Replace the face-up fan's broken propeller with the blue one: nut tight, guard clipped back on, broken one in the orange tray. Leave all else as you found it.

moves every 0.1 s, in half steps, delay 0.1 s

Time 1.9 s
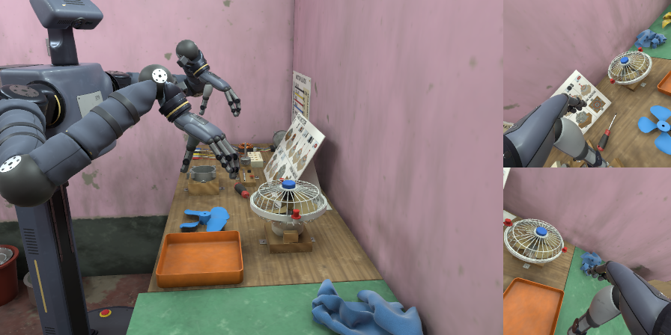C519 R474569451500600500599500483096t515488623i521606624m504606625r487607622l472604602e398559406 L469558564500600500401500517096t515512623i521394624m504394625r487393622l472396602e439545641

hold
Lm500502500
Li498500500m500519499r500511501l500502501
Li496500500m500544485r500542494l502524507
Li495500500m502555462r502563467l506554496
Lm502541456r503551448l507561468
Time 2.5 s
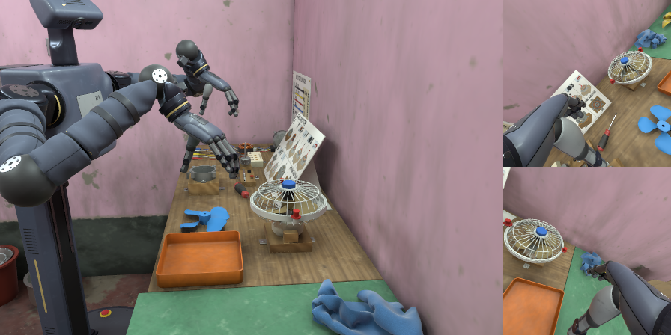C519 R474569451500600500599500483096t515488623i521606624m504606625r487607622l472604602e398559406 L469558564500600500401500517086t515512623i518395624m504428617r487423620l473411608e439545641

Li498500500m502517469r502523457l505538455
Ll501511465
Lm500501494l500500486
Lm500500496r500500498l501500497
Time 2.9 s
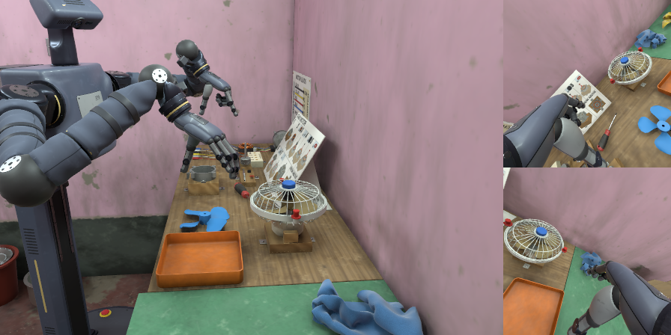C519 R474569451500600500599500483096t515488623i521606624m504606625r487607622l472604602e398559406 L469558564500600500401500517072t515512623i516395624m506456578r490460571l478462564e439545641

Rm500498500 Lr500500498l501500498
Ri498500500m500481499r500489501l500498501 Lr500500498
Ri496500500m500456485r500458494l502476507 Lr500500498l500500498
Ri495500500m502445462r502437467l506446496 Lr500500498
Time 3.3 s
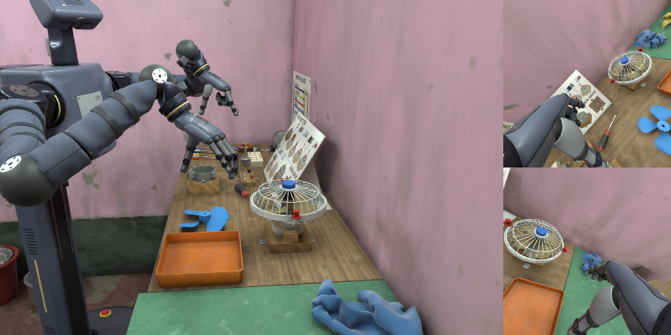C519 R474569451500600500599500483096t515488623i520606624m504594625r487599622l472602603e398559406 L469558564500600500401500517072t515512623i515395624m506456575r490461568l479462561e439545641

Rm502459456r503450447l507439468 Ll500500499
Ri498500500m502483469r502477457l505462455 Lr500499499l500499499
Rl501489465 Lr500499499
Rm500499494l500500486
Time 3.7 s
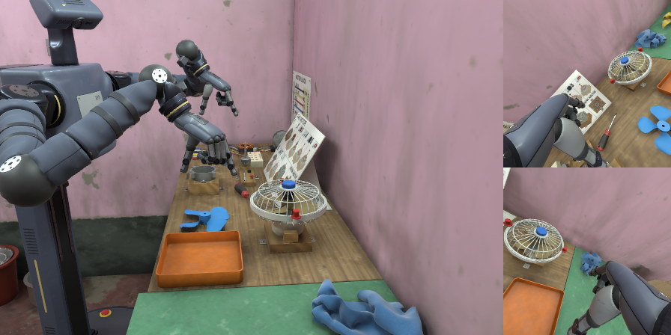C519 R474569451500600500599500483072t515488623i516605624m506544579r490540572l479538570e398559406 L469558564500600500401500517072t515512623i515394624m506456575r490460567l479461560e439545641

Rm500500496r500500498l501500497
Rm500500497r500500498l501500498 B505500504
Rr500500498 B518500515
Rr500500498l500500498 B534501528
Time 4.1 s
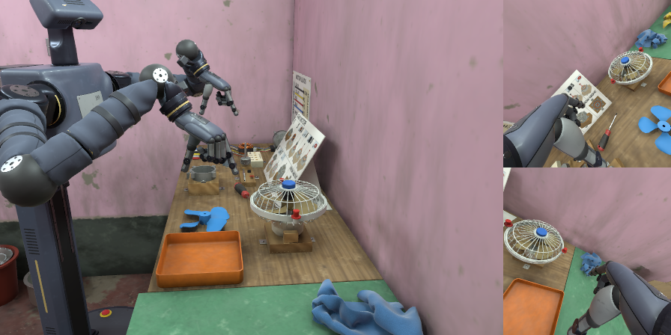C519 R475569452501600500599499484072t515488623i515605624m506544575r490539569l479538562e399559406 L470557565500600500401500516072t515512623i515395624m506456575r490460566l479461560e439545641

Rr500500498 L512506503 B545502538
R516508504l500500499 B550502541
R507502505r500501499l500501499 B546502537
Rr500501499 B535501528
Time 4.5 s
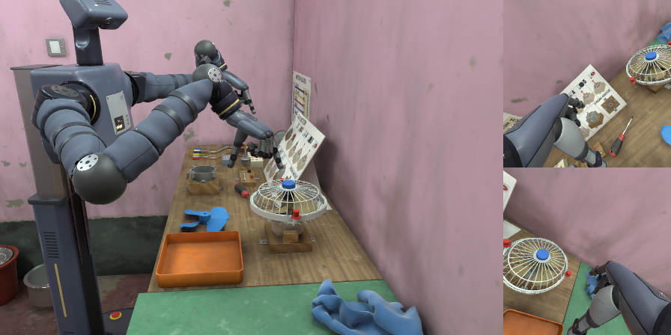C519 R504570464500600500600500495072t515488623i515605624m506544575r490539567l479538560e428559410 L486558576500600500400500505072t515512623i515394624m506456575r490460566l479461560e445545648

B518500514
R484494496 L487494495
hold
L494496498
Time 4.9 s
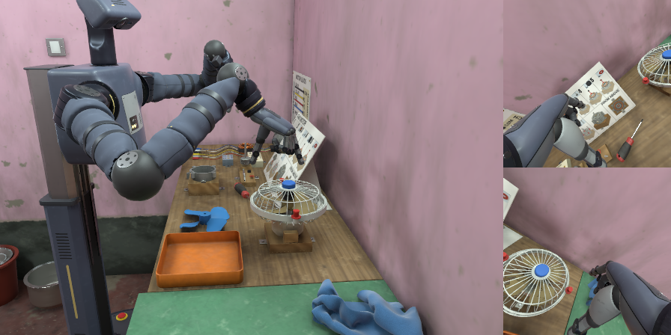C519 R512569469500600500600500499072t515488623i515606624m506544575r490540566l479539560e444559413 L490558580500600500400500502072t515512623i515394624m506456575r490460566l479461560e448545651

hold
hold
R504500501
hold
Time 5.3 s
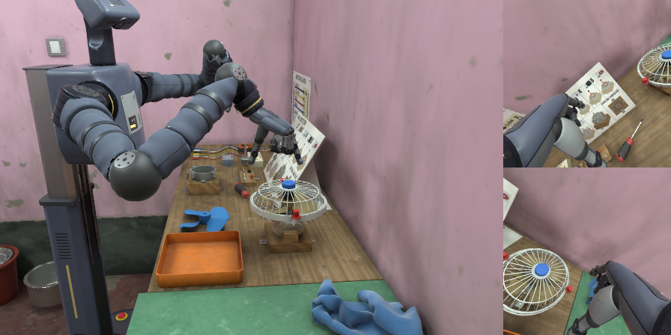C519 R512569469500600500600500498072t515488623i515606624m506544575r490540566l479539560e444559413 L491558580500600500400500502072t515512623i515394624m506456575r490460566l479461560e448545651

hold
hold
hold
hold
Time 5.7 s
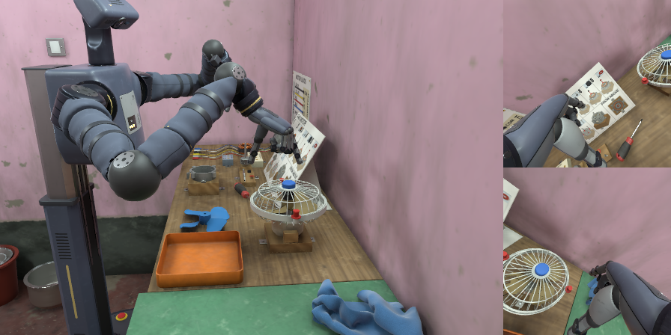C519 R512569469500600500600500499072t515488623i515606624m506544575r490540566l479539560e444559413 L490558580500600500400500502072t515512623i515394624m506456575r490460566l479461560e448545651

R499500502502500501500
R496502505506500502500
R494506510510500502500
R494508515516500504500e491502494
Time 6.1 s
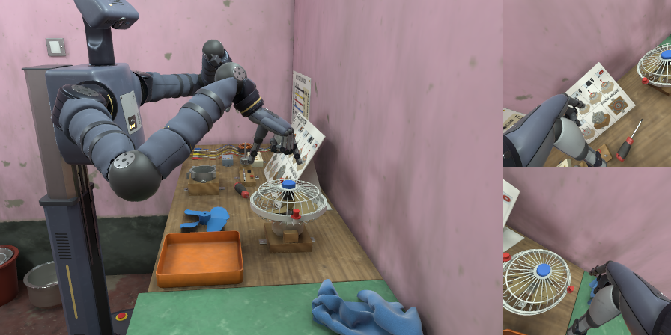C519 R512569470499600503600501499072t515488623i515606624m506544575r490540566l479539560e444559413 L490558580500600500400500502072t515512623i515394624m506456575r490460566l479461560e448545651

R490510520521500506500e490502494
R486510525527500508500e485504490
R484510530532500511500e486506492
R482506534536502512500e484506492
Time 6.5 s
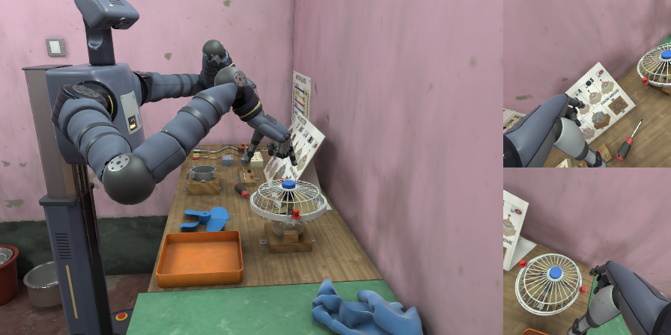C519 R509571475494598519600507499072t515488623i515606624m506544575r490540566l479539560e442560411 L490558580500600500400500502072t515512623i515394624m506456575r490460566l479461560e448545651

R479504537541504516500e482508491
R473498541546506518500e477506487
R472492543551508522500e475506486
R472480543557510525500e472506485
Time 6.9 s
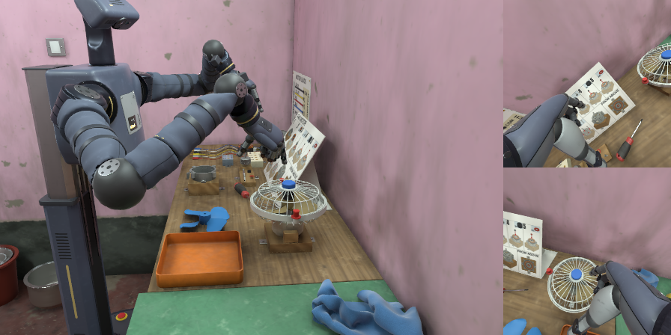C519 R504571485483586549598520500072t515488623i515606624m506544575r490540566l479539560e438561409 L490558580500600500400500502072t515512623i515394624m506456575r490460566l479461560e448545651

R474472539562514529500e471506486
R473462535564516534500e469508486
R477452530567518537500e469504486
R483440521572522541500e465502484
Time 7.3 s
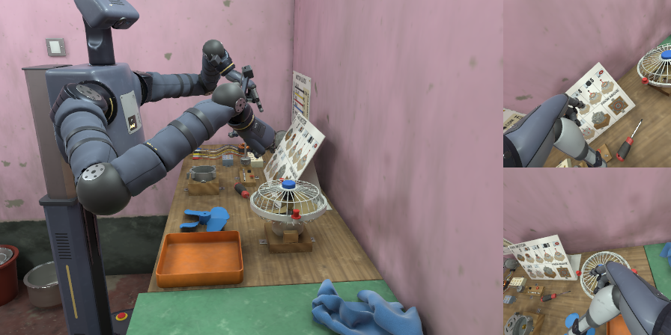C519 R497563494474550582591542504072t515488623i515606624m506544575r490540566l479539560e432563406 L490558580500600500400500502072t515512623i515394624m506456575r490460566l479461560e448545651

R492432510574524547500e464502483
R501426496576526552500e465502486
R512424481577528556500e463498485
R522424466580528559500e461494485
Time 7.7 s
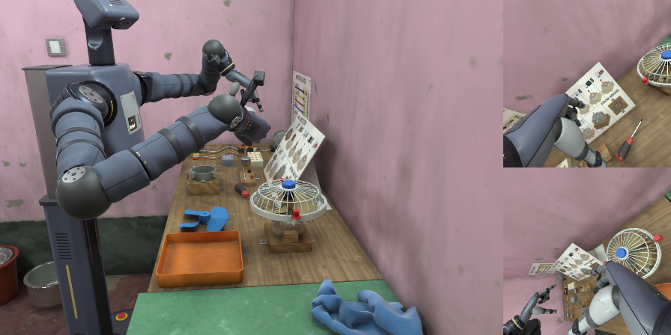C519 R497546496484491598572567518072t515488623i515606624m506544575r490540566l479539560e425563403 L490558580500600500400500502072t515512623i515394624m506456575r490460566l479461560e448545651

R532428450581530562500e461492485
R541436434581530567500e461490485
R549450420582530569500e464492488
R556466406584532570500e464488488
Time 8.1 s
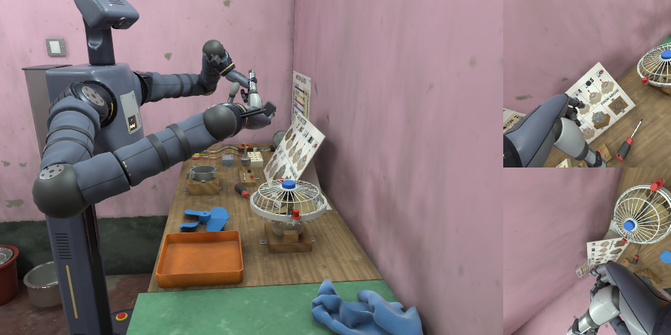C519 R506529484522439576543576548072t515488623i515606624m506544575r490540566l479539560e417561399 L490558580500600500400500502072t515512623i515394624m506456575r490460566l479461560e448545651

R558484396583532572500
R556504391583532572500
R553516392587534573500
R549518410586536566500
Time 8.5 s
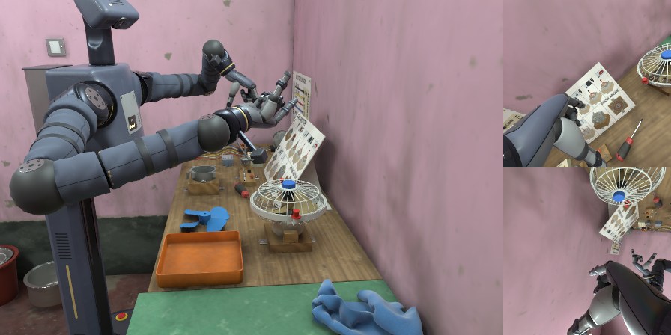C519 R521527460572434524521553582072t515488623i515606624m506544575r490540566l479539560e409558396 L490558580500600500400500502072t515512623i515394624m506456575r490460566l479461560e448545651

R539508440577534554500
R528506466570530545500
R521510480566528539500
R511520487564526538500
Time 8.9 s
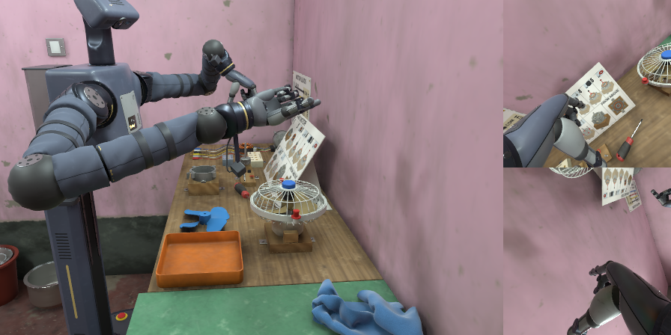C519 R529530446591465480527517595072t515488623i515606624m506544575r490540566l479539560e410556396 L490558580500600500400500502072t515512623i515394624m506456575r490460566l479461560e448545651

R507526492562526539500e531508508
R510532502558524538500e541508512
R511536515554522538500e549516517
R509542527551518540500e552518521
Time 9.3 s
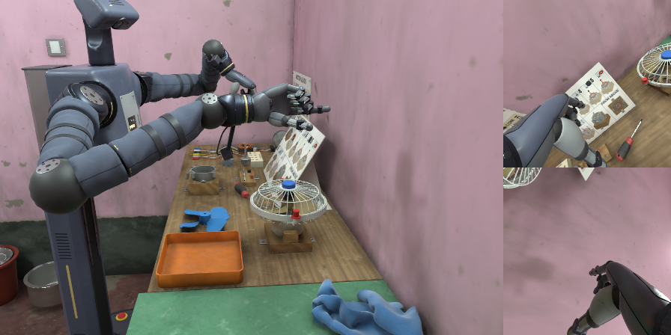C519 R532539444588513455547482587072t515488623i515606624m506544575r490540566l479539560e416558398 L490558580500600500400500502072t515512623i515394624m506456575r490460566l479461560e448545651

R507546531550518541500e557514525
R508558529555518545500e556510527
R509568527559520551500e552504525
R506572528560522556500e552502527
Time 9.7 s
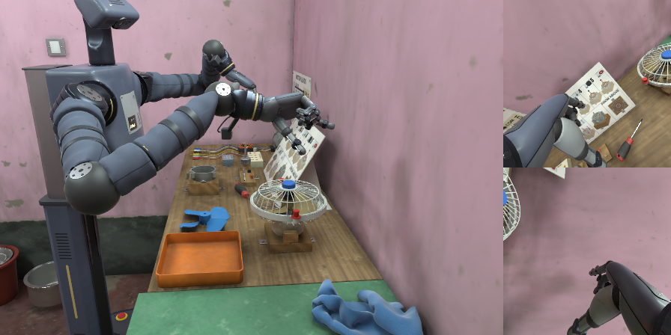C519 R533552450570558458566470569072t515488623i515606624m506544575r490540566l479539560e428561404 L490558580500600500400500502072t515512623i515394624m506456575r490460566l479461560e448545651

R503564531554520554500e546500525
R495554535547518551500e544500526
R490540537540516546500e540496524
R485530537533514541500e531494519
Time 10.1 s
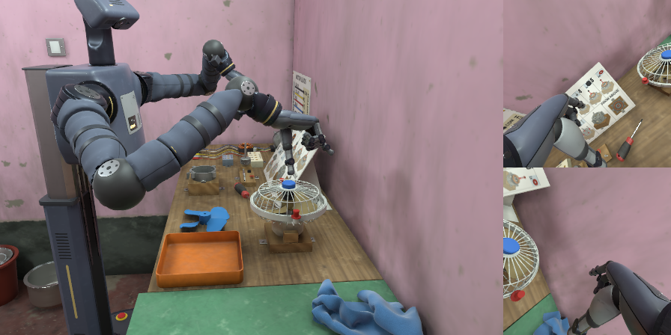C519 R531566458535591479585479548072t515488623i515606624m506544575r490540566l479539560e438562409 L490558580500600500400500502072t515512623i515394624m506456575r490460566l479461560e448545651

R485522533527512534500e528492517
R486518529522510530500e524494516
R489512523518508526500e520496514
R490506520512506520500e515496510
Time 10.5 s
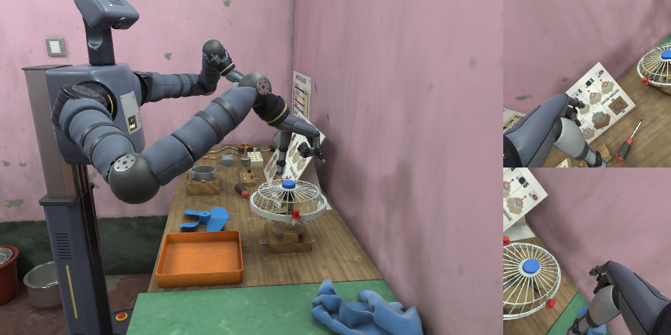C519 R527571465512599494592492539072t515488623i515606624m506544575r490540566l479539560e444560413 L490558580500600500400500502072t515512623i515394624m506456575r490460566l479461560e448545651

R492504514507504514500
R495502507503504508500
hold
hold
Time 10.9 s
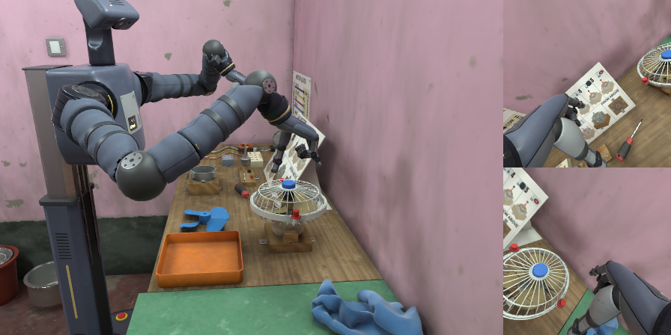C519 R525572468500600500594500535072t515488623i515606624m506544575r490540566l479539560e446560415 L490558580500600500400500502072t515512623i515394624m506456575r490460566l479461560e448545651

R500512500t500504501i500496501 L504504489t500496501i500504501
R500530500502498501500t500512501i500489501 L511510477500502500500t500488501i500511501e513490490
R501556498i500488501 L521522457500504500500i500512501e526486474
R501574498t500513500i500487500 L531530437500506500500t500487500i500513500
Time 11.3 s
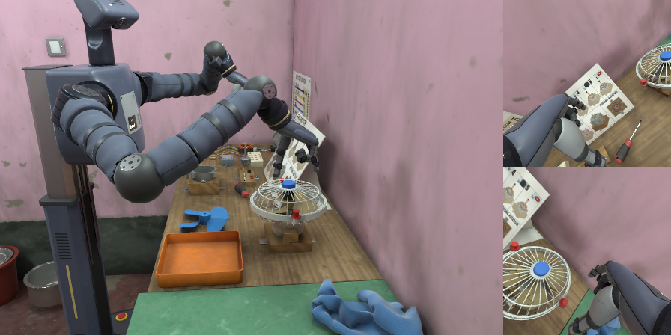C519 R525576468500600500594500535060t515496624i515597625m506544575r490540566l479539560e446561415 L492559577500600500400500502060t515504624i515403625m506456575r490460566l479461560e450544650

R501578498501500498500t500512500i500487500 L540536421500506500500t500488500i500513500
R501572498t500513500i500487500 L544540416500506500500t500486500i500513500
R498558499t500514500i500487500 L543542414500506500500t500486500i500513500
R497542501t500505500i500495500 L543540414499506497500t500495500i500505500m500500499
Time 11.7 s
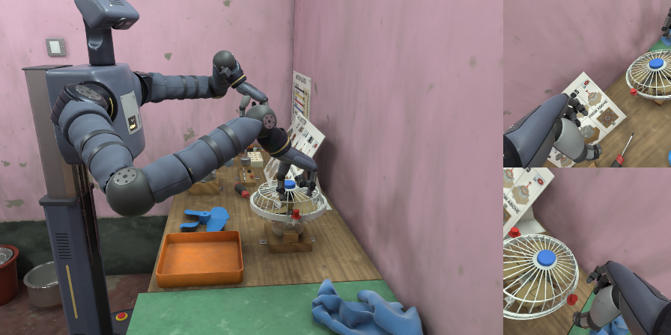C519 R525592468500600501594500535037t515511624i516581625m506544575r490540566l479539560e441567414 L501567560499600500400499507036t515489624i516419625m506456575r490460566l479461560e460546639

R499524502t501519497i501481497m500500497r500500498l500500498 L543540414499506497500t501481497i501519497m500500497r500500498l500500498
R500510500t500502500i500498500m500500499r500500499l501500500 L543542414498508499500t500498500i500502500m500501500r500500499l501500500e533514427
R500504500t500501500 L543542414500508500500t500501500i499500500m500500501e530510430
Ri499507501m500500502r500500501l500500501 L543542414499506497500t499505501i499493501r500500501l500500501
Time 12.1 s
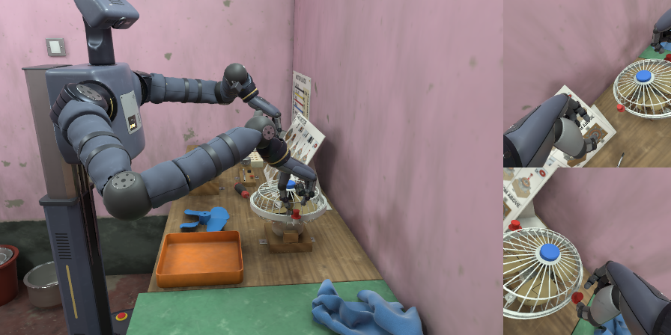C519 R525597468500600501594499535019t516523624i516570625m506544573r490540565l479539559e440570414 L511576542499600500401499512019t516477624i516430625m506457573r490460565l479461559e469550623

L541544419499506497500
L536548430499506497500e511536433
L524556456e502542458
L510562480e495536485
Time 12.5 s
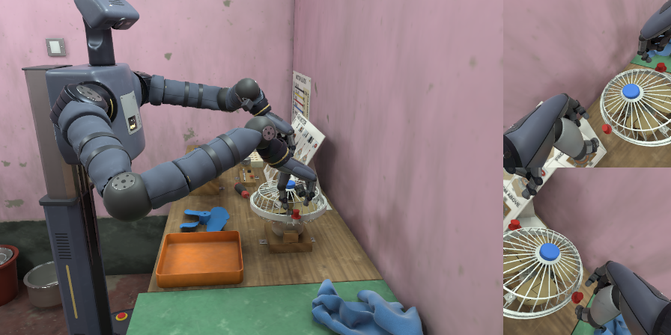C519 R525597468500600501594499535025t515520624i515574625m506544575r490540566l478539560e440570414 L519586526500600500401499516025t515481624i515426625m506456575r490460566l478461560e474554608

L503552497498500499500
L500536500
L499520502
L500512500
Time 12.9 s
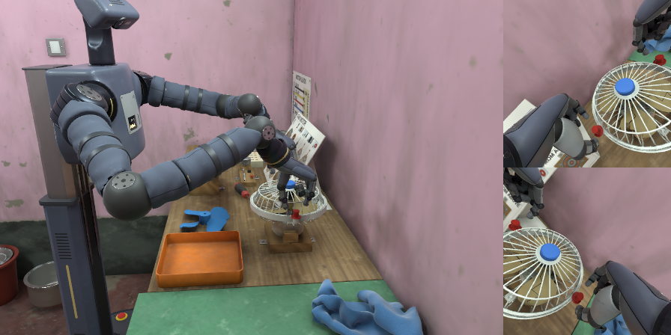C519 R525597468500600501594499535025t515520624i515574625m506544575r490540566l478539560e440570414 L520596525500600500401500516025t515481624i515426625m506456575r490460566l478461560e473560606

hold
hold
hold
R500506500t500505500i500496500 L499506502t500495500i500504500
R503512499 L500512500
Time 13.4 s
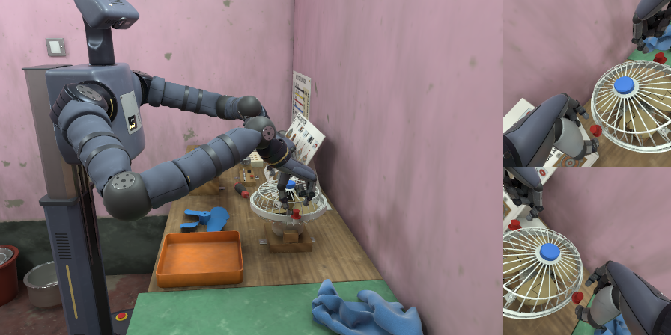C519 R525597468500600501594499535025t515520624i515574625m506544575r490540566l478539560e440570414 L520597525500600500401500516025t515481624i515426625m506456575r490460566l478461560e473561606

R503520499i500496500 L500522500t500495500i500504500
R503524499t500503500i500496500 L500524500t500496500i500504500
R502522501t500503500i500496500 L499524502t500496500i500504500
R500516500i500496500 L500516500i500504500
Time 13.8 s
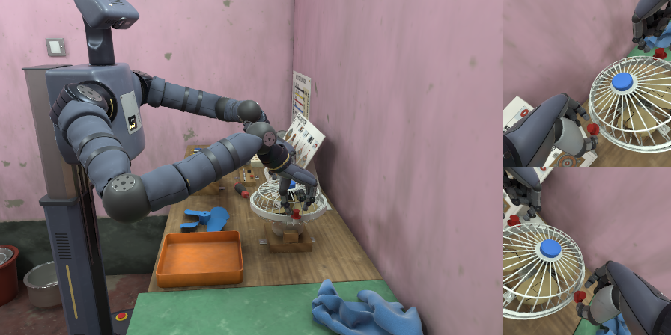C519 R526601468500600501593500535018t515525624i515570625m506544575r490540566l478539560e439571414 L520601525500600500401500516017t515475624i515430625m506456574r490460566l478461560e472564606

R500510500t500503500i500496500 L500508500t500496500i500504500
Rt500503500i500496500 Lt500496500i500504500
Rt500503500i500496500 Lt500496500i500504500
Rt500503500i500496500 Lt500496500i500504500
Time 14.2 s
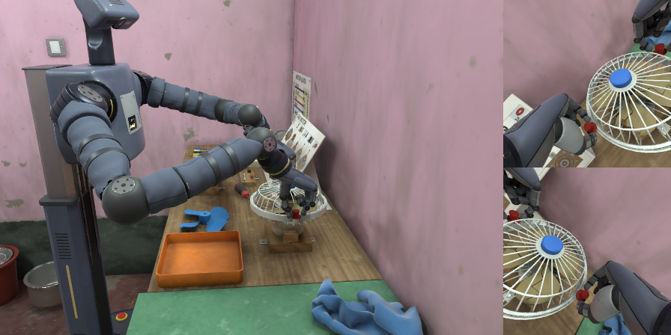C519 R526603468500600501594499535012t516528624i516565625m506544575r490540566l478539560e439572414 L520603525500600500401500516010t515470624i516435625m506456574r490460566l478461560e472565606

Rt500503500i500496500 Lt500496500i500504500
Rt499503500i500496500 Lt500496500i500504500
Rt499503500i500495500 Lt500496500i500505500
Rt499504500i500495500 Lt500496500i501505500
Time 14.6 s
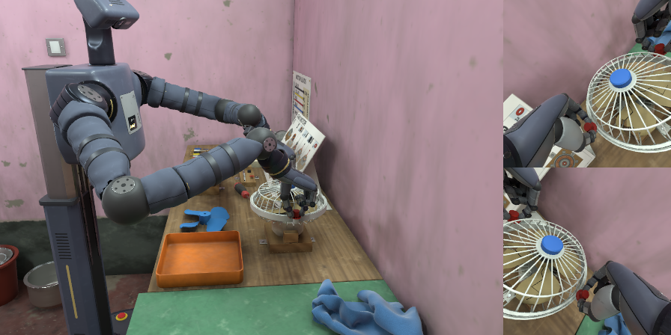C519 R526603468500600501594499535006t515531624i516561625m506544575r490540566l478539560e439572414 L520603525500600500401500516004t515466624i516439626m506456574r490460566l478461560e472565606

Rt500504500i501495500 Lt500494498i501507498
Rt501505499i501493498m500500499 Lt502481493i503519492m500500497r500500497l501500498
Rt502518493i503481492m500500497r500501498l501500498 Lt504470485i506530484
Rt504530486i506470484r500500497 Lt504467483i507532482m500500497r500500497l501500497
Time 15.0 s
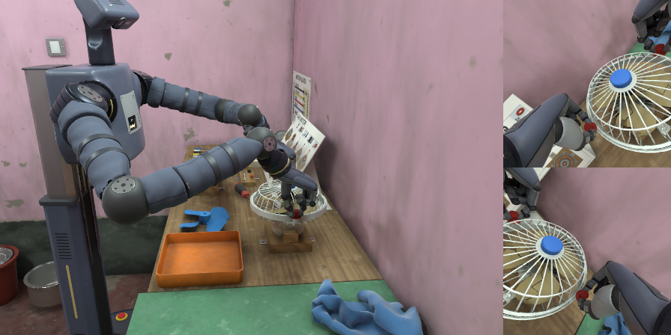C519 R526603468500600501594499535003t515533625i516558626m506544574r490540566l478539560e439572414 L520603525500600500401500516001t515464624i516441625m506456573r490460565l479461559e472565606

R498498499t504533484i507468482m500500497r500500497l501500497 Lt504467483i507533482m500500497r500500497
R498490499t504533484i507467482m500500497r500500497 L499492502m500500497r500500497l501500498
R498480499m500500497r500500497l501500497 L500482500m500500497r500500497l501500498
R500466500m500500497r500500497 L500470500m500500497r500500497l500500498
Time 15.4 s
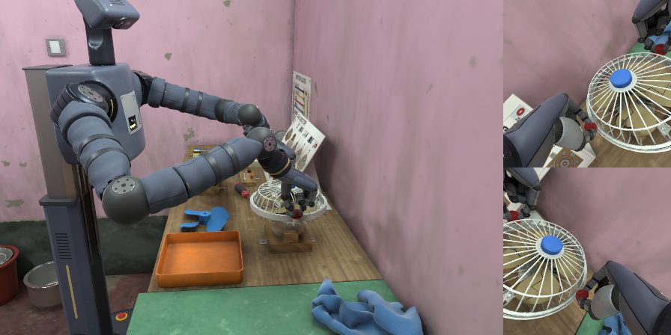C519 R526603468500600501593500536001t515535624i516557626m506544570r490540562l479539556e439572414 L520603525500600500401500517000t515464624i516441625m506456569r490460561l479461556e472565606

R496460499m500500497r500500497l500500498 L495460502
R494468483508504501500t504531485i507466481m500500497r500501497l500500498 L481466510495500502500t504468484m500500497r500499497l500500498
R491478462518510503500 L468474522486498503500e489500543
R487498445526514504500m500500497r500501498l500501498 L447492535477498504500m500500497l500499498e473518573
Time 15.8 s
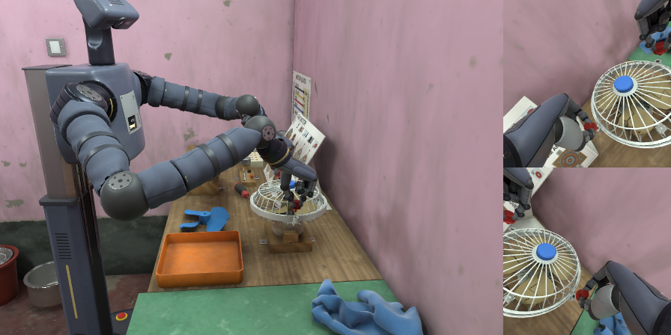C519 R525595465500600505594498533000t515535624i516557626m506544567r490540559l479539554e439569413 L518596526500600497401500516000t515463624i516441625m506455566r490460558l479461553e472562607

R483514440533516504500 L430514546470498505500e456536590
R483528446535516505500 L433530544465496506500m500499497r500499499l500499499
R487540456533516504500m500501498r499501499l500501499 L447542537463496507500
R494556467533516504500 L466556525465498508500
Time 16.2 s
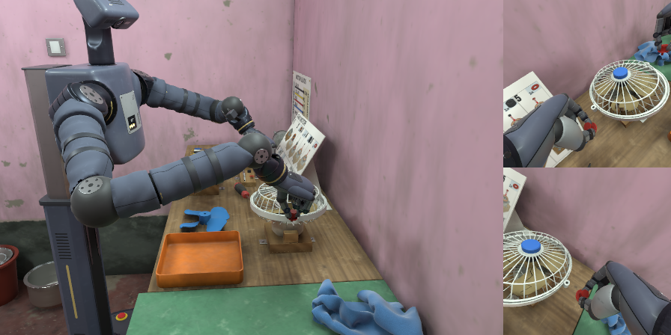C519 R522599454498596528598496522000t515535624i516557626m506544564r490541557l479540552e428569407 L504599533498597474401501514000t515463624i516441625m506455563r490459557l478459552e463569624

R498566478533516504500 L483570517465498506500r499498499l500499499
R498574488533518504500r500501499l500501499 L494578509465496506500
R498578495533518502500e474534507 L498582506464496505500
R499580497533518502500e480538512 L500584506464496505500
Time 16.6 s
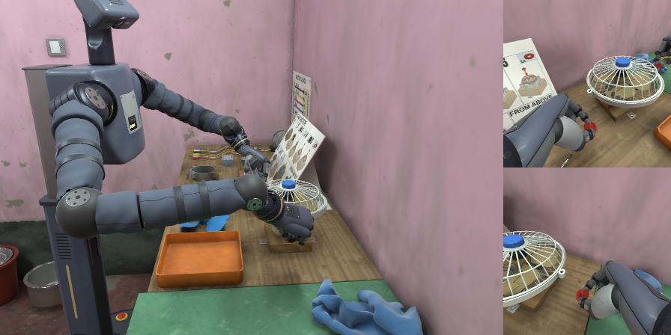C519 R522613451499586550600496508001t515535624i516557626m506545563r490542556l478542551e421574406 L501613535495587450401500511000t515463624i516441625m506454562r490457556l478458551e449580636

R500578496533516504500 L500584506465498506500
R499576497533516504500 L500576504468498505500e455530510
R497570497529514503500 L500566504473496504500e464526503
R499552497519510501500 L499546504482496502500e477520499
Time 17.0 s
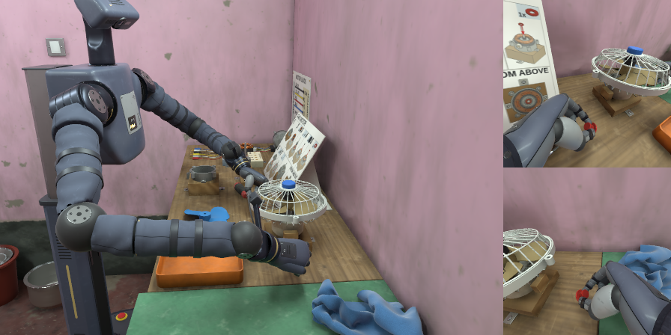C519 R522629451504572570600499496001t515535624i516557626m506545563r490542556l478542551e418584410 L501630536493572431400500509000t515463624i516441625m506454562r490457556l478458551e437589640

R498534499508506501500 L499530502491498501500e488514497
R500522500 L500520500
R500518500 L500516500
L500510500
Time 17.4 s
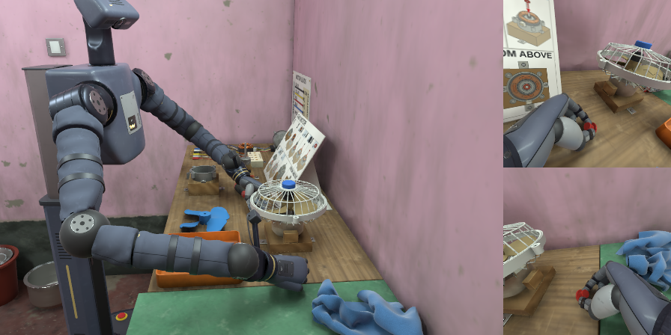C519 R522636451506567574600500492001t515535624i516557626m506545563r490542556l478542551e417589413 L501635536494567426400500508000t515463624i516441625m506454562r490457556l478458551e434592639

R500504500500500500500
hold
hold
R500502500t503524490i505473487 L500504500t503475489i505526488
R500500500t501508498i502490497 L500500500t501491497i501509497
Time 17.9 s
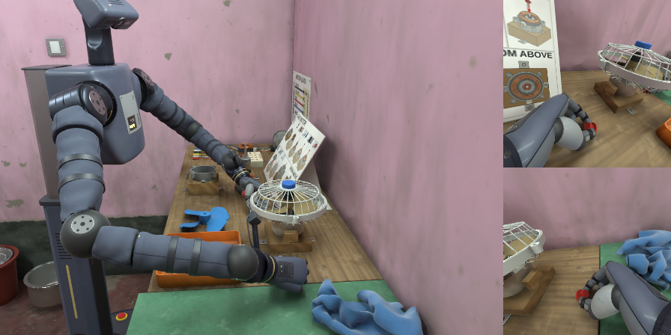C519 R522636451506567574600500492001t516535623i516557626m506545563r490542556l478542551e417590414 L501636536494567426400500508000t515463624i516441625m506454562r490457556l478458551e434592639

Rt500499500i500501500 Lt500501500i500499500
Rt500498500i500502500 L500500500500500500500t500502500i500498500
Rt500497500i499503500 Lt500503500i500497500
Rt500496500i499504500 Lt500504500i500497500
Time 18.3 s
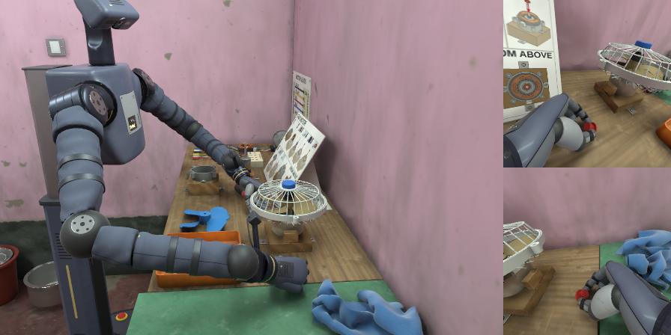C519 R522636451506567574600500492004t516533624i516559626m506545563r490542556l478542551e417590414 L501635536494567426400500508003t515465624i516439626m506454562r490457556l478458551e434592639

Rt500488500i499513499m500498504r500500503l501498503 Lt500514500i500488500m500501505r500502504l501502504
R500498500t499481500i499520499m500499504r500499504l500499503 L500498500t500520500i500481500m500502507r500501504l500501503
R498490493t500480500i500521499m500500506r500498507l501498506 L500492506t500522501i500480500m500503506r500502507l501502506
R498482482t500486500i500514500m500500506r500500504l500499504 L502482518t500514500m500501507l500500503
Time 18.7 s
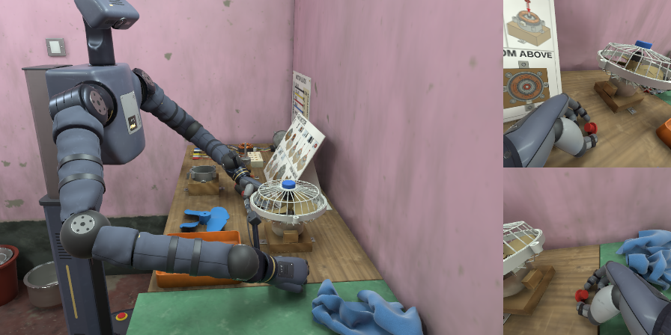C519 R522636451506567574600500492021t515522624i515572625m506544566r490542558l478541553e417590414 L501635536494567426400500508021t515478624i516427626m506456567r490459559l478460554e434592639

R498472471m500500506r500500504 L503470531r500500504l500500503
R496460466m500499505r500500502l500500502 L504458538504500500500i499499500m500499504r500500502l500500502
R497436471488500502500r500500502 L503450529518500498500r500500502
R498416482475500503500r500500502l501500502 L501446513529502497500
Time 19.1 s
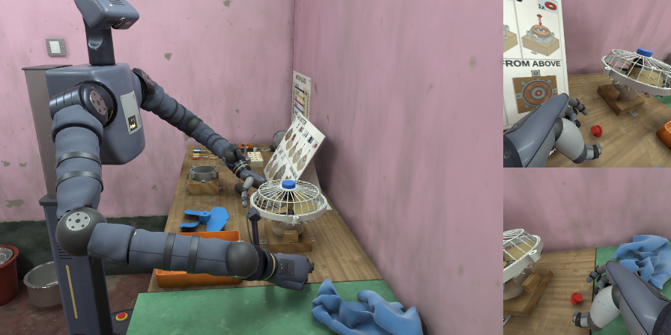C519 R521630446506567574600500492042t515508624i515585625m506544573r490541564l478540557e416587411 L501630542494568427400500508040t515491624i515415626m506457573r490459564l478460558e434586644

R498404493468500505500 L499446502536502495500r500500501l501500501
R499402502466498504500r500499501 L499450497538500496500
R500400504464498503500 L500450496538502496500
R502400505464500505500 L497450497536506495500
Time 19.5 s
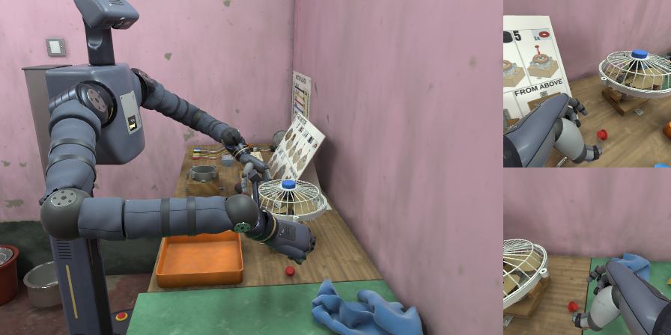C519 R521612443505581558600500492042t515508624i515585625m506543574r490541566l479540559e416572403 L501619544496584445400500508041t515492624i515415626m506456574r490459565l479461559e440580644

R502402512464502505500 L492452499535512494500e548458482
R500408522464504505500 L488452504533518494500
R501426546465508506500 L486454507527526491500
R505444573469514507500 L481460510521530491500
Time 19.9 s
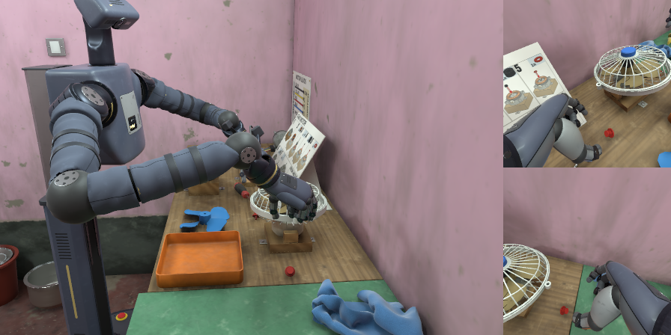C519 R521592444503594534600500490042t515508624i515585625m506543574r490540566l479540559e422564402 L500609545496595469401501516041t515492624i515415626m506456574r490459566l479461559e450572640

R507466595478520506500 L480466513516534493500
R507484608483524504500 L479470515511536494500
R505496612485524505500 L479472515509536495500
R506498610485524505500e595504581 L477474515506538496500
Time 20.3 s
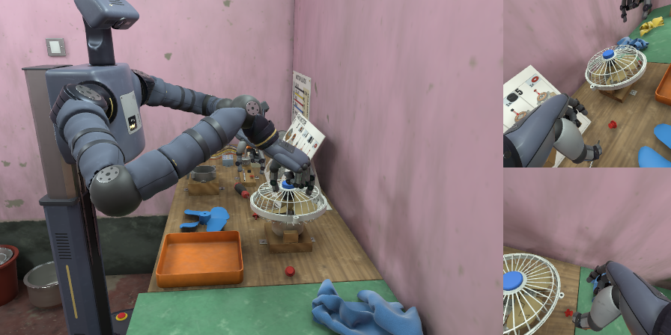C519 R522584462503599516597501476042t515508624i515585625m506543574r490540566l479540559e439565411 L495602548496598482408503540041t515492624i515415626m506456574r490459566l479461559e451565643

R506498610485524505500e593498591 L479474515506538496500
R507498608485524505500e588496599 L478474517506536496500
R506506599487522506500e573498598 L476474516507536494500
R506514584490520504500e556486580 L477474515507538494500
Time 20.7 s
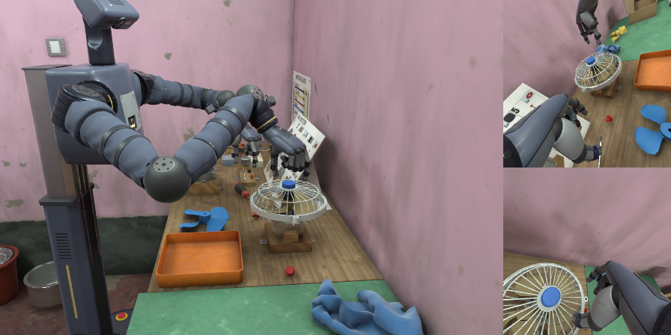C519 R523583485502600505591501459042t515508624i515585625m506543574r490540566l479540559e457566430 L491596551495599489423503563041t515492624i515415626m506456574r490459566l479461559e448559648

R502524548e529486541 L477474515506538496500
R500526515497504501500e507494509 L477474515506538496500
R498522499 L476474512507538494500
R499512497 L476474512507536494500
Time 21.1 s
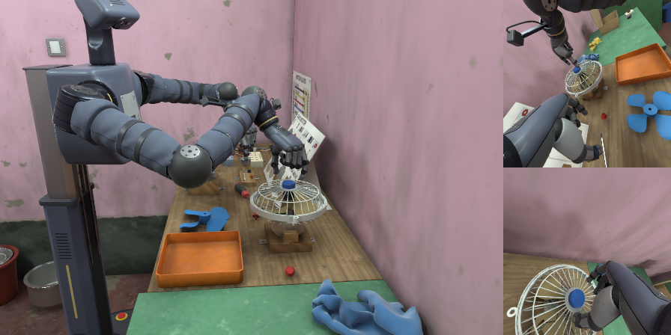C519 R523588496500600500587500450042t515508624i515585625m506543574r490540566l479540559e465564441 L486591555497600495444503582041t515492624i515415626m506456574r490459566l479461559e446555652

L480478513506532496500
L484482513505526498500
L491490507503516499500
hold
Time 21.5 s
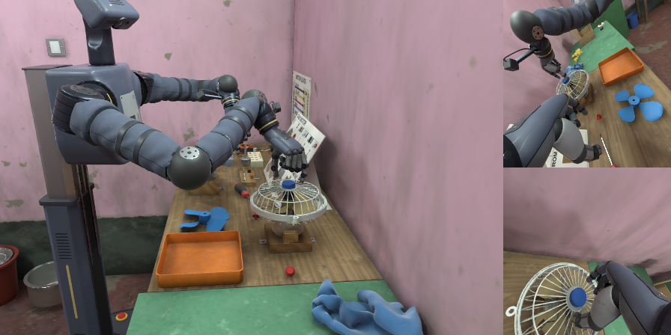C519 R523589496500600500587500450042t515508624i515585625m506543574r490540566l479540559e464565441 L481586557500600499465501594041t515492624i515415626m506456574r490459566l479461559e445552653

hold
L500500500
R500502500t500505500i500495500
R500510500t500506500
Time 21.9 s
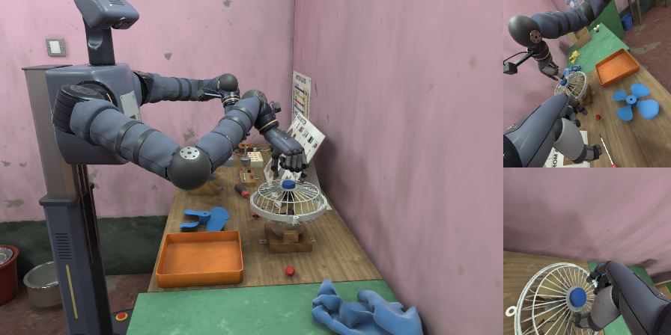C519 R523589496500600500587500450041t515508624i515585625m506543574r490540566l479540559e464565441 L481585558500600500467500594041t515492624i515415626m506456574r490459566l479461559e444552653

R500518500i500495500
R500522500t500504500i500495500
R500522500t500503500i500495500
R500514500t500503500i500495500
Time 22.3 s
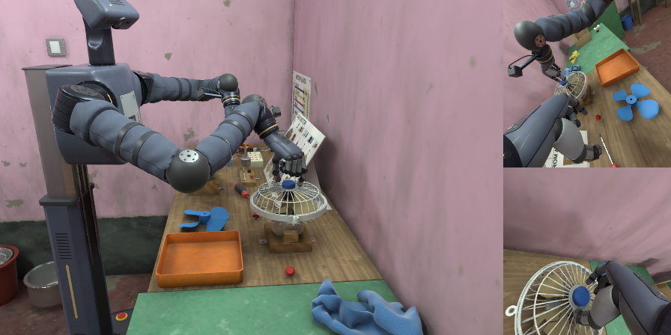C519 R523593496500600500587500450032t515514624i515578625m506543574r490540566l479540559e464566440 L481585558500600500467500594041t515492624i515415626m506456574r490459566l479461559e444552653

Rt500503500i500495500
Rt500504500i500495500
Rt500504500i500495500
Rt500504500i500495500
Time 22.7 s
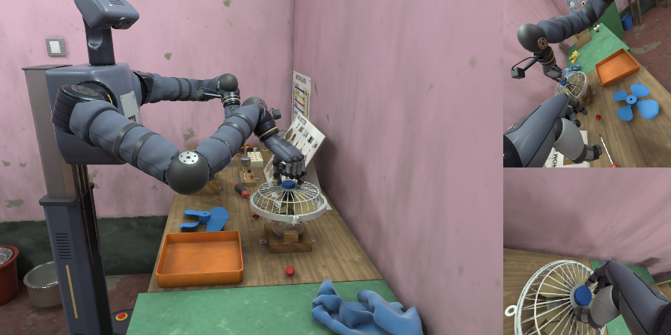C519 R523594496500600500587500450025t515518624i515573625m506543574r490540566l479540559e463567440 L481585558500600500467500594041t515492624i515415626m506456574r490459566l479461559e444552653

Rt500504500i500495500
Ri500494500
Rt500499500i500494500
Rt500503500i501495499
Rt501512498i502487497m500500498r500500498l500500499
Rt501521495i503481494m500500497r500500497l500500497
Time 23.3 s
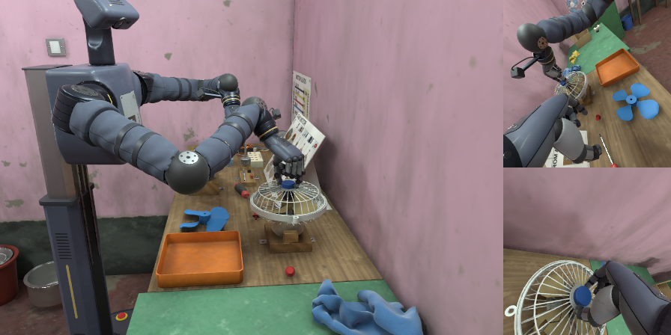C519 R523594496500600500587500450022t515520624i515569626m506543574r490540566l479540559e463567440 L481585558500600500467500594041t515492624i515415626m506456574r490459566l479461559e444552653

Rt501523494i503479493m500500497
R500500500t501523494i503478493m500500497r500500497l501501498
R500490500m500500497r500500497l501501498
R500476500t501516497i502484496m500500497l501501498
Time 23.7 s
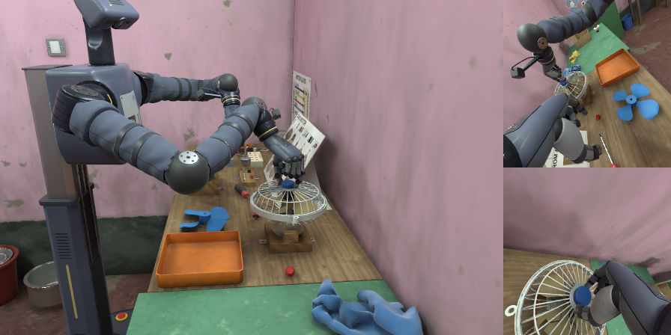C519 R523594496500600500587500450019t515522624i515568626m507543571r490540563l479540556e463567440 L481585558500600500467500594041t515492624i515415626m506456574r490459566l479461559e444552653

R500458500t501510498i502490497m500500497r500500497l500500498
R499444497m500500497l500500498e511458494
R491432479500502500500t501512498i502488497m500500497r500501497l500500498e505434472
R484432453500506500500t501514497i501486497m500500497l500501498e492416450
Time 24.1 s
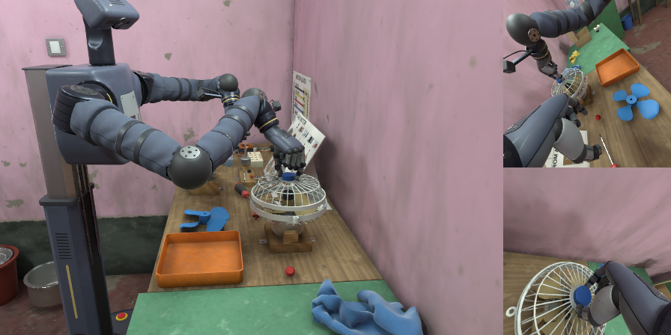C519 R523586496500600500587500451020t515521624i515569625m507543567r490540559l479541554e465563440 L481585558500600500467500594041t515492624i515415626m506456574r490459566l479461559e444552653

R476456424500508500500t502516497i502484496e470422428
R469484404502510501500t502518496i503482495m500501498r500501499l500501499e447448412
R465500394502512501500t502521495i503480494e437478419
R465502394500514500500t502522494i503478493m500501499r499501499l500500499e432494426
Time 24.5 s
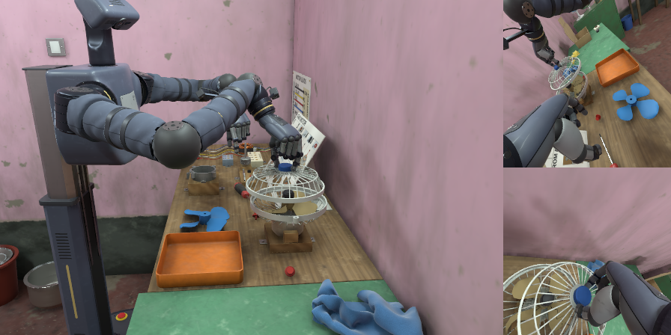C519 R519577481500600500584500446020t516522624i515569625m507544564r490541557l478542552e459548426 L481585558500600500467500594041t515492624i515415626m506456574r490459566l479461559e444552653

R466502396500512500500r499501499
R465500398500512500500
R466500396499512502500r500501499
R467500394499512502500
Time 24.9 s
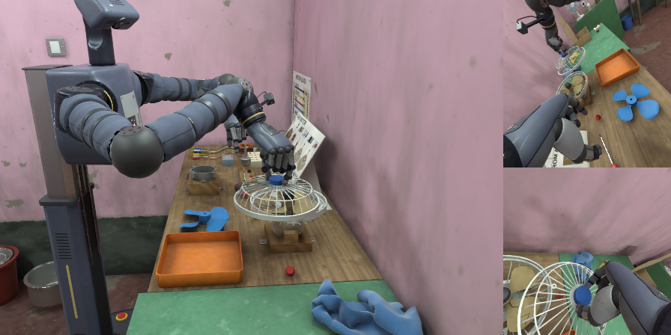C519 R512578459501600500579500438020t516522624i515569625m507545563r490542556l478542551e444547411 L481585558500600500467500594041t515492624i515415626m506456574r490459566l479461559e444552653

R466508396500512500500
R467520399500510500500
R468536406500508500500
R470552413500506500500
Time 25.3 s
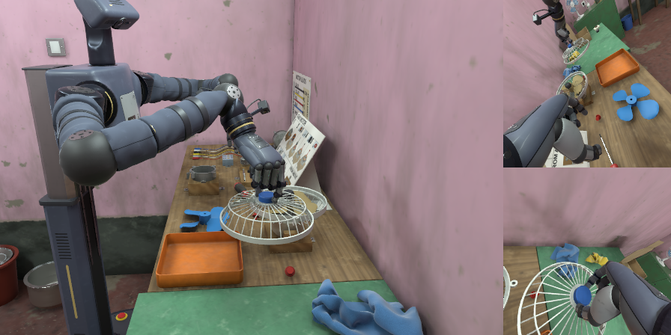C519 R506579439500600500574500432019t516522624i515569625m507545563r490543556l478542551e427546400 L481585558500600500467500594041t515492624i515415626m506456574r490459566l479461559e444552653

R475568421
R477578428498502499500
R477582433
R478582435
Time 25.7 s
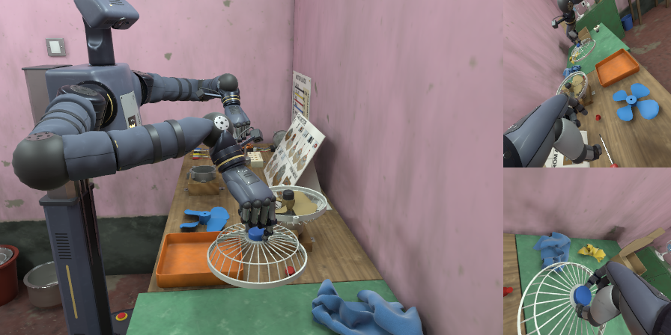C519 R500594419500600500571500430019t516522624i515569625m507545563r490543556l478542551e412546395 L481585558500600500467500594041t515492624i515415626m506456574r490459566l479461559e444552653

R483582446500500500500
R486584458
R492578477
R495568491
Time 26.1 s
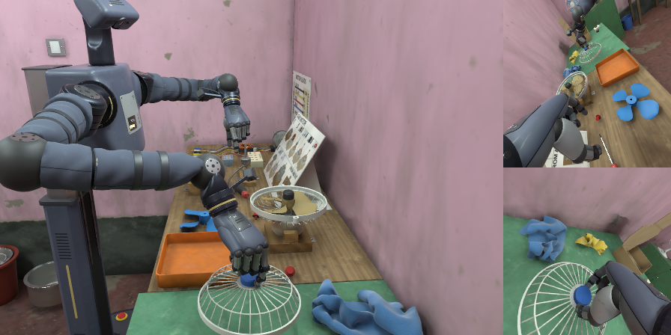C519 R497612407500600500571500430019t516522624i515569625m507545563r490543556l478542551e405546394 L481585558500600500467500594041t515492624i515415626m506456574r490459566l479461559e444552653

R500550500
R499532502
R500518500
R499512502
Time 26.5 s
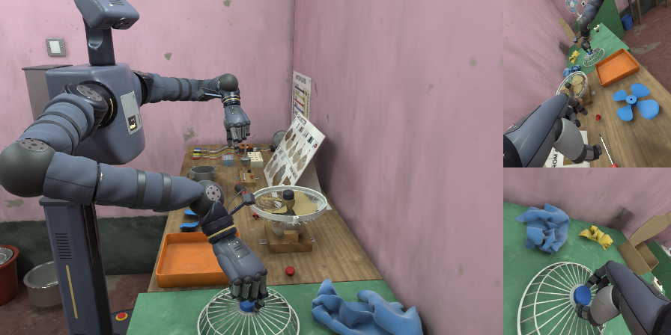C519 R496623406500600500571500430019t516522624i515569625m507545563r490543556l478542551e407549394 L481585558500600500467500594041t515492624i515415626m506456574r490459566l479461559e444552653

R499506502
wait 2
Rt500511498i502488498
Rt500501500i500500501
Rt500498500i500502500
R500504500t500497500i500503500
Rt500496500i500503499
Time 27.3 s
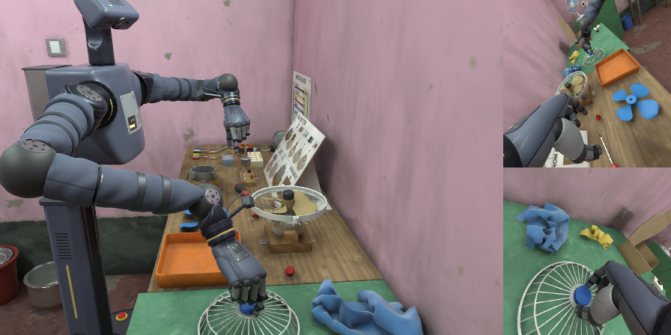C519 R496624406501600500571499430021t516521624i514570626m507545563r490543556l478542551e407549395 L481585558500600500467500594041t515492624i515415626m506456574r490459566l479461559e444552653

Rt500493500i500509500m500499503r500499502l500499501
Rt500493500i501513500m500499506r500497503l501497503
R500500500i501513500r500498506l501498505
R500488500i501507499m500500506r500499504
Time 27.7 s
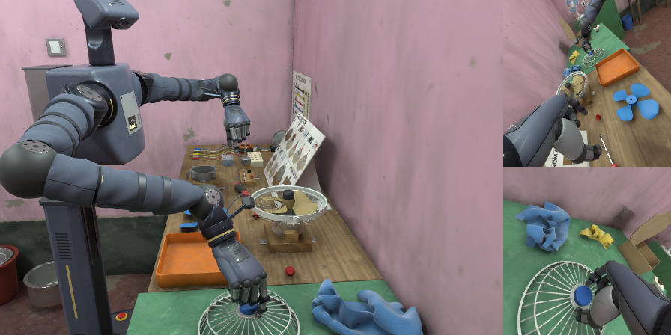C519 R496625406500600500571500430032t516514624i515579626m507544566r490541557l478540552e407550395 L481585558500600500467500594041t515492624i515415626m506456574r490459566l479461559e444552653

R500474500i500499500m500500506l500500502
R499460502r500500502l500501503
R499446502t499500500r500500502
R501424498i500498500r500500502
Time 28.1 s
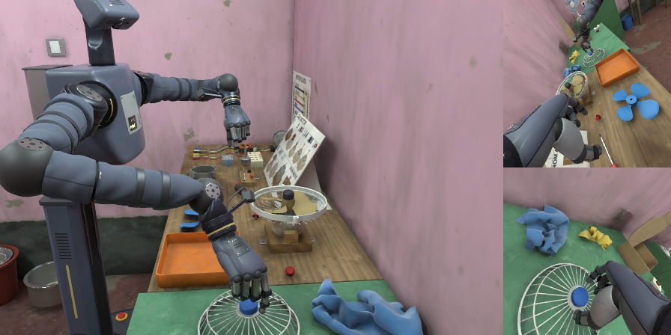C519 R496620406500600500571500430037t516512624i515583625m507543573r490540562l478539556e406548394 L481585558500600500467500594041t515492624i515415626m506456574r490459566l479461559e444552653

R500406500r500500502l500500501
R500396500r500500502
R502396507500502500500r500500502l500499501
R508404524500510500500
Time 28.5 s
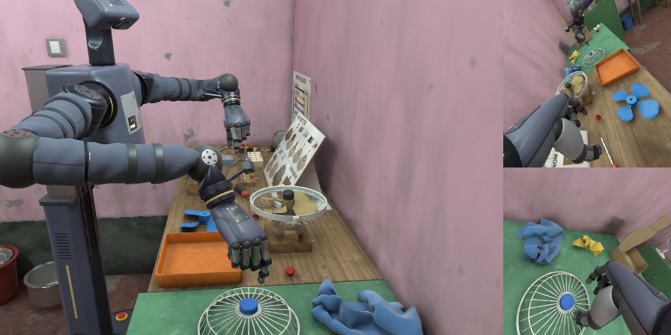C519 R496601406500600500571500430036t515512624i515581625m507544574r490540564l478540558e403544394 L481585558500600500467500594041t515492624i515415626m506456574r490459566l479461559e444552653

R515418549502518501500r500500501e554502506
R524446570501528503500l501500501
R531474585499534502500
R532496594499536502500
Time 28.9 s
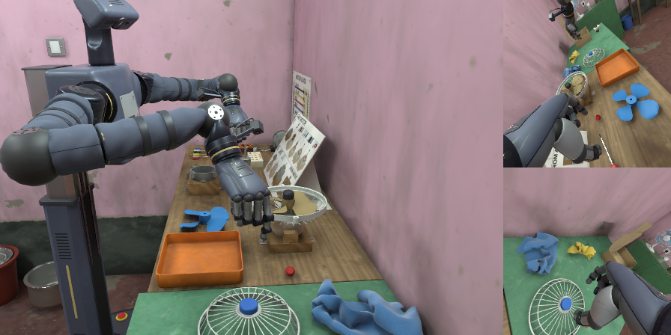C519 R499584415500600501562500421036t515512624i515581625m507544574r490540566l478539559e412544395 L481585558500600500467500594041t515492624i515415626m506456574r490459566l479461559e445552653

R530504593500538500500
R528506586500536500500e604516552
R526506581500532500500e590478549
R526504581500532500500e585442551
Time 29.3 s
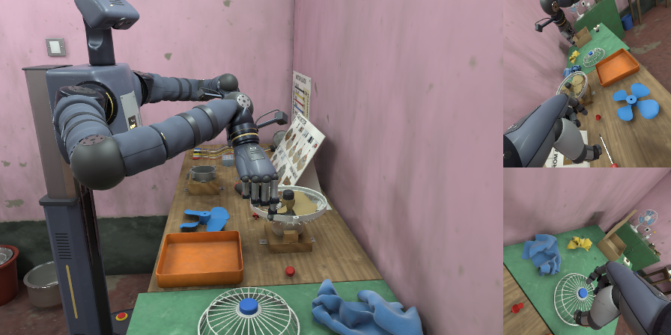C519 R505584434500600501538500408036t515512624i515581625m507544574r490540566l479539560e435549405 L481585558500600500467500594041t515492624i515415626m506456574r490459566l479461559e445552653

R526502586499534502500e585426562 Le501500498
R527502588499536502500e585432574
R529502589500536500500e577440582
R529504591500536500500e571454588
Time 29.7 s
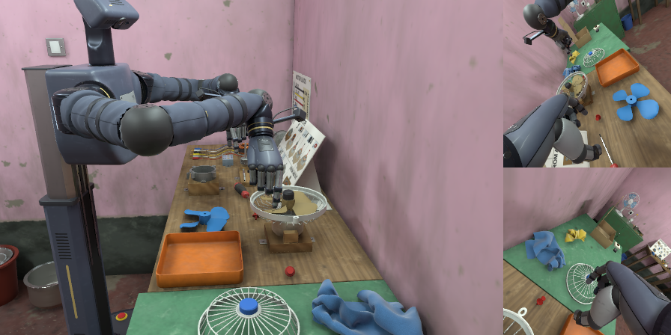C519 R510585453500600500514500401036t515512624i515581625m507544574r490540566l479539560e453536418 L481585558500600500467500594041t515492624i515415626m506456574r490459566l479461559e445552653

R529504591500536500500e567466597
R529504591500538500500e556474597
R529504591501536498500e550482602
R529504591501536498500e542486605
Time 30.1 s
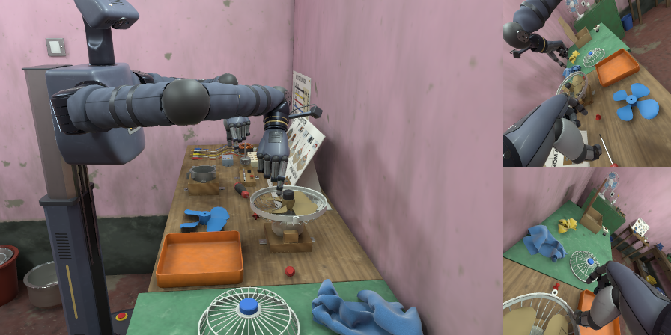C519 R516586472500600499487499401036t515512624i515581625m507544574r490540566l479539560e467528439 L481585558500600500467500594041t515492624i515415626m506456574r490459566l479461559e445552653

R529504591502536501500e536490611
R526514581502532501500e526498603
R520530564500526500500e517504588
R513540537501516498500e509504559
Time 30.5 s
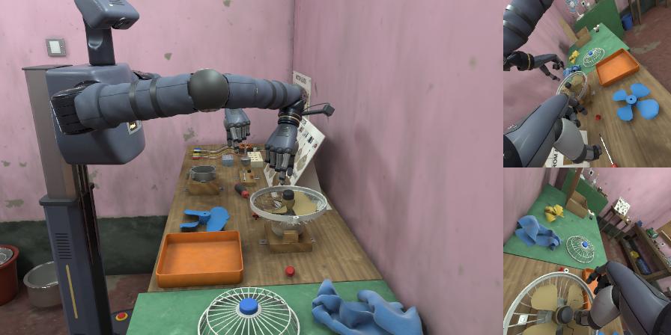C519 R521587491500600500462500408036t515512624i515581625m507544574r490540566l479539560e474526462 L481585558500600500467500594041t515492624i515415626m506456574r490459566l479461559e445552653

R505536515e504504527
R500526500
R499516497
hold
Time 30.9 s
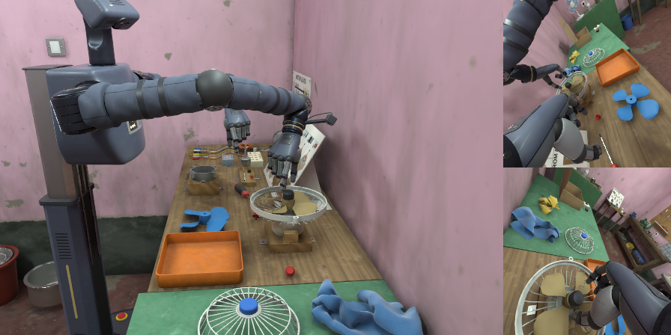C519 R523595496500600500455500411036t515512624i515581625m507544574r490540566l479539560e475528470 L481585558500600500467500594041t515492624i515415626m506456574r490459566l479461559e444552653

hold
hold
hold
hold
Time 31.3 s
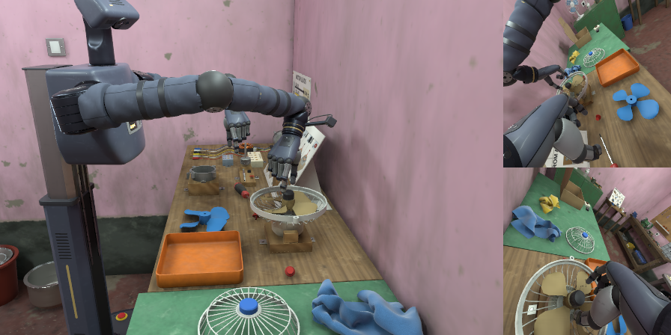C519 R523596496500600500455500411036t515512624i515581625m507544574r490540566l479539560e475528470 L481585558500600500467500594041t515492624i515415626m506456574r490459566l479461559e444552653

R500506500t501505500i500495500
R499516502
R499524502i499495500
R499526502t500504500i500495500
R500524500t500504500i500495500
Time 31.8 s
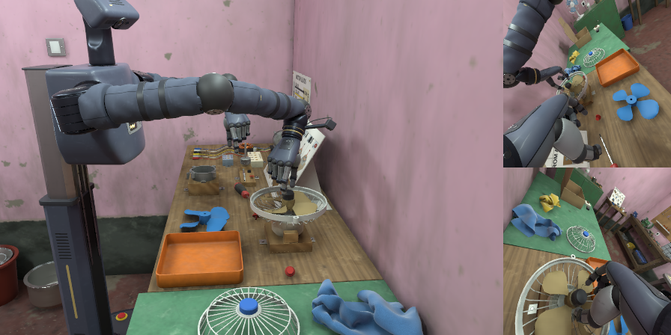C519 R523599496500600500455500411029t515516624i515576625m507544574r490540566l479539560e475530471 L481585558500600500467500594041t515492624i515415626m506456574r490459566l479461559e444552653

R500518500t500504500i500495500
R500510500t500504500i500495500
Rt500504500i500495500
Rt500504500i500495500
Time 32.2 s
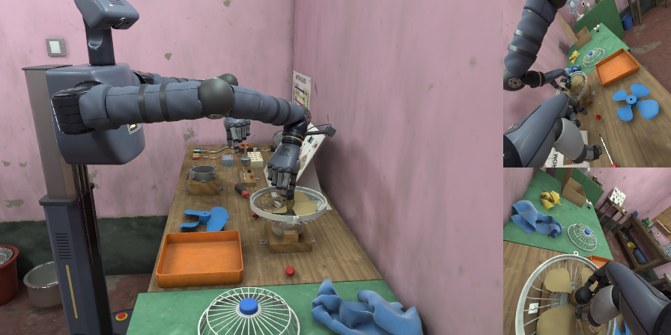C519 R523602497500600500455500411022t515521624i515570625m507544574r490540566l479539560e476532471 L481585558500600500467500594041t515492624i515415626m506456574r490459566l479461559e444552653

Rt500504500i500495500
Rt500504500i500500499
Rt500506499i501493498l500500499
Rt501517495i503481494m500500498r500500497l500500498
Rt502527490i504471489m500500497l500500497
Rt502529489i505469488m500500497r500500497l501500497
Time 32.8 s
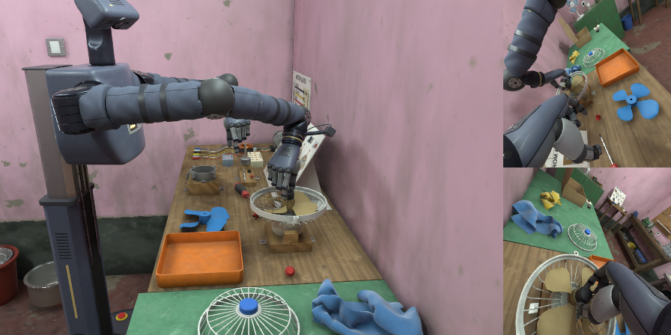C519 R523603497500600500455500411015t516525624i515567625m507544574r490540565l479539559e476532471 L481585558500600500467500594041t515492624i515415626m506456574r490459566l479461559e444552653

Rt503530489m500500497r500500497
Rm500500497r500500497l501501498
Rm500500497r500500497l500500498
R501498498500494500500m500500497r500500497l500500498
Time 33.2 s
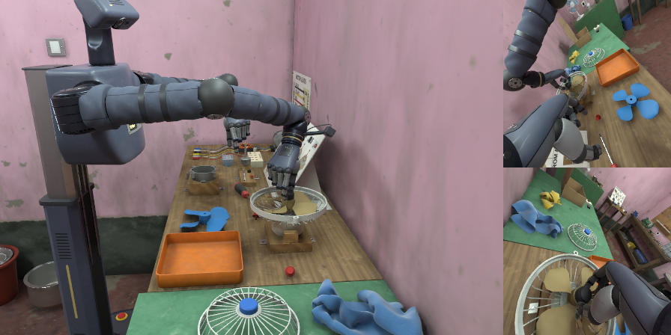C519 R522603497500600500455500411014t515526624i516566625m507544569r490540561l479540555e476532471 L481585558500600500467500594041t515492624i515415626m506456574r490459566l479461559e444552653

R501498498500482500500m500500497l500500498
R501498498500468500500m500500497r500501497l500501498
R503498499500452500500e495476481
R503500497500436500500t500529489m500501498l500501498
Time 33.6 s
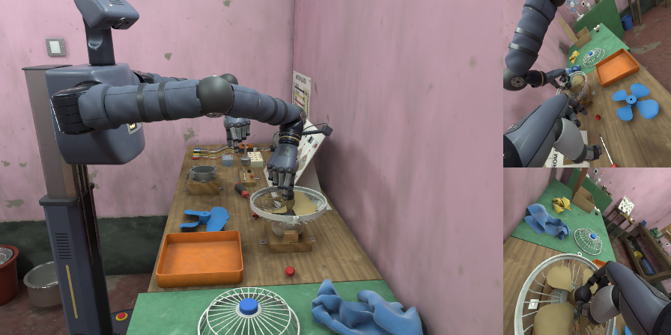C519 R522603497500600500471500404014t518526624i515566625m507544565r490541558l479540553e475531470 L481585558500600500467500594041t515492624i515415626m506456574r490459566l479461559e444552653

R503500499500420500500
R501498498500408500500t497528490m500501498r500501499l500501499e484460448
R500498500501402498500
R502498501501398498500e474462434
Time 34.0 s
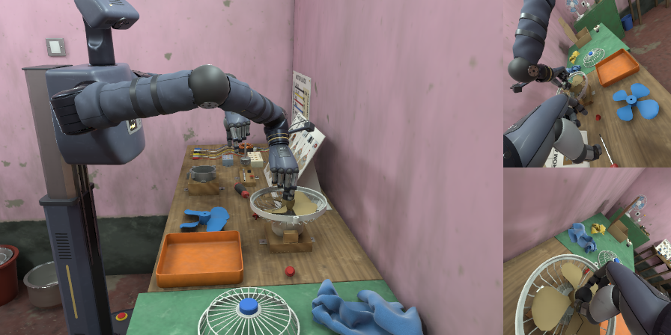C519 R523603496500600500530500405014t522527624i515566625m507545563r490541557l478541551e473524462 L481585558500600500467500594041t515492624i515415626m506456574r490459566l479461559e444552653

R502498501500398500500t494528490i506470487r499502499
R500498500500398500500t496525491i504472489
R498498499502398501500t499529489i506470487e461488418
R498500499502398501500
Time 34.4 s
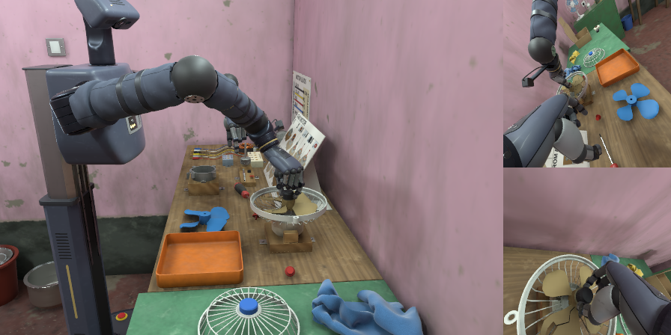C519 R523602497500600500587500451014t512526624i523564626m507545563r490543556l478542551e468519447 L481585558500600500467500594041t515492624i515415626m506456574r490459566l479461559e444552653

R501500498500398500500t508526491i496475489e458520417
R500498496500404500500t509529490i503471488
R498498495502416501500
R499500497502426501500t503530489
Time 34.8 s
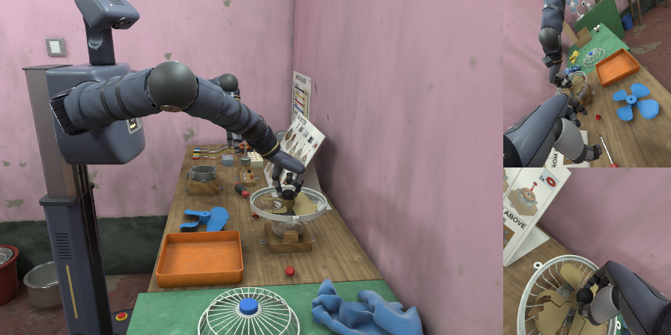C519 R523602497500600499598500522014t516526624i515565625m507545562r490543556l478542551e460520431 L481585558500600500467500594041t515492624i515415626m506456574r490459566l479461559e444552653

R501500498502434501500i506470487
R500500500502440501500
R501500498500444500500e492540477
R502498501500444500500t499524492i504475490e495576474
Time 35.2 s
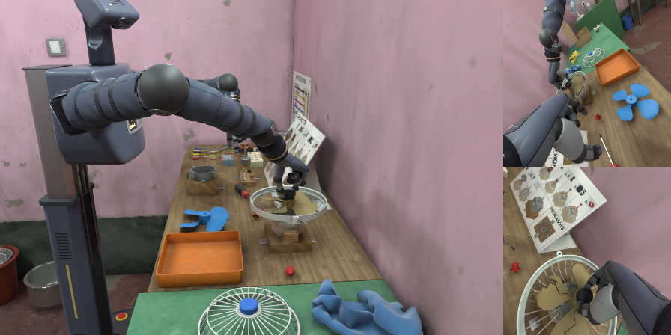C519 R523602497500600500576500565014t517526624i515565625m507545562r490543556l478542551e457521426 L481585558500600500467500594041t515492624i515415626m506456574r490459566l479461559e444552653

R502498501500438500500t498516496i503483495m500501499r500501499l500501499e495590479
R500498500502432501500e504594495 Le500502500
R500500500500426500500t498519494i503480493e512586513
R501500498500414500500t499523493i504477492m500499501l501499500
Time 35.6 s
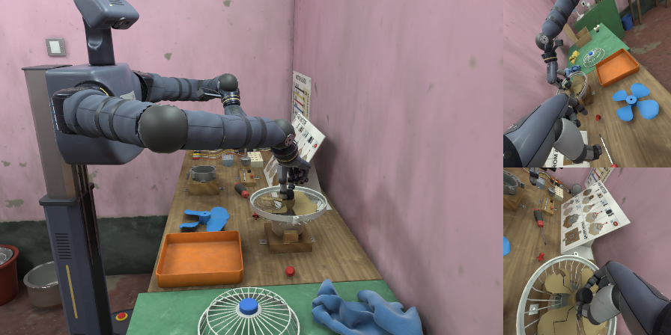C519 R523602497500600500545500589016t517525624i515565625m507546562r490544555l478543550e457539422 L481585558500600500467500594041t515492624i515415626m506456574r490459566l479461559e444552653

R501500498500404500500t499526491i504475490r500499501
R502500501500398500500t499528490i505472488
R502498501500406500500t500529489i506470487
R501498503499442502500e534496561
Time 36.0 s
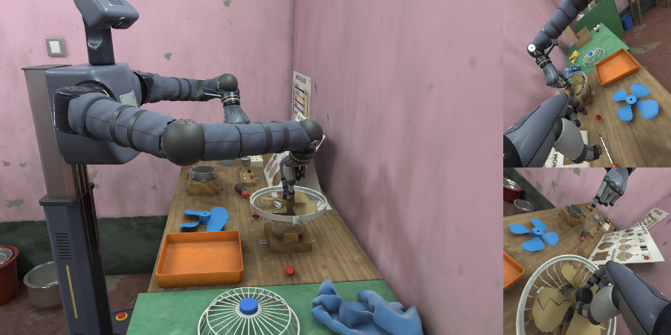C519 R523602497501600500472500596014t517526624i517565625m507545563r490543556l478542550e464549433 L481585558500600500467500594041t515492624i515415626m506456574r490459566l479461559e444552653

R499498502499478502500
hold
hold
R501498503498510499500t499521494i504479493
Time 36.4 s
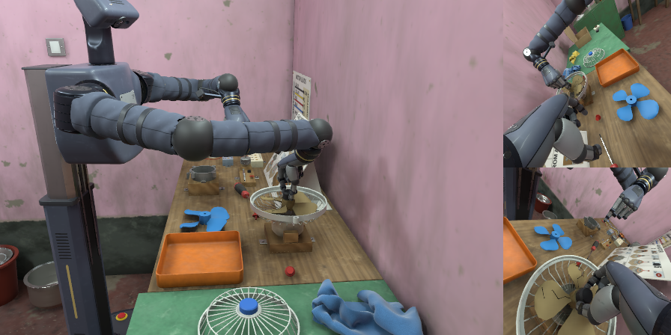C519 R523602497500600501456499590014t517526624i515565625m507545563r490543556l478542550e468548441 L481585558500600500467500594041t515492624i515415626m506456574r490459566l479461559e444552653

R501498503498522499500t499506499i501494499
R502498501500540500500t500499500i500501500
R504500501500560500500t500498500i499502500
R503500499500582500500t500498500i499503500e461488435
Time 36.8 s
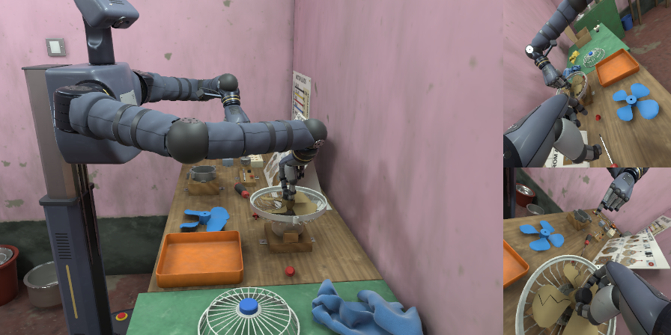C519 R523602497500600500476500597018t517523624i515567626m507545563r490543556l478542550e466548436 L481585558500600500467500594041t515492624i515415626m506456574r490459566l479461559e444552653

R501500498500596500500t501497500i500504500e457464434
R498498499500592500500t500497500i500505500m500499505r500499502l500499503
R498498499500580500500t499499500m500498507r500498506l501497504
R498500499500574500500m499499509r500499505l501498506e482454480
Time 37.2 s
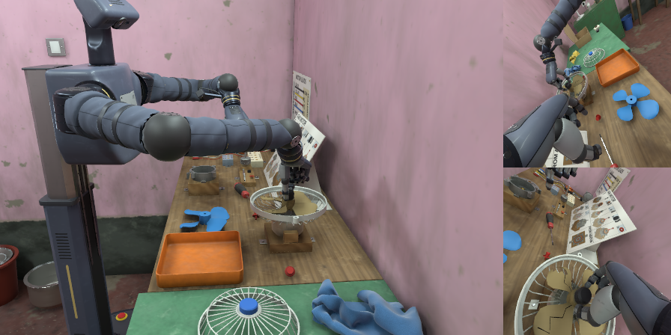C519 R523602497500600499540501592023t517520624i515572626m507544565r490542557l478541552e458543424 L481585558500600500467500594041t515492624i515415626m506456574r490459566l479461559e444552653

R500500500500570500500r500497504l500499503
R500498500500568500500m500501504r500498503l500500502e497454501
R498500499500566500500t499500500r500499503l500500502
R498500499500570500500m500500502r500500502
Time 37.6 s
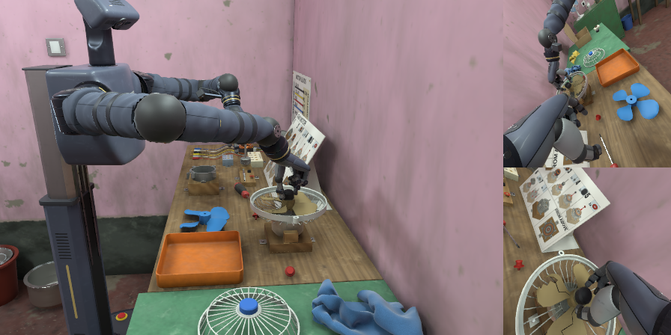C519 R523602497500600499579501561023t516520624i515573626m506543573r490539563l478539556e456534421 L481585558500600500467500594041t515492624i515415626m506456574r490459566l479461559e445552653

R500500500501578498500r500500502
R503498499501584498500r500501502l501500502e526498532
R502500501500594500500
R500498500500606500500e546500563
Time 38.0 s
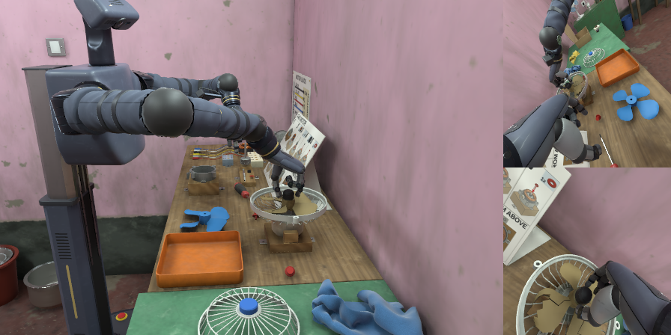C519 R523602496500600500600500508023t515520624i515573626m506543574r490540566l479539559e459532425 L481585558500600500467500594041t515492624i515415626m506456574r490459566l479461559e445552653

R500500500500612500500
R500500500497614501500e551508589
R498502499497614501500
R497500501499614502500e539520591
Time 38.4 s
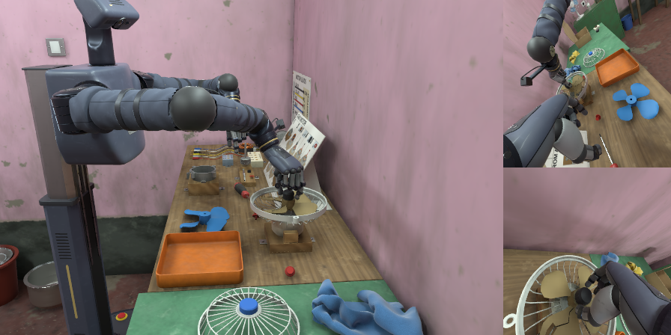C519 R523602496501600501574500433023t515520624i515573626m506543574r490540566l479539559e468533440 L481585558500600500467500594041t515492624i515415626m506456574r490459566l479461559e445552653

R496502500499614504500e531510590
R496500500499614504500e524490591
R497500501499614502500e517498582
R497498503500612500500e514504574
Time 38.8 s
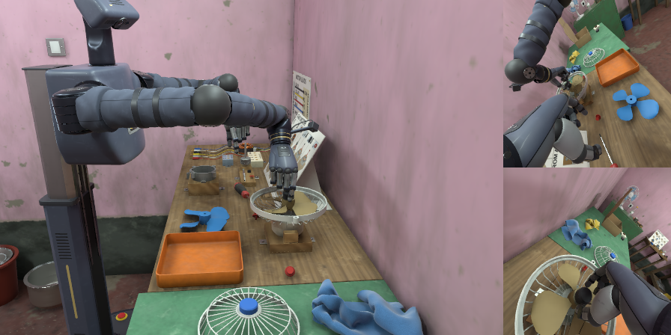C519 R523602496501600500500500400023t515520624i515573626m506543574r490540566l479539559e474534459 L481586558500600500467500594041t515492624i515415626m506456574r490459566l479461559e445552653

R497500501499580502500e505502552
R500498500500536500500
hold
hold
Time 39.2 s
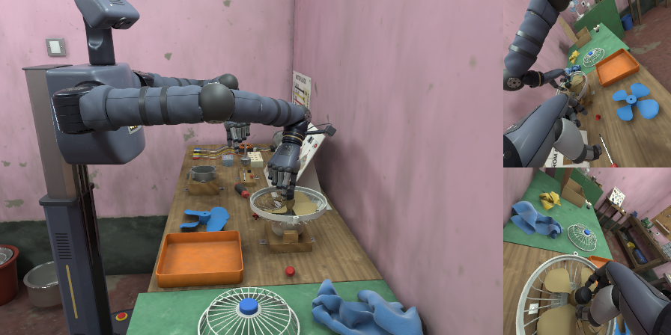C519 R523602497500600500455500411023t515520624i515573626m506543574r490540566l479539559e476535470 L481586558500600500467500594041t515492624i515415626m506456574r490459566l479461559e444552653

R500500500500492500500t500502500i500497500
R500500500500488500500t500505500i500494500
R500500500500488500500t500505500
R500500500500488500500t500505500i500495500
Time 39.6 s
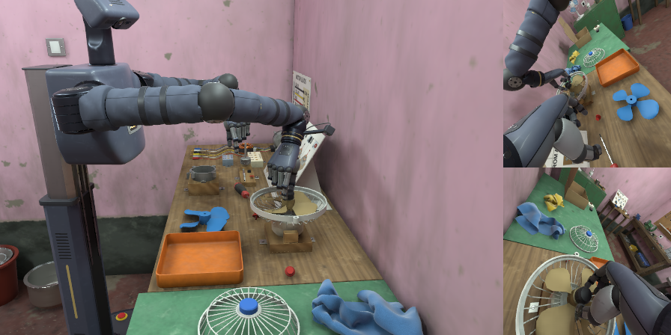C519 R523602497500600500460500409018t515523624i515569626m506543574r490540566l479539559e476535469 L481585558500600500467500594041t515492624i515415626m506456574r490459566l479461559e444552653

R500500500500488500500t500505499i501494499
R500500500500484500500t501515496i502483495m500500497r500500497l500500498
R501500498500468500500t502524492i504475491
R501500498500448500500m500500497r500500497l501500497e495478474
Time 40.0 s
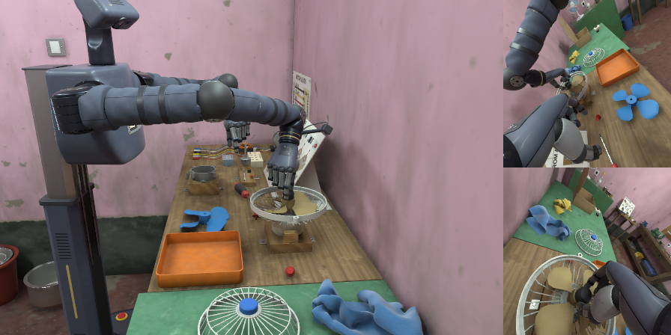C519 R523602497500600500470500404014t516526624i515567625m506543573r490540565l479539558e476534468 L481585558500600500467500594041t515492624i515415626m506456574r490459566l479461559e444552653

R501500498500422500500t501523492i504475491m500500497r500500497
R503498499500402500500t500516496i502483495m500500497r500500497l501501497e483460444
R503498499500392500500t500513497i503485496m500500497r500500497
R503500499500388500500t501515496i503484495m500500497r500500497l500500498e472466424
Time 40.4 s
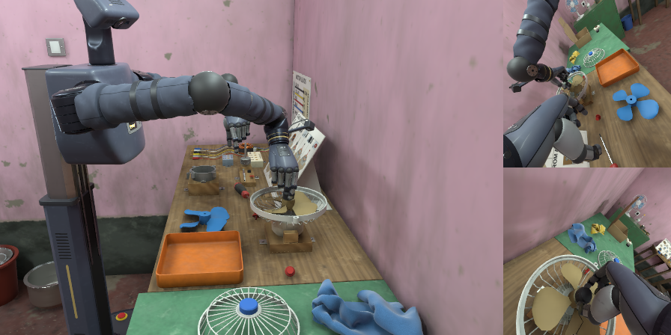C519 R523602496500600500531500405014t515526624i515567625m506543569r490540561l479540555e474528460 L481585558500600500467500594041t515492624i515415626m506456574r490459566l479461559e444552653

R503500499500388500500t501517496i503483495m500500497l500500498
R503500499500390500500t502519495i503482495m500500497r500501497l500500498e460482415
R502500501502390501500t502521494i503480494m500500497
R502500501502388501500t502524493i503478493m500501498l500501499e453494419
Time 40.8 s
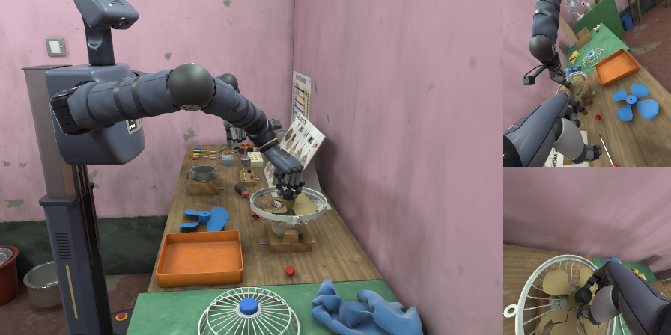C519 R523602496500600500591500458015t515525624i516566625m507543565r490541558l479540553e467522443 L481585558500600500467500594041t515492624i515415626m506456574r490459566l479461559e444552653

R502500501500392500500t502522494i503479493m500501498r499501499l500501499
R499500502500398500500t501519495i503482494m500501499e463490451
R499500502502414501500t500516496i503484495m500501499r499501499l500501499e476486473
R500500500502432501500t500514496i502485495r500501499
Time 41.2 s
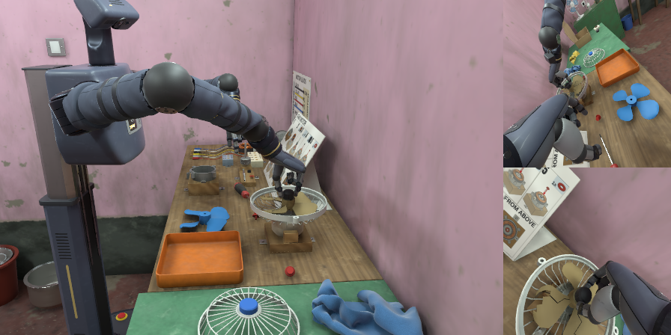C519 R523602496500600499594501533015t516526624i515566625m507545563r490542557l479541551e459521429 L481585558500600500467500594041t515492624i515415626m506456574r490459566l479461559e444552653

R500500500503444499500t500512497i502487496
R501500503501446498500t499507498i501492498r500501499e495536481
R502500501500444500500m500500501r500501500e495566474
R500500500500440500500t500511498i501490498e496582477
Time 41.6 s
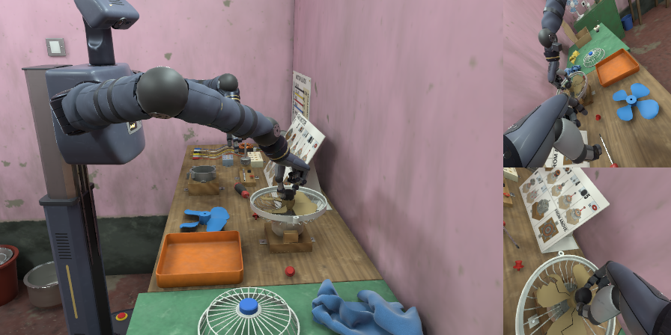C519 R523602497500600499572500569016t515525624i515566625m507545563r490543556l478542551e457523425 L481585558500600500467500594041t515492624i515415626m506456574r490459566l479461559e444552653

R500500500500436500500t501513497i502489497e504588491
R500500500500432500500t501516496i503485496e509584506 Le499498502
R500500500500420500500t500518495i503482495e523582529
R499500502500404500500t499513497i501487497m500500499
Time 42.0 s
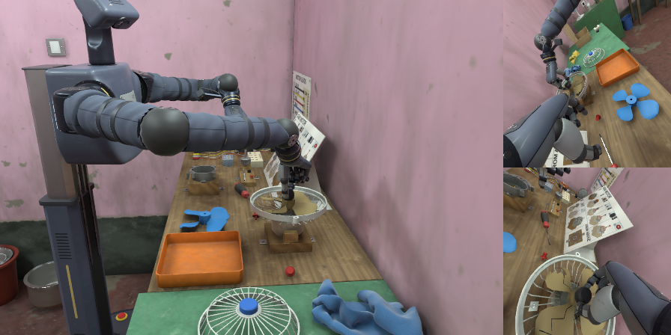C519 R523602497500600500532500595015t516526624i516567625m507545563r490543556l478542551e457540423 L481585558500600500467500594041t515492624i515415626m506456574r490459566l479461559e444552653

R499500502500394500500
R499500502500394500500t499514497i502485496
R499500502500428500500i503484495
Rt500515496
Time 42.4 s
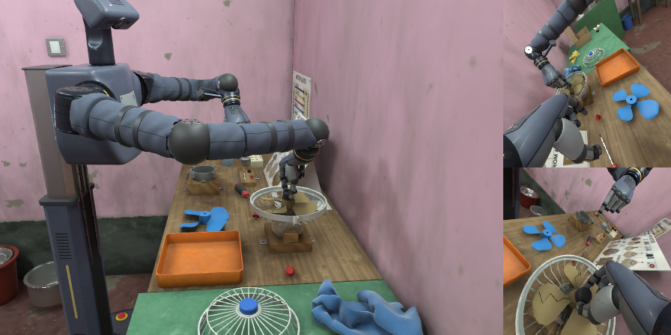C519 R523602497500600501461499592016t516525624i515566626m507545562r490543556l478542551e466549438 L481585558500600500467500594041t515492624i515415626m506456574r490459566l479461559e444552653

hold
R499498497498500499500t499514497i501489497
Rt499509498i501492498
R500500500500508500500t500503499i501497499
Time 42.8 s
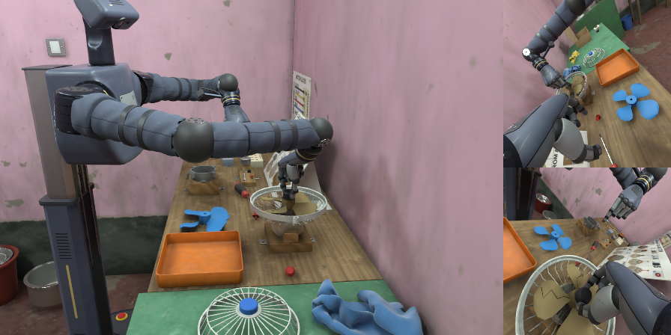C519 R523602497500600500456500590016t515525624i515566625m507545562r490543556l478542551e468549441 L481585558500600500467500594041t515492624i515415626m506456574r490459566l479461559e444552653

R500500500500520500500t501499500i501500500
R500500500500538500500t500498500i500501500e479492461
R500500500500558500500t501497500i500503500
R501500498500580500500t501496500i500504500
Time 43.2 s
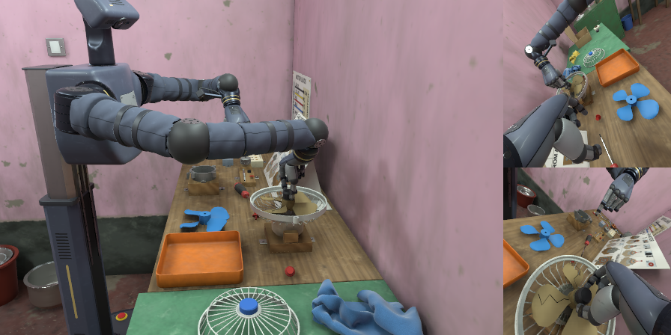C519 R523602497500600500475500597019t515522624i515568626m507545562r490543556l478542551e466549437 L481585558500600500467500594041t515492624i515415626m506456574r490459566l479461559e444552653

R501500498500596500500i500503500e451478429
R501498498501594498500t500499500i500503500m500499505r500500503l500499501
R498498499501582498500m500499506r500499504l501498505e470458462 Le500502500
R500500500500574500500t500501500m500500506r500496505l500499504
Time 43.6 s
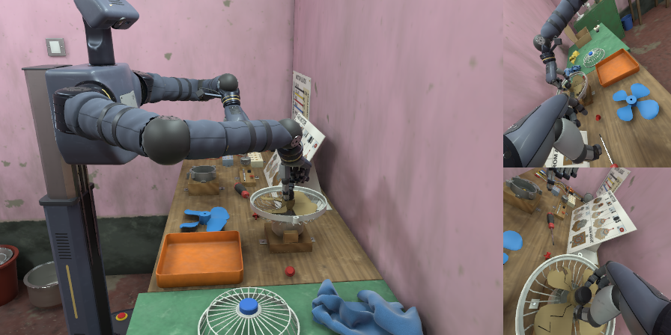C519 R523602496500600500539500592024t516520624i515572625m507544565r490543558l478541552e458545424 L481585558500600500467500594041t515492624i515415626m506456574r490459566l479461559e444552653

R500500500500572500500m500500506r500498505l500499503
R499500502500570500500t499501500m500500505r500501504l500500502e498462499
R500500500500568500500m500499504r500501503
R500500500500572500500r500500502l500500502
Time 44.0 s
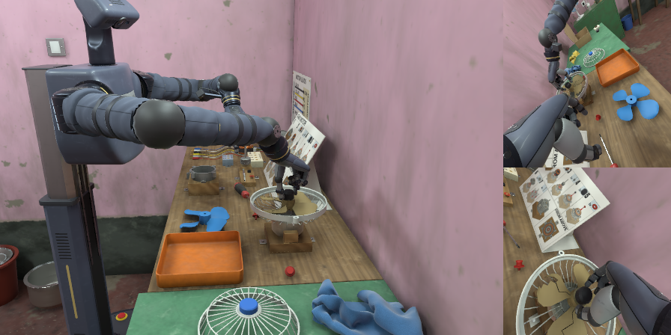C519 R523602497499600500579501561023t515521624i515573625m507544572r490541564l478540556e455536421 L481585558500600500467500594041t515492624i515415626m506456574r490459566l479461559e444552653

R500500500500580500500e519494523
R502498501501586498500r500499501l500500502
R502498501501596498500m500500501e538500550
R500500500500606500500r500500501
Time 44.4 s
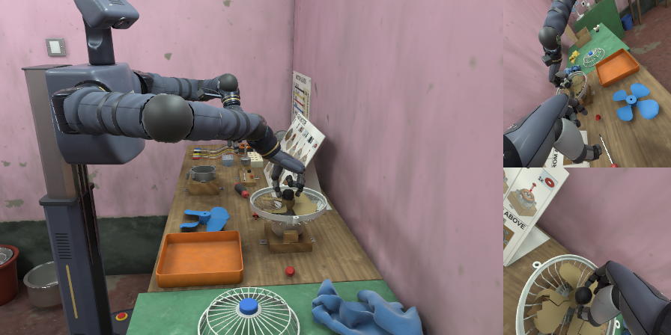C519 R523602496500600501600500506022t515521624i516573625m507543574r490540565l478540558e458534425 L481585558500600500467500594041t515492624i515415626m506456574r490459566l479461559e444552653

R500500500497612501500l501500501e555504584
R500500500497614501500
R499500502497614501500l501499501e545514593
R496504500499614502500 Le503500499
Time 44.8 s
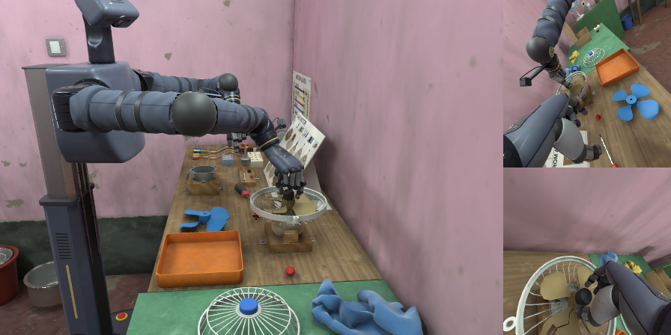C519 R523602496501600501573500432022t515521624i516573625m507543574r490540566l479540559e468536440 L481585558500600500467500594041t515492624i515415626m506456574r490459566l479461559e444551653

R497498501499614502500e530496592
R497498501499614504500e524486591
R496500500499614504500e518496585
R497500503499610502500e512494578
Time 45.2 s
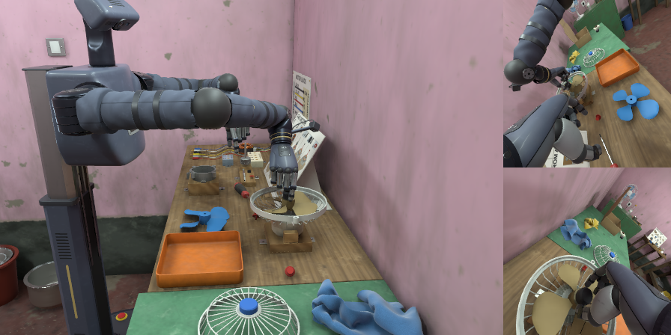C519 R523602496500600500498500400022t515521624i516573625m507543574r490540566l479539560e474536459 L481585558500600500467500594041t515492624i515415626m506456574r490459566l479461559e445551653

R497500501500576500500
R500496500500532500500
hold
hold
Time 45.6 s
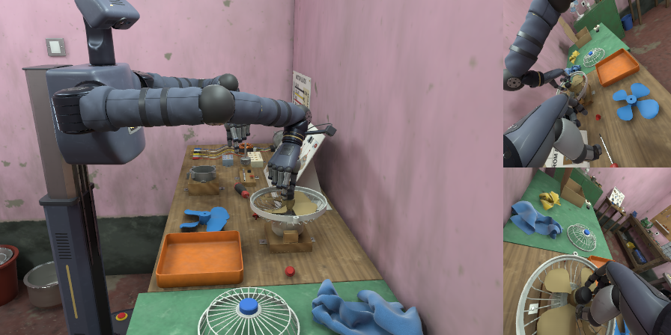C519 R523602496500600500455500411022t515521624i516573625m507543574r490540566l479539560e476536470 L481586558500600500467500594041t515492624i515415626m506456574r490459566l479461559e444551653

R500500500500492500500t500502500i499498500
R502500501500488500500t500505500i499495500
R500500500500488500500i500495500
R501500498500488500500t500504500i500495500
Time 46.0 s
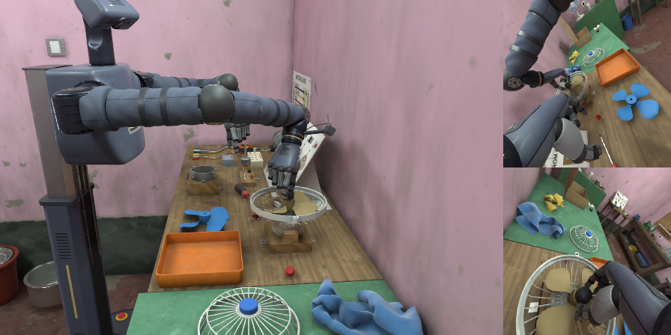C519 R523602497500600500460500409018t515524624i515570626m507543574r490540566l479539560e476536469 L481585558500600500467500594041t515492624i515415626m506456574r490459566l479461559e444551653

R501500498500488500500t501505499i501494499
R500500500500484500500t501517495i502483495m500500497r500500497l500500498
R500500500500468500500t502528491i504474490l500500497
R501500498501450498500t502529489i505472488m500500497r500500497l501500497e494474472
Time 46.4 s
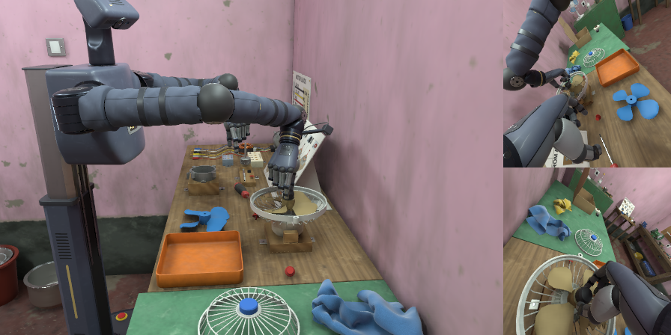C519 R523602497500600500471500404014t516526624i515567625m507543573r490540565l479539559e476535468 L481585558500600500467500594041t515492624i515415626m506456574r490459566l479461559e444551653

R501498498501424498500t502530489i505470488m500500497r500500497l501501497
R501498498500400500500m500500497r500500497
R503498497500390500500t506530489m500500497r500500497l500500498e478462431
R503498499500388500500t510530489m500500497r500500497l500500498
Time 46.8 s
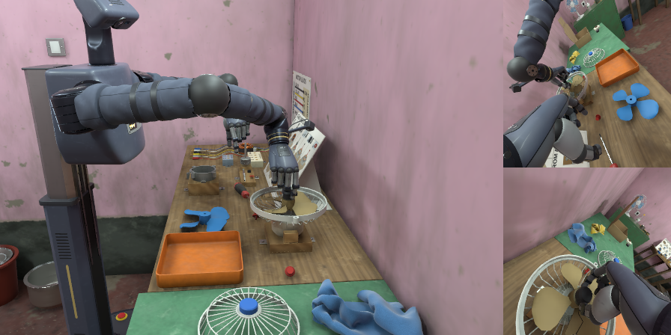C519 R523602496500600500531500405012t510527624i522564625m507543569r490540561l479540555e474529459 L481585558500600500467500594041t515492624i515415626m506456574r490459566l479461559e444551653

R503498499500388500500t512528490i497475489m500500497l500500498e466474418
R503498499502388501500t513526492i497477491m500500497r500501497l500501498
R502500501502390501500t511524492i498479492m500500497l500501498e455488413
R500500500501390498500t507520494i501485495
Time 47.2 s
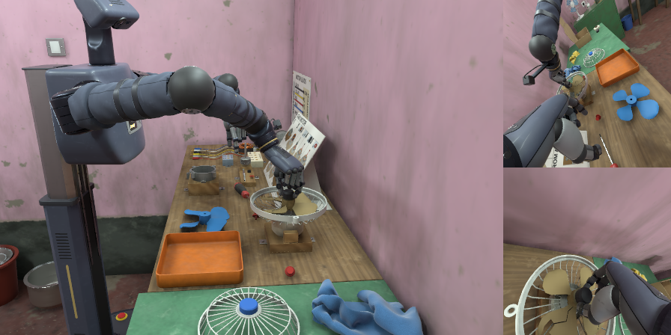C519 R523602496499600500591501458014t516525624i517565625m507543565r491541558l479540553e467524442 L481585558500600500467500594041t515492624i515415626m506456574r490459566l479461559e444551653

R501500503501392498500t503515496i500489497m500501498r499501499l500501499e456498433
R501500503502396501500t499510498i501493498e462490450
R501500503502412501500t497510498i501491498m500501499r499501499l500501499e474482473
R501500503503432499500t498515496i502485496r500502499
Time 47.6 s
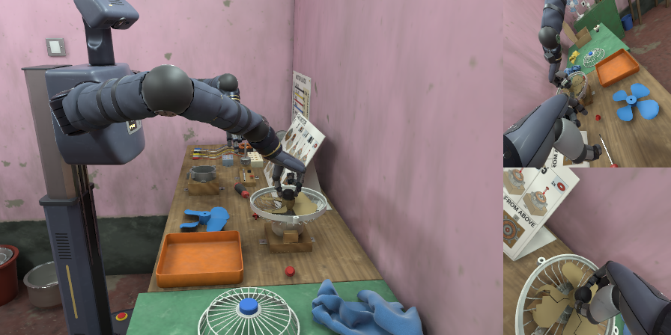C519 R523602496499600500594501534015t520526624i515567625m507544563r490542557l478541551e459522428 L481585558500600500467500594041t515492624i515415626m506456574r490459566l479461559e444551653

R499500502501442498500t499521494i503480494
R499500502500444500500e495540481
R501500503500442500500e495574474
R501500503500438500500e495584479
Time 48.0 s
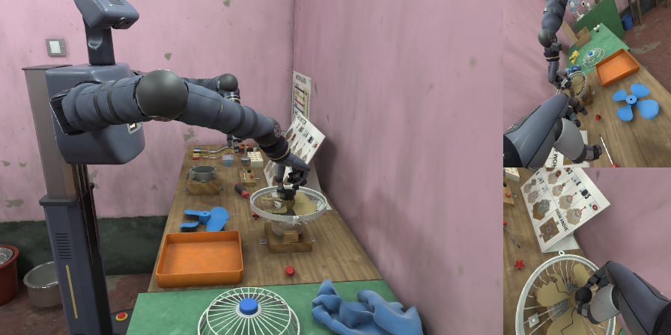C519 R523602497500600499571501570015t518526624i515566625m507545563r490543556l478542551e457524425 L481585558500600500467500594041t515492624i515415626m506456574r490459566l479461559e444551653

R500500500500434500500t500520494i503482494e503584493
R499498502500428500500t499519495i503483495e513584511
R499500502500416500500e525580534
R499500502500402500500
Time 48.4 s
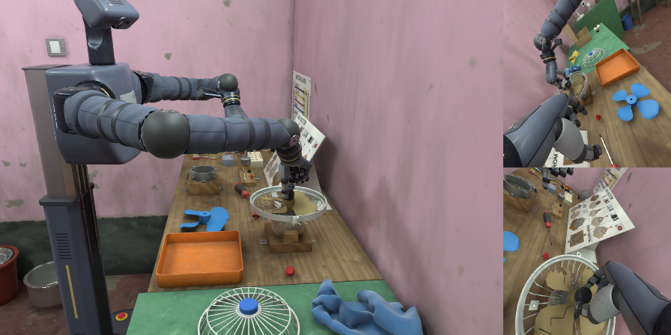C519 R523602497500600499529501596015t518526624i515566625m507545563r490543556l478542551e458541423 L481586558500600500467500594041t515492624i515415626m506456574r490459566l479461559e444551653

R498500499500392500500t499518495i503484495
R497500501500398500500t499517495
R499498502500438500500t499515496i502484496
R499498502500476500500
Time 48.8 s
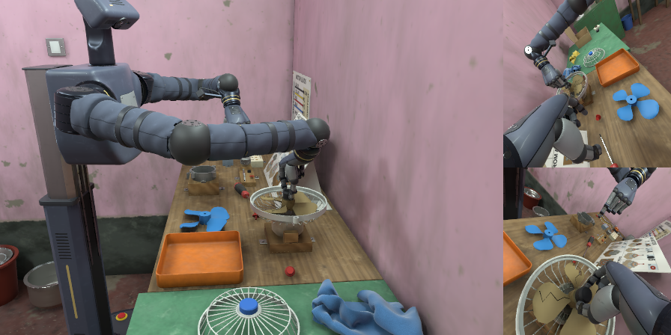C519 R523602497500600501459499591015t517526624i516566625m507545563r490543556l478542551e466550438 L481585558500600500467500594041t515492624i515415626m506456574r490459566l479461559e444551653

Rt500519495i502483495
Rt499517495i502484495
R500500500497502501500t500511497i502489497
R500500500497512501500t500503499i500497499
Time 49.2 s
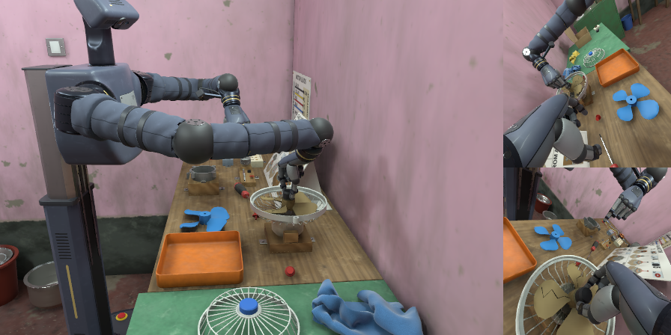C519 R523602497500600501455499589015t516526624i515566625m507545563r490543556l478542551e468550441 L481585558500600500467500594041t515492624i515415626m506456574r490459566l479461559e444551653

R500500500498524499500t500499500i500501500
R500500500500542500500t501498500i500503500e478496459
R501500498500562500500t501497500i500504500
R501500498500584500500t501496500i500505500m500500501
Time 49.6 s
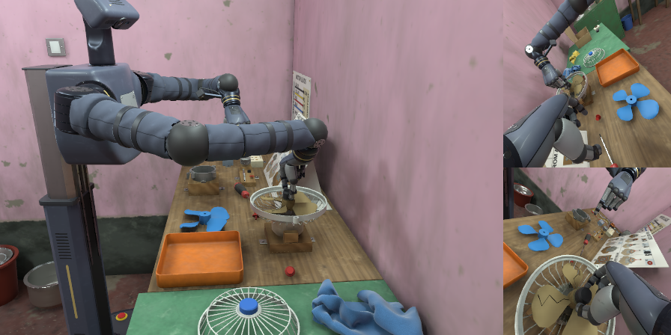C519 R523602497500600500478500597019t516523624i515569625m507545563r490543556l478542551e466550436 L481585558500600500467500594041t515492624i515415626m506456574r490459566l479461559e444551653

R498498499501596498500t499497500i500504500m500499505r500499502l500499501e453470430
R498498499501592498500t499499500m500499506r500498506l501498505
R498498499500580500500m500500506r500498504l500498504
R500500500500574500500t499501500m499500506r500498506l501499506e485462479
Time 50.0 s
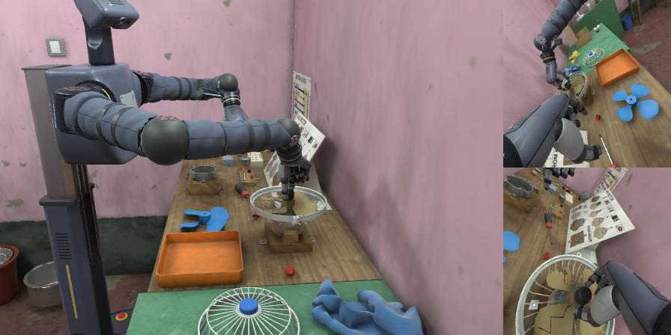C519 R523602497500600500535500594023t516520624i515573625m507544567r490542558l478541552e457545423 L481585558500600500467500594041t515492624i515415626m506456574r490459566l479461559e444551653

R502500501501572498500m499500505r500499505
R500500500500570500500m500500502l501500504e496492494
R498500499502570501500m500500502r500500502l500500502
R501500498500578500500i500499500r500500501
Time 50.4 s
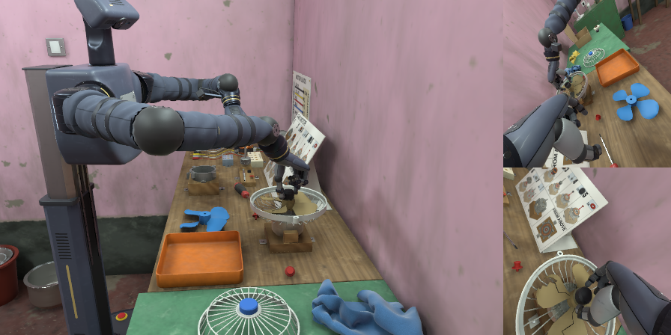C519 R523602497499600500581501558023t515521624i515574625m506544573r490540565l479539559e455539420 L481585558500600500467500594041t515492624i515415626m506456574r490459566l479461559e444551653

R502498501500586500500
R502498501500592500500
R502500501498602499500e543502556
R500500500498610499500
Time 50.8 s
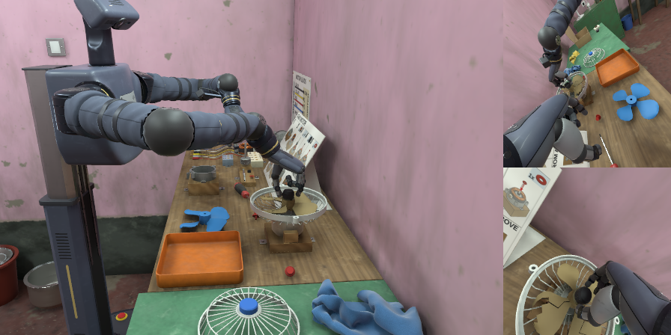C519 R523602496500600501600500499022t515521624i515573625m506543574r490540566l479539559e458541424 L481585558500600500467500594041t515492624i515415626m506456574r490459566l479461559e445551653

R500500500498614499500e553506583
R498502499499614502500
R497500501499614502500e546504596
R496504500499614504500e541480598
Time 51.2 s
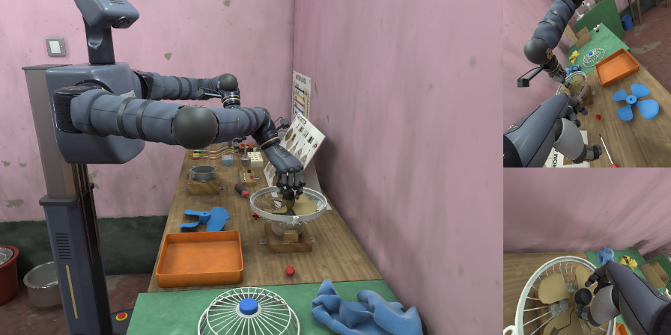C519 R523602496501600501567501425022t515521624i515573625m506543574r490540566l479539559e468542441 L481585558500600500467500594041t515492624i515415626m506456574r490459566l479461559e444551653

R497500501499614504500e532456599 Le500496500
R497496501499614502500e526460596
R497498501499612502500e517478586 Le501506498
R499498502499598502500e510486573
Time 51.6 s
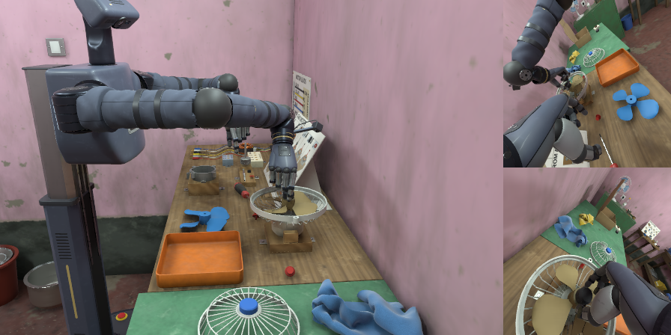C519 R523602496500600500489501401022t515521624i515573625m506543574r490540566l479539559e475536460 L481585558500600500467500594041t515492624i515415626m506456574r490459566l479461559e444550653

R500498500499558502500
R500496500
R498500499500502500500
hold
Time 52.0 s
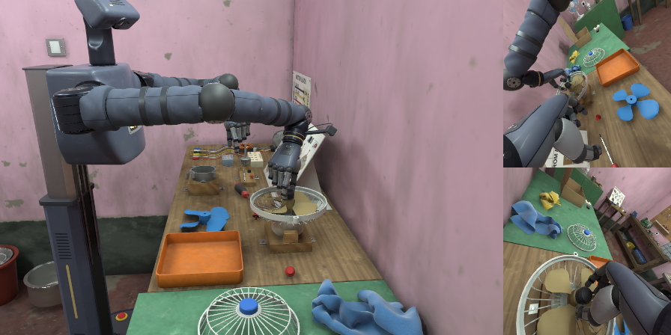C519 R523602496500600500455500411022t515521624i515573625m506543574r490540566l479539559e476535470 L481585558500600500467500594041t515492624i515415626m506456574r490459566l479461559e444551653

hold
R500500500500494500500t500505500i500495500
R498500499500488500500
R499500497500486500500t500505500i500494500
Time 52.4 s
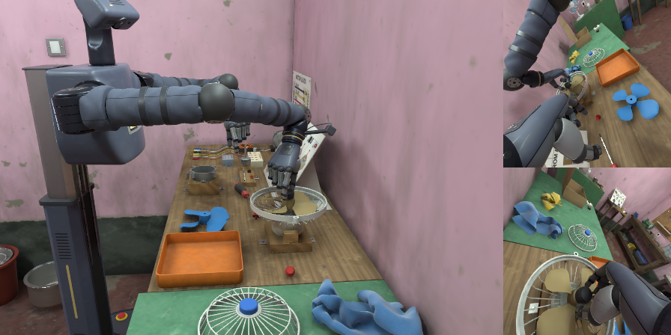C519 R523602497500600500457500410019t515523624i515571626m506543574r490540566l479539559e476535470 L481585558500600500467500594041t515492624i515415626m506456574r490459566l479461559e444551653

R499500497500488500500t500502499i500497499
R500500500500488500500t500511497i501489497m500500498r500500498l500500499
R500500500500484500500t501520494i502482494m500500497r500500497l501500497
R500498500500470500500t501522494i503480494m500500497e496480488
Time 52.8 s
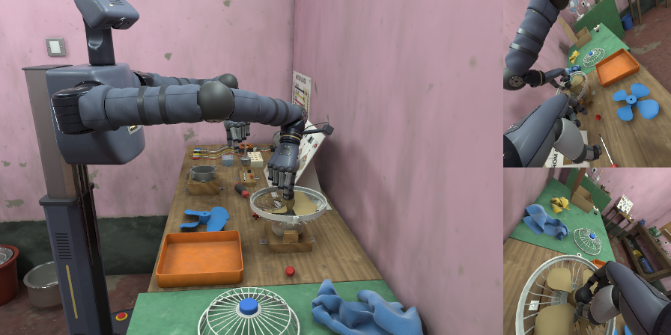C519 R523602496500600500466500406015t516525624i515567625m506543573r490540565l478539559e476534468 L481585558500600500467500594041t515492624i515415626m506456574r490459566l479461559e444551653

R498498499500450500500t500513497i502488497m500500497r500500497l501501497
R501498498500422500500t500512497i502489497m500500497r500500497
R501498498500400500500m500500497l500500498
R501498498500390500500t500514496i502487496m500500497r500500497l500500498e478462431
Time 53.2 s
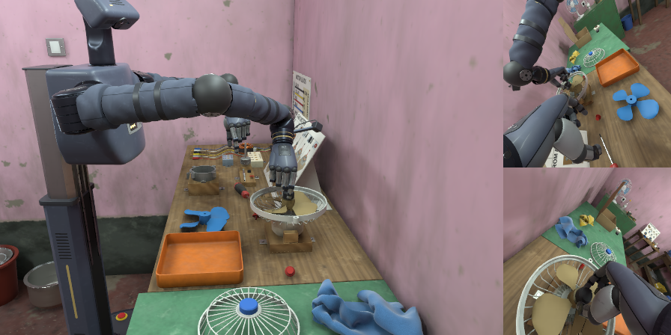C519 R523602496500600500511500401015t516526624i515567625m506543569r490540561l479540555e475529463 L481585558500600500467500594041t515492624i515415626m506456574r490459566l479461559e444551653

R501498498500390500500t501517495i503484495m500500497l500500498
R501498498500390500500t501521494i503481494m500500497r500501497l500501498e465468420
R503498499502388501500t501524493i503479493m500500497l500501498
R503498499502388501500t501526491i503476491m500501498e454488411
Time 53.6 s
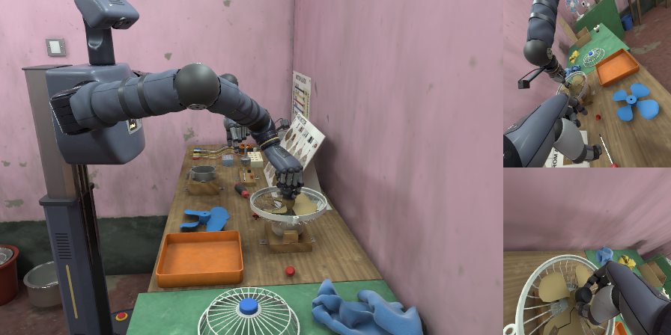C519 R523602496500600499580500441014t516526624i516566625m506544565r490541558l479541553e469522448 L481585558500600500467500594041t515492624i515415626m506456574r490459566l479461559e444551653

R503498499503390499500t502529489i504473489m500501498r499501499l500501499
R500500500503394499500m500501499l500501499e455502428
R500500500502398501500t502528490r500501499e463490451
R502498501502412501500r500502499e475480475
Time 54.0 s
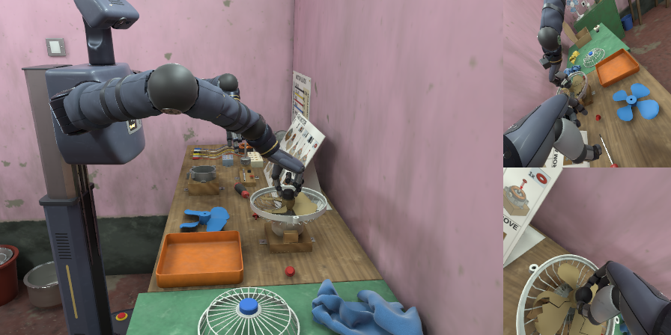C519 R523602496500600499599501517014t516527624i515567625m506545563r490542557l478542551e460521431 L481585558500600500467500594041t515492624i515415626m506456574r490459566l479461559e444551653

R502498501503432499500
R503498499503444499500t501525491i504475491
R502498501500444500500t500519494i503481494m500501499e494540478
R502498501500442500500t499511497i502489497r500500499l500500499e496576473
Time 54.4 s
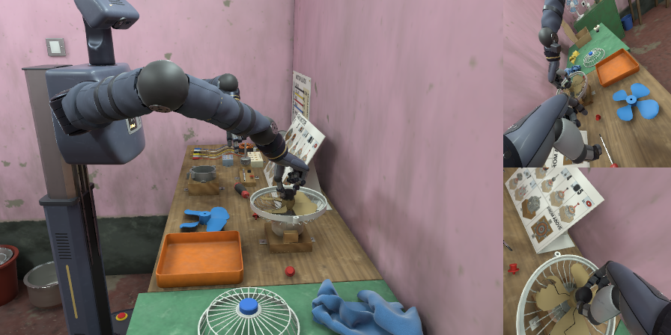C519 R523602497500600500578500562014t516527624i515566625m506545563r490543556l478542551e457520426 L481585558500600500467500594041t515492624i515415626m506456574r490459566l479461559e444551653

R502498501500438500500t499510498e496586477
R502498501501436498500t499509498i502491498e505584493
R500498500501428498500t499513497i502488497l500500501e512586509 Le500502500
R500500500500414500500t500519494i503484495m500499501r500500501e522582530
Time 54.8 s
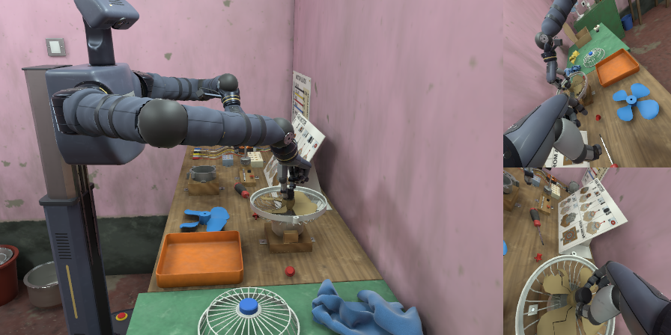C519 R523602497500600500548500588016t516525624i515566625m506546562r490543555l478542550e457536422 L481585558500600500467500594041t515492624i515415626m506456574r490459566l479461559e444551653

R500500500500402500500t500522493i503480493
R500500500500394500500t501525492i504477492
R499498502500398500500t501526491i504473490l501500500
R497498501499436502500t501528490i503472489
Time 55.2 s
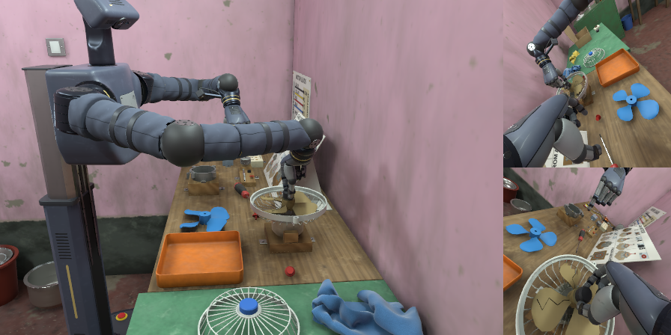C519 R523602497501600501473499596014t516527624i517567625m506545563r490543556l478542551e464549433 L481585558500600500467500594041t515492624i515415626m506456574r490459566l479461559e444551653

R497498501t502528490
Rt504529489
Rt503527490i505475490
R502498501498502499500t502518495i503483495
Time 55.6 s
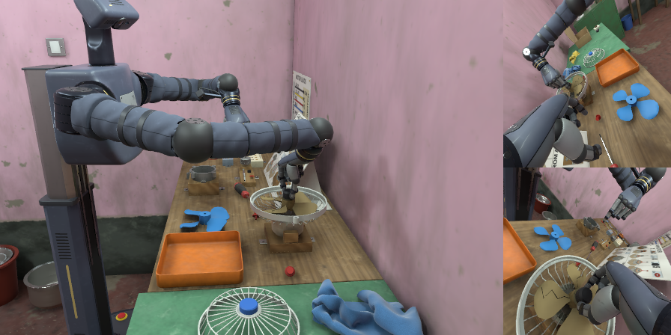C519 R523601497500600501456499590014t515526624i515566625m506545563r490543556l478542551e468549441 L481585558500600500467500594041t515492624i515415626m506456574r490459566l479461559e445551653

R500500500498510499500t500505499i500495499
R498500499498522499500t500499500i498500500
R500500500500542500500t500498500i499502500e478492459
R503500499500562500500t500497500i499503500
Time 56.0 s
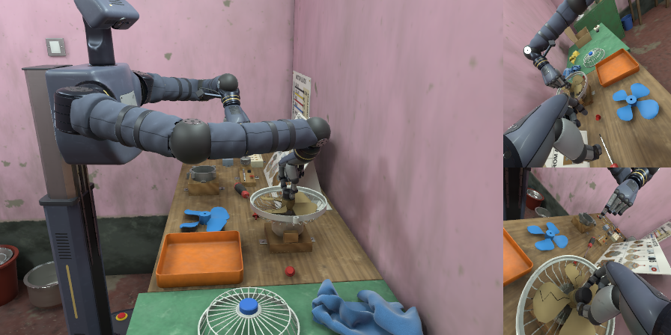C519 R523601497500600500466500594017t514524624i516567625m506545563r490543556l478542551e467549439 L481585558500600500467500594041t515492624i515415626m506456574r490459566l479461559e444551653

R501500498500584500500t500497500i499504500
R498500499500598500500e454474432
R498498499500592500500t500498500m500499504r500498503l501498502
R498498499501580498500m500498507r500497504l500499503
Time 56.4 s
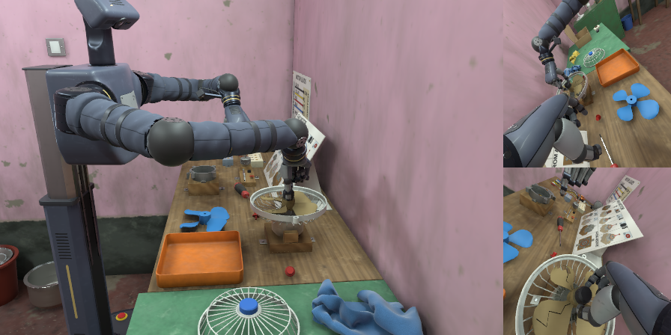C519 R523602497500600499528501596022t514521624i515572625m506545563r490543556l478542551e459546426 L481585558500600500467500594041t515492624i515415626m506456574r490459566l479461559e444551653

R500500500501574498500m500498507r500498506l501498505e481460477
R500500500500572500500t501500500m500500506l500499504e489448489
R500500500500570500500i501501500m500500502
R497500501500568500500m500500502r500500502l500500502
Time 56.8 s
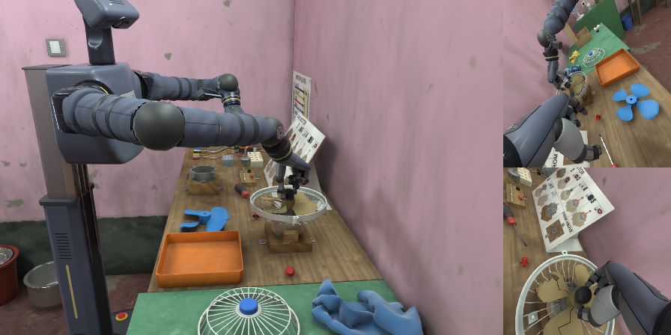C519 R523602496500600499573501568022t515521624i515572625m506543571r490540562l479540556e455537421 L481586558500600500467500594041t515492624i515415626m506456574r490459566l479461559e444551653

R500498500500572500500m500500502r500500502
R502500501500580500500m500501502r500500502l500500502e518494520
R502500501501588498500m500501502r500500502
R502498501500600500500e541500553
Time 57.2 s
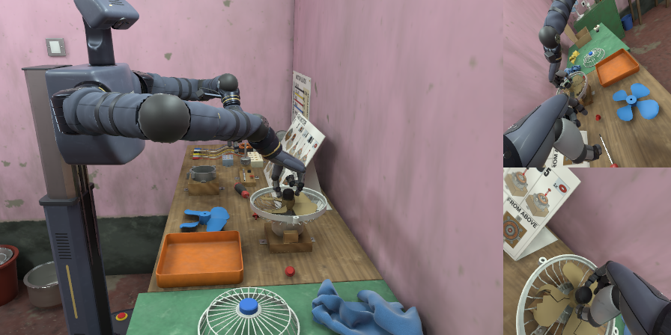C519 R523602496500600500598500520023t515521624i516573625m506543573r490540565l478540558e457534423 L481585558500600500467500594041t515492624i515415626m506456574r490459566l479461559e444551653

R500498500500608500500
R500500500498612499500l501499501e553504583
R498502499497614501500
R497500501499614502500e545514593
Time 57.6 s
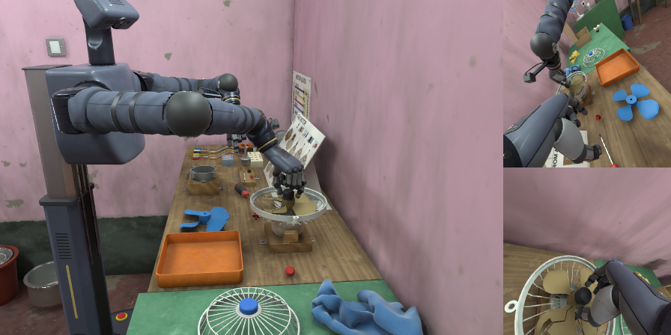C519 R523601496501600501583500445023t515521624i516573625m506543574r490540566l479539559e466535436 L481585558500600500467500594041t515492624i515415626m506456574r490459566l479461559e444551653

R497502501499614502500e539518593
R497502501499614504500e530494593
R496502500499614504500e526474598
R497498501499614502500e516488584
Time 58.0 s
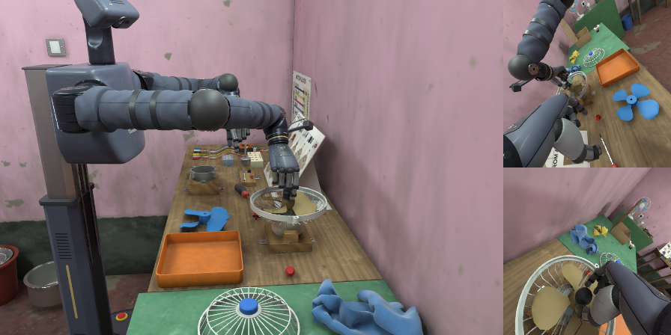C519 R523602496500600500515500401023t515521624i516573625m506543574r490540566l479539560e474536455 L481586558500600500467500594041t515492624i515415626m506456574r490459566l479461559e444551653

R499496504500606500500e510502568
R497500501500566500500
R500498500500524500500
hold
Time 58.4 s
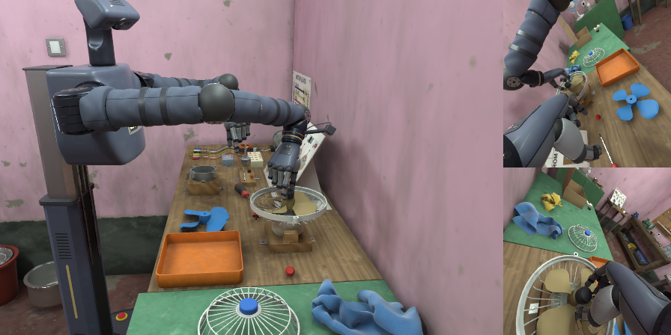C519 R523601496500600500455500411023t515521624i516573625m506543574r490540566l479539560e476535469 L481586558500600500467500594041t515492624i515415626m506456574r490459566l479461559e444552653

hold
R500500500500492500500t500504500i500496500
R501500498500488500500
R501500498500488500500t500504500i500495500
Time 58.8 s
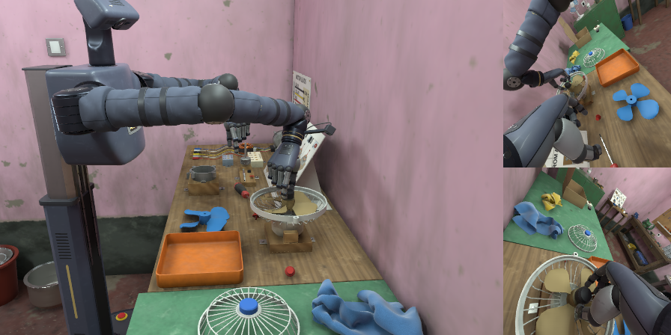C519 R523601496500600500458500409020t515523624i516571625m506543574r490540566l479539560e476535469 L481585558500600500467500594041t515492624i515415626m506456574r490459566l479461559e445552653

R500500500500490500500t500501500i500495500
R498500499500488500500t500504499i500496499m500500499l500500499
R498500499500484500500t501510498i501491498m500500497r500500498l500500498
R500500500500468500500t501517495i502485495r500500497l500500497
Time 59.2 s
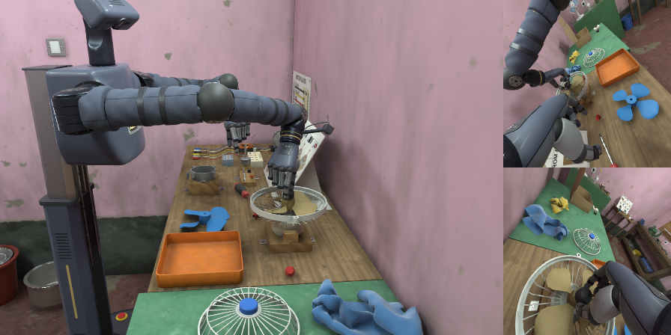C519 R523601496500600500466500406017t516524624i516567625m506543574r490540566l479539559e476534468 L481585558500600500467500594041t515492624i515415626m506456574r490459566l479461559e445552653

R500500500500448500500t500518495i502485495m500500497l501500497e494474476
R501500498500422500500t500518496i502483495m500500497r500500497
R501498498500402500500m500500497r500500497l501501497
R501498498500390500500m500500497e478462431
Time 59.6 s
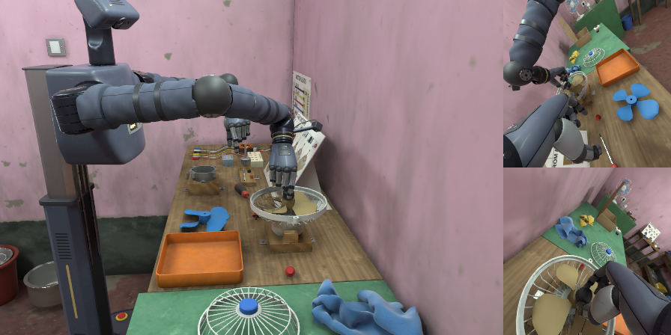C519 R523602496500600500511500401014t515526624i515567625m507544570r490540562l479539556e475530463 L481585558500600500467500594041t515492624i515415626m506456574r490459566l479461559e444551653

R501500498500388500500m500500497r500500497l500500498
R501500498500388500500t501518495m500500497l500500498
R501500498502390501500m500500497r500501497e459482413
R501500498502390501500
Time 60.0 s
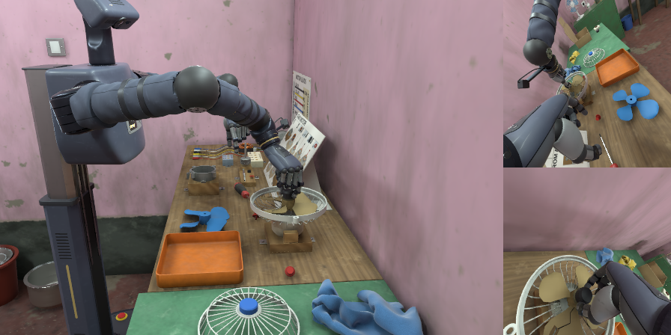C519 R523601496500600500581500441014t515526624i515566625m507544566r491540559l479540553e469524447 L481585558500600500467500594041t515492624i515415626m506456574r490459566l479461559e444551653

R501500498500390500500m500501498l500501499e453496419
R501500498501392498500m500501498r499501499
R500500500503396499500e460492448
R500500500502414501500
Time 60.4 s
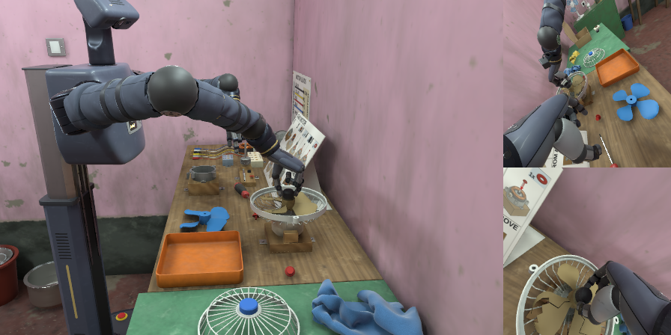C519 R523601497500600499599500517015t515526624i515567625m507545563r490541557l479541552e460522430 L481585558500600500467500594041t515492624i515415626m506456574r490459566l479461559e444551653

R501500498502432501500r500501499l500501499e487488489
R501500498502442501500
R503500499503446499500e495538481
R503500499502442501500e497576475
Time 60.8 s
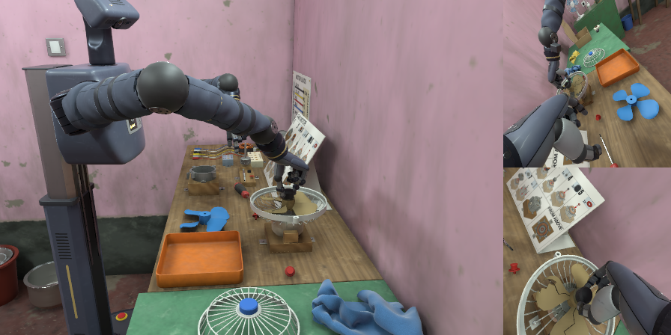C519 R523601497500600499581501559015t515526624i515567625m507545563r490542556l478541551e457520426 L481585558500600500467500594041t515492624i515415626m506456574r490459566l479461559e444551653

R503500499500438500500e497586480
R502500501500436500500e503586493
R500498500501430498500e510584508
R500500500500414500500e525578534
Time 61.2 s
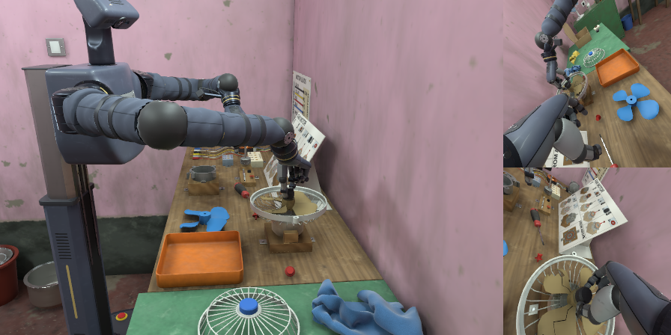C519 R523601497500600500543500590015t516526624i515567625m507545563r490542556l478542551e457537422 L481585558500600500467500594041t515492624i515415626m506456574r490459566l479461559e444551653

R500500500500402500500
R500500500500394500500
R499498502500400500500
R499496502500436500500
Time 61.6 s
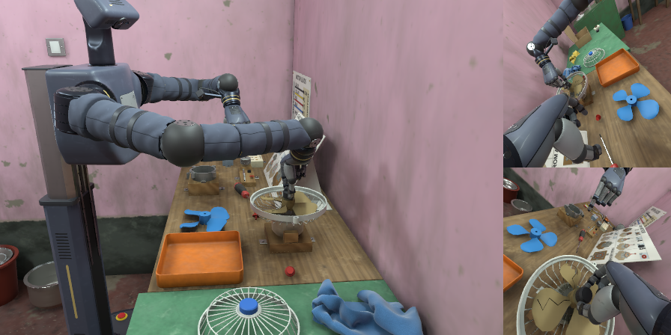C519 R523601496500600500482500598015t515526624i515567625m507545563r490542556l478542551e464549433 L481585558500600500467500594041t515492624i515415626m506456574r490459566l479461559e444551653

R499492502
R498488499
R498490499
R500494500
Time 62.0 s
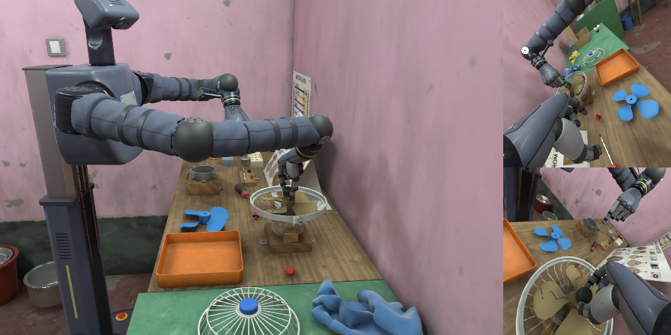C519 R523600497500600501455499590015t515526624i515567625m507545563r490542556l478542551e468549441 L481585558500600500467500594041t515492624i515415626m506456574r490459566l479461559e445551653

hold
hold
hold
R500490500 L506500490
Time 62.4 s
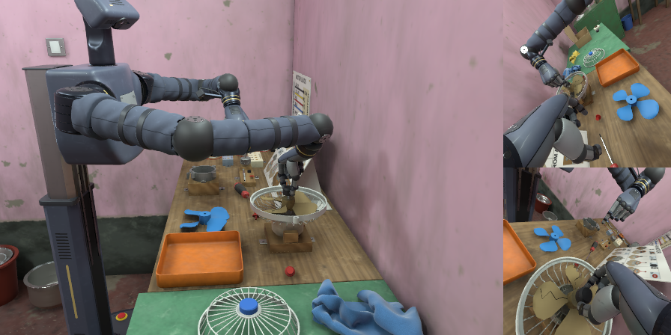C519 R523599497500600500456500590015t514526624i515567625m507545563r490542556l478542551e468549441 L481585558500600500467500594041t515492624i515415626m506456574r490459566l479461559e444551653

R500478500t502518495i503481494r500501500 L516502476500498500500
R500458496500502500500 L529504453500494500500
R497444486500506500500e496466483 L544506433500492500500
R488454459500518500500 L552506417500490500500
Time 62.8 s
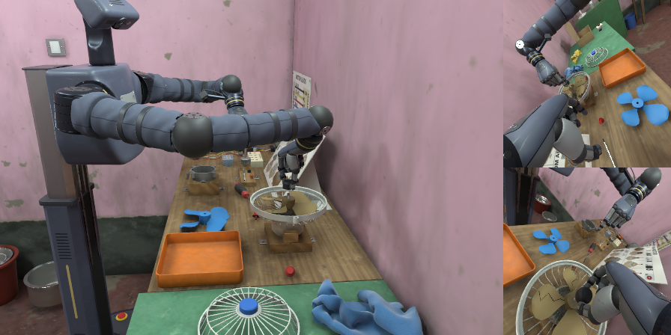C519 R523593496500600500457500590015t514526624i515567625m507545563r490543556l478542551e468547440 L486586551500600500464500593041t515492624i515415626m506456574r490459566l479461559e450552649

R477476433500530500500 L557506411501490498500
R472492418500538500500 L556506408501490498500
R473498416502538501500 L558506407501490498500
R474500419501538503500 L559506410500490500500e547496409
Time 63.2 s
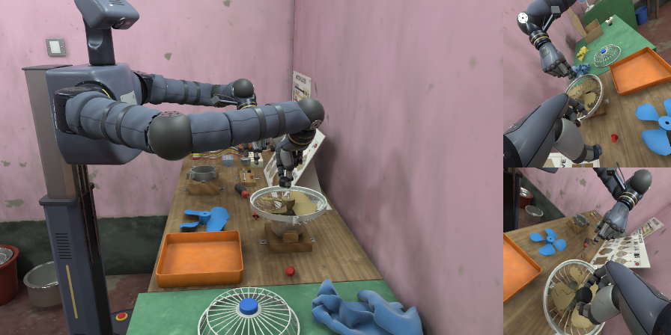C519 R519588482501600500478500598015t514526624i516567625m507545563r490543556l478542551e460543426 L498588532500600500458499591041t515492624i515415626m506456574r490459566l479461559e464554632

R475500421499538502500 L559508411498490499500e540492410
R475500421500538500500e431494440 L559508411499488497500
R474500419500538500500e427492445 L559508410499488497500
R472500418500538500500e427490450 L558506409499490497500
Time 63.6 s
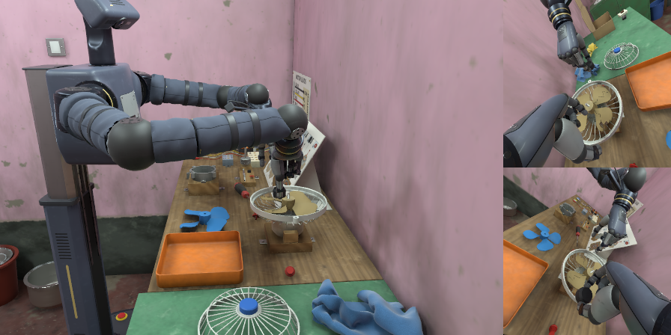C519 R514588465500600500506500600015t514526624i516567625m507545563r490543556l478542551e446543411 L511589514499600500451499587041t515492624i515415626m506456574r490459566l479461559e473553612

R472500418500538500500 L555512414499490497500
R474498419500538500500 L544528433498492499500
R476496420500538500500 L530540456499494497500
R474500423499536502500 L514546482
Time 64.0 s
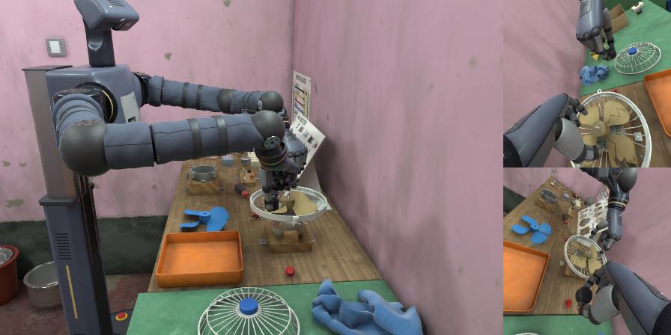C519 R509588447500600500534500594015t514526624i516567625m507545563r490543556l478542551e430542401 L522594497499600500446499584041t515492624i515415626m506456574r490459566l479461559e477553592

R477498428499534502500 L506536496
R482500443500528500500 L501524503
R487500463500518500500 L501512503
R494500483500508500500 L501506503
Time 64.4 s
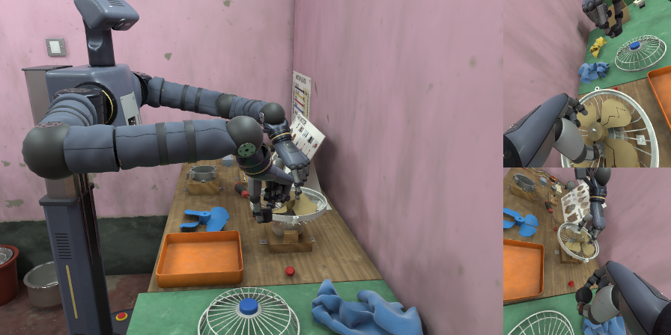C519 R505588433500600501555500584015t514526624i516567625m507545563r490543556l478542551e418542396 L523600496500600500445500584041t515492624i515415626m506456574r490459566l479461559e476557589

R498500495
R500500500
R500500500498500499500
hold
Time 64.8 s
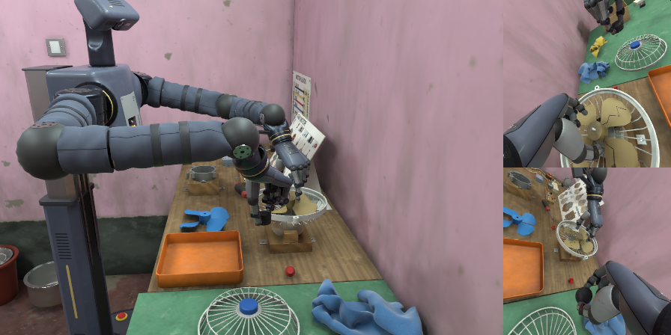C519 R504588431500600500556500583015t514526624i516567625m507545563r490543556l478542551e416542396 L523601496500600500445500584041t515492624i515415626m506456574r490459566l479461559e476558589

hold
L497510501t500495500i501503499
L497522501
L497528501t500495500i500505500
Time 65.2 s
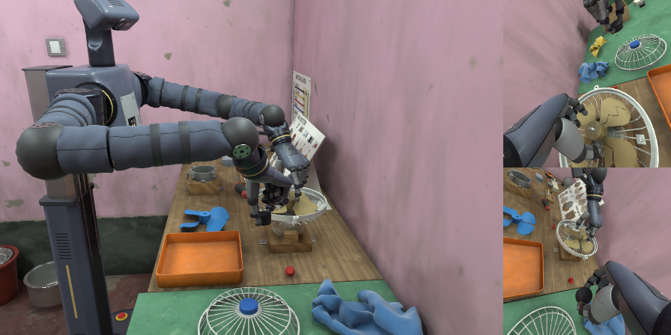C519 R504588431500600500556500583015t514526624i516567625m507545563r490543556l478542551e416542396 L523602496500600500445500584038t515489624i515417625m506456574r490459566l479461559e476558589

L499524502t500496500i500505500
L500514500t500497500i500505500
L500504500t500497500i500505500
Lt500497500i500505500
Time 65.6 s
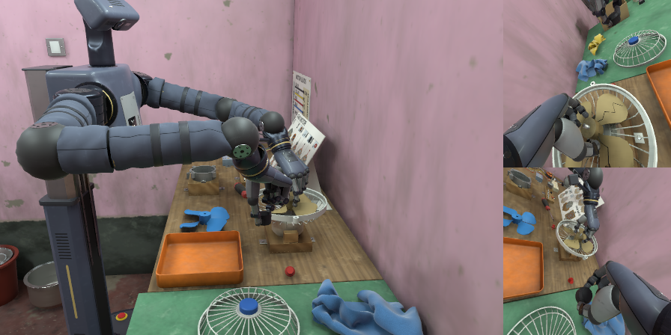C519 R504588431500600500556500583015t514526624i516567625m507545563r490543556l478542551e416542396 L523607496500600500445500584030t515485624i515423625m506456574r490459566l479461559e475561589

L499500502t500496500
Lt500496500i500504500
Rt503518495i502482494 Lt500496500i500504500
Lt500496500
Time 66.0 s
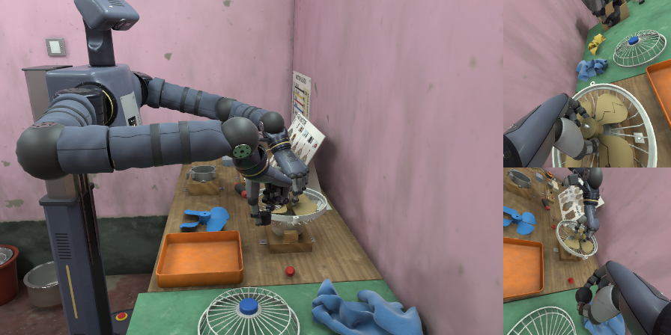C519 R504588431500600500556500583015t514526624i515567625m507545563r490543556l478542551e416542396 L523607496500600500445500584023t515481624i515428625m506456574r490459566l479461559e475561589

Lt500496500i500499500
Lt499500500i500501500
Lt500493499i501509499m500500499r500500499l500500499
Lt501485497i502518496m500500497r500500497l500500497
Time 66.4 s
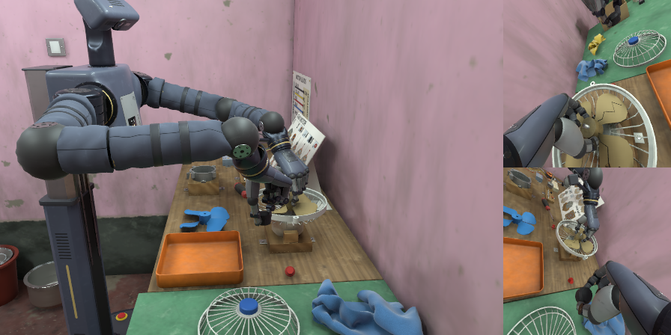C519 R504588431500600500556500583015t515526624i515567625m507545563r490543556l478542551e416542396 L523607496500600500445500584022t515479624i515428625m506456574r490459566l479461559e475561589

Lt502479495i502521494
L500498500m500500497r500500497
R499498502 L500490500t502478494i503521494m500500497r500500497l501499498
L500480500m500500497l501499498
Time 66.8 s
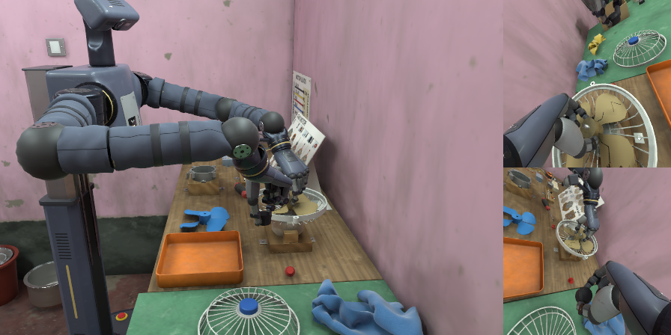C519 R504588431500600500556500583015t515526624i515567625m507545563r490543556l478542551e416542396 L523606496500600500445500584019t515477624i515431625m506456570r490459562l478460556e475561589

L500468500m500500497r500500497l501499498
L500458500t501485497i501515496m500500497l500500498e504474501
L498448499t500491498i500510498m500500497r500499497l500500498e506464500
L494442498m500500497l500500498
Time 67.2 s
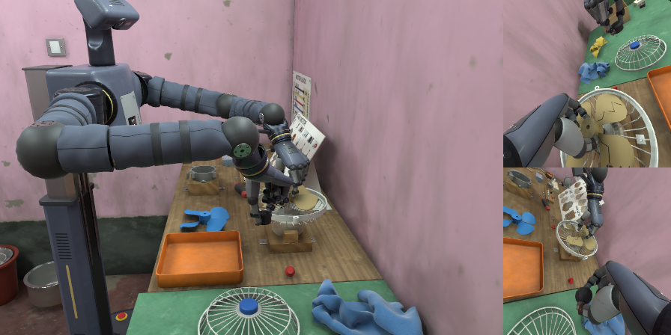C519 R504588432500600500556500583015t515526624i515567625m507545563r490543556l478542551e416541396 L523599496500600500445500584019t515477624i515430625m506456566r490459559l479460553e476558589

L469452486m500500497r500499498l500499498
L443464471m500499498r500499498
L421482460
Rt501519494 L410494456t501488498i502512497r500499499
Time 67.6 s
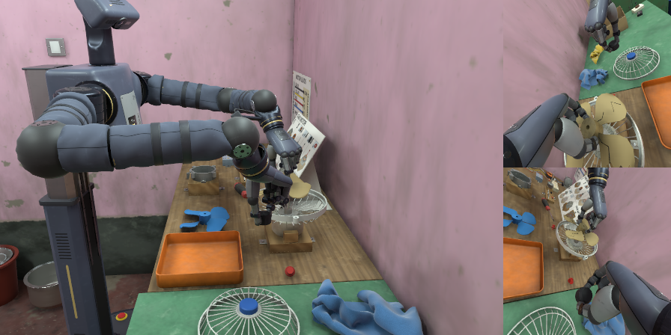C519 R504588432500600500556500583015t515526624i515567625m507545563r490543556l478542551e416541396 L515590492500600500445500584020t515478624i515430625m506456563r490458556l478459551e477552589

L403500453499502502500t501486497i502514496
L403502451t501484497i502517496
L405502452t501481495i502518495e498488461
L405500452t501483496i503516496e500462457
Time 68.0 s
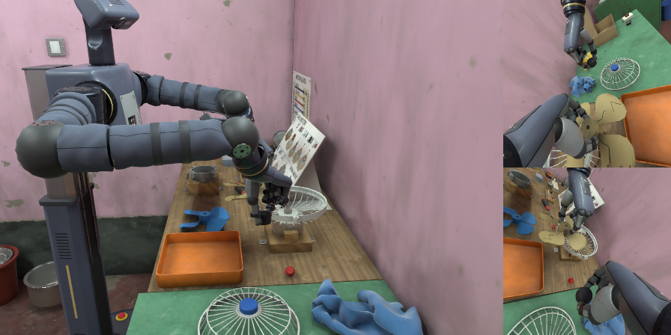C519 R504588432500600500556500583015t515526624i515567625m507545563r490543556l478542551e416541396 L497590483500600500446500584020t515478624i515431625m506455563r490458556l478459551e477553583

L404500454502502501500t501481495i503518495e498442450
L404504454t501480495i503520495e493460446
L412520457t501479495i503521494
L420538462t500485497i502515497m500499499r499499500e485534451
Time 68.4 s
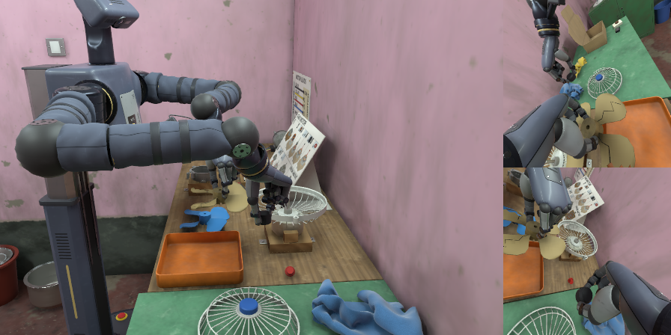C519 R504588432500600500556500583015t515526624i515567625m507545563r490543556l478542551e416541396 L475591471500600500446500584019t515477624i515431625m506455563r490458556l478459551e476544573

L444560473t500491498i502509498e485546462
L467578485e485564479
L486586492e483582495
L494588498i501510498e474602505
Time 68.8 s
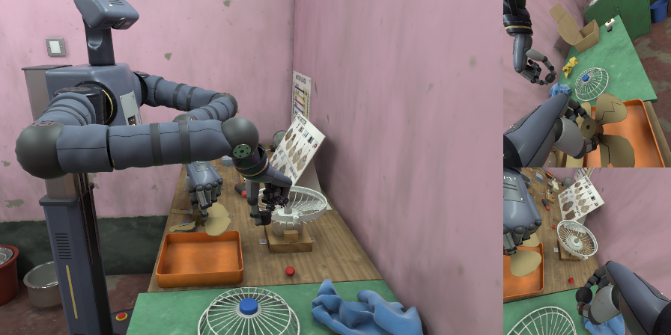C519 R504588431500600500556500583015t515526624i515567625m507545563r490543556l478542551e416541396 L465605465499600501446499584020t515478624i516430625m506454562r489457556l478459551e473553565

L499588502e468602509
L499586502e463596511
L499574502e468572509
L500560500t501488498i501512497e474554507
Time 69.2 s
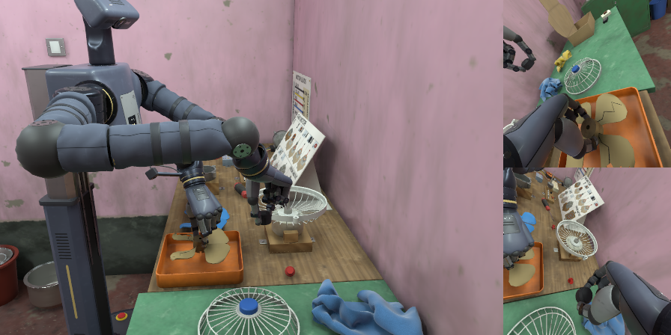C519 R504588432500600500556500583015t515526624i515567625m507545563r490543556l478542551e416541396 L464623465499600501447499584020t515478624i515430626m506454562r489457556l478459551e467574565

L500540500t501490499i501510498e479538505
L500522500498500499500e483528504
L502514501t500490498
L499512502
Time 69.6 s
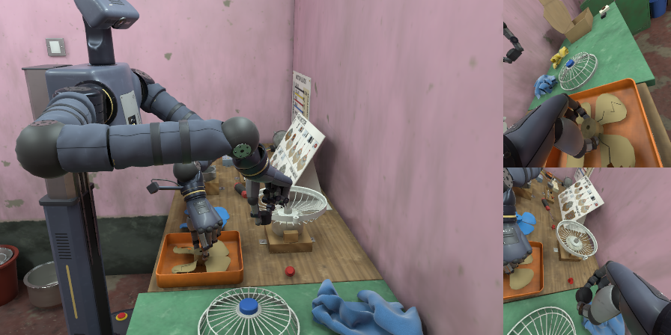C519 R504588431500600500556500583015t515526624i515567625m507545563r490543556l478542551e416541396 L464631465500600500447500585020t515478625i515430625m506454562r489457556l478459551e462583566

L499506502
hold
Lt501488498i502512497
Lt501486497i502514496
Lt501489497i501512497
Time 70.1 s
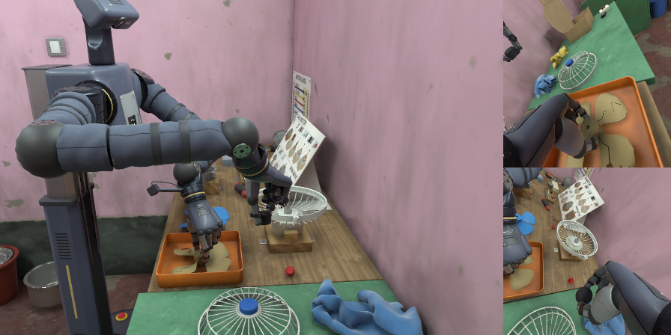C519 R504588432500600500556500583015t515526624i515567625m507545563r490543556l478542551e416541396 L464632465500600500447500584020t515478624i515430625m506454562r489457556l478459551e461584567

Lt500496499i500504499
L500500500t500501500i500499500
Lt500502500i500497500
Lt500503500i500496500
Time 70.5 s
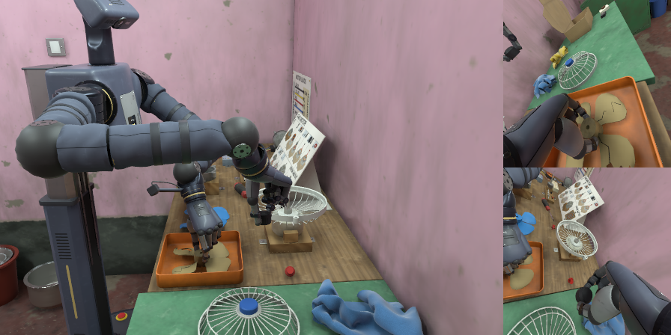C519 R504588432500600500556500583015t515526624i515567625m507545563r490543556l478542551e416541396 L464632465500600500447500585022t515479624i515429625m506454562r489457556l478459551e461584567

Lt500504500i500496500
Lt500511500i500489500m500501505r500502503l500500503
Lt500511500i500489500m500501506r500501503l500501503
L498496499t500508500m500502508r500502506l501502506
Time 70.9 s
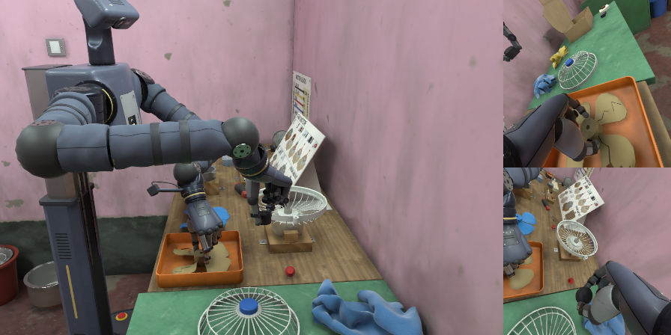C519 R504588432500600500556500583015t515526624i515567625m507545563r490543556l478542551e416541396 L464632465500600500447500584034t515487624i515420625m506455565r490458558l478459553e461584567

L498488499m500501507
L500478500l500500503
L501464503m500500503r500500502l500500502
Rt500518495 L501448503r500500502
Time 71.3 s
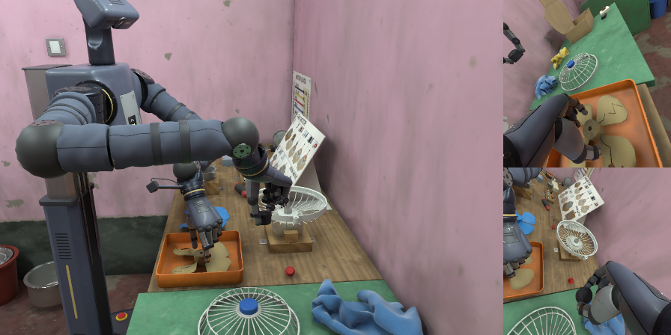C519 R504588432500600500556500583015t515526624i515567625m507545563r490543556l478542551e416541396 L464629465500600500446500584041t515492624i515415625m506457573r490459563l478460557e462583566

L499428502
L498412506r500500502l501500501e524456494
L498412527500504500500e540434518
Rt503518495 L498426553500508500500e546428546
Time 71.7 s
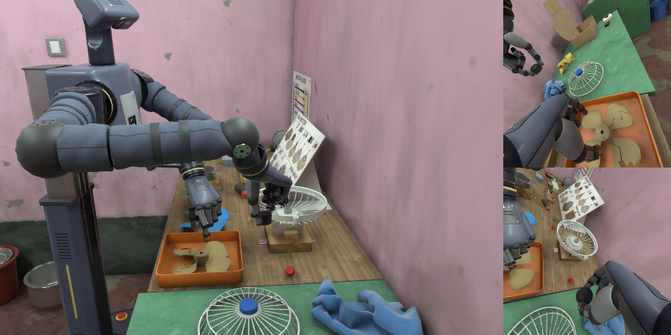C519 R504588431500600500556500583014t513526624i515567625m507545563r490543556l478542551e416541396 L464613466500600499447500585041t515492624i515415625m506457574r490459565l479461559e466577566

L496456580502512501500e537452575
L495482599502514501500e523482593
L494496607500514500500e512498606
L492500607500514500500
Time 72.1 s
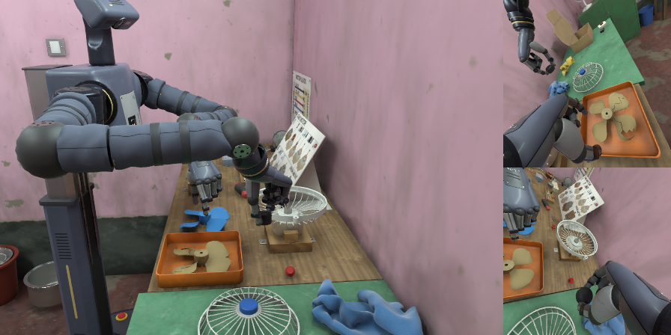C519 R504588432500600500556500583015t513526624i515567625m507545563r490543556l478542551e416541396 L463605484501600500454501589041t515492624i515415625m506457574r490459566l479461559e473567580

L493502605501514503500
L493504605501514503500
L493504605502514501500
L494506603502514501500
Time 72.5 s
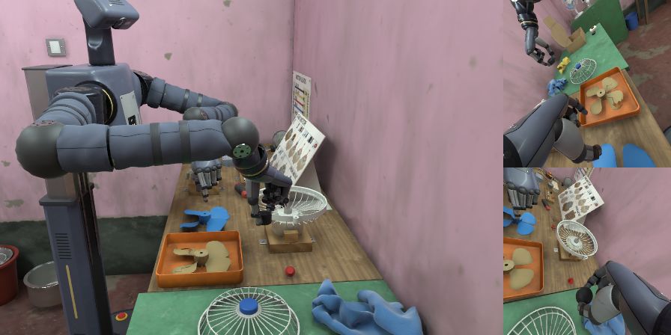C519 R504588431500600500556500583015t513526624i515567625m507545563r490543556l478542551e416541396 L461605506500600499463501593041t515492624i515415625m506457574r490459566l479461559e472567604

Rt504519495 L495522588502512501500e467494599
L495540571500510500500e463502582
L496554543
L498562521501502503500
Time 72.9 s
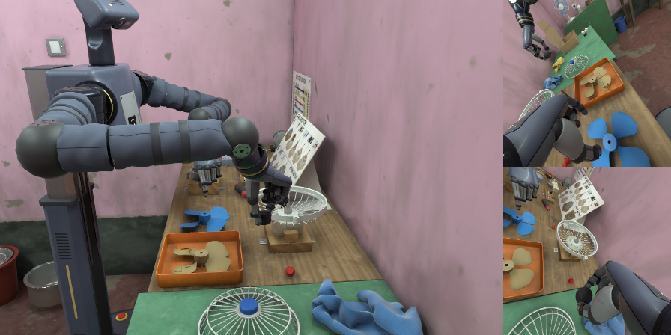C519 R504588432500600500556500583015t515526624i515567625m507545563r490543556l478542551e416541396 L459611523501600499471501596041t515492624i515415625m506457574r490459566l479461559e464566625

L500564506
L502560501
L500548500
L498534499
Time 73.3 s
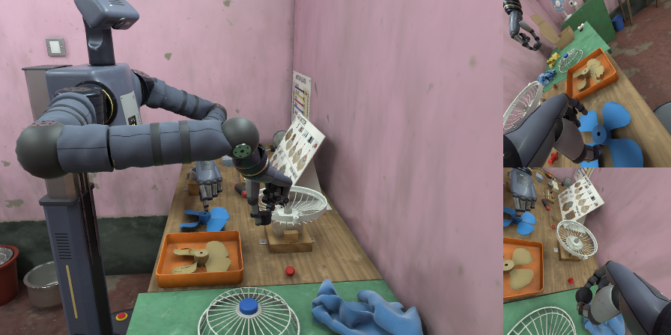C519 R504588431500600500556500583015t515526624i515567625m507545563r490543556l478542551e416541396 L459624525499600500472500596041t515492624i515415625m506457574r490459566l479461559e459573628

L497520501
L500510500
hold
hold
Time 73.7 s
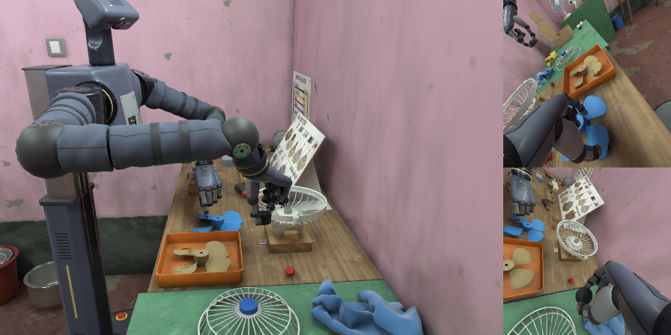C519 R504588432500600500556500583015t515526624i515567625m507545563r490543556l478542551e416541396 L459627525500600500471500596041t515492624i515415625m506457574r490459566l479461559e458576628

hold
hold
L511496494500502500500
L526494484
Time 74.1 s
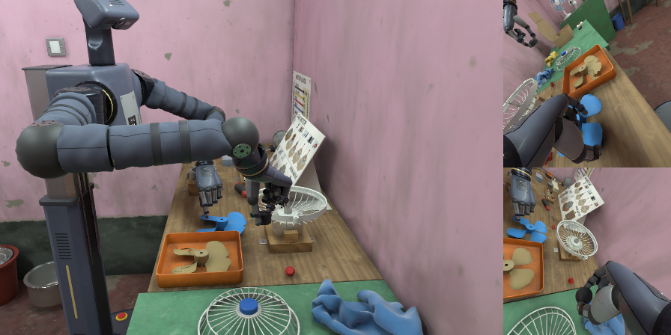C519 R504588432500600500556500583015t515526624i515567625m507545563r490543556l478542551e416541396 L459627524499600500472500596041t515492624i515415625m506457574r490459566l479461559e458576628

L546490471501502498500
L560488463500502500500
L551496469500502500500
L531506480498502499500
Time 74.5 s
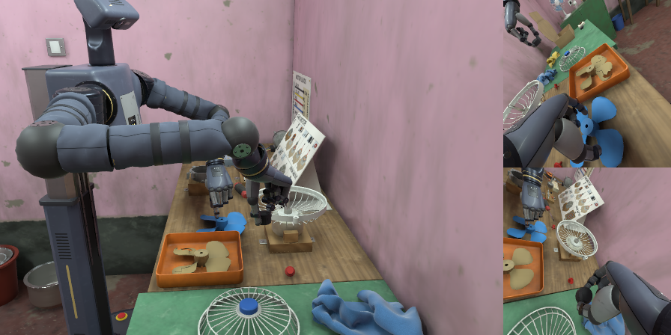C519 R504588432500600500556500583015t515526624i515567625m507545563r490543556l478542551e416541396 L470625518500600500473500596041t515492624i515415625m506457574r490459566l479461559e462573623

L514508493
L503506499e503496499
L499504502
hold
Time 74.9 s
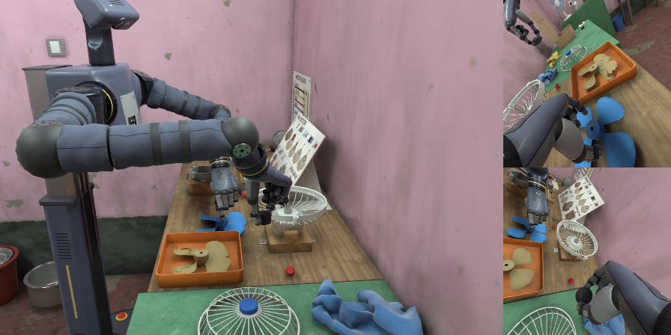C519 R504588432500600500556500583015t515526624i515567625m507545563r490543556l478542551e416541396 L472627517500600500474500597041t515492624i515415625m506457574r490459566l479461559e464573620

hold
hold
hold
L503506499t500495500i500506500
L503512497
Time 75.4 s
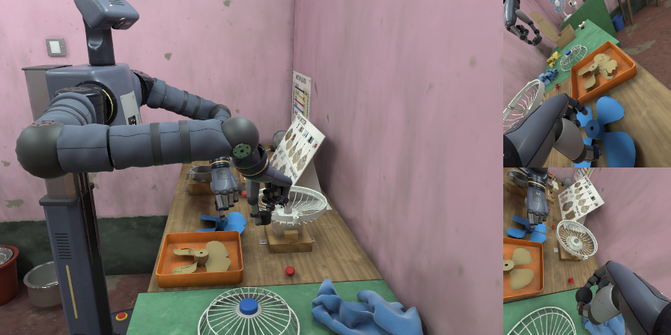C519 R504588432500600500556500583015t515526624i515567625m507545563r490543556l478542551e416541396 L472627517500600500474500597041t515492624i515415625m506457574r490459566l479461559e464572621

L506520496t500495500i500505500
L506524496t500496500i500505500
L503522497t500497500i500505500
L500516500t500497500i500505500
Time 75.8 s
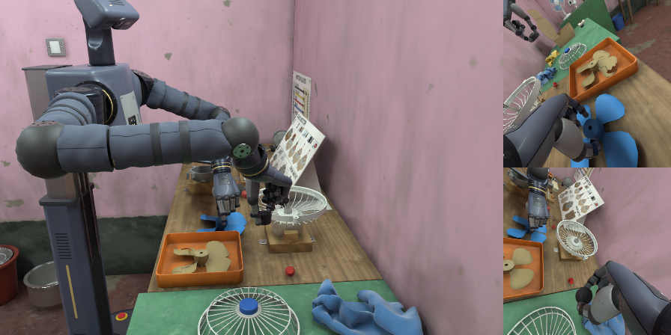C519 R504588432500600500556500583015t515526624i515567625m507545563r490543556l478542551e416541396 L474632516500600500474500597031t515486624i515423625m506457574r490459566l479461559e464574619

Lt500496500i500505500
Lt500496500i500505500
L500500500t500496500i500504500
Lt500496500i500505500
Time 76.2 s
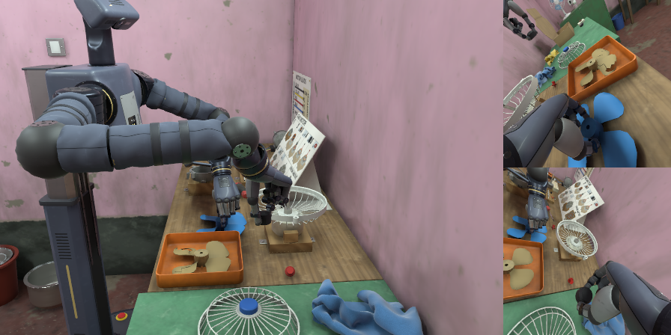C519 R504588432500600500556500583015t515526624i515567625m507545563r490543556l478542551e416541396 L474633516500600500474500597024t515482624i515429625m506457574r490459566l479461559e463575619

Lt500496500i500505500
Lt500496500i499500500
Lt501493499i501507498
Lt501485497i502515496m500500497r500500497l500500497
Lt501479494i503522493
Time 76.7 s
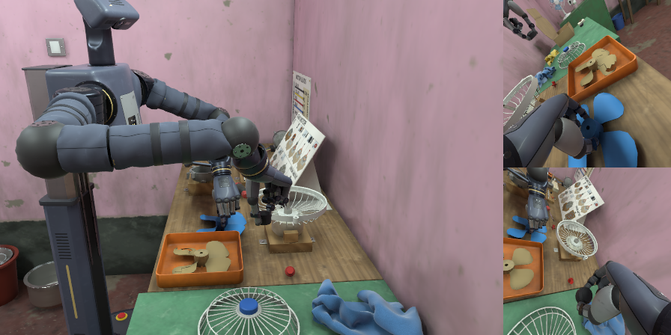C519 R504588432500600500556500583015t515526624i515567625m507545563r490543556l478542551e416541396 L474633516500600500474500597020t515479624i515430625m506457574r490459566l479461559e463575619

Lt501480495m500500497r500500497
L500498500t501479495i503522494m500500497r500500497l501499498
Rt501519495 L500490500m500500497l501499498
L500478500m500500497r500500497l501499498
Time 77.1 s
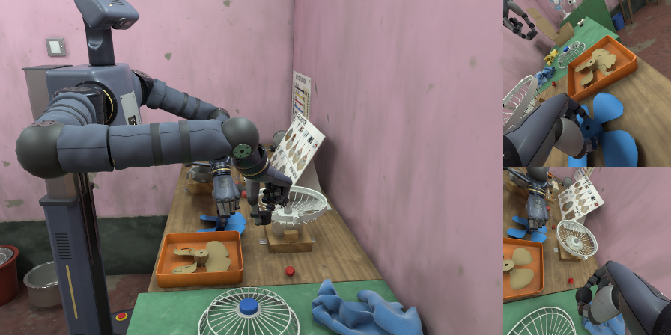C519 R504588432500600500556500583015t515526624i515567625m507545563r490543556l478542551e416541396 L474633516500600500474500597019t515478624i515432625m507457570r490459562l479460556e463575619

L500462500m500500497r500499497l500500498
L500448500
L500428500m500500497r500499497l500500498
L499408502
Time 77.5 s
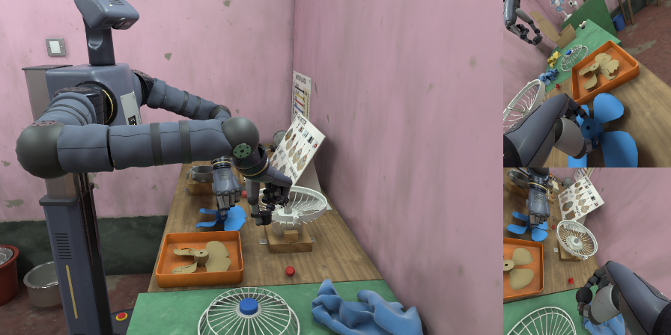C519 R504588432500600500556500583015t513526624i515567625m507545563r490543556l478542551e416541396 L474626516500600499474501597019t515478624i515432625m507456566r490459559l479460554e465572620

L500396500
L500394500502500501500m500499498r500499499l500499499e522436494
R500500500 L501394498e521434491
L509400495e518436492
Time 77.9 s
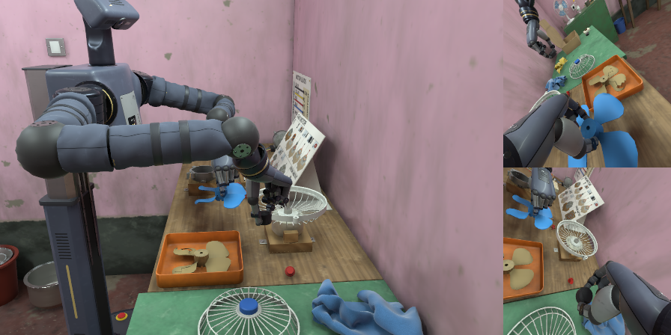C519 R504588432500600500556500583015t513526624i515567625m507545563r490543556l478542551e416541396 L474605516500600500474500596019t515478624i515432625m507456564r490458557l478459552e469561620

L539428483500496500500e516456481
Rt503519494 L572460470500494500500
L591482461500492500500
L598492459500492500500
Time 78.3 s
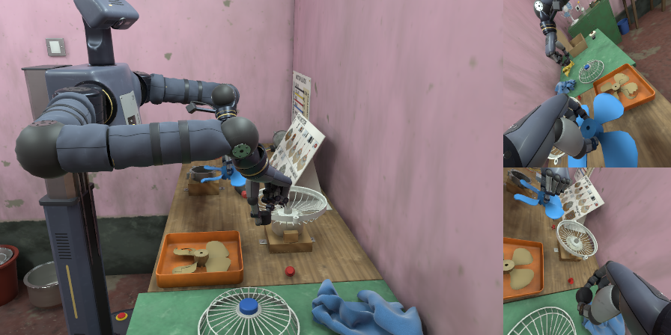C519 R504588432500600500556500583015t513526624i515567625m507545563r490543556l478542551e416541396 L481589513500600500472500596019t515478624i515432625m507455563r490458556l478458551e472551616

L599496457500492500500
L598496459500490500500
L598496459499490497500
L595498460499492497500e509492435
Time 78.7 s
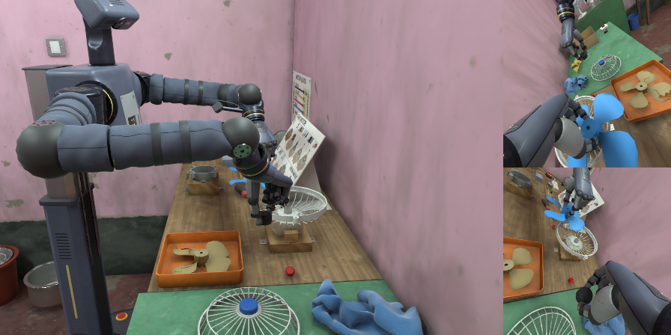C519 R504588432500600500556500583015t514526624i515567625m507545563r490543556l478542551e416541396 L503588504499600501466499594019t515478624i515432626m507455563r490458556l478458551e476550604

L586504463499492497500e506492436
L570510470e503496443
L541520484501496498500
L517526496
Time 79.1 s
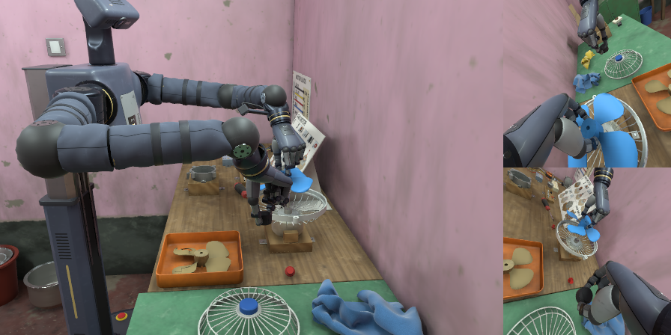C519 R504588431500600500556500583015t514526624i515567625m507545563r490543556l478542551e416541396 L521588497499600500461500592019t515478624i515432626m507455563r490458556l478458551e477549590

L502522501
L499510502
hold
L500502500498500499500
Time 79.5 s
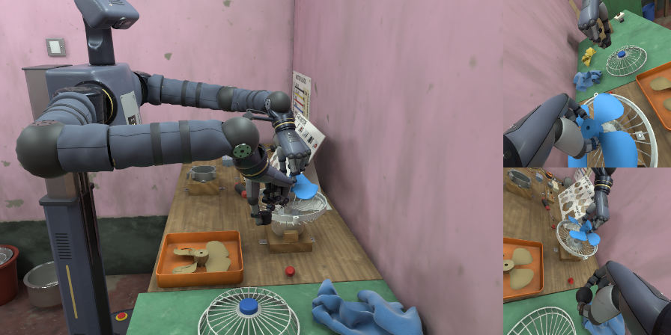C519 R504588432500600500556500583015t514526624i515567625m507545563r490543556l478542551e416541396 L523592496500600501460499592019t515478624i515432626m507455563r490458556l478458551e477551588

hold
L499500502
hold
Rt504519495i503483495
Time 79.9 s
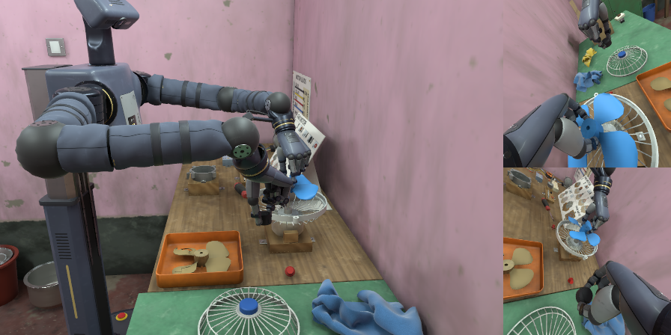C519 R504588431500600500556500583015t514526624i515567625m507545563r490543556l478542551e416541396 L523593496500600500460500592019t515478624i515432626m507455563r490458556l478458551e477551589

hold
hold
L500502500
L500506500499502502500
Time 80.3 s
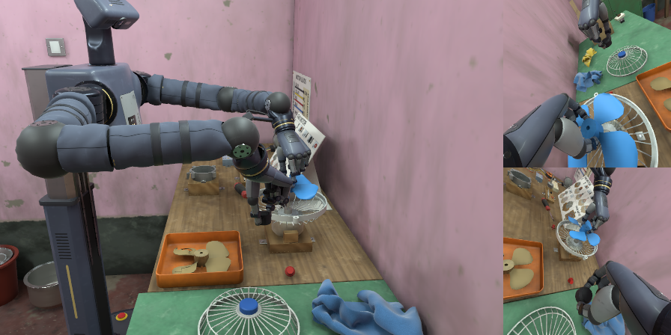C519 R504588431500600500556500583015t515526624i515567625m507545563r490543556l478542551e416541396 L523593496500600500460500592019t515478624i515432626m507455563r490458556l478458551e477551589

L500510500497504501500
L500510500
L500510500
L500510500
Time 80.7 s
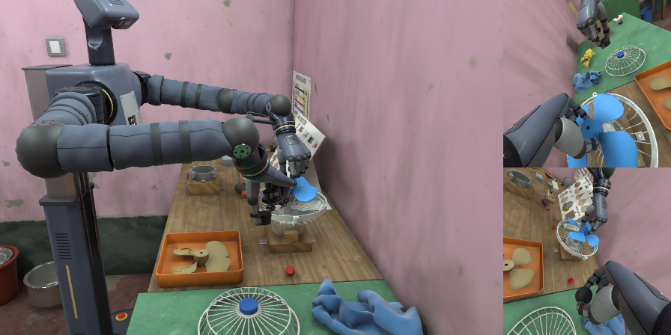C519 R504588432500600500556500583015t515526624i515567625m507545563r490543556l478542551e416541396 L523595496499600499462501592019t515478624i515432626m507455563r490458556l478458551e477553589

L500512500
L500512500
L500510500
L499510502
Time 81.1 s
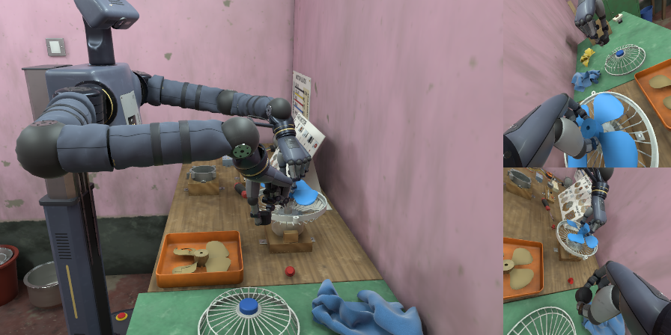C519 R504588431500600500556500583015t515526624i515567625m507545563r490543556l478542551e416541396 L523597496499600499462501592019t515478624i515432626m507455563r490458556l478458551e477554589

L499510502
L500510500
L500510500
L500512500
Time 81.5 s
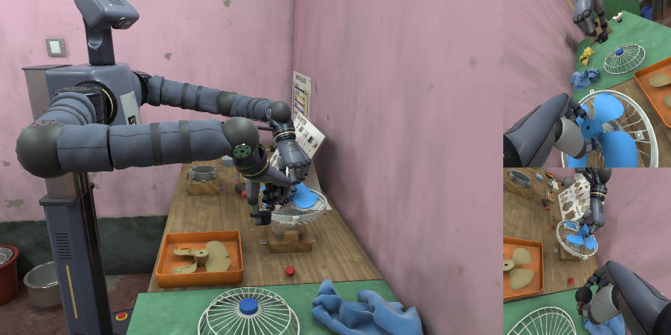C519 R504588432500600500556500583015t515526624i515567625m507545563r490543556l478542551e416541396 L523599496499600499462501592019t515478624i515432626m507455563r490458556l478458551e476555589

L500512500
L500510500
L499510502
L499510502
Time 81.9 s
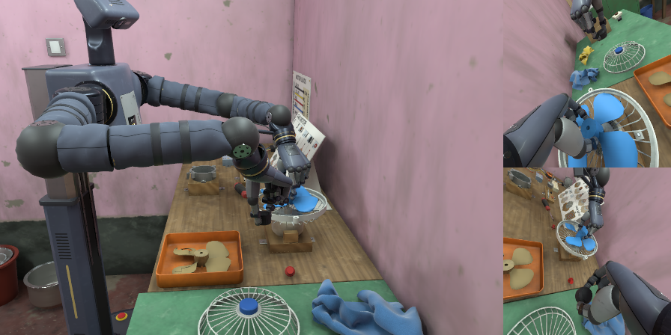C519 R504588432500600500556500583015t515526624i515567625m507545563r490543556l478542551e416541396 L523602496499600499462501592019t515478624i515432626m507455563r490458556l478458551e476557588

L500510500
L500510500
L500510500
L500510500
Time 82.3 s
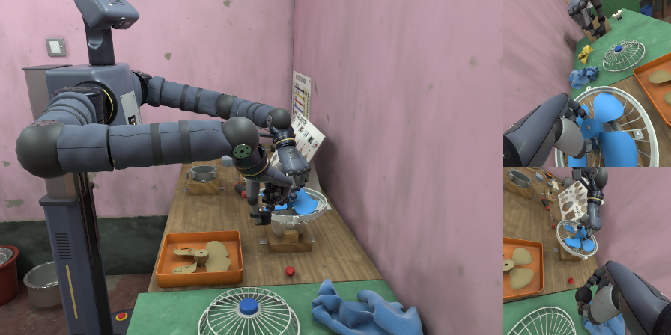C519 R504588431500600500556500583015t515526624i515567625m507545563r490543556l478542551e416541396 L523604496499600499462501592019t515478624i515432626m507455563r490458556l478458551e476558588

L500510500
L499510502
L499508502
hold
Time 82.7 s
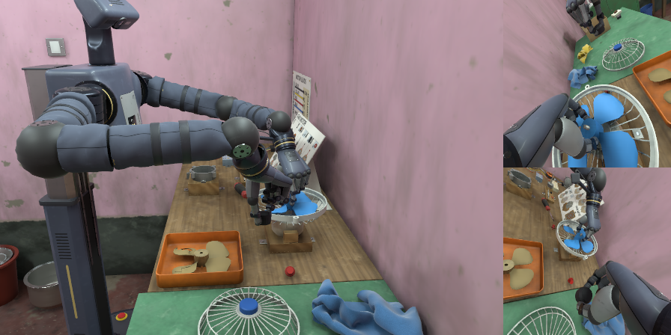C519 R504588431500600500556500583015t515526624i515567625m507545563r490543556l478542551e416541396 L523607496499600499462501592019t515478624i515432626m507455563r490458556l478458551e476559588

hold
hold
L500504500t500479495i504521493m500499500r500499499
hold
L500506500
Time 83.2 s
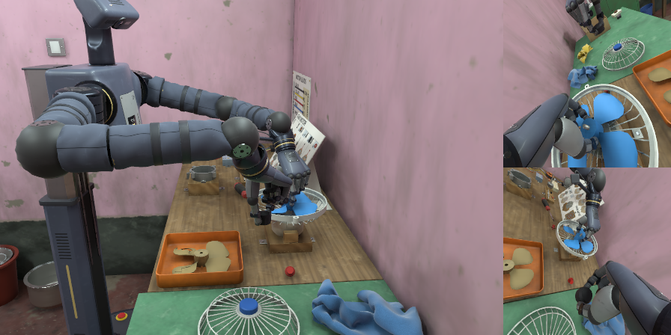C519 R504588432500600500556500583015t515526624i515567625m507545563r490543556l478542551e416541396 L523607496500600499462501592019t514478624i516433625m507455563r490457556l478458551e475559588

L500508500
hold
Rt501519495 Lt503478494
hold
hold
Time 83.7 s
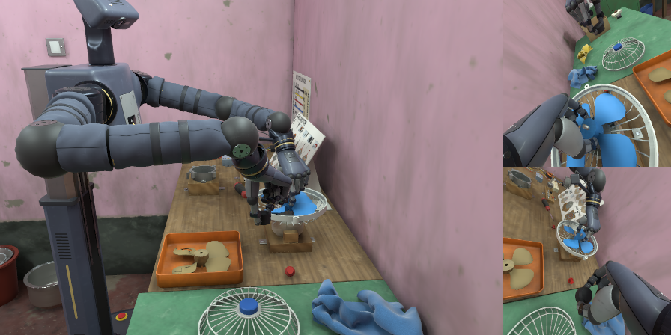C519 R504588432500600500556500583015t515526624i515567625m507545563r490543556l478542551e416541396 L523607496500600498462501592020t513478624i516433625m507455563r490457556l478458551e475560588

hold
L500504500t502489498i501511497
L499502502t500500501i500501500
L500500500t500502500i500499500
Lt500502500i500498500
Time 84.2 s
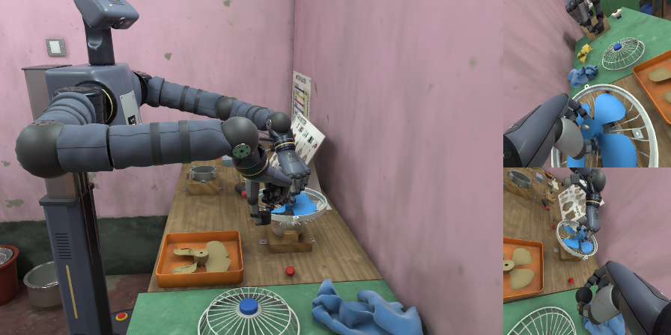C519 R504588432500600500556500583015t514526624i515567625m507545563r490543556l478542551e416541396 L523607496500600499462501592021t513479624i516432625m507455563r490457556l478458551e475559588

Lt500503500i500497500
L499500502t501507500i500490500m500501503r500501502l500501501
Lt501512500i499485500m500501506r500504503l500501504
L500498500t501509500r500501505l500501503
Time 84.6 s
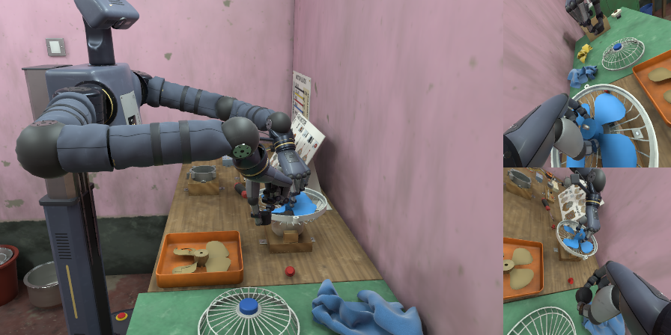C519 R504588432500600500556500583015t514526624i515567625m507545563r490543556l478542551e416541396 L523607496499600499462501592027t513483625i516427626m507455563r490457556l478459551e475560588

L500488500m500500506r500501503l501501506
Rt503519494 L500476500t501501500m499500505r500499505l501501504
L500458500m499501505r500501505l501501504e505474504
R499500502 L497442503r500501505e509462506
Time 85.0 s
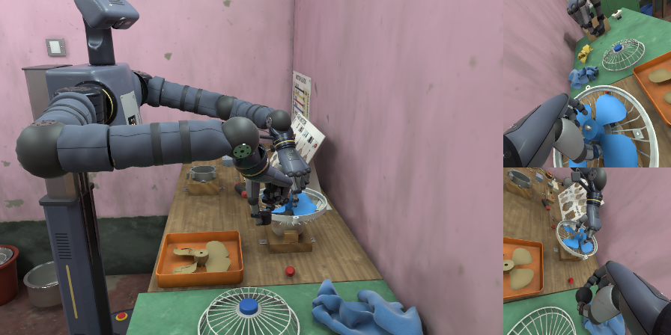C519 R504588431500600500556500583015t514526624i515567625m507545563r490543556l478542551e416541396 L523605496500600499462501592042t514492625i515415626m506456571r490459561l478460557e476558588

R504500512500496500500 L488430519r500500502
R507500526500488500500 L476430540500502500500r500500501
R515498549500478500500 L460452564
R520498568500470500500 L449478581
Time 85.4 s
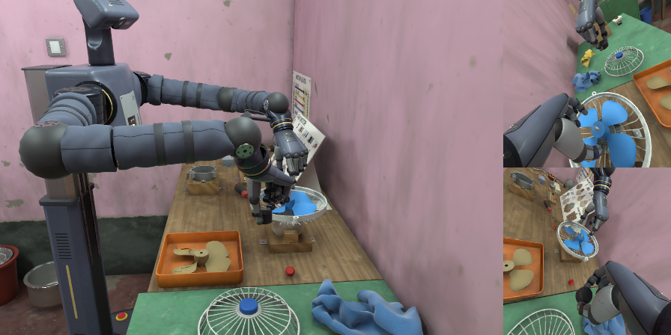C519 R505588434500600500553500585014t515527624i515567625m507545563r490543556l478542551e418541396 L520591500500600499462501593041t515492625i515415626m506457574r490460566l479461559e477551594

R523498578500464500500 L443494589501502503500
R525500579500464500500 L442496591501504503500
R524500576500464500500e569498532 L441496590e469500595
R524500576500464500500e570496536 L441496589502502501500e462496595
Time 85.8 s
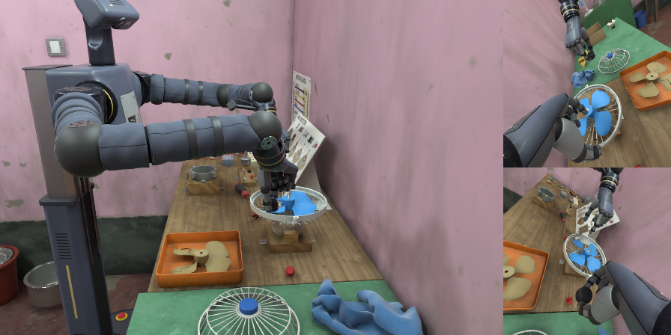C519 R509588449500600500531500595014t515527624i515567625m507545563r490543556l478542551e430543401 L509588517500600499463501593041t515492625i515415626m506457574r490460566l479461559e473551614

R523498578500464500500 L441496589502502501500e458492591
R523500578500464500500 L441496590502504501500
R525500579500464500500 L441496590
R525500579500464500500 L441496589
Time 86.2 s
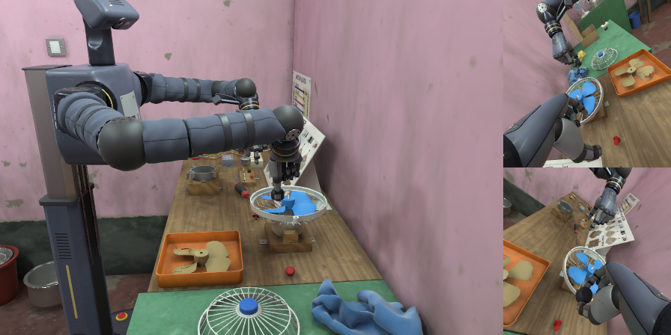C519 R514588466500600500504500600014t515527624i515567625m507545563r490543556l478542551e445543411 L496586536501600499465501594041t515492625i515415626m506457574r490460566l479461559e463550634

R523500578500464500500 L446496582501502503500
R524500576500464500500e565498571 L452498573501504503500
R524500576500462500500e559496575 L466498553
R523502573501464498500e557498579 L479500532
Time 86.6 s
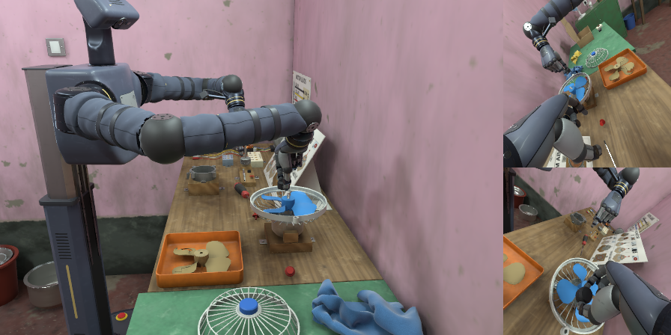C519 R519588483500600500477500597014t515527624i515567625m507545563r490543556l478542551e459544425 L484586553500600500466501594041t515492625i515415626m506457574r490460566l479461559e449549650

R520516559498472499500e544506569 L490502515
R515528543500480500500e527510552
R507536520500490500500e511512526
R502530505e502510507
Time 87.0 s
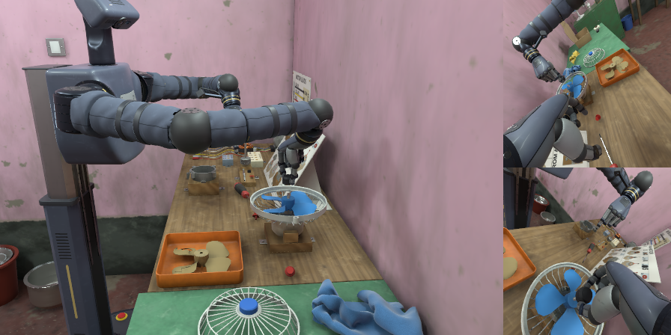C519 R523591496500600500457500590014t515527624i515567625m507545563r490543556l478542551e468544439 L481586558500600500467500594041t515492625i515415626m506457574r490460566l479461559e444549654

R499520497e500510500
R498510499
hold
hold
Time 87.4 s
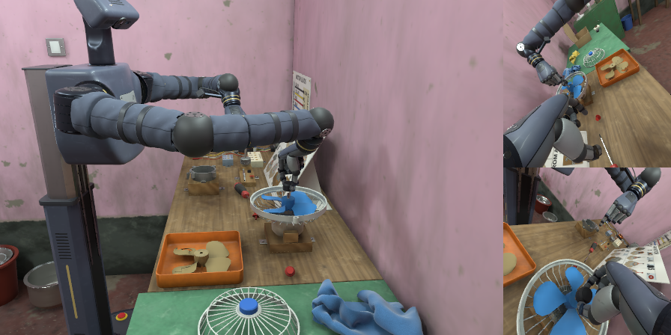C519 R523596497500600500456500590014t515527624i515567625m507545563r490543556l478542551e468546441 L481585557500600500467500594041t515492625i515415626m506457574r490460566l479461559e445549654

hold
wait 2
Rt504519495
hold
hold
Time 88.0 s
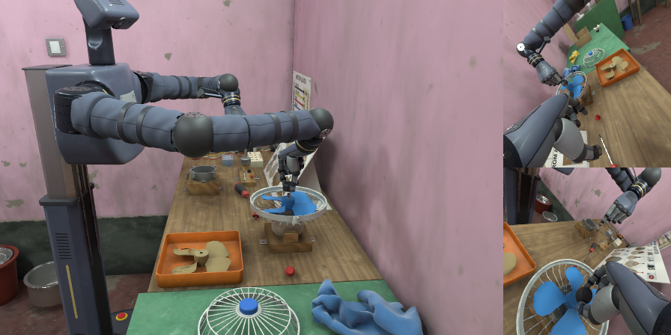C519 R523596497500600500456500590014t515527624i515567625m507545563r490543556l478542551e468546440 L481585557500600500467500594041t515492625i515415626m506457574r490460566l479461559e445549654

R500502500
R500506500
R500510500
R500512500
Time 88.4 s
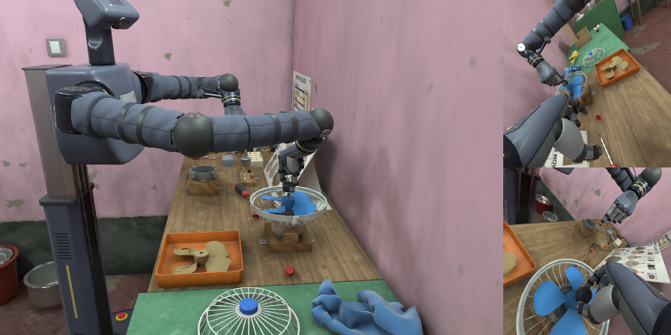C519 R523597497500600500456500590014t516526624i515567625m507545563r490543556l478542551e468547441 L481585558500600500467500594041t515492625i515415626m506457574r490460566l479461559e445549654

R500512500
R500510500
R500510500t501519494
R499510502
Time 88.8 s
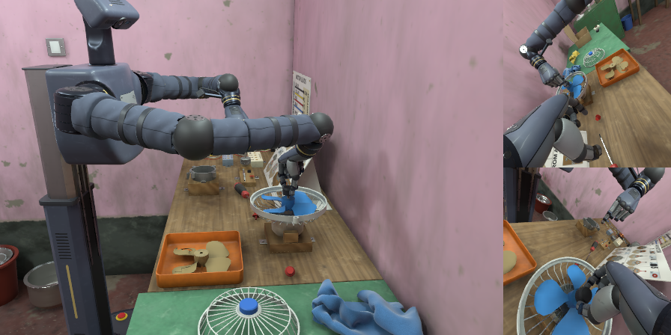C519 R523599496500600500456500590014t516526624i515567625m507545563r490543556l478542551e468548441 L481585558500600500467500594041t515492625i515415626m506457574r490460566l479461559e445549654

R499510502
R498510499
R498508499
hold
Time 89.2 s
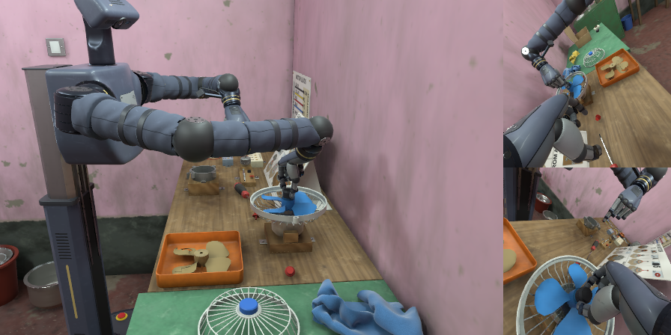C519 R523601497500600500456500590014t515526624i515567625m507545563r490543556l478542551e468549441 L481585558500600500467500594041t515492625i515415626m506457574r490460566l479461559e445549654

hold
R500502500500510500500t502523493i503478493
R500502500500524500500t504534486i506468486
R498502499500542500500t504535485i506467485
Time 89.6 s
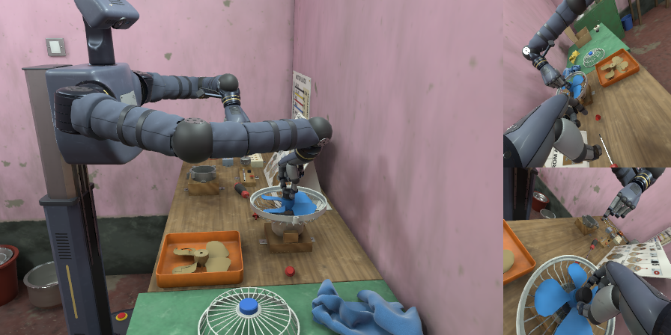C519 R523601497500600500460500592014t515526624i515567625m507545563r490543556l478542551e468549440 L481586558500600500467500594041t515492625i515415626m506457574r490460566l479461559e445549654

R500502500500558500500t505537484i507465484e469494447
R500502500500572500500
R500502500500582500500
R500502500500584500500e459470445
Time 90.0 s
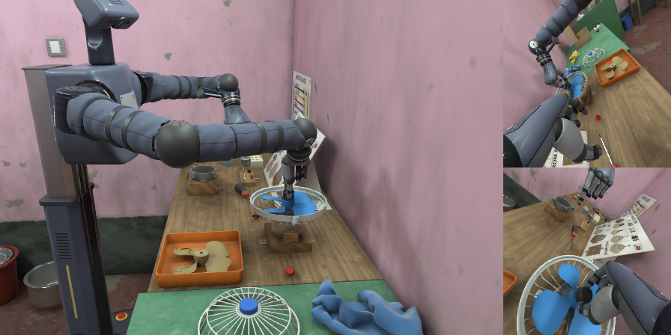C519 R523601497500600499497501600014t515527624i515566625m507545563r490543556l478542551e462548430 L481585557500600500467500594041t515492625i515415626m506457574r490460566l479461559e445549654

R500502500501582498500
R499502502501578498500
R499502502502572501500e488462487
R500502500502568501500e498454499
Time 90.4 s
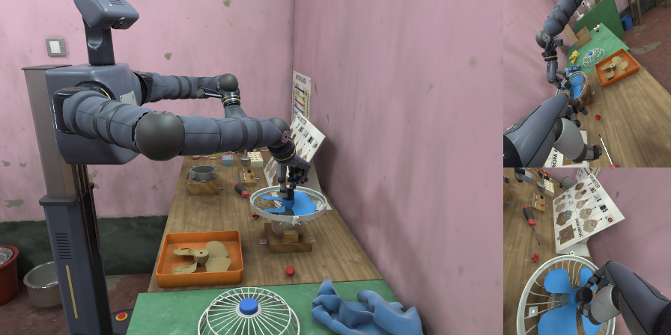C519 R523602497500600500559500581013t514527624i515566625m507545563r490543556l478542551e455542421 L481585557500600500467500594041t515492625i515415626m506457574r490460566l479461559e445549654

R500504500500568500500
R499504502497572501500
R500504500499578502500
R502504501500586500500
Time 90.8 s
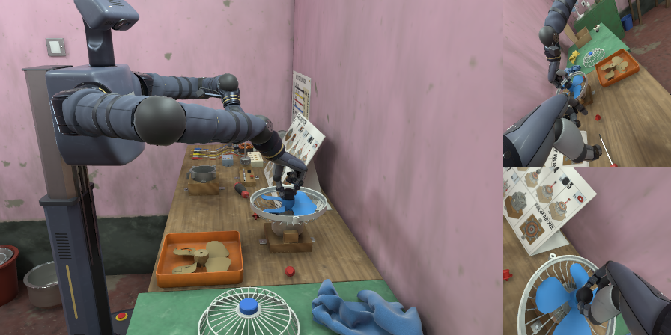C519 R523602497500600500591500541013t513527624i515567625m507545563r490543556l478542551e456535421 L481585558500600500467500594041t515492625i515415626m506457574r490460566l479461559e445549654

R502504501498596499500
R502504501497604501500e548500564
R502504501499608502500
R502502501497608501500
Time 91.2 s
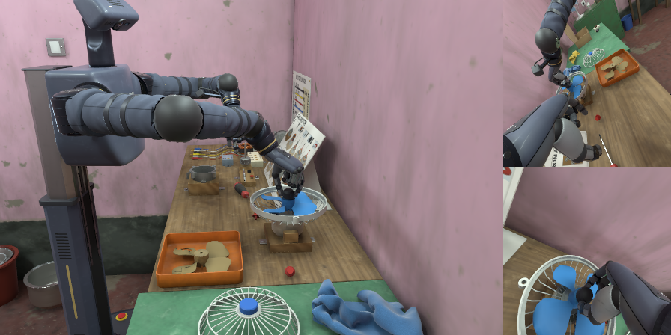C519 R523602497500600501596500472013t514527624i515566625m507545563r490543556l478542551e462536430 L481585557500600500467500594041t515492625i515415626m506457574r490460566l479461559e445549654

R500502500497608501500e546512589
R500504500497608501500
R500504500499608504500e533496590
R500504500499608504500e527470595
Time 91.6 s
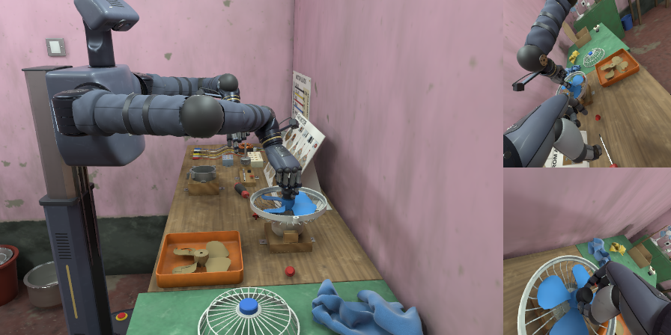C519 R523602497501600501548500412013t513527624i515566625m507545563r490543556l478542551e471538447 L481585558500600500467500594041t515492625i515415626m506457574r490460566l479461559e445550653

R500502500499608502500e521480588
R500502500499608502500e515504577
R498504499499608502500e511510571
R498502499499588502500e508506557
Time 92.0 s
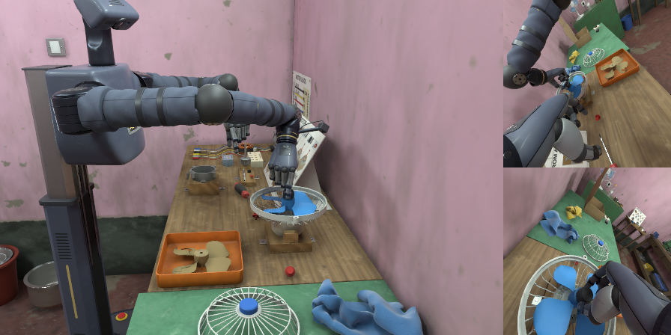C519 R523602496501600500472500404013t513527624i515566625m507545563r490543556l478542551e475535465 L481585558500600500467500594041t515492625i515415626m506457574r490460566l479461559e445549654

R500502500501546503500
hold
R499502502502502501500
hold
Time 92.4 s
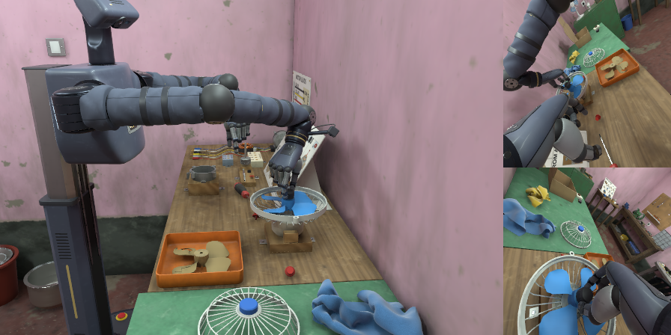C519 R523602496500600500445500417013t513527624i515566625m507545563r490543556l478542551e476536472 L481585558500600500467500594041t515492625i515415626m506457574r490460566l479461559e445549654

hold
R500502500501490503500t504521494i503480494
R500502500501478503500t500502500i500498500
R500502500502460501500t500499500i500501500
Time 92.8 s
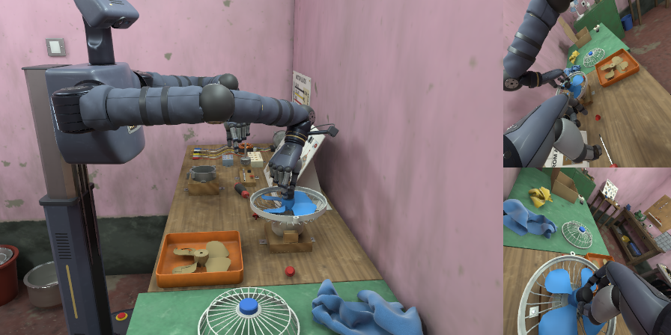C519 R523602496500600500449500414014t514527624i515567625m507545563r490543556l478542551e476536472 L481585558500600500467500594041t515492625i515415626m506457574r490460566l479461559e445549654

R500502500500440500500t499498500i500502500
R500502500499418502500t499497500i500503500e491466462
R499502502499404502500t500494500i501504500m500499502r500499502l500499501
R497500501500398500500t501495500m500499506l500499504e482456441
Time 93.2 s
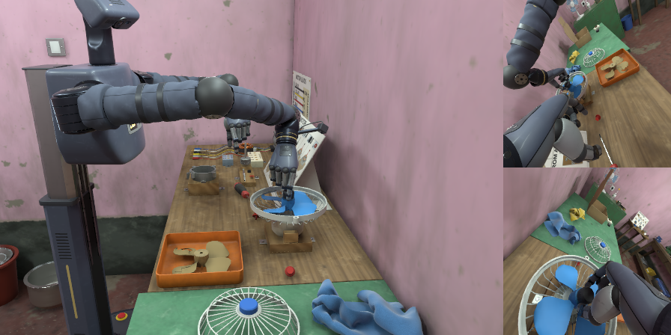C519 R524602496500600500495500400019t513523624i515571625m507545563r490543556l478542551e475531466 L481586558500600500467500594041t515492625i515415626m506457574r490460566l479461559e445549654

R497498501502396501500t501498500i500501500m500498507r500498506l500499503
R498498499502396501500t501500500m500499507r500499504l501499505
R499500497500396500500m500500505l500500503e468474423
R500500500500396500500m500501504r500500502l500500503
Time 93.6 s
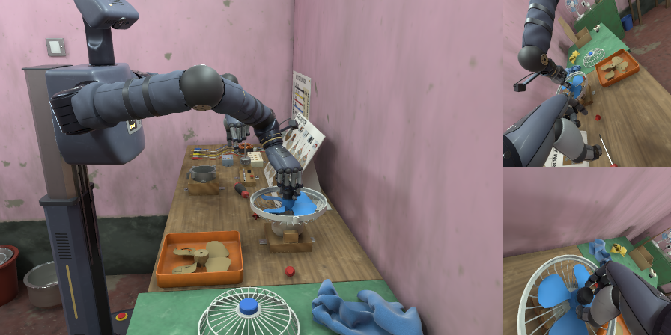C519 R523602497500600500566500425022t514520624i515573625m507542571r490541562l478540556e471524452 L481585558500600500467500594041t515492625i515415626m506457574r490460566l479461559e445549654

R500498500500396500500l500500502e459486419
R500498500502398501500r500500502
R501500498502400501500r500500502e457500429
R501500498503408499500r500500502l501500501 L500500500
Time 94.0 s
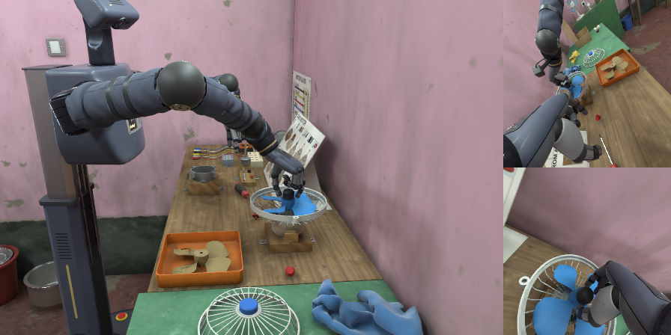C519 R523602497499600499600501492023t514520624i515573625m507543574r490541564l478540558e463521436 L481585558500600500467500594041t515492625i515415626m506457574r490460566l479461559e445549654

R503500499503418499500e473492466
R503500499502428501500r500499501l500499501
R504498500500438500500l500499501e490488492
R503498499500444500500
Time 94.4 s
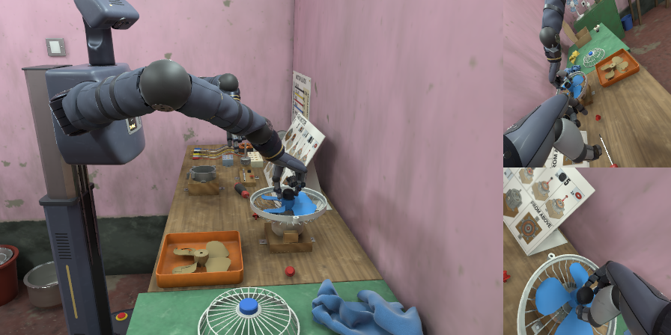C519 R523602497499600500587501549023t514520624i515573625m507543574r490540565l479539559e458519428 L481585558500600500467500594041t515492625i515415626m506457574r490460566l479461559e445549654

R502500501500446500500e494548476
R502500501502442501500e494588467
R501502498502436501500e498598478
R501500498501432498500e505594493
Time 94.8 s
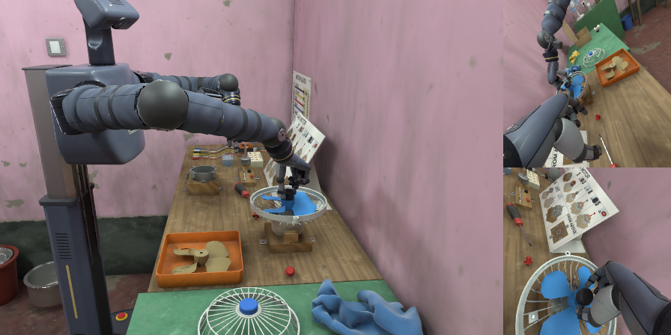C519 R523602497499600500560501580023t514520624i515573625m507543574r490540566l479539560e457528424 L481585558500600500467500594041t515492625i515415626m506457574r490460566l479461559e445549654

R500500500501424498500
R498500499500412500500
R499500502500402500500
R499502502500398500500
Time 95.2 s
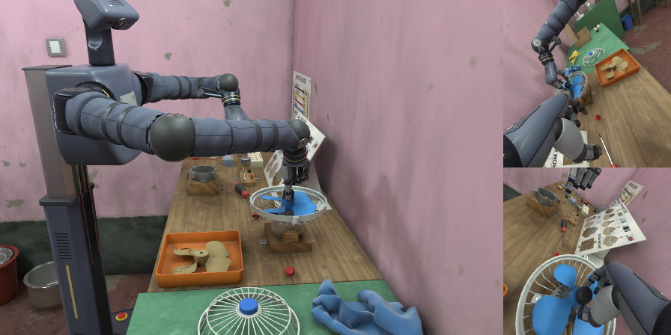C519 R523602497500600500505500600023t514520624i515573625m507543574r490540566l479539560e460544427 L481585558500600500467500594041t515492625i515415626m506457574r490460566l479461559e445549654

R499500502500412500500
R499500502500450500500
hold
R499498497498498499500
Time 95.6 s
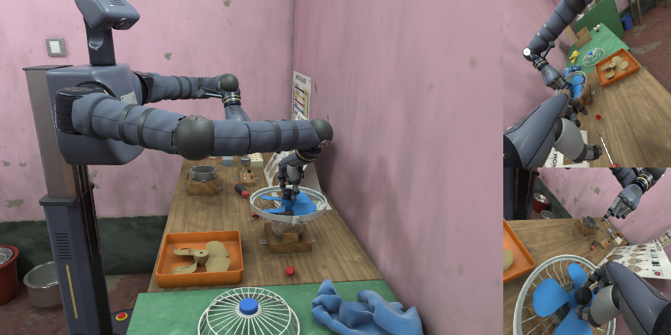C519 R523602497500600501456499590023t514520624i515573625m507543574r490540566l479539560e468548441 L481586558500600500467500594041t515492625i515415626m506457574r490460566l479461559e445549654

hold
R500500500498502499500t500505500i500494500
R502502501498508499500
R500500500500512500500i500494500
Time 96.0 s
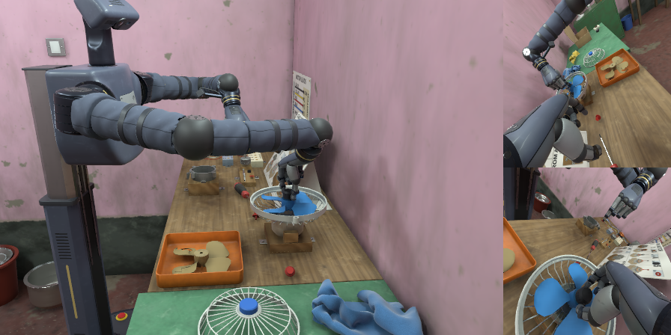C519 R523602497500600500457500590019t514523624i515570626m507543574r490540566l479539560e468548441 L481585558500600500467500594041t515492625i515415626m506457574r490460566l479461559e445549654

R498500499500512500500t501501500
R500500500500510500500t502514497i502486496m500500499r500501499l500500498
R500500500500512500500t504528491i505473489m500500497r500500497l501500497
R500500500500520500500t504533488i506469486e492492482
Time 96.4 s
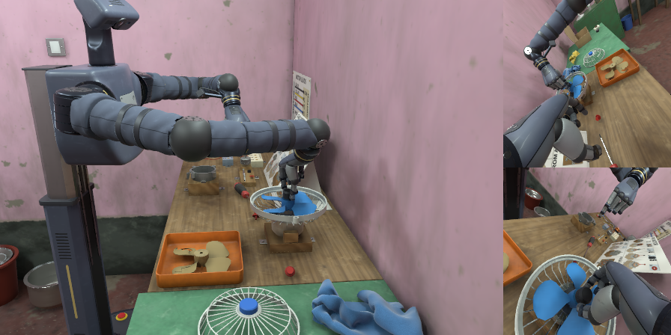C519 R523602497500600500465500594015t514525624i515566625m507543573r490540565l479539559e467548439 L481585557500600500467500594041t515492625i515415626m506457574r490460566l479461559e445549654

R500500500500536500500t504531488i504471487m500500497r500500497l501501497
R501498498500558500500t505534487i504469486m500500497r500500497
R501500498500582500500t504531489i504471488m500500497l500500498
R499500497500592500500t505529490i502472489m500500497r500500497l500500498e456468437
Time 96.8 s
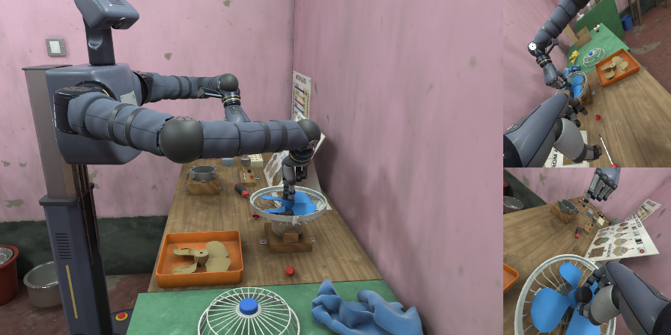C519 R523602497500600500498500600014t514526624i518565625m507544569r490540561l479540555e463547432 L481585558500600500467500594041t515492625i515415626m506457574r490460566l479461559e445549654

R498498499501586498500t505525492i502476491m500500497l500500498
R498500499501576498500t507521494i498479492m500500497r500501497l500501498e475448471
R497500501500572500500t510519495i496480493m500500497l500501498
R498500499500568500500t509518495i498482494
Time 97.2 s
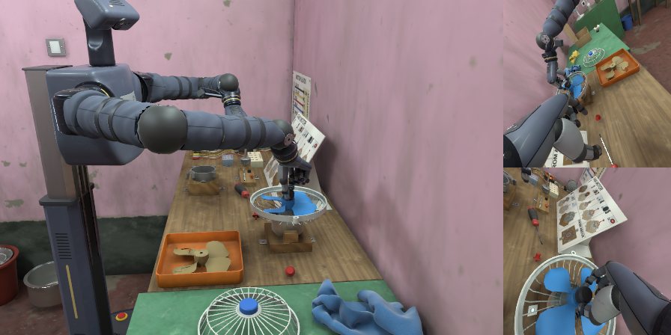C519 R523602497500600500555500583014t513526624i518566625m507544565r491541558l479540553e456539422 L481585558500600500467500594041t515492625i515415626m506457574r490460566l479461559e445549654

R497500501500566500500t506515496i501486496m500501498r499501499l500501499e498484499
R497500501500566500500t503511497i500489497r499501499l500501499
R499500502500572500500m500501499
R499500502498578499500t502513497i502486496r500501499
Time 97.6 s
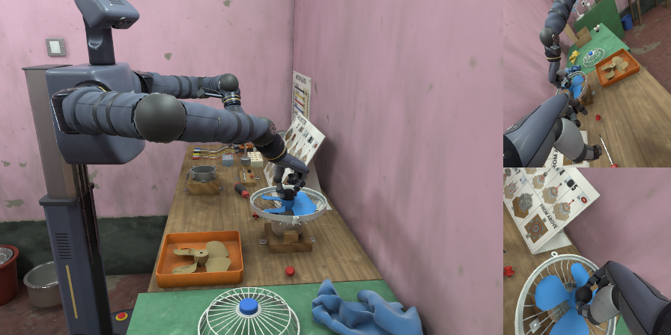C519 R523602496500600500585500553015t517526624i515566625m507544563r490542557l478541552e456533421 L481585557500600500467500594041t515492625i515415626m506457574r490460566l479461559e445549654

R499500502498588499500t502518495i503482494
R499500502498598499500t502521494i503479493r500501499
R499500502499604502500e547502566
R499500502499604502500t503523493i504477492
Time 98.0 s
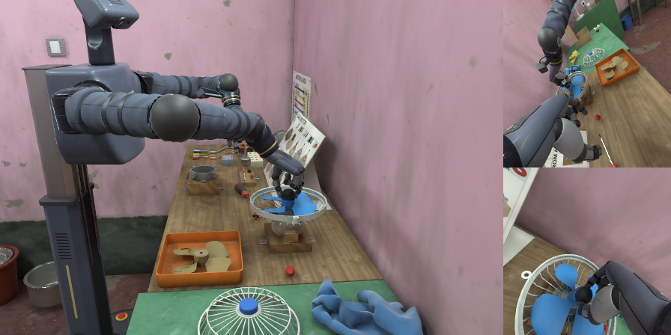C519 R523602496500600501599500483015t516526624i515566625m507545563r490542556l478542551e461535428 L481585557500600500467500594041t515492625i515415626m506457574r490460566l479461559e445549654

R499500502497604501500e548504586
R499500502497606501500t503523493
R502498501497606501500
R499500502497606501500t503522494i504479493e533504590
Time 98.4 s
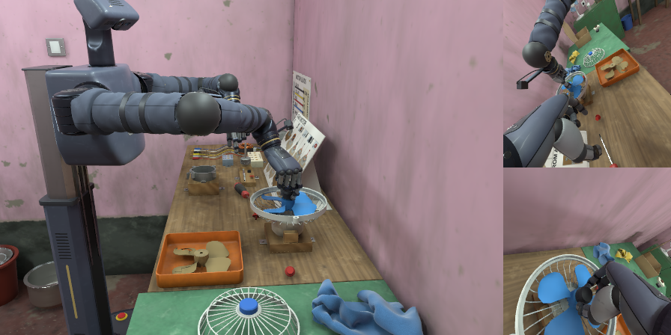C519 R523602496501600501559501419015t516525624i515566625m507545563r490543556l478542551e470536444 L481585558500600500467500594041t515492625i515415626m506457574r490460566l479461559e445549654

R499500502497606501500e526478592
R499500502499604502500t504520495i503481494e521488583
R500500500499604502500e516504575
R500500500499606502500t504519495i502482494e511504571
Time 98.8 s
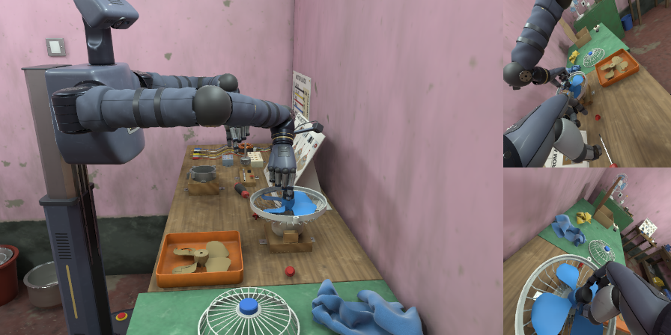C519 R523602496501600500487500401015t515526624i516566625m507545563r490543556l478542551e475535462 L481585558500600500467500594041t515492625i515415626m506457574r490460566l479461559e445549654

R500500500499580502500t504518495i502483495
R500500500501538503500t504516496i502484496
R500500500i502485496
Rt503515496
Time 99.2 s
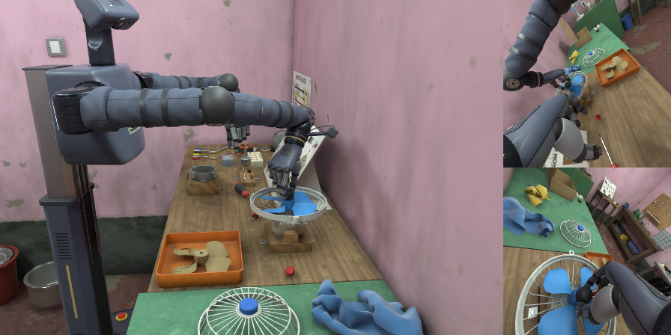C519 R523602496500600500444500417015t515526624i515566626m507545563r490543556l478542551e476537471 L481585558500600500467500594041t515492625i515415626m506457574r490460566l479461559e445549654

Rt502513497i501487496
R500500500500494500500t501506499i500494499e500490500
R501500498500484500500t500499500i501500500
R501500498500466500500t500498500i501502500
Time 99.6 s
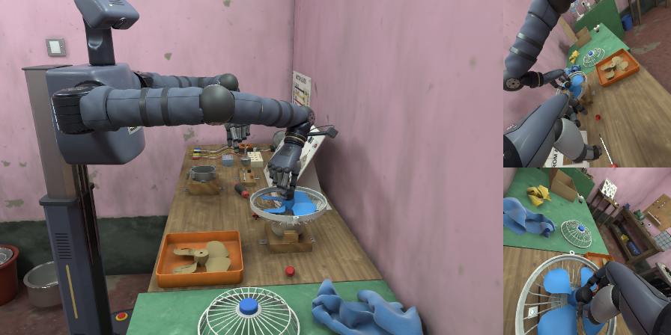C519 R523602497500600500447500415016t515525624i515567626m507545563r490543556l478542551e476536471 L481585558500600500467500594041t515492625i515415626m506457574r490460566l479461559e445549654

R501500498500448500500t500497500i501503500
R500500500500428500500t500497500i500504500
R500498500500410500500t500496500i500505500m500499503r500499502l500499501e490462455
R500496500500400500500t500498500m500499507r500499504l500499503
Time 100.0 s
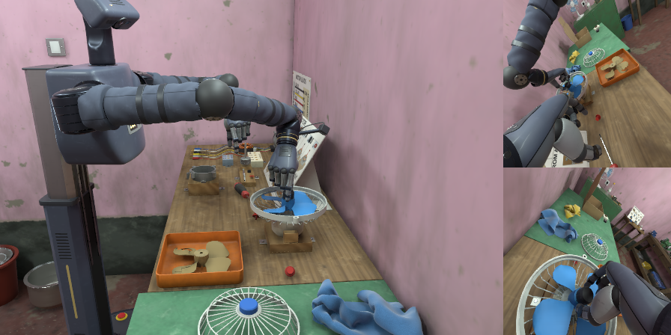C519 R523603496500600500480500402020t515522624i516570626m507545563r490543556l478542551e475532466 L481585558500600500467500594041t515492625i515415626m506457574r490460566l479461559e445549654

R500498500499396502500m500498507r500497505l501497504
R500500500499396502500t500501500m499500506r500499506l501499505e476466435
R503498499502396501500i500499500m499500505
R500498500502398501500r500501503l500500503e464476421
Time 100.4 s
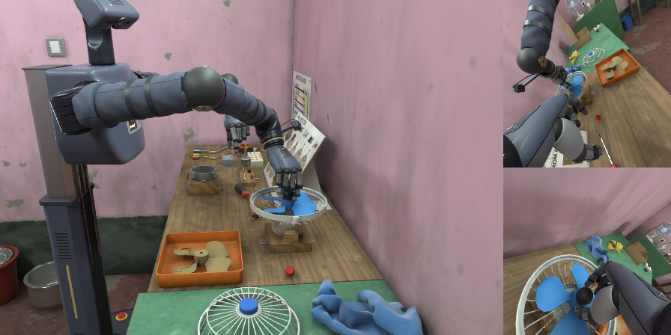C519 R523602496500600499561500420023t515520624i516574626m506543571r490540562l479539556e472524454 L481585558500600500467500594041t515492625i515415626m506457574r490460566l479461559e445549654

R500498500500398500500r500500502
R500498500500396500500i499500500r500500502l500500502e458492421
R500498500502396501500
R500498500503404499500r500500501e460500439
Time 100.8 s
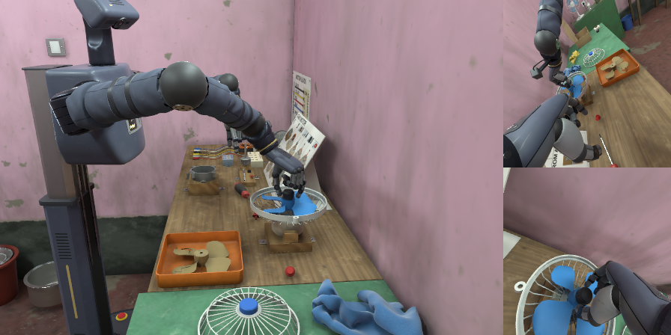C519 R523602497499600499599501485022t515521624i515573626m506543574r490541565l478539559e464521437 L481585558500600500467500594041t515492625i515415626m506457574r490460566l479461559e445549654

R503500499503416499500
R503500499502424501500e480486479
R503498499502434501500
R503496499503442499500
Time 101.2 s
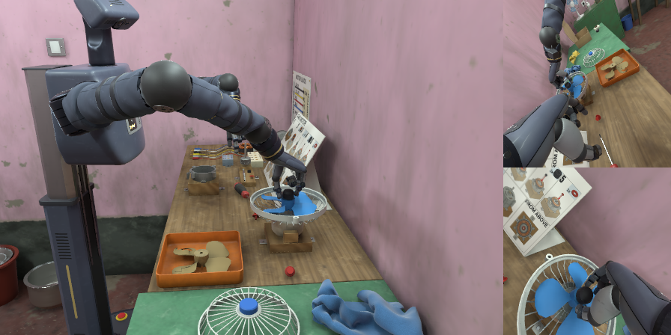C519 R523602497500600499589501545022t515521624i515573626m506543574r490540566l478539559e458520428 L481585557500600500467500594041t515492625i515415626m506457574r490460566l479461559e445549654

R502500501502446501500e494538478
R502500501500444500500e497568475
R501500498500438500500e498590478
R501500498500432500500e501598487
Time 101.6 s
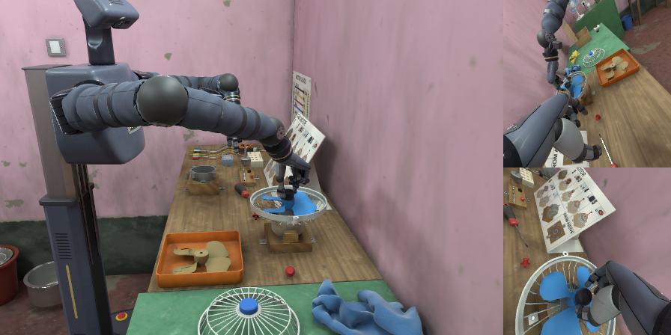C519 R523602497500600500563501577022t515521624i515573626m506543574r490540566l478539559e457526424 L481585558500600500467500594041t515492625i515415626m506457574r490460566l479461559e445549654

R500502500500428500500e510590508
R500502500500418500500
R499502502500406500500
R499498502501398498500
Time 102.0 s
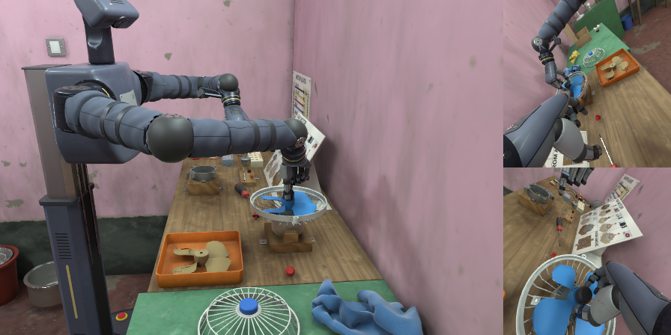C519 R523602497499600499521501598022t515521624i515573626m506543574r490540566l478539559e459544426 L481585557500600500467500594041t515492625i515415626m506457574r490460566l479461559e445548654

R499500502500400500500
R499498502500434500500
R499498502500474500500
hold
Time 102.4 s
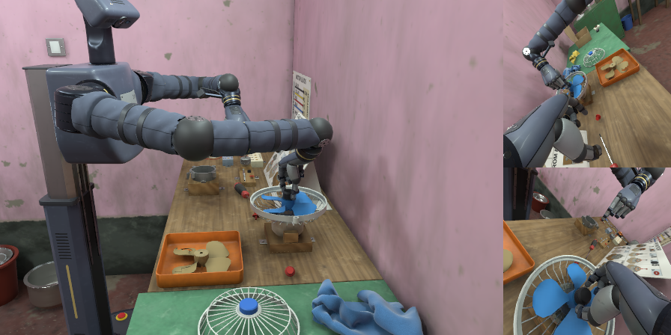C519 R523602497500600501456499590022t515521624i515573626m506543574r490540566l478539559e468548441 L481586558500600500467500594041t515492625i515415626m506457574r490460566l479461559e445548654

hold
hold
hold
R501502503
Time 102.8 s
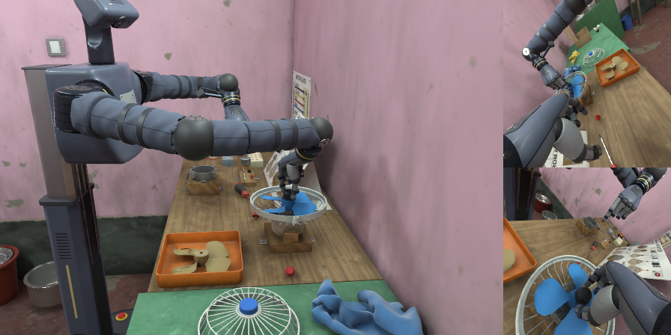C519 R523602497500600501456499590022t515521624i515573626m506543574r490540566l478539559e468548441 L481585557500600500467500594041t515492625i515415626m506457574r490460566l479461559e445548654

hold
hold
hold
R501500498500506500500t500505500i500493500e498490493
R501500498500510500500e494490487
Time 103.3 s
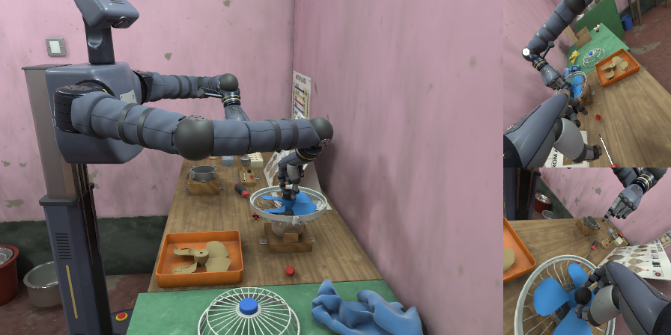C519 R523602497500600500456500590022t515521624i515573626m506543574r490540566l478539559e468548441 L481585558500600500467500594041t515492625i515415626m506457574r490460566l479461559e445548654

R500498500500512500500t500505500e493496486
R500498500500512500500t500501500i500497499
R498500499500512500500t501511497i502487496m500500499r500500499l501500499
R500500500500516500500t502521494i503478493m500500497r500500497l501500497
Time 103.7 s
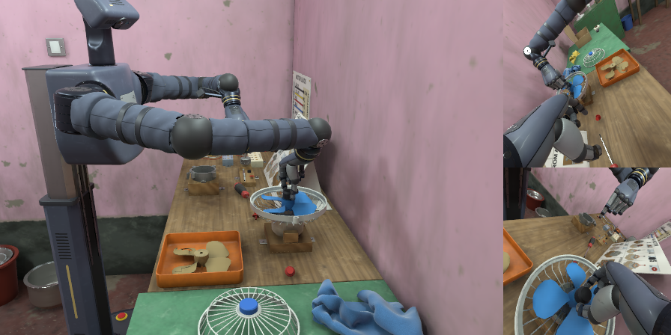C519 R523602497500600500464500593017t515524625i515568626m506543574r490540566l478539559e467547439 L481585558500600500467500594041t515492625i515415626m506457574r490460566l479461559e445549654

R500498500500530500500t503527491i504473490
R498498499500550500500t504530489i505471488m500500497r500500497
R499498497500574500500t504527491i504475491m500500497r500500497l500500498
R499498497500592500500t503520494i503482494m500500497l500500498e455472435
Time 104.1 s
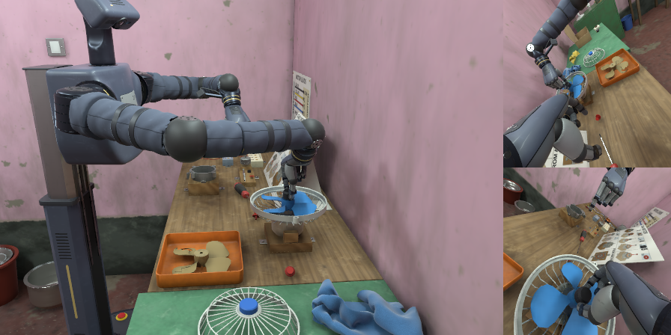C519 R523602497500600500486500599014t514526624i515565625m506543571r490540563l479539556e464547433 L481586558500600500467500594041t515492625i515415626m506457574r490460566l479461559e445549654

R498498499501590498500t504520494i504481494m500500497r500500497l500501498e464454449
R500498500501580498500t503518495i503481494m500500497r500500497l501501498
R499498502500572500500t504516496i503483495m500500497l500501498
R497498501500568500500t504515496i501485495m500500497r500501498l500501498
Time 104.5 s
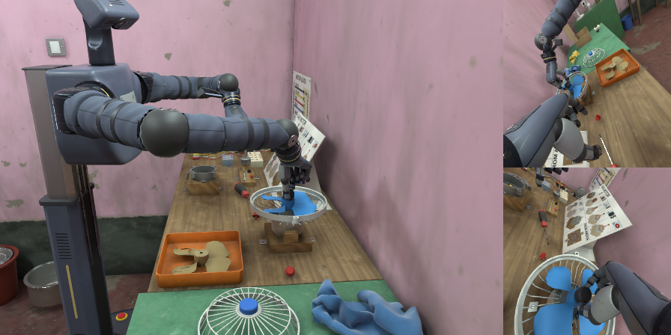C519 R524602497500600500547500588014t514526624i516566625m506543567r490540559l479540554e457540422 L481585557500600500467500594041t515492625i515415626m506457574r490460566l479461559e445549654

R497498501500564500500t504514496i502487496m500501498e499448504
R497500501500564500500m500501498r500501498l500501498
R497500501498568499500t504516496i502484496m500501499r499501499
R499498502498574499500t505522494i503479493m500501499
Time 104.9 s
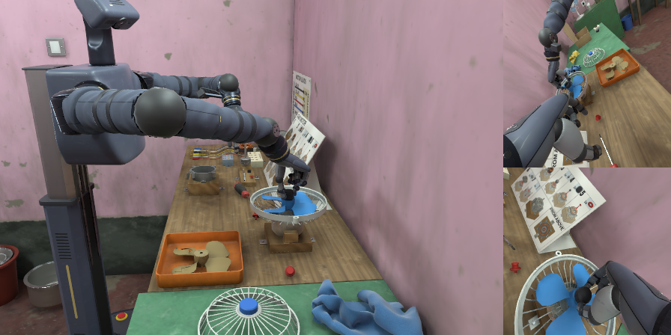C519 R524602496499600500582500557015t514525624i515566625m506544564r490541557l478541552e456531422 L481585557500600500467500594041t515492625i515415626m506457574r490460566l479461559e445549654

R499498502498580499500t506525492i504475491r499502499e526498532
R499498502498590499500t505524493i504477492
R501498503498598499500t505522494i503479493e544496563
R500498504498604499500t505520494i503480493
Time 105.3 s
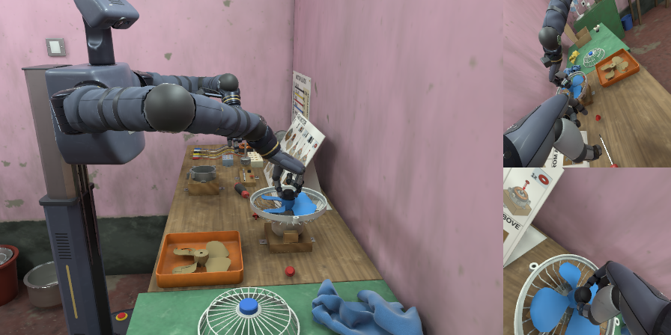C519 R523602496500600501600500501015t515526624i516566625m506545563r490543556l478542551e460530428 L481585557500600500467500594041t515492625i515415626m506457574r490460566l479461559e445549654

R501498503497606501500t505518495i503483495e549502584
R501500503497606501500t504516496i502486496
R501498503497604501500t504514496i501487496
R501498503497604501500t505514497i501488497e532522582
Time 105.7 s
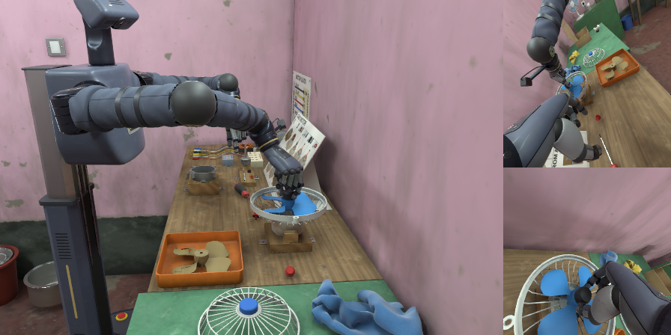C519 R523602496500600501573501432015t514525624i516566625m506545563r489543556l478542551e469531444 L481585557500600500467500594041t515492625i515415626m506457574r490460566l479461559e445549654

R501500503497598501500t505513497e525508579
R501498503497574501500t505516496i502486496e516496562
R502498501498550499500
R504498501500538500500
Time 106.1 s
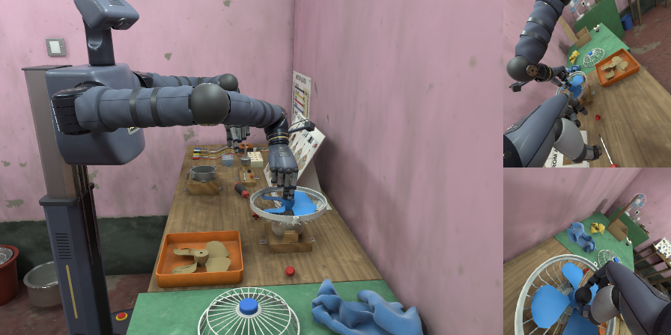C519 R523602496500600500515500401015t514525624i515566625m506545563r489543556l478542551e474533458 L481585558500600500467500594041t515492625i515415626m506457574r490460566l479461559e445549654

R504498501500536500500
R504498501499534502500
R502500501499542502500e504506527
R502500501500566500500e505494543
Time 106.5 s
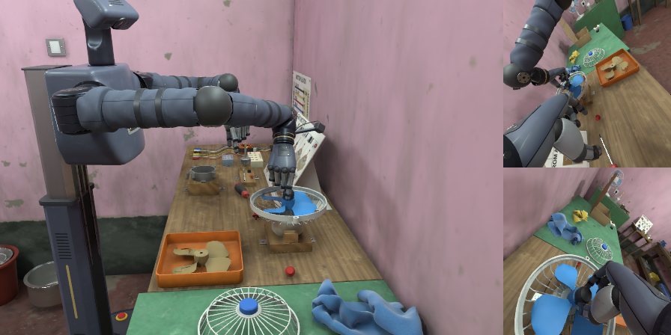C519 R523602496500600500488500401015t514525624i515566625m506545563r489543556l478542551e475536463 L481585557500600500467500594041t515492625i515415626m506457574r490460566l479461559e445549654

R502498501500580500500e505496552
R504498500500556500500
hold
R503498499t505516496i503484495
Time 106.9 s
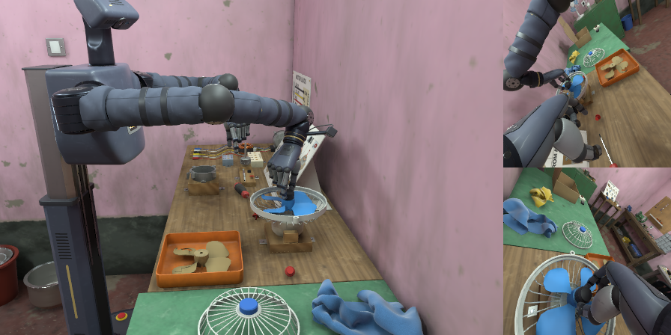C519 R522602497500600500446500416015t515526624i515566625m506545563r489543556l478542551e476536472 L481585558500600500467500594041t515492625i515415626m506457574r490460566l479461559e445549654

Ri503483495
R501500498t505517496
hold
hold
hold
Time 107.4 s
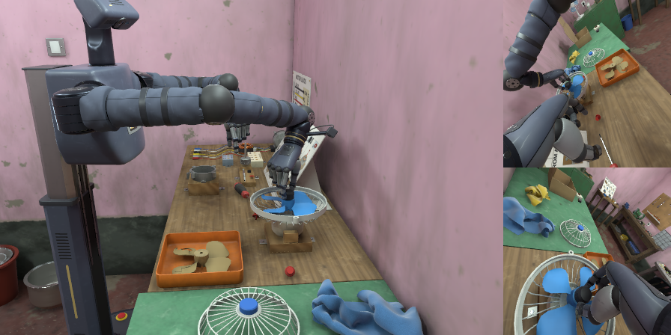C519 R522602497500600500445500417015t515526624i515566625m506545563r489543556l478542551e476536471 L481585558500600500467500594041t515492625i515415626m506457574r490460566l479461559e445549654

R501500498
hold
hold
hold
R503500497500492500500t504515496i502485496
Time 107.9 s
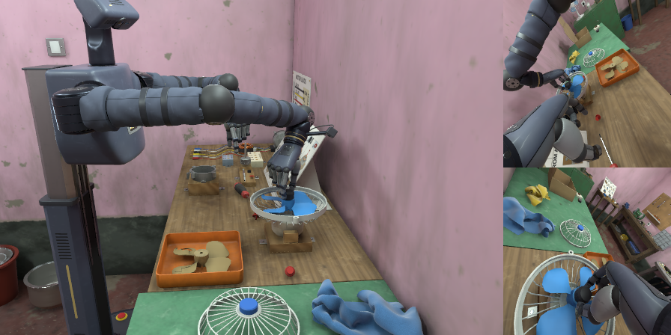C519 R522602497500600500445500417015t516526624i515566625m506545563r489543556l478542551e476536471 L481585558500600500467500594041t515492625i515415626m506457574r490460566l479461559e445549654

R503498497500478500500t502507498i501493498
R503498497500460500500t500499500i501500500
R506498496500440500500t499498500i500501500
R506498496499418502500t499497500i500502500e491466462
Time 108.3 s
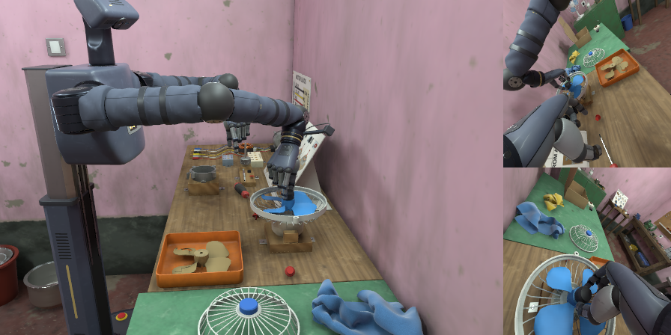C519 R523602496501600500464500407017t516524624i515568626m506545563r489543556l478542551e476535469 L481585558500600500467500594041t515492625i515415626m506457574r490460566l479461559e445549654

R501498498499404502500t500497500i500504500
R500498500500398500500t500497500e482458441
R500498500500396500500t500497500
R500498500500396500500t500499500i500502500m500499504r500498504l500499503
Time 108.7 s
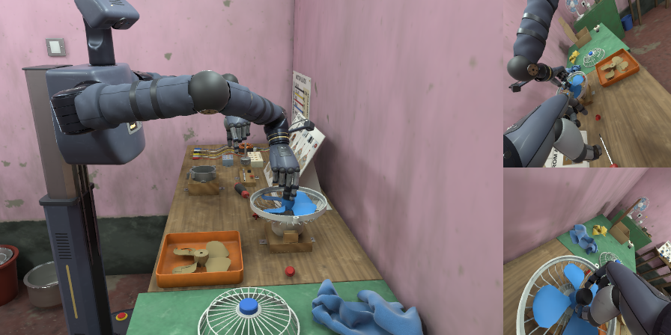C519 R523602496500600500533500406023t516521624i515571626m506545563r489543556l478542551e474527459 L481585558500600500467500594041t515492625i515415626m506457574r490460566l479461559e445549654

R500498500500396500500m500499506r500499503e468474423
R500500500500396500500m500500506r500498507l501498506
R500498500502398501500m500500506r500500504l500499503e459488419
R500500500502398501500m500500505r500500504
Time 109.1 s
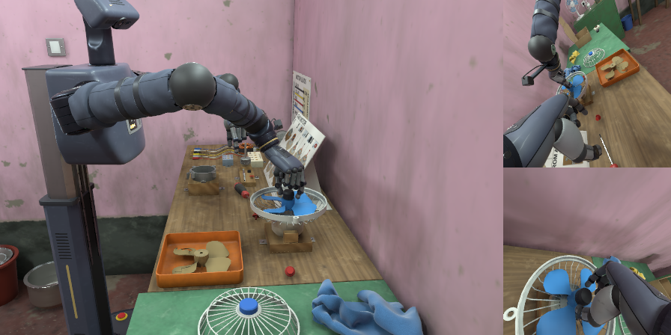C519 R523602496500600499590500456024t516520624i515573626m506544569r490541561l478540555e468522444 L481585558500600500467500594041t515492625i515415626m506457574r490460566l479461559e445549654

R500498500502398501500m500499504r500500502l500500502e458502432
R501500498502408501500m500500502r500500502
R503500499503418499500m500500502r500500502e474492468
R503500499503426499500m500500501l501500502
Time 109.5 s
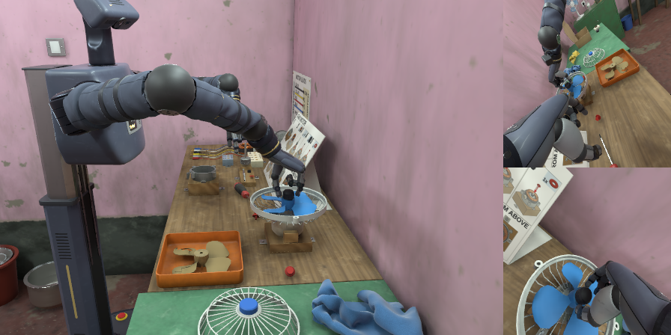C519 R523602497499600499597501525023t516520624i515573626m506543573r490541564l478540558e460522429 L481585557500600500467500594041t515492625i515415626m506457574r490460566l479461559e445549654

R502498501502436501500r500499501
R504498500500442500500
R504500500501444498500e495550479
R503500499503442499500e494582472
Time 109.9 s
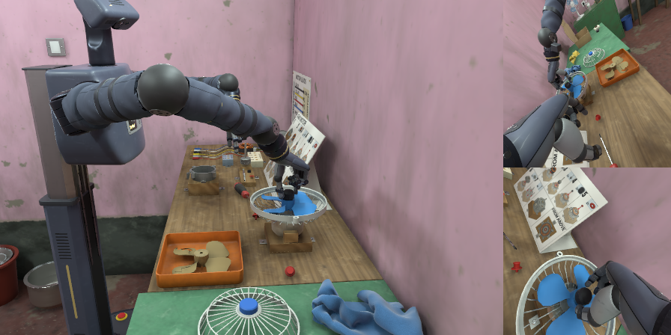C519 R524602497500600499575501567023t516520624i515573626m506543574r490540566l479540559e457521426 L481585558500600500467500594041t515492625i515415626m506457574r490460566l479461559e445549654

R499502497502436501500e500596483
R500500500500432500500e506590500 Le500500500
R500500500500424500500
R499500502500412500500
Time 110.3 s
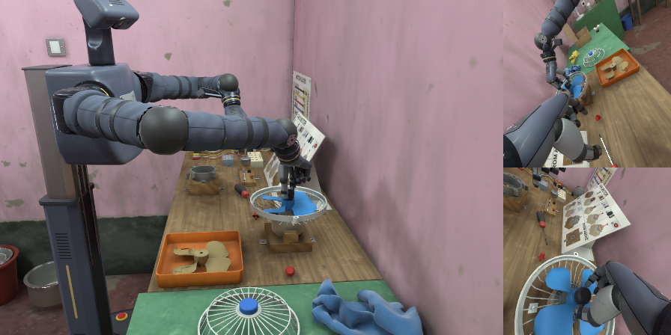C519 R523602497500600500536500593023t516520624i515573626m506543574r490540566l479540559e457539423 L481585557500600500467500594041t515492625i515415626m506457574r490460566l479461559e445549654

R499500502500402500500
R499502502500398500500
R499500502500416500500
R499498502500454500500
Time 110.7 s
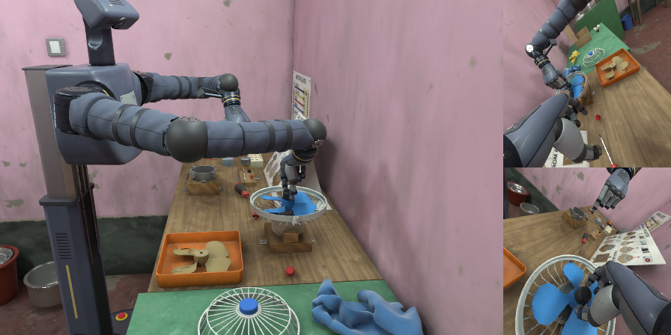C519 R523602497499600501468499595023t516520624i515573626m506543574r490540566l479540559e465547435 L481585558500600500467500594041t515492625i515415626m506457574r490460566l479461559e445549654

hold
hold
hold
hold
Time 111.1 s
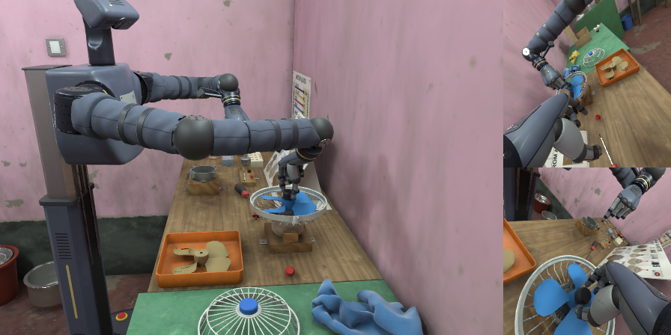C519 R523601497499600501457499590023t516520624i515573626m506543574r490540566l479540559e468548441 L481585557500600500467500594041t515492625i515415626m506457574r490460566l479461559e445549654

R500500500498506499500t500503500i500496500
R498500499498512499500t500505500i500494500
R499500497500512500500i500494500
R499500497500510500500t500504500i500495500
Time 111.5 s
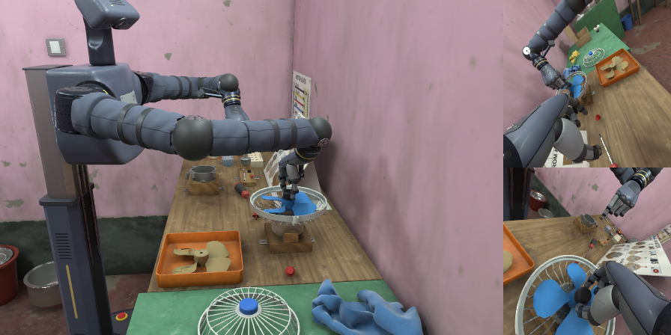C519 R523602497500600500461500592018t516523624i515569626m506543574r490540566l479540559e468548440 L481585558500600500467500594041t515492625i515415626m506457574r490460566l479461559e445549654

R500500500500512500500t500504500i500499500
R500500500500516500500t501512497i502485496m500500499r500500499l500500499
R500500500501532498500t502525492i504473490m500500497r500500497l500500497e483492467
R500500500501550498500t503529489i505469487
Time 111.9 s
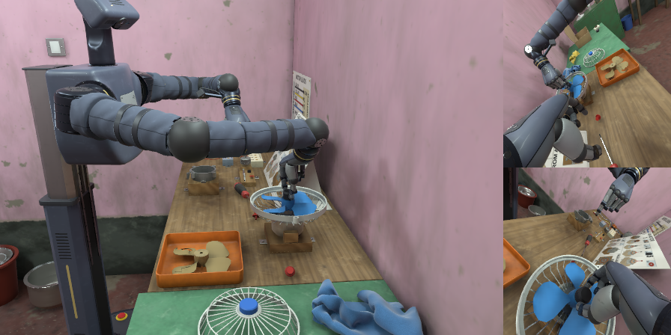C519 R523602497500600500472500596015t515526624i516567626m506543573r490540565l478540559e466548437 L481585558500600500467500594041t515492625i515415626m506457574r490460566l479461559e445549654

R501500498500574500500t503527490i504473489m500500497r500500497
R501500498500592500500t503526491i504474490m500500497r500500497l501501498e456474437
R501498498501590498500t502524492i504475491m500500497l501501498e462456449
R501498498501578498500t502523493i503476492m500500497r500500497l501501498
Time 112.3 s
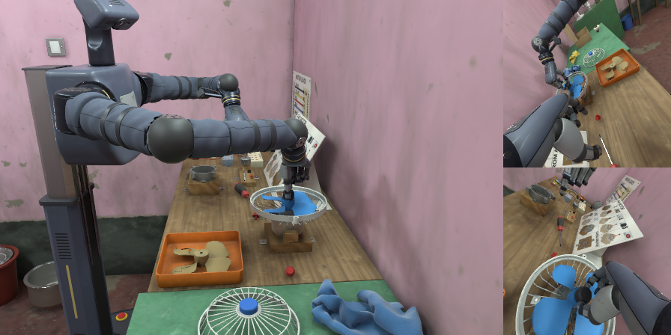C519 R523602497500600499528501596013t515526624i515566625m506543569r490540561l479540555e459545426 L481585558500600500467500594041t515492625i515415626m506457574r490460566l479461559e445549654

R503500499502572501500t502520494i503479493m500500497r500501497l500500498
R503500499502570501500t502516496i503483495m500500497l500500498e493452495
R501500498500566500500t501513497i502486496m500500497r500501497l500500498e496466499
R500500500500566500500t501510498i502489497m500500497l500501498e500496500
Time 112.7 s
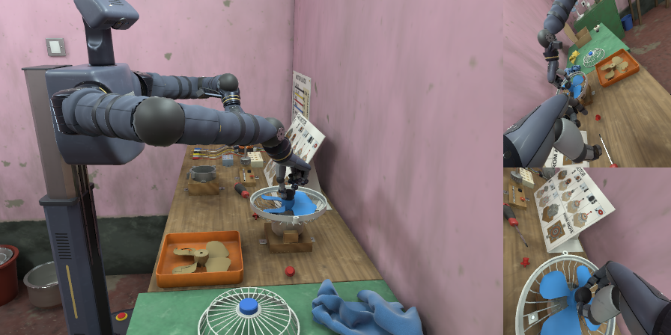C519 R523602497500600500572500569014t515526624i515566625m506544566r490541558l478541553e456535421 L481585558500600500467500594041t515492625i515415626m506457574r490460566l479461559e445549654

R501500498499572502500t501510498i501490498m500501498r500501498
R501500498500580500500t502512497i502489497
R500500500498588499500t502514497i502487497m500501499r500502499
R500500500498596499500i502487496e537502547
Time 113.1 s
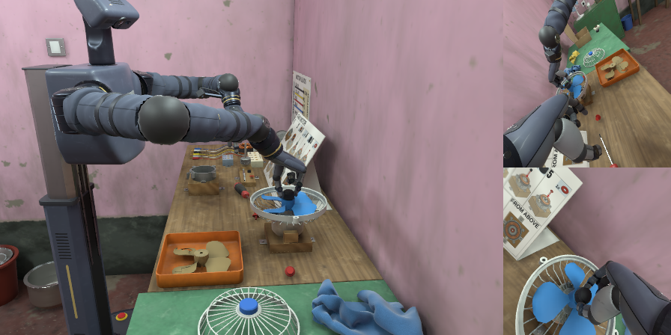C519 R523602496500600500598500522015t515525624i515566626m506544563r490542556l478542551e457535423 L481585558500600500467500594041t515492625i515415626m506457574r490460566l479461559e445549654

R503500499500602500500t502515496i502485495
R503500499500604500500i502485496e551502578
R500500500498606499500t503518495i502485495
R500500500497606501500t503522494i502482494
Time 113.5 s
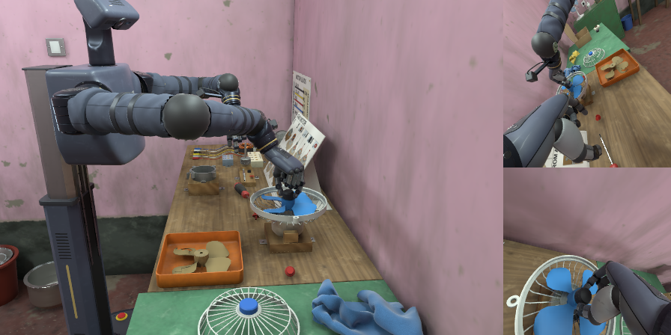C519 R523602496500600501587500450016t514524624i516565625m506545562r490543556l478542551e465536435 L481585558500600500467500594041t515492625i515415626m506457574r490460566l479461559e445549654

R500500500499604502500e536516583
R499502502499604502500t504522494e530490587
R499500502499604502500t504520495i503483495e525470589
R499498502499606502500
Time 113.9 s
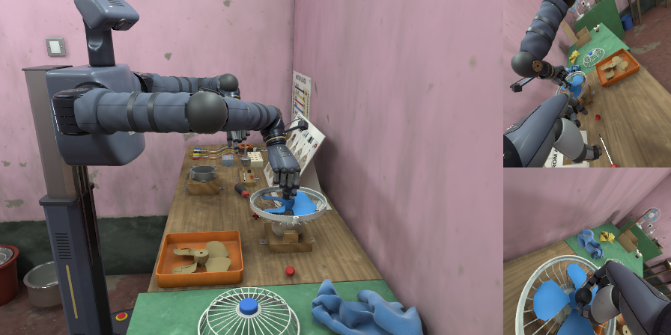C519 R523602496500600500528500404015t514525624i515565625m507545562r490543556l478542551e473537452 L481586558500600500467500594041t515492625i515415626m506457574r490460566l479461559e445549654

R499500502500606500500e516500575
R500502500500604500500t504517495i502484495e511498571
R502500501500584500500t504514496i502486496e507496559
R502500501502546501500t504513497i502488497
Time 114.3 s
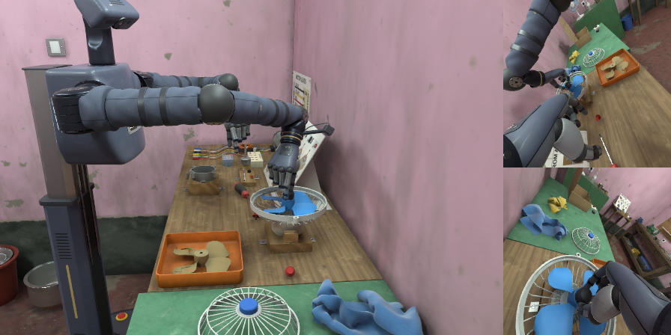C519 R523602496500600499455499411015t514525624i515566625m507545562r490543556l478542551e476535469 L481586558500600500467500594041t515492625i515415626m506457574r490460566l479461559e445549654

R502500501i502488497
Rt504514497i502486496
hold
R502500501500496500500t502508498i501492498
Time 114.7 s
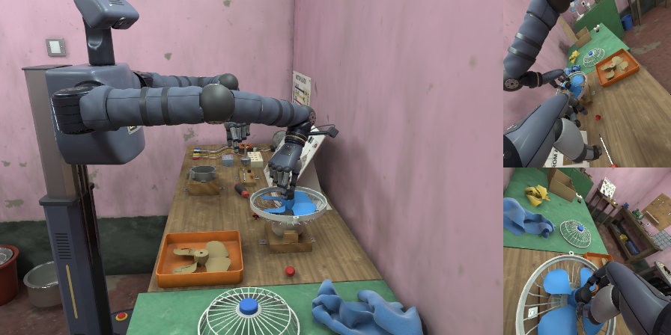C519 R523602496500600500445500417015t515526624i516566626m507545562r490543556l478542551e476536472 L481585558500600500467500594041t515492625i515415626m506457574r490460566l479461559e445549654

R503500499500486500500t500501500i500499500
R503500499502472501500t500498500i500501500
R501500498502452501500t500497500i500502500
R500500500500432500500t500496500i501503500e493466469
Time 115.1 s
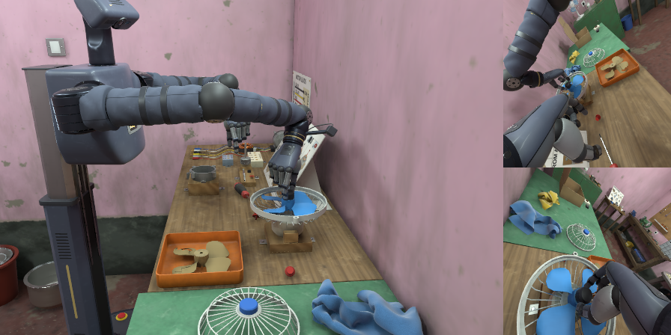C519 R523602496500600500458500409018t515524624i515569626m507545562r490543556l478542551e476535471 L481585558500600500467500594041t515492625i515415626m506457574r490460566l479461559e445549654

R500500500500410500500t500496500i501505500m500499502r500499502l500499501
R500500500500396500500t500498500i500504500m500499506r500498504l501498503
R499500497500392500500m500500507r500497505l501498506e480462432
R499500497500394500500i499500499m500500506r500499506l500500504
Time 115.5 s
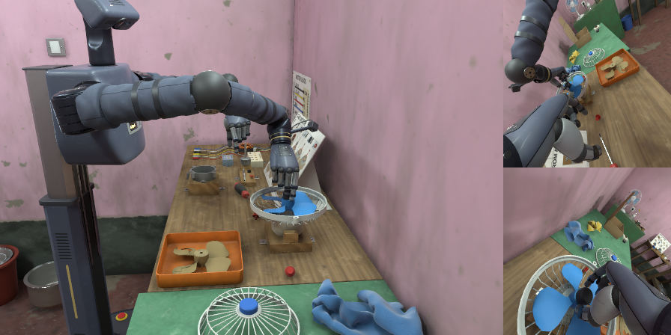C519 R523602496500600500524500403023t515520624i516573626m507544566r490542559l478540553e474528462 L481585558500600500467500594041t515492625i515415626m506457574r490460566l479461559e445549654

R500502500502394501500m500500506l500500502e470470424
R499502502502392501500r500501503l500500502
R500500500500392500500r500500502e458484415
R500500500500392500500r500500502
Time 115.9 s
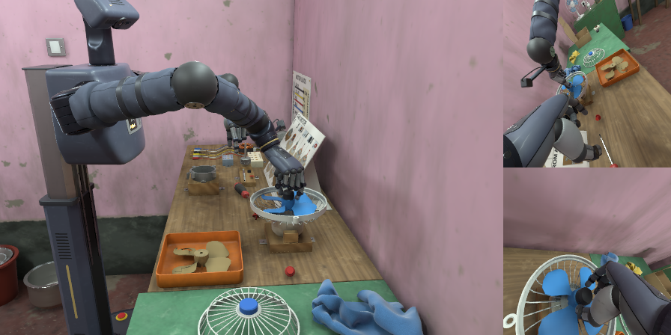C519 R523602496499600500586500450023t515520624i515573625m507544573r490541564l478540557e468521446 L481585558500600500467500594041t515492625i515415626m506457574r490460566l479461559e445549654

R500500500502392501500m500500501l500500501e455500424
R501500498503402499500r500499501
R503498499503418499500l501500501e472490463
R503500499502432501500
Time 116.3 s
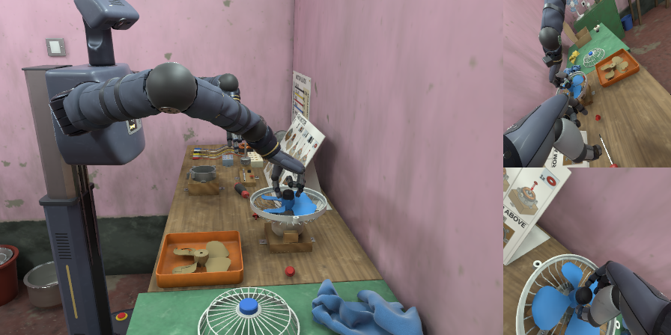C519 R523603497500600499597500522023t515520624i515573625m507544574r490540566l478540559e460521430 L481585557500600500467500594041t515492625i515415626m506457574r490460566l479461559e445549654

R502498501502438501500e490488492
R502500501502442501500
R503498499501444498500e492544476
R501500498500446500500e495576470
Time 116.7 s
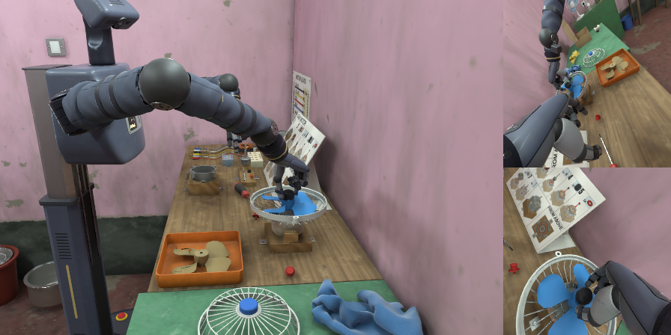C519 R523602497500600500578500563023t515520624i515573625m507544574r490540566l479540559e457519427 L481585558500600500467500594041t515492625i515415626m506457574r490460566l479461559e445549654

R500502496500444500500e495584474
R500500500500434500500e504592491
R499500502500424500500e512598509 Le499500502
R499500502502430501500e517580522
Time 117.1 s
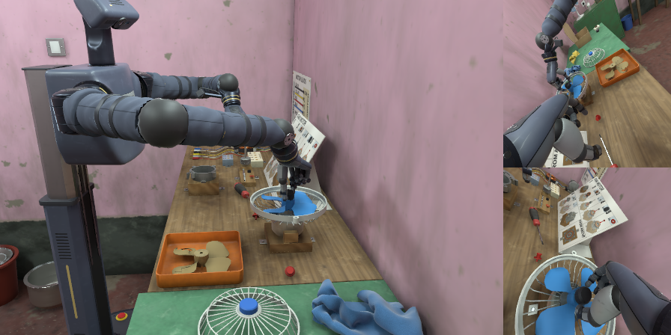C519 R523602497500600499543501590023t515520624i515573625m507544574r490540566l479540559e457536423 L481585557500600500467500594041t515492625i515415626m506457574r490460566l479461559e445549654

R500500500503460499500
hold
hold
hold
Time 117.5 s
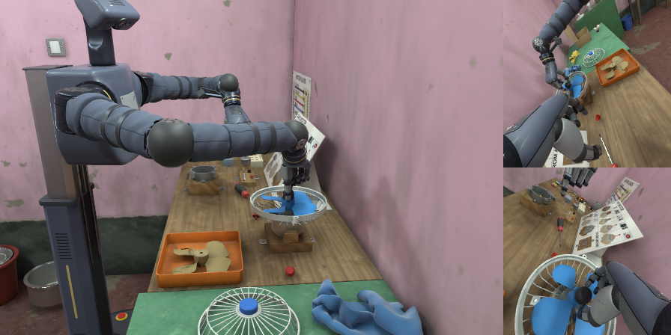C519 R523602497500600501519499598023t515520624i515573625m507544574r490540566l479540559e459546425 L481585558500600500467500594041t515492625i515415626m506457574r490460566l479461559e445549654

hold
R500500500500506500500t500502500i500499500
R500500500500512500500t500505500i500496500
R498500499500512500500
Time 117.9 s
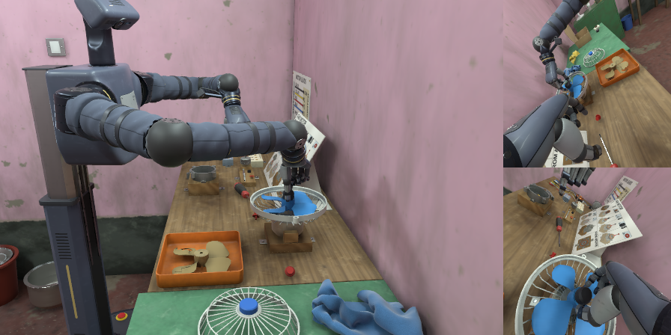C519 R523602497500600501522500598022t515521624i515573625m507544574r490540566l479540559e459546425 L481585558500600500467500594041t515492625i515415626m506457574r490460566l479461559e445549654

R500500500500510500500t500504500i500496500
R500500500498512499500t500499500i500496500
R500500500500516500500
R500500500500532500500t501506499i501496499
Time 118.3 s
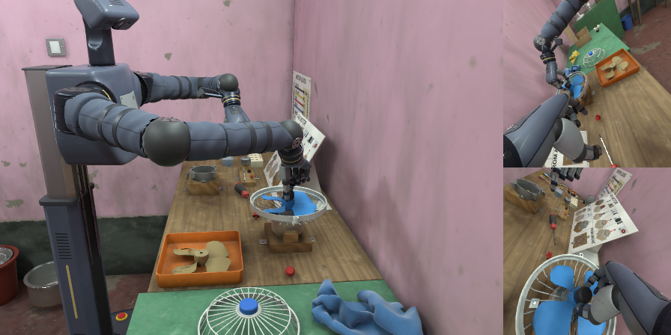C519 R523602497500600500531500595018t515524624i515569625m507544574r490540566l479540559e458545424 L481585558500600500467500594041t515492625i515415626m506457574r490460566l479461559e445549654

R501500498500548500500t502521495i502482495m500500497r500501498l500500498
R500500500500560500500t504533488i505471488r500500497
R499498502500566500500t504532488i504471488m500500497l500500497
R499498502500568500500t505534486i506468486m500500497r500500497
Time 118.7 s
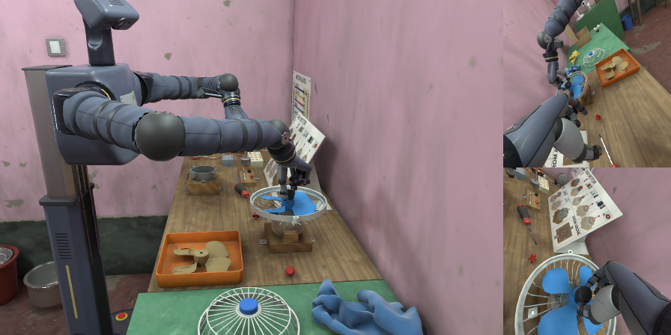C519 R523603496500600500563500578013t514527624i515566625m507544572r490540564l479540557e455542421 L481585557500600500467500594041t515492625i515415626m506457574r490460566l479461559e445549654

R499500502500570500500t506536485i505466484m500500497r500500497l501501498
R497500503500574500500m500500497r500500497l501501498
R499498502500582500500t511536485m500500497r500500497l500501498
R502498501500588500500i505467485m500500497l500500498
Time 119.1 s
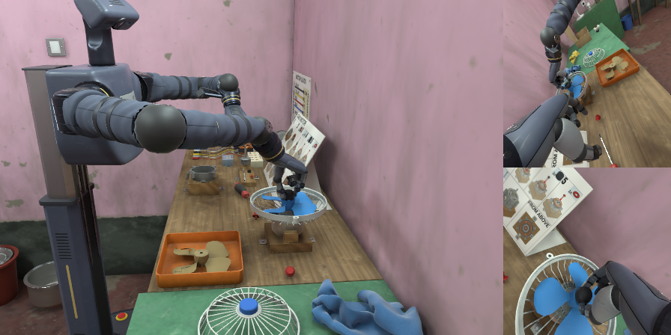C519 R523603496500600500593500536013t511527624i516566625m507544568r491540560l479540555e456538421 L481585558500600500467500594041t515492625i515415626m506457574r490460566l479461559e445549654

R501498503498592499500m500500497r499501497l500500498
R501498503498594499500e546506559
R501500503498594499500m500501498l500501498
R503500503499594502500e546502574
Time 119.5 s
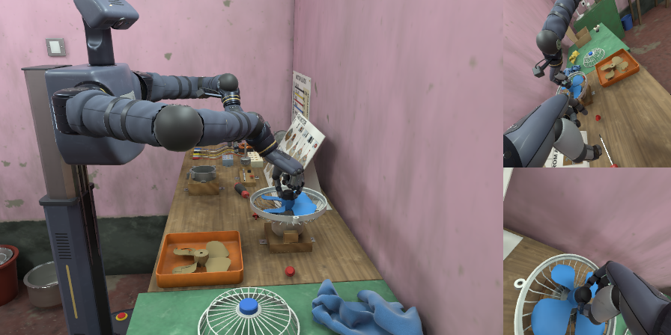C519 R523603496500600501595500470013t513526624i516565625m507544565r490541557l479541552e462540430 L481585557500600500467500594041t515492625i515415626m506457574r490460566l479461559e445549654

R503498503499582502500t509537484m500501498r500501499l500501499
R503498503497568501500
R504498501497560501500
R502498501500558500500t510537484r500502499e521500549
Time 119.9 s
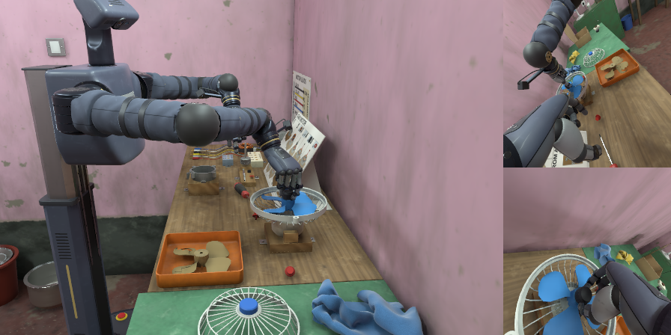C519 R523603496500600500565500424014t512526624i516565625m507545563r490542556l478542551e469541443 L481585557500600500467500594041t515492625i515415626m506457574r490460566l479461559e445549654

R504500501500558500500e521484551
R504498501499558502500e518476552 Le501498498
R504498501499558502500e515472553
R504498501500558500500e512476550
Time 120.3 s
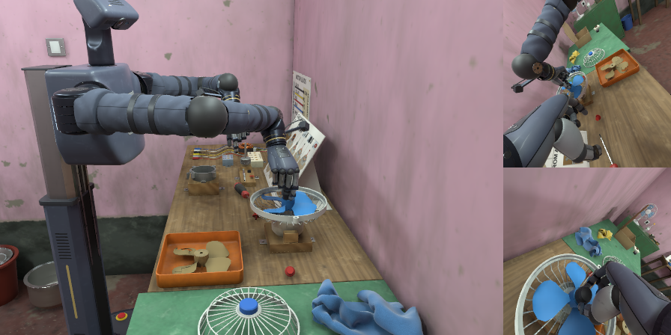C519 R523603496500600500528500404014t512527624i516565625m507545562r490543556l478542551e473539453 L481585558500600500467500594041t515492625i515415626m506457574r490460566l479461559e445549654

R504498501500558500500t512537484
R502498501499558502500e507498542
R502498501499558502500e509494547
R502498501499556502500e506494543
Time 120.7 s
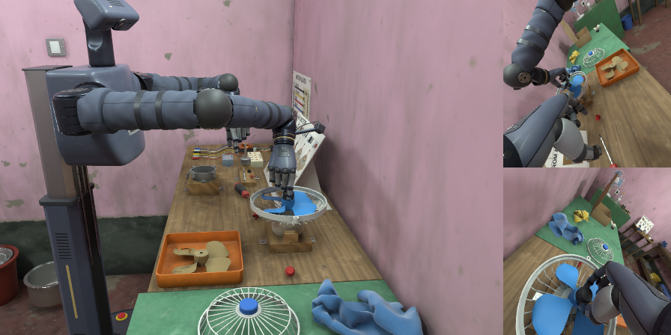C519 R523603496501600500487500401013t510527624i517566625m507545562r490543556l478542551e475537462 L481585558500600500467500594041t515492625i515415626m506457574r490460566l479461559e445549654

R500498500502540501500t515537484
R500498500502518501500
Rt517537484
hold
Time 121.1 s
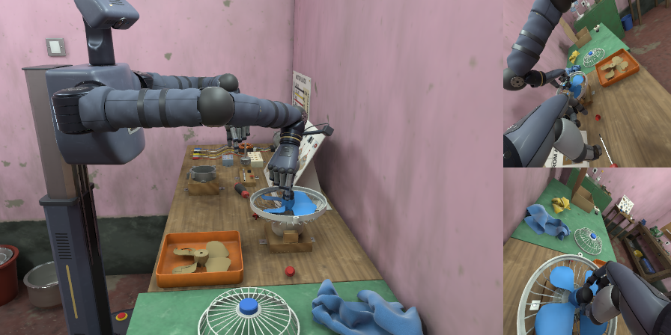C519 R523603496500600500466500406013t509528624i517566625m507545562r490543556l478542551e476537468 L481585558500600500467500594041t515492625i515415626m506457574r490460566l479461559e445549654

Rt516532487i503471487
Rt507514497i500487497
R500496500t499500500i500501500
Rt499498500i500502500
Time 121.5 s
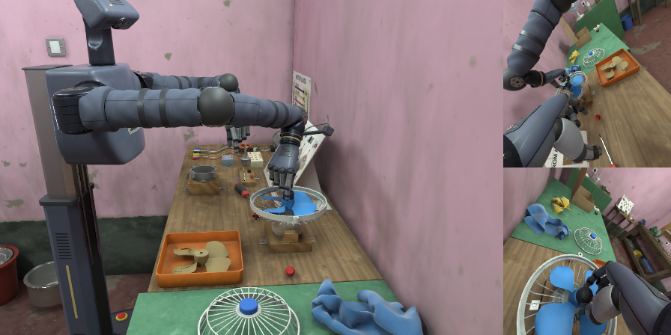C519 R523603496500600500465500406014t509527624i517566625m507545562r490543556l478542551e476537468 L481585558500600500467500594041t515492625i515415626m506457574r490460566l479461559e445549654

Rt500497500i500503500
Rt501497500i501503500
Rt503489500i499511500m500499504r500498504l501498502
R500492500t505483500i499517500m500499506l500499503e500486504
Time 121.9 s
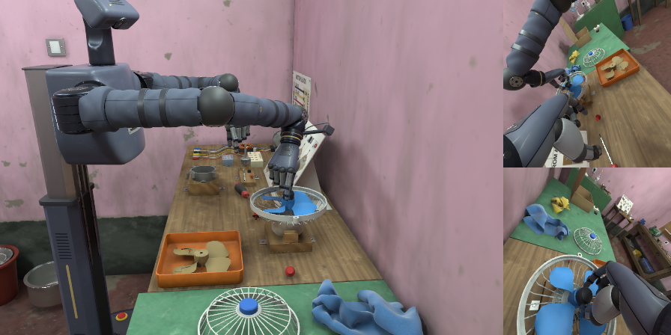C519 R523602496500600500465500406020t509523624i518570625m507545563r490543556l478542551e476537468 L481585558500600500467500594041t515492625i515415626m506457574r490460566l479461559e445549654

R500480500t505487500i498513500m500500506r500498507l501498506e500478504
R497464501m500500506l500499504e499464504
R496452499t502498500i499501500m499500505e497454503
R491444479m499499504r500500502l500500502e490446481
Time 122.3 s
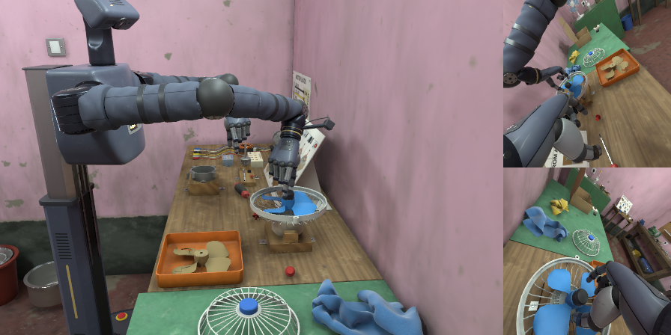C519 R523597496500600500465500406041t514509624i516585625m507544571r490541563l479540557e475532468 L481585558500600500467500594041t515492625i515415626m506457574r490460566l479461559e445549654

R482448452m500500503r500500502e484448453
R474468423r500500502e475446432
R467492403m500500501r500500502l500500501e471460420
R463502397e466476411
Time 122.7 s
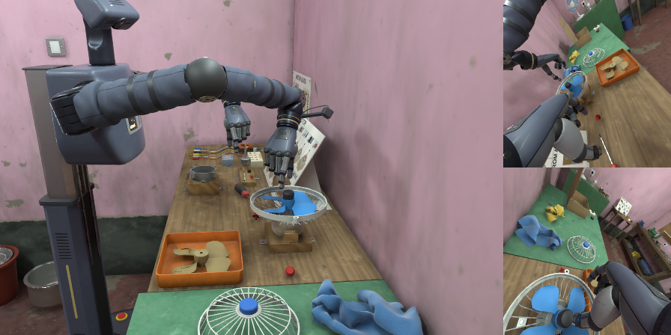C519 R519588485500600500465500406042t515508624i515585625m506544574r490541565l478540558e472520460 L481585558500600500467500594041t515492625i515415626m506457574r490460566l479461559e445549654

R463506397e463488410
R465506398l501500501e457492412
R463508397499496502500e453494417
R462512399499488502500
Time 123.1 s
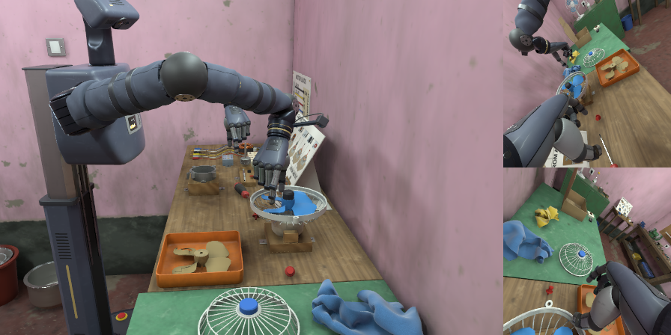C519 R512590462500600501465501406042t515508624i515585625m506544574r490541566l479539559e464517440 L481585558500600500467500594041t515492625i515415626m506457574r490460566l479461559e445549654

R464516400498480499500
R467520410498472499500
R471522420500466500500
R475524432500464500500
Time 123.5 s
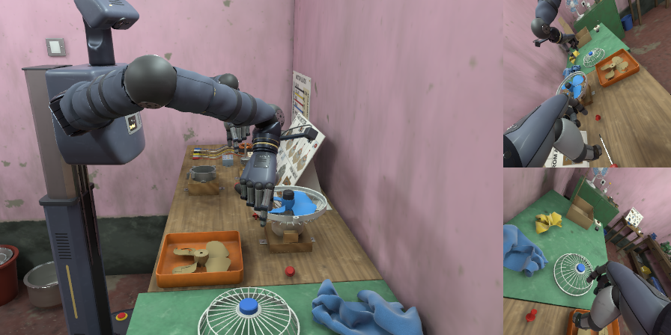C519 R505593442500600500482500402042t515508624i515585625m506544574r490541566l479539560e453517422 L481585557500600500467500594041t515492625i515415626m506457574r490460566l479461559e445549654

R480524441500464500500e444524446
R482522448498464499500e443536447
R484522453498464499500e442538451
R485524457500464500500e440542455
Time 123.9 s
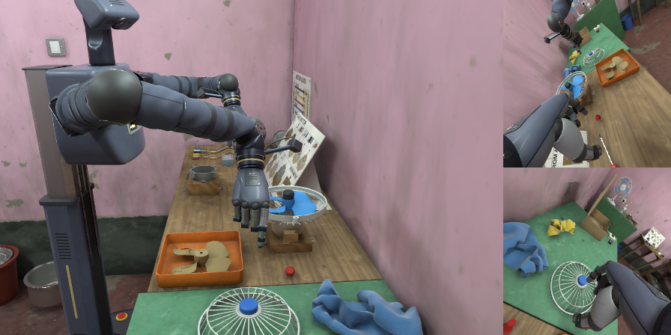C519 R501598429500600500509500400042t515508624i515585625m506544574r490541566l479539560e440522410 L481585558500600500467500594041t515492625i515415626m506457574r490460566l479461559e445549654

R485522462500464500500e437542458
R485522462500464500500e437538464
R485522462498464499500e433536467
R485522462498464499500
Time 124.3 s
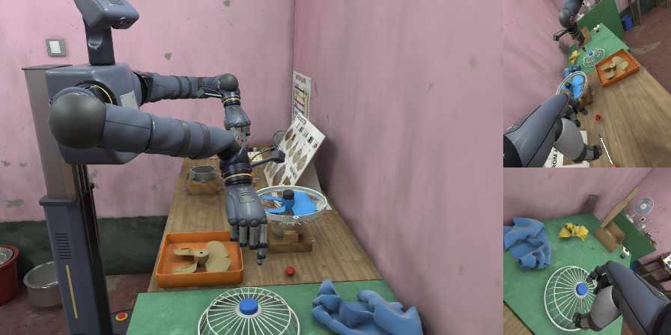C519 R498603421500600500535500406042t515508624i515585625m506544574r490541566l479539560e428531401 L481585558500600500467500594041t515492625i515415626m506457574r490460566l479461559e445549654

R486522460500464500500
R486524460501464498500
R485524462501464498500
R487534467500468500500
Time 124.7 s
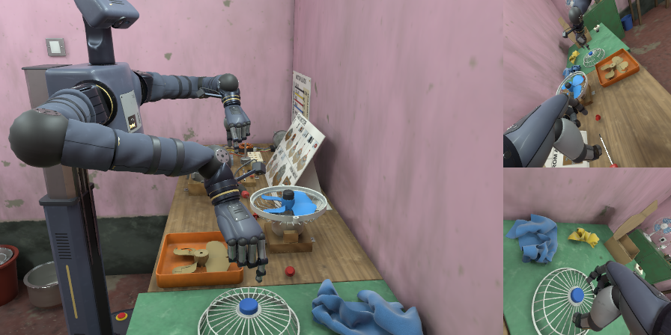C519 R496608413500600500556500417042t515508624i515585625m506544574r490541566l479539560e414536396 L481585558500600500467500594041t515492625i515415626m506457574r490460566l479461559e445549654

R489546472500474500500
R494546483500484500500
R498538493
R500524500
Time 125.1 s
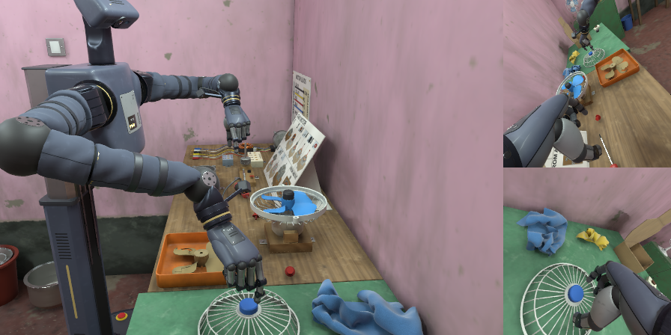C519 R494617407499600500571500430042t515508624i515585625m506544574r490541566l479539560e407539394 L481585557500600500467500594041t515492625i515415626m506457574r490460566l479461559e445549654

R499512502
R500504500
hold
hold
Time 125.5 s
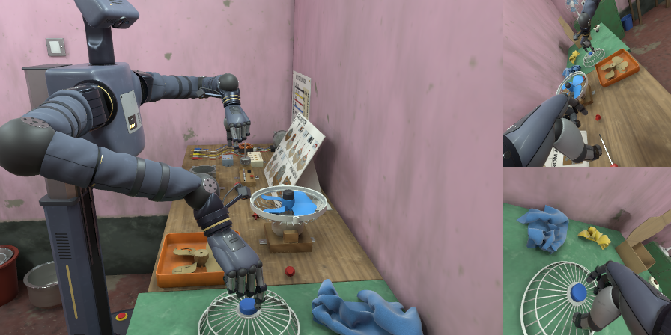C519 R494620407500600500571500430042t515508624i515585625m506544574r490541566l479539560e408540394 L481585558500600500467500594041t515492625i515415626m506457574r490460566l479461559e445549654

hold
hold
hold
R497498501
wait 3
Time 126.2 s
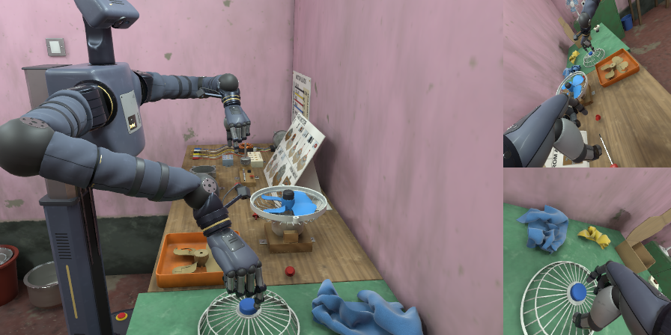C519 R494620407500600500571500430042t515508624i515585625m506544574r490541566l479539560e408540394 L481585558500600500467500594041t515492625i515415626m506457574r490460566l479461559e445549654

R510506497t500506500i500495500
R516516493
R513522494i500495500
R505522498t500504500i500495500
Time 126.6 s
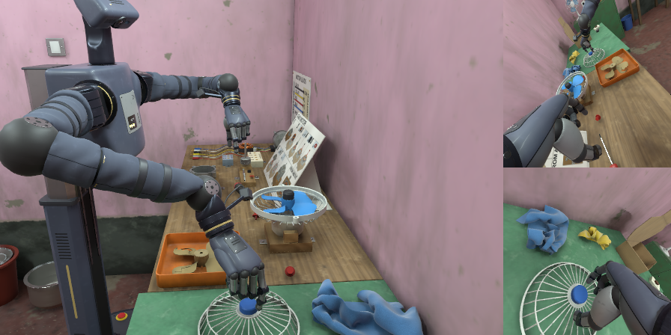C519 R495621407500600500571500430036t515512624i515581625m506544574r490541566l479539560e410540394 L481585558500600500467500594041t515492625i515415626m506457574r490460566l479461559e445549654

R501514498i500495500
R498506499t500503500i499495500
Rt500504500i499495500
Rt500504500i500495500
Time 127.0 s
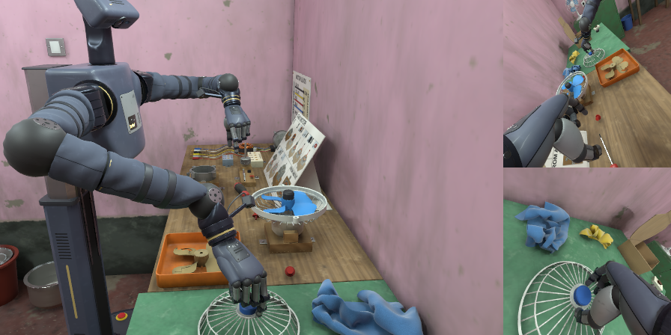C519 R496624406500600500571500430029t515516624i515576625m506543574r490541566l479539560e412540395 L481585558500600500467500594041t515492625i515415626m506457574r490460566l479461559e445549654

Rt500504500i500494500
Rt500504500i500494500
Ri500499500
Rt500499500i500498499
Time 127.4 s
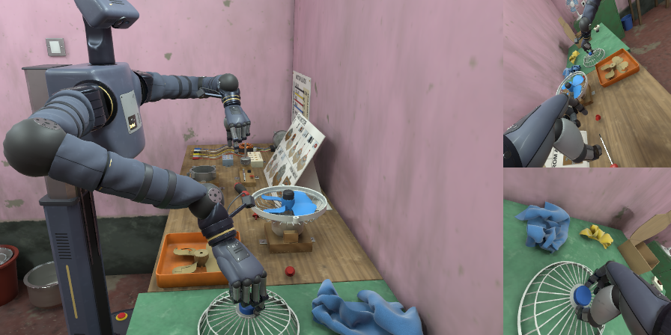C519 R496624406500600500571500430022t515520624i515571626m506543574r490541566l479539560e412540395 L481585558500600500467500594041t515492625i515415626m506457574r490460566l479461559e445549654

Rt500507499i501490498m500500499r500500499l500500499
Rt501515497i502482495m500500497r500500497l500500497
Rt502522495i503478494
Ri503480494m500500497r500500497l501500497
R500498500t502522495i503480494m500500497r500500497l501500498
R500488500m500500497r500500497l500500498
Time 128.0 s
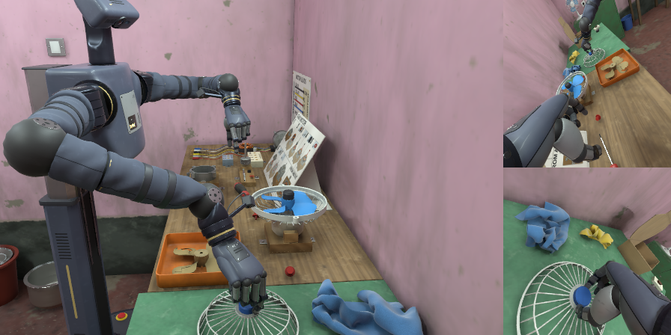C519 R496624406500600500571500430020t515521624i515568625m506543571r490540563l479540557e412540395 L481585558500600500467500594041t515492625i515415626m506457574r490460566l479461559e445549654

R500474500m500500497r500500497l500500498
R499454502
R501434503m500500497r500500497l500501498
R503412510500498500500
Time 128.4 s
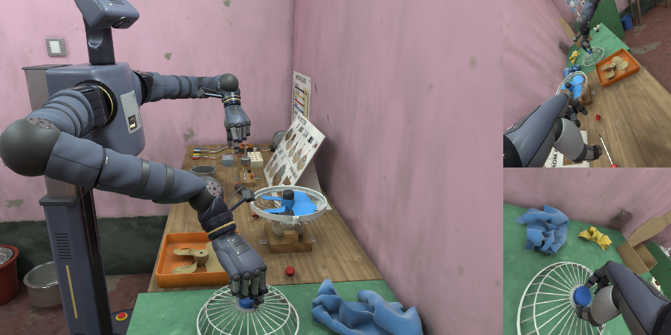C519 R496619406500600500571500430019t515521624i515568625m506543567r490540560l479540554e409540394 L481585557500600500467500594041t515492625i515415626m506457574r490460566l479461559e445549654

R506400522500494500500m500500497r500501498l500501498
R514406546500490500500
R523422567500486500500
R530432583500482500500m500501499r499501499l500501499
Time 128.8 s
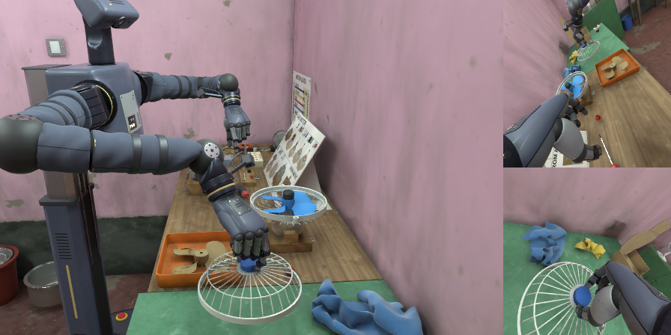C519 R497600411500600500574500432019t515521624i515568625m506544564r491541557l479541552e406538394 L481585557500600500467500594041t515492625i515415626m506457574r490460566l479461559e445549654

R531438590500480500500
R530444593500480500500e556470516
R530448593500482500500m500501499r500501499e561464520
R530456598500486500500e571462528
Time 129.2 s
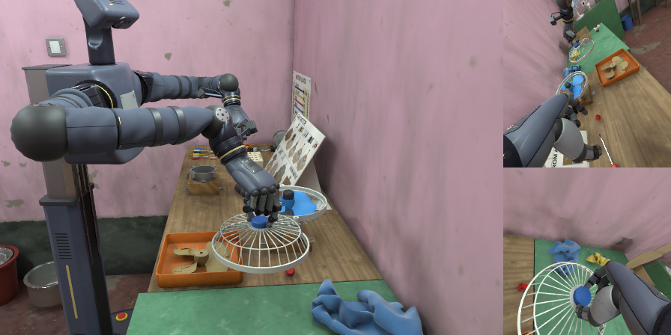C519 R503587430501600500582499443020t515521624i515568625m506544563r490542557l478542551e417533396 L481585558500600500467500594041t515492625i515415626m506457574r490460566l479461559e445549654

R532468603502490501500e579464535
R534482604502494501500e584470544
R536490605e588470554
R535496606500498500500e589474563
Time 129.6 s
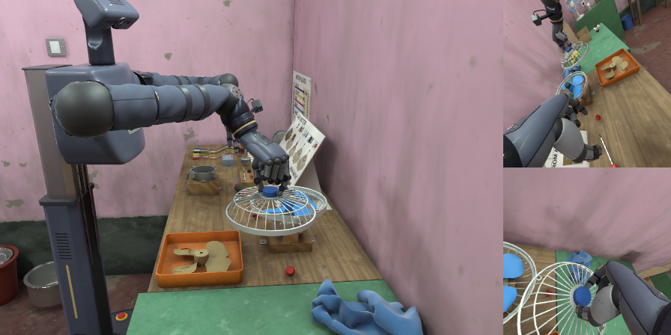C519 R510579451500600500587500450020t515521624i515568625m506545562r490542556l478542551e433525404 L481585558500600500467500594041t515492625i515415626m506457574r490460566l479461559e445549654

R535498606e586476571
R533500606
R533498606
R533500606
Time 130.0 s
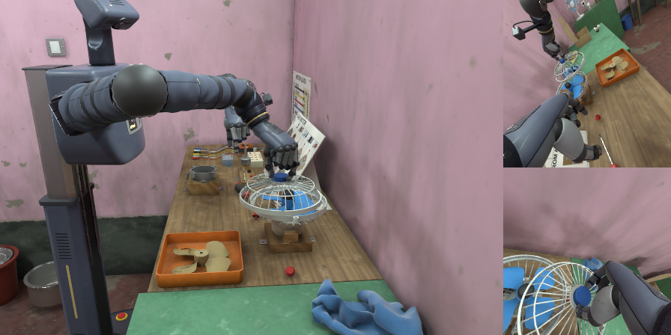C519 R517579474500600500587500451020t515521624i515568625m506545562r490542556l478542551e451520419 L481585558500600500467500594041t515492625i515415626m506457574r490460566l479461559e445549654

R532504599e561492584
R522522569e544506563
R511538537e525516534
R504542512
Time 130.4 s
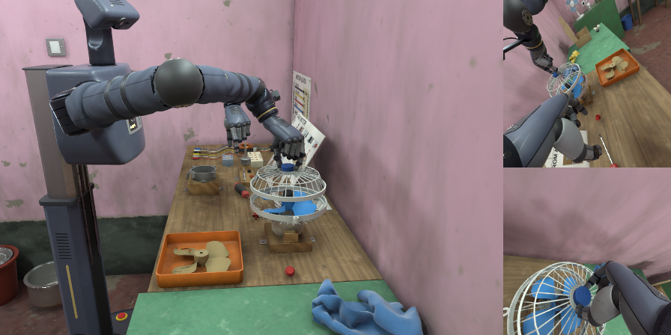C519 R522580493500600500587500451020t515521624i515568625m506545562r490542556l478542551e463520436 L481585558500600500467500594041t515492625i515415626m506457574r490460566l479461559e445549654

R500534500
R499522497
R498512499
hold
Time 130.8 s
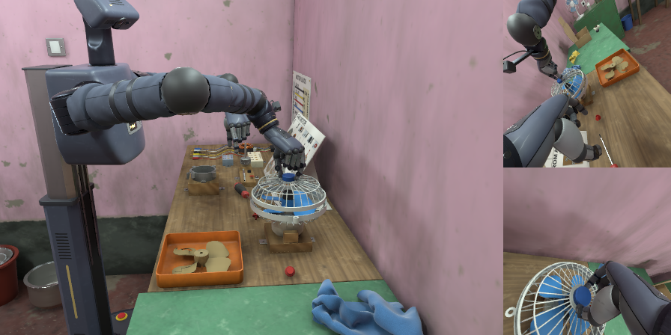C519 R523589496500600500587500451020t515521624i515568625m506545562r490542556l478542551e465524438 L481585557500600500467500594041t515492625i515415626m506457574r490460566l479461559e445549654

hold
R500498500
hold
hold
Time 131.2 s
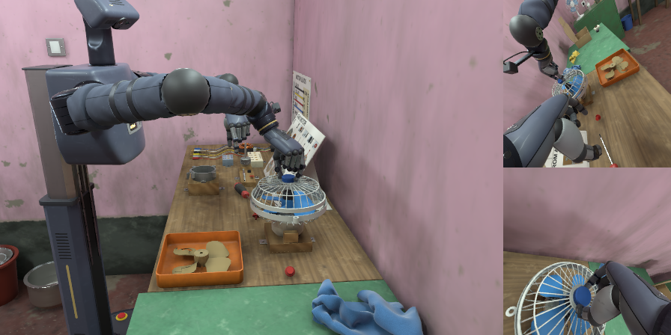C519 R523589496500600500587500451020t515521624i515568625m506545562r490542556l478542551e465524437 L481585558500600500467500594041t515492625i515415626m506457574r490460566l479461559e445549654

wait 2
R498502499
R499506497
R501508496503500499500
R501508498
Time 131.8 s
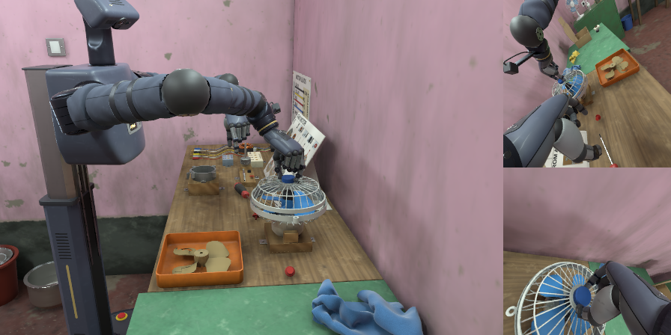C519 R523590496500600500587500451020t515521624i515568625m506545562r490542556l478542551e465524437 L481585558500600500467500594041t515492625i515415626m506457574r490460566l479461559e445549654

R500510500
R500510500
R500510500
R499510502
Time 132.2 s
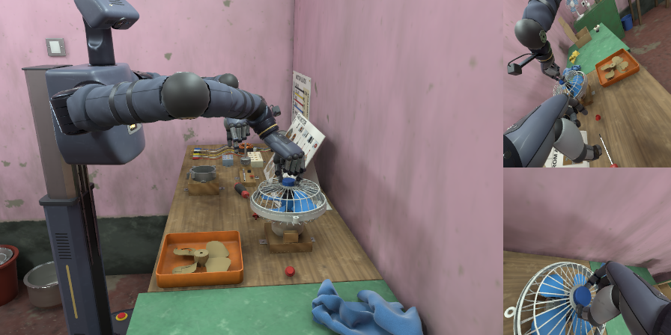C519 R523592496501600501587500451020t515521624i515568625m506545562r490542556l478542551e465526437 L481585558500600500467500594041t515492625i515415626m506457574r490460566l479461559e445549654

R499510502
R500508500
R500498500
hold
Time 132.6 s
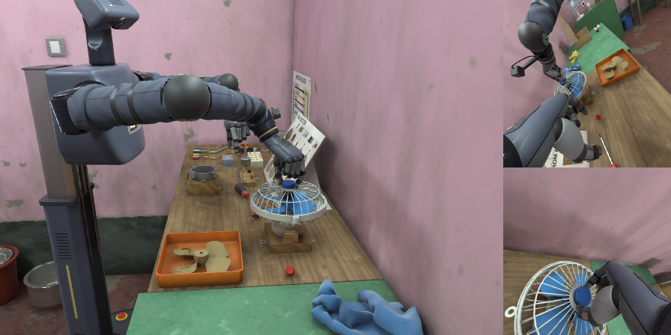C519 R523594496501600501587500451020t515521624i515568625m506545562r490542556l478542551e466527437 L481585558500600500467500594041t515492625i515415626m506457574r490460566l479461559e445549654

hold
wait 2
R498500499
Ri503481495
Rt500510498i501491498 Lt500492500i500509500
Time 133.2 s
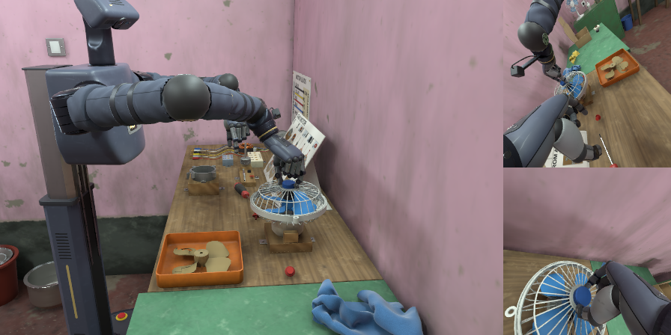C519 R523594496501600501587500451020t515521624i515568625m506545562r490542556l478542551e465527437 L481585558500600500467500594041t515492625i515415626m506457574r490460566l479461559e445549654

R500498500t500499500i500501500 Lt500489500i500511500
Rt500498500i500501500 Lt500489500i500510500
Rt500497500i500502500 Lt500497500
Rt500497500i500503500 L503506499497496503500t500498500
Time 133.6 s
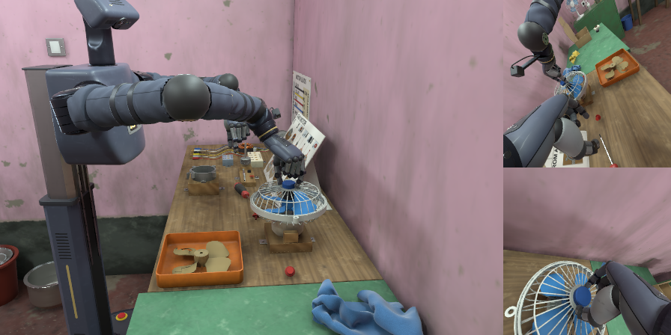C519 R523594496501600501587500451024t515519624i515570625m506545562r490542556l478542551e465527437 L481585558500600500467500594025t515482625i515426626m506457574r490460566l479461559e445549654

R498498499t500492500i500510500m500499503r500499502l500499502 L508516497493488506500i500503500
R498492499t500495500m500498507r500499504l500499503 L515526495487480510500t501492498i501510498m500500499r500500499l500500499
R500482500m500498508r500497505l501498506 L519532495484474513500t500498500i499500500m500500501r499500500l500500501
R500468500m500499507r500499506l500499504 L519536495481472514500i499497500
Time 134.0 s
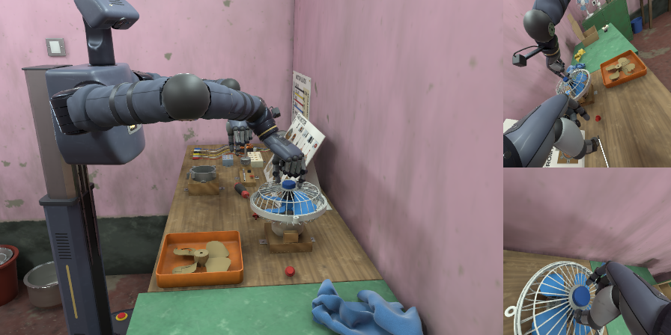C519 R523592496501600501587500451033t515513624i515579626m506543567r490541559l478541553e465526437 L483589557495600493457504590018t516478624i516432625m506457573r490460565l479461559e444551654

R500454500m500500505l500500503 L520538493481472514500r500500501l500500501
R497458475505498498500r500501503l500500502 L520538493481472514500
R495472436515492495500r500500502 L520538493481470514500
R493490403522488494500r500500502e420514393 L518538492481470514500
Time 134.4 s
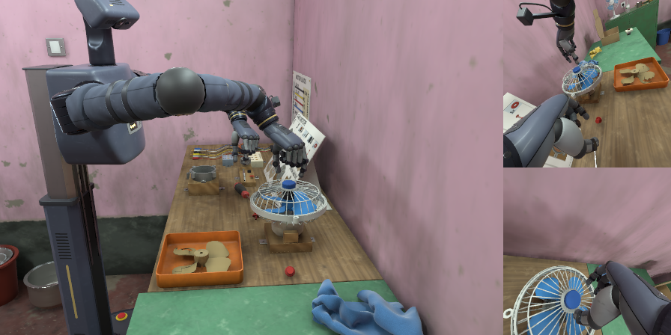C519 R523584493502600504588500452034t515513624i515580625m506543573r490541564l478540558e463523434 L487597555487596477439510578023t515479625i515427625m506457575r490460566l478461560e441556655

R492502389527486491500l500500501e403524391 L517536490483472515500
R492512389527486491500e394532398 L519536490484472513500
R493520394527486491500m500500501 L520538493482470512500
R493534403530486490500l501499501 L519540495481470514500
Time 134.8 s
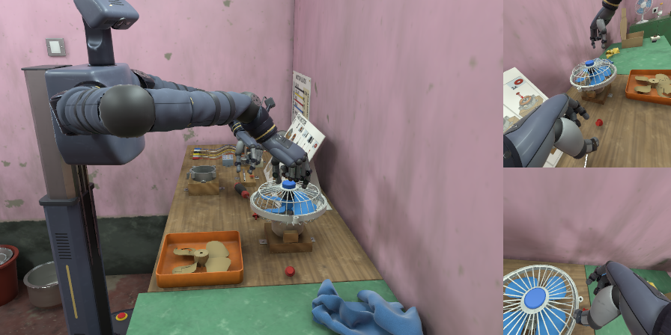C519 R522585470506597523592504462034t515513624i515580625m506543574r490540566l478540559e445528412 L491605552484591462422512562023t515479625i515427625m506457575r490460566l478461560e439561655

R493550413532484489500 L517538494481472514500
R495570427532484489500 L518538492481472514500
R494584439532484491500 L518538492481472514500
R496584451530486490500 L517536496484474513500
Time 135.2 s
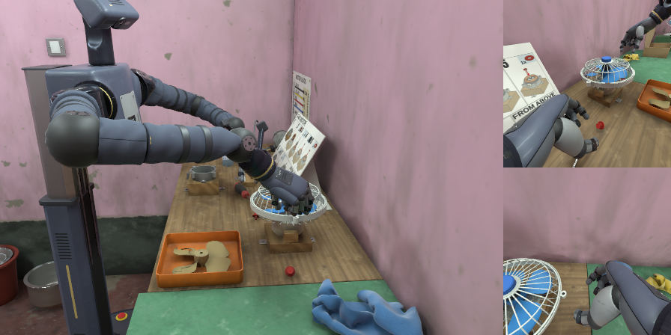C519 R522595455508590543596505472034t515513624i515580625m506543574r490540566l479539560e426538400 L495612551484584448411511545023t515479625i515427625m506457575r490460566l478461560e437568654

R498574461525488491500 L514532497485476511500
R499566465521490491500 L512528496487478510500
R499564465520490493500e490560503 L511528494487480510500
R499566465520488493500e491572507 L513528494487480510500
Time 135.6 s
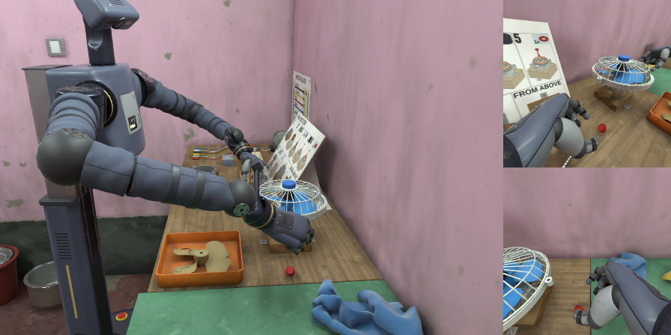C519 R521612446508579561599503483034t515513624i515580625m506543574r490540566l479539560e422545398 L498619549488575435403506525023t515479625i515427625m506457575r490460566l478461560e434575652

R498568467522488494500e499572513 L512528492487480510500
R499566487518490492500e504570517 L509536482490482509500
R500564511514494493500e506572522 L508546469491484507500
R501552524508496497500e505558521 L502542467494490504500
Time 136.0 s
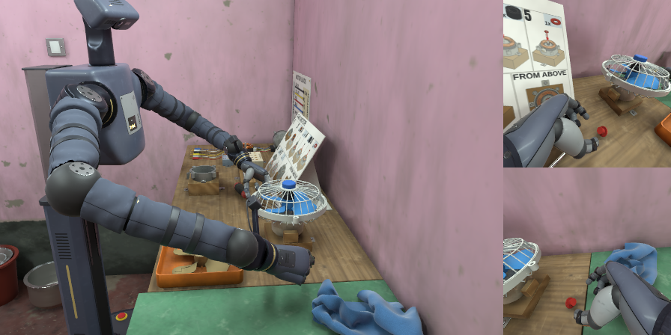C519 R521624441506570572600501490034t515513624i515580625m506543574r490540566l479539560e422560400 L501625547492569428401501513023t515479625i515427625m506457575r490460566l478461560e432583648

R503534525e505534515 L498530471
R503516520 L498518482
R500506511 L497508490
R499504504
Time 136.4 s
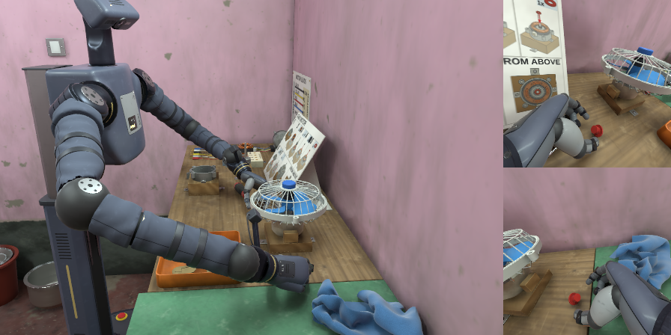C519 R522632446506567574600500492034t515513624i515580625m506543574r490540566l479539560e423569404 L501632540493567426400500509023t515479625i515427625m506457575r490460566l478461560e431591642

R499502502 L499500497
hold
hold
hold
R500502506500502500500t500505500i500495500 L498506493500498500500t500493500i500505500
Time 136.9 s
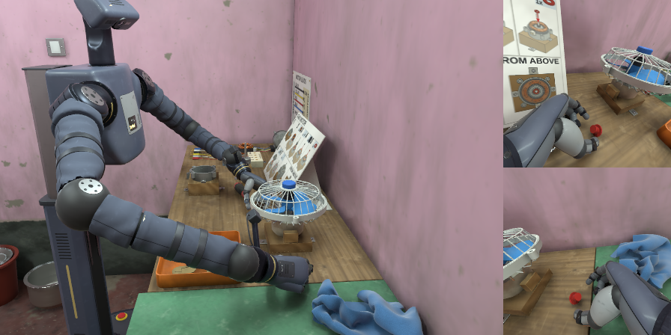C519 R522633446506567574600500492034t515513624i515580625m506543574r490540566l479539560e423569404 L501632540494567426400500509023t515479625i515427625m506457575r490460566l478461560e431592641

R497504512 L498514484500496500500
R497510518500502500500t500505500i500495500 L497516480500496500500t500494500i500505500
R499514519t500504500i500494500 L498514482t500495500i500505500
R502514518t500504500i500494500 L498508488t500495500i500505500e501506492
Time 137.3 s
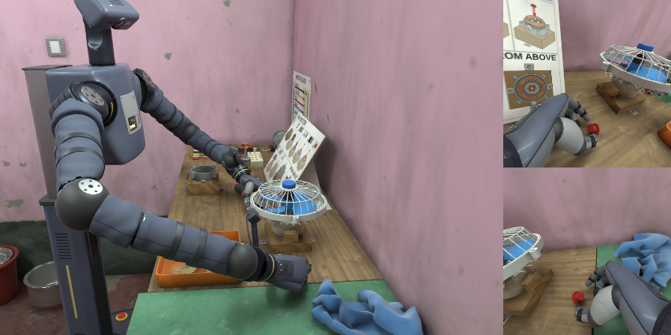C519 R521634448507567574600500491027t515517624i515575626m506543574r490540566l479539560e423570404 L501635537495567426400500506014t515473625i515431625m506457575r490460566l478461560e430595638

R501510513t500504500i500494500 L499504497i500505500e503500499
Rt500504500i500494500 Lt500495500i500505500e502498501
Rt500504500i500494500 Lt500495500i500505500
Rt500504500i500494500 Lt500495500i500501500
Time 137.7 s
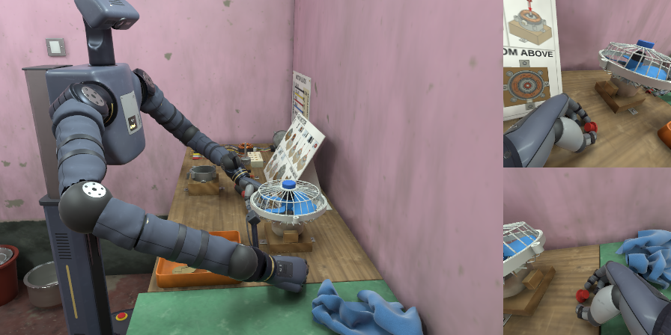C519 R521636451507567574600500491019t515522624i515569626m506543574r490540566l479539560e423571405 L501636536495567426400500506007t515468625i515436626m506457575r490460566l478461560e431596637

Rt500505500i500494500 Lt500495500
R502500501t500505500i501494500 Lt500496499i501505499m500500499
Rt500505500i501494500 Lt500490496i502514496m500500497r500500498l501500498
Rt500505500i501494500 Lt501484493i503521492r500500497l501500497
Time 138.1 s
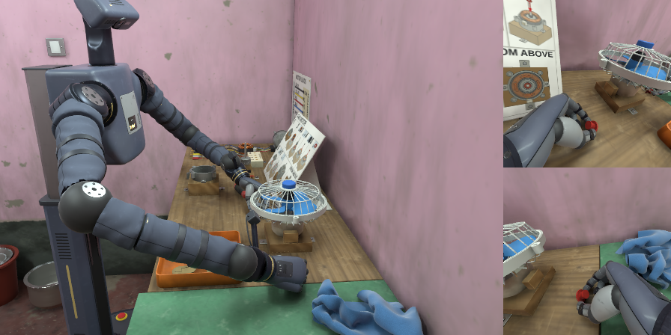C519 R521636451507567574600500491010t515527624i515561626m506543574r490540566l479539560e423571405 L501636536495567426400500506001t516464625i516437626m506457575r490460566l478461560e431596637

Rt500505500i501494500 Lt502481492i503521492m500500497r500500497
Rt500505500i501493500 Lm500500497r500500497l501500497
Rt500505499i501494498 Lt502481493m500500497r500500497
Rt501512496i502487494m500500497r500500498l500501498 Lm500500497r500500497l501500498
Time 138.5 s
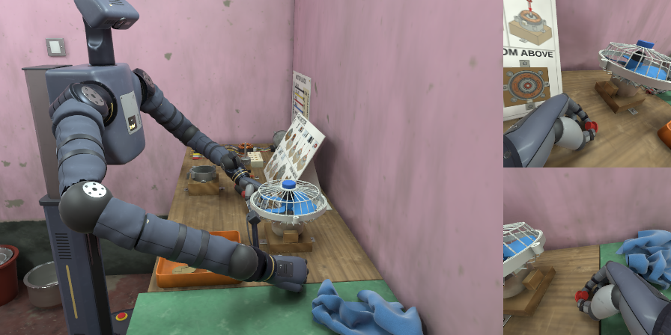C519 R522636451507567574600500491004t515531625i516557627m506543574r490540566l479539560e423571405 L501636536495567426400500506000t515463624i516441625m506457571r490460563l479461557e431596637

Rt502520492i503482491r500500497l501500497 Lm500500497r500500497l500500498
Rt502523492i503482491m500500497l501500497
Rt502522492i503479491m500500497r500500497l501500497 Lm500500497r500499497l500500498
Rt503521493m500500497r500500497
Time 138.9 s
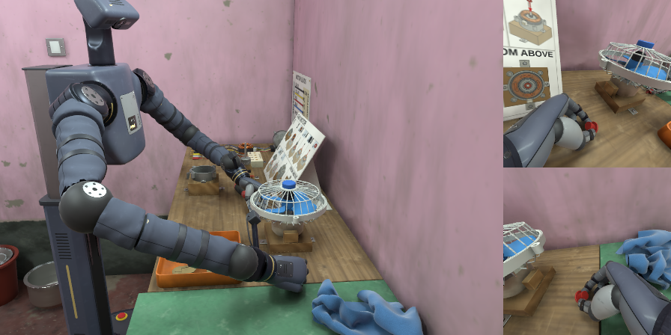C519 R522636451507567574600500491002t515533624i517555626m506543572r490540563l479539557e423571405 L501636536495567426400500506000t515464624i516441625m506456567r490460559l479461554e431596637

Rm500500497l500500498 Lm500500497l500499498
R500498500t504516495i502483493m500500497r500500497l500500498 L500498500
R500486500t504509498i500489496m500500497l500500498 L500488500m500499498r499499499
R500470500498500499500m500500497r500501497l500501498 L500472500
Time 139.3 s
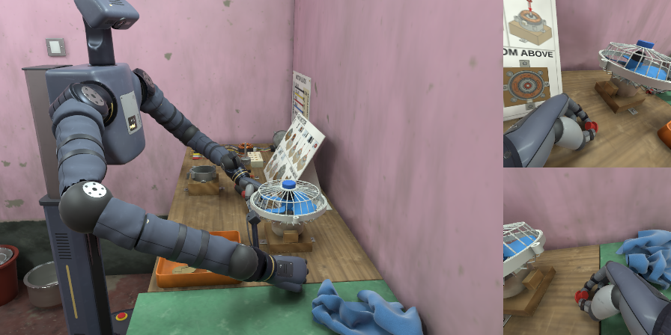C519 R522636451507567574600500491001t514533624i519555626m506543568r490540560l479539554e423571405 L501636536495567426400500506000t515463624i516441625m506456564r491459557l479460552e431596637

R499444502490496498500t504510498m500500497l500501498 L500448500507500498500m500499499r499499499l500499499
R499424502482492497500i501490496 L500428500516502498500
R501416503474488496500t502513496i502489496m500501498r499501499l500501499 L499416497526502495500
R500420504469484496500t501515495i502487495 L500414496533504494500r500498499l500499500e555462492
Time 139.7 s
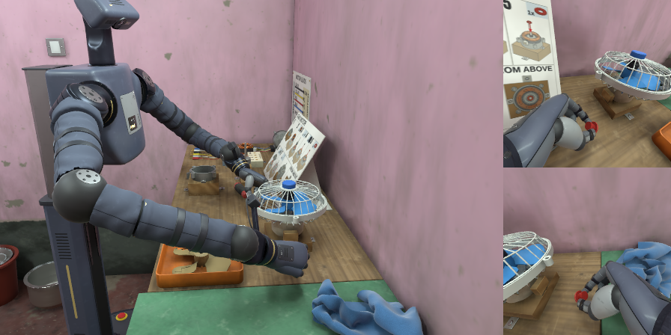C519 R522625452506572569600498494003t516531625i516555626m506543564r490541557l479540552e423563402 L501626536496571430400500507001t515463624i516441625m506455563r490458556l478459551e433593639

R500420504465484495500t501516495i502485494m500501499l500501499 L500414494535504492500e565456483
R500422504465484495500t502518494i503482493r500501499 L500416494537504493500e568454475
R500422504465484495500t502519493i503481492 L498418493536504495500e570452465
R500424506465482495500t502521493i504479491r500501499 L501420492536504495500e571448457
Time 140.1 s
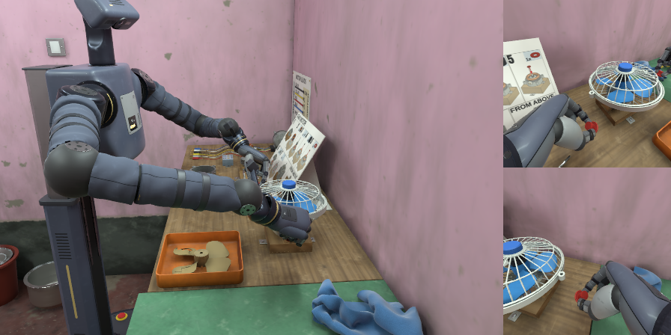C519 R522609452503586551600494506003t516532624i516555626m506545563r490542557l478542551e423550399 L501608536498586449400503509001t515463624i516441625m506455563r490457556l478458551e446584636

R503430510465484495500 L512428485537504493500e573446447
R505440519465484497500t503520493i502478490 L526442478537504493500
R512458535465484497500e538474513 L547462469535504494500
R517474550465484495500 L563480460533504494500
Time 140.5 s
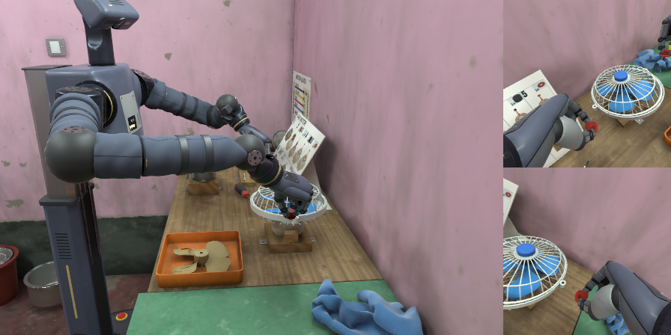C519 R522596452502595530598492517002t515533624i516555626m506545563r490543556l478542551e426544399 L503595534501596471401504512001t515463624i516441625m506455563r490457556l478458551e461573625

R520490564465484495500t503518494i503482492 L569498456530504495500
R520504568467484496500t502512497i502488496 L564506459526504495500
R514518551477488497500t502510498i502490497 L543518474517502496500
R507528526490494498500 L517526490
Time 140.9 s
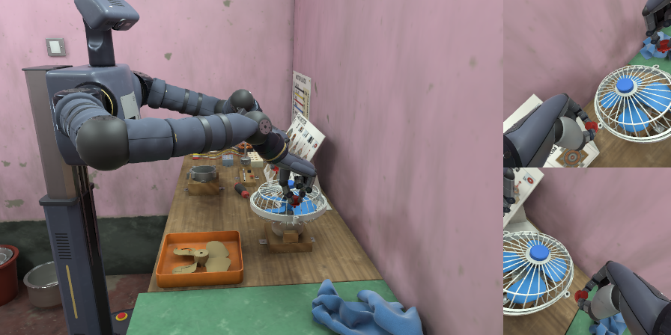C519 R526592464504600503595495532003t516532624i516555626m506545563r490543556l478542551e437541405 L517592526503600496401503517001t515463624i516441625m506455563r490457556l478458551e471566608

R501524509 L503522499501500498500e497502501
R499512502 L498512499e498498506
Le499500502
hold
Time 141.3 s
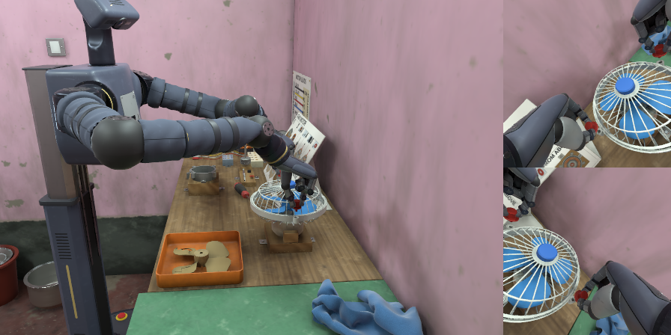C519 R527596468505600498594496535003t516532625i517556626m506545563r490543556l478542551e441541408 L520596525504600499402504517001t515463624i516441625m506455563r490457556l478458551e472565606

hold
hold
hold
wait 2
R500502500 L501502503
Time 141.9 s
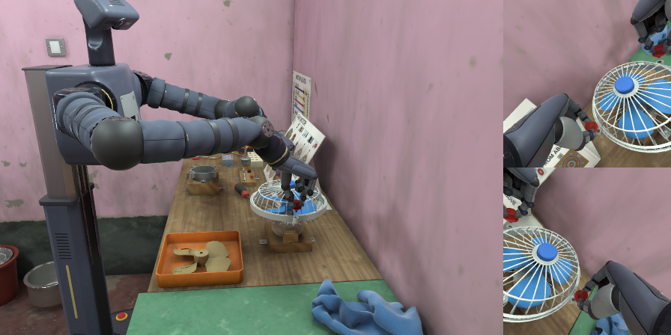C519 R527596468505600498594496535003t516532625i517556626m506545563r490543556l478542551e441542408 L520596525504600499402504517001t515463624i516441625m506455563r490457556l478458551e472566606

R500508500501500503500 L501506503
R500510500502500505500 L501510503
R501512498502500505500 L501512503497500501500
R503512499502500505500 L501512503
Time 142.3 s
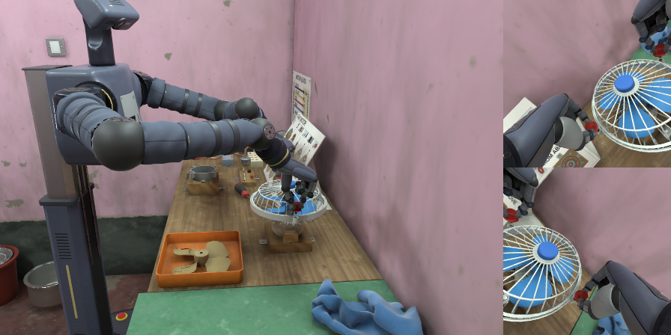C519 R527598467503600499594498535003t516532625i517556626m506545563r490543556l478542551e441542408 L520598525504600499402504517001t515463624i516441625m506455563r490457556l478458551e471567607

R502510501502500505500 L501510503
R500508500 L501510503
R500510500 L500510500
R500510500 L500510500
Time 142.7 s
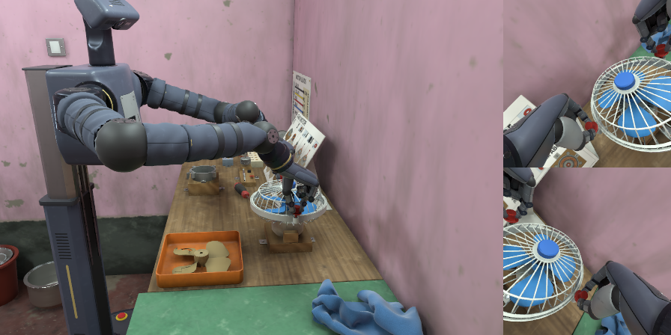C519 R527600467500600500594500535003t516532625i517556626m506545563r490543556l478542551e442543408 L520600526504600498402504517001t515463624i516441625m506455563r490457556l478458551e471568607

R500510500 L500510500
R500510500 L500510500
L500506500
R500502500
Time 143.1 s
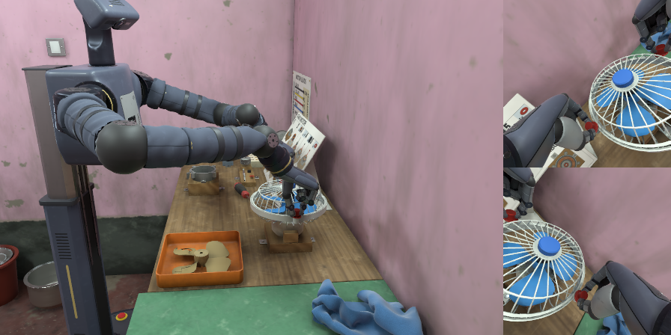C519 R527602467500600501594500535003t516532625i517556626m506545563r490543556l478542551e442544409 L520602526504600498402504517001t515464624i516441625m506455563r490457556l478458551e470569607

hold
hold
hold
R500508500 L499506502
R500514500t500510497 L499514502
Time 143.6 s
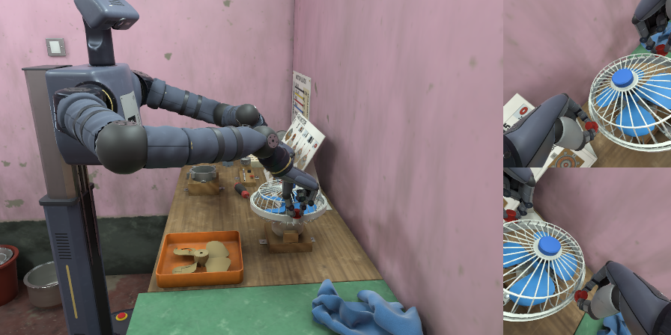C519 R527602467500600501594500535003t516532625i517556626m506545563r490543556l478542551e442544409 L520602526504600498402504517001t515464624i516441625m506455563r490457556l478458551e470569607

R498520499t500512496i501488495 L500520500
R498528499t500514496i502486495 L502526501
R501532498t501515495i503484494 L502530501
R501534498500500504500t502517495i503482493 L502532501
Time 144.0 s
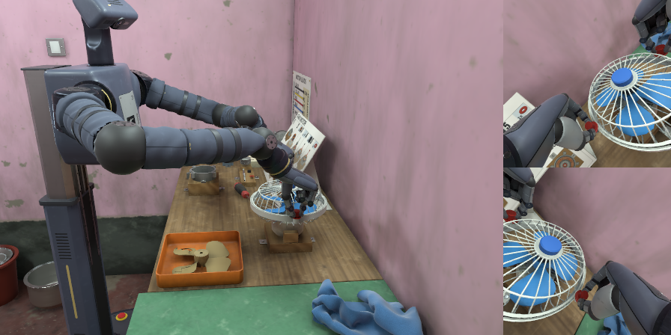C519 R527603468501600501594498535003t515532624i516556626m506545563r490543556l478542551e442545409 L520603526505600497402505517000t515463624i516441625m506455563r490457556l478458551e470570607

Rt501519494i503480492
R501532498t502521493i504478491
R501522498i504478490 L504522501
R500514500 L504512501
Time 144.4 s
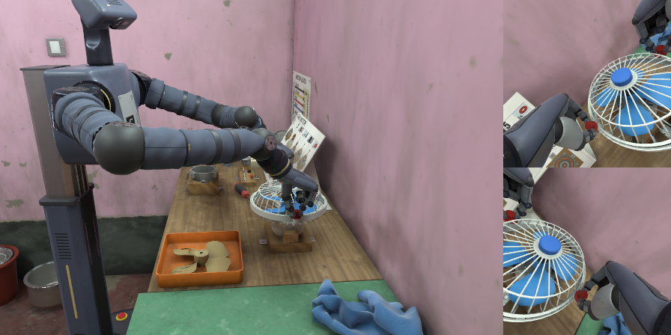C519 R527603467502600501594498534002t516532625i519555626m506545563r490543556l478542551e442545409 L520603525506600497402506517000t515463624i516440625m506455563r490457556l478458551e470570607

R501506498 L504504501
R499498497 L501496503
R499496497 L501496503
hold
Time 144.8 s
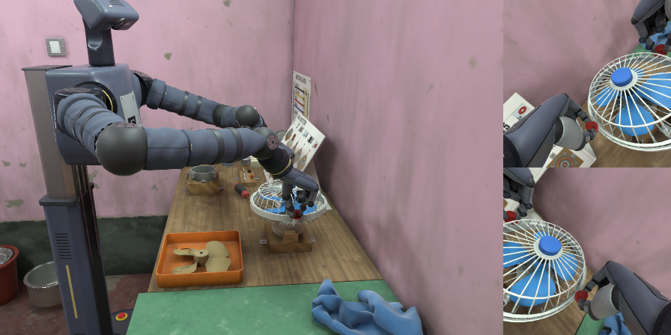C519 R527603468500600501594500535002t515532625i516554626m506545563r490543556l478542551e442545409 L520603526504600498402504517000t516463624i516440625m506455563r490457556l478458551e470570607

hold
R500500500t501516495i503484494 L499500502t501485495i503514495
R500502500t500505498i501494498 Lt500495499i501505499
Rt500499500i500501500 L501502503t500501500i500499500
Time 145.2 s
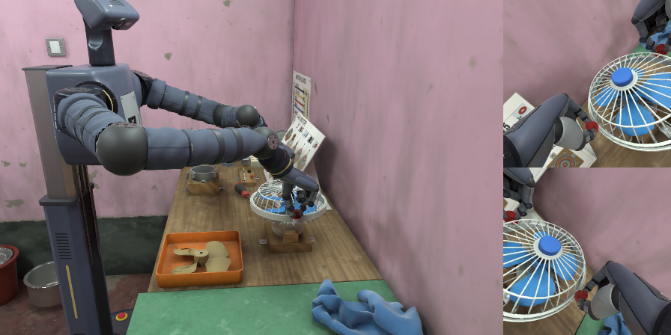C519 R527603468500600501594500535003t516532625i516555626m506545563r490543556l478542551e442545409 L520603526504600498402504517001t516464624i516441626m506455563r490457556l478458551e470570607

Rt500498500i499502500 L502502501t500502500i499498500
Rt500497500i499503500 Lt500503500i499497500
Rt500496500i499504500 L500500500t499504500i499496500
R500492500t500489500i499516499m500501503r500500503l500499504 L500490500t499514500i499489500m500502503r500502504l501502503
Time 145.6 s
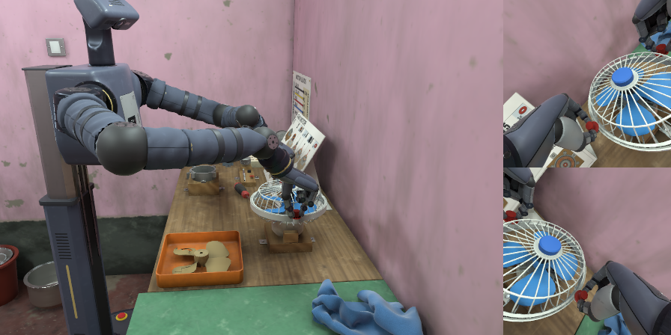C519 R527603468500600501594500535007t515529625i516557626m506545563r490543556l478542551e442545409 L520603526504600498402504517005t516466624i515438626m506455563r490457556l478458551e470570607

R500478500t500483500i499527498m500499504r500499504l500499503 L500480500t499523499i500483500m500501503l500501503
R500464500t500487500i500522499m500499508r500498507l501498506 L498466499t499516500i500487500m500501507r500502507l501502505
R498454499t500494500i500509500m500500506r500499504l500500503 L498456499m500500506r500500504e509474499
R493436495m500500506r500501503l500500503 L495438502t500501500m500500506r500500504l500500502e511466500
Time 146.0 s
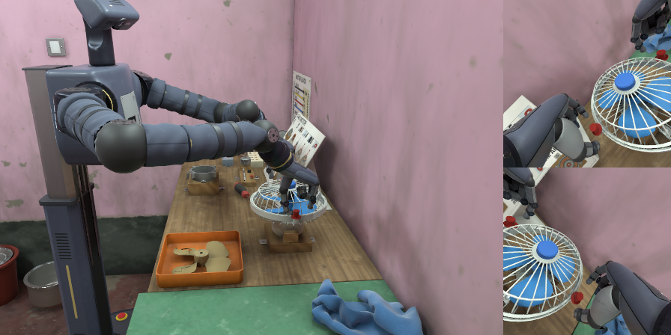C519 R527598467499600501594500535034t515514625i515582625m506544569r490541562l478540556e442543408 L520598526504600498402504517032t515486624i515422626m506457568r490459561l478460555e470568607

R485424488i500497501m500500504r500500502l500500502 L486426509t500499500m500500504r500500502l500500502e511462504
R459438469r500500502 L459438527m500500503r500500502
R434462448i500499500 L433460544501500503500r500500502
R422478437498500499500r500500501l501500501e413490459 L417476553502500505500l501500501
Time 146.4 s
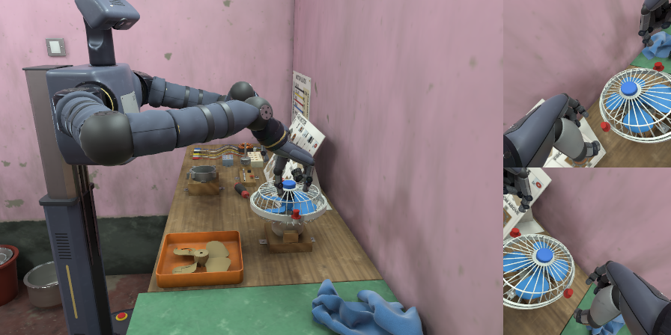C519 R521585462500600501594500535033t515514625i515579626m506544574r490541564l478540558e437539405 L514585529504600498402504517032t515486624i515421626m506457574r490459564l478460558e472562609

R421482434r500499501 L415482552502500505500r500501501
R427486439 L422488551l500500501
R437490447r500499501l500499501 L433490544503500503500e485494539
R455494463 L451494532e491486529
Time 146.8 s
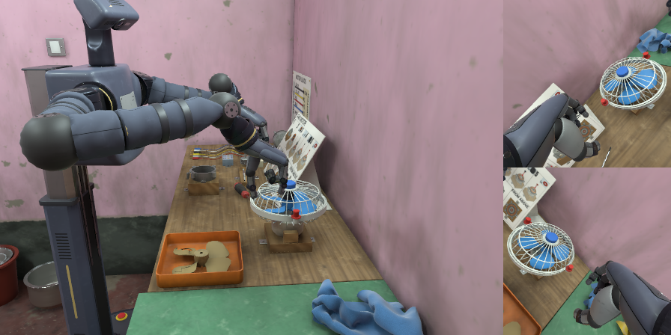C519 R505581448501600500594499534033t515514625i515579625m506544574r490540565l479540559e418538397 L497581540502600499401502517032t515486624i515421626m506457574r490460566l479461559e468562620

R471496476 L469496520503500503500e496482520
R487500489 L486500509
L497500503
L502502501499500502500
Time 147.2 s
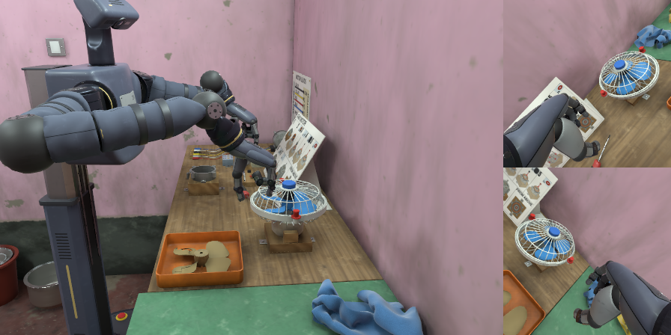C519 R500580444500600500594500535033t515514625i515579625m506544574r490540566l479539560e409538394 L491580544501600500401500517032t515486624i515421626m506457574r490460566l478461559e467559624

R500500500
hold
hold
hold
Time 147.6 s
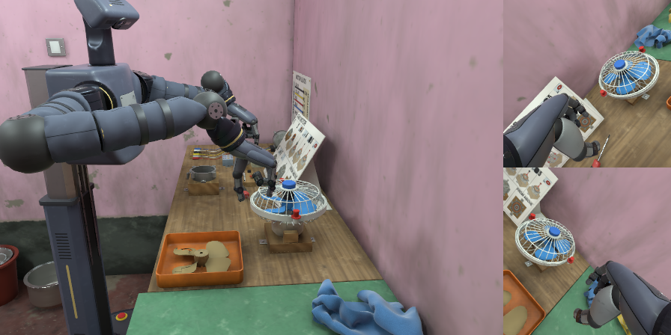C519 R500580444500600500594500535033t515514625i515579625m506544574r490540566l479539560e409538394 L491581544500600500401500517032t515486624i515421626m506457574r490460566l478461559e467560624

hold
hold
hold
hold
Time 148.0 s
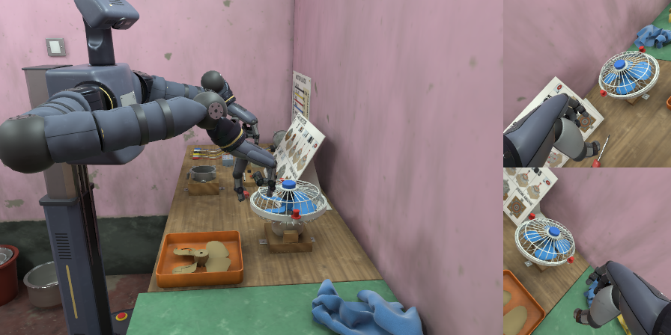C519 R500581444500600500594500535033t515514625i515579625m506544574r490540566l479539560e409538394 L491581544500600500401500517032t515486624i515421626m506457574r490460566l478461559e467560624

hold
hold
hold
hold
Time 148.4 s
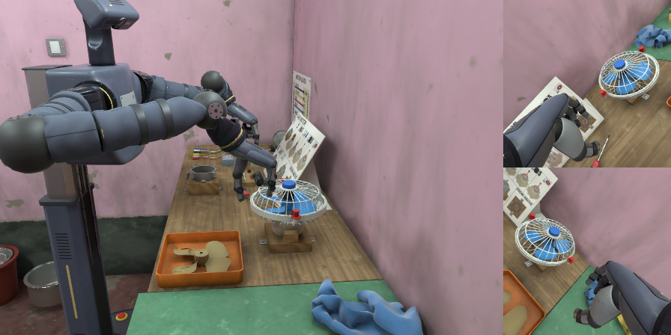C519 R500580444500600500594500535033t515514625i515579625m506544574r490540566l479539560e409538394 L491581544500600500401500517032t515486624i515421626m506457574r490460566l478461559e467560624

done
